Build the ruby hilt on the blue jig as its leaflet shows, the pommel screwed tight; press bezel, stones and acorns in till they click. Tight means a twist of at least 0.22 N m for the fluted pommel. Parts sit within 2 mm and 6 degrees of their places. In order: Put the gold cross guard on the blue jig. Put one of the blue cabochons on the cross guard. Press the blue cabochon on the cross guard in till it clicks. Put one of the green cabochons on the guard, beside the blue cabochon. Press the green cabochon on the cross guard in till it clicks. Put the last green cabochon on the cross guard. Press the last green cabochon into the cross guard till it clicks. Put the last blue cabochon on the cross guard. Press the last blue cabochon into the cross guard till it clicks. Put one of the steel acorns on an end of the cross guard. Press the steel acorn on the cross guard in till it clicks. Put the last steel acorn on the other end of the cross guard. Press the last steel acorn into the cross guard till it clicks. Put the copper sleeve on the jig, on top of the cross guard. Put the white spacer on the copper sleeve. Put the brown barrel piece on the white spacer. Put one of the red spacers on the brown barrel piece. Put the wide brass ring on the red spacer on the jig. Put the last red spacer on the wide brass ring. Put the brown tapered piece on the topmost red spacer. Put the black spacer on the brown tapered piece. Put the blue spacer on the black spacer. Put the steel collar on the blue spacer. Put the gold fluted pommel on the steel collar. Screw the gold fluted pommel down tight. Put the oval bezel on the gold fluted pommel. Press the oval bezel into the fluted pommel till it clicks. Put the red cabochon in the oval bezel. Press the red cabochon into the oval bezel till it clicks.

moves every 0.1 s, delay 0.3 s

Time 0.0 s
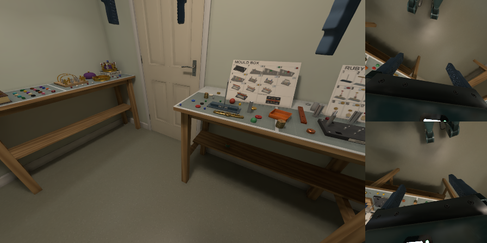C531 R565505301500600500400500508110e598480241 L484493322500600501400500508110e445475269 E504531

hold
R500498500 L500498500
R500494500e500494500 L500494500e500494500
R500487500e500486500 L500487500e499486500
R500481500e501480500 L500481500e499480500
R500477500e499478500 L500476500e501479501
R500474500e498477501 L500474500e508478497
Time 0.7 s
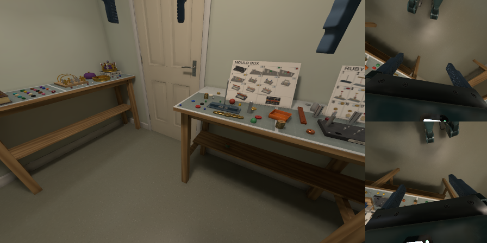C531 R565505301500600500400500508110e598480241 L484493322500600500400500508110e446475269 E504531

R500474500e498478501 L500475500e511477494
R500477500e499479500 L500477500e506478496
R500480500e500479500 L500479500e500479499
R499480500e500479500 L500480500e500479500
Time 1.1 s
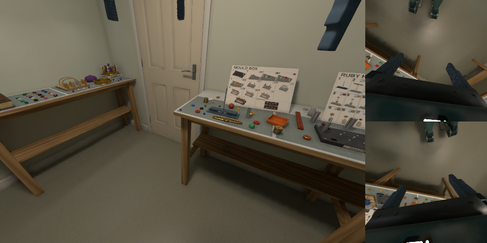C531 R565503301500600500400500508110e597481241 L484492322500600500400500508110e447476269 E504531

R500481500e501480500 L500481500e496480502
R500480500e501480500 L501480500e497480502
R500479500e500479500 L500479500e501479499
R500479500e500479500 L500479500e501479499
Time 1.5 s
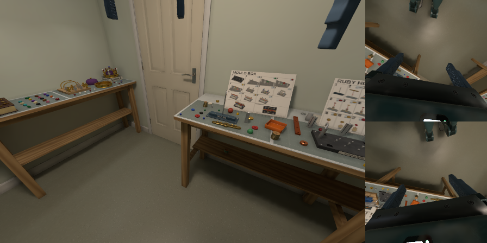C531 R565503301500600500400500508110e597481241 L484491322500600501400500508110e448475268 E504531

R500479500e500479499 L500479500e499479500
R500479500e500479500 L500480500e498479501
R500480500e500479500 L500480500e498479501
R500482500e501480499 L500481500e494481504
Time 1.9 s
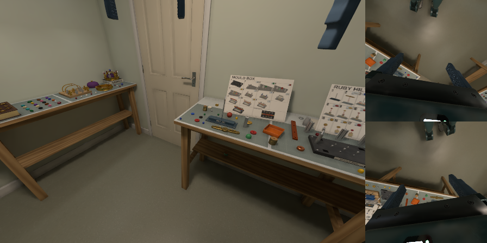C531 R565503301500600500400500508110e597481241 L484491322500600501400500508110e448475268 E504531

R500485500e503481499 L500485500e492480502
R500491500e503488499 L500492500e495486500
L500497500
hold
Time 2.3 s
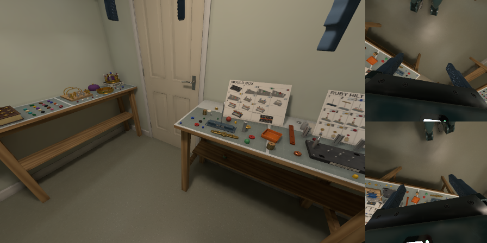C531 R565504301500600500400500508110e597481241 L484492322500600501400500508110e446476269 E504531

hold
hold
E500501
E495513
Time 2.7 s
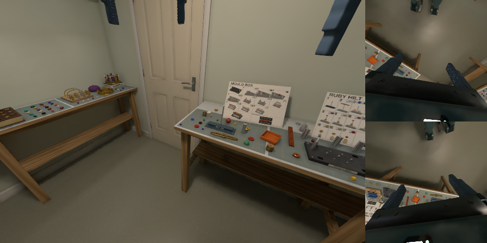C531 R565505301500600500400500508110e598480241 L484493322500600501400500508110e445474269 E504531

E487532
E481545
E483541
hold
hold
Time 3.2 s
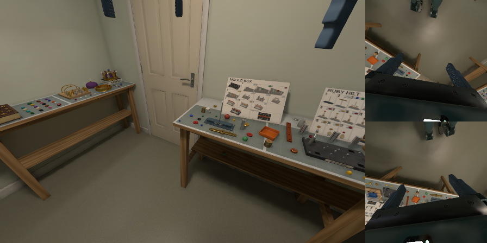C533 R564504302500600500400500506110e598479243 L483492322500600501400500506110e444474268 E503533

hold
hold
hold
hold
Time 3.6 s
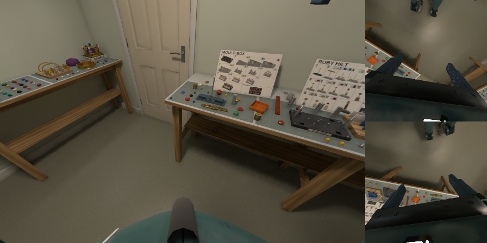C541 R559501307500600500400500500110e596476250 L477489322500600501400500501110e442470266 E500541

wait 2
R502500501
R504500502502501501500
R507500502503501502500
R510500503504502503500
R513500504505502503500
R515500505506502503500e511505490
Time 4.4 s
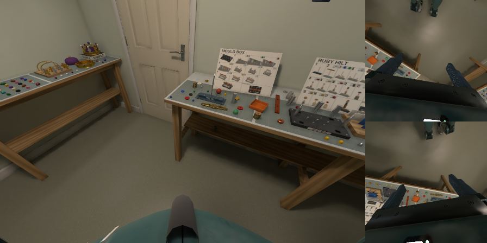C542 R560501307499600501400499501110e597476250 L477489322500600501400500500110e442470266 E500541

R517501506507503504500e512506488
R520502507507503505500e515510488
R523502508508503506500e518513488
R525503509510504506500e520515487
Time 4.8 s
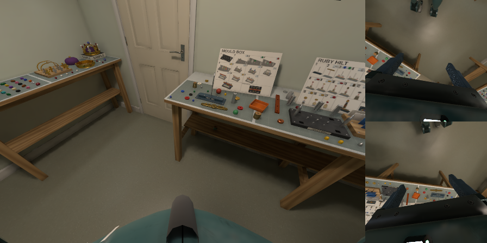C542 R566501309495599509400494503110e602479247 L477489322500600500400500500110e442470266 E500541

R525504509511504506500e521517486
R527505510511503507500e522520486
R528506511512503507500e522523487
R528508512512503508500e523527487
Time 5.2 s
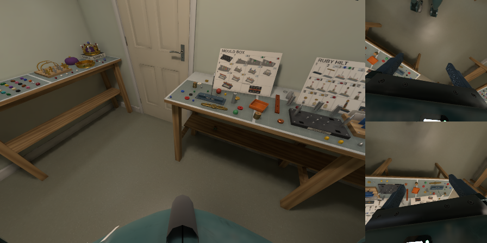C542 R576503313487596523401485507110e609484241 L477489322500600500400500500110e442470266 E500541

R527510513513502508500e522529488
R526512514514502508500e522533489
R524513516514502508500e521536492
R521514518515501508500e520539495
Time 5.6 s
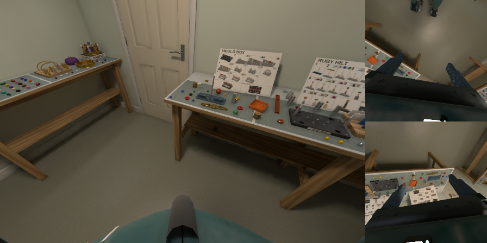C542 R586505317478590537404474508110e619493236 L477489322500600501400500500110e442470266 E500541

R517515519516499508500e518541497
R511515521516498509500e516544501
R505515523517498509500e513545506
R498514525517497508500
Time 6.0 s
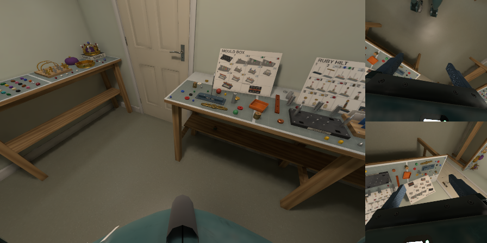C542 R596512325467575558409460501110e628509232 L477489322500600500400500500110e442470266 E500541

R490511527519496508500
R484507528520495508500e505550520
R477502529521495507500e500547524
R470497530523494505500e495546529
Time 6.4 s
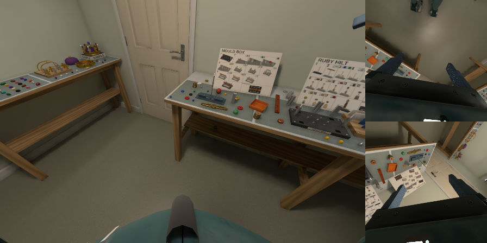C542 R597517335456553572415450485110e633528234 L477489322500600501400500500110e442470266 E500541

R461491529526494504500e489545537
R455484527528494503500
R449477524530494502500
R445470520533496501500
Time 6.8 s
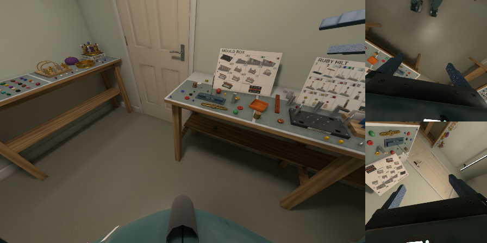C542 R587518346446527580421450464110e633548245 L477489322500600501400500500110e442470266 E500541

R444465516537499498500e471525545
R450465512538504494500e472517540
R460470510537509491500e475510533
R470477509534512489500e479506526
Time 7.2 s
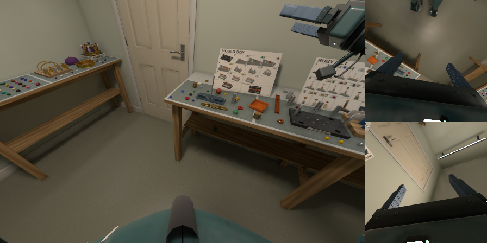C542 R565508356439489578427470439110e625564263 L477489322500600501400500500110e442470266 E500541

R477485508532514486500e484502519
R480493507530515484500e487501515
R480498505529515482500
R477503503528515480500
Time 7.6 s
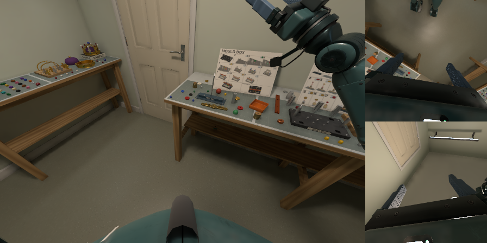C542 R545494360443452567419518444110e614569278 L477489322500600501400500500110e442470266 E500541

R473507501528513478500
R469513498528511477500e493498508
R466518496528510476500
R461525494527508475500
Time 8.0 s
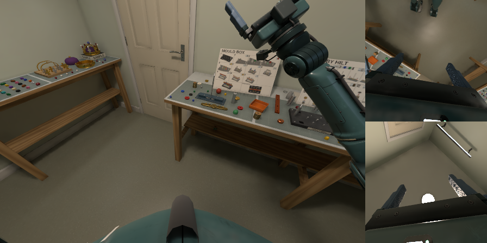C542 R535493362442440555421558479110e609569284 L477489322500600501400500500110e442470266 E500541

R459529492527505474500e493496508
R459536491526503473500e492497508
R460543492525502472500e492497508
R462547492524501472500e493496508
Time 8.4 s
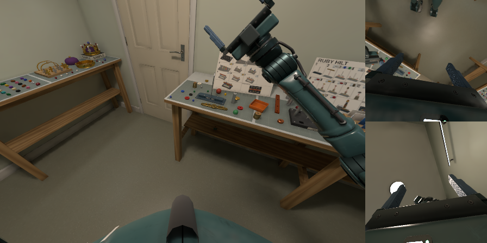C542 R520502359427443538446582519110e605568288 L477489322500600501400500500110e442470266 E500541

R465551492523499471500e493496508
R469555493522497471500e493496507
R474558495521497472500e493495507
R480560496519496472500e494495506
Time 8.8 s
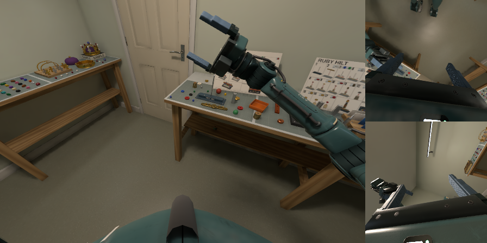C542 R505518356411461524476584548110e602567291 L477489322500600501400500500110e442470266 E500541

R485560497518495472500e494495506
R490559498516495473500e494496506
R496557499515494474500e495496505
R501554501514494475500e495496505
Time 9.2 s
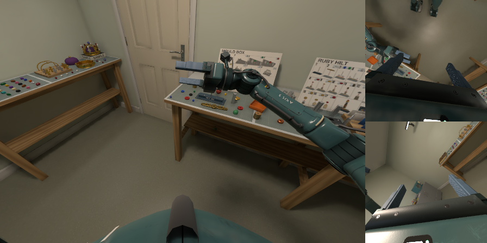C542 R493546353401500511508565576110e599566294 L477489322500600501400500500110e442470266 E500541

R505551502512494476500e495495505
R508548503511495477500e495497504
R511544504510495478500e495497504
R513540505509495480500e495497504
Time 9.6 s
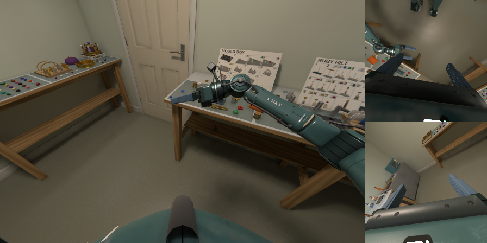C542 R492570353406534506521540589110e596564296 L477489322500600501400500500110e442470266 E500541

R514535505508495481500e496496504
R515531505506496483500e496498503
R515526504505497485500e497497503
R514522504505497486500e497496503
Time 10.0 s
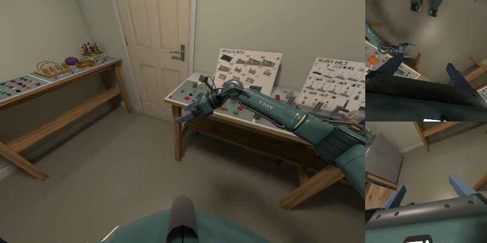C542 R497589355420560507522519596110e594564298 L477489322500600501400500500110e442470266 E500541

R513518504505497488500e498498502
R511515504503498490500e497499502
R509512503502498492500
R506508502502498494500
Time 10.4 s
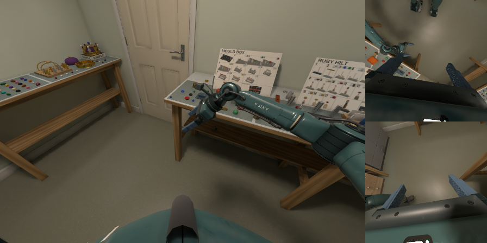C542 R503599357435575509520506598110e593562299 L477489322500600501400500500110e442470266 E500541

R504505501502499496500
R502502501
hold
R500500500
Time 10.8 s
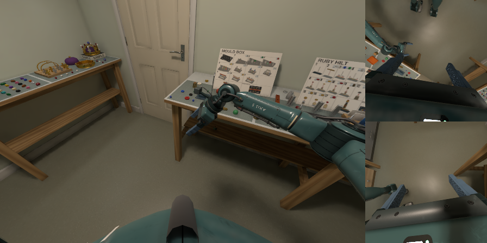C542 R507604358443581510518500598110e592562300 L477489322500600501400500500110e442470266 E500541

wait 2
L500501500
L500503502500499500500
L499508506499498500500
L498515510497496500500
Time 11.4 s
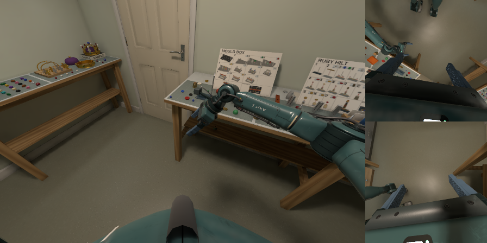C542 R507604359444582510518500598110e592562300 L477489322500600501400500500110e442470266 E500541

L497523514497494501500e492508515
L497530517496493501500e489511519
L497536518496491501500e488513521
L497543519495490501500e487516523
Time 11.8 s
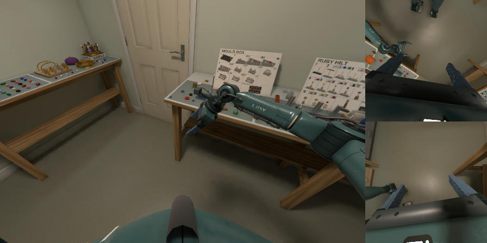C542 R507604359444582510518500598110e592562300 L476494325500600498400500496110e442471268 E500541

L498549520495489502500e486520526
L498555519495488502500e484523528
L499560517496488501500e482527528
L499565514496487501500e480532528
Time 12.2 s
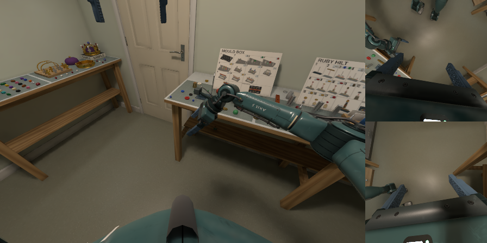C542 R507604359444582510518500598110e592562300 L475507332499600492401498485110e437477277 E500541

R500500500 L501567511496486500500e479536528
L503569508497485500500e478539526
L504570503498485499500e477543523
L506570498499485497500e475547520
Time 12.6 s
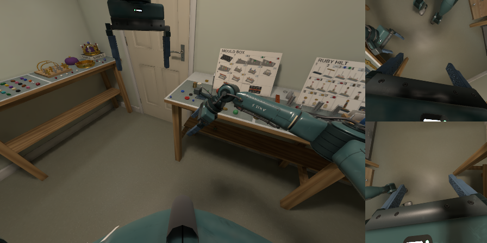C542 R507604358444582510518500598110e592562300 L475536340499599484407493465110e429488289 E500541

L508567494499484496500e475550516
L510563491499482495500e476552512
L511560488499481493500e475551506
L512554485500480492500e475551501
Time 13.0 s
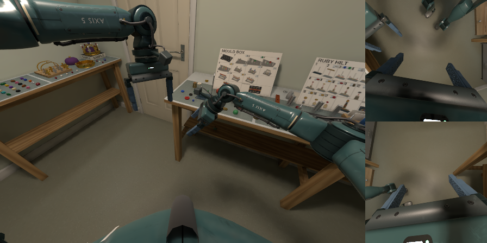C542 R507604358444582510518500598110e592562300 L477566341506598481417494445110e420507299 E500541

L512548483500480491500e475550496
Re500500500 L512542482499479490500e477550492
L512536482498478489500e478547488
L511529483498478489500e479545484
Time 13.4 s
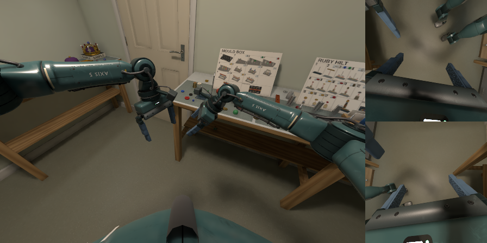C542 R507604358444582510518500598110e592562300 L482591335521597484435501424110e409529303 E500541

L510523483498479489500e480541481
L508519483498479489500e481535479
L506514484498480489500e481530477
L504509486497481489500e483528476
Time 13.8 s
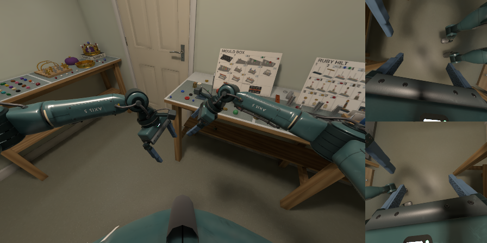C542 R507604359444582510518500598110e592562300 L487605328540591491463507407110e400549298 E500541

L503506487497483489500e485524476
L502504488497485490500e488520478
L501502489498486491500e489516479
L501500491498488492500e490513481
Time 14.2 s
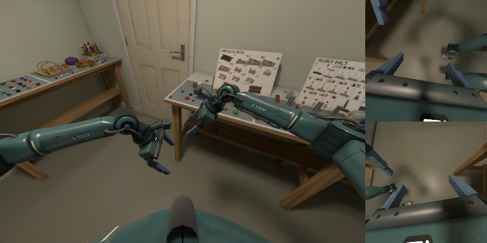C542 R507604359444582510518500598110e592562300 L489611321555583502493507400110e392563288 E500541

L500499492498490494500e492509485
L500499494498492495500e494507488
L500499495499494496500e495505490
L500499496499496497500e496504492
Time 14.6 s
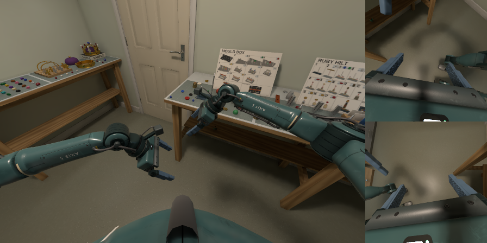C542 R507604359443582510518500598110e592562300 L490611317564576511513503401110e387570279 E500541

L500499498499498498500
L500500499500499499500
hold
L500500500500500500500
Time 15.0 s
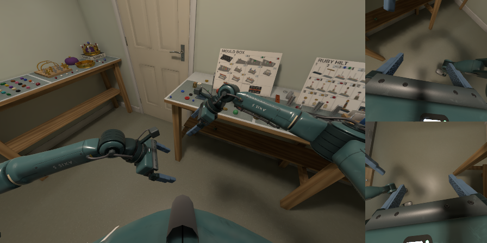C542 R507604359444582510518500598110e592562300 L490611315567573515522500402110e385572275 E500541

hold
hold
B504501498
B511502494
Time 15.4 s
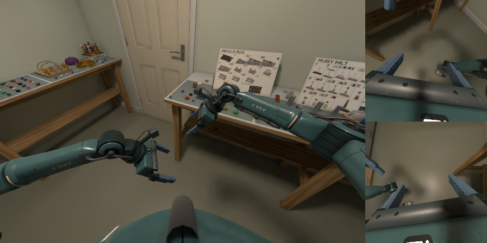C542 R507604359444582510518500598110e592562300 L490611315567572515522500402110e384572274 E500541

B520503489
B528504484
B536505480
B544507476
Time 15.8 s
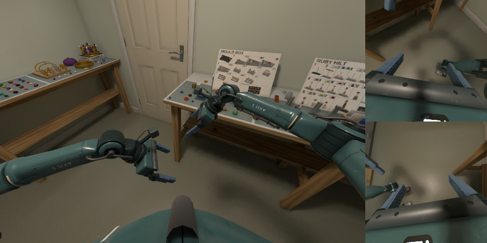C541 R507604359444582511518500598110e592562300 L490610315567572516522500402110e384572275 E500541

B550508473
B556508469
B561508466
L500500500 B565509464
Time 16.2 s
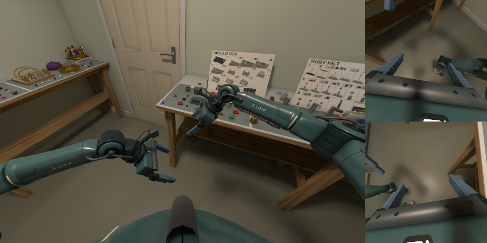C541 R507604359444582511518500598110e592562298 L490610315567572516522500402110e384572271 E500541

B568509463
B570509462
B570509461
B570509461
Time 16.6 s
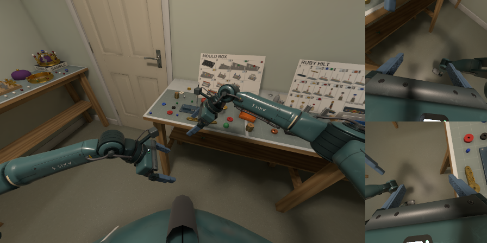C542 R507604359444582510518500598110e592562297 L489610315567572515522500402110e384572269 E500541

B569509462
B567509463
B563509465
B559508467
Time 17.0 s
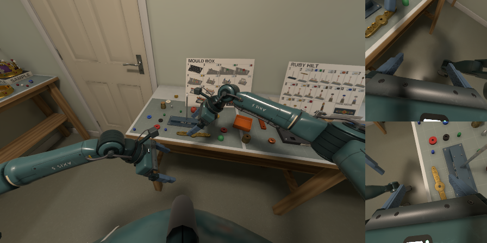C542 R507604359444582510518500598110e592562297 L489610315567572515522500402110e384572269 E500541

B554508470
B547507474
B540506478
B533505482
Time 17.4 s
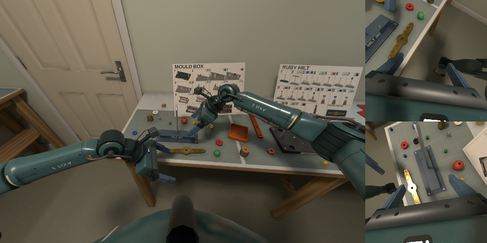C542 R507604358444582510518500598110e592562298 L490611315567572515522500402110e384572270 E500541

B525504486
B517503491
B508501495
hold
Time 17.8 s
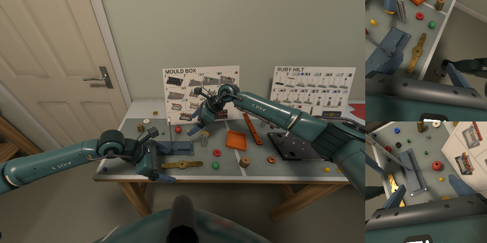C542 R507604358443582510518500598110e592562298 L489611315567572515522500402110e384572272 E500541

hold
hold
hold
hold
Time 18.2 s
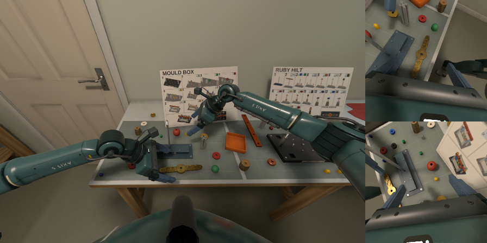C542 R507604359443582510518500598110e592562300 L489610315567572515522500402110e384572274 E500541

hold
L499500504500498499460
L498499508500497498460
L499500507500497498460
L501502503500498499460
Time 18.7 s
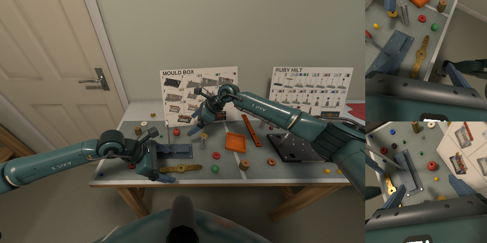C542 R507604359444582510518500598110e592562300 L489610315567572515522500402110e384572274 E500541

L501502501500499500466
hold
hold
hold
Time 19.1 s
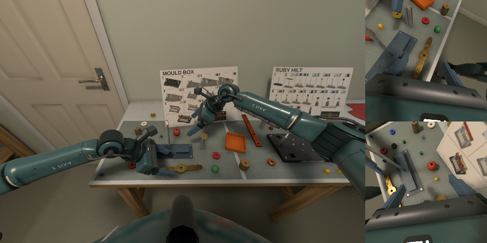C542 R507604359444582510518500598110e592562300 L489611317568571518526500403085e384573274 E500541

hold
L500505501
L500510502
L501512501
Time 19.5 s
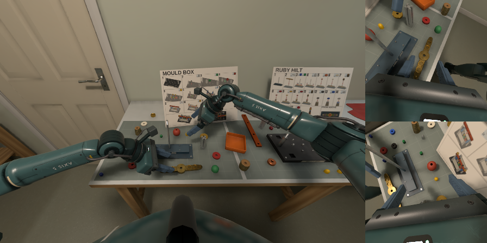C542 R507604359444582510518500598110e592562300 L489611317568571518526500403055e384573274 E500541

L501509501
L500506501501500500500
L500504501
hold
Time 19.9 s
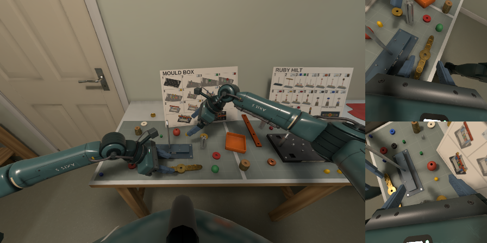C542 R507604359444582510518500598110e592562300 L489614318568571518526499403055e385574273 E500541

hold
L500500500
hold
hold
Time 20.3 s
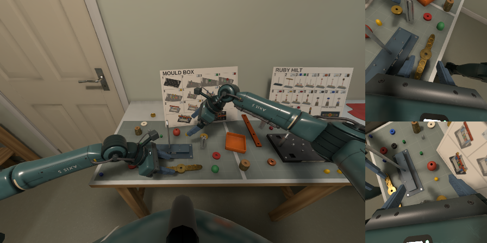C542 R507604359444582510518500598110e592562300 L490616318568571519526500403055e385575273 E500541

L506505502
L513510504
L518515505499499500500
L519516505
L515515503
L509512502
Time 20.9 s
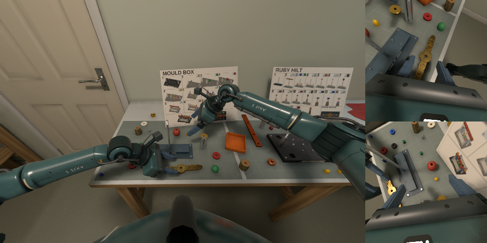C542 R507604359444582510518500598110e592562300 L493619319568571519526500403055e388577275 E500541

L506510502
L504510502
hold
L500502500
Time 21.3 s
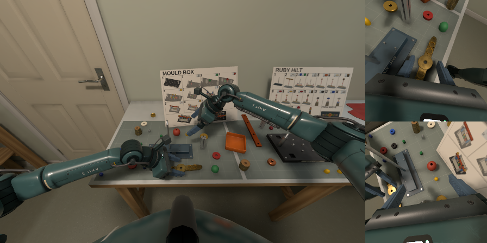C542 R507604359444582510518500598110e592562300 L499625321568571519527499404055e393582277 E500541

hold
L500500500500500500473
hold
hold
hold
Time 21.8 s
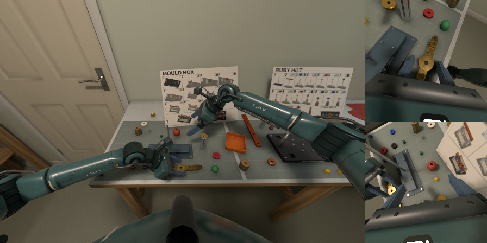C542 R507604359444582510518500598110e592562300 L499627321568571519527500404055e395583277 E500541

hold
hold
hold
hold
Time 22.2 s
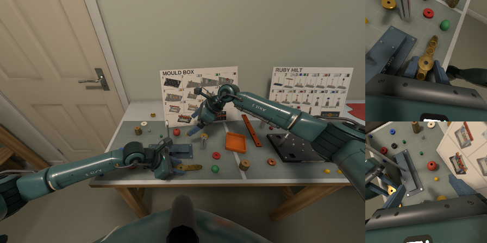C542 R507604359444582510518500598110e592562300 L500627321568571519527500404039e395583277 E500541

R506497498500499499460 L499488500
R511495495499498498460 L496475501
R512494495499498498460 L490460504
R510495496500499499460 L482452505500502499500
R507497497500499499460 L477448508500503499500
R505498498500499499460 L475449511500503500500e482469501
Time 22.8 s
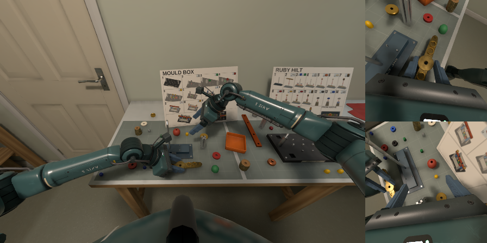C542 R510603357445583509516500599091e594561299 L498620321568571518527499404039e394581278 E500541

R502499499500500500460 L474450513500503500500
R501500500500500500466 L475451514501503499500
L478452514501503499500
L481455515500502500500
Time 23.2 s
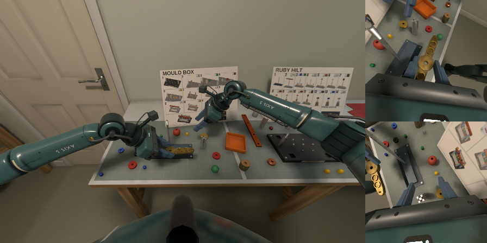C542 R513602356446584508515500599060e596560298 L490602324568571516524499403039e387570279 E500541

L487464512500502500500
L493475508
L497485505500501499500
L499491503
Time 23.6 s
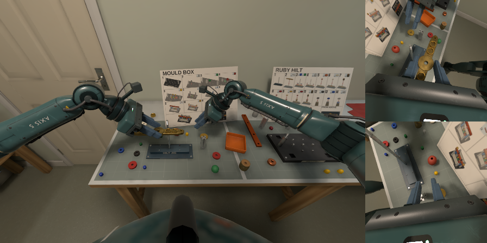C542 R513602356446584508515500599026e596560298 L479580331569571513520500402039e383561279 E500541

hold
hold
L500499500
hold
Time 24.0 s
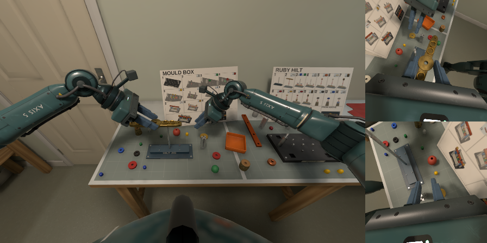C542 R513602356446584508515500599026e596560298 L478575332570571512518499402039e384558281 E500541

hold
L506500508
L512501516
R500500500 L517502521
L517502522
L512503516
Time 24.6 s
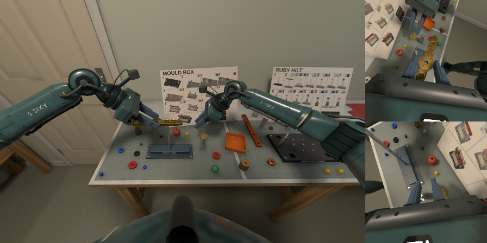C542 R513602356446584508515500599026e596560298 L480575335570571512518499402039e385559282 E500541

L507505510
L503506504
L501508501
L499515499
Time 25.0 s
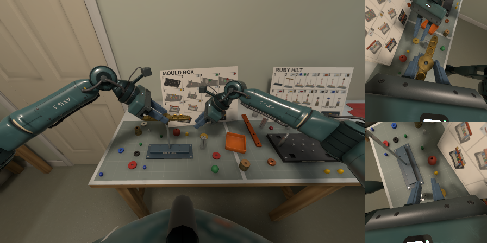C542 R513602356446584508515500599026e596560298 L486577343570571512518499402039e392560289 E500541

L499524499
L500534500
L500539500
L500542499
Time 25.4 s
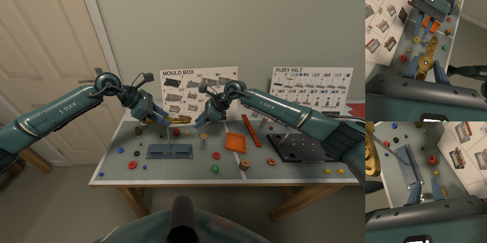C542 R513602356446584508515500599026e596560298 L486582343570571512518499402039e393562289 E500541

L500542499
L499543499
L499541499
L500536499
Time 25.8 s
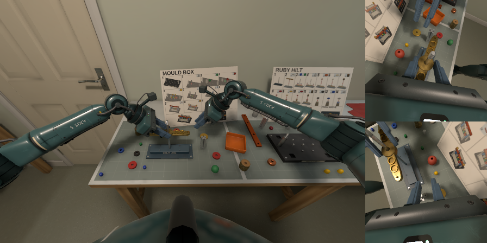C542 R513602356446584508515500599026e596560298 L487600343570571512518499402039e393569286 E500541

L500529499
L500519499
L500511499
L499504499
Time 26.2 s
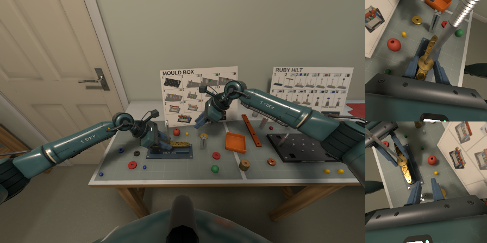C542 R513602356446584508515500599026e596560298 L486617343570571513518500402039e394576283 E500541

hold
hold
L500501499500502500500
L500500499500504500500
hold
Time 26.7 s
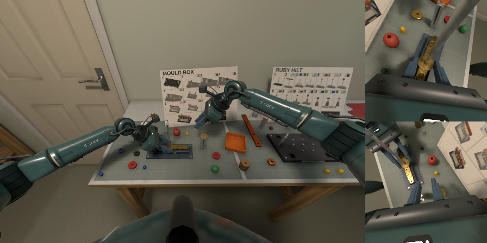C542 R513602356446584508515500599026e596560298 L486621343570570513518500402039e395578282 E500541

hold
L500501499500502500510
hold
L500501499
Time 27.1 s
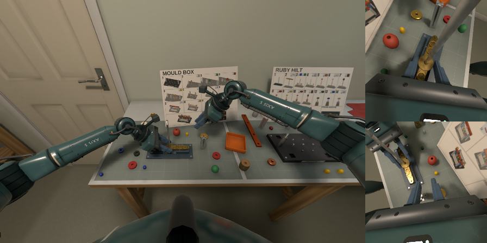C542 R513602356446584508515500599026e596560298 L486621343570570512517500401039e396578283 E500541

hold
L499498500
L492491499e492491499
L483482499500499500500e485487495
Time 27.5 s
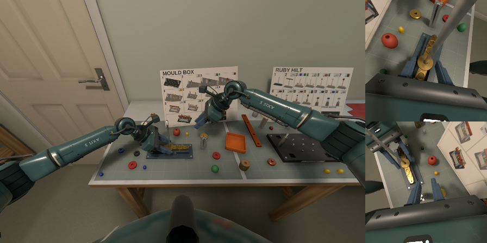C542 R513602356446584508515500599026e596560298 L486621343570570511515500401049e396578283 E500541

L478477498500497501500
L478477497500496502477
L478483496499495504500
L475490495499493505500
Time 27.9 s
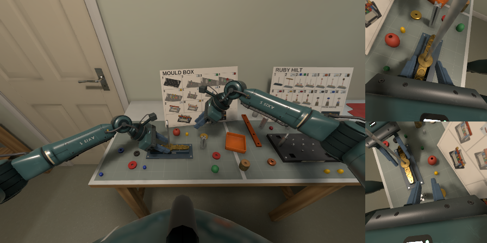C542 R513602356446584508515500599026e596560298 L483617343570570511516500401049e393575282 E500541

L464497489498491507500
L453501483497489508500
L448505478497488508500
L447508476497488508500
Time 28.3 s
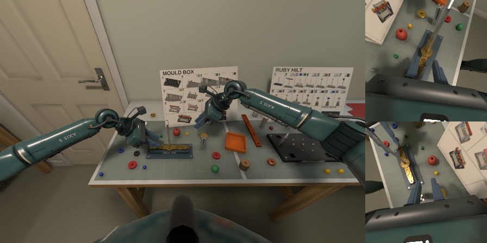C542 R513601356446584508515500599026e596560298 L473610341565574516523500403028e385569277 E500541

L448509474497489507500
L448508473496489507500
L448506472496489507500
L449505472496489507500
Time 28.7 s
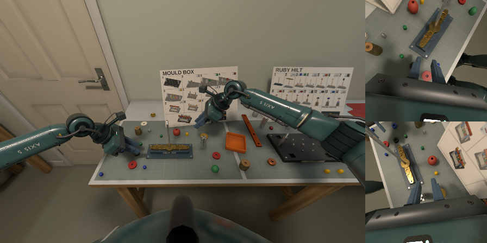C542 R513601356446584508515500599026e596560298 L455611334555581522538500407026e374561263 E500541

L453504472495489508500
L458502475494489508500
L471501483494492507500
L486501492495496505500
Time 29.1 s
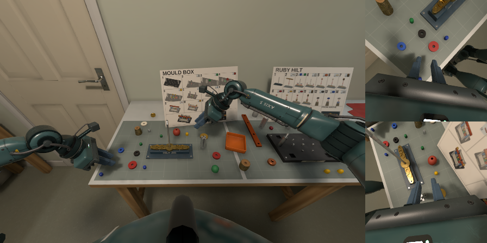C542 R513601356446584508515500599026e596560298 L429615321540588526555500416026e366549245 E500541

L496500499497498503500
L500500501498499502500
hold
hold
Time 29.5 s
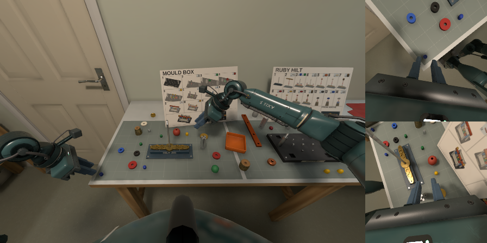C542 R513601356446584508515500599026e596560298 L417615313528593524564500423026e365542238 E500541

hold
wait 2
L503509503
L506518505500500501500
L507522505
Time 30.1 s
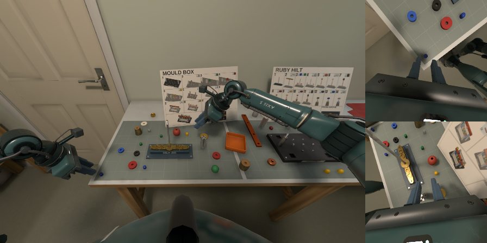C542 R513601356446584508515500599026e596559298 L417615313526594522565500424026e365543239 E500541

L506520505
L504516503
L502513502
L501507501500501500500
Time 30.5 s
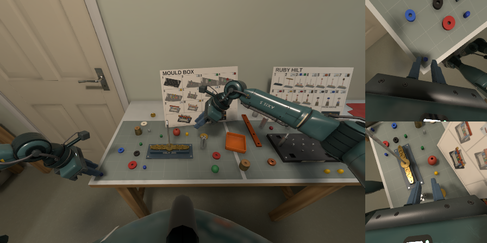C542 R513601356446584508515500599026e596559298 L419621315526594522565500424026e366547242 E500541

hold
L500500500
L500500500500500500474
hold
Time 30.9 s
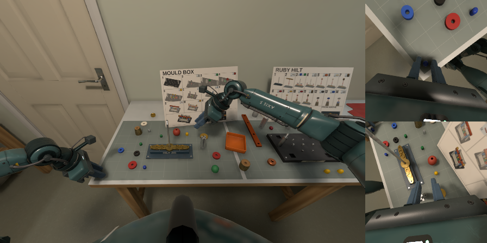C542 R513601356446584508515500599026e596559298 L420627316526594522564500423026e366550245 E500541

hold
hold
hold
hold
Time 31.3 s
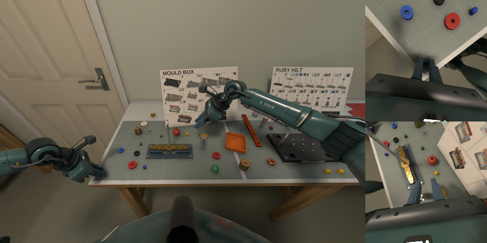C542 R513601356446584508515500599026e596560298 L420627316526594522564500423013e366551245 E500541

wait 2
L501491500
L504481502500501500500
L514477508500505500500
L527478515500509500500
L537483523500511500500e511519535
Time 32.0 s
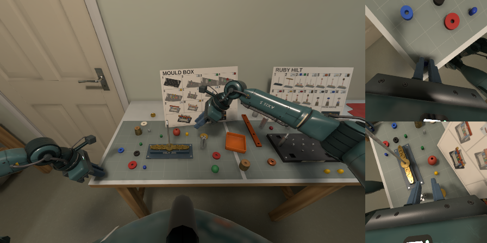C542 R513601356446584508515500599026e596559298 L420626316526594522564500423012e366550244 E500541

L544488527500512499500e517522544
L547491529500513499500e522523547
L548493528500513500500e527521548
L549493527501513500500
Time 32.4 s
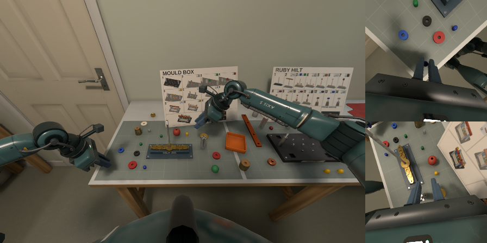C542 R513602356446584508515500599026e596560298 L430617322528594519555500417012e369555253 E500541

L549494525501513500500
L544496522500513500500
L537499518500512500500
L526501512500508500500
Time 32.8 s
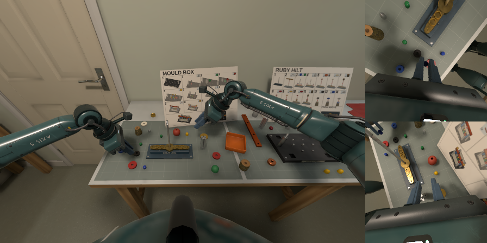C542 R513602356446584508515500599026e596560298 L451613334532594513538500408012e380563273 E500541

L516502507501505500500
L509502505501503500500
L505502503500502500500
L503502502
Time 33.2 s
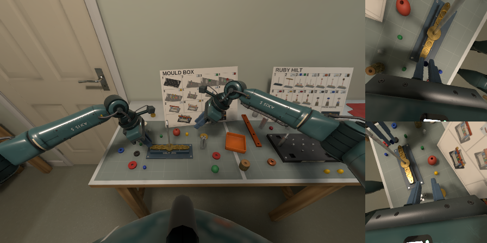C542 R513602356446584508515500599026e596560298 L466613341533594507522499402012e392567287 E500541

hold
L500500500
hold
hold
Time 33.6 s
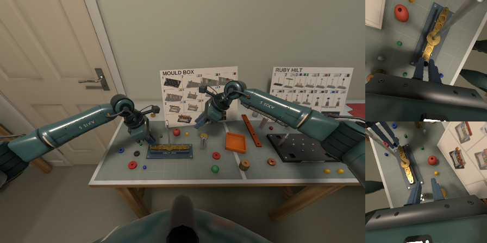C542 R513602356446584508515500599026e596560298 L469613343533594506519500402012e395567289 E500541

L506502501
L511505502
L510507502
L505508501
L502507501
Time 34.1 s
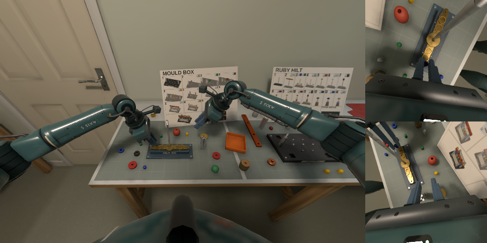C542 R513602356446584508515500599026e596560298 L471614343533594506519500402012e396568289 E500541

L501506500
L500506500
L500505500
L500503500
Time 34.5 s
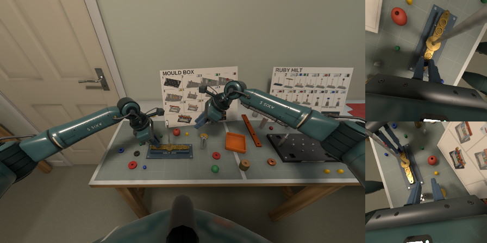C542 R513602356446584508515500599026e596560298 L473617344533594506519500402012e398569291 E500541

hold
hold
L500503500500501500510
L500503500500501500505
L500501500500500500500
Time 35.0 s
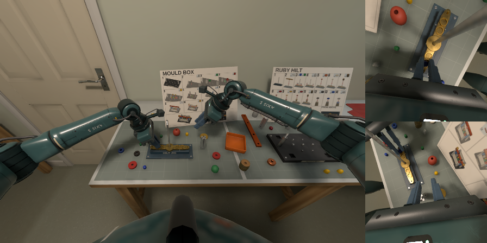C542 R513602356446584508515500599026e596560298 L473618344533594506519500402012e398570290 E500541

hold
L500497499
L500492500
L501490501
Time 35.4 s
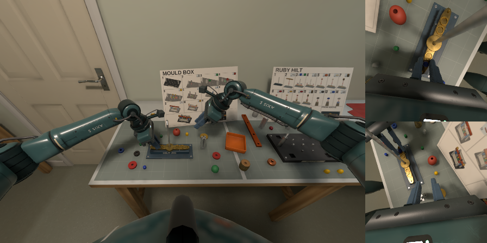C542 R513602356446584508515500599026e596560298 L473619344533594506518500402017e398570290 E500541

L502492501
L503495501
hold
hold
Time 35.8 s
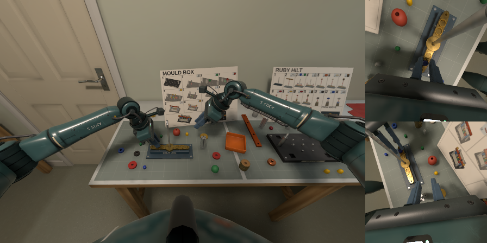C542 R513602356446584508515500599026e596560298 L473616344533594506518500402017e398569291 E500541

hold
L500500500500500500483
hold
hold
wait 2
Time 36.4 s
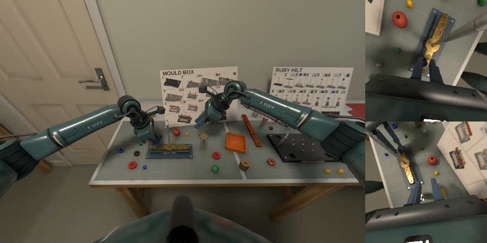C542 R513602356446584508515500599026e596560298 L474615344533594506518500402017e399569291 E500541

hold
L499502500
L499505500
L499508500
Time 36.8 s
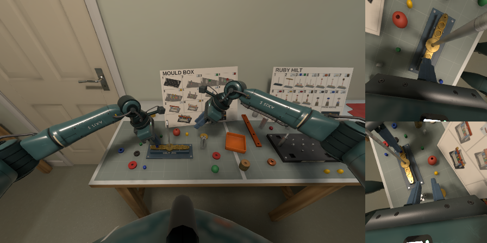C542 R513602356446584508515500599026e596560298 L474615344533594506518500402000e399569291 E500541

L500508499
L500509499
L499512499
L499513499
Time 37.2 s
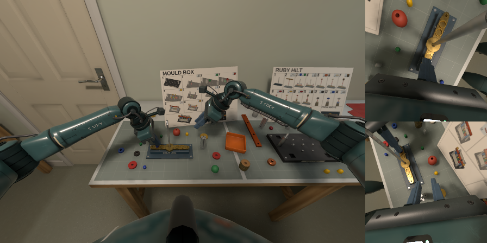C542 R513602356446584508515500599026e596560298 L474617344534594507518500402000e399569291 E500541

hold
hold
L498503499499500500526
L497493499500500500500
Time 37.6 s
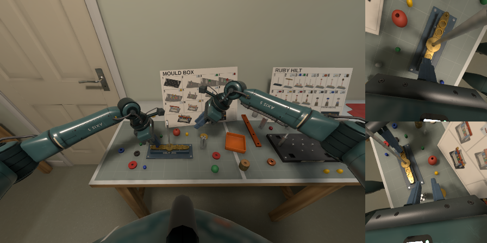C541 R513602357446584508515500599026e596560299 L474617345534594507518501402000e398569291 E500541

L495486500500498499500
L494483501500495498500
L492488501500494498500
L490493502501494498500
L482495504501491496500
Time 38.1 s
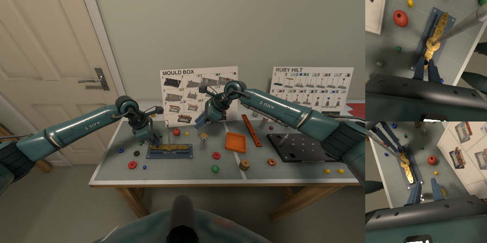C542 R513602356446584508515500599026e596560298 L473614344535594507520500402015e397568290 E500541

L472497506501487495500
L464500507502485495500
L460504507503485494500
L461507506503485494500
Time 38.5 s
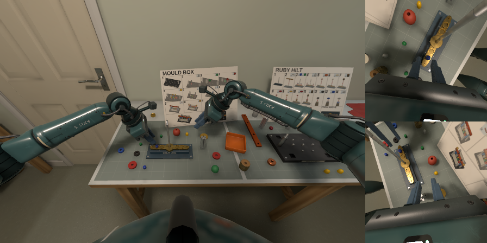C542 R513602356446584508515500599026e596560298 L468610345537592512530500405026e392567287 E500541

L466508504503485495500
L478507503503489496500
L488507502503492497500
L495506502502494498500
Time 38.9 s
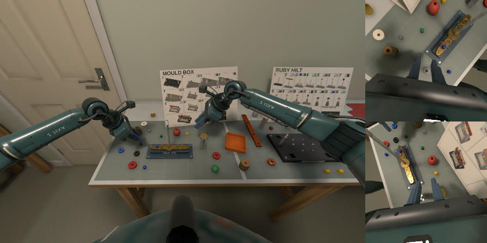C542 R513602356446584508515500599026e596560298 L451611348541588524550500414026e382566275 E500541

L499505501501496498500
L500504501501497499500
L501503501501498499500
hold
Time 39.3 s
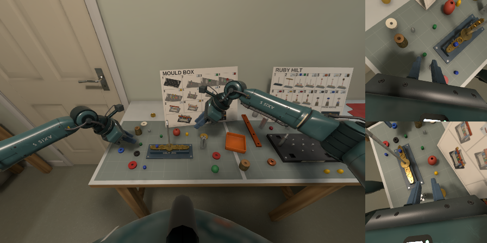C542 R513602356446584508515500599026e596560298 L445614349542585533562500421026e378566269 E500541

hold
hold
hold
hold
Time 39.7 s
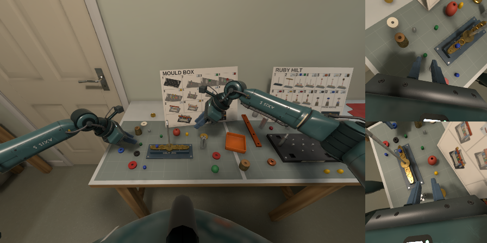C542 R513602356446584508515500599026e596560298 L445615349542584535564500423026e378567269 E500541

L505509505500499500500
L510517510
L511521511
L510519509
L507516506
L505513504
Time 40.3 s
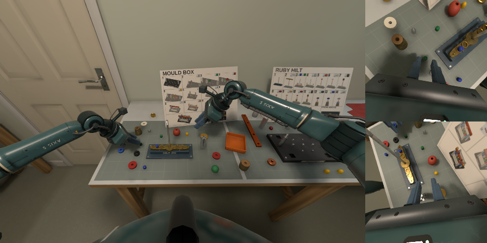C542 R513602356446584508515500599026e596560298 L448620352542584535565500424026e380569271 E500541

L502508502
hold
hold
L499500500500500500474
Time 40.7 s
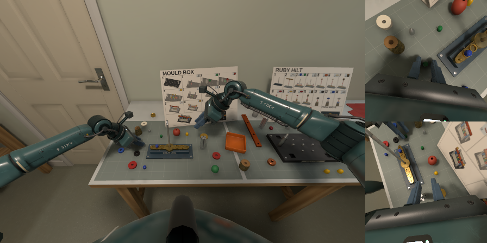C542 R513602356446584508515500599026e596560298 L450626354542584535565500424026e384573274 E500541

hold
L500500500
hold
hold
hold
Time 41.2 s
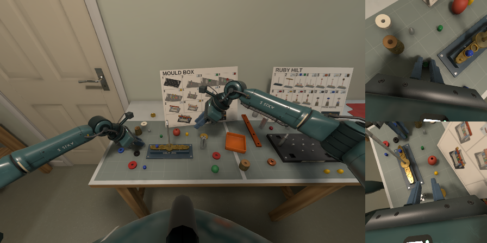C542 R513602356446584508515500599026e596560298 L451627354542584535565500424014e384573274 E500541

L500490500
L501480500
L504476499500502500500
L508479497500505500500
L513482496500507500500
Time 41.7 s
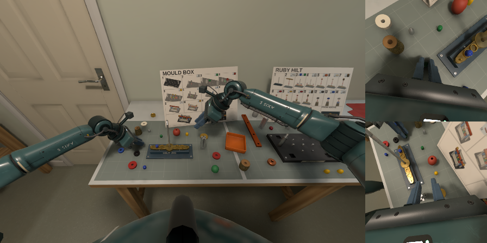C542 R513602356446584508515500599026e596560298 L451627354542584535565500424012e384573274 E500541

L518485494500508500500
L529486489500511500500
L537488484500514500500
L536493482500514500500
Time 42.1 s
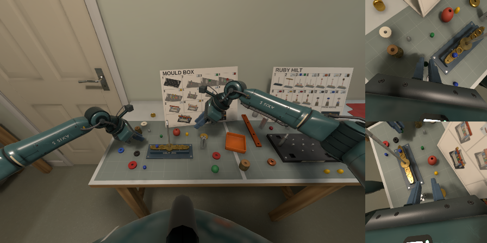C542 R513602356446584508515500599026e596560298 L454616353544584533560500420012e384570275 E500541

L529499483499512500500
L519502487499508500500e505500506
L512503491500505499500
L506503495
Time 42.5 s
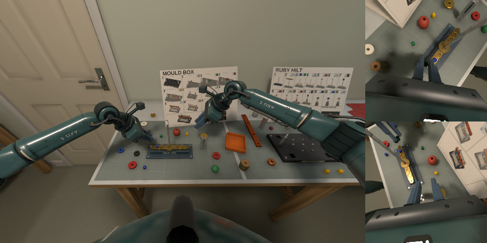C542 R513602356446584508515500599026e596560298 L467611347549584524544500410012e388570280 E500541

L504503496500502500500
L502502498
hold
hold
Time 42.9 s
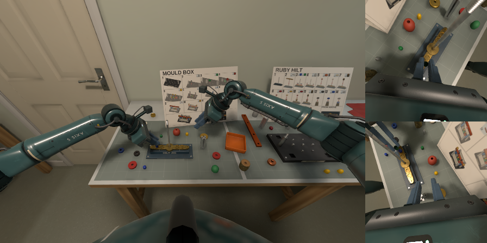C542 R513602356446584508515500599026e596560298 L473612343551584520537500407012e389571281 E500541

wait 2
L507502503
L514505505
L513507504
L506509502
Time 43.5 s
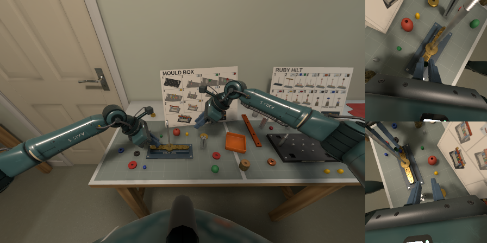C542 R513602356446584508515500599026e596560298 L474613342551584519535500406012e390571282 E500541

L502508500
L500506500
L500505500
L500506500
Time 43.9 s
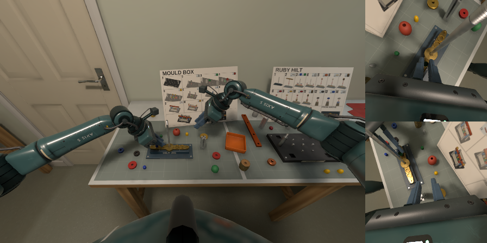C542 R513602356446584508515500599026e596560298 L478616344551584519535500406012e393573284 E500541

hold
hold
hold
L499503500500500501510
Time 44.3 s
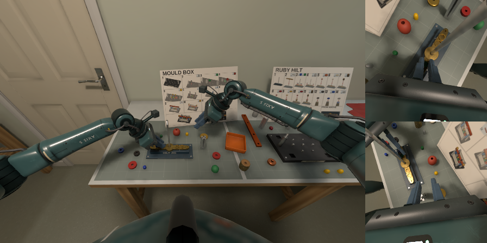C542 R513602356446584508515500599026e596560298 L479618344551584519535500407012e394574284 E500541

L499503500500500501505
hold
hold
L501497500
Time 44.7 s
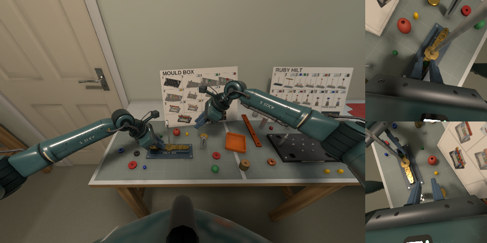C542 R513602356446584508515500599026e596560298 L478619344551584519535500407021e394574284 E500541

L501493500
L501490501500500499500
L501491501
L501495501
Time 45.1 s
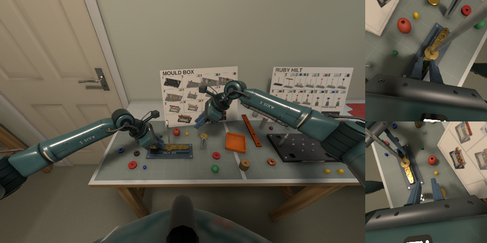C542 R513602356446584508515500599026e596560298 L479618344550584519535500407017e394574284 E500541

hold
hold
L500500500500500500483
hold
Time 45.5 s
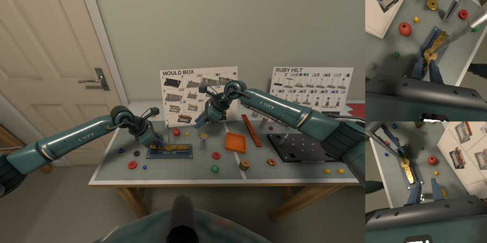C542 R513602356446584508515500599026e596560298 L479615344551584520536500407017e394573284 E500541

hold
hold
hold
L500503500
L500506500
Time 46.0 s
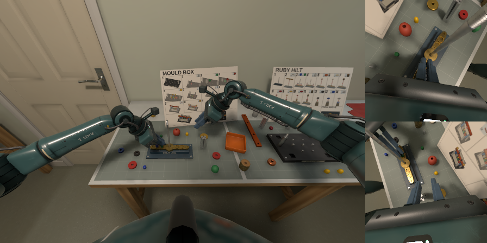C542 R513602356446584508515500599026e596560298 L479615344551584519536500407000e394573284 E500541

L499508499
L499509499
L499512499
L499514499
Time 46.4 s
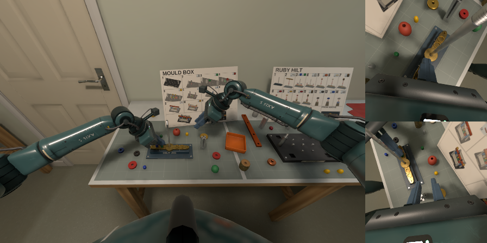C542 R513602356446584508515500599026e596560298 L479616344551584520535500407000e394573284 E500541

L499514499
hold
hold
R490504504 L498504499499500501527
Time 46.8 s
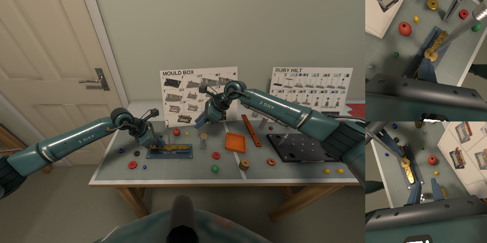C541 R513601357446584508515500599026e596560299 L479616345552583521536501407000e393574284 E500541

R479507507499501501500 L496494500
R468510511 L492486502
R461512514 L488480507499500501500
R456514515500501500500 L479485517498501503500
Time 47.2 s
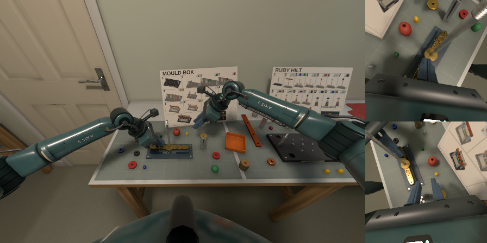C542 R510602357446584508515500599026e595560299 L478616344552583520536501407005e393574284 E500541

R455516514 L471490529497502505500
R459517511500501499500 L466493535497502507500
R465517507 L465495536498502507500
R475514504 L466498534498501507500
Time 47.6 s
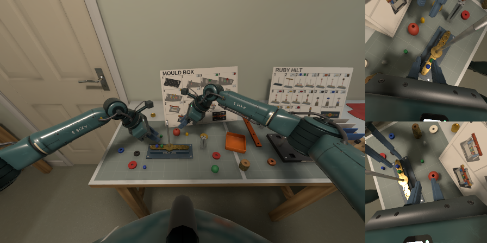C542 R496607362445583508516501599026e580562305 L473610348550585519535500406027e392570285 E500541

R484511501500501500500 L470499531498501507500
R491507501 L477500524498501506500
R495504500 L485500516499500505500
R497501500 L491501509500500503500
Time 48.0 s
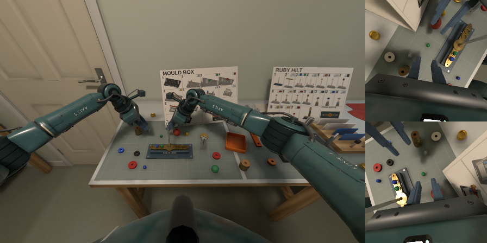C542 R480614365446584508517501599026e564564307 L457608364541590513532499405027e396565291 E500541

L495501505500500502500
L498501502
hold
hold
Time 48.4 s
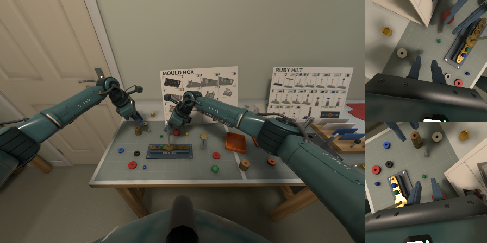C542 R478615365446584509517501599026e561565307 L451608370536593512532500405027e400562295 E500541

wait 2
R492510499
R484519498501500499500
R481523497
R484520498
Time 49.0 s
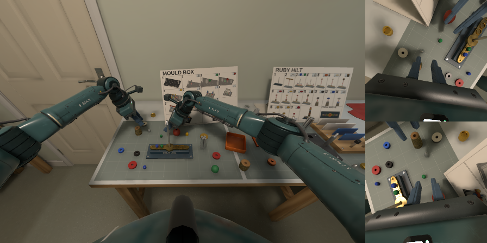C542 R478615365446584509517501598026e561564307 L451608371535593512532500405027e401562295 E500541

R489518499
R493515500
R497509500
hold
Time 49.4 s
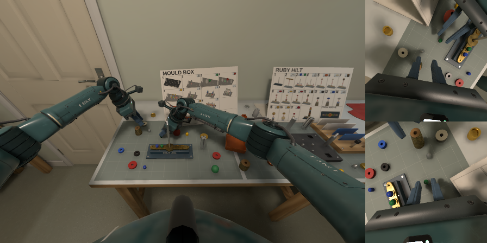C542 R471624365447584509517500599026e553568306 L451608371535593512532500405027e401562295 E500541

hold
R500500500500500500474
hold
hold
hold
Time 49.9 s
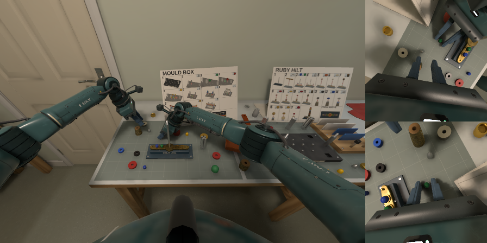C542 R469628365447584509517500599026e550569305 L451608371535593512532500405027e401562295 E500541

hold
hold
hold
hold
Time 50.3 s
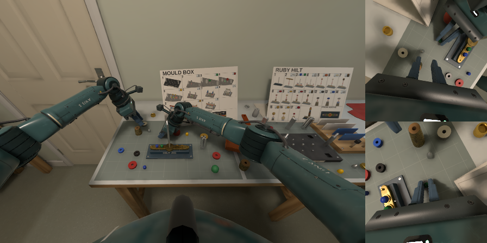C542 R469628365447584509517500599012e550569305 L451608371535593512532500405027e401562295 E500541

R501489500
R504477502500500501500
R516468505501502503500 L500500500
R526466507501503505500
R533470503501505505500
R534478494500506503500
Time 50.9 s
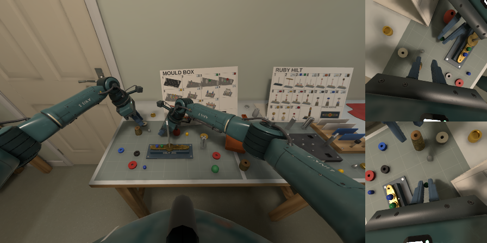C542 R471621365446584510517500598012e552567306 L451608371535593512532500405027e401562295 E500541

R531489479500507501500
R527497465499506499500
R523505456499505497500
R519507456499503496500
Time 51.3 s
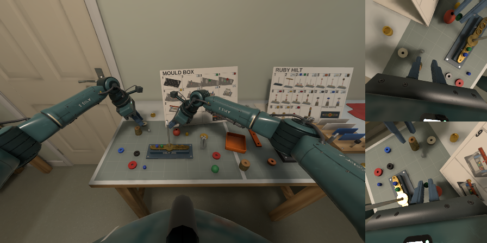C542 R484610364443580516526500597012e570564306 L451608371535593512532500405027e401562295 E500541

R513508464498502497500
R509506476498501497500
R505504486
R503503492
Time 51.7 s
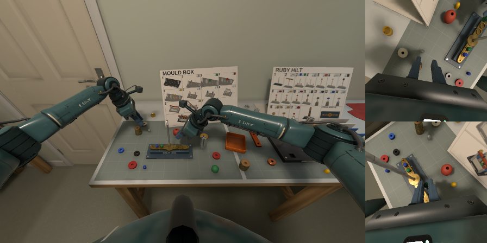C542 R493612349446582519532499595012e588564301 L451608371535593512532500405027e401562296 E500541

hold
hold
hold
hold
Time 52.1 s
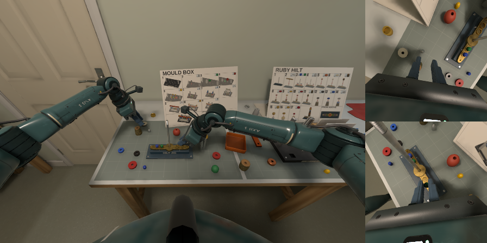C542 R496614341449584518533500594012e593565298 L451608371535593512532500405027e401562296 E500541

hold
R492502501
R485505502
R487509502
R494510501
R498510500
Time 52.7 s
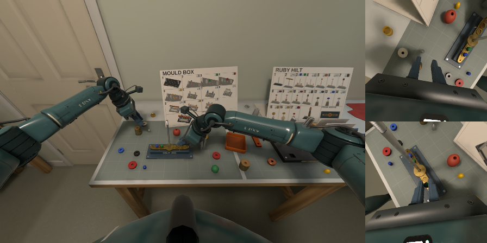C542 R495614341449584518533500594012e592565299 L451608371535593512532500405027e401562296 E500541

R499508500
R500506500
R500505500
hold
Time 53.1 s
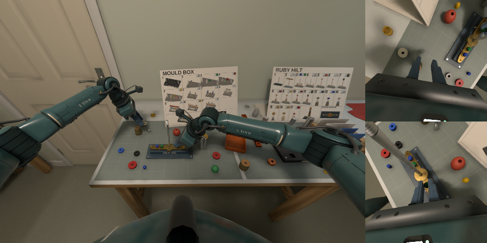C542 R491617342449584518533500594012e588567300 L451608371535593512532500405027e401562295 E500541

R500502500
hold
hold
R500502500499500499510
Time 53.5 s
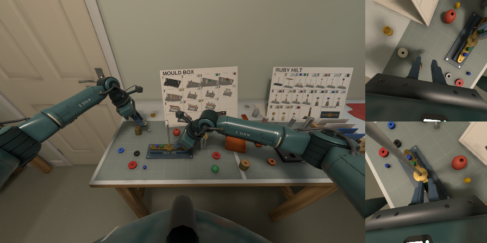C542 R491620342448584518533500594012e588568299 L451608371535593512532500405027e401562296 E500541

R500502500499500499505
R501502500500500500500
hold
R499498500500500500497
R499492500
R498490501
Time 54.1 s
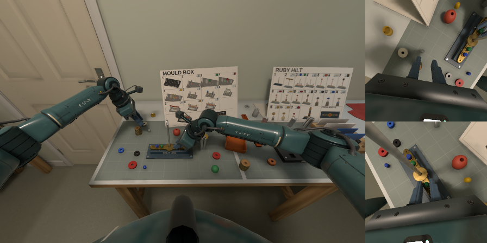C542 R491620342449584518533500594018e588568300 L451608371535593512532500405027e401562296 E500541

R497490502
R496494501
hold
R500500500500500501503
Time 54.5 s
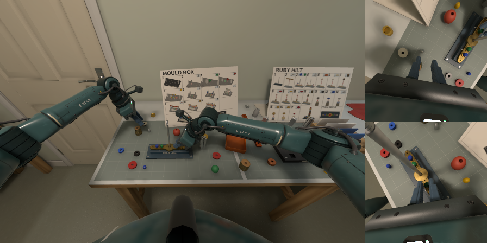C542 R491617342449584518533500594015e588567300 L451608371535593512532500405027e401562295 E500541

R501500500500500501485
R500500500500500500500
hold
hold
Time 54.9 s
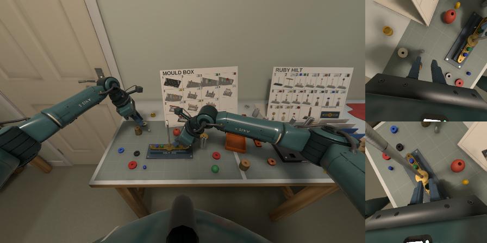C542 R490616342449584518533500594015e587566300 L451608371535593512532500405027e401562295 E500541

R501501500
R501503500
R501506499
R500508499
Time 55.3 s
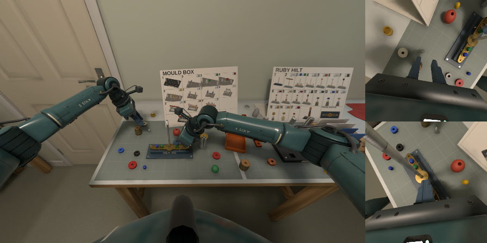C542 R490616342449584518533500594000e587566300 L451608371535593512532500405027e401562295 E500541

R501509500
R501512500
R501514499
R501514499
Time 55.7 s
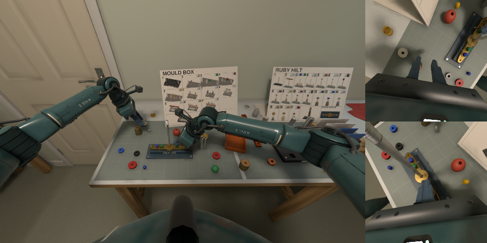C542 R490617342448584518533500594000e587567300 L451608371535593512532500405027e401562296 E500541

hold
hold
R502503499499500499526
R503492498
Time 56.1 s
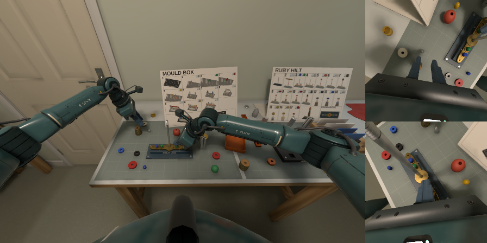C541 R490617343447583519533499594000e588568300 L451608371535593512532500405027e401562296 E500541

R504486494500499501500
R502483488501498502500
R496491473500496502500
R487498462500494502500
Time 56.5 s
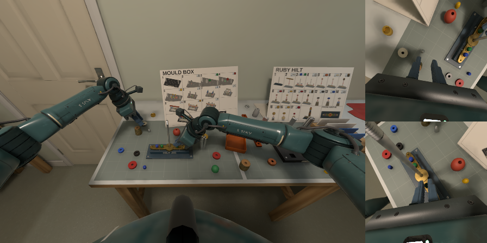C542 R491615341447583518533500595015e588567299 L451608371535593511532500405027e401562295 E500541

R474502459500493501500e491504503
R461501463500493500500
R453502474499494498500
R453504486499495497500
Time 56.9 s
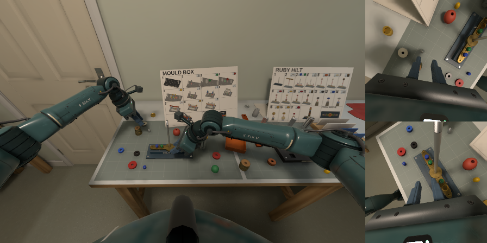C542 R488612329444581515527500596026e592567298 L451608371535593512532500405027e401562295 E500541

R463506494499497498500
R477508497499498498500
R488508498
R494506499
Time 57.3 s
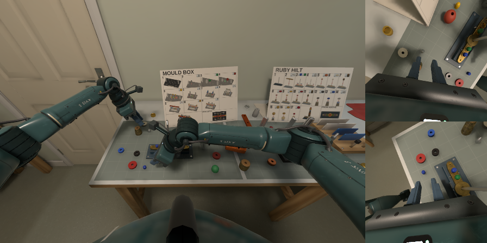C542 R470614319445583510518500598026e577569303 L451608371535593512532500405027e401562295 E500541

R498503499
hold
R500500500
hold
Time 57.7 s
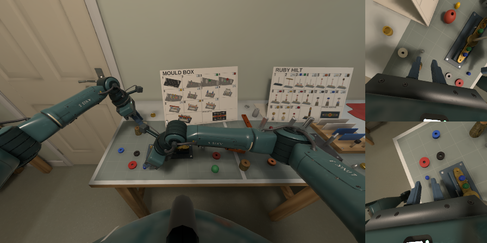C542 R465616319446584509517500599026e569570304 L451608371535593512532500405027e401562295 E500541

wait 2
R494509501
R488518503
R486521504500500499500
R489519504
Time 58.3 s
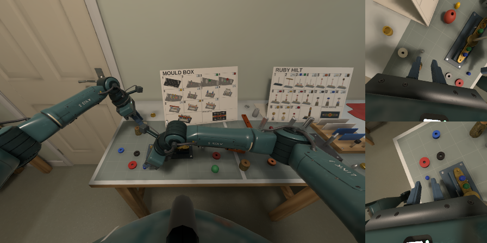C542 R464617319446584509517500599026e569570304 L451608371535593512532500405027e401562296 E500541

R492516502
R495513501
R498507501
R499503500
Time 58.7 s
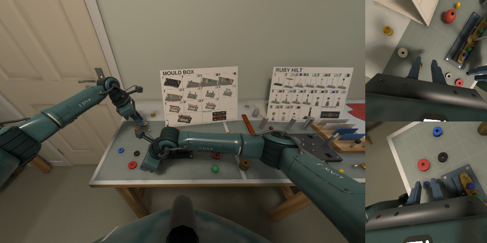C542 R459625320447584509517500599026e563574304 L451608371535593512532500405027e401562295 E500541

hold
R500500500500500500474
hold
hold
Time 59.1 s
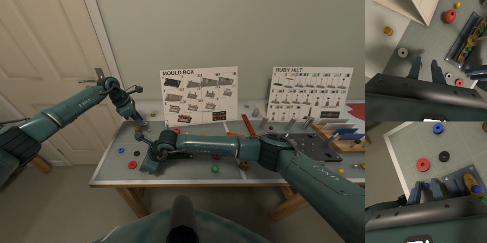C542 R458628320447584509517500599026e562575303 L451608371535593512532500405027e401562295 E500541

hold
hold
hold
R500491500
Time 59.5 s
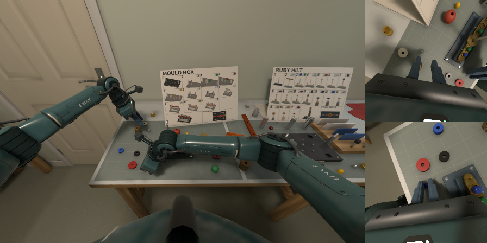C542 R458628320447584509517500599012e562575303 L451608371535593512532500405027e401562295 E500541

R502483500
R511479499501500503500
R522479499501500506500
R535483500501499507500
R543488502501499506500
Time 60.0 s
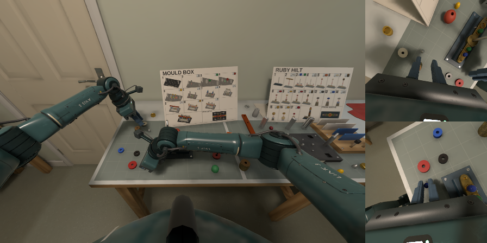C542 R459623320446584509517500599012e562574304 L451608371535593512532500405027e401562295 E500541

R547492509501500504500e548490488
R546493517
R543493525500499499500
R540493530499499497500
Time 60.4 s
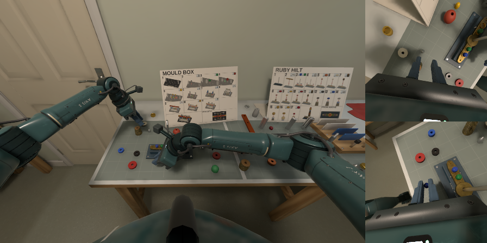C542 R474617321439578510517500599012e579572301 L451608371535593512532500405027e401562295 E500541

R535494531499500495500
R530497528499500495500
R521499522499500495500
R514502515500500496500
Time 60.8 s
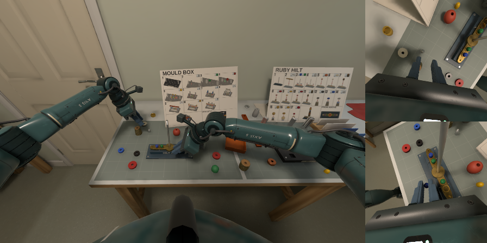C542 R492614332440580509516500599012e594566297 L451608371535593512532500405027e401562295 E500541

R508502508500500497500
R505502505
R503501502500500499500
hold
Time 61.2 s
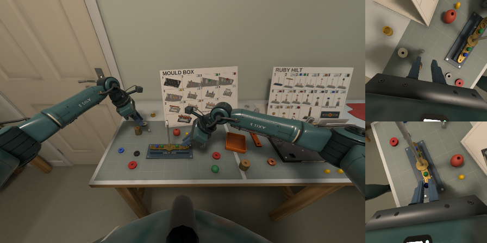C542 R500614340445583509516500599012e595563297 L451608371535593512532500405027e401562295 E500541

R500500500
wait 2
R492503501
R485505501
R487509501
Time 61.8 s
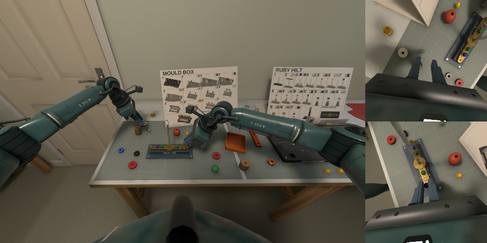C542 R501614341446584509516500599012e595563297 L451608371535593512532500405027e401562295 E500541

R494510501
R498509500
R499506500
R500506500
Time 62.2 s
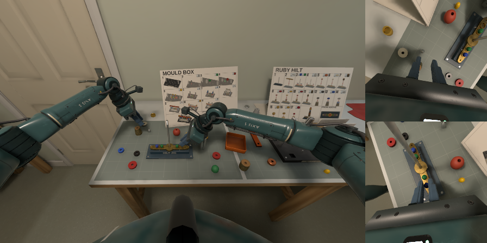C542 R497615341446584509516500599012e592564299 L451608371535593512532500405027e401562295 E500541

R500506500
hold
hold
hold
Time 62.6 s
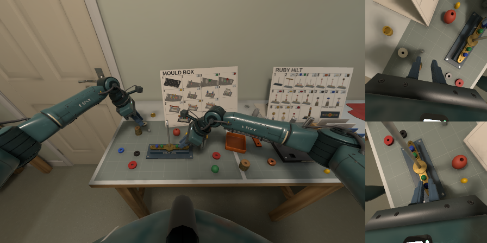C542 R496619342446584509516500599012e591566299 L451608371535593512532500405027e401562295 E500541

R501503500499500499510
R501503500499500499505
R500502500500500500500
hold
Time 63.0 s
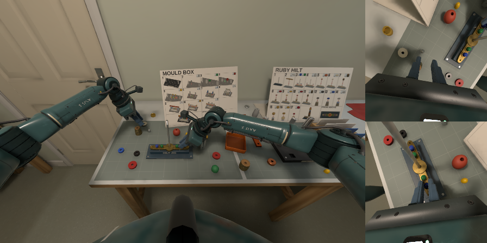C542 R496619342446584509516500599014e591566299 L451608371535593512532500405027e401562296 E500541

R500497500
R499492500
R499489500
R498491500
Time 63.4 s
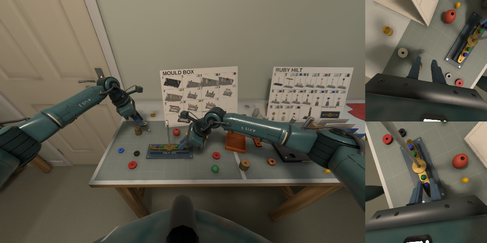C542 R496620342446584509516500599019e591566299 L451608371535593512532500405027e401562295 E500541

R498494500
hold
hold
R500500501500500500483
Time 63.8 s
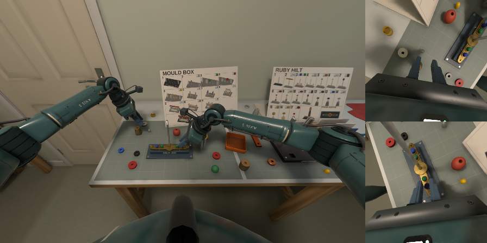C542 R496616342446584509516500599017e591565299 L451608371535593512532500405027e401562296 E500541

hold
R500500500
hold
R500501500
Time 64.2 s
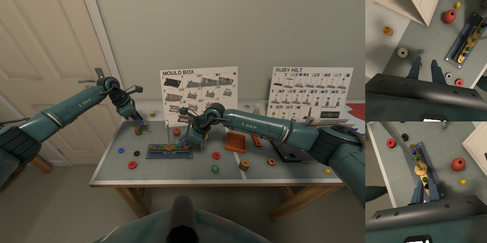C542 R496616342446584509516500599009e591565299 L451608371535593512532500405027e401562295 E500541

R500504500
R501507500
R501508500
R501510500500500500500
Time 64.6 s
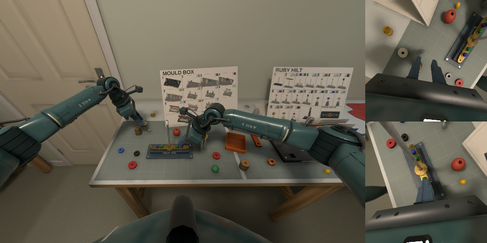C542 R496616342446584509516500599000e591565299 L451608371535593512532500405027e401562296 E500541

R501512500
R502515499
hold
hold
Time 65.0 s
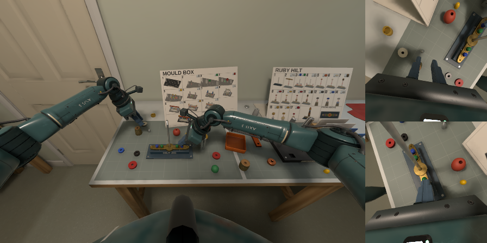C541 R495617342445583509516499599000e591566299 L451608371535593512532500405027e401562296 E500541

hold
R503503499499500499527 L502510505499499501500
R505491499500501499500 L504519509499498502500
R513478499499505499500 L505521509499498502500
R522466497499510499500 L504516506
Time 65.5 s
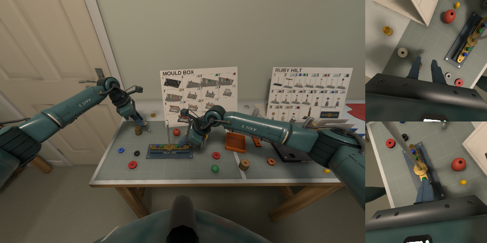C541 R495617342445583510516499599000e591566299 L451608371535593512532500405027e401562296 E500541

R533463495498514498500 L503511503500499501500
R540464494498515497500 L502507502
R545466495498515496500e531475482
R547467495498515496500e532475478
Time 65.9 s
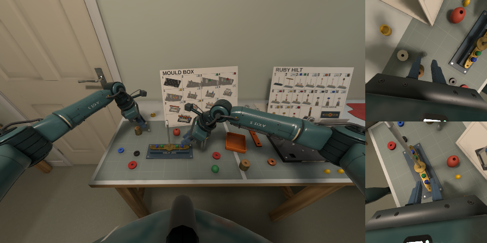C542 R501609341447584513523500597026e597561297 L452615374533594511534499406027e406564298 E500541

R549469496498514497500 L500500500
R550471496498513497500
R552473497498512497500
R552475497498511497500
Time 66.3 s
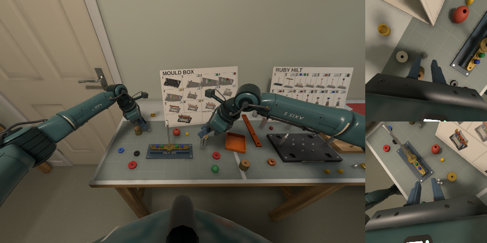C542 R520595339455586522545500589027e610551289 L453617374532594511534499406027e407564298 E500541

R554477498498510498500
R554479499498510498500
R555480499497510497500
R555481499497509497500
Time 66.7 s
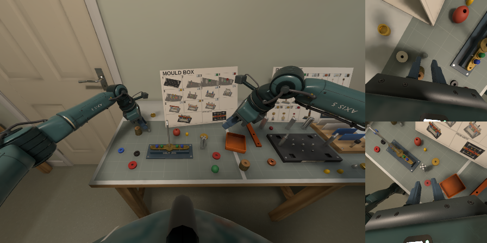C542 R541583338463589528561500580027e621545277 L453618374532594511534499406027e407565298 E500541

R556483499498508498500
R556486500498508498500
R556487500498509498500
R556488500498509498500
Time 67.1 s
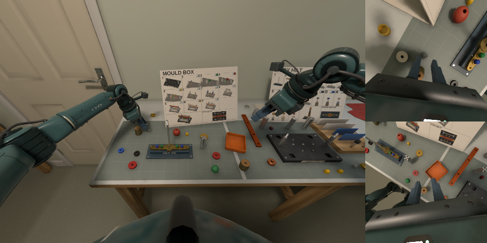C542 R564574338470591530571500570027e628542265 L453618374532594511534499406027e407565298 E500541

R557491499498509498500
R558494499498509498500
R558498498498510499500
R556501497498510499500
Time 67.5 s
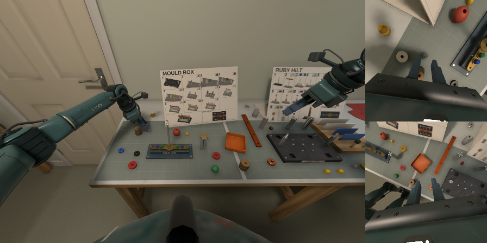C542 R588568338476592531580500560027e632540255 L453618374532594511534499406027e407565298 E500541

R547504497499510499500
R537505497499509499500
R530506497499508499500
R528508497500508499500
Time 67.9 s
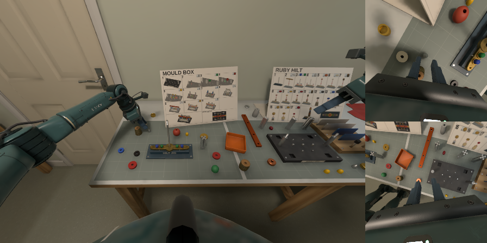C542 R613567337482593531587501549027e633540249 L453617374532594511534500406027e407565298 E500541

R536514494500511499500
R545520491499515499500
R548527489499518499500
R545531487500519500500
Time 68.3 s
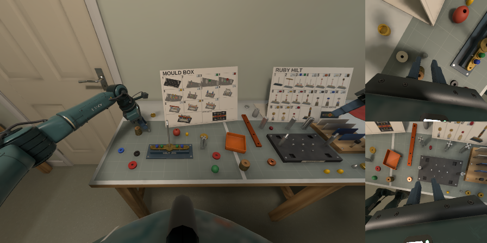C542 R627570336487594532593501537027e634540246 L453618374532594511534500406027e407565298 E500541

R541533486500519500500
R538534485500519499500
R535536485500519499500
R533538484500519500500
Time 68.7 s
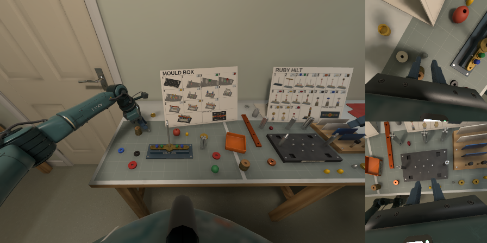C542 R644579333494594533599500517027e634540240 L453617374532594511534500406027e407565298 E500541

R530539484500519500500
R529539484500519499500
R527538484500519499500
R524535485501517500500
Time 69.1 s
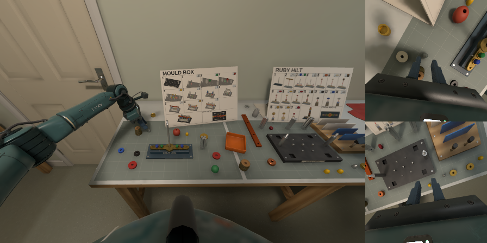C542 R661596326504594533599500485027e635540236 L453617374532594511534500406027e407565298 E500541

R518527489501513500500
R512519492500509499500
R507511495500505499500
R504506497500503500500
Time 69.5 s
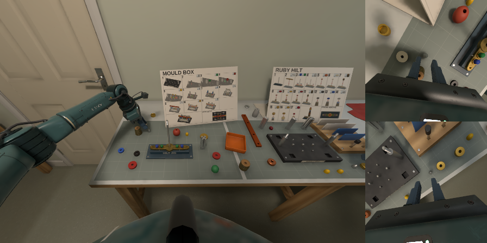C542 R673613319513594531591500459027e635541236 L453617374532594511534500406027e407565298 E500541

hold
R500501500
hold
hold
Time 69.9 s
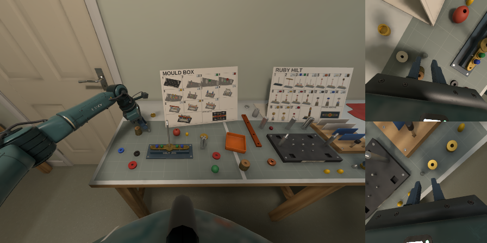C542 R677618316517594530587500450027e635542237 L453618374532594511534500406027e407565298 E500541

hold
L505508502
L509517504500500501500
L508520504
L505517503
L502515501
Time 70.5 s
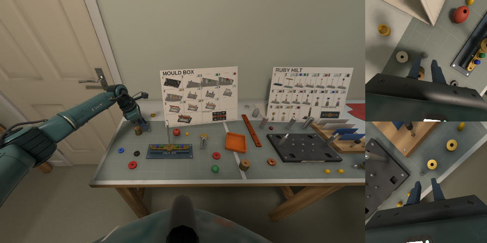C542 R677618316517594529587500450027e635542237 L454619375533594512534500406027e408565299 E500541

L502514500
L501508500
hold
hold
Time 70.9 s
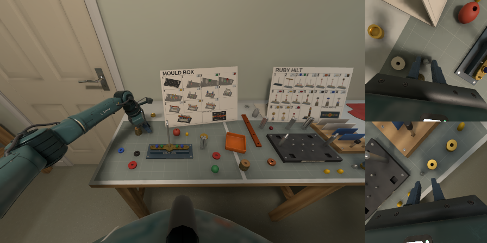C542 R677618316517594529587500450027e635542237 L456626376532594511534500406027e412568300 E500541

L499500500500500500479
hold
L500500500
hold
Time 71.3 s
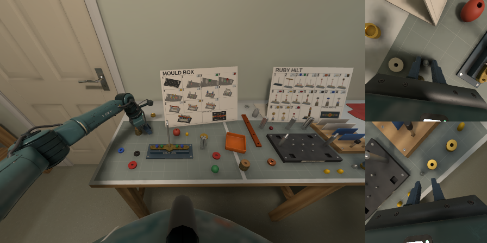C542 R677618316517594529587500450027e635542237 L456628376532594511534500406027e413568300 E500541

hold
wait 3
L500491500
L500482497
L502477487500502500500
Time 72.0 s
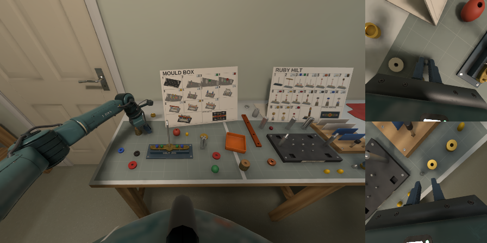C542 R677619316517594529587500450027e635542237 L456628376532594511534500406014e413568300 E500541

L505478474500504499500
L507479461500505499500
L508482452500506499500
L508486449499507500500
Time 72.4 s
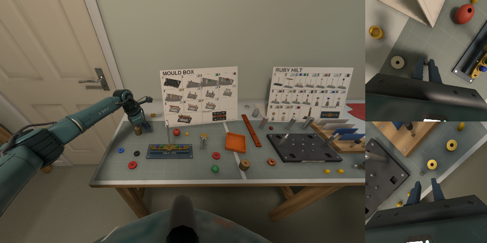C542 R677619316517594529587500450027e634542237 L457622374532594511533500406013e409566298 E500541

L508490452499507500500
L507496463499506500500
L506500475499504500500
L504502485
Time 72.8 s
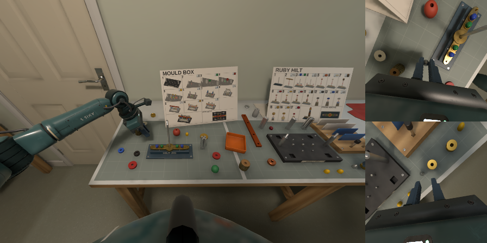C542 R677618316517594529587500450027e635542237 L460614355533594509525501403014e396566290 E500541

L502501492499501500500
L501501496
hold
hold
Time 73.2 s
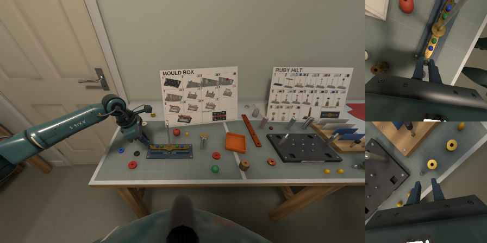C542 R677619316517594529587500450027e635542237 L462613343533594507520500402014e391566286 E500541

hold
hold
L508502503
L514505506
L511508505
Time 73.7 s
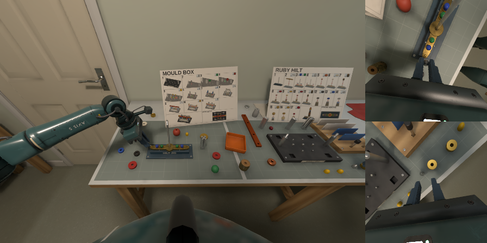C542 R677619316517594529587500450027e635542237 L463614342533594506519499402013e391566286 E500541

L505509502
L501508500
L500507500
L500507500
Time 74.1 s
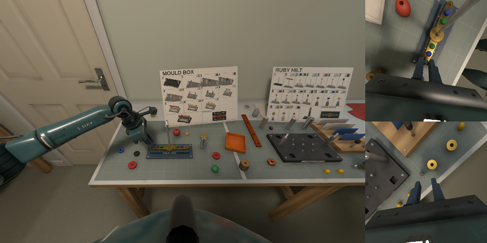C542 R677619316517594529587500450027e634542237 L466616344533594506519499402013e394567288 E500541

L500506500
L500505500
hold
hold
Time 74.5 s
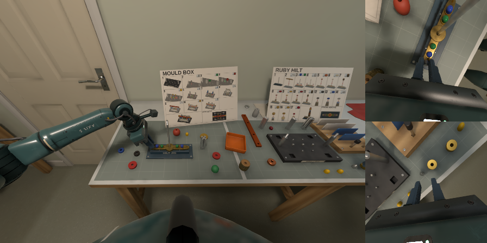C542 R677618316517594529587500450027e635542237 L467619344533594506519500402014e394569288 E500541

L500501500500500500510
L500501500500500500505
hold
hold
L500496500
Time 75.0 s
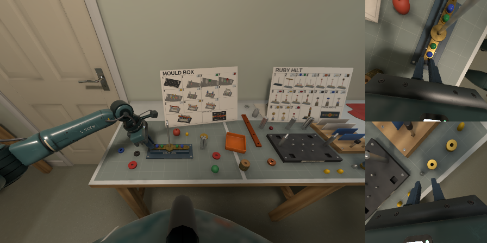C542 R677619316517594529587500450027e635542237 L467620344533594506519500402016e394569288 E500541

L500490500
L500486501
L500488502
L500493503
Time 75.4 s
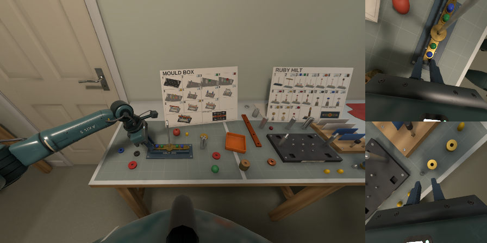C542 R677618316517594529587500450027e635542237 L467619344533594506519500402018e394569288 E500541

hold
hold
hold
L500500500500500500481
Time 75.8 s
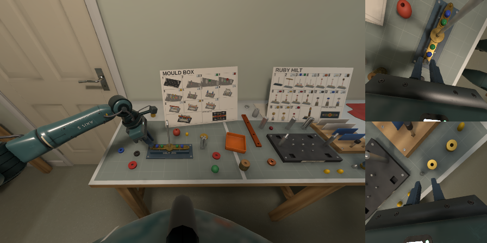C542 R677619316517594529587500450027e634542237 L467615344533594506519500402018e394567288 E500541

hold
hold
hold
hold
hold
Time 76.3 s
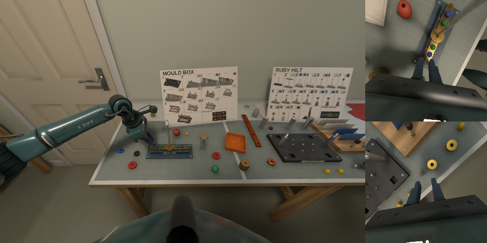C542 R677618316517594529587500450027e635542237 L467615345533594506519500402014e394567289 E500541

L500502500
L500505500
L500507499
L500508500
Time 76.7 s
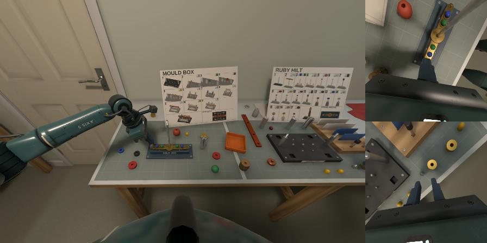C542 R677619316517594529587500450027e634542237 L467615345533594506519500402000e394567289 E500541

L499511499
L499514499
L499515499
L499515499499500501500
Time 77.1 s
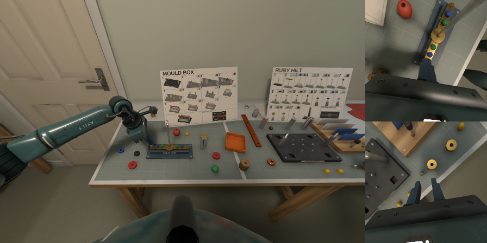C541 R677618317517594529587500450027e634542237 L467616345534594507519500402000e394568289 E500541

hold
hold
L498504499499500501540
L497493500500500500540
L496486501500497499540
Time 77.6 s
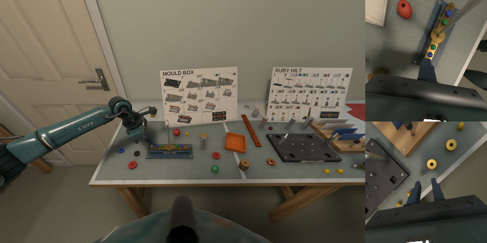C541 R677619317517594530587500450027e634542238 L467616345534594507519501402000e394568289 E500541

L495482502501494498537
L495486504501493498500
L494491507500492498500
L490493514500489497500
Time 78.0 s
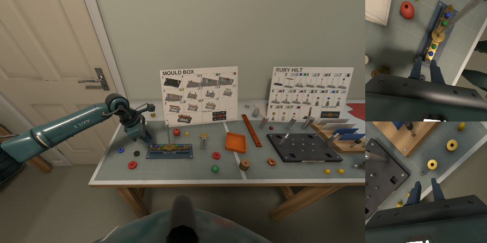C542 R677618316517594529587500450027e635542237 L465612345535593508522500402026e393567288 E500541

L485494522501485497500
L482497529502483496500
L481500533503482496500
L481504535503482497500
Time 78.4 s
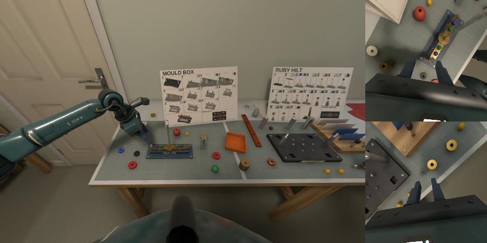C542 R677618316517594529587500450027e634542237 L462608349537592514536500407050e391565286 E500541

L482505537503482497500
L483508537503482497500
L483510535503482497500
L484512533503482497500
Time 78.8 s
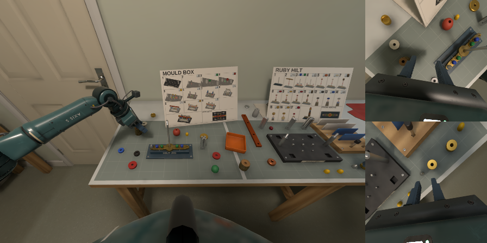C542 R677618316517594529587500450027e635542237 L454608364536589527559500419050e391565286 E500541

L485512529504483497500
L490510521504487498500
L493507514503491499500
L495507510502493499500
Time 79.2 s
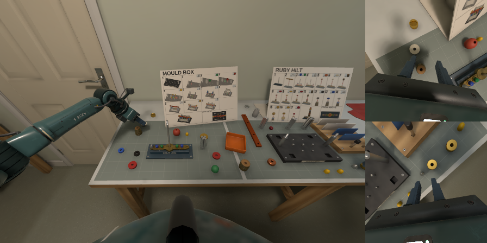C542 R677618316517594529587500450027e635542237 L447613378532586539578499437050e395567289 E500541

L495507508502494499500
L496504505
L499501502
hold
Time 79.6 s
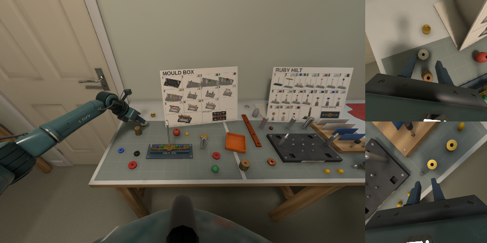C542 R677619316517594529587500450027e634542237 L444616384528584546586500448050e397569290 E500541

hold
hold
hold
hold
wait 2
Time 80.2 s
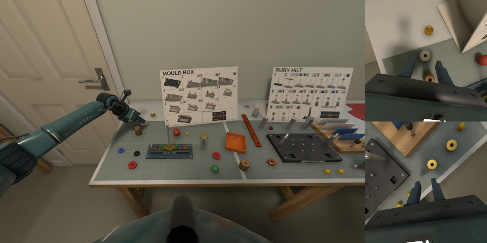C542 R677618316517594529587500450027e634542237 L443617385528584548587500450050e398569290 E500541

R501506507
R502512513
R502517517
R502517515
R502515511
R502513506
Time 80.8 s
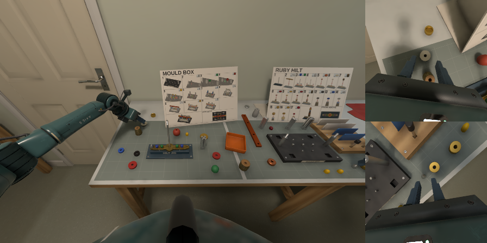C542 R677621319517594529587500450027e634544240 L443617385528584548587500450050e398569290 E500541

R501512502
R500511501
R501507500
R500503500
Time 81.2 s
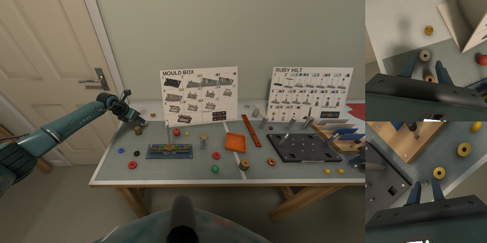C542 R678628324517594529587500450027e633548247 L443617385528584548587500450050e398569290 E500541

hold
R500500500500500500479
hold
hold
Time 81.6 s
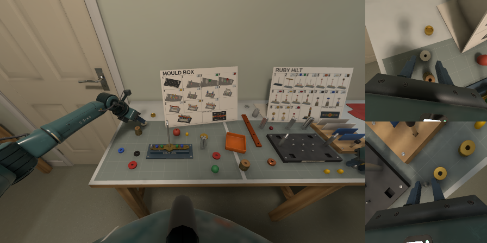C542 R678630324517594529587500450027e633549249 L443617385528584548587500450050e398569290 E500541

hold
hold
hold
R498489499
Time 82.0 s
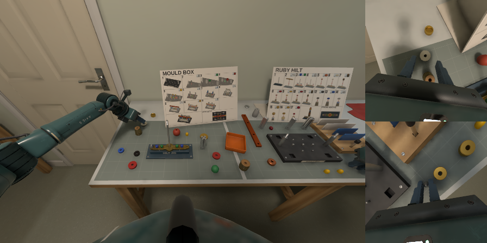C542 R678630324517594529587500450014e633549249 L443617385528584548587500450050e398569290 E500541

R494477498500499500500
R485466495500496500500
R474460494500494500500
R468457492500493500500
R465456492500492500500
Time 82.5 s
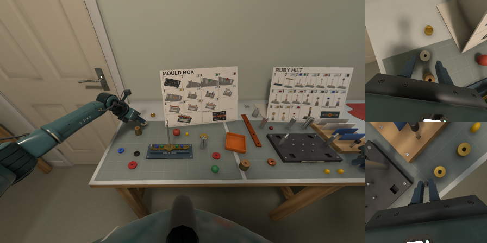C542 R676624324517594530587500451014e633547246 L443617385528584548587500450050e398569290 E500541

R464456492500491501500
R463457492500491501500
R461457493500490501500
R460458494499490501500
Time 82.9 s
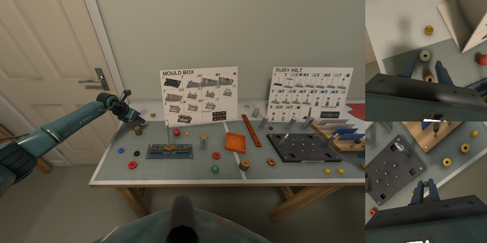C542 R663606320514594532592499461014e635539233 L443617385528584548586500450050e398569290 E500541

R459459496499489501500e499500490
R458461497500489501500
R456463497500488501500
R453464498499487500500
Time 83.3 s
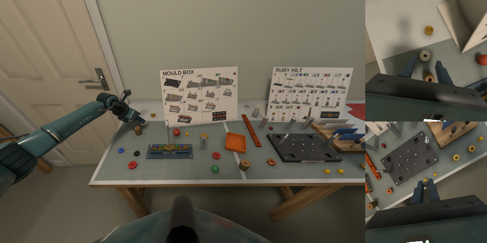C542 R646588317509594533597500474014e634535224 L443617385528584548587500450050e398569290 E500541

R451466500500486500500
R450469502500486501500
R448471502499485501500
R446474504499484501500
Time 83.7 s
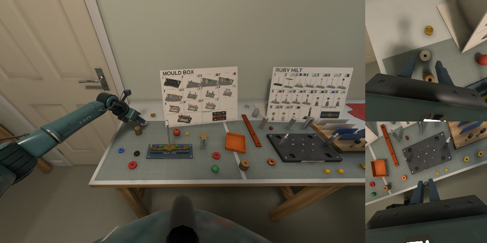C542 R630573316504594534599499490014e634535223 L443617385528584548587500450050e398569290 E500541

R445480506500483501500
R445484507500482501500
R450489507500483501500
R456494506500486501500
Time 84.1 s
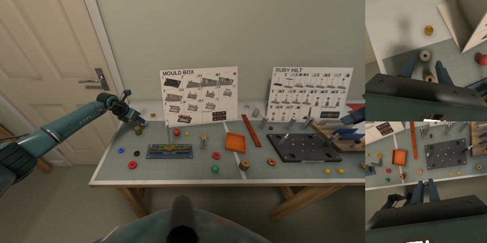C542 R609561316497594534599499511014e634537232 L443617385528584548587500450050e398569290 E500541

R467498505500489501500e495502525
R473500505500491500500e496500520
R467503506500488500500e494501525 Le500498500
R456507509500485500500e491504534
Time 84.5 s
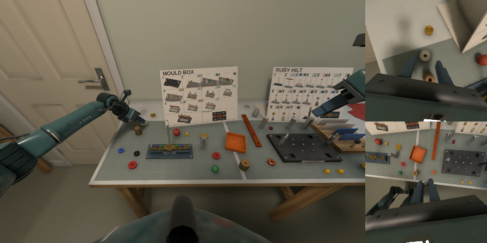C542 R586556319488594532593500536014e633540247 L443617385528584548587500450050e398569290 E500541

R449512511500482501500e486506539
R447517512500481501500e483509540
R449522512500481500500e481510538
R451526513500482500500
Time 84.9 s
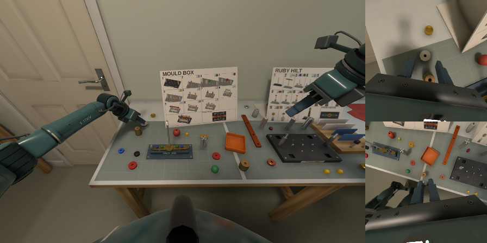C542 R570558322482594529585500553014e630541259 L443617385528584548587500450050e398569290 E500541

R453530513500483501500
R455535513500483501500
R458537513501484500500
R461539513501485500500
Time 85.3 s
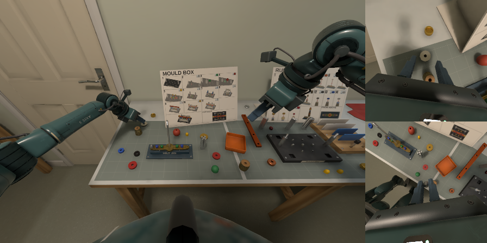C542 R551566326476594523569500573014e622545275 L443617385528583548587500450050e398569290 E500541

R463541513501485500500
R464543513500486500500
R466544512500487500500
R468545512501487500500
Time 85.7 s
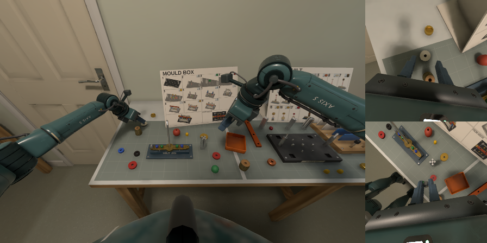C542 R531583332470594515547500588014e612553287 L443617385528584548587500450050e398569290 E500541

R471545512501488500500
R474542512500490500500
R481533509500492500500
R488522506501495500500
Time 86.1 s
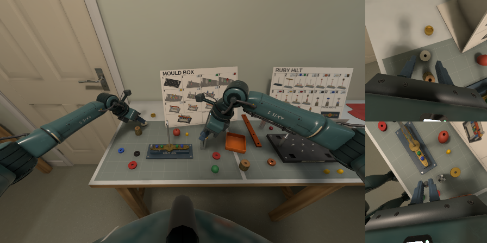C542 R516602337467594509527500596014e600562294 L443617385527584548587500450050e398569290 E500541

R494513504501497500500
R496508502
hold
hold
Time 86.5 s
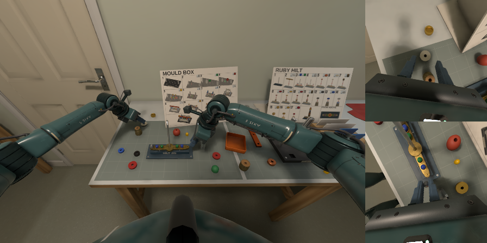C542 R508614340467594506517500599014e591568298 L443617385528584548587500450050e398569290 E500541

hold
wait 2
R492502503
R486505505
R488507504
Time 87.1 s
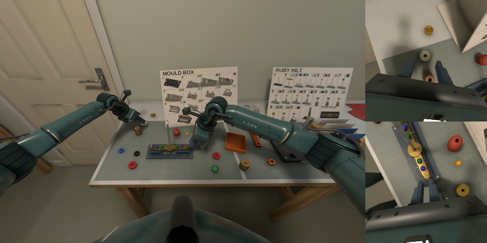C542 R507616340467594506516500599014e590569298 L443617385528584548587500450050e398569290 E500541

R495508502
R499508501
R500507500
R500506500
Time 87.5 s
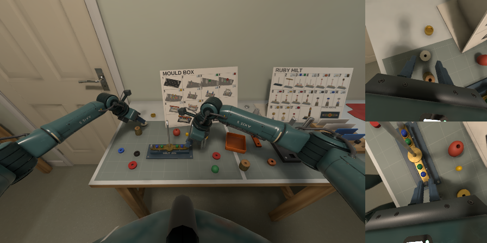C542 R503617342467594505516500599014e586570299 L443617385528584548587500450050e398569290 E500541

R500506500
R500504500
hold
hold
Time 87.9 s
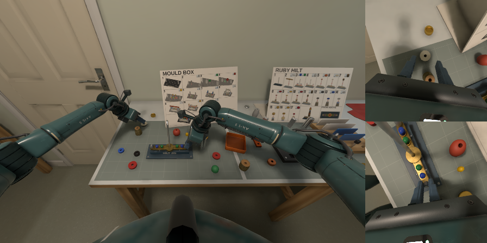C542 R503620342467594506516500599014e586571299 L443617385528584548587500450050e398569290 E500541

R501503500499500500510
R501503500499500500505
hold
hold
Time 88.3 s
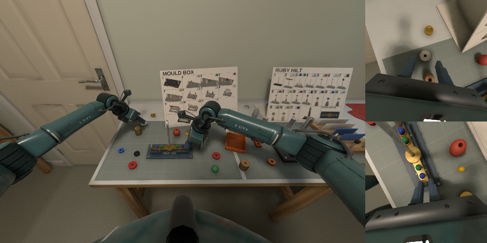C542 R503621342466594506516500599015e586571299 L443617385528584548587500450050e398569290 E500541

R499495500
R499488500
R499485500
R499487499501500500500
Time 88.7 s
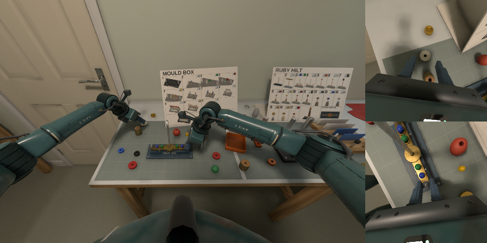C542 R503621342466594505517501599019e586571299 L443617385528584548587500450050e398569290 E500541

R499493498
R499497498
hold
hold
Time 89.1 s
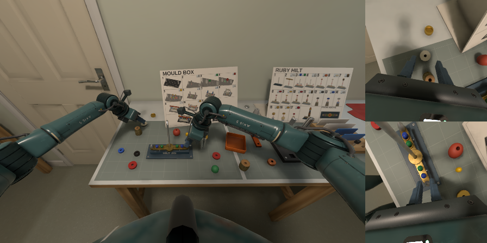C542 R503616342466594506516500599019e586569300 L443617385528584548587500450050e398569290 E500541

R500500500500500500481
hold
hold
hold
hold
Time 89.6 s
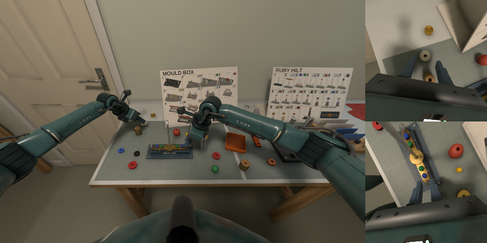C542 R502616341466594506517500599014e586569300 L443617385528584548587500450050e398569290 E500541

hold
R500502501
R500505501
R500507500
R501508499
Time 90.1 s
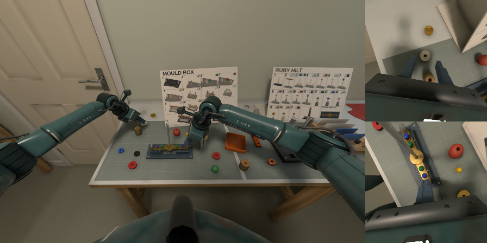C542 R502616341466594506517500599000e586569300 L443617385528584548587500450050e398569290 E500541

R501511499
R501514499
R501515499
hold
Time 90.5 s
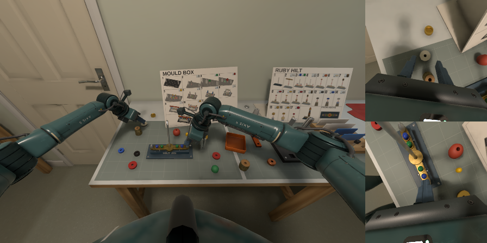C541 R502617342466594507516499599000e586570300 L443617385528583548587500450050e398569290 E500541

hold
R502504500499500499540
R505492500499500500540
R510477499499501503540
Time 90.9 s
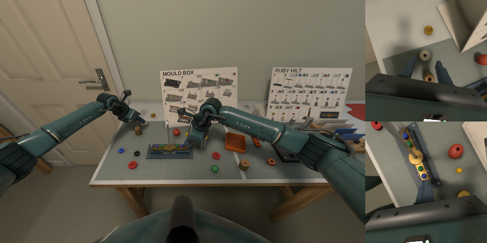C541 R502617342465593507516498599000e586570300 L443617386528583548587500450050e398569291 E500541

R517466497500501506538
R530470494501502506500
R541478493501502506500
R547486491501503506500
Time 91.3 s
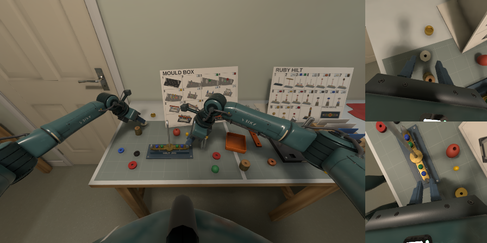C542 R505610341463593507517500599022e589568299 L443617385528584547586500450050e398569290 E500541

R550492490501503505500
R551497489501502505500
R551499490501502505500
R551501490501502504500
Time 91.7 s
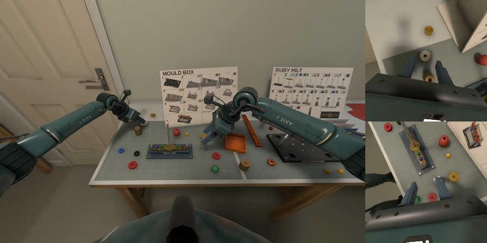C542 R523602338455589510521500598046e605565289 L443617385528584548586500450050e398569290 E500541

R551502490501502504500
R551503490501502504500
R552504490501502504500
R552505490501502503500
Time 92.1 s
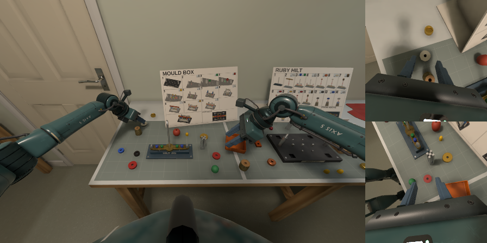C542 R545602334449585512524500597046e621562272 L443617385528584548586500450050e398569290 E500541

R551506490501502503500
R551507490502502504500
R551508490502502504500
R550511490501502504500
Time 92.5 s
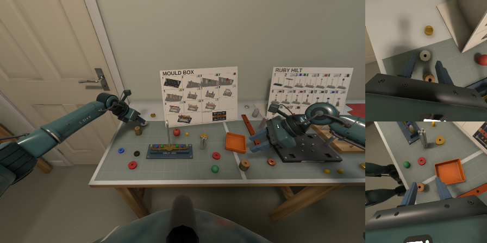C542 R566604330444582515527500596046e630555255 L443617385528584548586500450050e398569290 E500541

R548514492501502505500
R544518494502502505500
R538520495502502505500
R526518497502502504500
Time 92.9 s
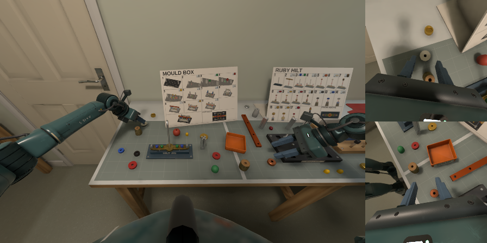C542 R588608326439577519530501595046e634548244 L443617385528584548586500450050e398569290 E500541

R515515499501501503500
R507510500
R504507500500500501500
hold
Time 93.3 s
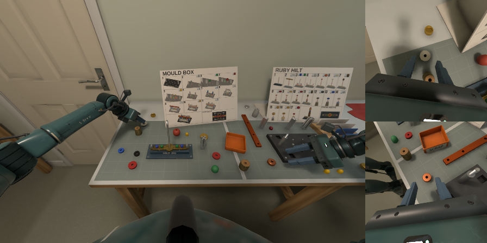C542 R602615324434572523533500594046e634547241 L443617385528584548587500450050e398569290 E500541

hold
hold
hold
hold
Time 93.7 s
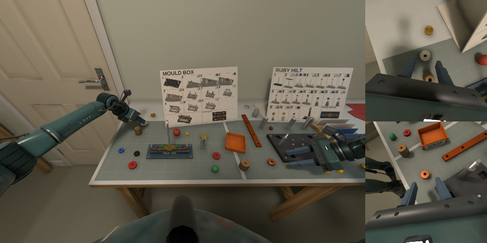C542 R603618324433570523533501594046e634549242 L443617385528584548587500450050e398569290 E500541

R492505503
R485510505
R479514506500501500500
R479516506501501499500
R482515504
R489512503
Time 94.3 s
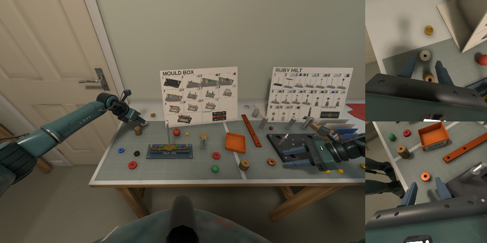C542 R600620325433571523533501594046e633550243 L443617385528584548587500450050e398569290 E500541

R494511502e499503506
R497511501e499502505
hold
R499502500
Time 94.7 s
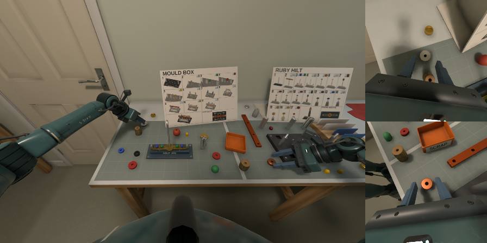C542 R593625327434571524534500594046e632554246 L443617385528584548587500450050e398569290 E500541

hold
R500500500500500500474
R500500500
hold
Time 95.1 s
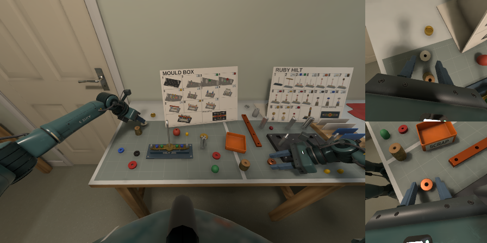C542 R592628327434571524534500594046e632554247 L443616385528584548587500450050e398569290 E500541

hold
hold
hold
R499491500
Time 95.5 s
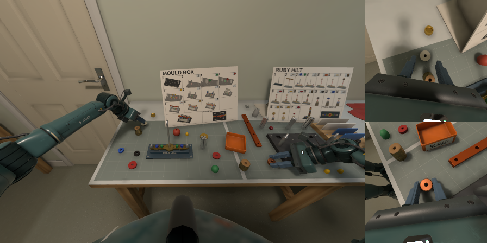C542 R592628327434571524534500594031e632554247 L443617385528584548587500450050e398569290 E500541

R496483501
R485479503
R472481504
R460479505
R452476506500500501500
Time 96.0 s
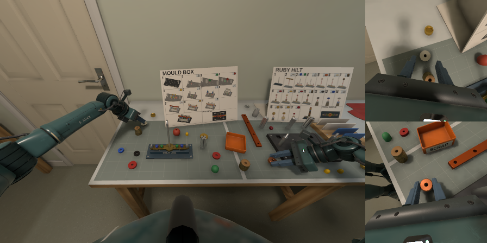C542 R591625328434571524534500594031e632553246 L443617385528584548587500450050e398569290 E500541

R448475506
R448475506500500501500
R448475506
R448475506500500501500
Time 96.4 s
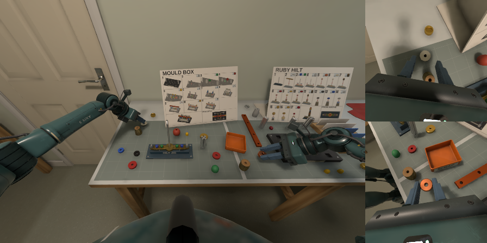C542 R575616329434571524534500594031e632552248 L443617385528584548587500450050e398569290 E500541

R448476506
R448476506500500501500
R448476506
R448476506500500501500
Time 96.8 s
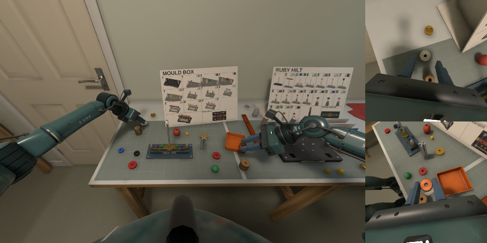C542 R553605332434571524534500594031e630556255 L443617385528584548587500450050e398569290 E500541

R448477506e476505539
R448477506e473501540
R448476506500500501500e469501540
R448477506e466499539
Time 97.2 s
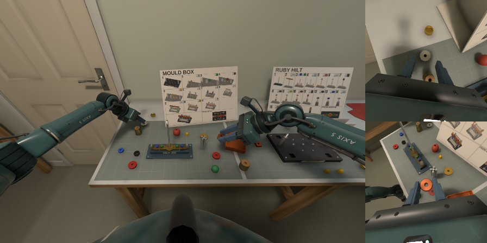C542 R531595334434571524534499594031e623560269 L443617385528584548587500450050e398569290 E500541

R450478506499500501500
R453479506
R464484504
R476489503
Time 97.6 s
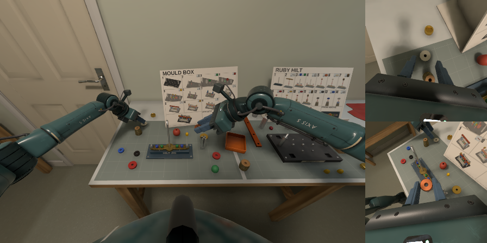C542 R509586337434571524533500594031e610561286 L443617385528584547587500450050e398569290 E500541

R486494501
R492497501
R497498500
hold
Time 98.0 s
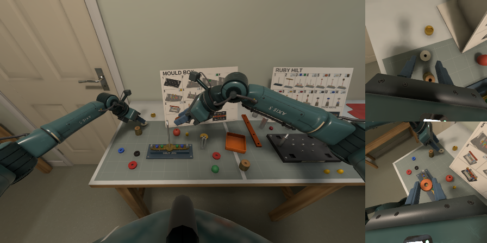C542 R494579338434571523533500594031e598559297 L443617385528584548587500450050e398569290 E500541

hold
hold
hold
R491501503
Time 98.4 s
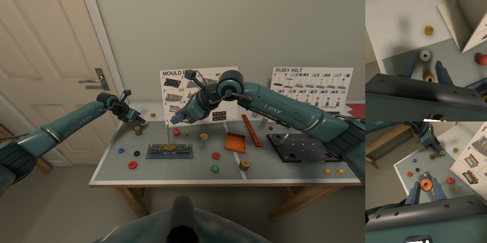C542 R491578339434571524534500594031e596559298 L443617385528584548587500450050e398569290 E500541

R482502506
R479503507
R482503506
R490504504
R497506501
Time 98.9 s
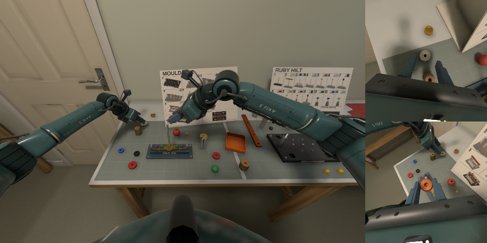C542 R489578339433571523533500594031e592559300 L443617385528584548587500450050e397569290 E500541

R500514500
R500522500
R500532500
R501539500
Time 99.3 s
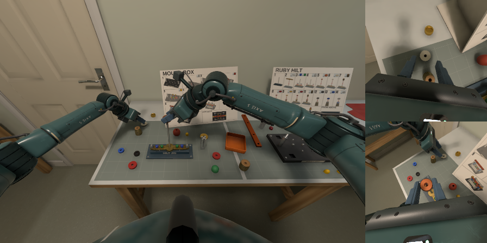C542 R483580342434571524533500594031e588560302 L443617385528584548587500450050e398569290 E500541

R501543500
R501543500
R501542500
R501541500
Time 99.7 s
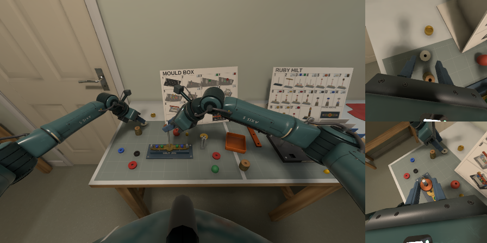C542 R483591341433571524533500594031e589566300 L443617385528584548587500450050e398569290 E500541

R501535500500500499500e498511495
R501527500
R501518500
R501512499
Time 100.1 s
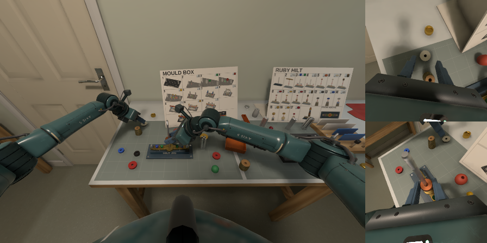C542 R483611341433570523533500594031e588575296 L443617385528584548587500450050e398569290 E500541

R501505500
hold
hold
R501505500499500499510
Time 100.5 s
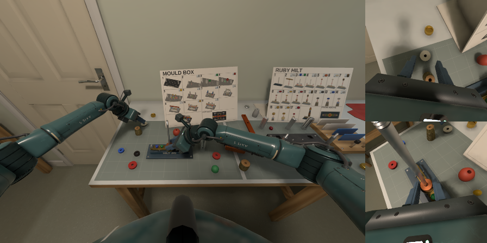C542 R483619342433570524533500594030e587577295 L443617385528584548587500450050e398569290 E500541

hold
R500502500
hold
R503494499
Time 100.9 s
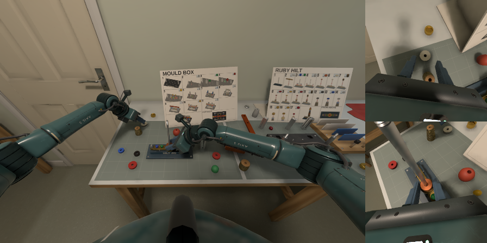C542 R483620342433571524533500594034e587578295 L443617385528584548587500450050e398569290 E500541

R510487497501500501500
R517480494
R522476492
R529476490499499499512
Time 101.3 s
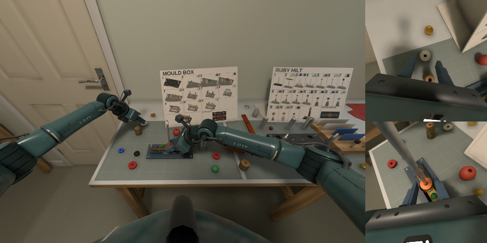C542 R483620341434571523533500594040e588577295 L443617385528584548587500450050e398569290 E500541

R538479488499499498500
R545484486499500497500
R549488486499500496500
R551493486498500496500
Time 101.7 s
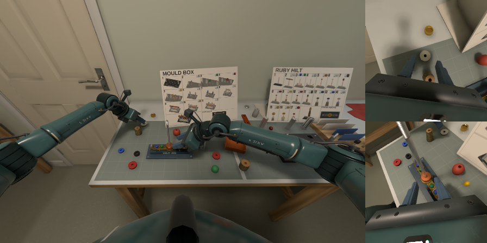C542 R493610338433571523533500594042e597573292 L443617385528584548586500450050e398569290 E500541

R551496486498500497500
R552500486499500496500
R552503487499500496500e528480466
R552506488498500496500
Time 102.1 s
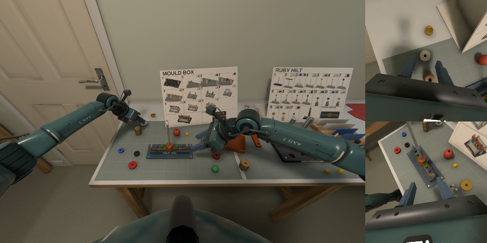C542 R513605332437574522533500594052e613566281 L443617385528584548586500450050e398569290 E500541

R552508488498500496500
R551511487498499496500
R551513487499500496500
R549514488499500496500
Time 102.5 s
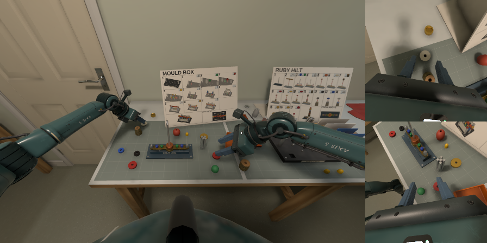C542 R532605328440577522534500594052e625558266 L443617385528584548586500450050e398569290 E500541

R546513489498500496500
R537511492498500496500
R526509494499500497500
R516506496
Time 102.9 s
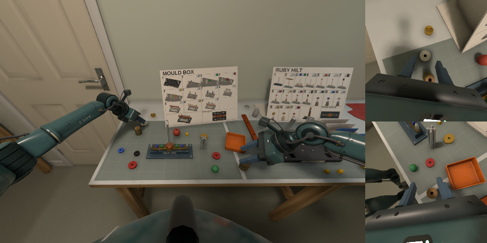C542 R557611322445581520533500594052e632551252 L443617385528584548586500450050e398569290 E500541

R509503498500500499500
R505502499
hold
hold
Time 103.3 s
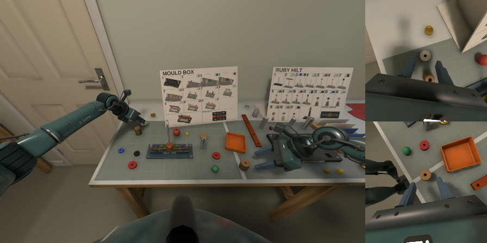C542 R569614319448583518533500594052e633548246 L443617385528584548587500450050e398569290 E500541

hold
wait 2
L503509505
L505517511499499501500
L506521512
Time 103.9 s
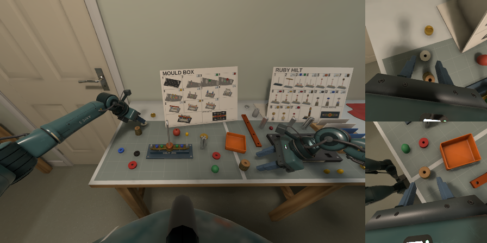C542 R570615319448584518533500594052e633547245 L443617385528584548587500450050e398569290 E500541

L505518511
L504516507
L503513505
L501508503
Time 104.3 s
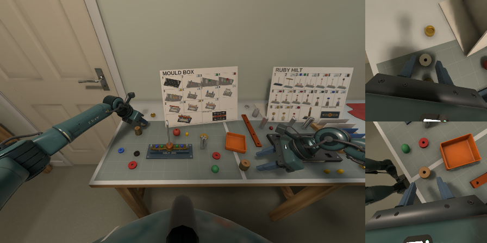C542 R570615319448584518533500594052e633547245 L445623389527584547587500451050e403571293 E500541

hold
L500500500
L500500500500500500473
hold
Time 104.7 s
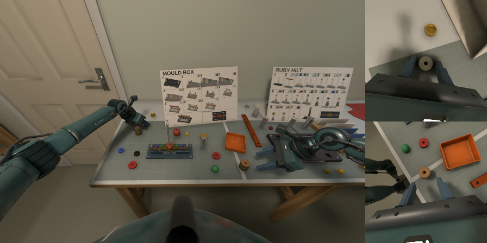C542 R570615319448584518533500594052e633547245 L446628391527584547587500451050e407573295 E500541

hold
hold
hold
hold
hold
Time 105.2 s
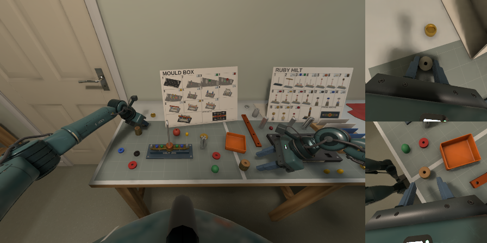C542 R570615319448584518533500594052e633547245 L446628391526584547587500450034e407573295 E500541

hold
L501489499
L503476496500501500500
L509464489500503500500
L515459481500505500500
L520456475500507499500
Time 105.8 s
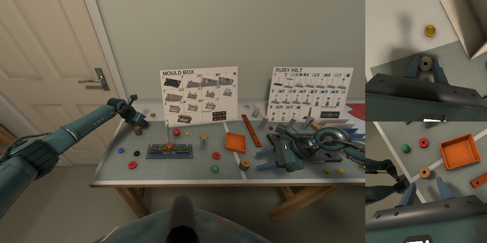C542 R570615319448584518533500594052e633547245 L446625391527584547587500450034e406572294 E500541

L522456471500508499500
L523458468499509500500
L524460466499510500500
L525464463499511499500
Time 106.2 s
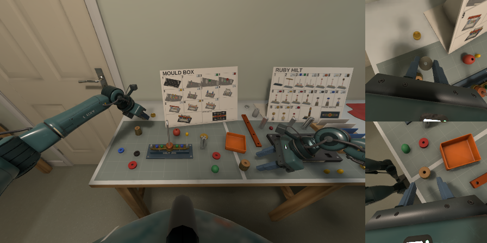C542 R570615319448584518533500594052e633547245 L452610384530584546584500445034e399567292 E500541

L525466460500512499500
L525468458500513500500
L526471457499513500500
L527476457499513500500
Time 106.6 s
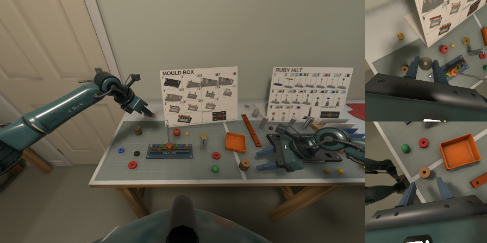C542 R570615319448584518533500594052e633547245 L463591367537584540574500432034e394562290 E500541

L527480460499513500500
L523487469499510500500
L517494479499507500500
L511498488499505499500
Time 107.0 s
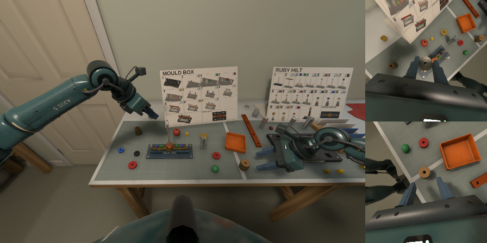C542 R570615319448584518533500594052e633547245 L474579349543584533560501420034e392558289 E500541

L507499494
L503499498500501500500
L501500499
hold
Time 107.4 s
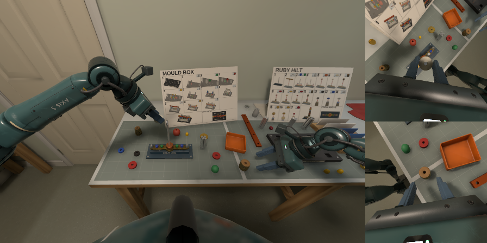C542 R570615319448584518533500594052e633547245 L480577341547584528552499415034e393557291 E500541

hold
hold
L509502505
L517504509
L516505508
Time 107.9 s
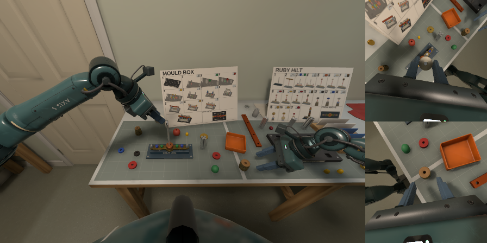C542 R570615319448584518533500594052e633547245 L481577340546584528552500414034e393558291 E500541

L510506505
L504507503
L501510501
L500521500
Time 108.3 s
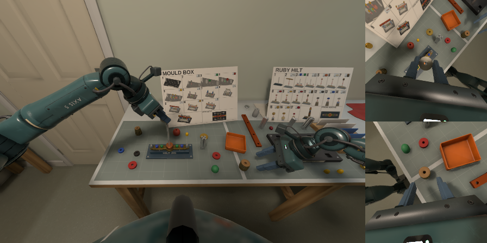C542 R570615319448584518533500594052e633547245 L486578343546584527551500414034e398558294 E500541

L500532499
L500540499
L500543500
L500544500
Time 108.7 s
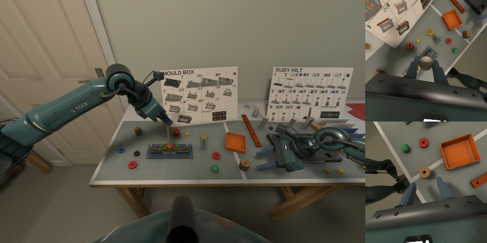C542 R570615319448584518533500594052e633547245 L487583344546584528552500414034e398561294 E500541

L499542499
L499537499
L500530499
L500521499
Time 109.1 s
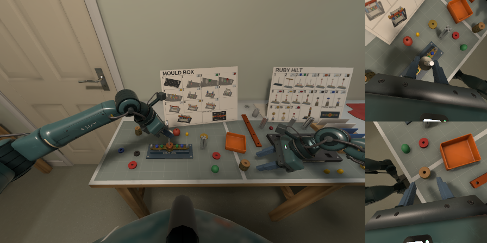C542 R570615319448584518533500594052e633547245 L487601344546584528552500414034e398569290 E500541

L500513499
L500506499
hold
hold
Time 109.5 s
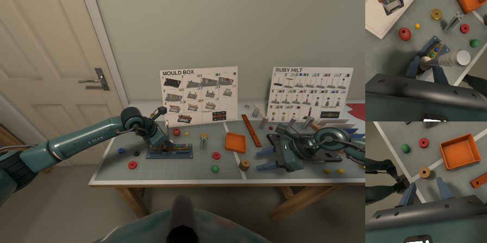C542 R570615319448584518533500594052e633547245 L487614344547584528552500415034e398574287 E500541

L500501499499501500510
hold
L500500500500500500500
hold
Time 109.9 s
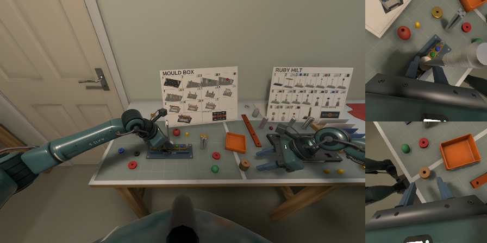C542 R570615319448584518533500594052e633547245 L487616344547584528552500414034e398575287 E500541

L497495499
L493486497
L488479494
L486476492501499499500
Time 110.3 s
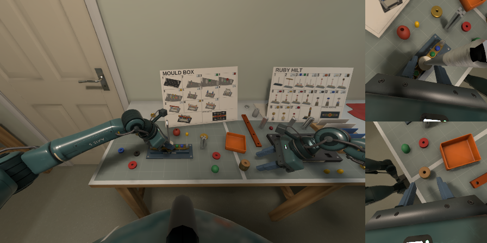C542 R570615319448584518533500594052e633547245 L487616343547584528551500414044e398575287 E500541

L481481491501498498507
L473491487501497498500
L464501484501496498500
L459509481501496498500
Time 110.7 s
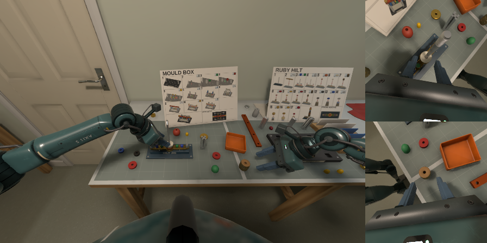C542 R570615319448584518533500594052e633547245 L481607341547583529552500415044e393571285 E500541

L457514478501495499500
L456516477500495500500e471480458
L457515478499496501500
L460514479498496502500
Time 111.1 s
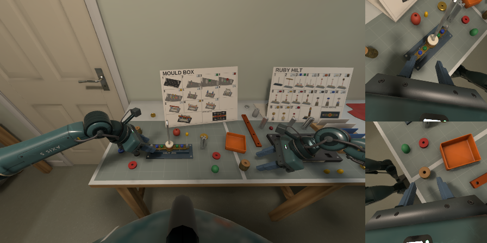C542 R570615319448584518533500594052e633547245 L466608334548581533557500418051e381568272 E500541

L468512483498496502500
L478508488498497502500
L486505493
L492503496
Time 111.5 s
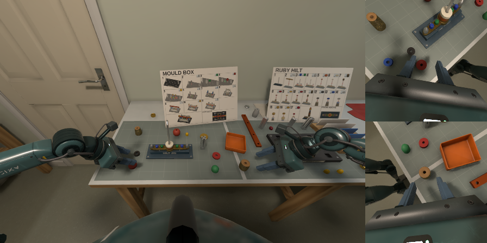C542 R570615319448584518533500594052e633548245 L448615324544583535563500422051e370559255 E500541

L495502498
L498501499
hold
hold
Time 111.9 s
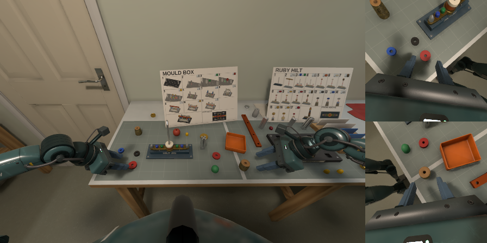C542 R570615319448584518533500594052e633548245 L443617321542584535564500423051e368555250 E500541

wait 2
R491505503
R482511506499501500500
R480514506
R484515505
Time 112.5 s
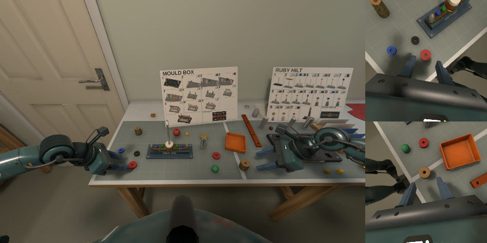C542 R570615319448584518533500594052e633548245 L442617321542584535564500423051e368555249 E500541

R490515502
R495515501
R498515501
R499514500
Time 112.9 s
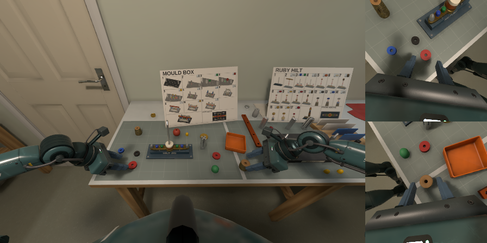C542 R562621321449584518534501594052e632553251 L442617321542584535564500423051e368555249 E500541

R500508500
hold
R500500500
R500500500500500499473
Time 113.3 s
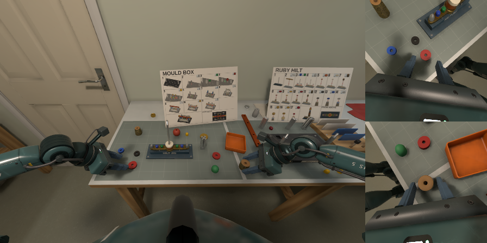C542 R561627321449584518534501594052e631556253 L442617321542584535564500423051e368555249 E500541

hold
R500500500500500500500
hold
hold
hold
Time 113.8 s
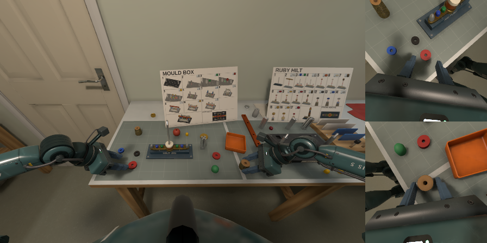C542 R561627321449584518534500594044e631556253 L442617321542584535564500423051e368555249 E500541

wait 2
R499491500
R497482501
R487477504
R475476507
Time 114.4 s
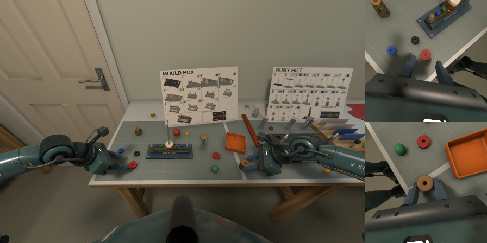C542 R561627321449584518534500594036e631556253 L442617321542584535564500423051e368555249 E500541

R464473509e492504523
R458469511500500501500e489504529
R455467511
R454468511500500501500
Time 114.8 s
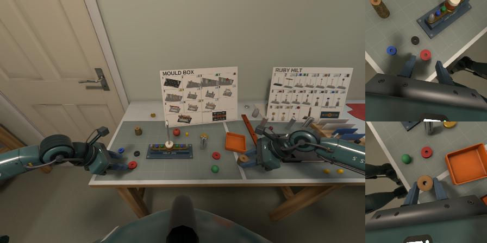C542 R556619323449584518534500594036e630555255 L442617321542584535564500423051e368555249 E500541

R454469512
R454469512500500501500
R454469512
R454470511500499501500
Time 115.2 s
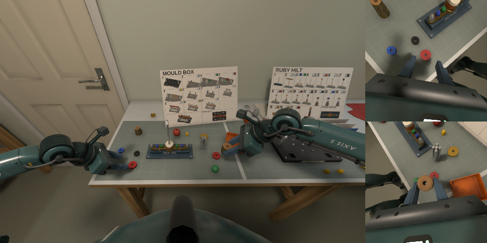C542 R540607327449584518534500594036e624557269 L442617321542584535564500423051e368555249 E500541

R454470512e465492538
R454471512500500501500e464489535
R456472511e462486532
R460475510
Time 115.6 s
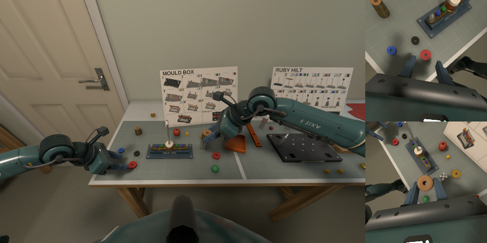C542 R521594331449584518534500594036e612558286 L442617321542584535564500423051e368555249 E500541

R469480507
R479487505
R488492503
R494495502
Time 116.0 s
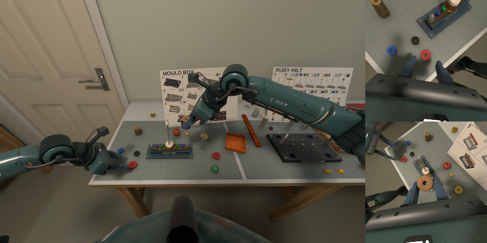C542 R500581337449584518533500594036e596552300 L442617321542584535564500423051e368555249 E500541

R498497501
R499499500499499500500
hold
R500500500500500500500
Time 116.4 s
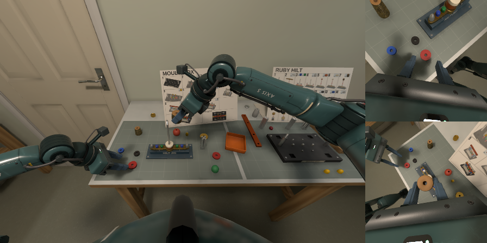C542 R494577338449584518534500594036e590550303 L442617321542584535564500423051e368555249 E500541

hold
hold
R490501503
R481503506
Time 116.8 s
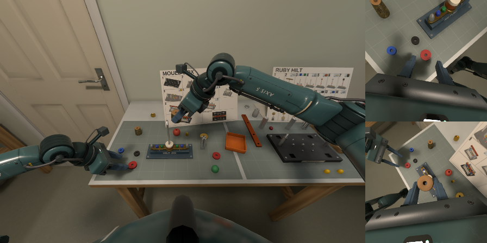C542 R493577339449584518533500594036e590550303 L442617321542584535564500423051e368555249 E500541

R478504507
R481504506
R489504503
R497507501
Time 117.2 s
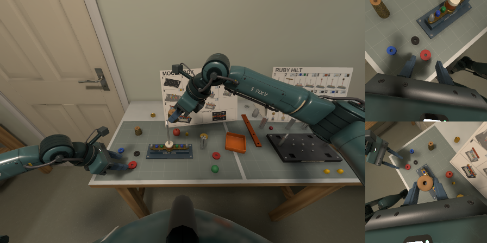C542 R489577340449584518533500594036e586550305 L442617321542584535564500423051e368555249 E500541

R500517500
R500527500
R500536500
R501542500
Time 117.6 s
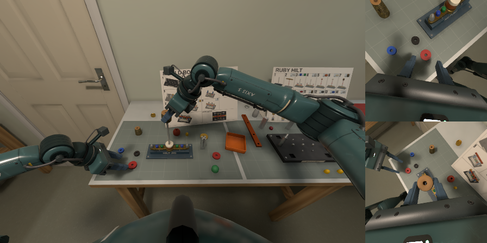C542 R484579341449584518533500594036e582551307 L442617321542584535564500423051e368555249 E500541

R501544500
R501544500
R501539500
R501531500
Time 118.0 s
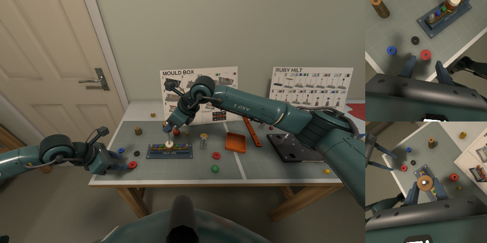C542 R484594341449584518533500594036e582558305 L442617321542584535564500423051e368555249 E500541

R501521500
R501513500
R501506500
hold
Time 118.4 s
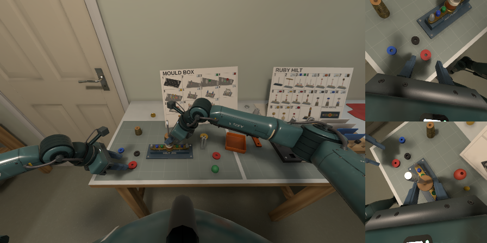C542 R484609341448584517533501594036e582566302 L442617321542584535564500423051e368555249 E500541

hold
R501503500499500499510
hold
hold
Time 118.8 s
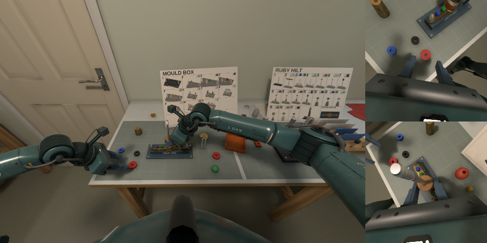C542 R484613341448583518533500594036e582568302 L442617321542584535564500423051e368555250 E500541

hold
R502493498
R508484497
R513477496501500501500
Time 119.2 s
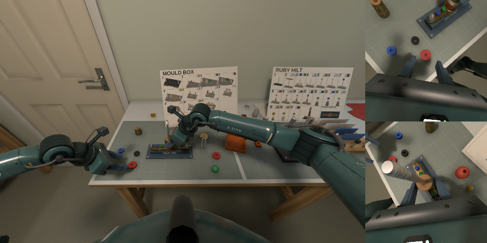C542 R484614341449584517533501594046e582568302 L442617321542584535564500423051e368555249 E500541

R516474497501498501500
R522478503500495501511
R531484513500492501500
R539491522500491501500
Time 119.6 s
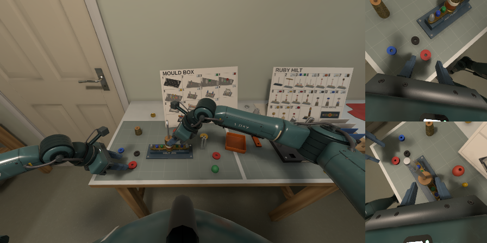C542 R488607340448584518533500595046e585566301 L442617321542584535564500423051e368555249 E500541

R544496527500491500500
R546500528500491500500
R546504527501491500500
R547509525501492499500
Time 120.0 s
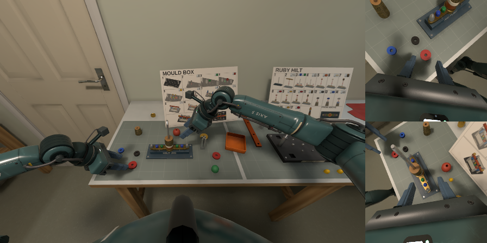C542 R502600347445583512522501598057e594562299 L442617321542584535564500423051e368555249 E500541

R547515523500492499500
R541522518500493499500
R530530513500494499500
R518531507500495499500
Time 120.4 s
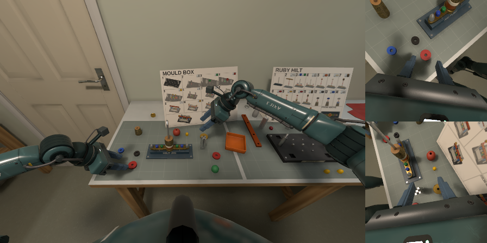C542 R522603358444583505509500600057e598561296 L442617321542584535564500423051e368555249 E500541

R507526502500497499500
R501518501501499499500
R499511500
R500506500500500499500
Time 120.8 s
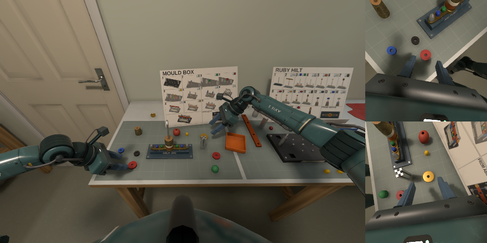C542 R533614363445583499501501600057e597565295 L442617321542584535564500423051e368555249 E500541

R500502500
hold
hold
hold
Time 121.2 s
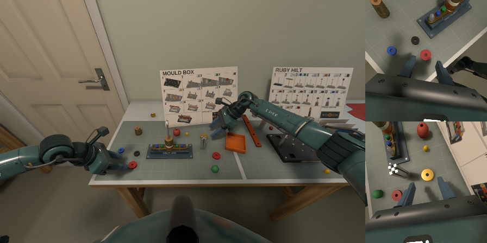C542 R533619363445584500500500600057e596567295 L442617321542584535564500423051e368555249 E500541

hold
L505509504500499501500
L510517509
L512521510
L510519509
L507516506
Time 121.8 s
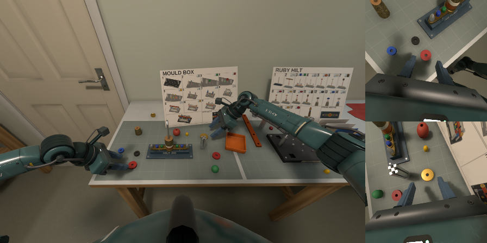C542 R533618363446584500500500600057e596567296 L443618322542584535564500423051e368556251 E500541

L504513504
L502508502
hold
hold
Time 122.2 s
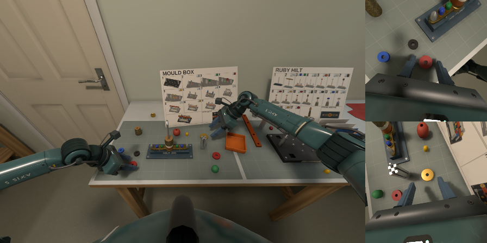C542 R533618363446584500500500600057e596566296 L447625326541584535565500424051e372563256 E500541

L500499499500500500473
hold
L500500500
hold
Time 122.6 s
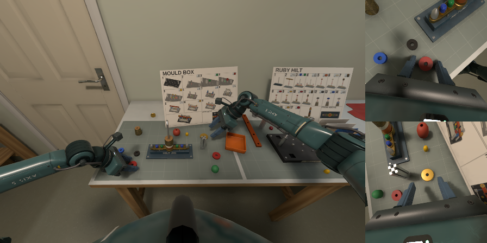C542 R533618363446584500500500600057e596567296 L448628326541584535565500424051e372565256 E500541

hold
hold
L500490500
L502479501
L510469505500501500500
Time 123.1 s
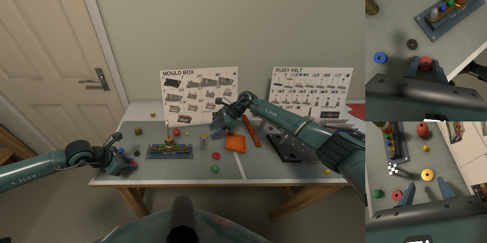C542 R533618363446584500500500600057e596567296 L448628326541584535565500424034e372564256 E500541

L517464508500502500500
L523460510499503500500
L526457512500504500500e511498528
L528456513500504500500
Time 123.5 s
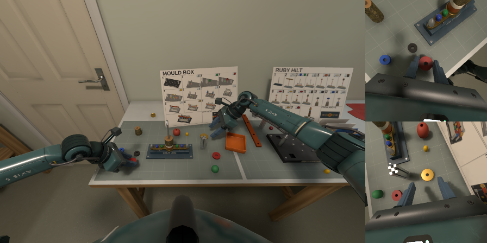C542 R533618363446584500500500600057e596567296 L450620327541584535564500423034e372563257 E500541

L528457513500504500500
L529458513500504500500
L530459514500504499500
L529463513500505499500
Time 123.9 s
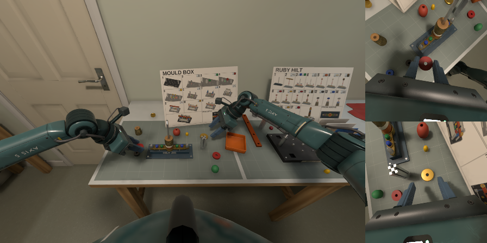C542 R533618363446584500500500600057e596566296 L460602332543584533560500420034e377562269 E500541

L527468512500504500500
L521476509500503500500
L515485507
L508492504501501499500
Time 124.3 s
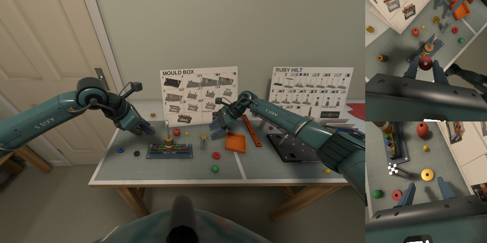C542 R533618363446584500500500600057e596566296 L473585337545584529555500416034e386560283 E500541

L505495502501501500500
hold
hold
hold
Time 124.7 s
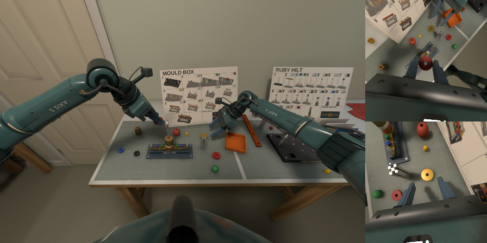C542 R533618363446584500500500600057e596566296 L479577340546584528552500415034e392558290 E500541

hold
hold
L509502505
L516504510
L516505509
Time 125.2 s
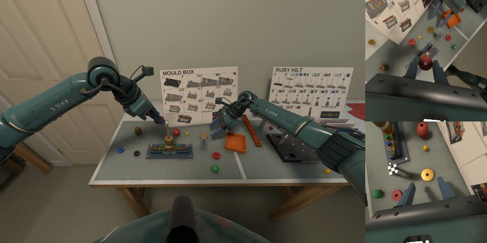C542 R533618363446584500500500600057e596566296 L480577340546584528552500414034e393557291 E500541

L511504506500500500500
L505505503
L502509501
L500520500
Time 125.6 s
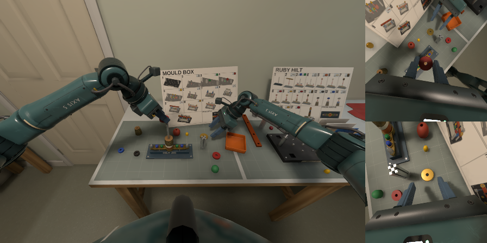C542 R533618363446584500500500600057e596566295 L484578343546584528552500414034e397558294 E500541

L500530500
L500538499
L499540499
L499536499
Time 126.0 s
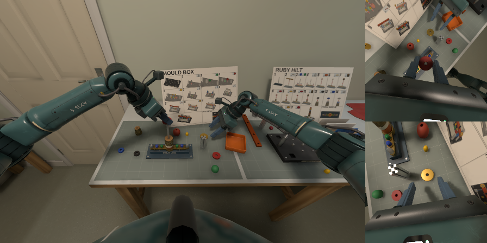C542 R533618363446584500500500600057e596566296 L487581344546584528552500414034e398560294 E500541

L500529500
L500520500
L500512500
L499506500
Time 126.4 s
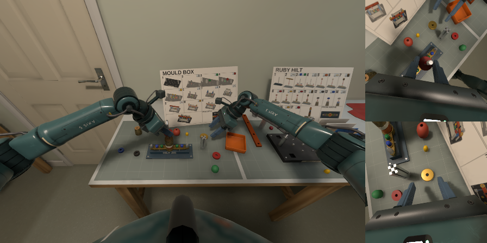C542 R533618363446584500500500600057e596566296 L486598344547584528552500414034e397568291 E500541

hold
hold
L499502500499500500510
hold
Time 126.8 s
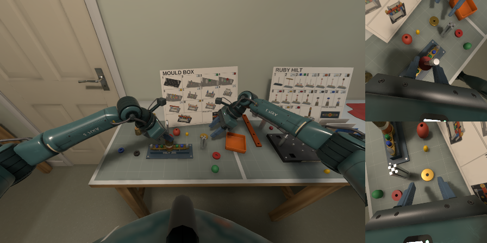C542 R533618363446584500500500600057e596566296 L487604344547584528552500414034e397570290 E500541

L500501500
hold
L500498499
L495490497
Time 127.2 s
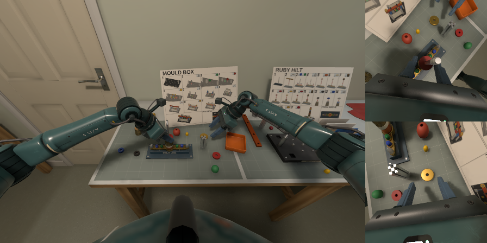C542 R533618363446584500500500600057e596566295 L486605344547584528552500414044e397570289 E500541

L490481495
L488477493
L486478493500500499506e486486494
L480487498501498498500
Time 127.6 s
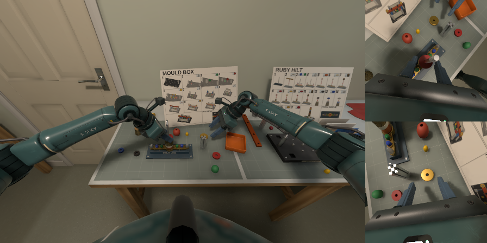C542 R533618363446584500500500600057e596566295 L486603343547584528552500414044e396569289 E500541

L473496505501495498500
L465506513501492499500
L459512521500490499500
L457517526500490499500
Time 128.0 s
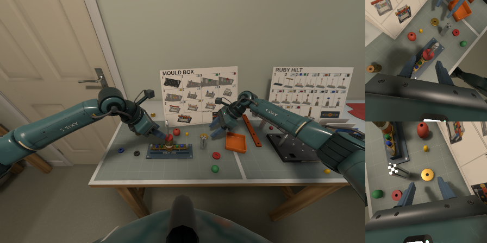C542 R533618363445584500500500600057e596566296 L477595341547583530554500416050e390564286 E500541

L457518527500490500500
L458519528500490501500
L459520528499490502500
L462520525499492502500
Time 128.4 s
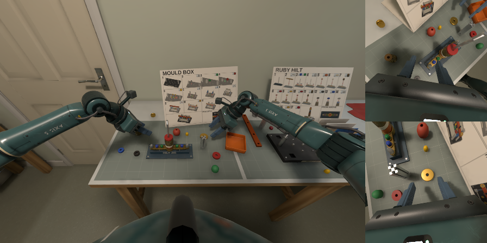C542 R533618363446584500500500600057e596566296 L460600350544582536565499424050e384564278 E500541

L466519522499494501500
L475514516499495501500
L484509510
L491505506500498501500
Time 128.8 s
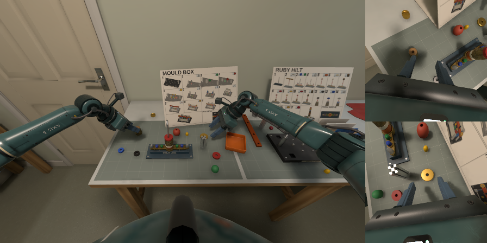C542 R533618363446584500500500600057e596566295 L445607361538583540573499432050e382565276 E500541

L494503503
L497502501
hold
L500500500
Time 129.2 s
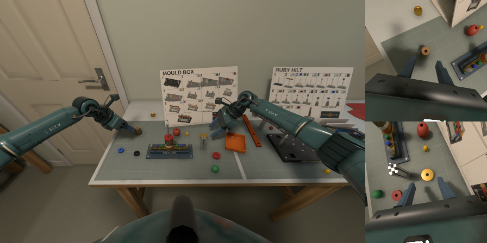C542 R533618363446584500500500600057e596566296 L437612366535584541577499436050e383566276 E500541

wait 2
R492508501
R484515502
R482519502500499500500
R484518502
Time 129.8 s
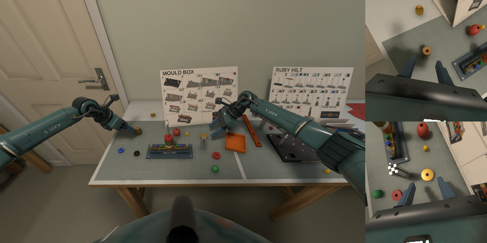C542 R533618363446584500500500600057e596566296 L436612366535584541577499436050e383566276 E500541

R488516501
R493513501
R497507500
hold
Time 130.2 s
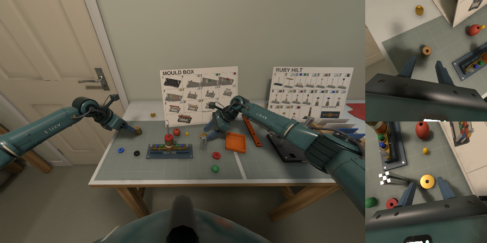C542 R526625364445584499499500600057e590570298 L436612366535584541577499436050e383566276 E500541

R500501500
R500501500500500500473
hold
hold
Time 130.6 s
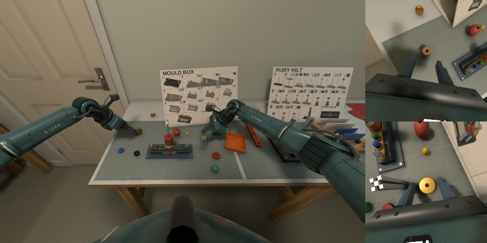C542 R524628364445584499499500600057e588571298 L436612366535584541577500436050e383566276 E500541

hold
hold
hold
hold
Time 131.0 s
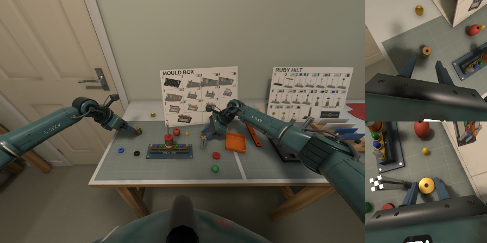C542 R524628364445584499499500600041e588571298 L436612366535584541577500436050e383566276 E500541

hold
R500490501
R499477502500500501500
R497463506500501503500
R496458509500503504500
R494463507500504504500
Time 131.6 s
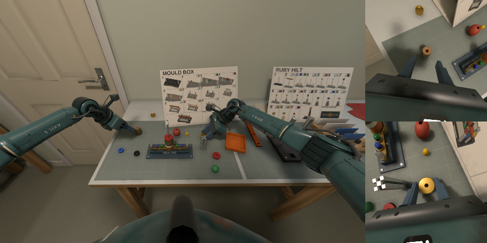C542 R524626364445584499499500600040e589571298 L436612366535584541577499436050e383566276 E500541

R492473502500505503500
R489478497500507503500
R486477492500510502500
R481472484500513502500
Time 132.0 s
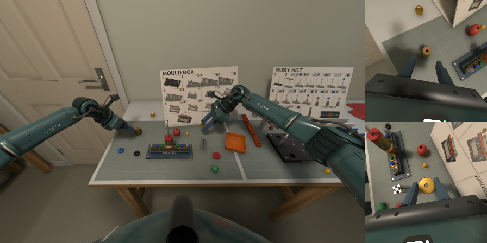C542 R522611367441581502504500600040e590565299 L436612366535584541577499436050e383566276 E500541

R476468476500515501500
R473467472500516500500
R472468470499515499500
R471469469498513499500e500480505
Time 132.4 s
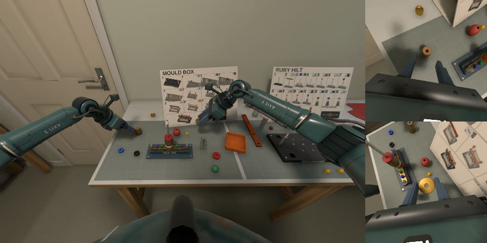C542 R515600362441579512520500598040e595562297 L436612366535584541577499436050e383566276 E500541

R470471469498511499500
R470474471498509498500
R471478476498507497500
R477484483498504498500
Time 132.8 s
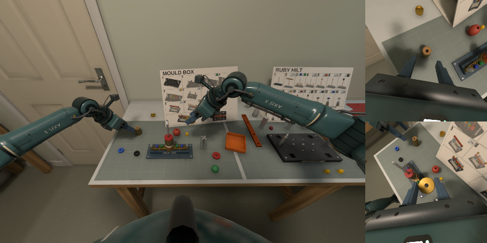C542 R505588350445580523539500592040e598555298 L436612366535584541577499436050e383566276 E500541

R484490489498502499500
R490495494499500499500
R494497497
R497499498
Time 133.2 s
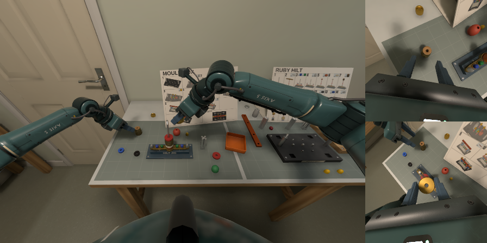C542 R493579339451583527549500587040e591549303 L436613366535584541577499436050e383566276 E500541

hold
hold
hold
hold
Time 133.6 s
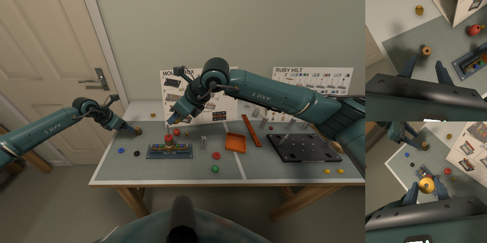C542 R491578338452584527548500588040e589548304 L436613366535584541577499436050e383566276 E500541

R491501505
R483503509
R481505510
R485505508
R492506504500501500500
R498508501
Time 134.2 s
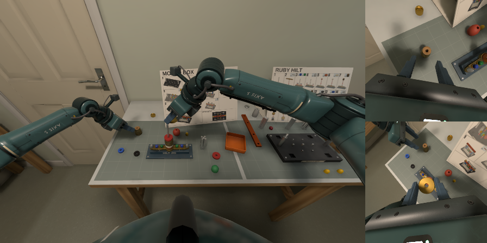C542 R487578340452584526548500588040e585548306 L436613366535584541577500436050e383566276 E500541

R500515500
R500524500
R501534500
R501539500
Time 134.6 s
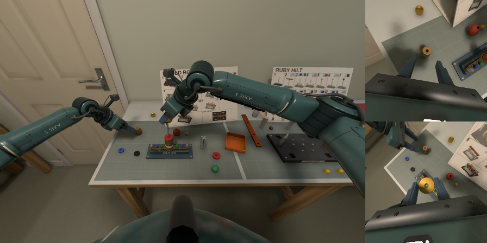C542 R483581342452584527549500587040e581549307 L436613366535584541577499436050e383566276 E500541

R501536500
R501529500
R500520500
R500513500
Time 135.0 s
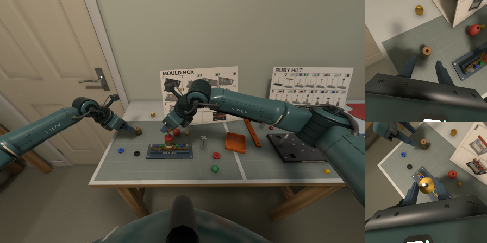C542 R483594342452584527549500587040e582556306 L436613366535584541577499436050e383566276 E500541

hold
R501502499
hold
hold
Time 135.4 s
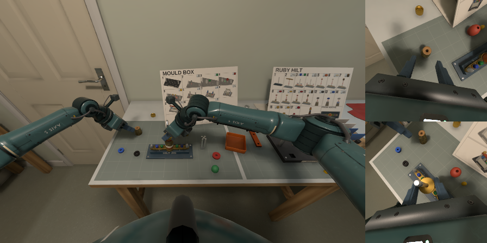C542 R483604342452583527549500587040e581561304 L436613366535584541577499436050e383566276 E500541

R500502500499500499510
hold
hold
hold
R501498499
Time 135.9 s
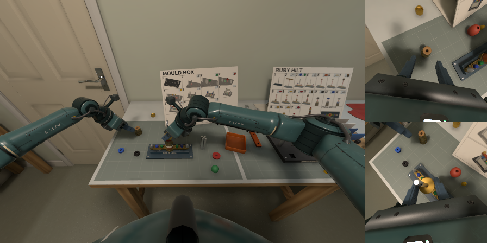C542 R483604342452584527549500587043e581561304 L436613366535584541577500436050e383566276 E500541

R506489497
R511479495
R513476493500500501500
R514481493500499501500
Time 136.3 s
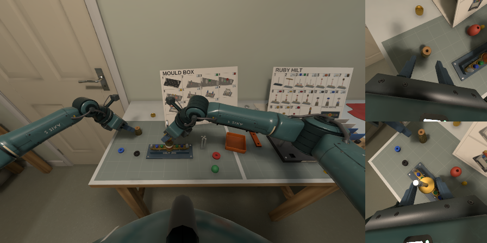C542 R483604342452584526549500587050e581561304 L436613366535584541577499436050e383566276 E500541

R521490495500497501500
R531500496500494500500
R543508495500492500500
R551513495501491500500e543499472
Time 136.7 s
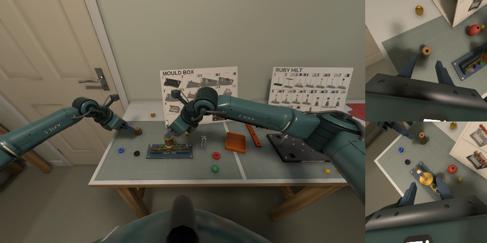C542 R488596339452583526548500587050e587557303 L436613366535584541577499436050e383566276 E500541

R555516495501491499500
R555517495500491499500
R553519495499491499500
R553521495500491499500
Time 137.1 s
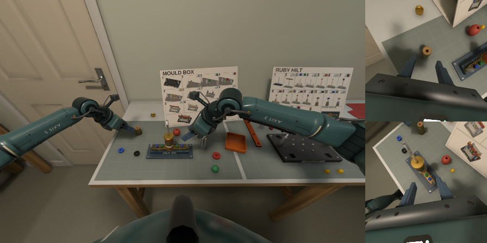C542 R505598337449583521539500592050e602557294 L436613366535584541577499436050e383566276 E500541

R549524495500492499500
R543526495500493499500
R529524497500494499500
R516520498500496499500
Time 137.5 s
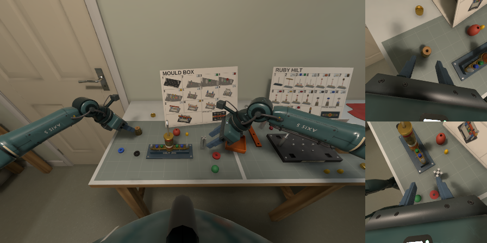C542 R528606335447584514526500596050e617558280 L436613366535584541577499436050e383566276 E500541

R506514499
R502509500
hold
hold
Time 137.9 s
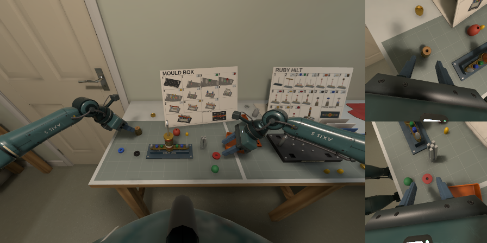C542 R541615334446584509518500598050e621559273 L436613366535584541577499436050e383566276 E500541

R500500500
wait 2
R493509501500499500500
R487518502
R486521503
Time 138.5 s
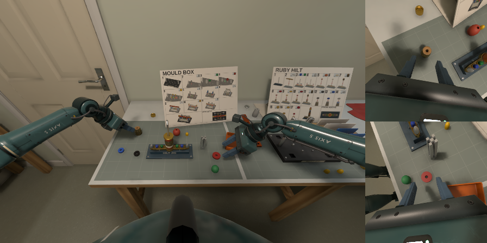C542 R542618334447584509518500598050e621560273 L436613366535584541577499436050e383566276 E500541

R487519503
R491516502
R494513500
R497508500
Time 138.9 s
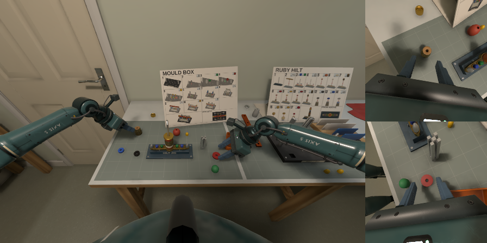C542 R538623334446584509517500599050e618563276 L436613366535584541577499436050e383566276 E500541

hold
hold
R500501500500500500473
hold
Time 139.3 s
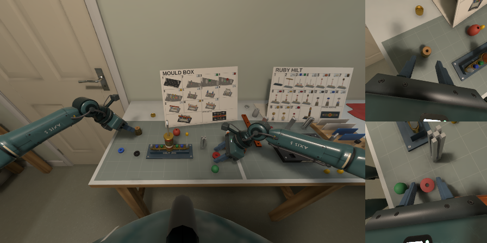C542 R535629335446584509517500599050e616566277 L436613366535584541577500436050e383566276 E500541

hold
hold
hold
hold
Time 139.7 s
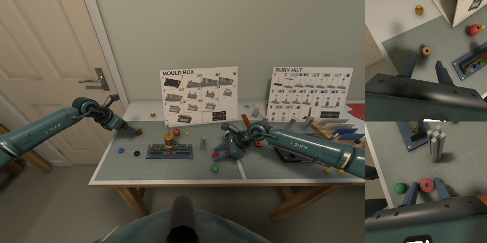C542 R535629335446584509517500599038e616566277 L436613366535584541577500436050e383566276 E500541

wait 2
R500488500
R499474499
R493459498500502501500e505482502
R484451497500505501500
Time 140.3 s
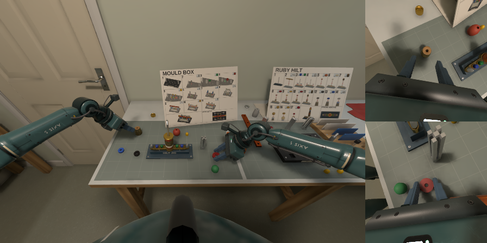C542 R535629335446584509517501599034e616566277 L436613366535584541577499436050e383566276 E500541

R474451498500507501500
R465455501500508501500
R459459504499508501500
R457462505499509500500
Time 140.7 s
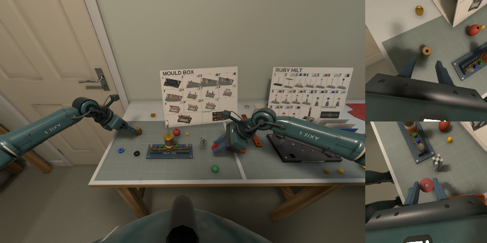C542 R530611334447584512522500598034e618560278 L436613366535584541577500436050e383566276 E500541

R456464506500509500500
R455465507500509501500
R456467506500509501500
R458471505500508500500
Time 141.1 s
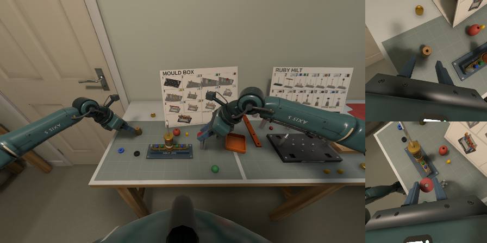C542 R513594335449584518534500594034e610555288 L436613366535584541577499436050e383566276 E500541

R467479503500506500500e470486519
R477487502499504500500e480488512
R487493501
R493496501500501501500
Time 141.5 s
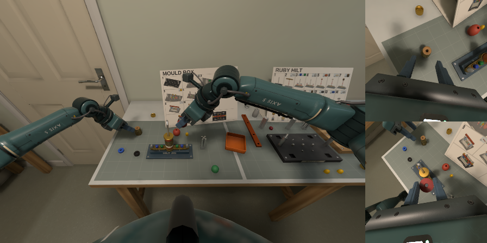C542 R495581338451584525545500589034e595550301 L436613366535584541577500436050e383566276 E500541

R497498500
hold
R500500500
hold
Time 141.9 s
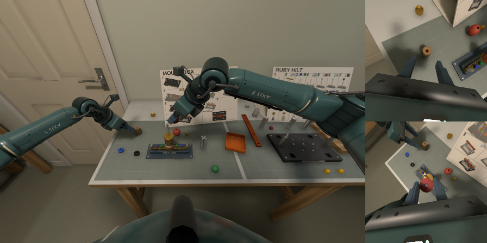C542 R490578338452584526548501588034e589546304 L436612366535584541577499436050e383566276 E500541

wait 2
R492502505
R484504509
R482505509500500499500
R487505507
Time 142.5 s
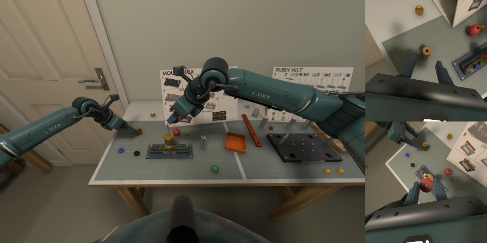C542 R490578339452584526548501588034e588546304 L436612366535584541577500436050e383566276 E500541

R493505504
R498507502
R500513500
R501521500
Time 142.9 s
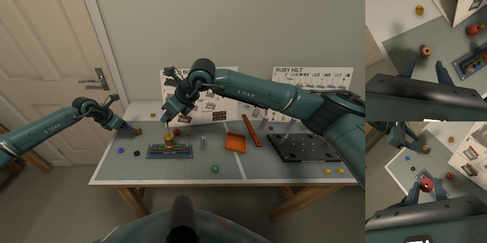C542 R484580342453584526548500588034e582547307 L436612366535584541577499436050e383566276 E500541

R501531500
R501538500
R501535500
R501527500
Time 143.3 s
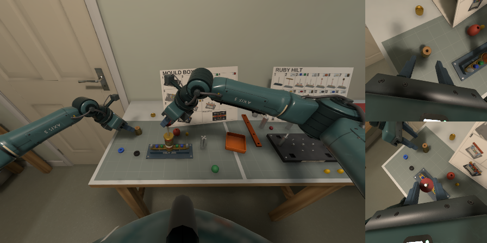C542 R483585342452584526548500588034e582550307 L436612366535584541577499436050e383566276 E500541

R501518501500501499500
R501512501
R501506500
hold
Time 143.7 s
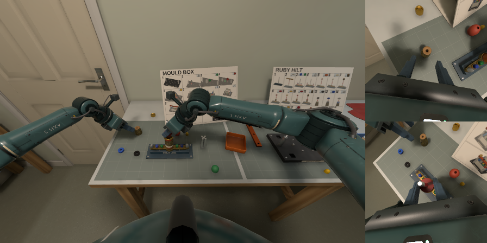C542 R483599342452584526548501588034e582557305 L436612366535584541577499436050e383566276 E500541

hold
R501502500500500500510
hold
hold
hold
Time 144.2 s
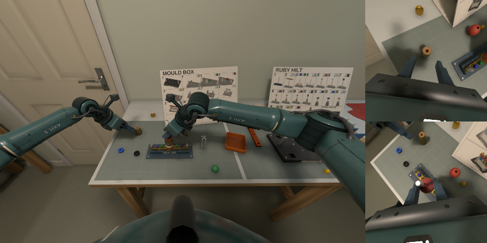C542 R483602342452584526549500587034e582558305 L436612366535584541577500436050e383566276 E500541

R502494498
R507484496
R512478494
R514477493500501499500
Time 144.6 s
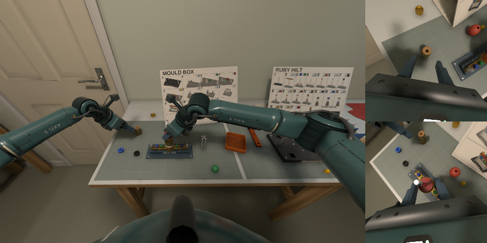C542 R483602342452584526549500587044e582558305 L436612366535584541577499436050e383566276 E500541

R516481496500503499500
R520488499500506500500
R531495502500510500500
R545499505500515500500
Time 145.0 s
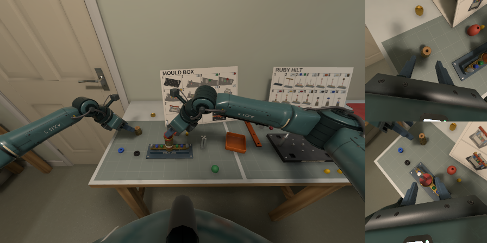C542 R488594340453584527549500587044e586555304 L436612366535584541577499436050e383566276 E500541

R553502508500517500500e537495478
R556506509499518500500
R556508510499518500500
R556511509500518499500
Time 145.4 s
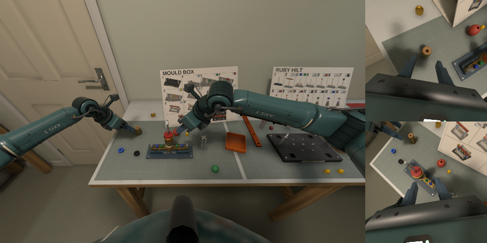C542 R498591340456584532559499581044e596553299 L436612366535584541577499436050e383566276 E500541

R556511510500517499500
R555512510499517499500
R551511509499517499500
R542509507499514499500
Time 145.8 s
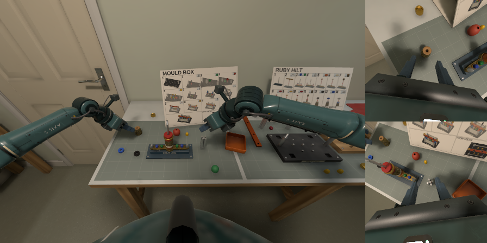C542 R522594344466584542578500562044e611553288 L436613366535584541577499436050e383566276 E500541

R531507505499511499500
R522505504500507499500e506496492
R514503502500505500500
R509502501
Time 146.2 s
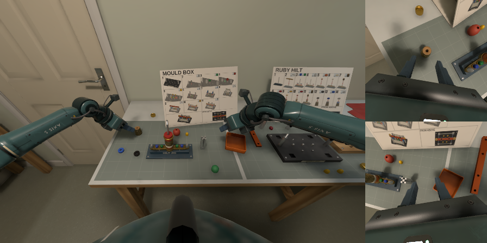C542 R546599349479585549592500539044e619553278 L436613366535584541577499436050e383566276 E500541

R505502500500502500500
hold
hold
hold
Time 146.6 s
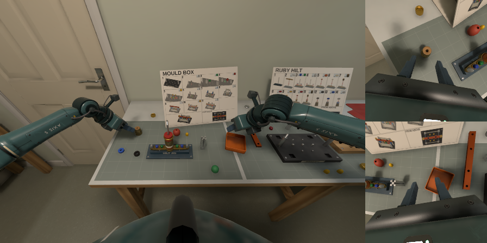C542 R553601350484585550595500532044e621552275 L436613366535584541577500436050e383566276 E500541

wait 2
L506505507
L511510514
R500500501 L513513515
L511513513
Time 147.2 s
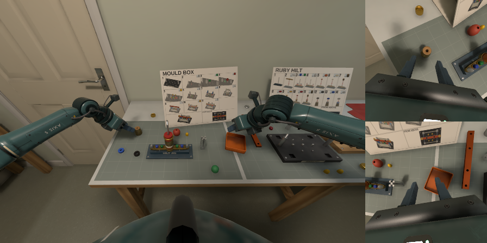C542 R553601350484585550595499531044e621552275 L437613366535584541577500436050e383566276 E500541

L507513508
L503513504
L501514502
L501515502
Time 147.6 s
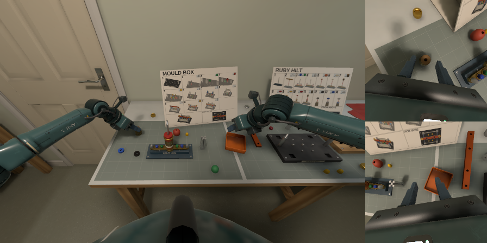C542 R553601350484585550595499531044e621552275 L442618372535584541577499436050e389569282 E500541

L501515501
L501512500
L500507500
hold
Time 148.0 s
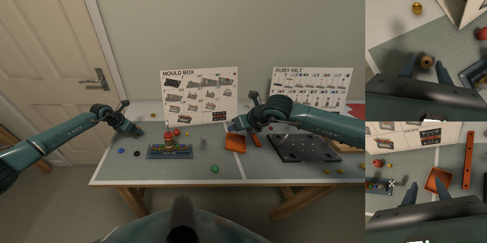C542 R553601350484585550595499531044e621552275 L442625373535584541577499436050e391572283 E500541

hold
L500500500500500500473
hold
hold
hold
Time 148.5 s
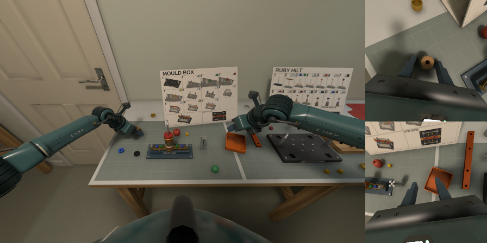C542 R553601350484585550595499531044e621552275 L442627373535584541577499436050e392573283 E500541

hold
hold
hold
hold
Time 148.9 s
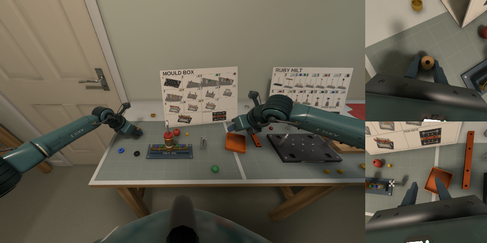C542 R553601350484585550595499531044e621552275 L442627373535584541577500436033e392573283 E500541

L501490499
L502479498
L507468492500501500500
L514463485500502500500
L520460479500503500500
L523459477500504500500
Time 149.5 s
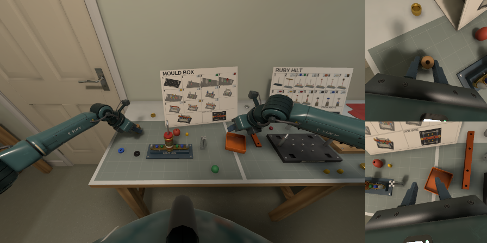C542 R553601350484585550595500531044e621552275 L443621373535584541577500436033e391571282 E500541

L525460476500504500500
L527462475500503500500
L528464473500503500500
L529465472500503500500
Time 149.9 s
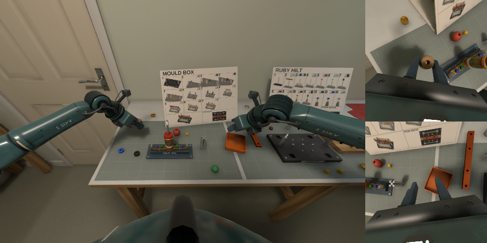C542 R553601350484585550595500531044e621552275 L451604363536584540574500433033e387566281 E500541

L529465472499504499500
L530466472499504499500
L530470474500504500500e508488513
L528476476500504500500
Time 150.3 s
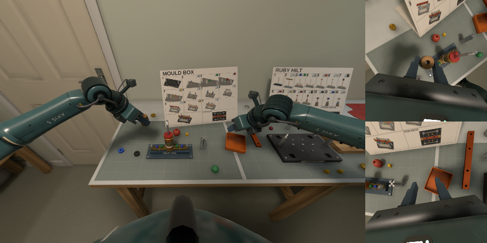C542 R553601350484585550595499531044e621552275 L462591353538584539571501430033e386562283 E500541

L523484482
L517491489500502500500
L510496494500502500500
L506499497
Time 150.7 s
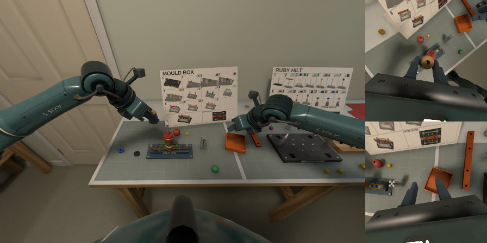C542 R553601350484585550595500531044e621552275 L475577341540584536567500425033e389557288 E500541

L503500498
hold
hold
hold
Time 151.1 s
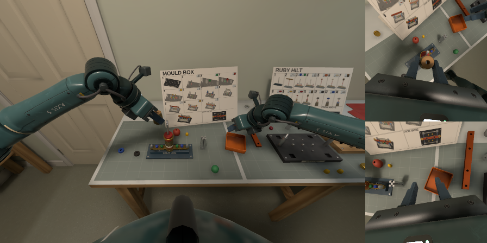C542 R553601350484585550595499531044e621552275 L480576338541584535565500424033e392556291 E500541

hold
L507501506
L514503512
L516504513
L513504511
L508505506
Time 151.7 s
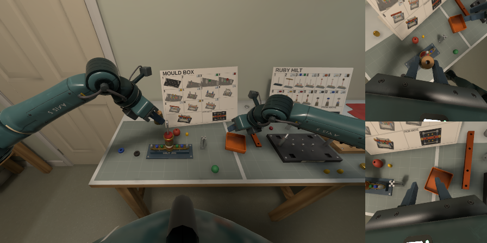C542 R553601350484585550595499531044e621552275 L480576338541584535565500424033e393557291 E500541

L503506502
L500511500
L499518500
L500529499
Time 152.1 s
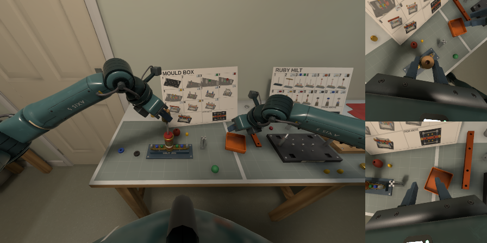C542 R553601350484585550595499531044e621552275 L486578344541584535565500424033e399557295 E500541

L500534499
L500531499
L500525500
L500517500
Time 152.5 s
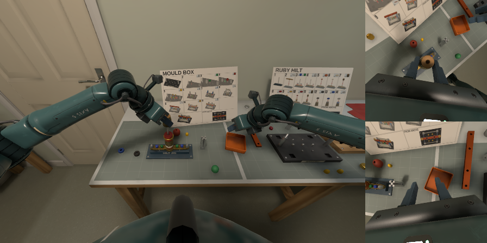C542 R553601350484585550595499531044e621552275 L486586344541584535565500424033e398561294 E500541

L500511500
L500505500
hold
hold
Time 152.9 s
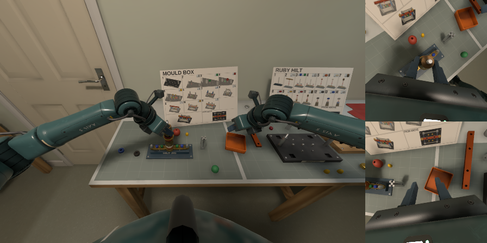C542 R553601350484585550595499531044e621552275 L486596344541584535565500424033e397566291 E500541

L500502500500500500510
hold
L500501500
hold
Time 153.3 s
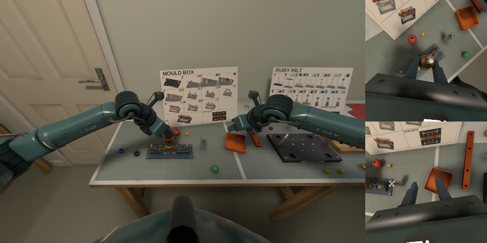C542 R553601350484585550595499531044e621552275 L486598344541584536565500424033e397567291 E500541

L498493498
L493483494
L489477491
L488478491
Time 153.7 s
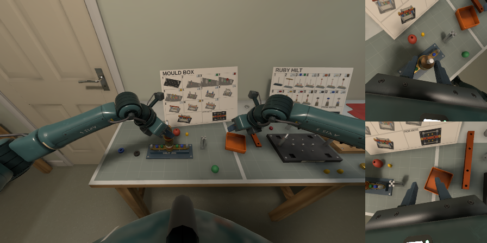C542 R553601350484585550595500531044e621552275 L486598343541584536565500424043e397567291 E500541

L484488492500500499500
L477501493
L468515495
L459526495500501500500
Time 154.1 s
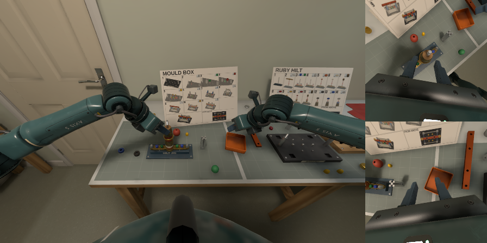C542 R553601350484585550595500531044e621552275 L481589340541584536565500424043e394563289 E500541

L454531495
L453532494
L454532494
L457532496
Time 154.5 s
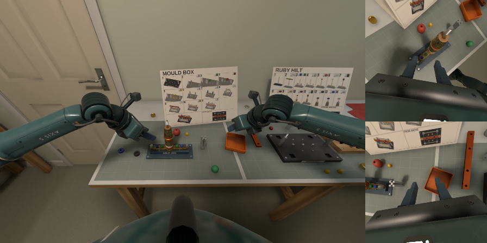C542 R553601350484585550595500531044e621552275 L467597338542583536565500424043e383563278 E500541

L465529498499501501500
L477523500
L488516502
L496511502
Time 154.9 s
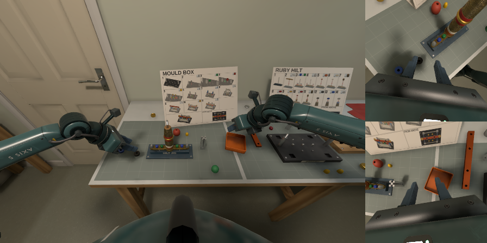C542 R553601350484585550595500531044e621552275 L450609336543583536565500424043e373561262 E500541

L499506501
hold
hold
hold
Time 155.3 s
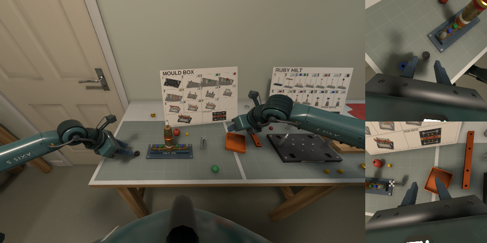C542 R553601350484585550595500531044e621552275 L443617336542584535564500423043e372561259 E500541

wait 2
L506508504e504504507
L511517508e508509513
L512520510500499501500
L510518509
L507516505
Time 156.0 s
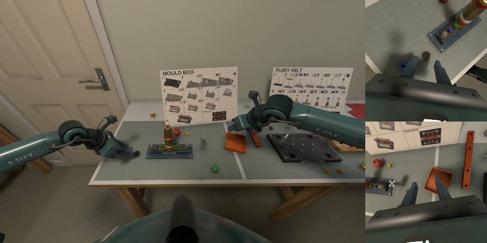C542 R553601350484585550595499531044e621552275 L444618337542584535564500423043e373562260 E500541

L504513503
L503507502
hold
hold
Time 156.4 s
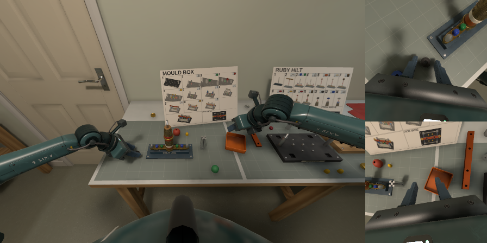C542 R553601350484585550595499531044e621552275 L448626340541584535565500424043e377567265 E500541

L499500500500500500472
hold
hold
hold
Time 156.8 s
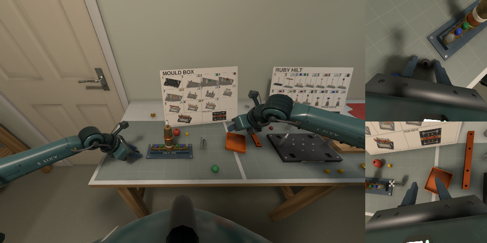C542 R553601350484585550595499531044e621552275 L449628341541584535565500424043e377568266 E500541

hold
hold
hold
hold
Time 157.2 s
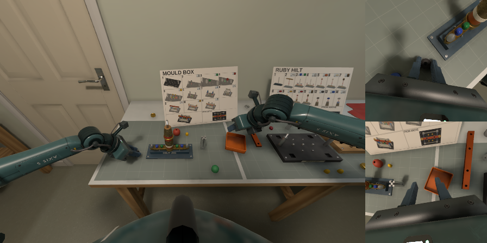C542 R553601350484585550595499531044e621552275 L449628341541584535565500424025e377568266 E500541

L501490500
L503478500
L509467500
L517461499
L524457499
L526457500
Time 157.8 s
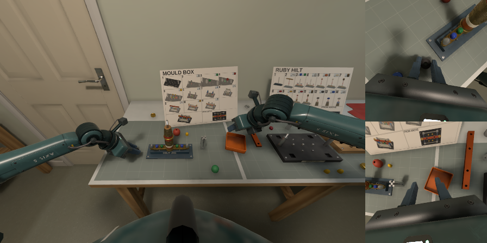C542 R553601350484585550595499531044e621552275 L450622341541584535565500424025e377567266 E500541

L528457500
L529457500500499500500
L531458500
L531460500e518488528
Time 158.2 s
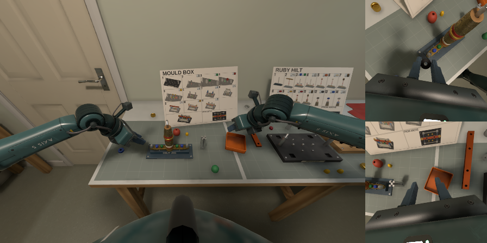C542 R553601350484585550595499531044e621552275 L458606340541584535565500424025e379564272 E500541

L530464499
L528468499
L522477500500500499500
L515486501
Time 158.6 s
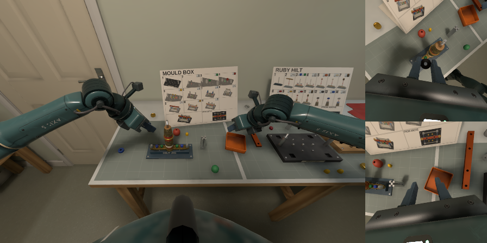C542 R553601350484585550595499531044e621552275 L472586340540584536566500424025e386560283 E500541

L509493501
L506496500
L503498500
hold
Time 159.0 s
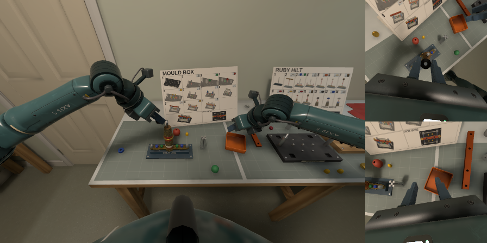C542 R553601350484585550595499531044e621552275 L481577340541584535565500424025e393557291 E500541

hold
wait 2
L507503506
L514505511
L512506511
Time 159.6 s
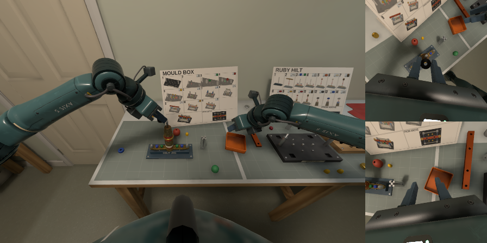C542 R553601350484585550595499531044e621552275 L482576340541584535565500424025e394556292 E500541

L506506506
L502508502
L501511500
L500517500
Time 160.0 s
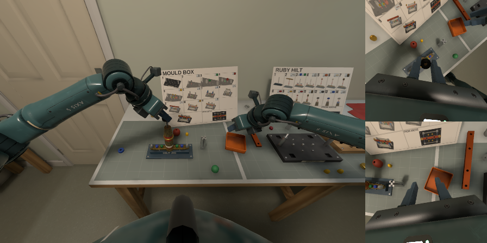C542 R553601350484585550595500531044e621552275 L486578343541584535565500424025e398557295 E500541

L500521500
L499519500
L500513499
L500506499
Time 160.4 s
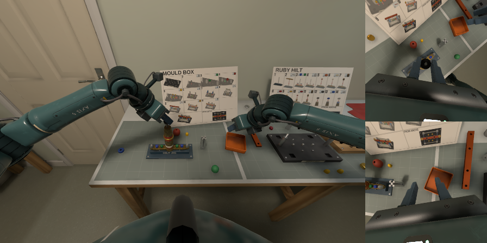C542 R553601350484585550595500531044e621552275 L487583344541584535565500424025e398560295 E500541

hold
hold
L500502500499500501510
hold
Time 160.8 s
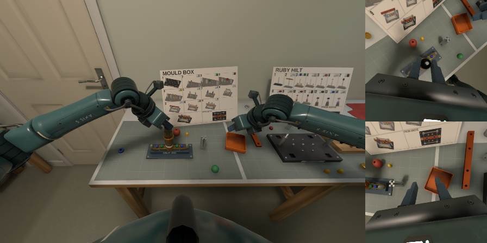C542 R553601350484585550595499531044e621552275 L487588344541584536565500424025e398562293 E500541

L500501500500500500500
L500500500
L498494498
L494485494
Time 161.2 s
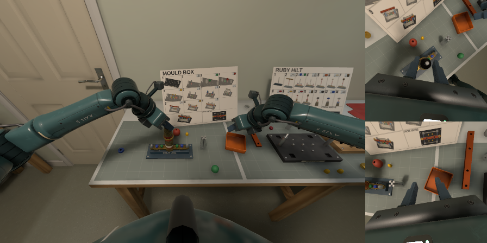C542 R553601350484585550595499531044e621552275 L486589344541584535565500424034e398562294 E500541

L489478491
L486477490
L482484492500500500507
L474497495500499500500
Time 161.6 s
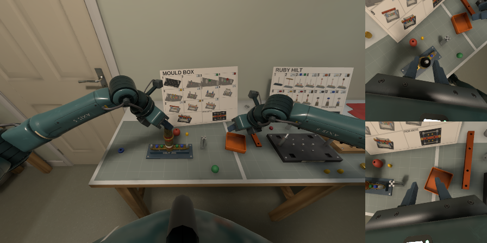C542 R553601350484585550595500531044e621552275 L485586343541584536565500424035e397561293 E500541

L465510498500497500500
L458520500500496500500
L454526501500496500500
L453528501500497500500
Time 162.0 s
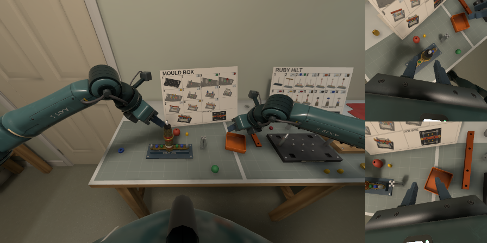C542 R553601350484585550595500531044e621552275 L477580339541584536566500425042e390558288 E500541

L453528500500497500500
L453529499500496500500
L454529499500496500500
L454530498499497500500
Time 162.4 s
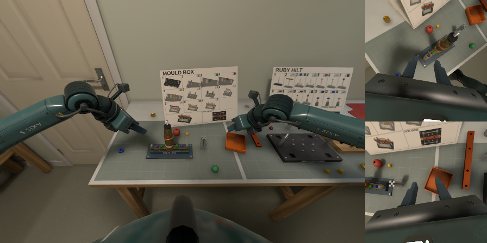C542 R553601350484585550595500531044e621552275 L458590340539584538570500429042e379559274 E500541

L457531498499497500500
L461532499500497501500
L470529500500497501500
L481522500500498500500
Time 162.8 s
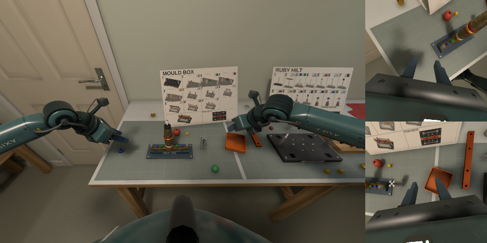C542 R553601350484585550595500531044e621552275 L439602339537584540574500432042e371557259 E500541

L490514501500498500500
L495508501
L498505501
hold
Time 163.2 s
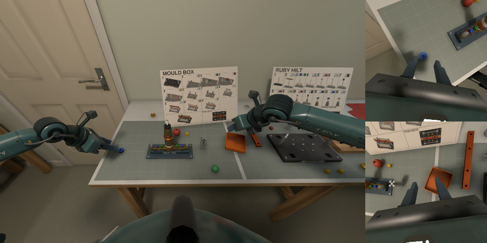C542 R553601350484585550595500531044e621552275 L426614339535584541576500435042e369556252 E500541

hold
hold
hold
hold
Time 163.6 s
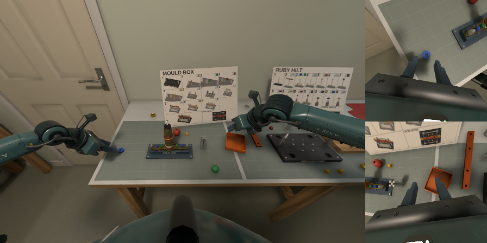C542 R553601350484585550595499531044e621552275 L424617340535584542577500436042e369556252 E500541

L505508505
L509517510e506510513
L511521511
L509518511
L507516507
L504513504
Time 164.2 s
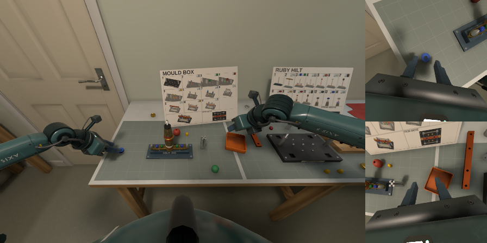C542 R553601350484585550595499531044e621552275 L427621342535584542577500436042e370559255 E500541

L502507502
hold
L500500500
L500500500500500500473
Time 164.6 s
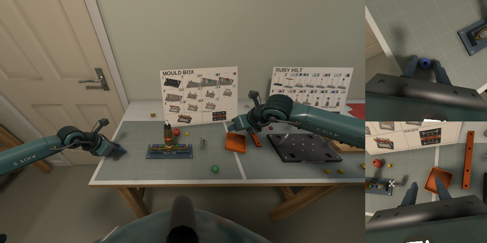C542 R553601350484585550595499531044e621552275 L429628345535584542577500436042e373563259 E500541

hold
hold
hold
hold
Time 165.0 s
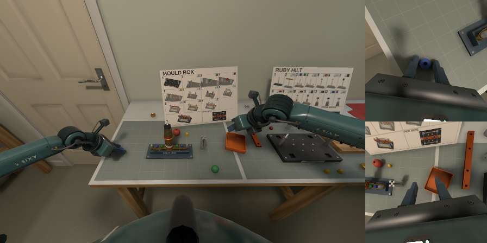C542 R553601350484585550595499531044e621552275 L429628345535584542577500436032e373563259 E500541

hold
L501490500
L503480500
L512473499500501500500
L522470498500502500500
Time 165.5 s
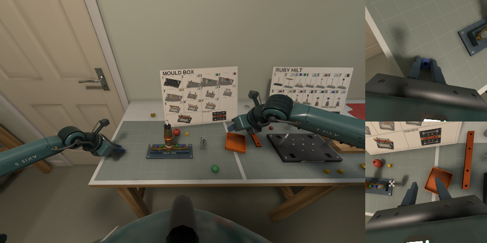C542 R553601350484585550595499531044e621552275 L429628345535584542577500436025e373563259 E500541

L531466497500503500500
L536463497500503500500
L539462497500504500500
L540463497500504500500
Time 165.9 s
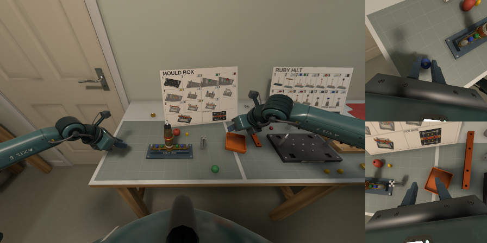C542 R553601350484585550595499531044e621552275 L436616345535584541576500435025e373561260 E500541

L540464496500504500500
L540465496500504499500e516495528
L541465496500504499500
L541466496500503500500
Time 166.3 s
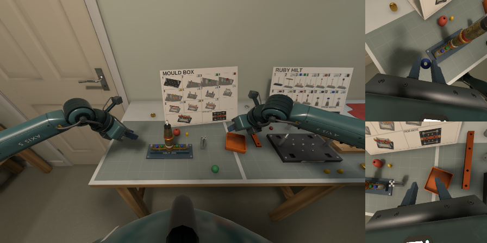C542 R553601350484585550595499531044e621552275 L453600343537584539572500431025e376561269 E500541

L540469496500503500500
L537473497500504500500
L528480498
L519487498500502499500
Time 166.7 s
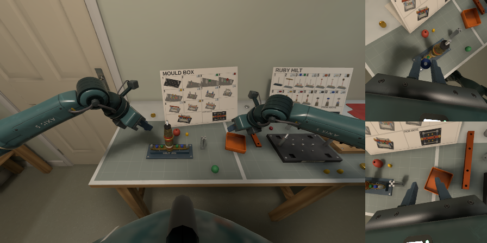C542 R553601350484585550595499531044e621552275 L470585341540584537568500427025e384560281 E500541

L511493499
L506496500
hold
hold
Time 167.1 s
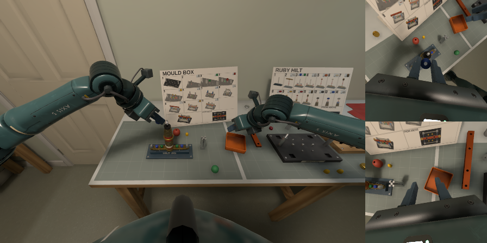C542 R553601350484585550595499531044e621552275 L481577340541584535565500424025e393557291 E500541

hold
L500500499
hold
L500500500
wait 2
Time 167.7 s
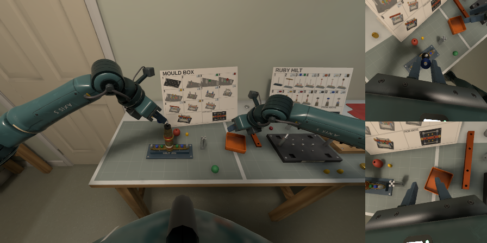C542 R553601350484585550595499531044e621552275 L482577340542584536565500424025e394557292 E500541

L507502506
L514504511
L513506511500500501500
L507506507
L503506503
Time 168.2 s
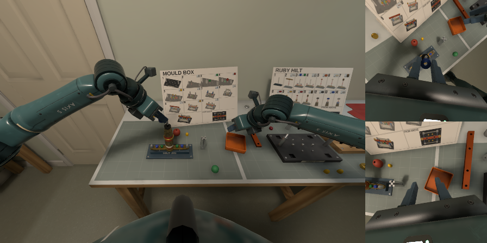C542 R553601350484585550595499531044e622552275 L484577341542584535565499424025e395557293 E500541

L501508500
L500514500
L499517500
L499515500
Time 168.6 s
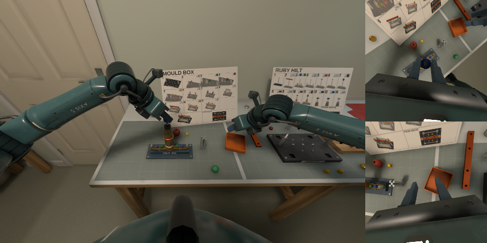C542 R553601350484585550595499531044e621552275 L487580344541584536565500424025e399558295 E500541

L500511499
L500506500
L500502500
hold
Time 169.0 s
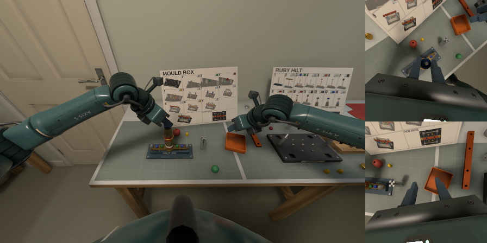C542 R553601350484585550595499531044e621552275 L486586344541584535565500424025e398561294 E500541

hold
L500502500500500500510
hold
hold
hold
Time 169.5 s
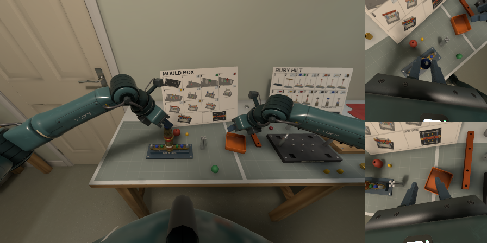C542 R553601350484585550595499531044e621552275 L486587344541584536565500424025e398562294 E500541

L498495498
L495487495
L490483493500501500500
L486483492500502500500
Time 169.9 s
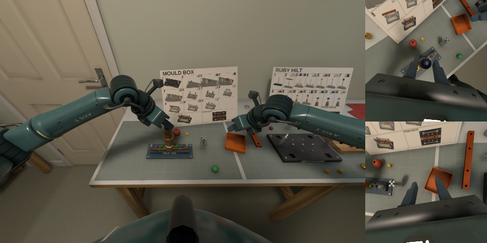C542 R553601350484585550595500531044e621552275 L486587344541584536565500424035e398562294 E500541

L481491495500505500510
L474502501501508499500
L470515507500510499500
L469525513500511499500
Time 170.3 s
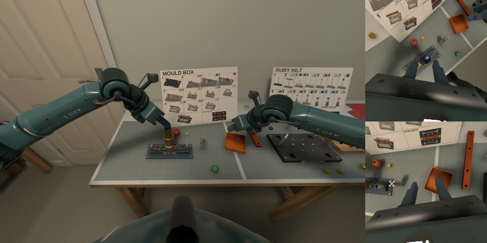C542 R553601350484585550595500531044e621552275 L483581341542584535564500423035e395559292 E500541

L471533517500510500500
L473537519500509500500
L475538521500509500500
L477538521500508501500
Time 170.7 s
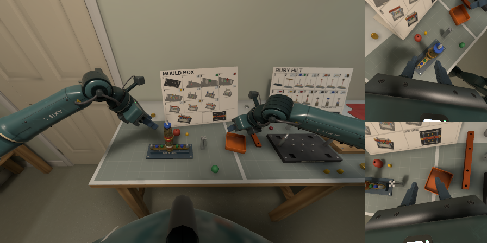C542 R553601350484585550595500531044e621552275 L471586344547583530553500415045e387561284 E500541

L478538521500507501500
L477536521500506501500
L480531518500505501500
L484523513500503501500
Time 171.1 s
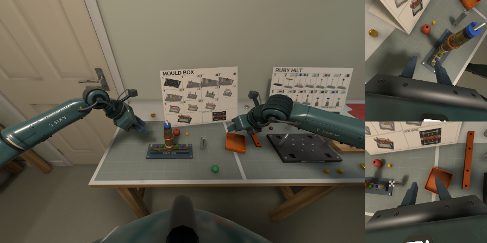C542 R553601350484585550595499531044e621552275 L460602353550583523542500409045e386565281 E500541

L490514508500502501500
L496506504
hold
hold
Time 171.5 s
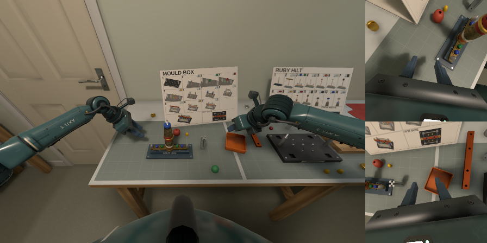C542 R553601350484585550595499531044e621552275 L452615360551584519535500406045e389569282 E500541

hold
hold
hold
B507500500
B521500500
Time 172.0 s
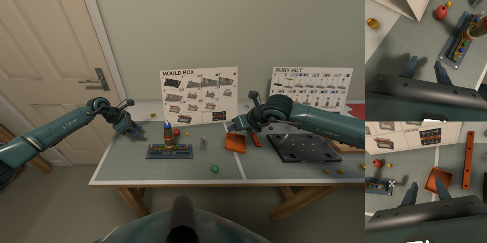C542 R553601350484585550595499531044e621552275 L451617361551584519534500406045e390570283 E500541

B537501501
B549501501
B556501501
B559501501
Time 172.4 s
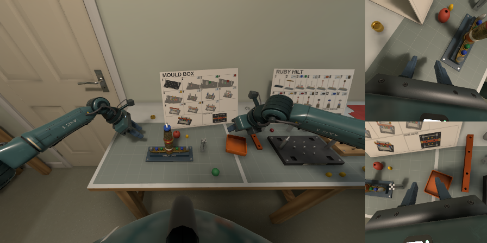C541 R553601350484585551595499531044e621552274 L451616362551584519534501406045e390570282 E500541

B558501501
B552501501
B543501501
B530501501
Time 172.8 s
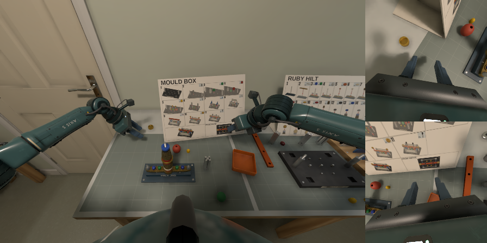C542 R553601350484585550595499531044e621552275 L450617361551584519534500406045e390570283 E500541

B514500500
R500499498500500500500
hold
L500499499
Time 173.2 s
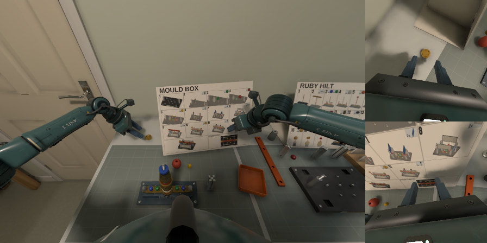C542 R553601350484585550595500531044e621552274 L451617361551584518534500406045e390569281 E500541

hold
hold
hold
hold
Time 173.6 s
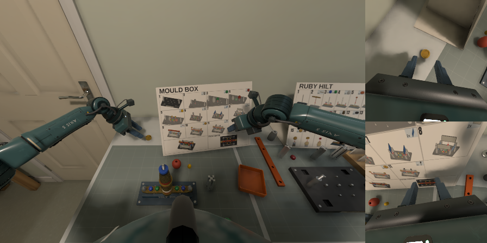C542 R553601350484585550595500531044e621552275 L451617361551584519534500406045e390570283 E500541

hold
R511497499499504500500
R524494497499508500500
R538491497498512500500
R546490499497514500500
R545491503497514500500
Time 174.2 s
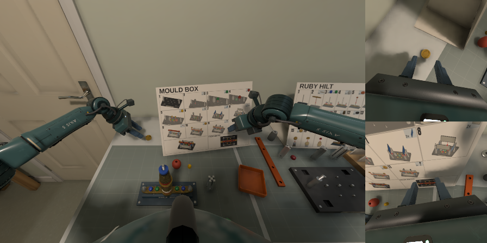C542 R554601350484585550595500530044e622552275 L451617361551584519534500406045e390570283 E500541

R539495506498513500500
R529498507499510500500
R522500508499508499500
R525503514498510499500
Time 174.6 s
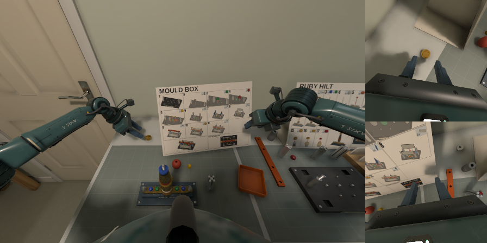C542 R572597350495587549599500510044e626549267 L450617361551584519534500406045e390570283 E500541

R531506522498513500500
R534513530498515501500
R533519534498515500500e488504521
R529524536499513500500
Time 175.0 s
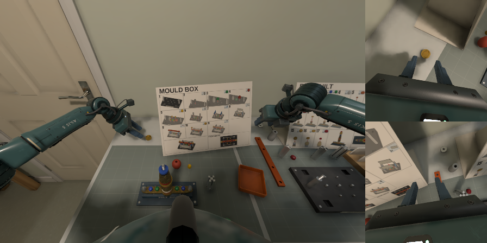C542 R584597354502588547600500495044e627549267 L451617361551584519534500406045e390570283 E500541

R525527536499511500500
R521531532499508500500
R517530527500505500500
R512524519
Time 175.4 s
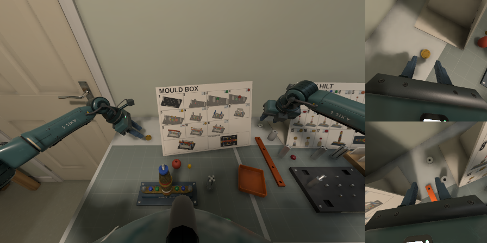C542 R598604368511589543597500474044e622551275 L451616361551584519534500406045e390569283 E500541

R507516512
R504510507500500499500
R502506504
hold
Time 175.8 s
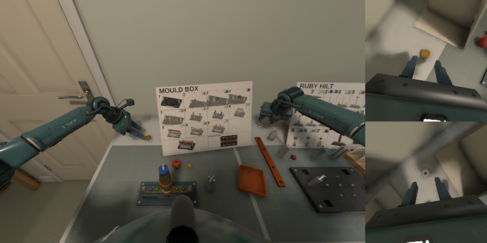C542 R605616380514590541594500466044e614556284 L450616361551584519534500406045e390569283 E500541

R500501501
hold
hold
hold
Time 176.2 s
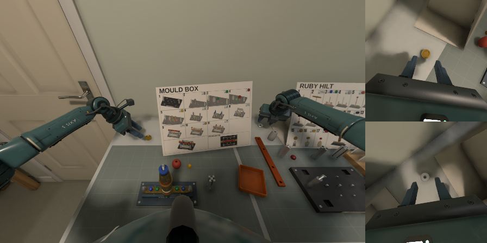C542 R606618382515590541594499466044e612557286 L450616361551584519534500406045e390569283 E500541

R500508505
R501517510500501501500
R502521512
R502518510
R502515507
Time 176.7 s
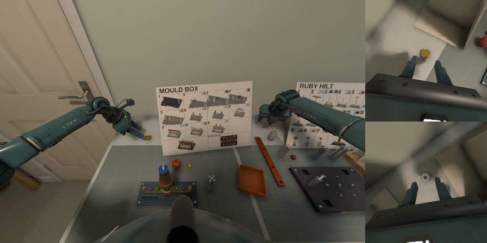C542 R606620383515590541594500466044e611558287 L451616361551584519534500406045e390569283 E500541

R501512504
R501508502
hold
hold
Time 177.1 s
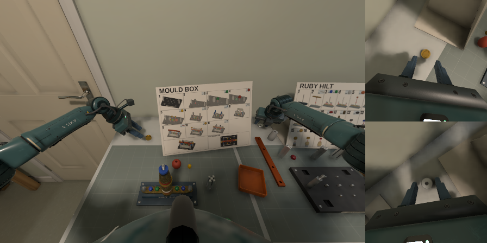C542 R607627388515590541594500466044e604561292 L451616361551584519534500406045e390569283 E500541

R500502500500500500474
hold
hold
hold
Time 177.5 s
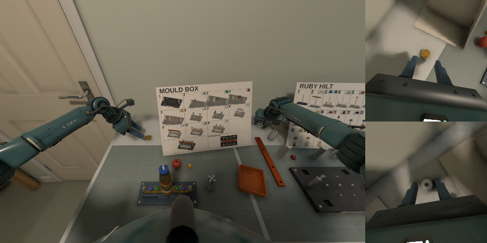C542 R607629388515590541594500466044e603562292 L451616361551584519534500406045e390569283 E500541

hold
hold
hold
hold
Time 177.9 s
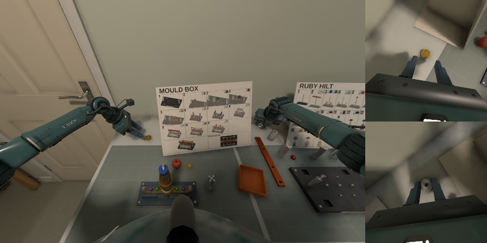C542 R607629388515590541594500465029e603562292 L451616361551584519534500406045e390569283 E500541

R499491499
R497480496500499500500
R492471488501493500500
R485469478500487500500
R481467471500484500500
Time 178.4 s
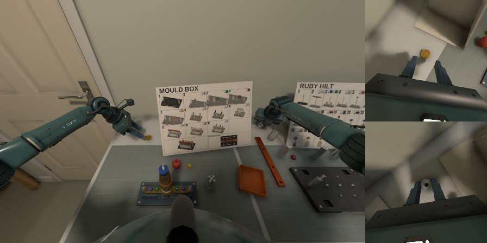C542 R607628388515590541594500466029e604562292 L451616361551584519534500406045e390569283 E500541

R477466469500482500500
R475467467500481500500
R474468467499481500500
R474470467499481501500
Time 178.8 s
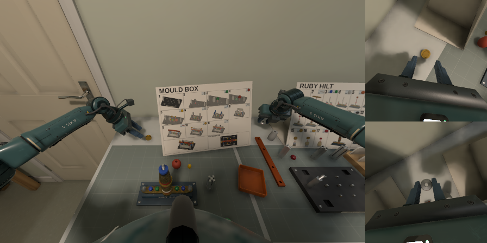C542 R601615379509590543598500480029e615556283 L450616361551584519534500406045e390569283 E500541

R473471467499480501500
R471473467500480500500
R470474467500481500500
R469475468500481500500
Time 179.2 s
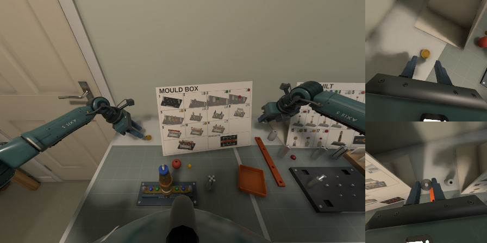C542 R589601363495590543599500511029e624551272 L451616361551584519534500406045e390569283 E500541

R467476468499481500500e505488491
R466478468499481500500e503490494
R465480469500481500500
R463482469500481500500
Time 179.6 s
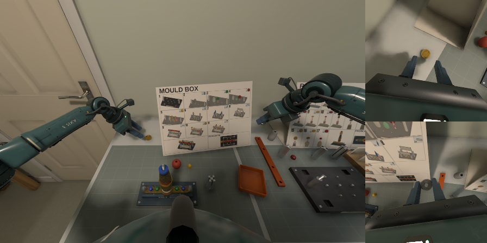C542 R577590349483590541592500538029e628547265 L451616361551584519534500406045e390569283 E500541

R461482470500481500500
R459484470500481500500
R458485471500481500500
R457487472499481500500
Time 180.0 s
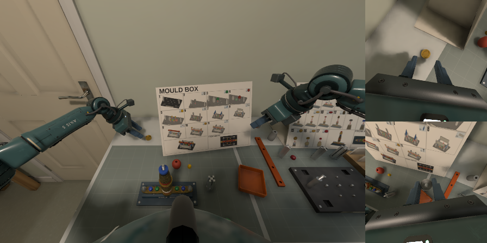C542 R562582335473590534578500562029e629544263 L450617361551584519534500406045e390570283 E500541

R456489473499481501500
R454491475500481501500
R453492475500481500500e482495530
R453494476500481500500
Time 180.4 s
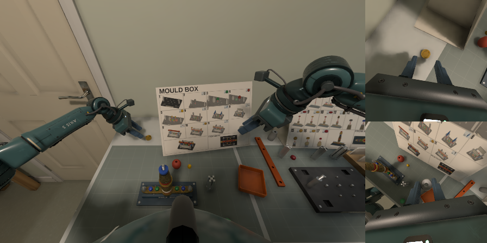C542 R544576323465590525558500581029e626544268 L451617361551584519534500406045e390570283 E500541

R453496478500481501500
R454499480500482501500
R457500482500483501500
R468501486500487501500
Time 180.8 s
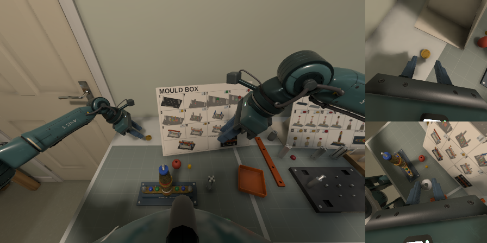C542 R525573312460590515533500594029e619542281 L451617361551584519534500406045e390570283 E500541

R477502490500491501500
R479503490500491501500
R476505489500489500500
R471507487500487500500
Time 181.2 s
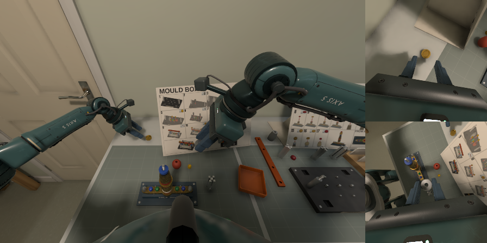C542 R509573305457590505512500599029e607543293 L451617361551584519534500406045e390570283 E500541

R469508486500485501500
R475508488500488501500
R484506492500492500500
R491503496500495500500
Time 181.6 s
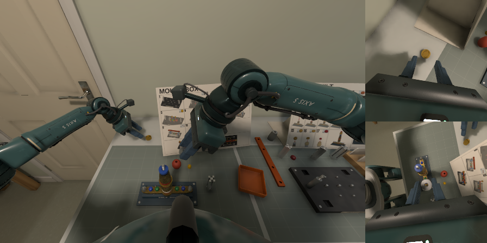C542 R500575301456590499497500600029e597544300 L451617361551584519534500406045e390570283 E500541

R495502498500497500500
hold
hold
hold
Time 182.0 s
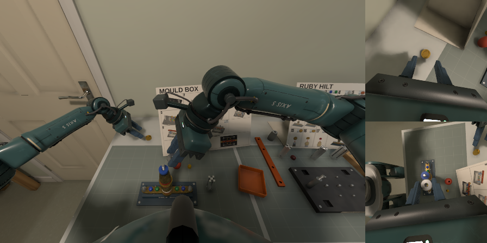C542 R492578297457590492483500598029e590546304 L451617361551584519534500406045e390570283 E500541

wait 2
R491501498
R484503496
R484506496
R490507497
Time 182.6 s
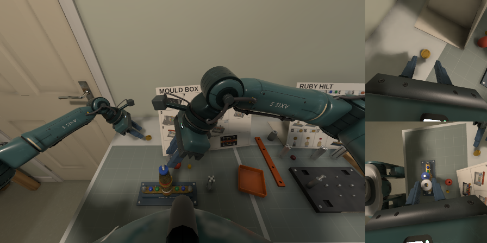C542 R491578297457590492482500598029e589547304 L451617361551584519534500406045e390570283 E500541

R496507499
R499507500
R500506500
R500506500
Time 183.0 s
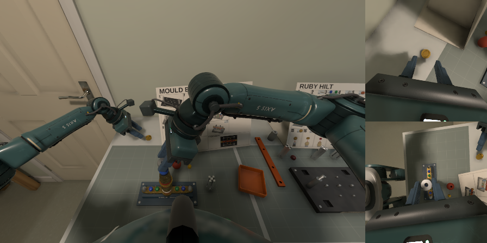C542 R486581295457590492482500598029e583547306 L451617361551584519534500406045e390570283 E500541

R500506500
R500506500e503501499
R500506500e502498500
R500506500e500500500
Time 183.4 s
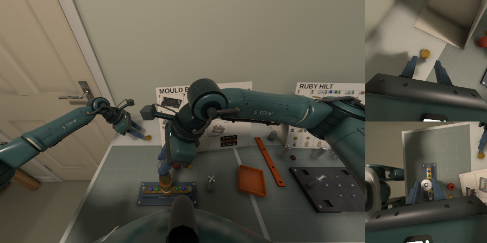C542 R486583295457590492482500598029e583549306 L451617361551584519534500406045e390570283 E500541

R500505500
R500504500
R501504500
hold
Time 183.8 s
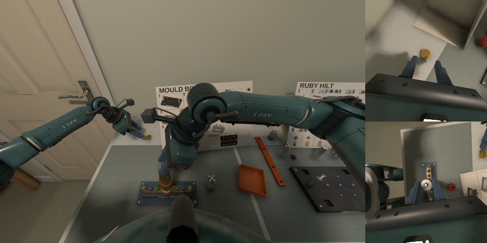C542 R486585295457590492482500598029e584549306 L451616361551584519534500406045e390570283 E500541

hold
R500502500500500500510
hold
hold
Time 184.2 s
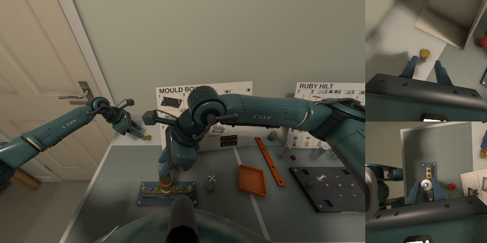C542 R486586295456590492482500598029e584550306 L450616361551584519534500406045e390569283 E500541

hold
R501498500
R504490501
R509482501
R517481502500502500500
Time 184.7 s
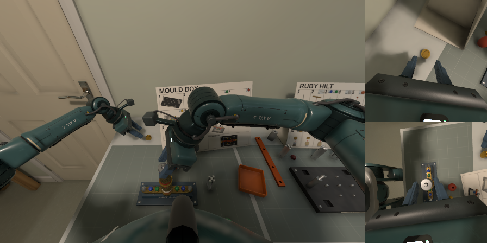C542 R486587295456590492482500598039e584550306 L451616361551584519534500406045e390569283 E500541

R525486503500505499514
R536489506500509498500
R544491507500511498500
R539494506500509498500
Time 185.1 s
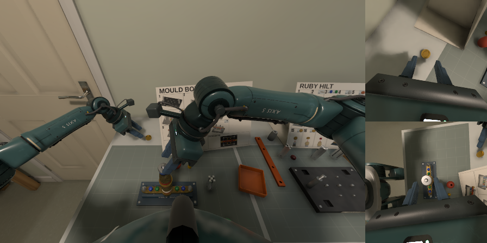C542 R490581296456590492483500599039e588547305 L451616361551584519534500406045e390569283 E500541

R530497504500506498500
R527498504500506498500
R531497504500508499500
R542498505500510499500
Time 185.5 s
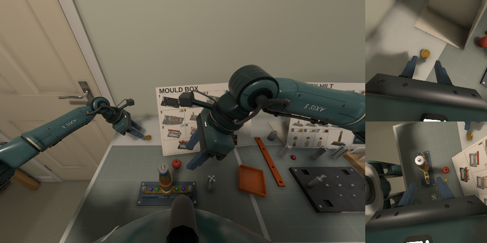C542 R506577299458591499497500600053e602545296 L450616361551584519534500406045e390569283 E500541

R551499507500511498500
R555500507500512498500e537495450
R556502508500513499500e533494445
R556504507500513499500
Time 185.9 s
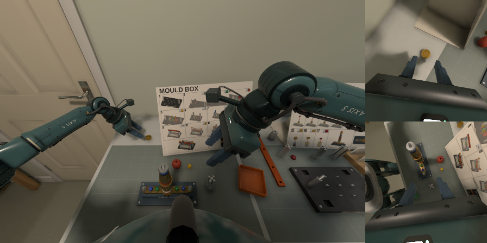C542 R520576301459591504508500600053e615544286 L451616361551584519534500406045e390569283 E500541

R556505507500513499500
R556506506500513499500
R556508506500513500500
R555510506500513500500
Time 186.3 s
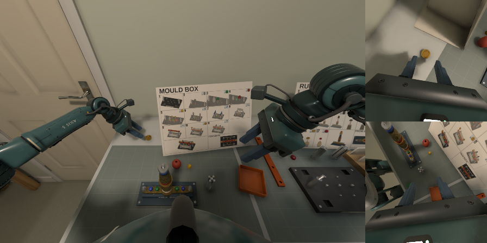C542 R543577304462592511527500596053e629542262 L450617361551584519534500406045e390570283 E500541

R555511505500513500500
R555513505500513500500
R555514505501514500500
R554516505501513500500
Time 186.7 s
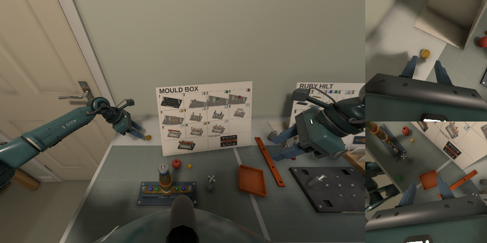C542 R566580307464591518545500589053e634540239 L450617361551584519534500406045e390570283 E500541

R553517505501513501500e497496478
R552519504502513501500e497498481
R551519504502512501500e497497487
R546519503502510501500e498497492
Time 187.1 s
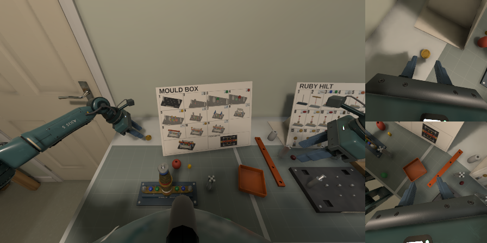C542 R587585309467591525560500580053e634536224 L450617361551584519534500406045e390570283 E500541

R538518503502508501500e499499494
R528513503502506500500e500501498
R521511501501505500500
R517509502501504500500
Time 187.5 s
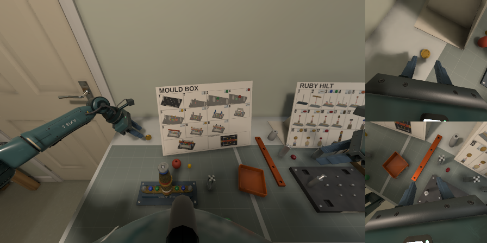C542 R608593311469590532573501568053e633535218 L451616361551584519534500406045e390569283 E500541

R515509501501503501500
R511507501
R507504500500501500500
R503502500
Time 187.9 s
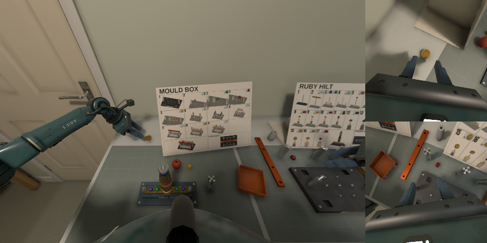C542 R621600312471588537579500561053e633536218 L450617361551584519534500406045e390570283 E500541

hold
hold
hold
hold
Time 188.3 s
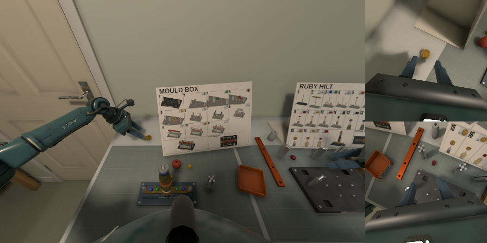C542 R624602312471588538580500560053e633536218 L451617361551584519534500406045e390570283 E500541

L507508503
L514517506
L517521506
L513518505
R500499500 L509516503
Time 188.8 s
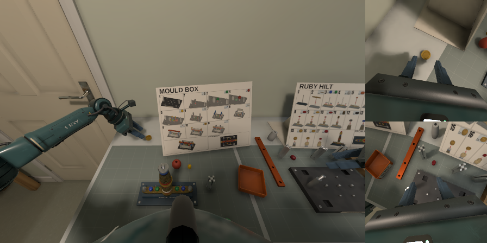C542 R624602312472588538580500560053e633536218 L451618362551584519534500406045e391570284 E500541

L505513502
L502508501
hold
hold
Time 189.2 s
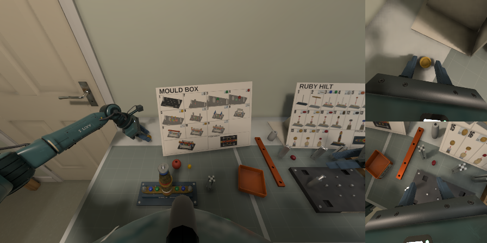C542 R624602312472588538580500560053e633536218 L458627364551584519534500406045e396574286 E500541

L500500500500500500473
hold
hold
hold
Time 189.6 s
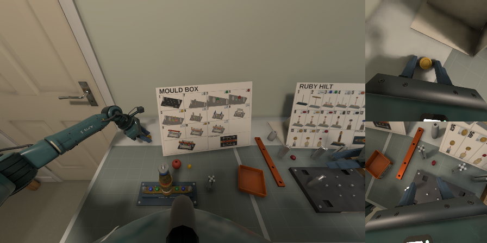C542 R624602312472588538580500560053e633536218 L458628364551584519534500406045e397575286 E500541

hold
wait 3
L500489500
L500477500
L501462499500499500500
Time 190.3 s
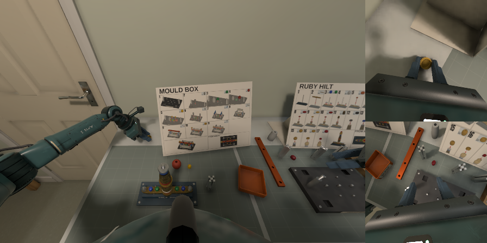C542 R624602312472588538580500560053e633536218 L458628364551584519534500406029e397575286 E500541

L503454498500499499500
L503448499500499499500
L503448499500498499500
L503448498500498499500
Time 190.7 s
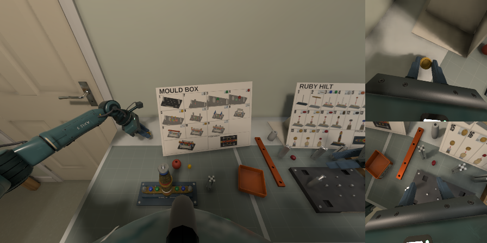C542 R624602312472588538580500560053e633536218 L458619364551584519535500406029e395571287 E500541

L503448498500499499500
L503448499500499499500
L503451499500498499500
L503461499
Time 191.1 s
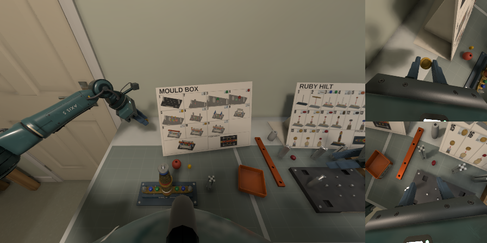C542 R624602312472588538580500560053e633536218 L459600363551584520537500407029e392563288 E500541

L502473499
L501487500500500499500
L500496500
L500500500
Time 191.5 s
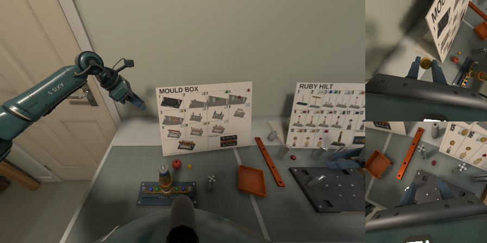C542 R624602312472588538580500560053e633536218 L460577362552583522539500408029e392556291 E500541

hold
L500500500
B498498500
B496494500
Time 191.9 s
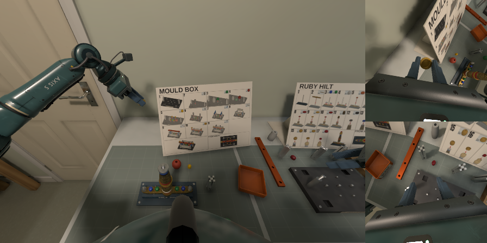C542 R624602312472588538580500560053e633536218 L461573362552582522539499408029e393554291 E500541

B493489500
B490484500
B487480500
B484477500
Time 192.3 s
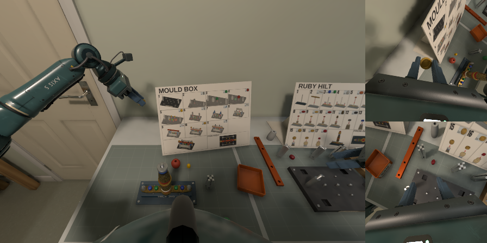C542 R624602312472588538580500560053e633536218 L461573362552582522539499408029e392554292 E500541

B482474500
B480471500
B479468500
B477465500
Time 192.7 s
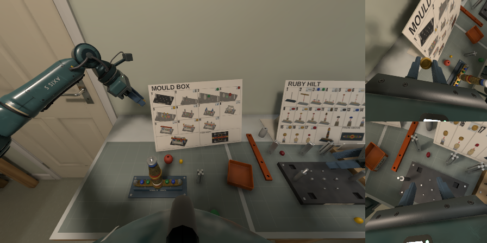C542 R624602312472588538580500560053e632536219 L461573362552582522539499408029e391554292 E500541

B476463499
B475462499
B475462500
B474462500
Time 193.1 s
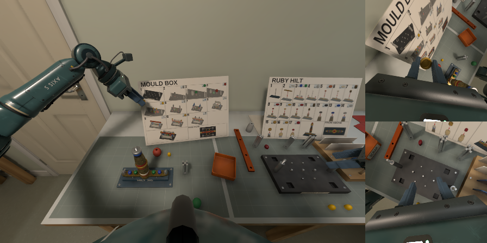C542 R624602312472588538580500560053e631536219 L461573362552582522539499408029e391554293 E500541

B475462500
B475463500
B476464500
B478466500
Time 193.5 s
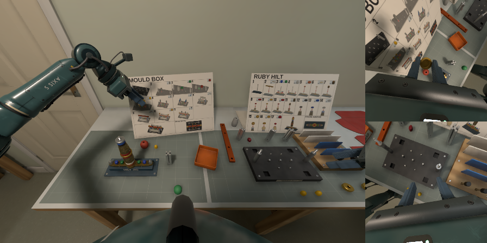C542 R624602312472588538580500560053e631536219 L461573362552582522539499408029e391554293 E500541

B480469500
B481472500
B483475500
B485478500
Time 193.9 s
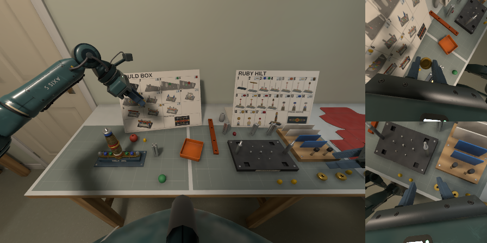C542 R624602312471588538580500560053e631536219 L461573362552582522539500408029e391554293 E500541

B488482500
B491487500
B494491500
hold
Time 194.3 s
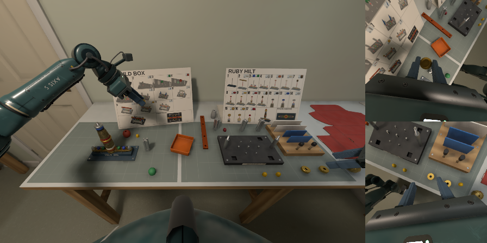C542 R624602312471588538580500560053e633536218 L461573362552582522539500408029e392554292 E500541

hold
hold
hold
hold
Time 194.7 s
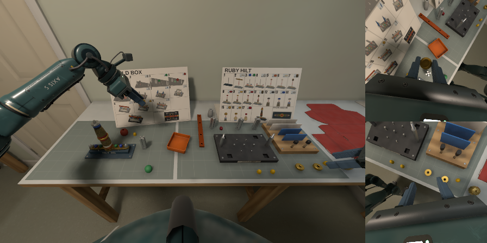C542 R624602312471588538580500560053e633536218 L461573362552582522539500408029e392554291 E500541

R502500500
R510501500499502499500
R521502499498504498500
R535505497497506498500
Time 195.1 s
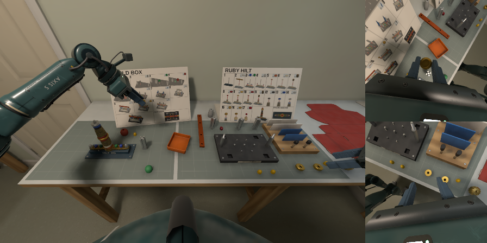C542 R624602312472588538580500560053e633536218 L461573362552582522539500408029e393554291 E500541

R545508496496508498500
R549510496496509498500
R549511498497509498500
R549512503497509498500
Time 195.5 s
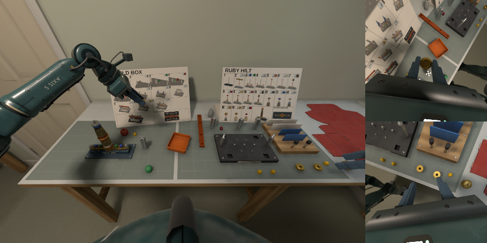C542 R633603312475590537583500556053e633536219 L461573362552582522539500408029e393554291 E500541

R548515507497509498500
R541517510497508498500
R533518512497506498500
R521516511498504499500
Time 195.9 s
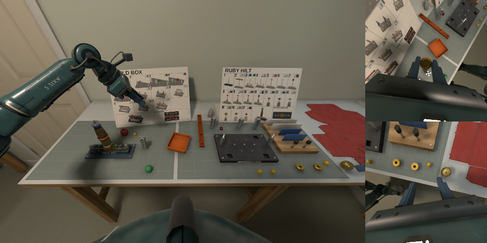C542 R656608312483592535590501543053e634537226 L461573362552582522539500408029e393554291 E500541

R512513508499503499500
R506508505499502499500
R503505503
hold
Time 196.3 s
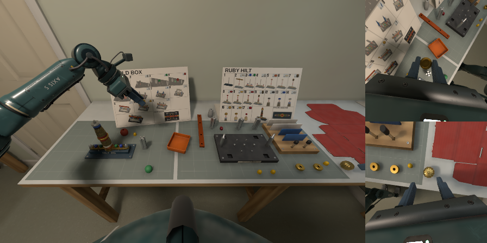C542 R668615317487594533593501536053e634542238 L461573362552582522539500408029e393554291 E500541

hold
hold
R500500500
hold
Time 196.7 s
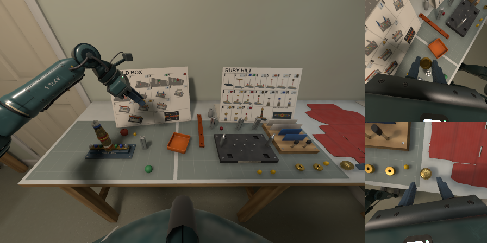C542 R670617318488594532594500534053e634544242 L461573362552582522539500408029e393554291 E500541

hold
R498506507
R496512513
R496515513
R498514509
R499514505
R499514502
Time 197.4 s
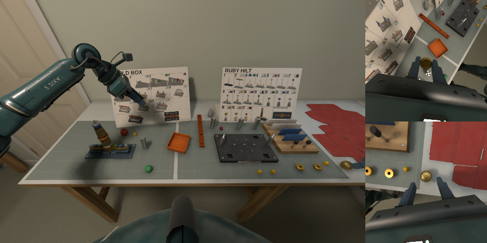C542 R669619321488594532594500535053e634545245 L461573362552582522539500408029e393554291 E500541

R500514501
R500512501
R500507501
hold
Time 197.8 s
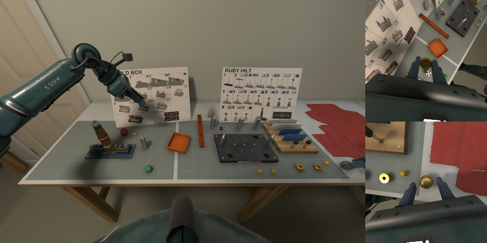C542 R668626323488594532594500534053e633548249 L461573362552582522539500408029e393554291 E500541

hold
R500500500500500499473
hold
hold
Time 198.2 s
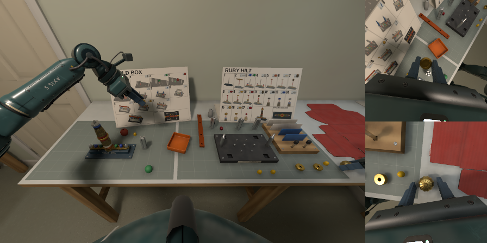C542 R668629324488594532594500534053e632549250 L461573362552582522539500408029e393554291 E500541

hold
hold
hold
hold
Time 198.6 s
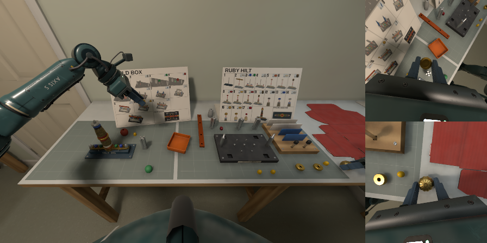C542 R668629324489594532594499534037e632549250 L461573362552582522539500408029e393554291 E500541

hold
R498491499
R494481499
R483475496
R471474493501499501500
R462472491501498501500
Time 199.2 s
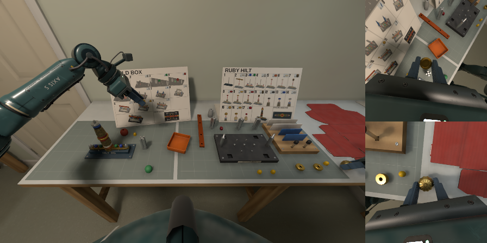C542 R667627323489594532594500534037e632548249 L461573362552582522539499408029e392554291 E500541

R456471491500497501500
R453471492500496501500
R452471493501496501500e499494475 Le500499500
R452472495501496501500
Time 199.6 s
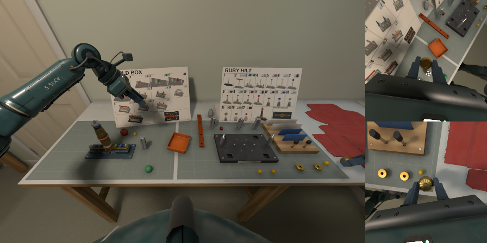C542 R654616320488594532593499536037e634542237 L461573362552582522539499408029e392554291 E500541

R451473497501495501500
R450475498500494501500
R449475500500493501500
R449476502500493501500
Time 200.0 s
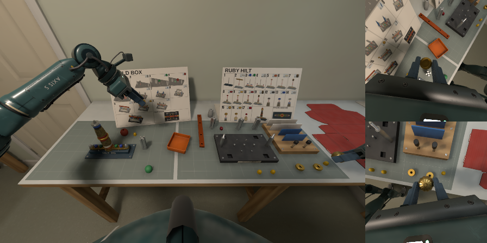C542 R637605318486593533591499540037e634538226 L461573362552582522539499408029e392554291 E500541

R448477503500493501500
R448479504500492501500
R447480504500491501500
R447481505500491501500
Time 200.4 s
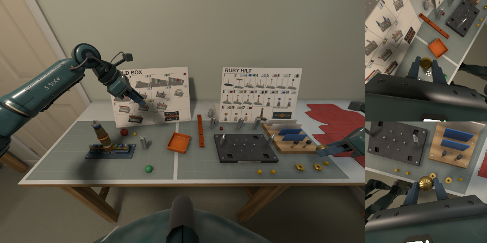C542 R613594317483593531587500550037e634537225 L461573362552582522539500408029e392554291 E500541

R447482506500491501500
R447483508500490501500
R446484508500489501500
R446486508500489501500
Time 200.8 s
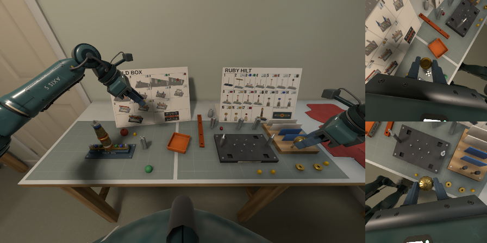C542 R591585319478593529580500560037e635539233 L461573362552582522539500408029e392554291 E500541

R446488509500490500500e489501547 Le500501500
R447489509500490500500
R451490509500491501500
R463494506500493501500
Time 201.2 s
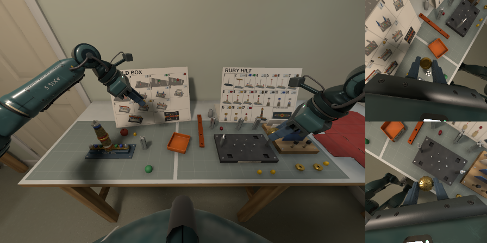C542 R568579322474593525569500572037e633542250 L461573362552582522539500408029e392554291 E500541

R474496505500495500500
R473497505500495500500
R465496507500493501500
R456497510500492501500
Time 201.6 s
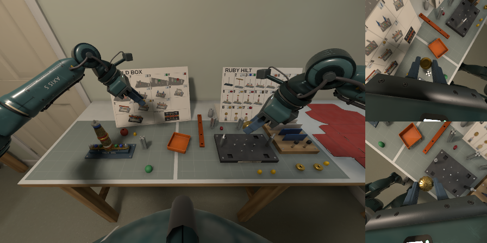C542 R550576325472593521560500580037e626541269 L461573362552582522539499408029e393554291 E500541

R450497512500491500500
R447499513500491500500
R447500514500491500500
R447502516500492500500e458496533
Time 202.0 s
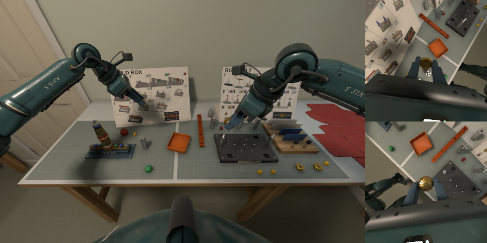C542 R534574328469593518552501586037e618542282 L461573362552582522539500408029e393554291 E500541

R448503517501493500500
R449504518501494500500
R452505518500494500500
R462505515500496500500
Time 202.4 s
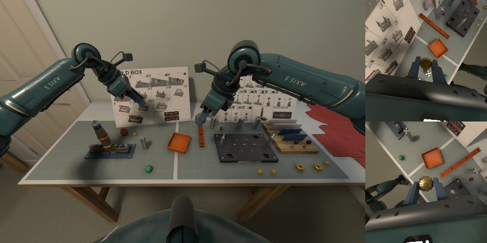C542 R514575334468594514542501591037e600541298 L461573362552582522539500408029e393554291 E500541

R475504511500498500500
R488502506
R497500503
hold
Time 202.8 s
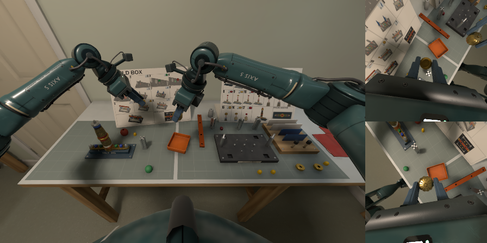C542 R493578341468594511534500594037e581541307 L461573362552582522539499408029e393554291 E500541

R501499500
hold
B500503500
B500506500
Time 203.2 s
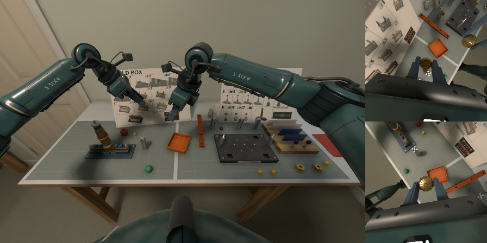C542 R491578342468594511533500594037e577541308 L461573362552582522539500408029e393554291 E500541

B500511500
B500515500
B500519500
B500523500
B500527500
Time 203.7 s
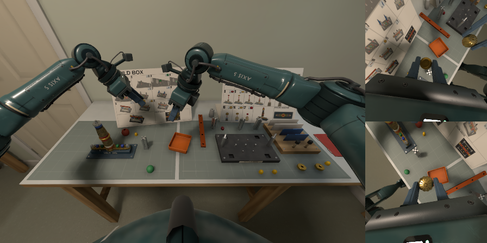C542 R491578342468594511534500594037e577541308 L461573362552582522539500408029e392554291 E500541

B500530500
B500532500
B500534500
B500536500
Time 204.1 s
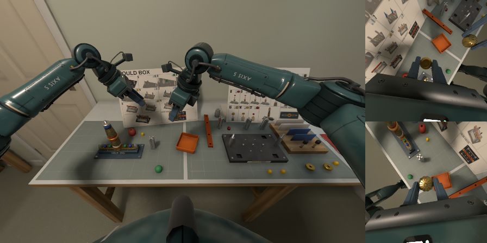C542 R491578342468594511534500594037e577541308 L461573362552582522539500408029e392554291 E500541

B500538501
B500538501
B500538500
B500538500
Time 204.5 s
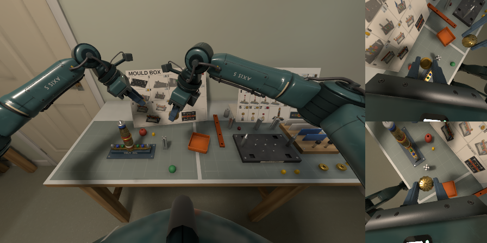C542 R491578342468594511534500594037e576541308 L461573362552582522539500408029e390554291 E500541

B500538500
B500536500
B500534500
B500531500
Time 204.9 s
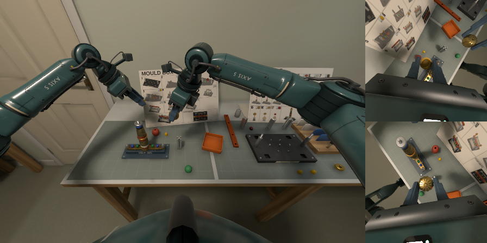C542 R491578342468594511533500594037e577541308 L461573362552582522539500408029e392554291 E500541

B500528500
B500525500
B500522500
B500518500
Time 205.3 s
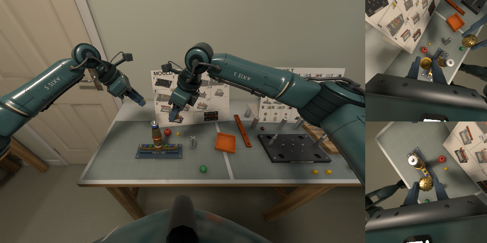C542 R491578342468594511534500594037e578541308 L461573362552582522539499408029e393554291 E500541

B500514500
B500510500
hold
hold
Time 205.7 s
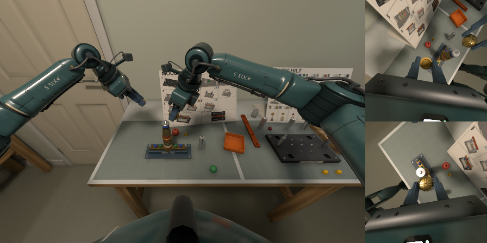C542 R491578342468594511534500594037e578541308 L461573362552582522539499408029e393554291 E500541

hold
hold
hold
R503498495
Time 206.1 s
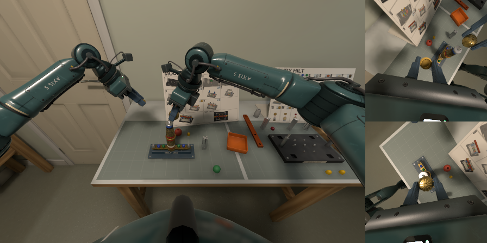C542 R491578342468594511534500594037e578541308 L461573362552582522539499408029e393554291 E500541

R506498491
R506498492
R504498495
hold
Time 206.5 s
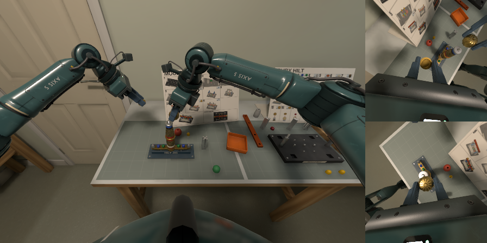C542 R492578342468594511534500594037e578541308 L461573362552582522539499408029e393554291 E500541

R500499499
hold
hold
hold
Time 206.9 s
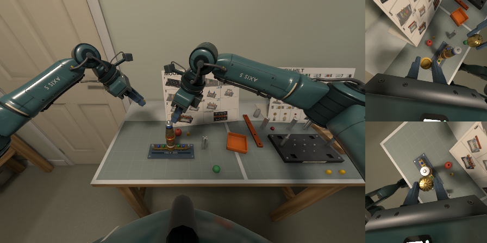C542 R493577339468594511534500594037e581541307 L461573362552582522539500408029e393554291 E500541

R492499502
R484500505
R482500506
R485501506
R491502503
R497504501
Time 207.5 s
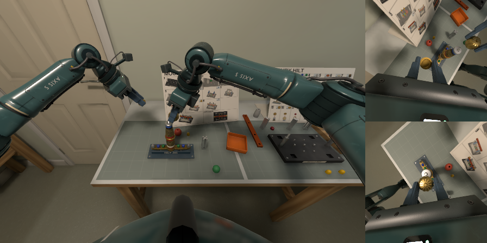C542 R490578340468594511533501594037e577541308 L461573362552582522539500408029e392554291 E500541

R500504500
R501505500
R500505500
R500505500
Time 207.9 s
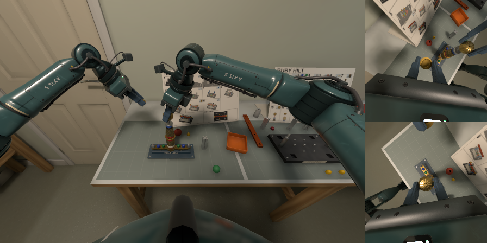C542 R486579342468594511533500594037e573541309 L461573362552582522539500408029e393554291 E500541

R500505499
R500506499
hold
hold
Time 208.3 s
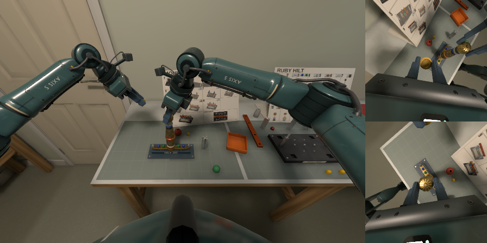C542 R486581342468594511534500594037e573542309 L461573362552582522539500408029e393554291 E500541

R499502499499499500517
hold
hold
hold
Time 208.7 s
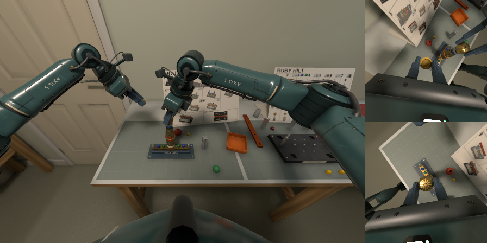C542 R486582342468594512534500594037e574543309 L461573362552582522539500408029e393554291 E500541

hold
hold
R500500500500500499500
R500500500499500496500
R500501500497500491500
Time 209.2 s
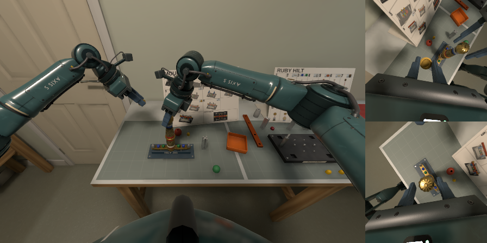C542 R486583342468594511533500594054e573543309 L461573362552582522539500408029e393554291 E500541

R500501500495500488500
R499501499495500486500
R500501500495500485500
R500501500495500487500
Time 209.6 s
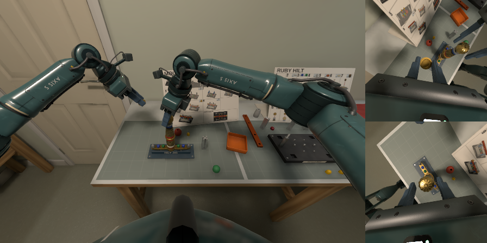C542 R486583342474596509533500594054e570541310 L461573362552582522539500408029e392554291 E500541

R500500500496500490500
R500500499499488494500
R500500500501467498500
R500500500501453500500
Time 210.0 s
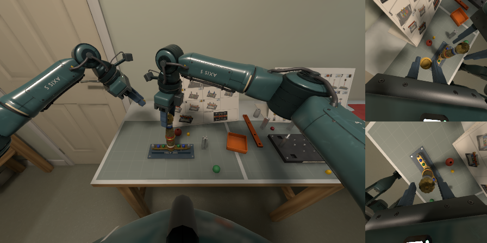C542 R486583342492600503533500594054e558537311 L461573362552582522539500408029e393554291 E500541

R500500500501448500500
R500500500501447500500
R500500500502447500500
R500500500502447500500
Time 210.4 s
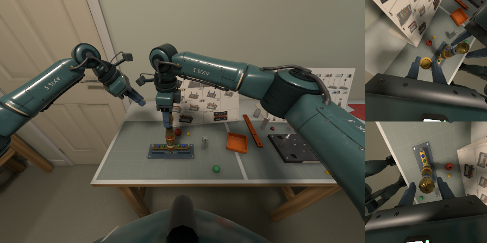C542 R486583342500600500493500600054e555536311 L461573362552582522539500408029e393554291 E500541

R500500500501446500500
R500500500501447500500
R500500500501447500500
R500500500501447500500
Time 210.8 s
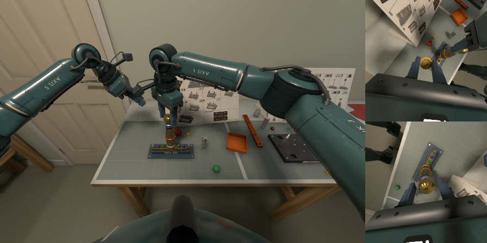C542 R486583342500600501425500566054e555536311 L461573362552582522539500408029e393554291 E500541

R500500500501447500500
R500500500501447500500
R500500500501447500500
R500500500501458500500
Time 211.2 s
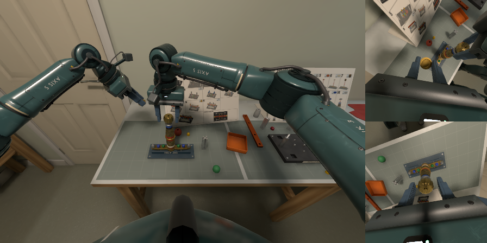C542 R486583342500600500400500493054e555536311 L461573362552582522539500408029e393554291 E500541

R500500500501479500500
hold
hold
hold
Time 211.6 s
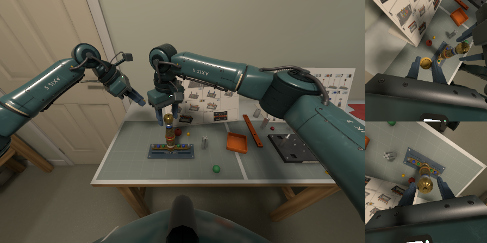C542 R486583342500600500430500429054e554536311 L461573362552582522539500408029e393554291 E500541

hold
R501499501
R501498501499500501472
hold
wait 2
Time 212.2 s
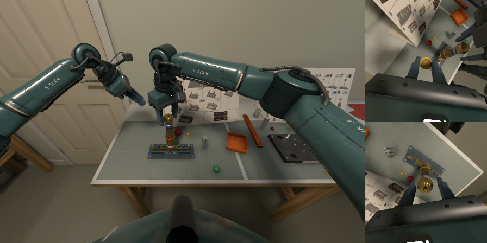C542 R486583342500600500433500426054e555536311 L461573362552582522539500408029e393554291 E500541

hold
hold
R500500500500504500500
R500500500499522500500
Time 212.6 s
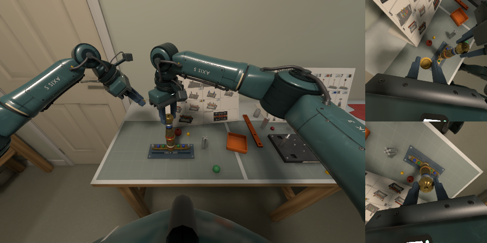C542 R486582343499600500433499426037e555536311 L461573362552582522539500408029e393554291 E500541

R500500500499542499500
R500500500498552499500
R500500500498554500500
R499500500499555500500
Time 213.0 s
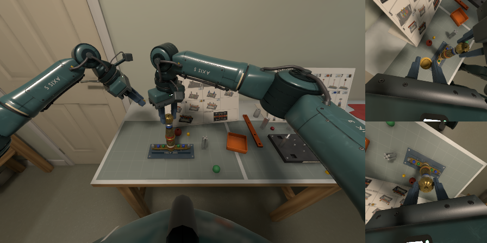C542 R486582343500600500419500442037e555536311 L461573362552582522539500408029e393554291 E500541

R499500500499555500500
R499500500498555500500
R499500500498555500500
R499500500499554500500
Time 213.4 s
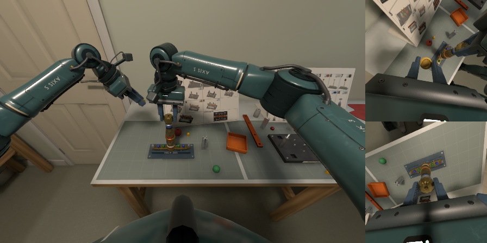C542 R486582343500600500400500508037e555536311 L461573362552582522539500408029e393554291 E500541

R499500500499554500500
R499500500498555500500
R499500500498555499500
R499500500498555499500
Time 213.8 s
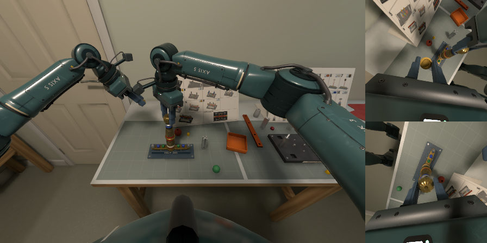C542 R486583343499600500445499583037e555535311 L461573362552582522539500408029e392554291 E500541

R499500500498554500500
R499500500498554501500
R499500500497555501500
R499501500497555501500
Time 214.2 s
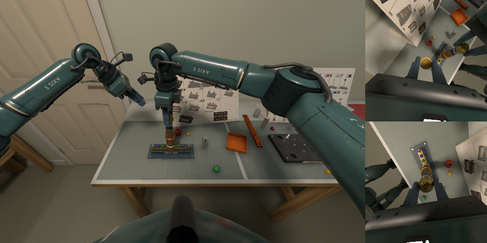C542 R486583343500600501522499597037e555535311 L461573362552582522539500408029e392554291 E500541

R499501500498555500500
R499501500498554500500
R499501500498554501500
R499501500498555501500
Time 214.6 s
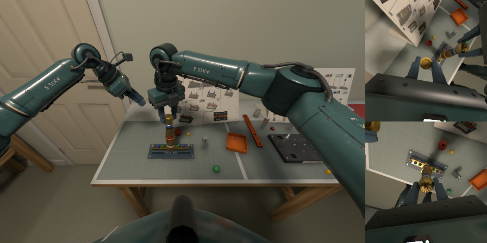C542 R486583343500600500580500560037e555534311 L461573362552582522539500408029e393554291 E500541

R499501500498555501500
R499501500498555500500
R499501500499554500500
R499501500499554500500
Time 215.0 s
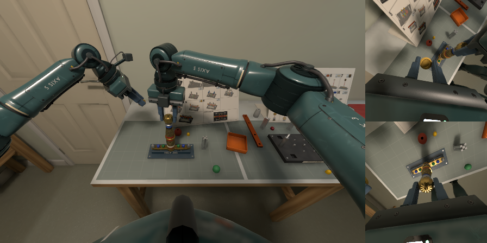C542 R486583343500600500597500474037e555534311 L461573362552582522539500408029e392554291 E500541

R499500500498555500500
R499500500498555500500e500504500
R499500500498551500500
R499500500498532500500
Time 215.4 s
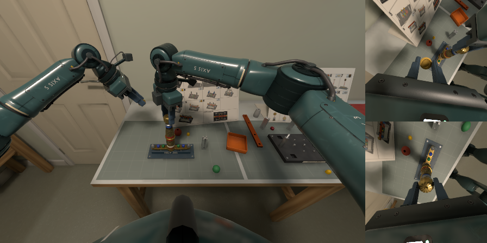C542 R486583343500600500548501412037e555533311 L461573362552582522539500408029e392554291 E500541

R499500500498512500500
hold
hold
R499500500499500500510
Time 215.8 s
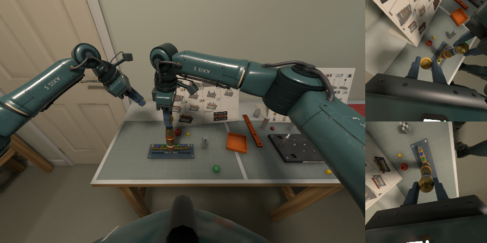C542 R486583343500600501492501400037e555534311 L461573362552582522539500408029e392554291 E500541

R499500500499500500509
hold
hold
R501501499500496500500
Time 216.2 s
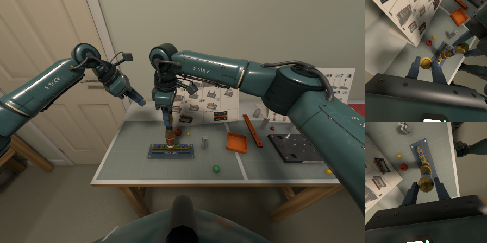C542 R486583343500600500490500400045e555534311 L461573362552582522539500408029e393554291 E500541

R500501500501477500500
R500500500501456501500
R500499500501446501500
R501500500501445500500
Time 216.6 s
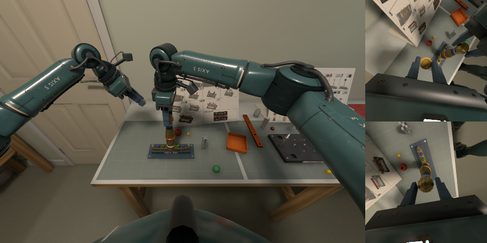C542 R486583342500600500493500400046e555534311 L461573362552582522539500408029e393554291 E500541

R500500500502445500500
R499500500502444501500
R500500500501444501500
R501500500501445500500
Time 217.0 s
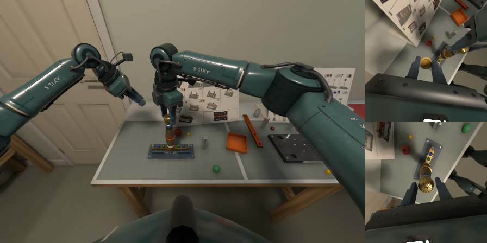C542 R486583343500600499568500426046e555534311 L461573362552582522539500408029e393554291 E500541

R500500500502445500500
R499500500502444501500
R500500500501444501500
R501500500501445500500
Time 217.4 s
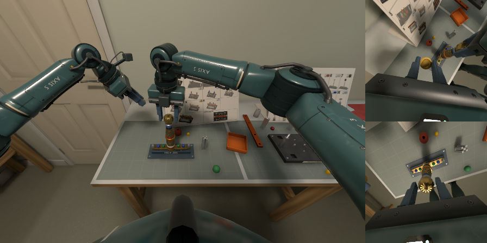C542 R486583343500600499600500499046e555535311 L461573362552582522539500408029e393554291 E500541

R500501500502445500500
R500501500502444501500
R500500500501444501500
R500499500501445500500
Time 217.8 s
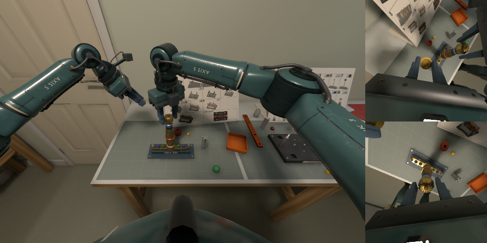C542 R486583342500600499576501565046e555535311 L461573362552582522539500408029e393554291 E500541

R500500500502445500500
R500500500502444501500
R500500500501444501500
R500500500501445500500
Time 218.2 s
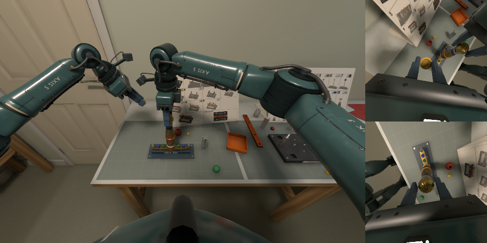C542 R486583342500600499494501600046e555536311 L461573362552582522539500408029e393554291 E500541

R500500500501445500500
R500500500502444501500
R500500500502444501500
R500500500501445500500
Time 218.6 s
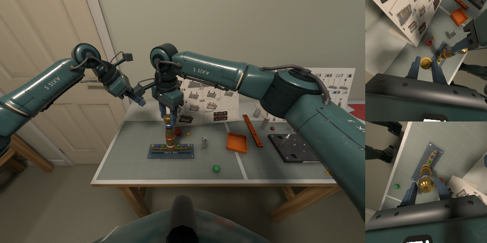C542 R486583343500600500423500564046e555536311 L461573362552582522539500408029e393554291 E500541

R500500500501445500500
R500500500501445500500
R500500500502444501500
R500500500502448501500
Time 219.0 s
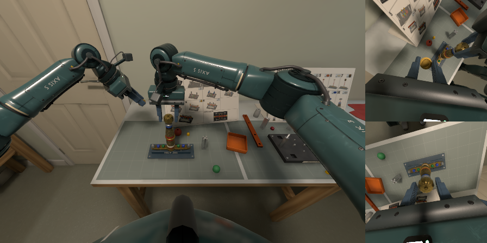C542 R486583343500600500400500497046e555536311 L461573362552582522539500408029e392554291 E500541

R500500500501467500500
hold
hold
R500500500500500500480
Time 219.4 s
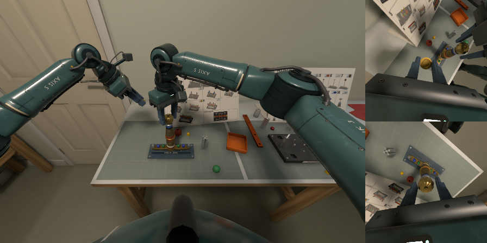C542 R486583343499600500438499422046e555536311 L461573362552582522539500408029e393554291 E500541

hold
hold
hold
R500500500500504500500
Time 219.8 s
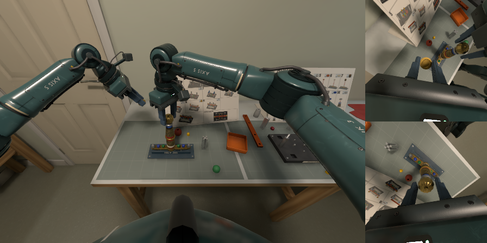C542 R486583343500600500441500419044e555536311 L461573362552582522539500408029e393554291 E500541

R500500500499523500500
R500500500499544500500
R500500499498554500500
R500500499498555500500
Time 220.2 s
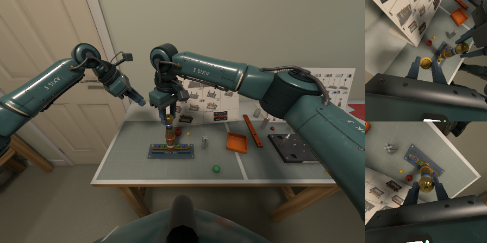C542 R486583343500600500440500420037e555536311 L461573362552582522539500408029e393554291 E500541

R500500499498555500500
R499500499498555500500
R499500499498556500500
R499500499498556500500
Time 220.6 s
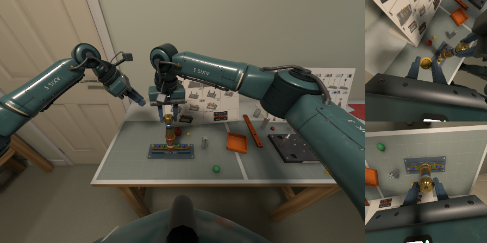C542 R486583343500600500401500490037e555536311 L461573362552582522539499408029e393554291 E500541

R499500499498555500500
R499500499498555499500
R499500499498556499500
R499500499497556499500
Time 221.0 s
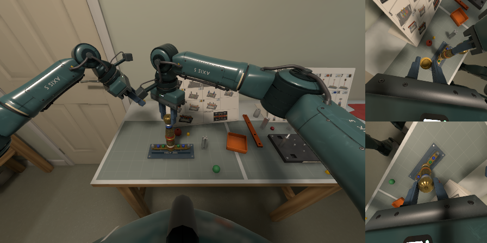C542 R486583343499600500418499558037e555536311 L461573362552582522539500408029e392554291 E500541

R499500500497555500500
R499500500497555500500
R499500500498556500500
R499500500498556500500
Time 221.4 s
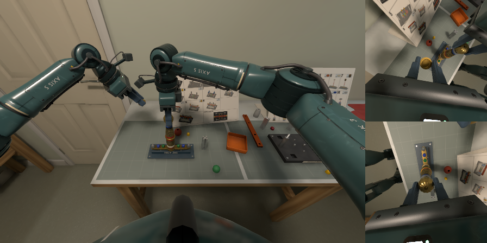C542 R486583343500600501497499600038e555535311 L461573362552582522539500408029e392554291 E500541

R499500500498556501500
R499500500498556501500
R499500500498555501500
R499500500498555501500
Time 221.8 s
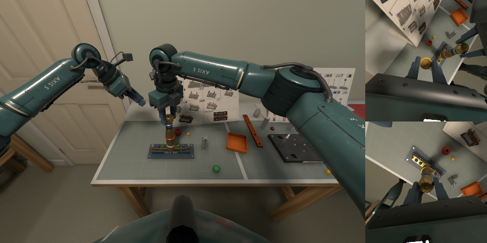C542 R487583343501600501563499578037e555535311 L461573362552582522539500408029e392554291 E500541

R499500500498556501500
R499500500498556501500
R499500500499555501500
R499500500499555500500
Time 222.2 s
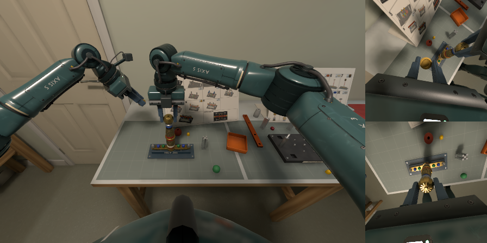C542 R486583342501600500600499497037e555534311 L461573362552582522539500408029e393554291 E500541

R499500500498556500500e500502500
R499500500498556500500
R500500500498555499500
R500500500498552499500
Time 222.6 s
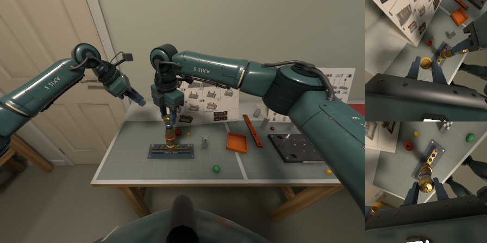C542 R486583343500600500566500425037e555534311 L461573362552582522539500408029e392554291 E500541

R499500500498533500500
R499500500498512500500
hold
hold
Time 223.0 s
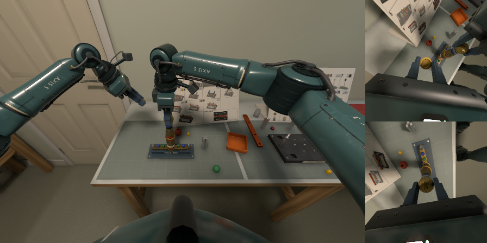C542 R486583343500600501495501400037e555533311 L461573362552582522539500408029e393554291 E500541

R499500500499500501510
R499500500499500501508
hold
hold
hold
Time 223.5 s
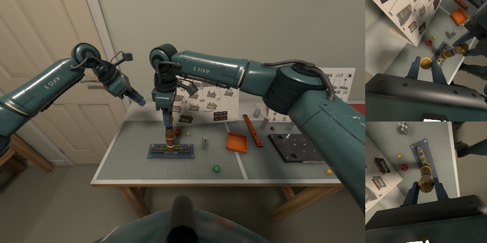C542 R486583343500600501491501400037e555533311 L461573362552582522539500408029e392554291 E500541

hold
hold
hold
R501500499500496500500
R501500500500477500500
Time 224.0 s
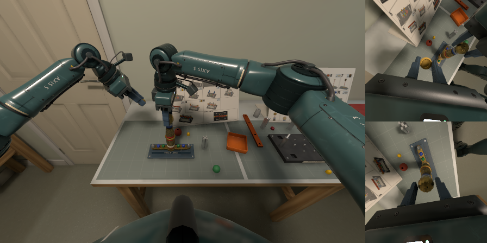C542 R486583343500600500491500400045e555533311 L461573362552582522539500408029e393554291 E500541

R500500500501457500500
R500500500501447500500
R500500500502444500500
R500500500502444501500
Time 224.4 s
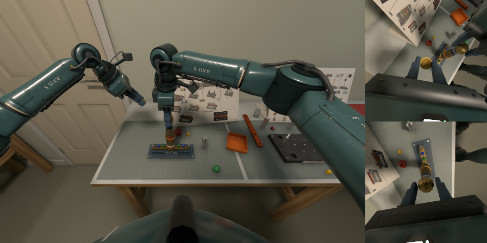C542 R486583343500600500513500401045e555534311 L461573362552582522539500408029e393554291 E500541

R500500500501445501500
R501500500501445500500
R500500500502444500500
R500500500502444501500
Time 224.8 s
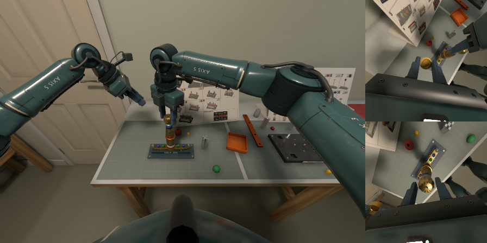C542 R486583342499600500575500434045e555534311 L461573362552582522539500408029e393554291 E500541

R500500500501444501500
R500500500501445500500
R499500500502445500500
R500500500502444501500
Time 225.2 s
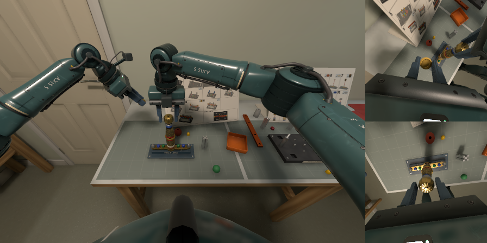C542 R486583342500600500600501510045e555535311 L461573362552582522539500408029e393554291 E500541

R500500500501444501500
R500500500501445500500
R500500500502445500500
R500500500502444501500
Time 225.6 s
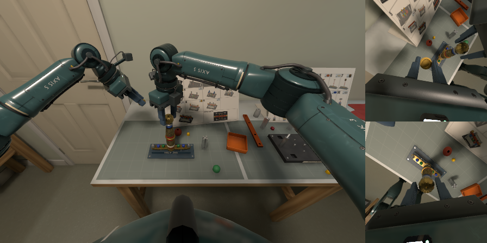C542 R486583343499600500552501585045e555535311 L461573362552582522539500408029e393554291 E500541

R501500500501444501500
R500500500501445500500
R500500500502445500500
R500500500502444501500
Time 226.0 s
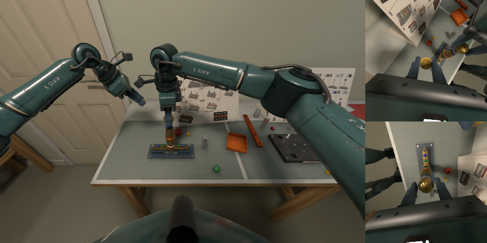C542 R486583343499600500473500596045e555536311 L461573362552582522539500408029e393554291 E500541

R500500500501444501500
R500500500501445500500
R500500500501445500500
R500500500502444500500
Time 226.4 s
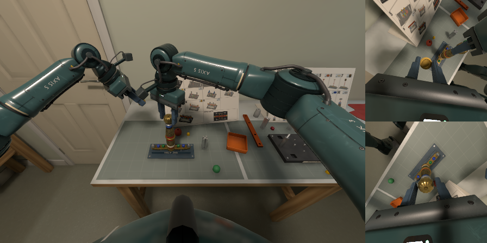C542 R486583343499600500411499546045e555536311 L461573362552582522539500408029e393554291 E500541

R500500500502444501500
R500500500501445501500
R500500500501449500500
R500500499501467500500
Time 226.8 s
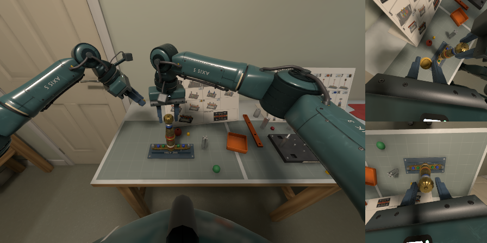C542 R486583343500600500406500467045e555536311 L461573362552582522539500408029e393554291 E500541

hold
R500500500500498500500
R500500501500500500480
hold
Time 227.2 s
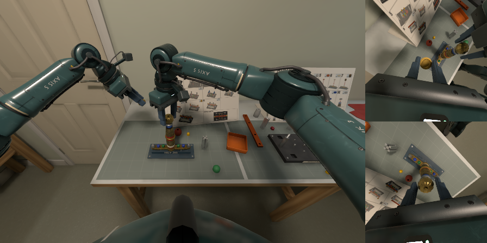C542 R486583342499600499441499419045e555536311 L461573362552582522539500408029e393554291 E500541

hold
hold
R500500499500504500500
R500500499500523500500
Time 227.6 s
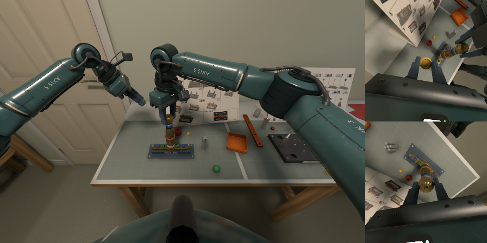C542 R486583343499600499441499419037e555536311 L461573362552582522539500408029e393554291 E500541

R500500499499543499500
R500500499498553499500
R500500499498555500500
R500500499498556500500
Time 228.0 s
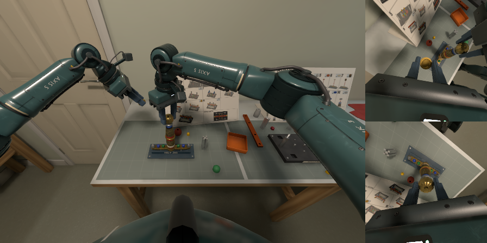C542 R486583342499600500424500434037e555536311 L461573362552582522539499408029e393554291 E500541

R500500499498556500500
R499500499498556500500
R499500499498555500500
R499500499498555500500
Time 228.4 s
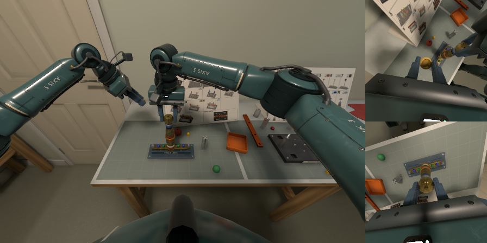C542 R486583343500600500401500510037e555536311 L461573362552582522539499408029e393554291 E500541

R499500499499556499500
R499500499498556499500
R499500499498555500500
R499500500498555500500
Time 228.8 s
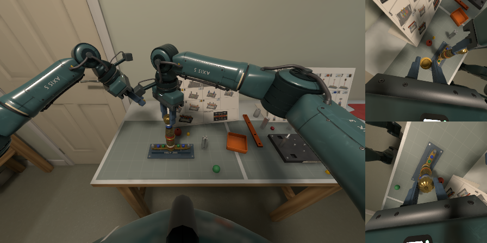C542 R486583343499600500439500580037e555536311 L461573362552582522539500408029e392554291 E500541

R499500500498556500500
R499500500498556500500
R499500500497555500500
R499500500497555500500
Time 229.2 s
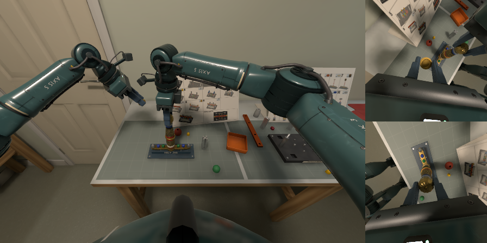C542 R486583343500600500517500599037e555535311 L461573362552582522539500408029e392554291 E500541

R499500500498556500500
R499500500498556501500
R499500500498556501500e502503500
R499500500498556501500
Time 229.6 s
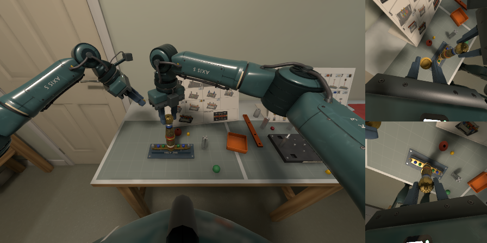C542 R486583343500600500583500555037e555534311 L461573362552582522539500408029e393554291 E500541

R499500500498556500500
R499500500499555500500
R499500500499555500500
R499500500498556500500
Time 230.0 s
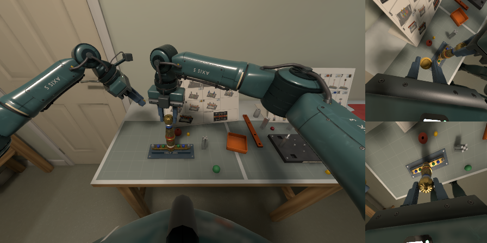C542 R486584342500600500599500486037e555535311 L461573362552582522539500408029e392554291 E500541

R499500500498556500500
R499500500498555499500
R499500500498552499500
R499500500498533500500
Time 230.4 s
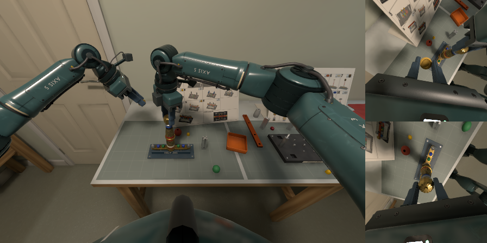C542 R486584343499600500549500413037e555535311 L461573362552582522539500408029e392554291 E500541

hold
R499500500499502500500
hold
hold
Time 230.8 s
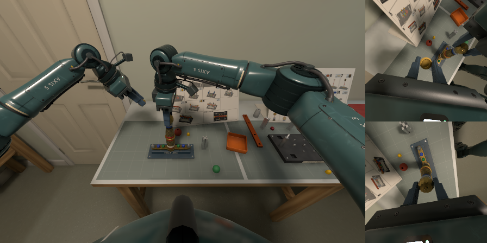C542 R486584343500600500493500400037e555534311 L461573362552582522539500408029e392554291 E500541

R499500500499499501510
R499500500499499501509
hold
hold
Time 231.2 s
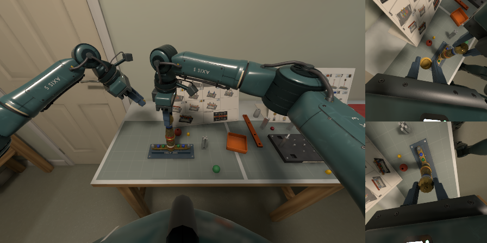C542 R486584343500600500491500400037e555534311 L461573362552582522539500408029e392554291 E500541

R501500500500496500500
R501500500501477500500
R500500500501457500500
R500500500501447500500
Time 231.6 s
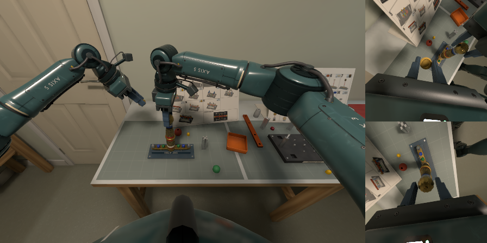C542 R486584343499600499492499400046e555534311 L461573362552582522539500408029e393554291 E500541

R500500500502445500500
R500500500502444500500
R500500500502444501500
R500500500501445501500
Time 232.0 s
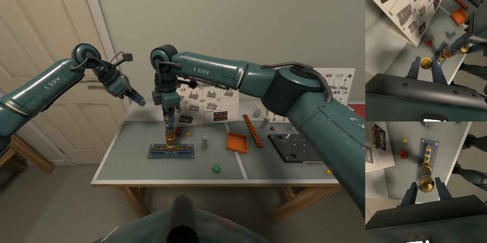C542 R486584343500600499551500414046e555534311 L461573362552582522539500408029e393554291 E500541

R501500500501445500500
R500500499502444500500
R499501499502444501500
R500500500501445501500
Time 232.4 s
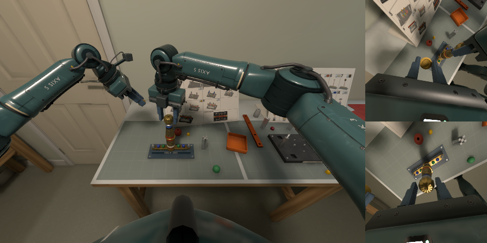C542 R486583343500600499598500479046e555535311 L461573362552582522539500408029e393554291 E500541

R501500501501445500500
R500500500502444500500
R500500500502444501500
R500500500501445501500
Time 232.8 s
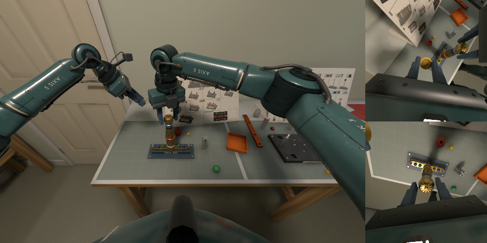C542 R486584342500600499582501557046e555535311 L461573362552582522539500408029e393554291 E500541

R500500500501445500500
R500500500502445500500
R500500500502444501500
R500500500501444501500
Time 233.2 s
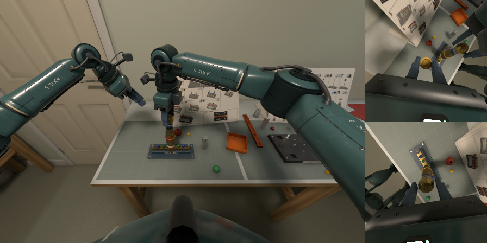C542 R486584342500600499514501599046e555536311 L461573362552582522539500408029e392554291 E500541

R500500500501445500500
R500500500501445500500
R500500500502444500500
R500500500502444501500
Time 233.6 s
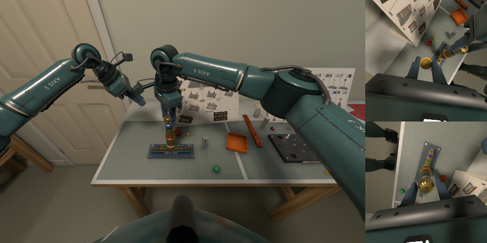C542 R486584342499600500437500578046e555536311 L461573362552582522539500408029e392554291 E500541

R500500500501445501500
R500500500501445500500
R500500500502444500500
R500500500502444500500
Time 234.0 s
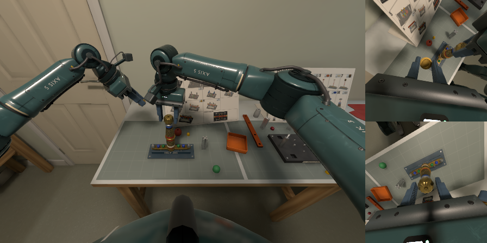C542 R486584343499600500400499507046e555536311 L461573362552582522539500408029e393554291 E500541

R500500500501448500500
R500500500500467500500
hold
hold
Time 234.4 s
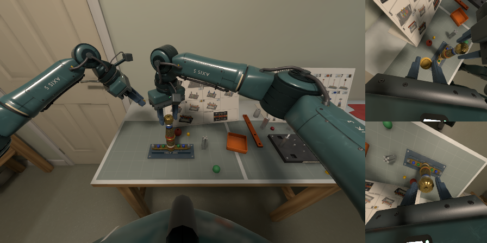C542 R486584343500600500420500440046e555537311 L461573362552582522539500408029e393554291 E500541

R500500500500500500480
hold
hold
hold
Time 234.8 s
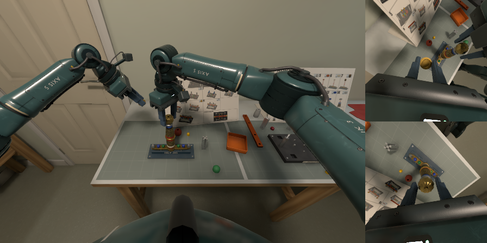C542 R486584343500600499441499419046e555537311 L461573362552582522539500408029e393554291 E500541

R500500500500504500500
R500500500500523500500
R500500500499544500500
R500500500499554500500
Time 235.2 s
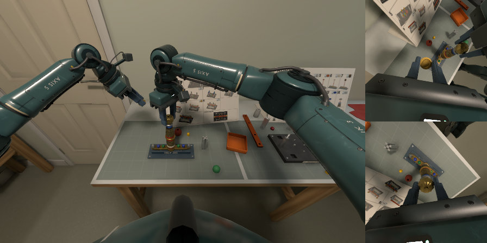C542 R486584343500600499441499419037e555537311 L461573362552582522539500408029e393554291 E500541

R500500499498555500500
R500500499498555500500
R500500499498555500500
R499500499498556500500
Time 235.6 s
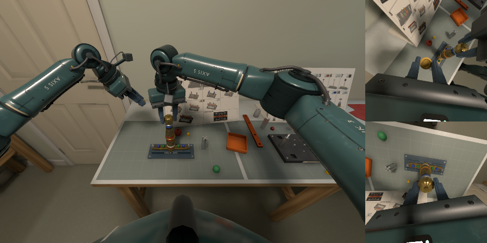C542 R486584343500600500405500470037e555536311 L461573362552582522539500408029e393554291 E500541

R499500499498556500500
R499500499498555499500
R499500499498555499500
R499500499498556499500
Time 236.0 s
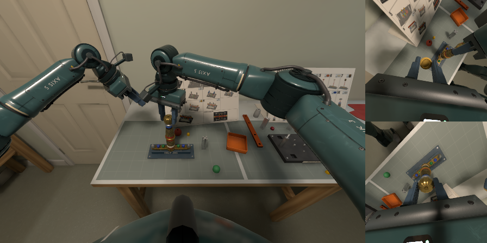C542 R486584343499600500413499549037e555536311 L461573362552582522539500408029e392554291 E500541

R499500500498556500500
R499500500497555500500
R499500500497556500500
R499500500498556500500
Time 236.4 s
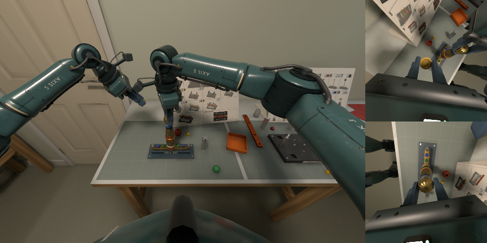C542 R486584343500600501476499597037e555536311 L461573362552582522539500408029e392554291 E500541

R499500500498555500500
R499500500498555501500e501503500
R499500500498556501500
R499500500498556501500
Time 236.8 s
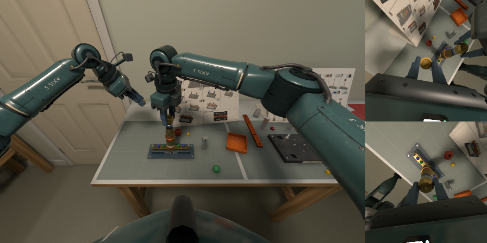C542 R486584343500600500555499584037e555535311 L461573362552582522539500408029e392554291 E500541

R499500500498556501500
R499500500498556501500
R499500500499556500500
R499500500499555500500
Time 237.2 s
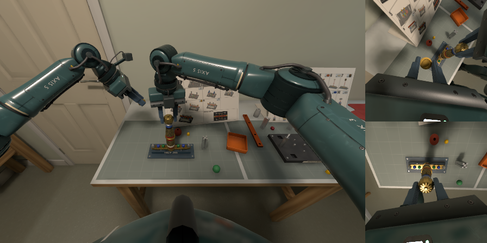C542 R486584342500600500599500517037e555535311 L461573362552582522539500408029e393554291 E500541

R499500500498555500500
R499500500498555500500
R500500500498556499500
R500500500498556499500
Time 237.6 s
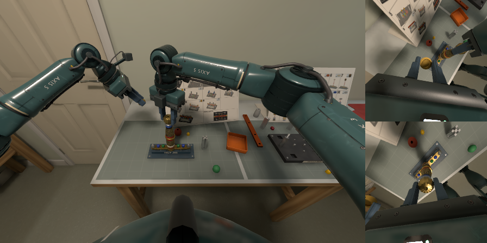C542 R486584343499600500580500440037e555535311 L461573362552582522539500408029e392554291 E500541

R500500500498552499500
R499499500498533500500
hold
hold
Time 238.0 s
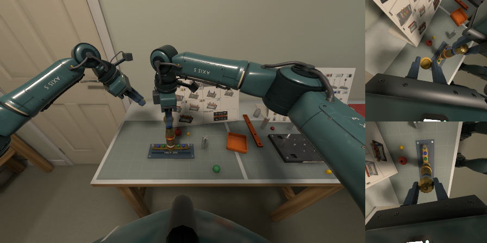C542 R486584343500600501511501401037e555534311 L461573362552582522539500408029e393554291 E500541

hold
R500499500499500501510
R500499500499500501509
R500500500
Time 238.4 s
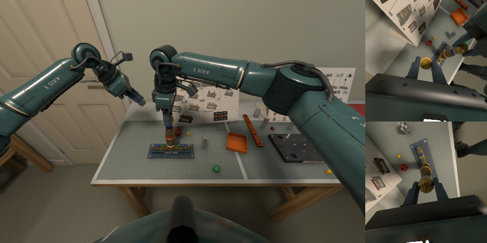C542 R486584343500600501491501400037e555534311 L461573362552582522539500408029e393554291 E500541

hold
R500500500500487500500
R500500500501466500500
R500500500501450500500
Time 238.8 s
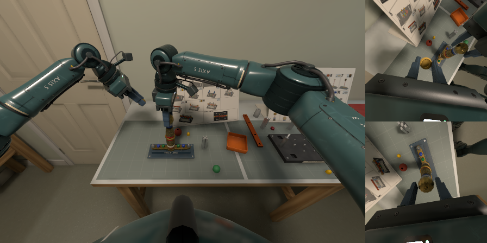C542 R486584343499600500491500400046e555534311 L461573362552582522539500408029e393554291 E500541

R500500499501445500500
R500500500502445500500
R500500500502444501500
R500500500501444501500
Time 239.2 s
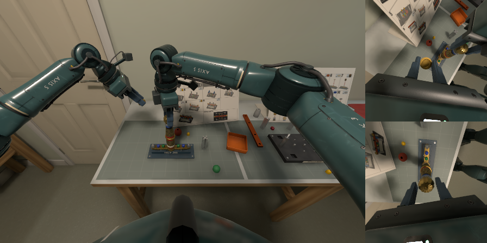C542 R486584343500600499533500406046e555534311 L461573362552582522539500408029e393554291 E500541

R501501500501445500500
R500501500502445500500
R500500500502444501500
R500500500501444501500
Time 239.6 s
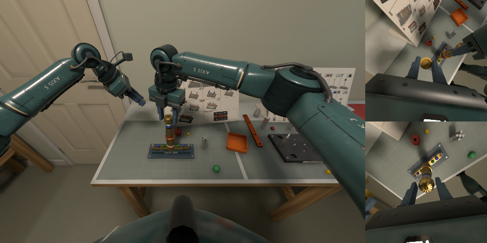C542 R486584343500600499595500469046e555535311 L461573362552582522539500408029e393554291 E500541

R500500500501445500500
R500500500502445500500
R500500500502444501500
R500500500501444501500
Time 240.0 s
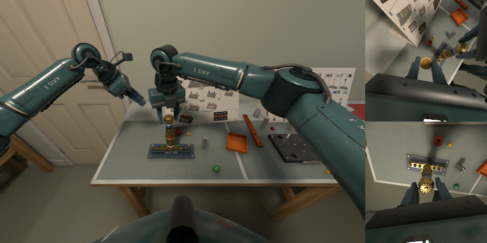C542 R486584343500600499587501549046e555535311 L461573362552582522539500408029e393554291 E500541

R500500500501445501500
R500500500502445501500
R500500500502444500500
R500500500502444500500
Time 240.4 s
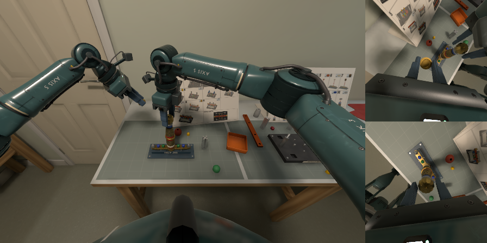C542 R486584343500600499524501597046e555536311 L461573362552582522539500408029e393554291 E500541

R500500500501445500500
R500500500501445500500
R500500500501444501500
R500500500501444501500
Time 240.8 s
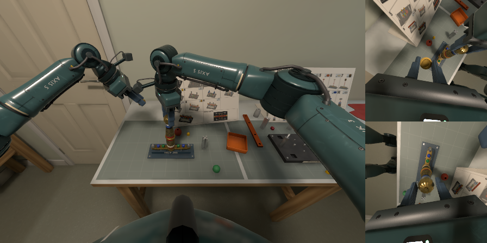C542 R486584342500600500445500584046e555536311 L461573362552582522539500408029e393554291 E500541

R500500500502445500500
R500500500502445500500
R500500500501444500500
R500500500501444500500
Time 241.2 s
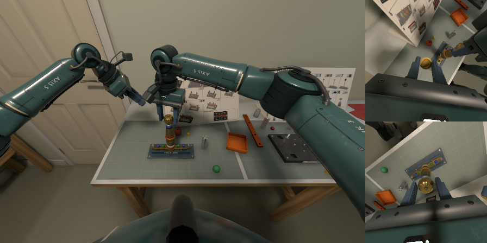C542 R486584343499600499402499517046e555536311 L461573362552582522539500408029e393554291 E500541

R500500499501445501500
R500500499501457501500
R500500500501478500500
hold
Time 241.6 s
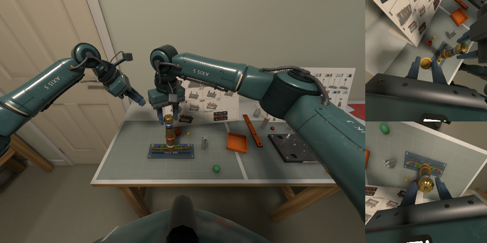C542 R486584342500600500420500440046e555536311 L461573362552582522539500408029e393554291 E500541

hold
R500499500500501500480
hold
R500500500
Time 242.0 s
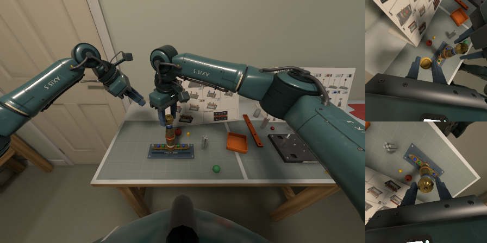C542 R486584342500600500441500419046e555537311 L461573362552582522539500408029e393554291 E500541

hold
R500500500500511500500
R500500500499531500500
R500500499498546500500
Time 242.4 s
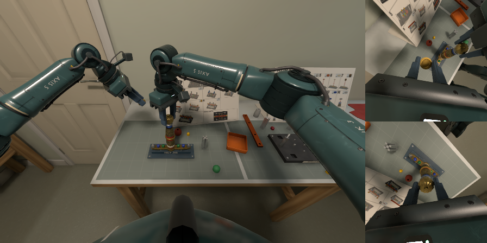C542 R486584343500600500441500419037e555537311 L461573362552582522539500408029e393554291 E500541

R500500499498551500500
R500500499498552500500
R500500499498552500500
R499500499498552500500
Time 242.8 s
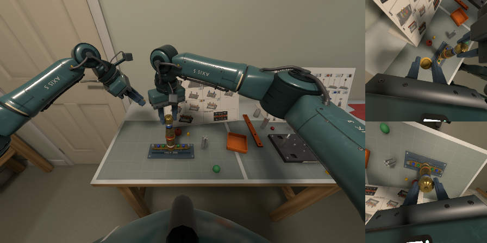C542 R486584343500600500410500456037e555536311 L461573362552582522539500408029e393554291 E500541

R499500499498552500500
R499500499499551500500
R499500499499551500500
R499500499498552500500
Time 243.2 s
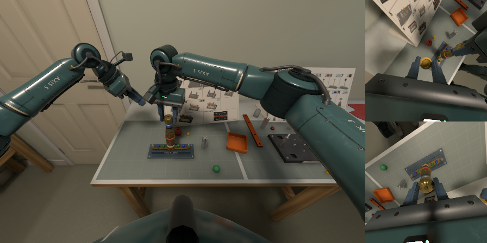C542 R486584343500600500402500522037e555536311 L461573362552582522539500408029e392554291 E500541

R499500499498552500500
R499500499498552499500
R499500500497552499500
R499500500497546500500
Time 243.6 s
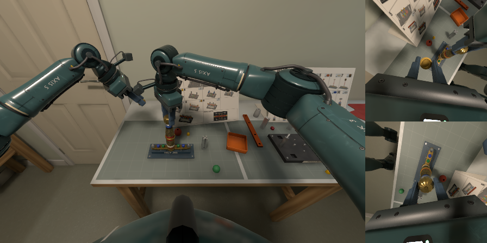C542 R486584343499600501453499588037e555536311 L461573362552582522539500408029e392554291 E500541

R499500500498537500500
R499501500499530500500
R499501500499528500500
R500501499498528501500
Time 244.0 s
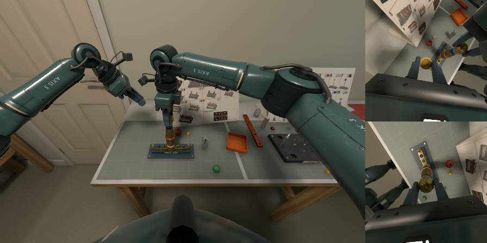C542 R486584343500600500520500598038e555535311 L461573362552582522539500408029e393554291 E500541

R500500499499528500500
R500500499499528500500
R500500500499529500500e498504501
R499500500499529500500
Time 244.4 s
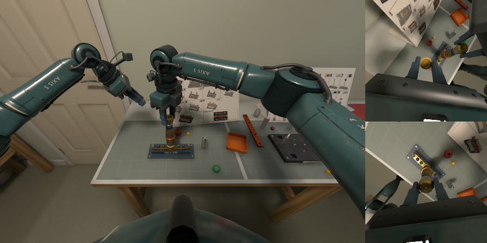C542 R486584343500600500553500585037e555535311 L461573362552582522539500408029e393554291 E500541

R499500500499529500500
R499500500499522501500
R499500500499512501500
hold
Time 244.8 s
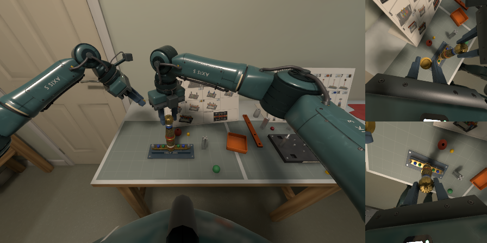C542 R486584343500600500582500558038e555536311 L461573362552582522539500408029e392554291 E500541

hold
R500500499500508500500
R500500499499515500500
R500500499499518500500
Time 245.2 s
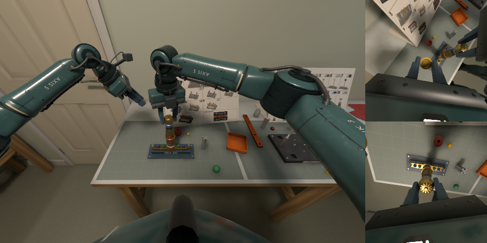C542 R486584343500600500592500540037e555536311 L461573362552582522539499408029e393554291 E500541

R499500500499517500500
R499500500500512500500
hold
hold
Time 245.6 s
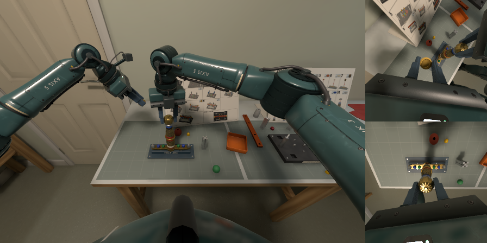C542 R486584342500600500597500522037e555536311 L461573362552582522539500408029e392554291 E500541

R499500500500501501513
hold
hold
hold
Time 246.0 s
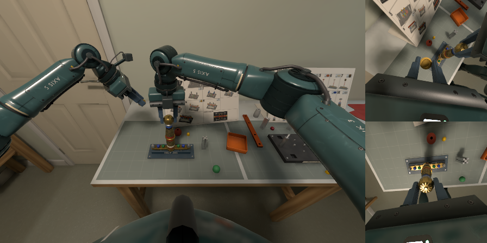C542 R486584342500600500599500516038e555536311 L461573362552582522539500408029e392554291 E500541

R501498500
R501488500
R501478500 L501499499
R505474501502499500500 L507497492500497500500
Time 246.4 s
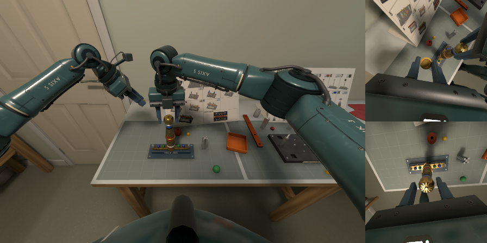C542 R486584342499600500599501515050e555536311 L461573362552582522539500408029e393554291 E500541

R512477503504499501479 L515494484500494501500
R528485507507500501500 L525493475500490501500
R543493511508501501500 L531493470500488501500
R552500512508501501500 L528496471499489501500
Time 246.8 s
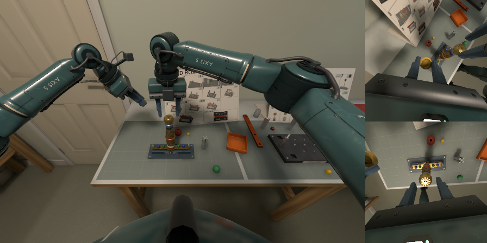C542 R488575343499600502599500516050e556532311 L463573360551583523542500409029e392554291 E500541

R555505512507501501500 L521497477499491500500
R556508512506501500500 L517499482499493500500
R556509511505501500500 L516501484500494500500
R556510510505501500500 L514501486500495501500
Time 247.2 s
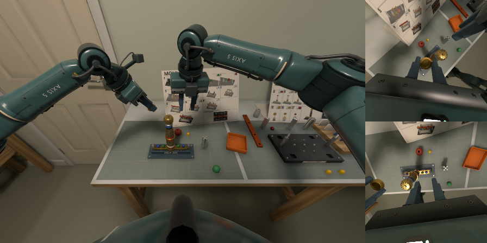C542 R506573347497599513599501515029e572531309 L474570348546583531556500417029e391553291 E500541

R556512510505501500500 L512501488499496501500
R555512510505501500500 L508501491499497500500
R555512509505501500500 L505502494500498500500
R556513509505501500500 L502501497500499500500
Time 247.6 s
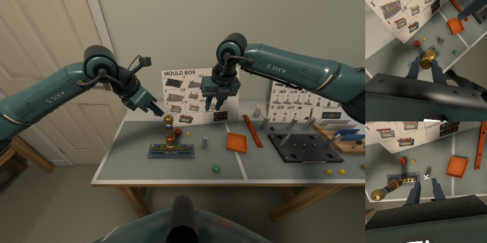C542 R530577352497598521599500514029e593534302 L480571342542584534563500422029e393553292 E500541

R556514509504501500500
R556515508504501500500
R555515508505501500500e525505472
R555515508505501500500e522504472
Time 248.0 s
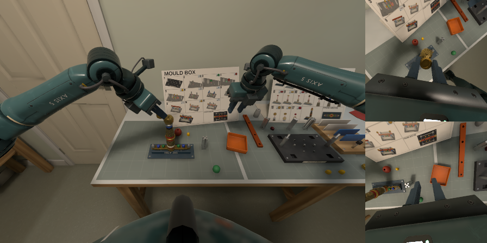C542 R550582355496596527599500513029e609538291 L482571340541584535565500424029e395553293 E500541

R555515508505501500500e518505475
R554518507505501500500
R554519508505501500500
R554520508505501500500
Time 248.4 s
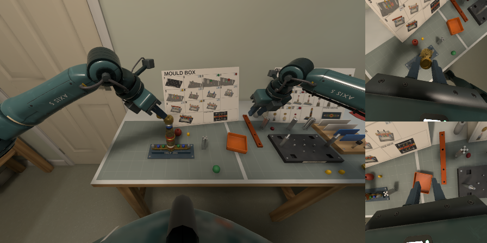C542 R577589360495594534599501512029e620541279 L482571340542584535565500424029e395553293 E500541

R552521509506501500500
R550524510506501500500
R548527511507501500500
R543531513507501500500
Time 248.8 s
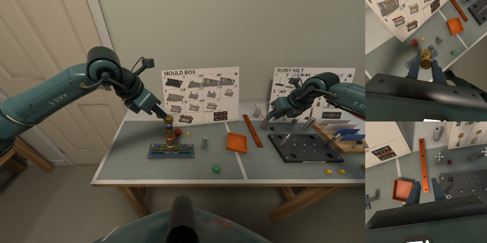C542 R599597363495591540599501511029e625544270 L482571340542584535565500424029e395553293 E500541

R535533515507501500500
R522528514506501500500
R511521511504501500500
R503513507
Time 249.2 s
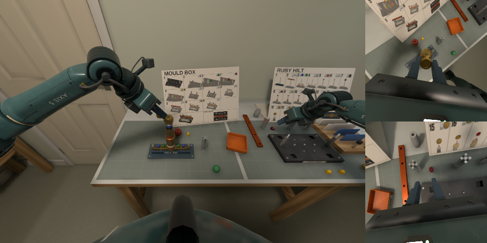C542 R618610369495587549600501510029e627549267 L482571340541584535565500424029e395553293 E500541

R500507504502500500500
R500503502
hold
hold
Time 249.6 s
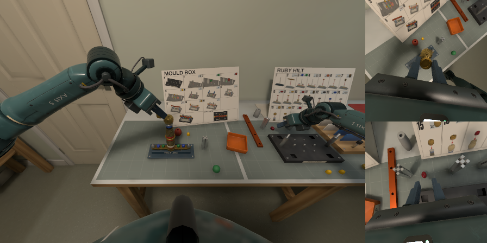C542 R623617373495585553600501509029e624553270 L482571340541584535565500424029e395553293 E500541

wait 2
L507502506500501500500
L514503511500502500500
L515505512500503500500
L511505509
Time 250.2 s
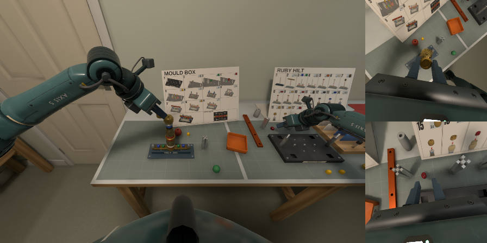C542 R623618373495584554600500509029e624553270 L482571340542584535565500424029e395553293 E500541

L505506504
L502506501
L500506500
L500505500
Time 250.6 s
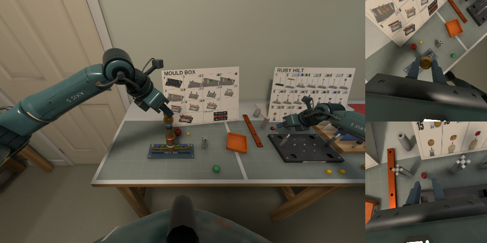C542 R623618373495584554600500509029e624553270 L488573344543584533562500422029e400554297 E500541

hold
hold
L500502500500501500510
L500502500500501500505
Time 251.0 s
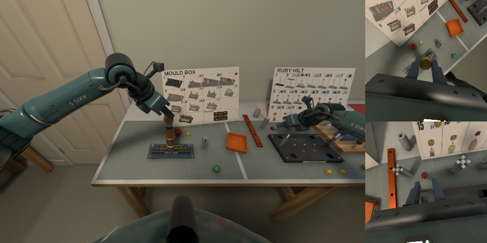C542 R623618373495584554600500509029e624553270 L488575344543584534562500422029e400555297 E500541

hold
hold
L500496500
L500491500500499500500
L501489501
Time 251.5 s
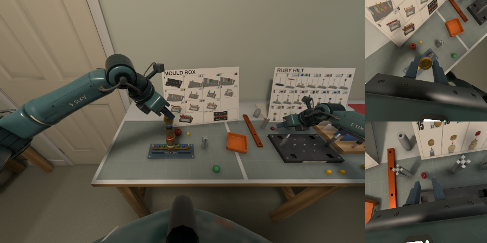C542 R623618373495584554600500509029e624553270 L488576344543584533562500421034e400555297 E500541

L502492502
L503495502
hold
hold
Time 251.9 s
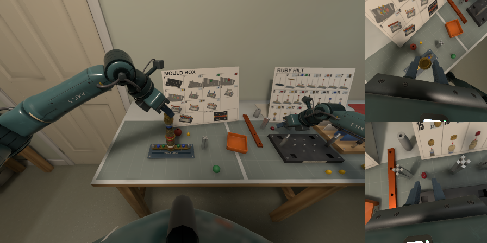C542 R623618373495584554600500509029e624553270 L488573344543584534562500422034e400554297 E500541

hold
L499500500500500500480
hold
hold
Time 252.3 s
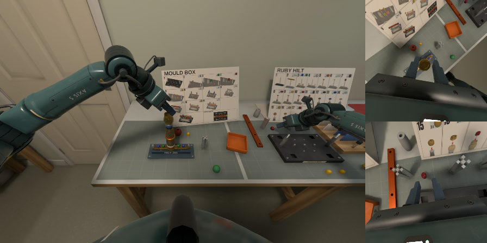C542 R623618373495584554600500509029e624553270 L489571345543584534562500422034e401553298 E500541

hold
hold
hold
L500503500
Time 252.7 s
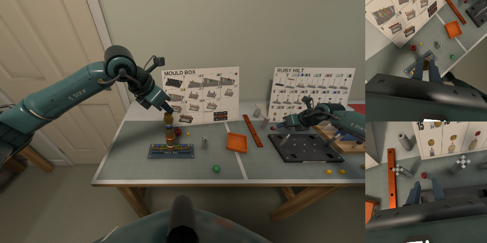C542 R623618373495584554600500509029e624553270 L489571345543584534562500422014e401553298 E500541

L500506500
L500508499
L500509499
L499513499
L499516499
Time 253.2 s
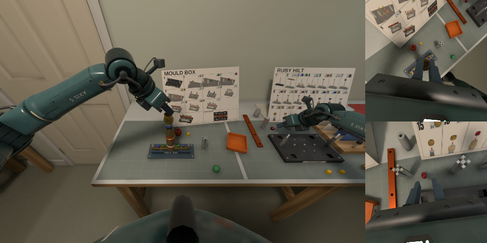C542 R623618373495584554600500509029e624553270 L489573345543584534562500422014e401554298 E500541

L500517499
L500517499
hold
hold
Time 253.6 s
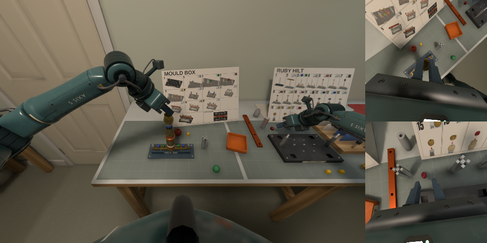C541 R623618373495584554600500509029e624554271 L489573345544582536562501422014e400555297 E500541

L499507499498500501536
L497497498499500501500
L495488497500499499500
L492481494502498497500
L483486486503497497500
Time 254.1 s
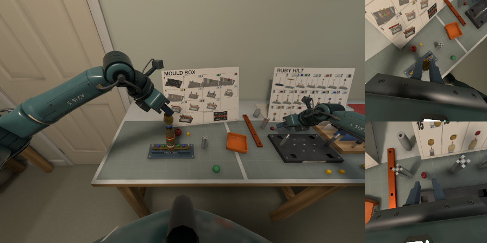C541 R623618373495584554600500509029e624554271 L488573345544582536562500422017e400555297 E500541

L475495477502497497500
L468502470501496499500
L465505465499496501500
L467506464497496502500
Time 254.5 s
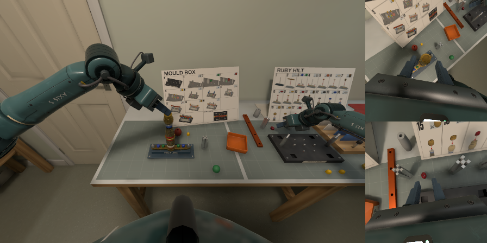C542 R623618373495584554600501509029e624553270 L483567340546580540565500424050e395553294 E500541

L472506467497497503500
L480505475497498503500
L487502483497499503500
L492501490
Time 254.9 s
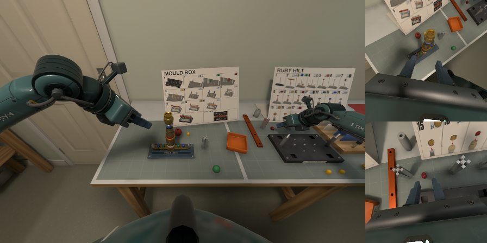C542 R623618373495584554600500509029e624553270 L469569326543581541569500428050e381553280 E500541

L496501495
L498501497
hold
L500500500
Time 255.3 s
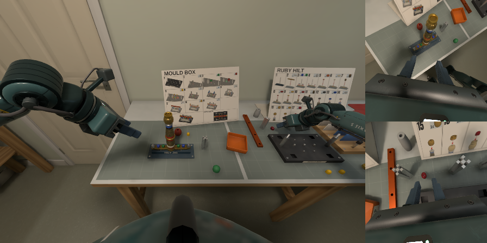C542 R623618373495584554600500509029e624553270 L464570319539583539570500429050e376551272 E500541

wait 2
R497508508
R495516516
R494519519
R495518516
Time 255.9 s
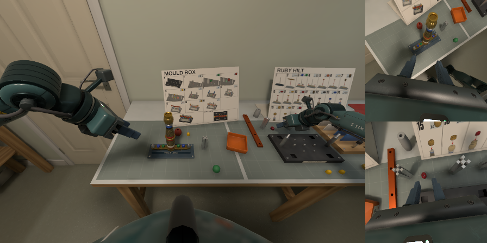C542 R623618373495584554600500509029e624553270 L463570319539583539570500429050e376551272 E500541

R497516511
R499513506
R500508503
hold
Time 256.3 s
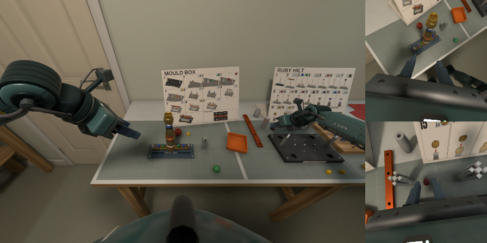C542 R621625380495584554600501509029e618558278 L463570319539583539570500429050e376551272 E500541

hold
R500500500499500499478
R500500500
R500499500500500500500
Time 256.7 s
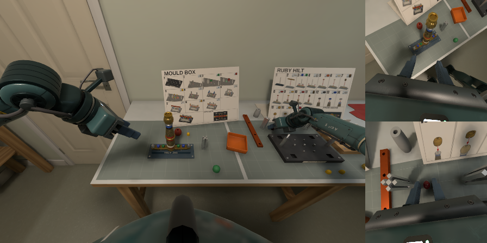C542 R620629382495584554600500509029e616560280 L463570319539583539570500429050e376551272 E500541

hold
hold
hold
R500490499
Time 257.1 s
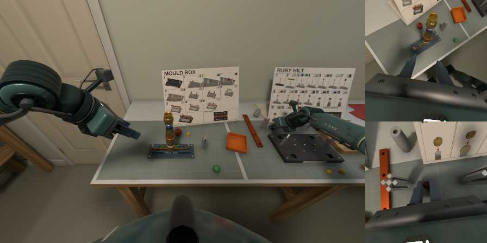C542 R620629382495584554600500509016e616560281 L463570319539583539570500429050e376551272 E500541

R500479496500499500500
R500469486500495500500e518479483
R497464478499492500500e522478475 Le501497500
R492464476499490500500
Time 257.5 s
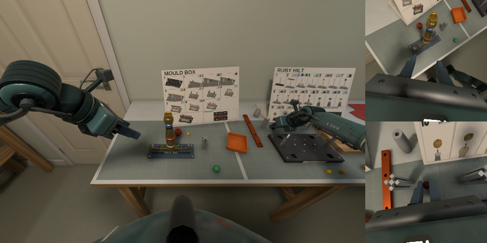C542 R620626382495584554600500509015e616559280 L463570319539583539570500429050e376551272 E500541

R485467480499488500500
R484474487500489501500
R483480493500491501500
R474479495499489500500
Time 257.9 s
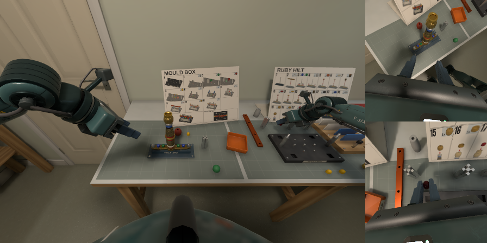C542 R618611373489584552598499521015e624551271 L463570319539583539570500429050e375550272 E500541

R463475494499486500500
R454473495500484500500
R449475497500483500500
R446478498500483500500
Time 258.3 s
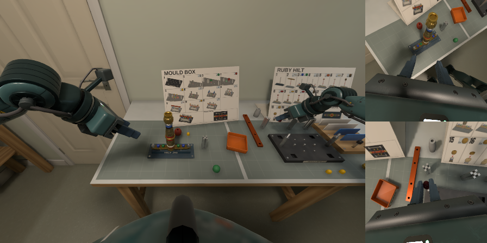C542 R609601369481585549593500536015e626548267 L463570319539583539570500429050e375550272 E500541

R445482498499484501500
R444483497500484501500
R444485496500484500500e489493519
R444486494500484500500e488493519
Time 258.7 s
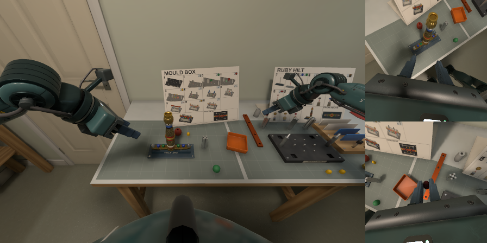C542 R587591367470585543582500558015e625546270 L463570319539583539570500429050e375550272 E500541

R444487492500485500500
R444488489500485501500
R445488488500485501500
R445489486500485501500
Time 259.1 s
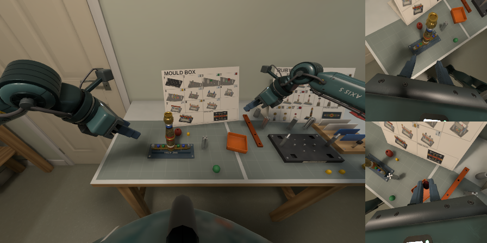C542 R563585365460585535566500575015e621544278 L463570319539583539570500429050e376550272 E500541

R445489484500485500500
R446489482500484500500
R447489481500484501500
R447489480500485501500
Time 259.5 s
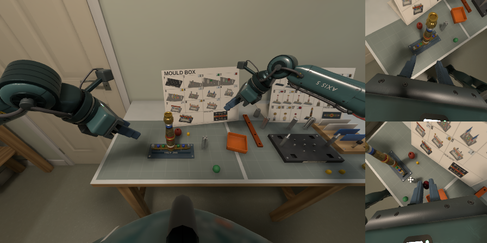C542 R540580359453585525548500588015e614543286 L463570319539583539570500429050e375550272 E500541

R447489480500485501500
R448489480500485501500e473492520
R451489482500485501500e471493519
R461491487500488501500
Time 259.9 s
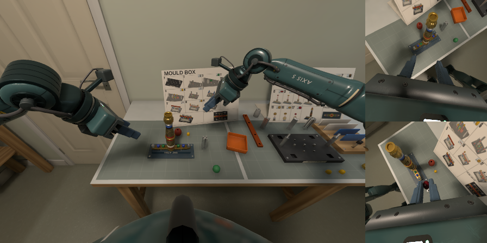C542 R518576351448585514526500596015e605543294 L463570319539583539570500429050e375550272 E500541

R472494492500491501500
R480495495500494501500
R483496496500495500500
R488497497500496500500
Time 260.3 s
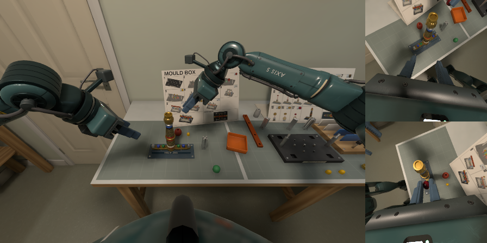C542 R499572344446584503507501600015e593540302 L463570319539583539570500429050e376550272 E500541

R492499498
hold
hold
hold
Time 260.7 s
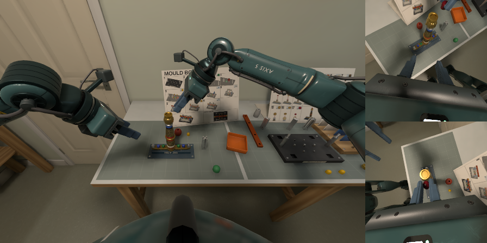C542 R493570342446584500500501600015e587540305 L463570319539583539570500429050e376550272 E500541

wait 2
R491501500500499500500
R482503500500498500500
R481505499
R487506500500499500500
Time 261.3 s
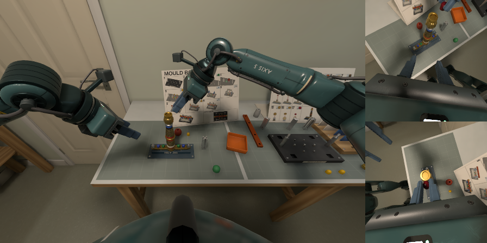C542 R492570342446584499500501600015e586540305 L463570319539583539570500429050e375550272 E500541

R493506500
R498506500
R500505500
R500505500
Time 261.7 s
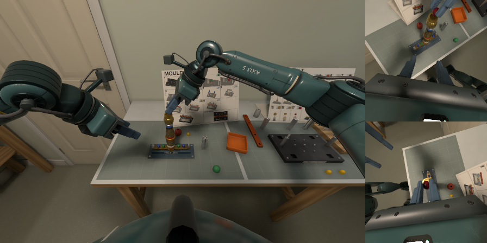C542 R486572342446584498498501600015e581540307 L463570319539583539570500429050e376550272 E500541

R500504500
hold
hold
R501502500500500500510
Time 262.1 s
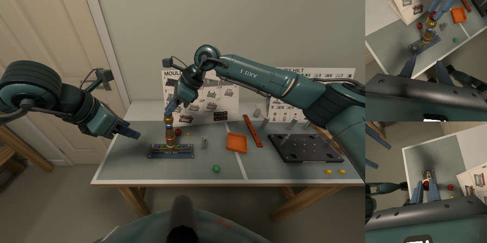C542 R485574342445584498498500600015e581542308 L463570319539583539570500429050e375550272 E500541

R501502500500500500505
hold
hold
R500499500
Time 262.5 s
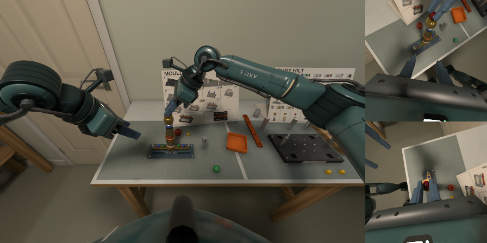C542 R485575342445584498497500600020e581542308 L463570319539583539570500429050e375550272 E500541

R500493499
R498489499
R496490499
R497494500
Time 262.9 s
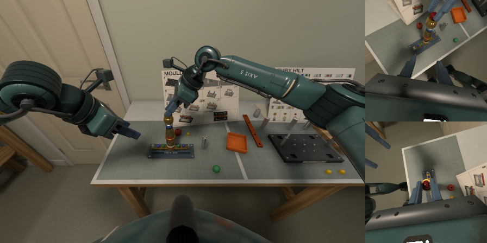C542 R485574342445584498497500600020e581542307 L463570319539583539570500429050e375550272 E500541

hold
hold
R500500500500500500480
hold
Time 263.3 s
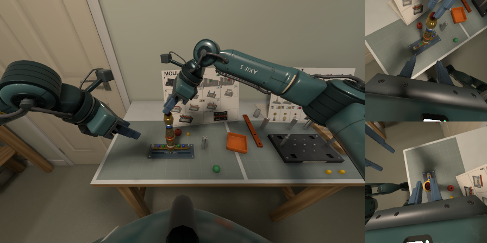C542 R484571342445584498497500600020e580540308 L463570319539583539570500429050e375550272 E500541

hold
hold
hold
hold
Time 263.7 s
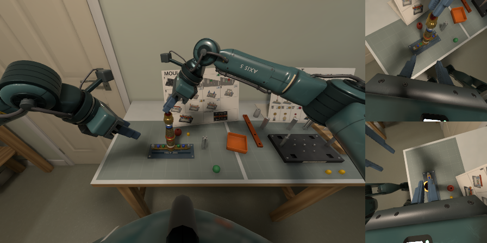C542 R484571342445584498497500600006e580540308 L463570319539583539570500429050e375550272 E500541

hold
R500503500
R500506500
R501508500
R501509500
R501512501
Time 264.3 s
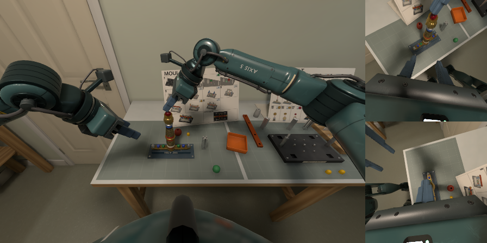C542 R484571342445584498497500600000e580540308 L463570319539583539570500429050e375550272 E500541

R501515501
R501517500
R501519500
R501520500
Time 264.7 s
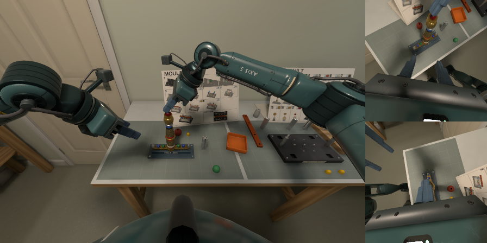C541 R484572342444583499498499600000e580541308 L463570319539583539570500429050e375550272 E500541

hold
hold
R502508500499499498540
R504497500499500499540
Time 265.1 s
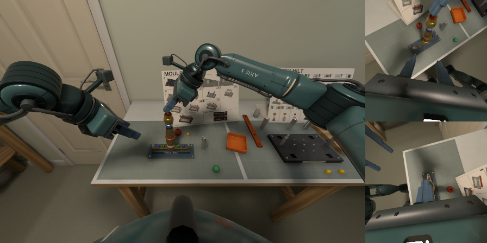C541 R484572342443582500498498600000e581542308 L463570319539583539570500429050e375550272 E500541

R506488498499501500540
R510481495499503501539
R522486487500507501500
R534493480500510502500
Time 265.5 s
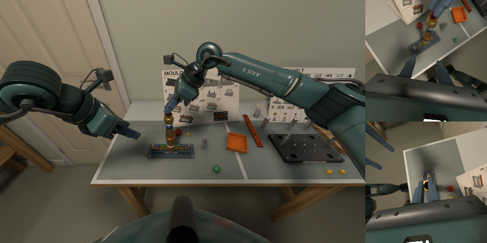C542 R485571342443582499498500600016e582541307 L463570319539583539570500429050e375550271 E500541

R543499475500512502500
R546503472500513501500e551498467
R546505470499513500500
R546506469499514499500
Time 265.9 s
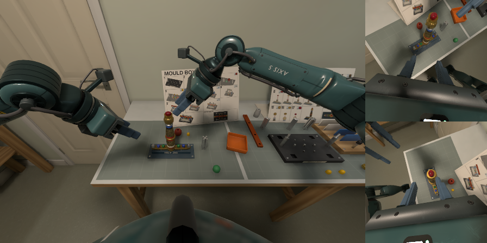C542 R496566335441581506509500600050e592540303 L463570319540583539570500429050e375550271 E500541

R546506469499515499500
R544507470499514498500
R536506475499511498500
R526505482499509499500
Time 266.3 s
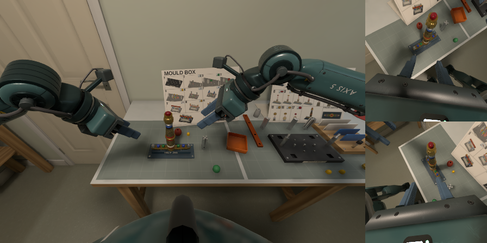C542 R516568323444581518530500595050e613539287 L463570319540583539570500429050e375550271 E500541

R519505487499507499500
R515504490499505499500
R509502494
hold
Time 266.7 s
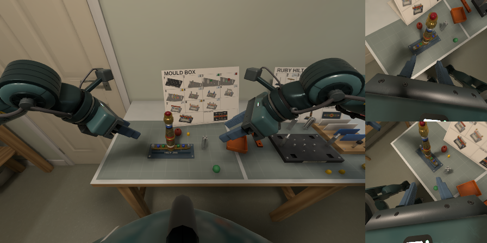C542 R530570313448581526545500589050e625539270 L463570319540583539570500429050e375550272 E500541

hold
hold
hold
hold
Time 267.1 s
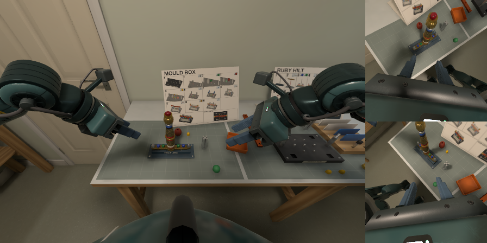C542 R533571311449582527548500588050e628540265 L463570319539583539570500429050e375550272 E500541

hold
hold
hold
hold
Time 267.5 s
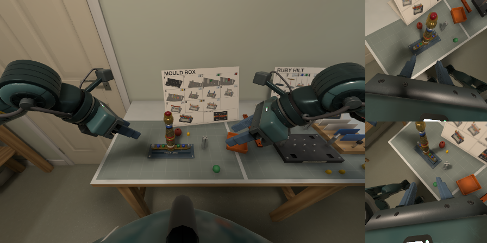C542 R533571311450582527548500588050e628540265 L463570319539583539570500429050e375550272 E500541

hold
hold
hold
hold
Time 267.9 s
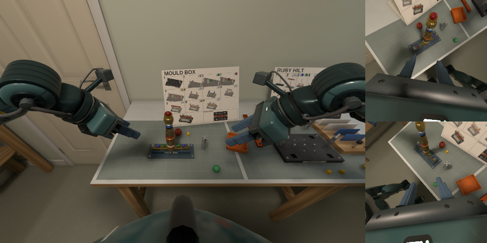C542 R533571311450582527548500588050e628540265 L463570319539583539570500429050e375550272 E500541

done
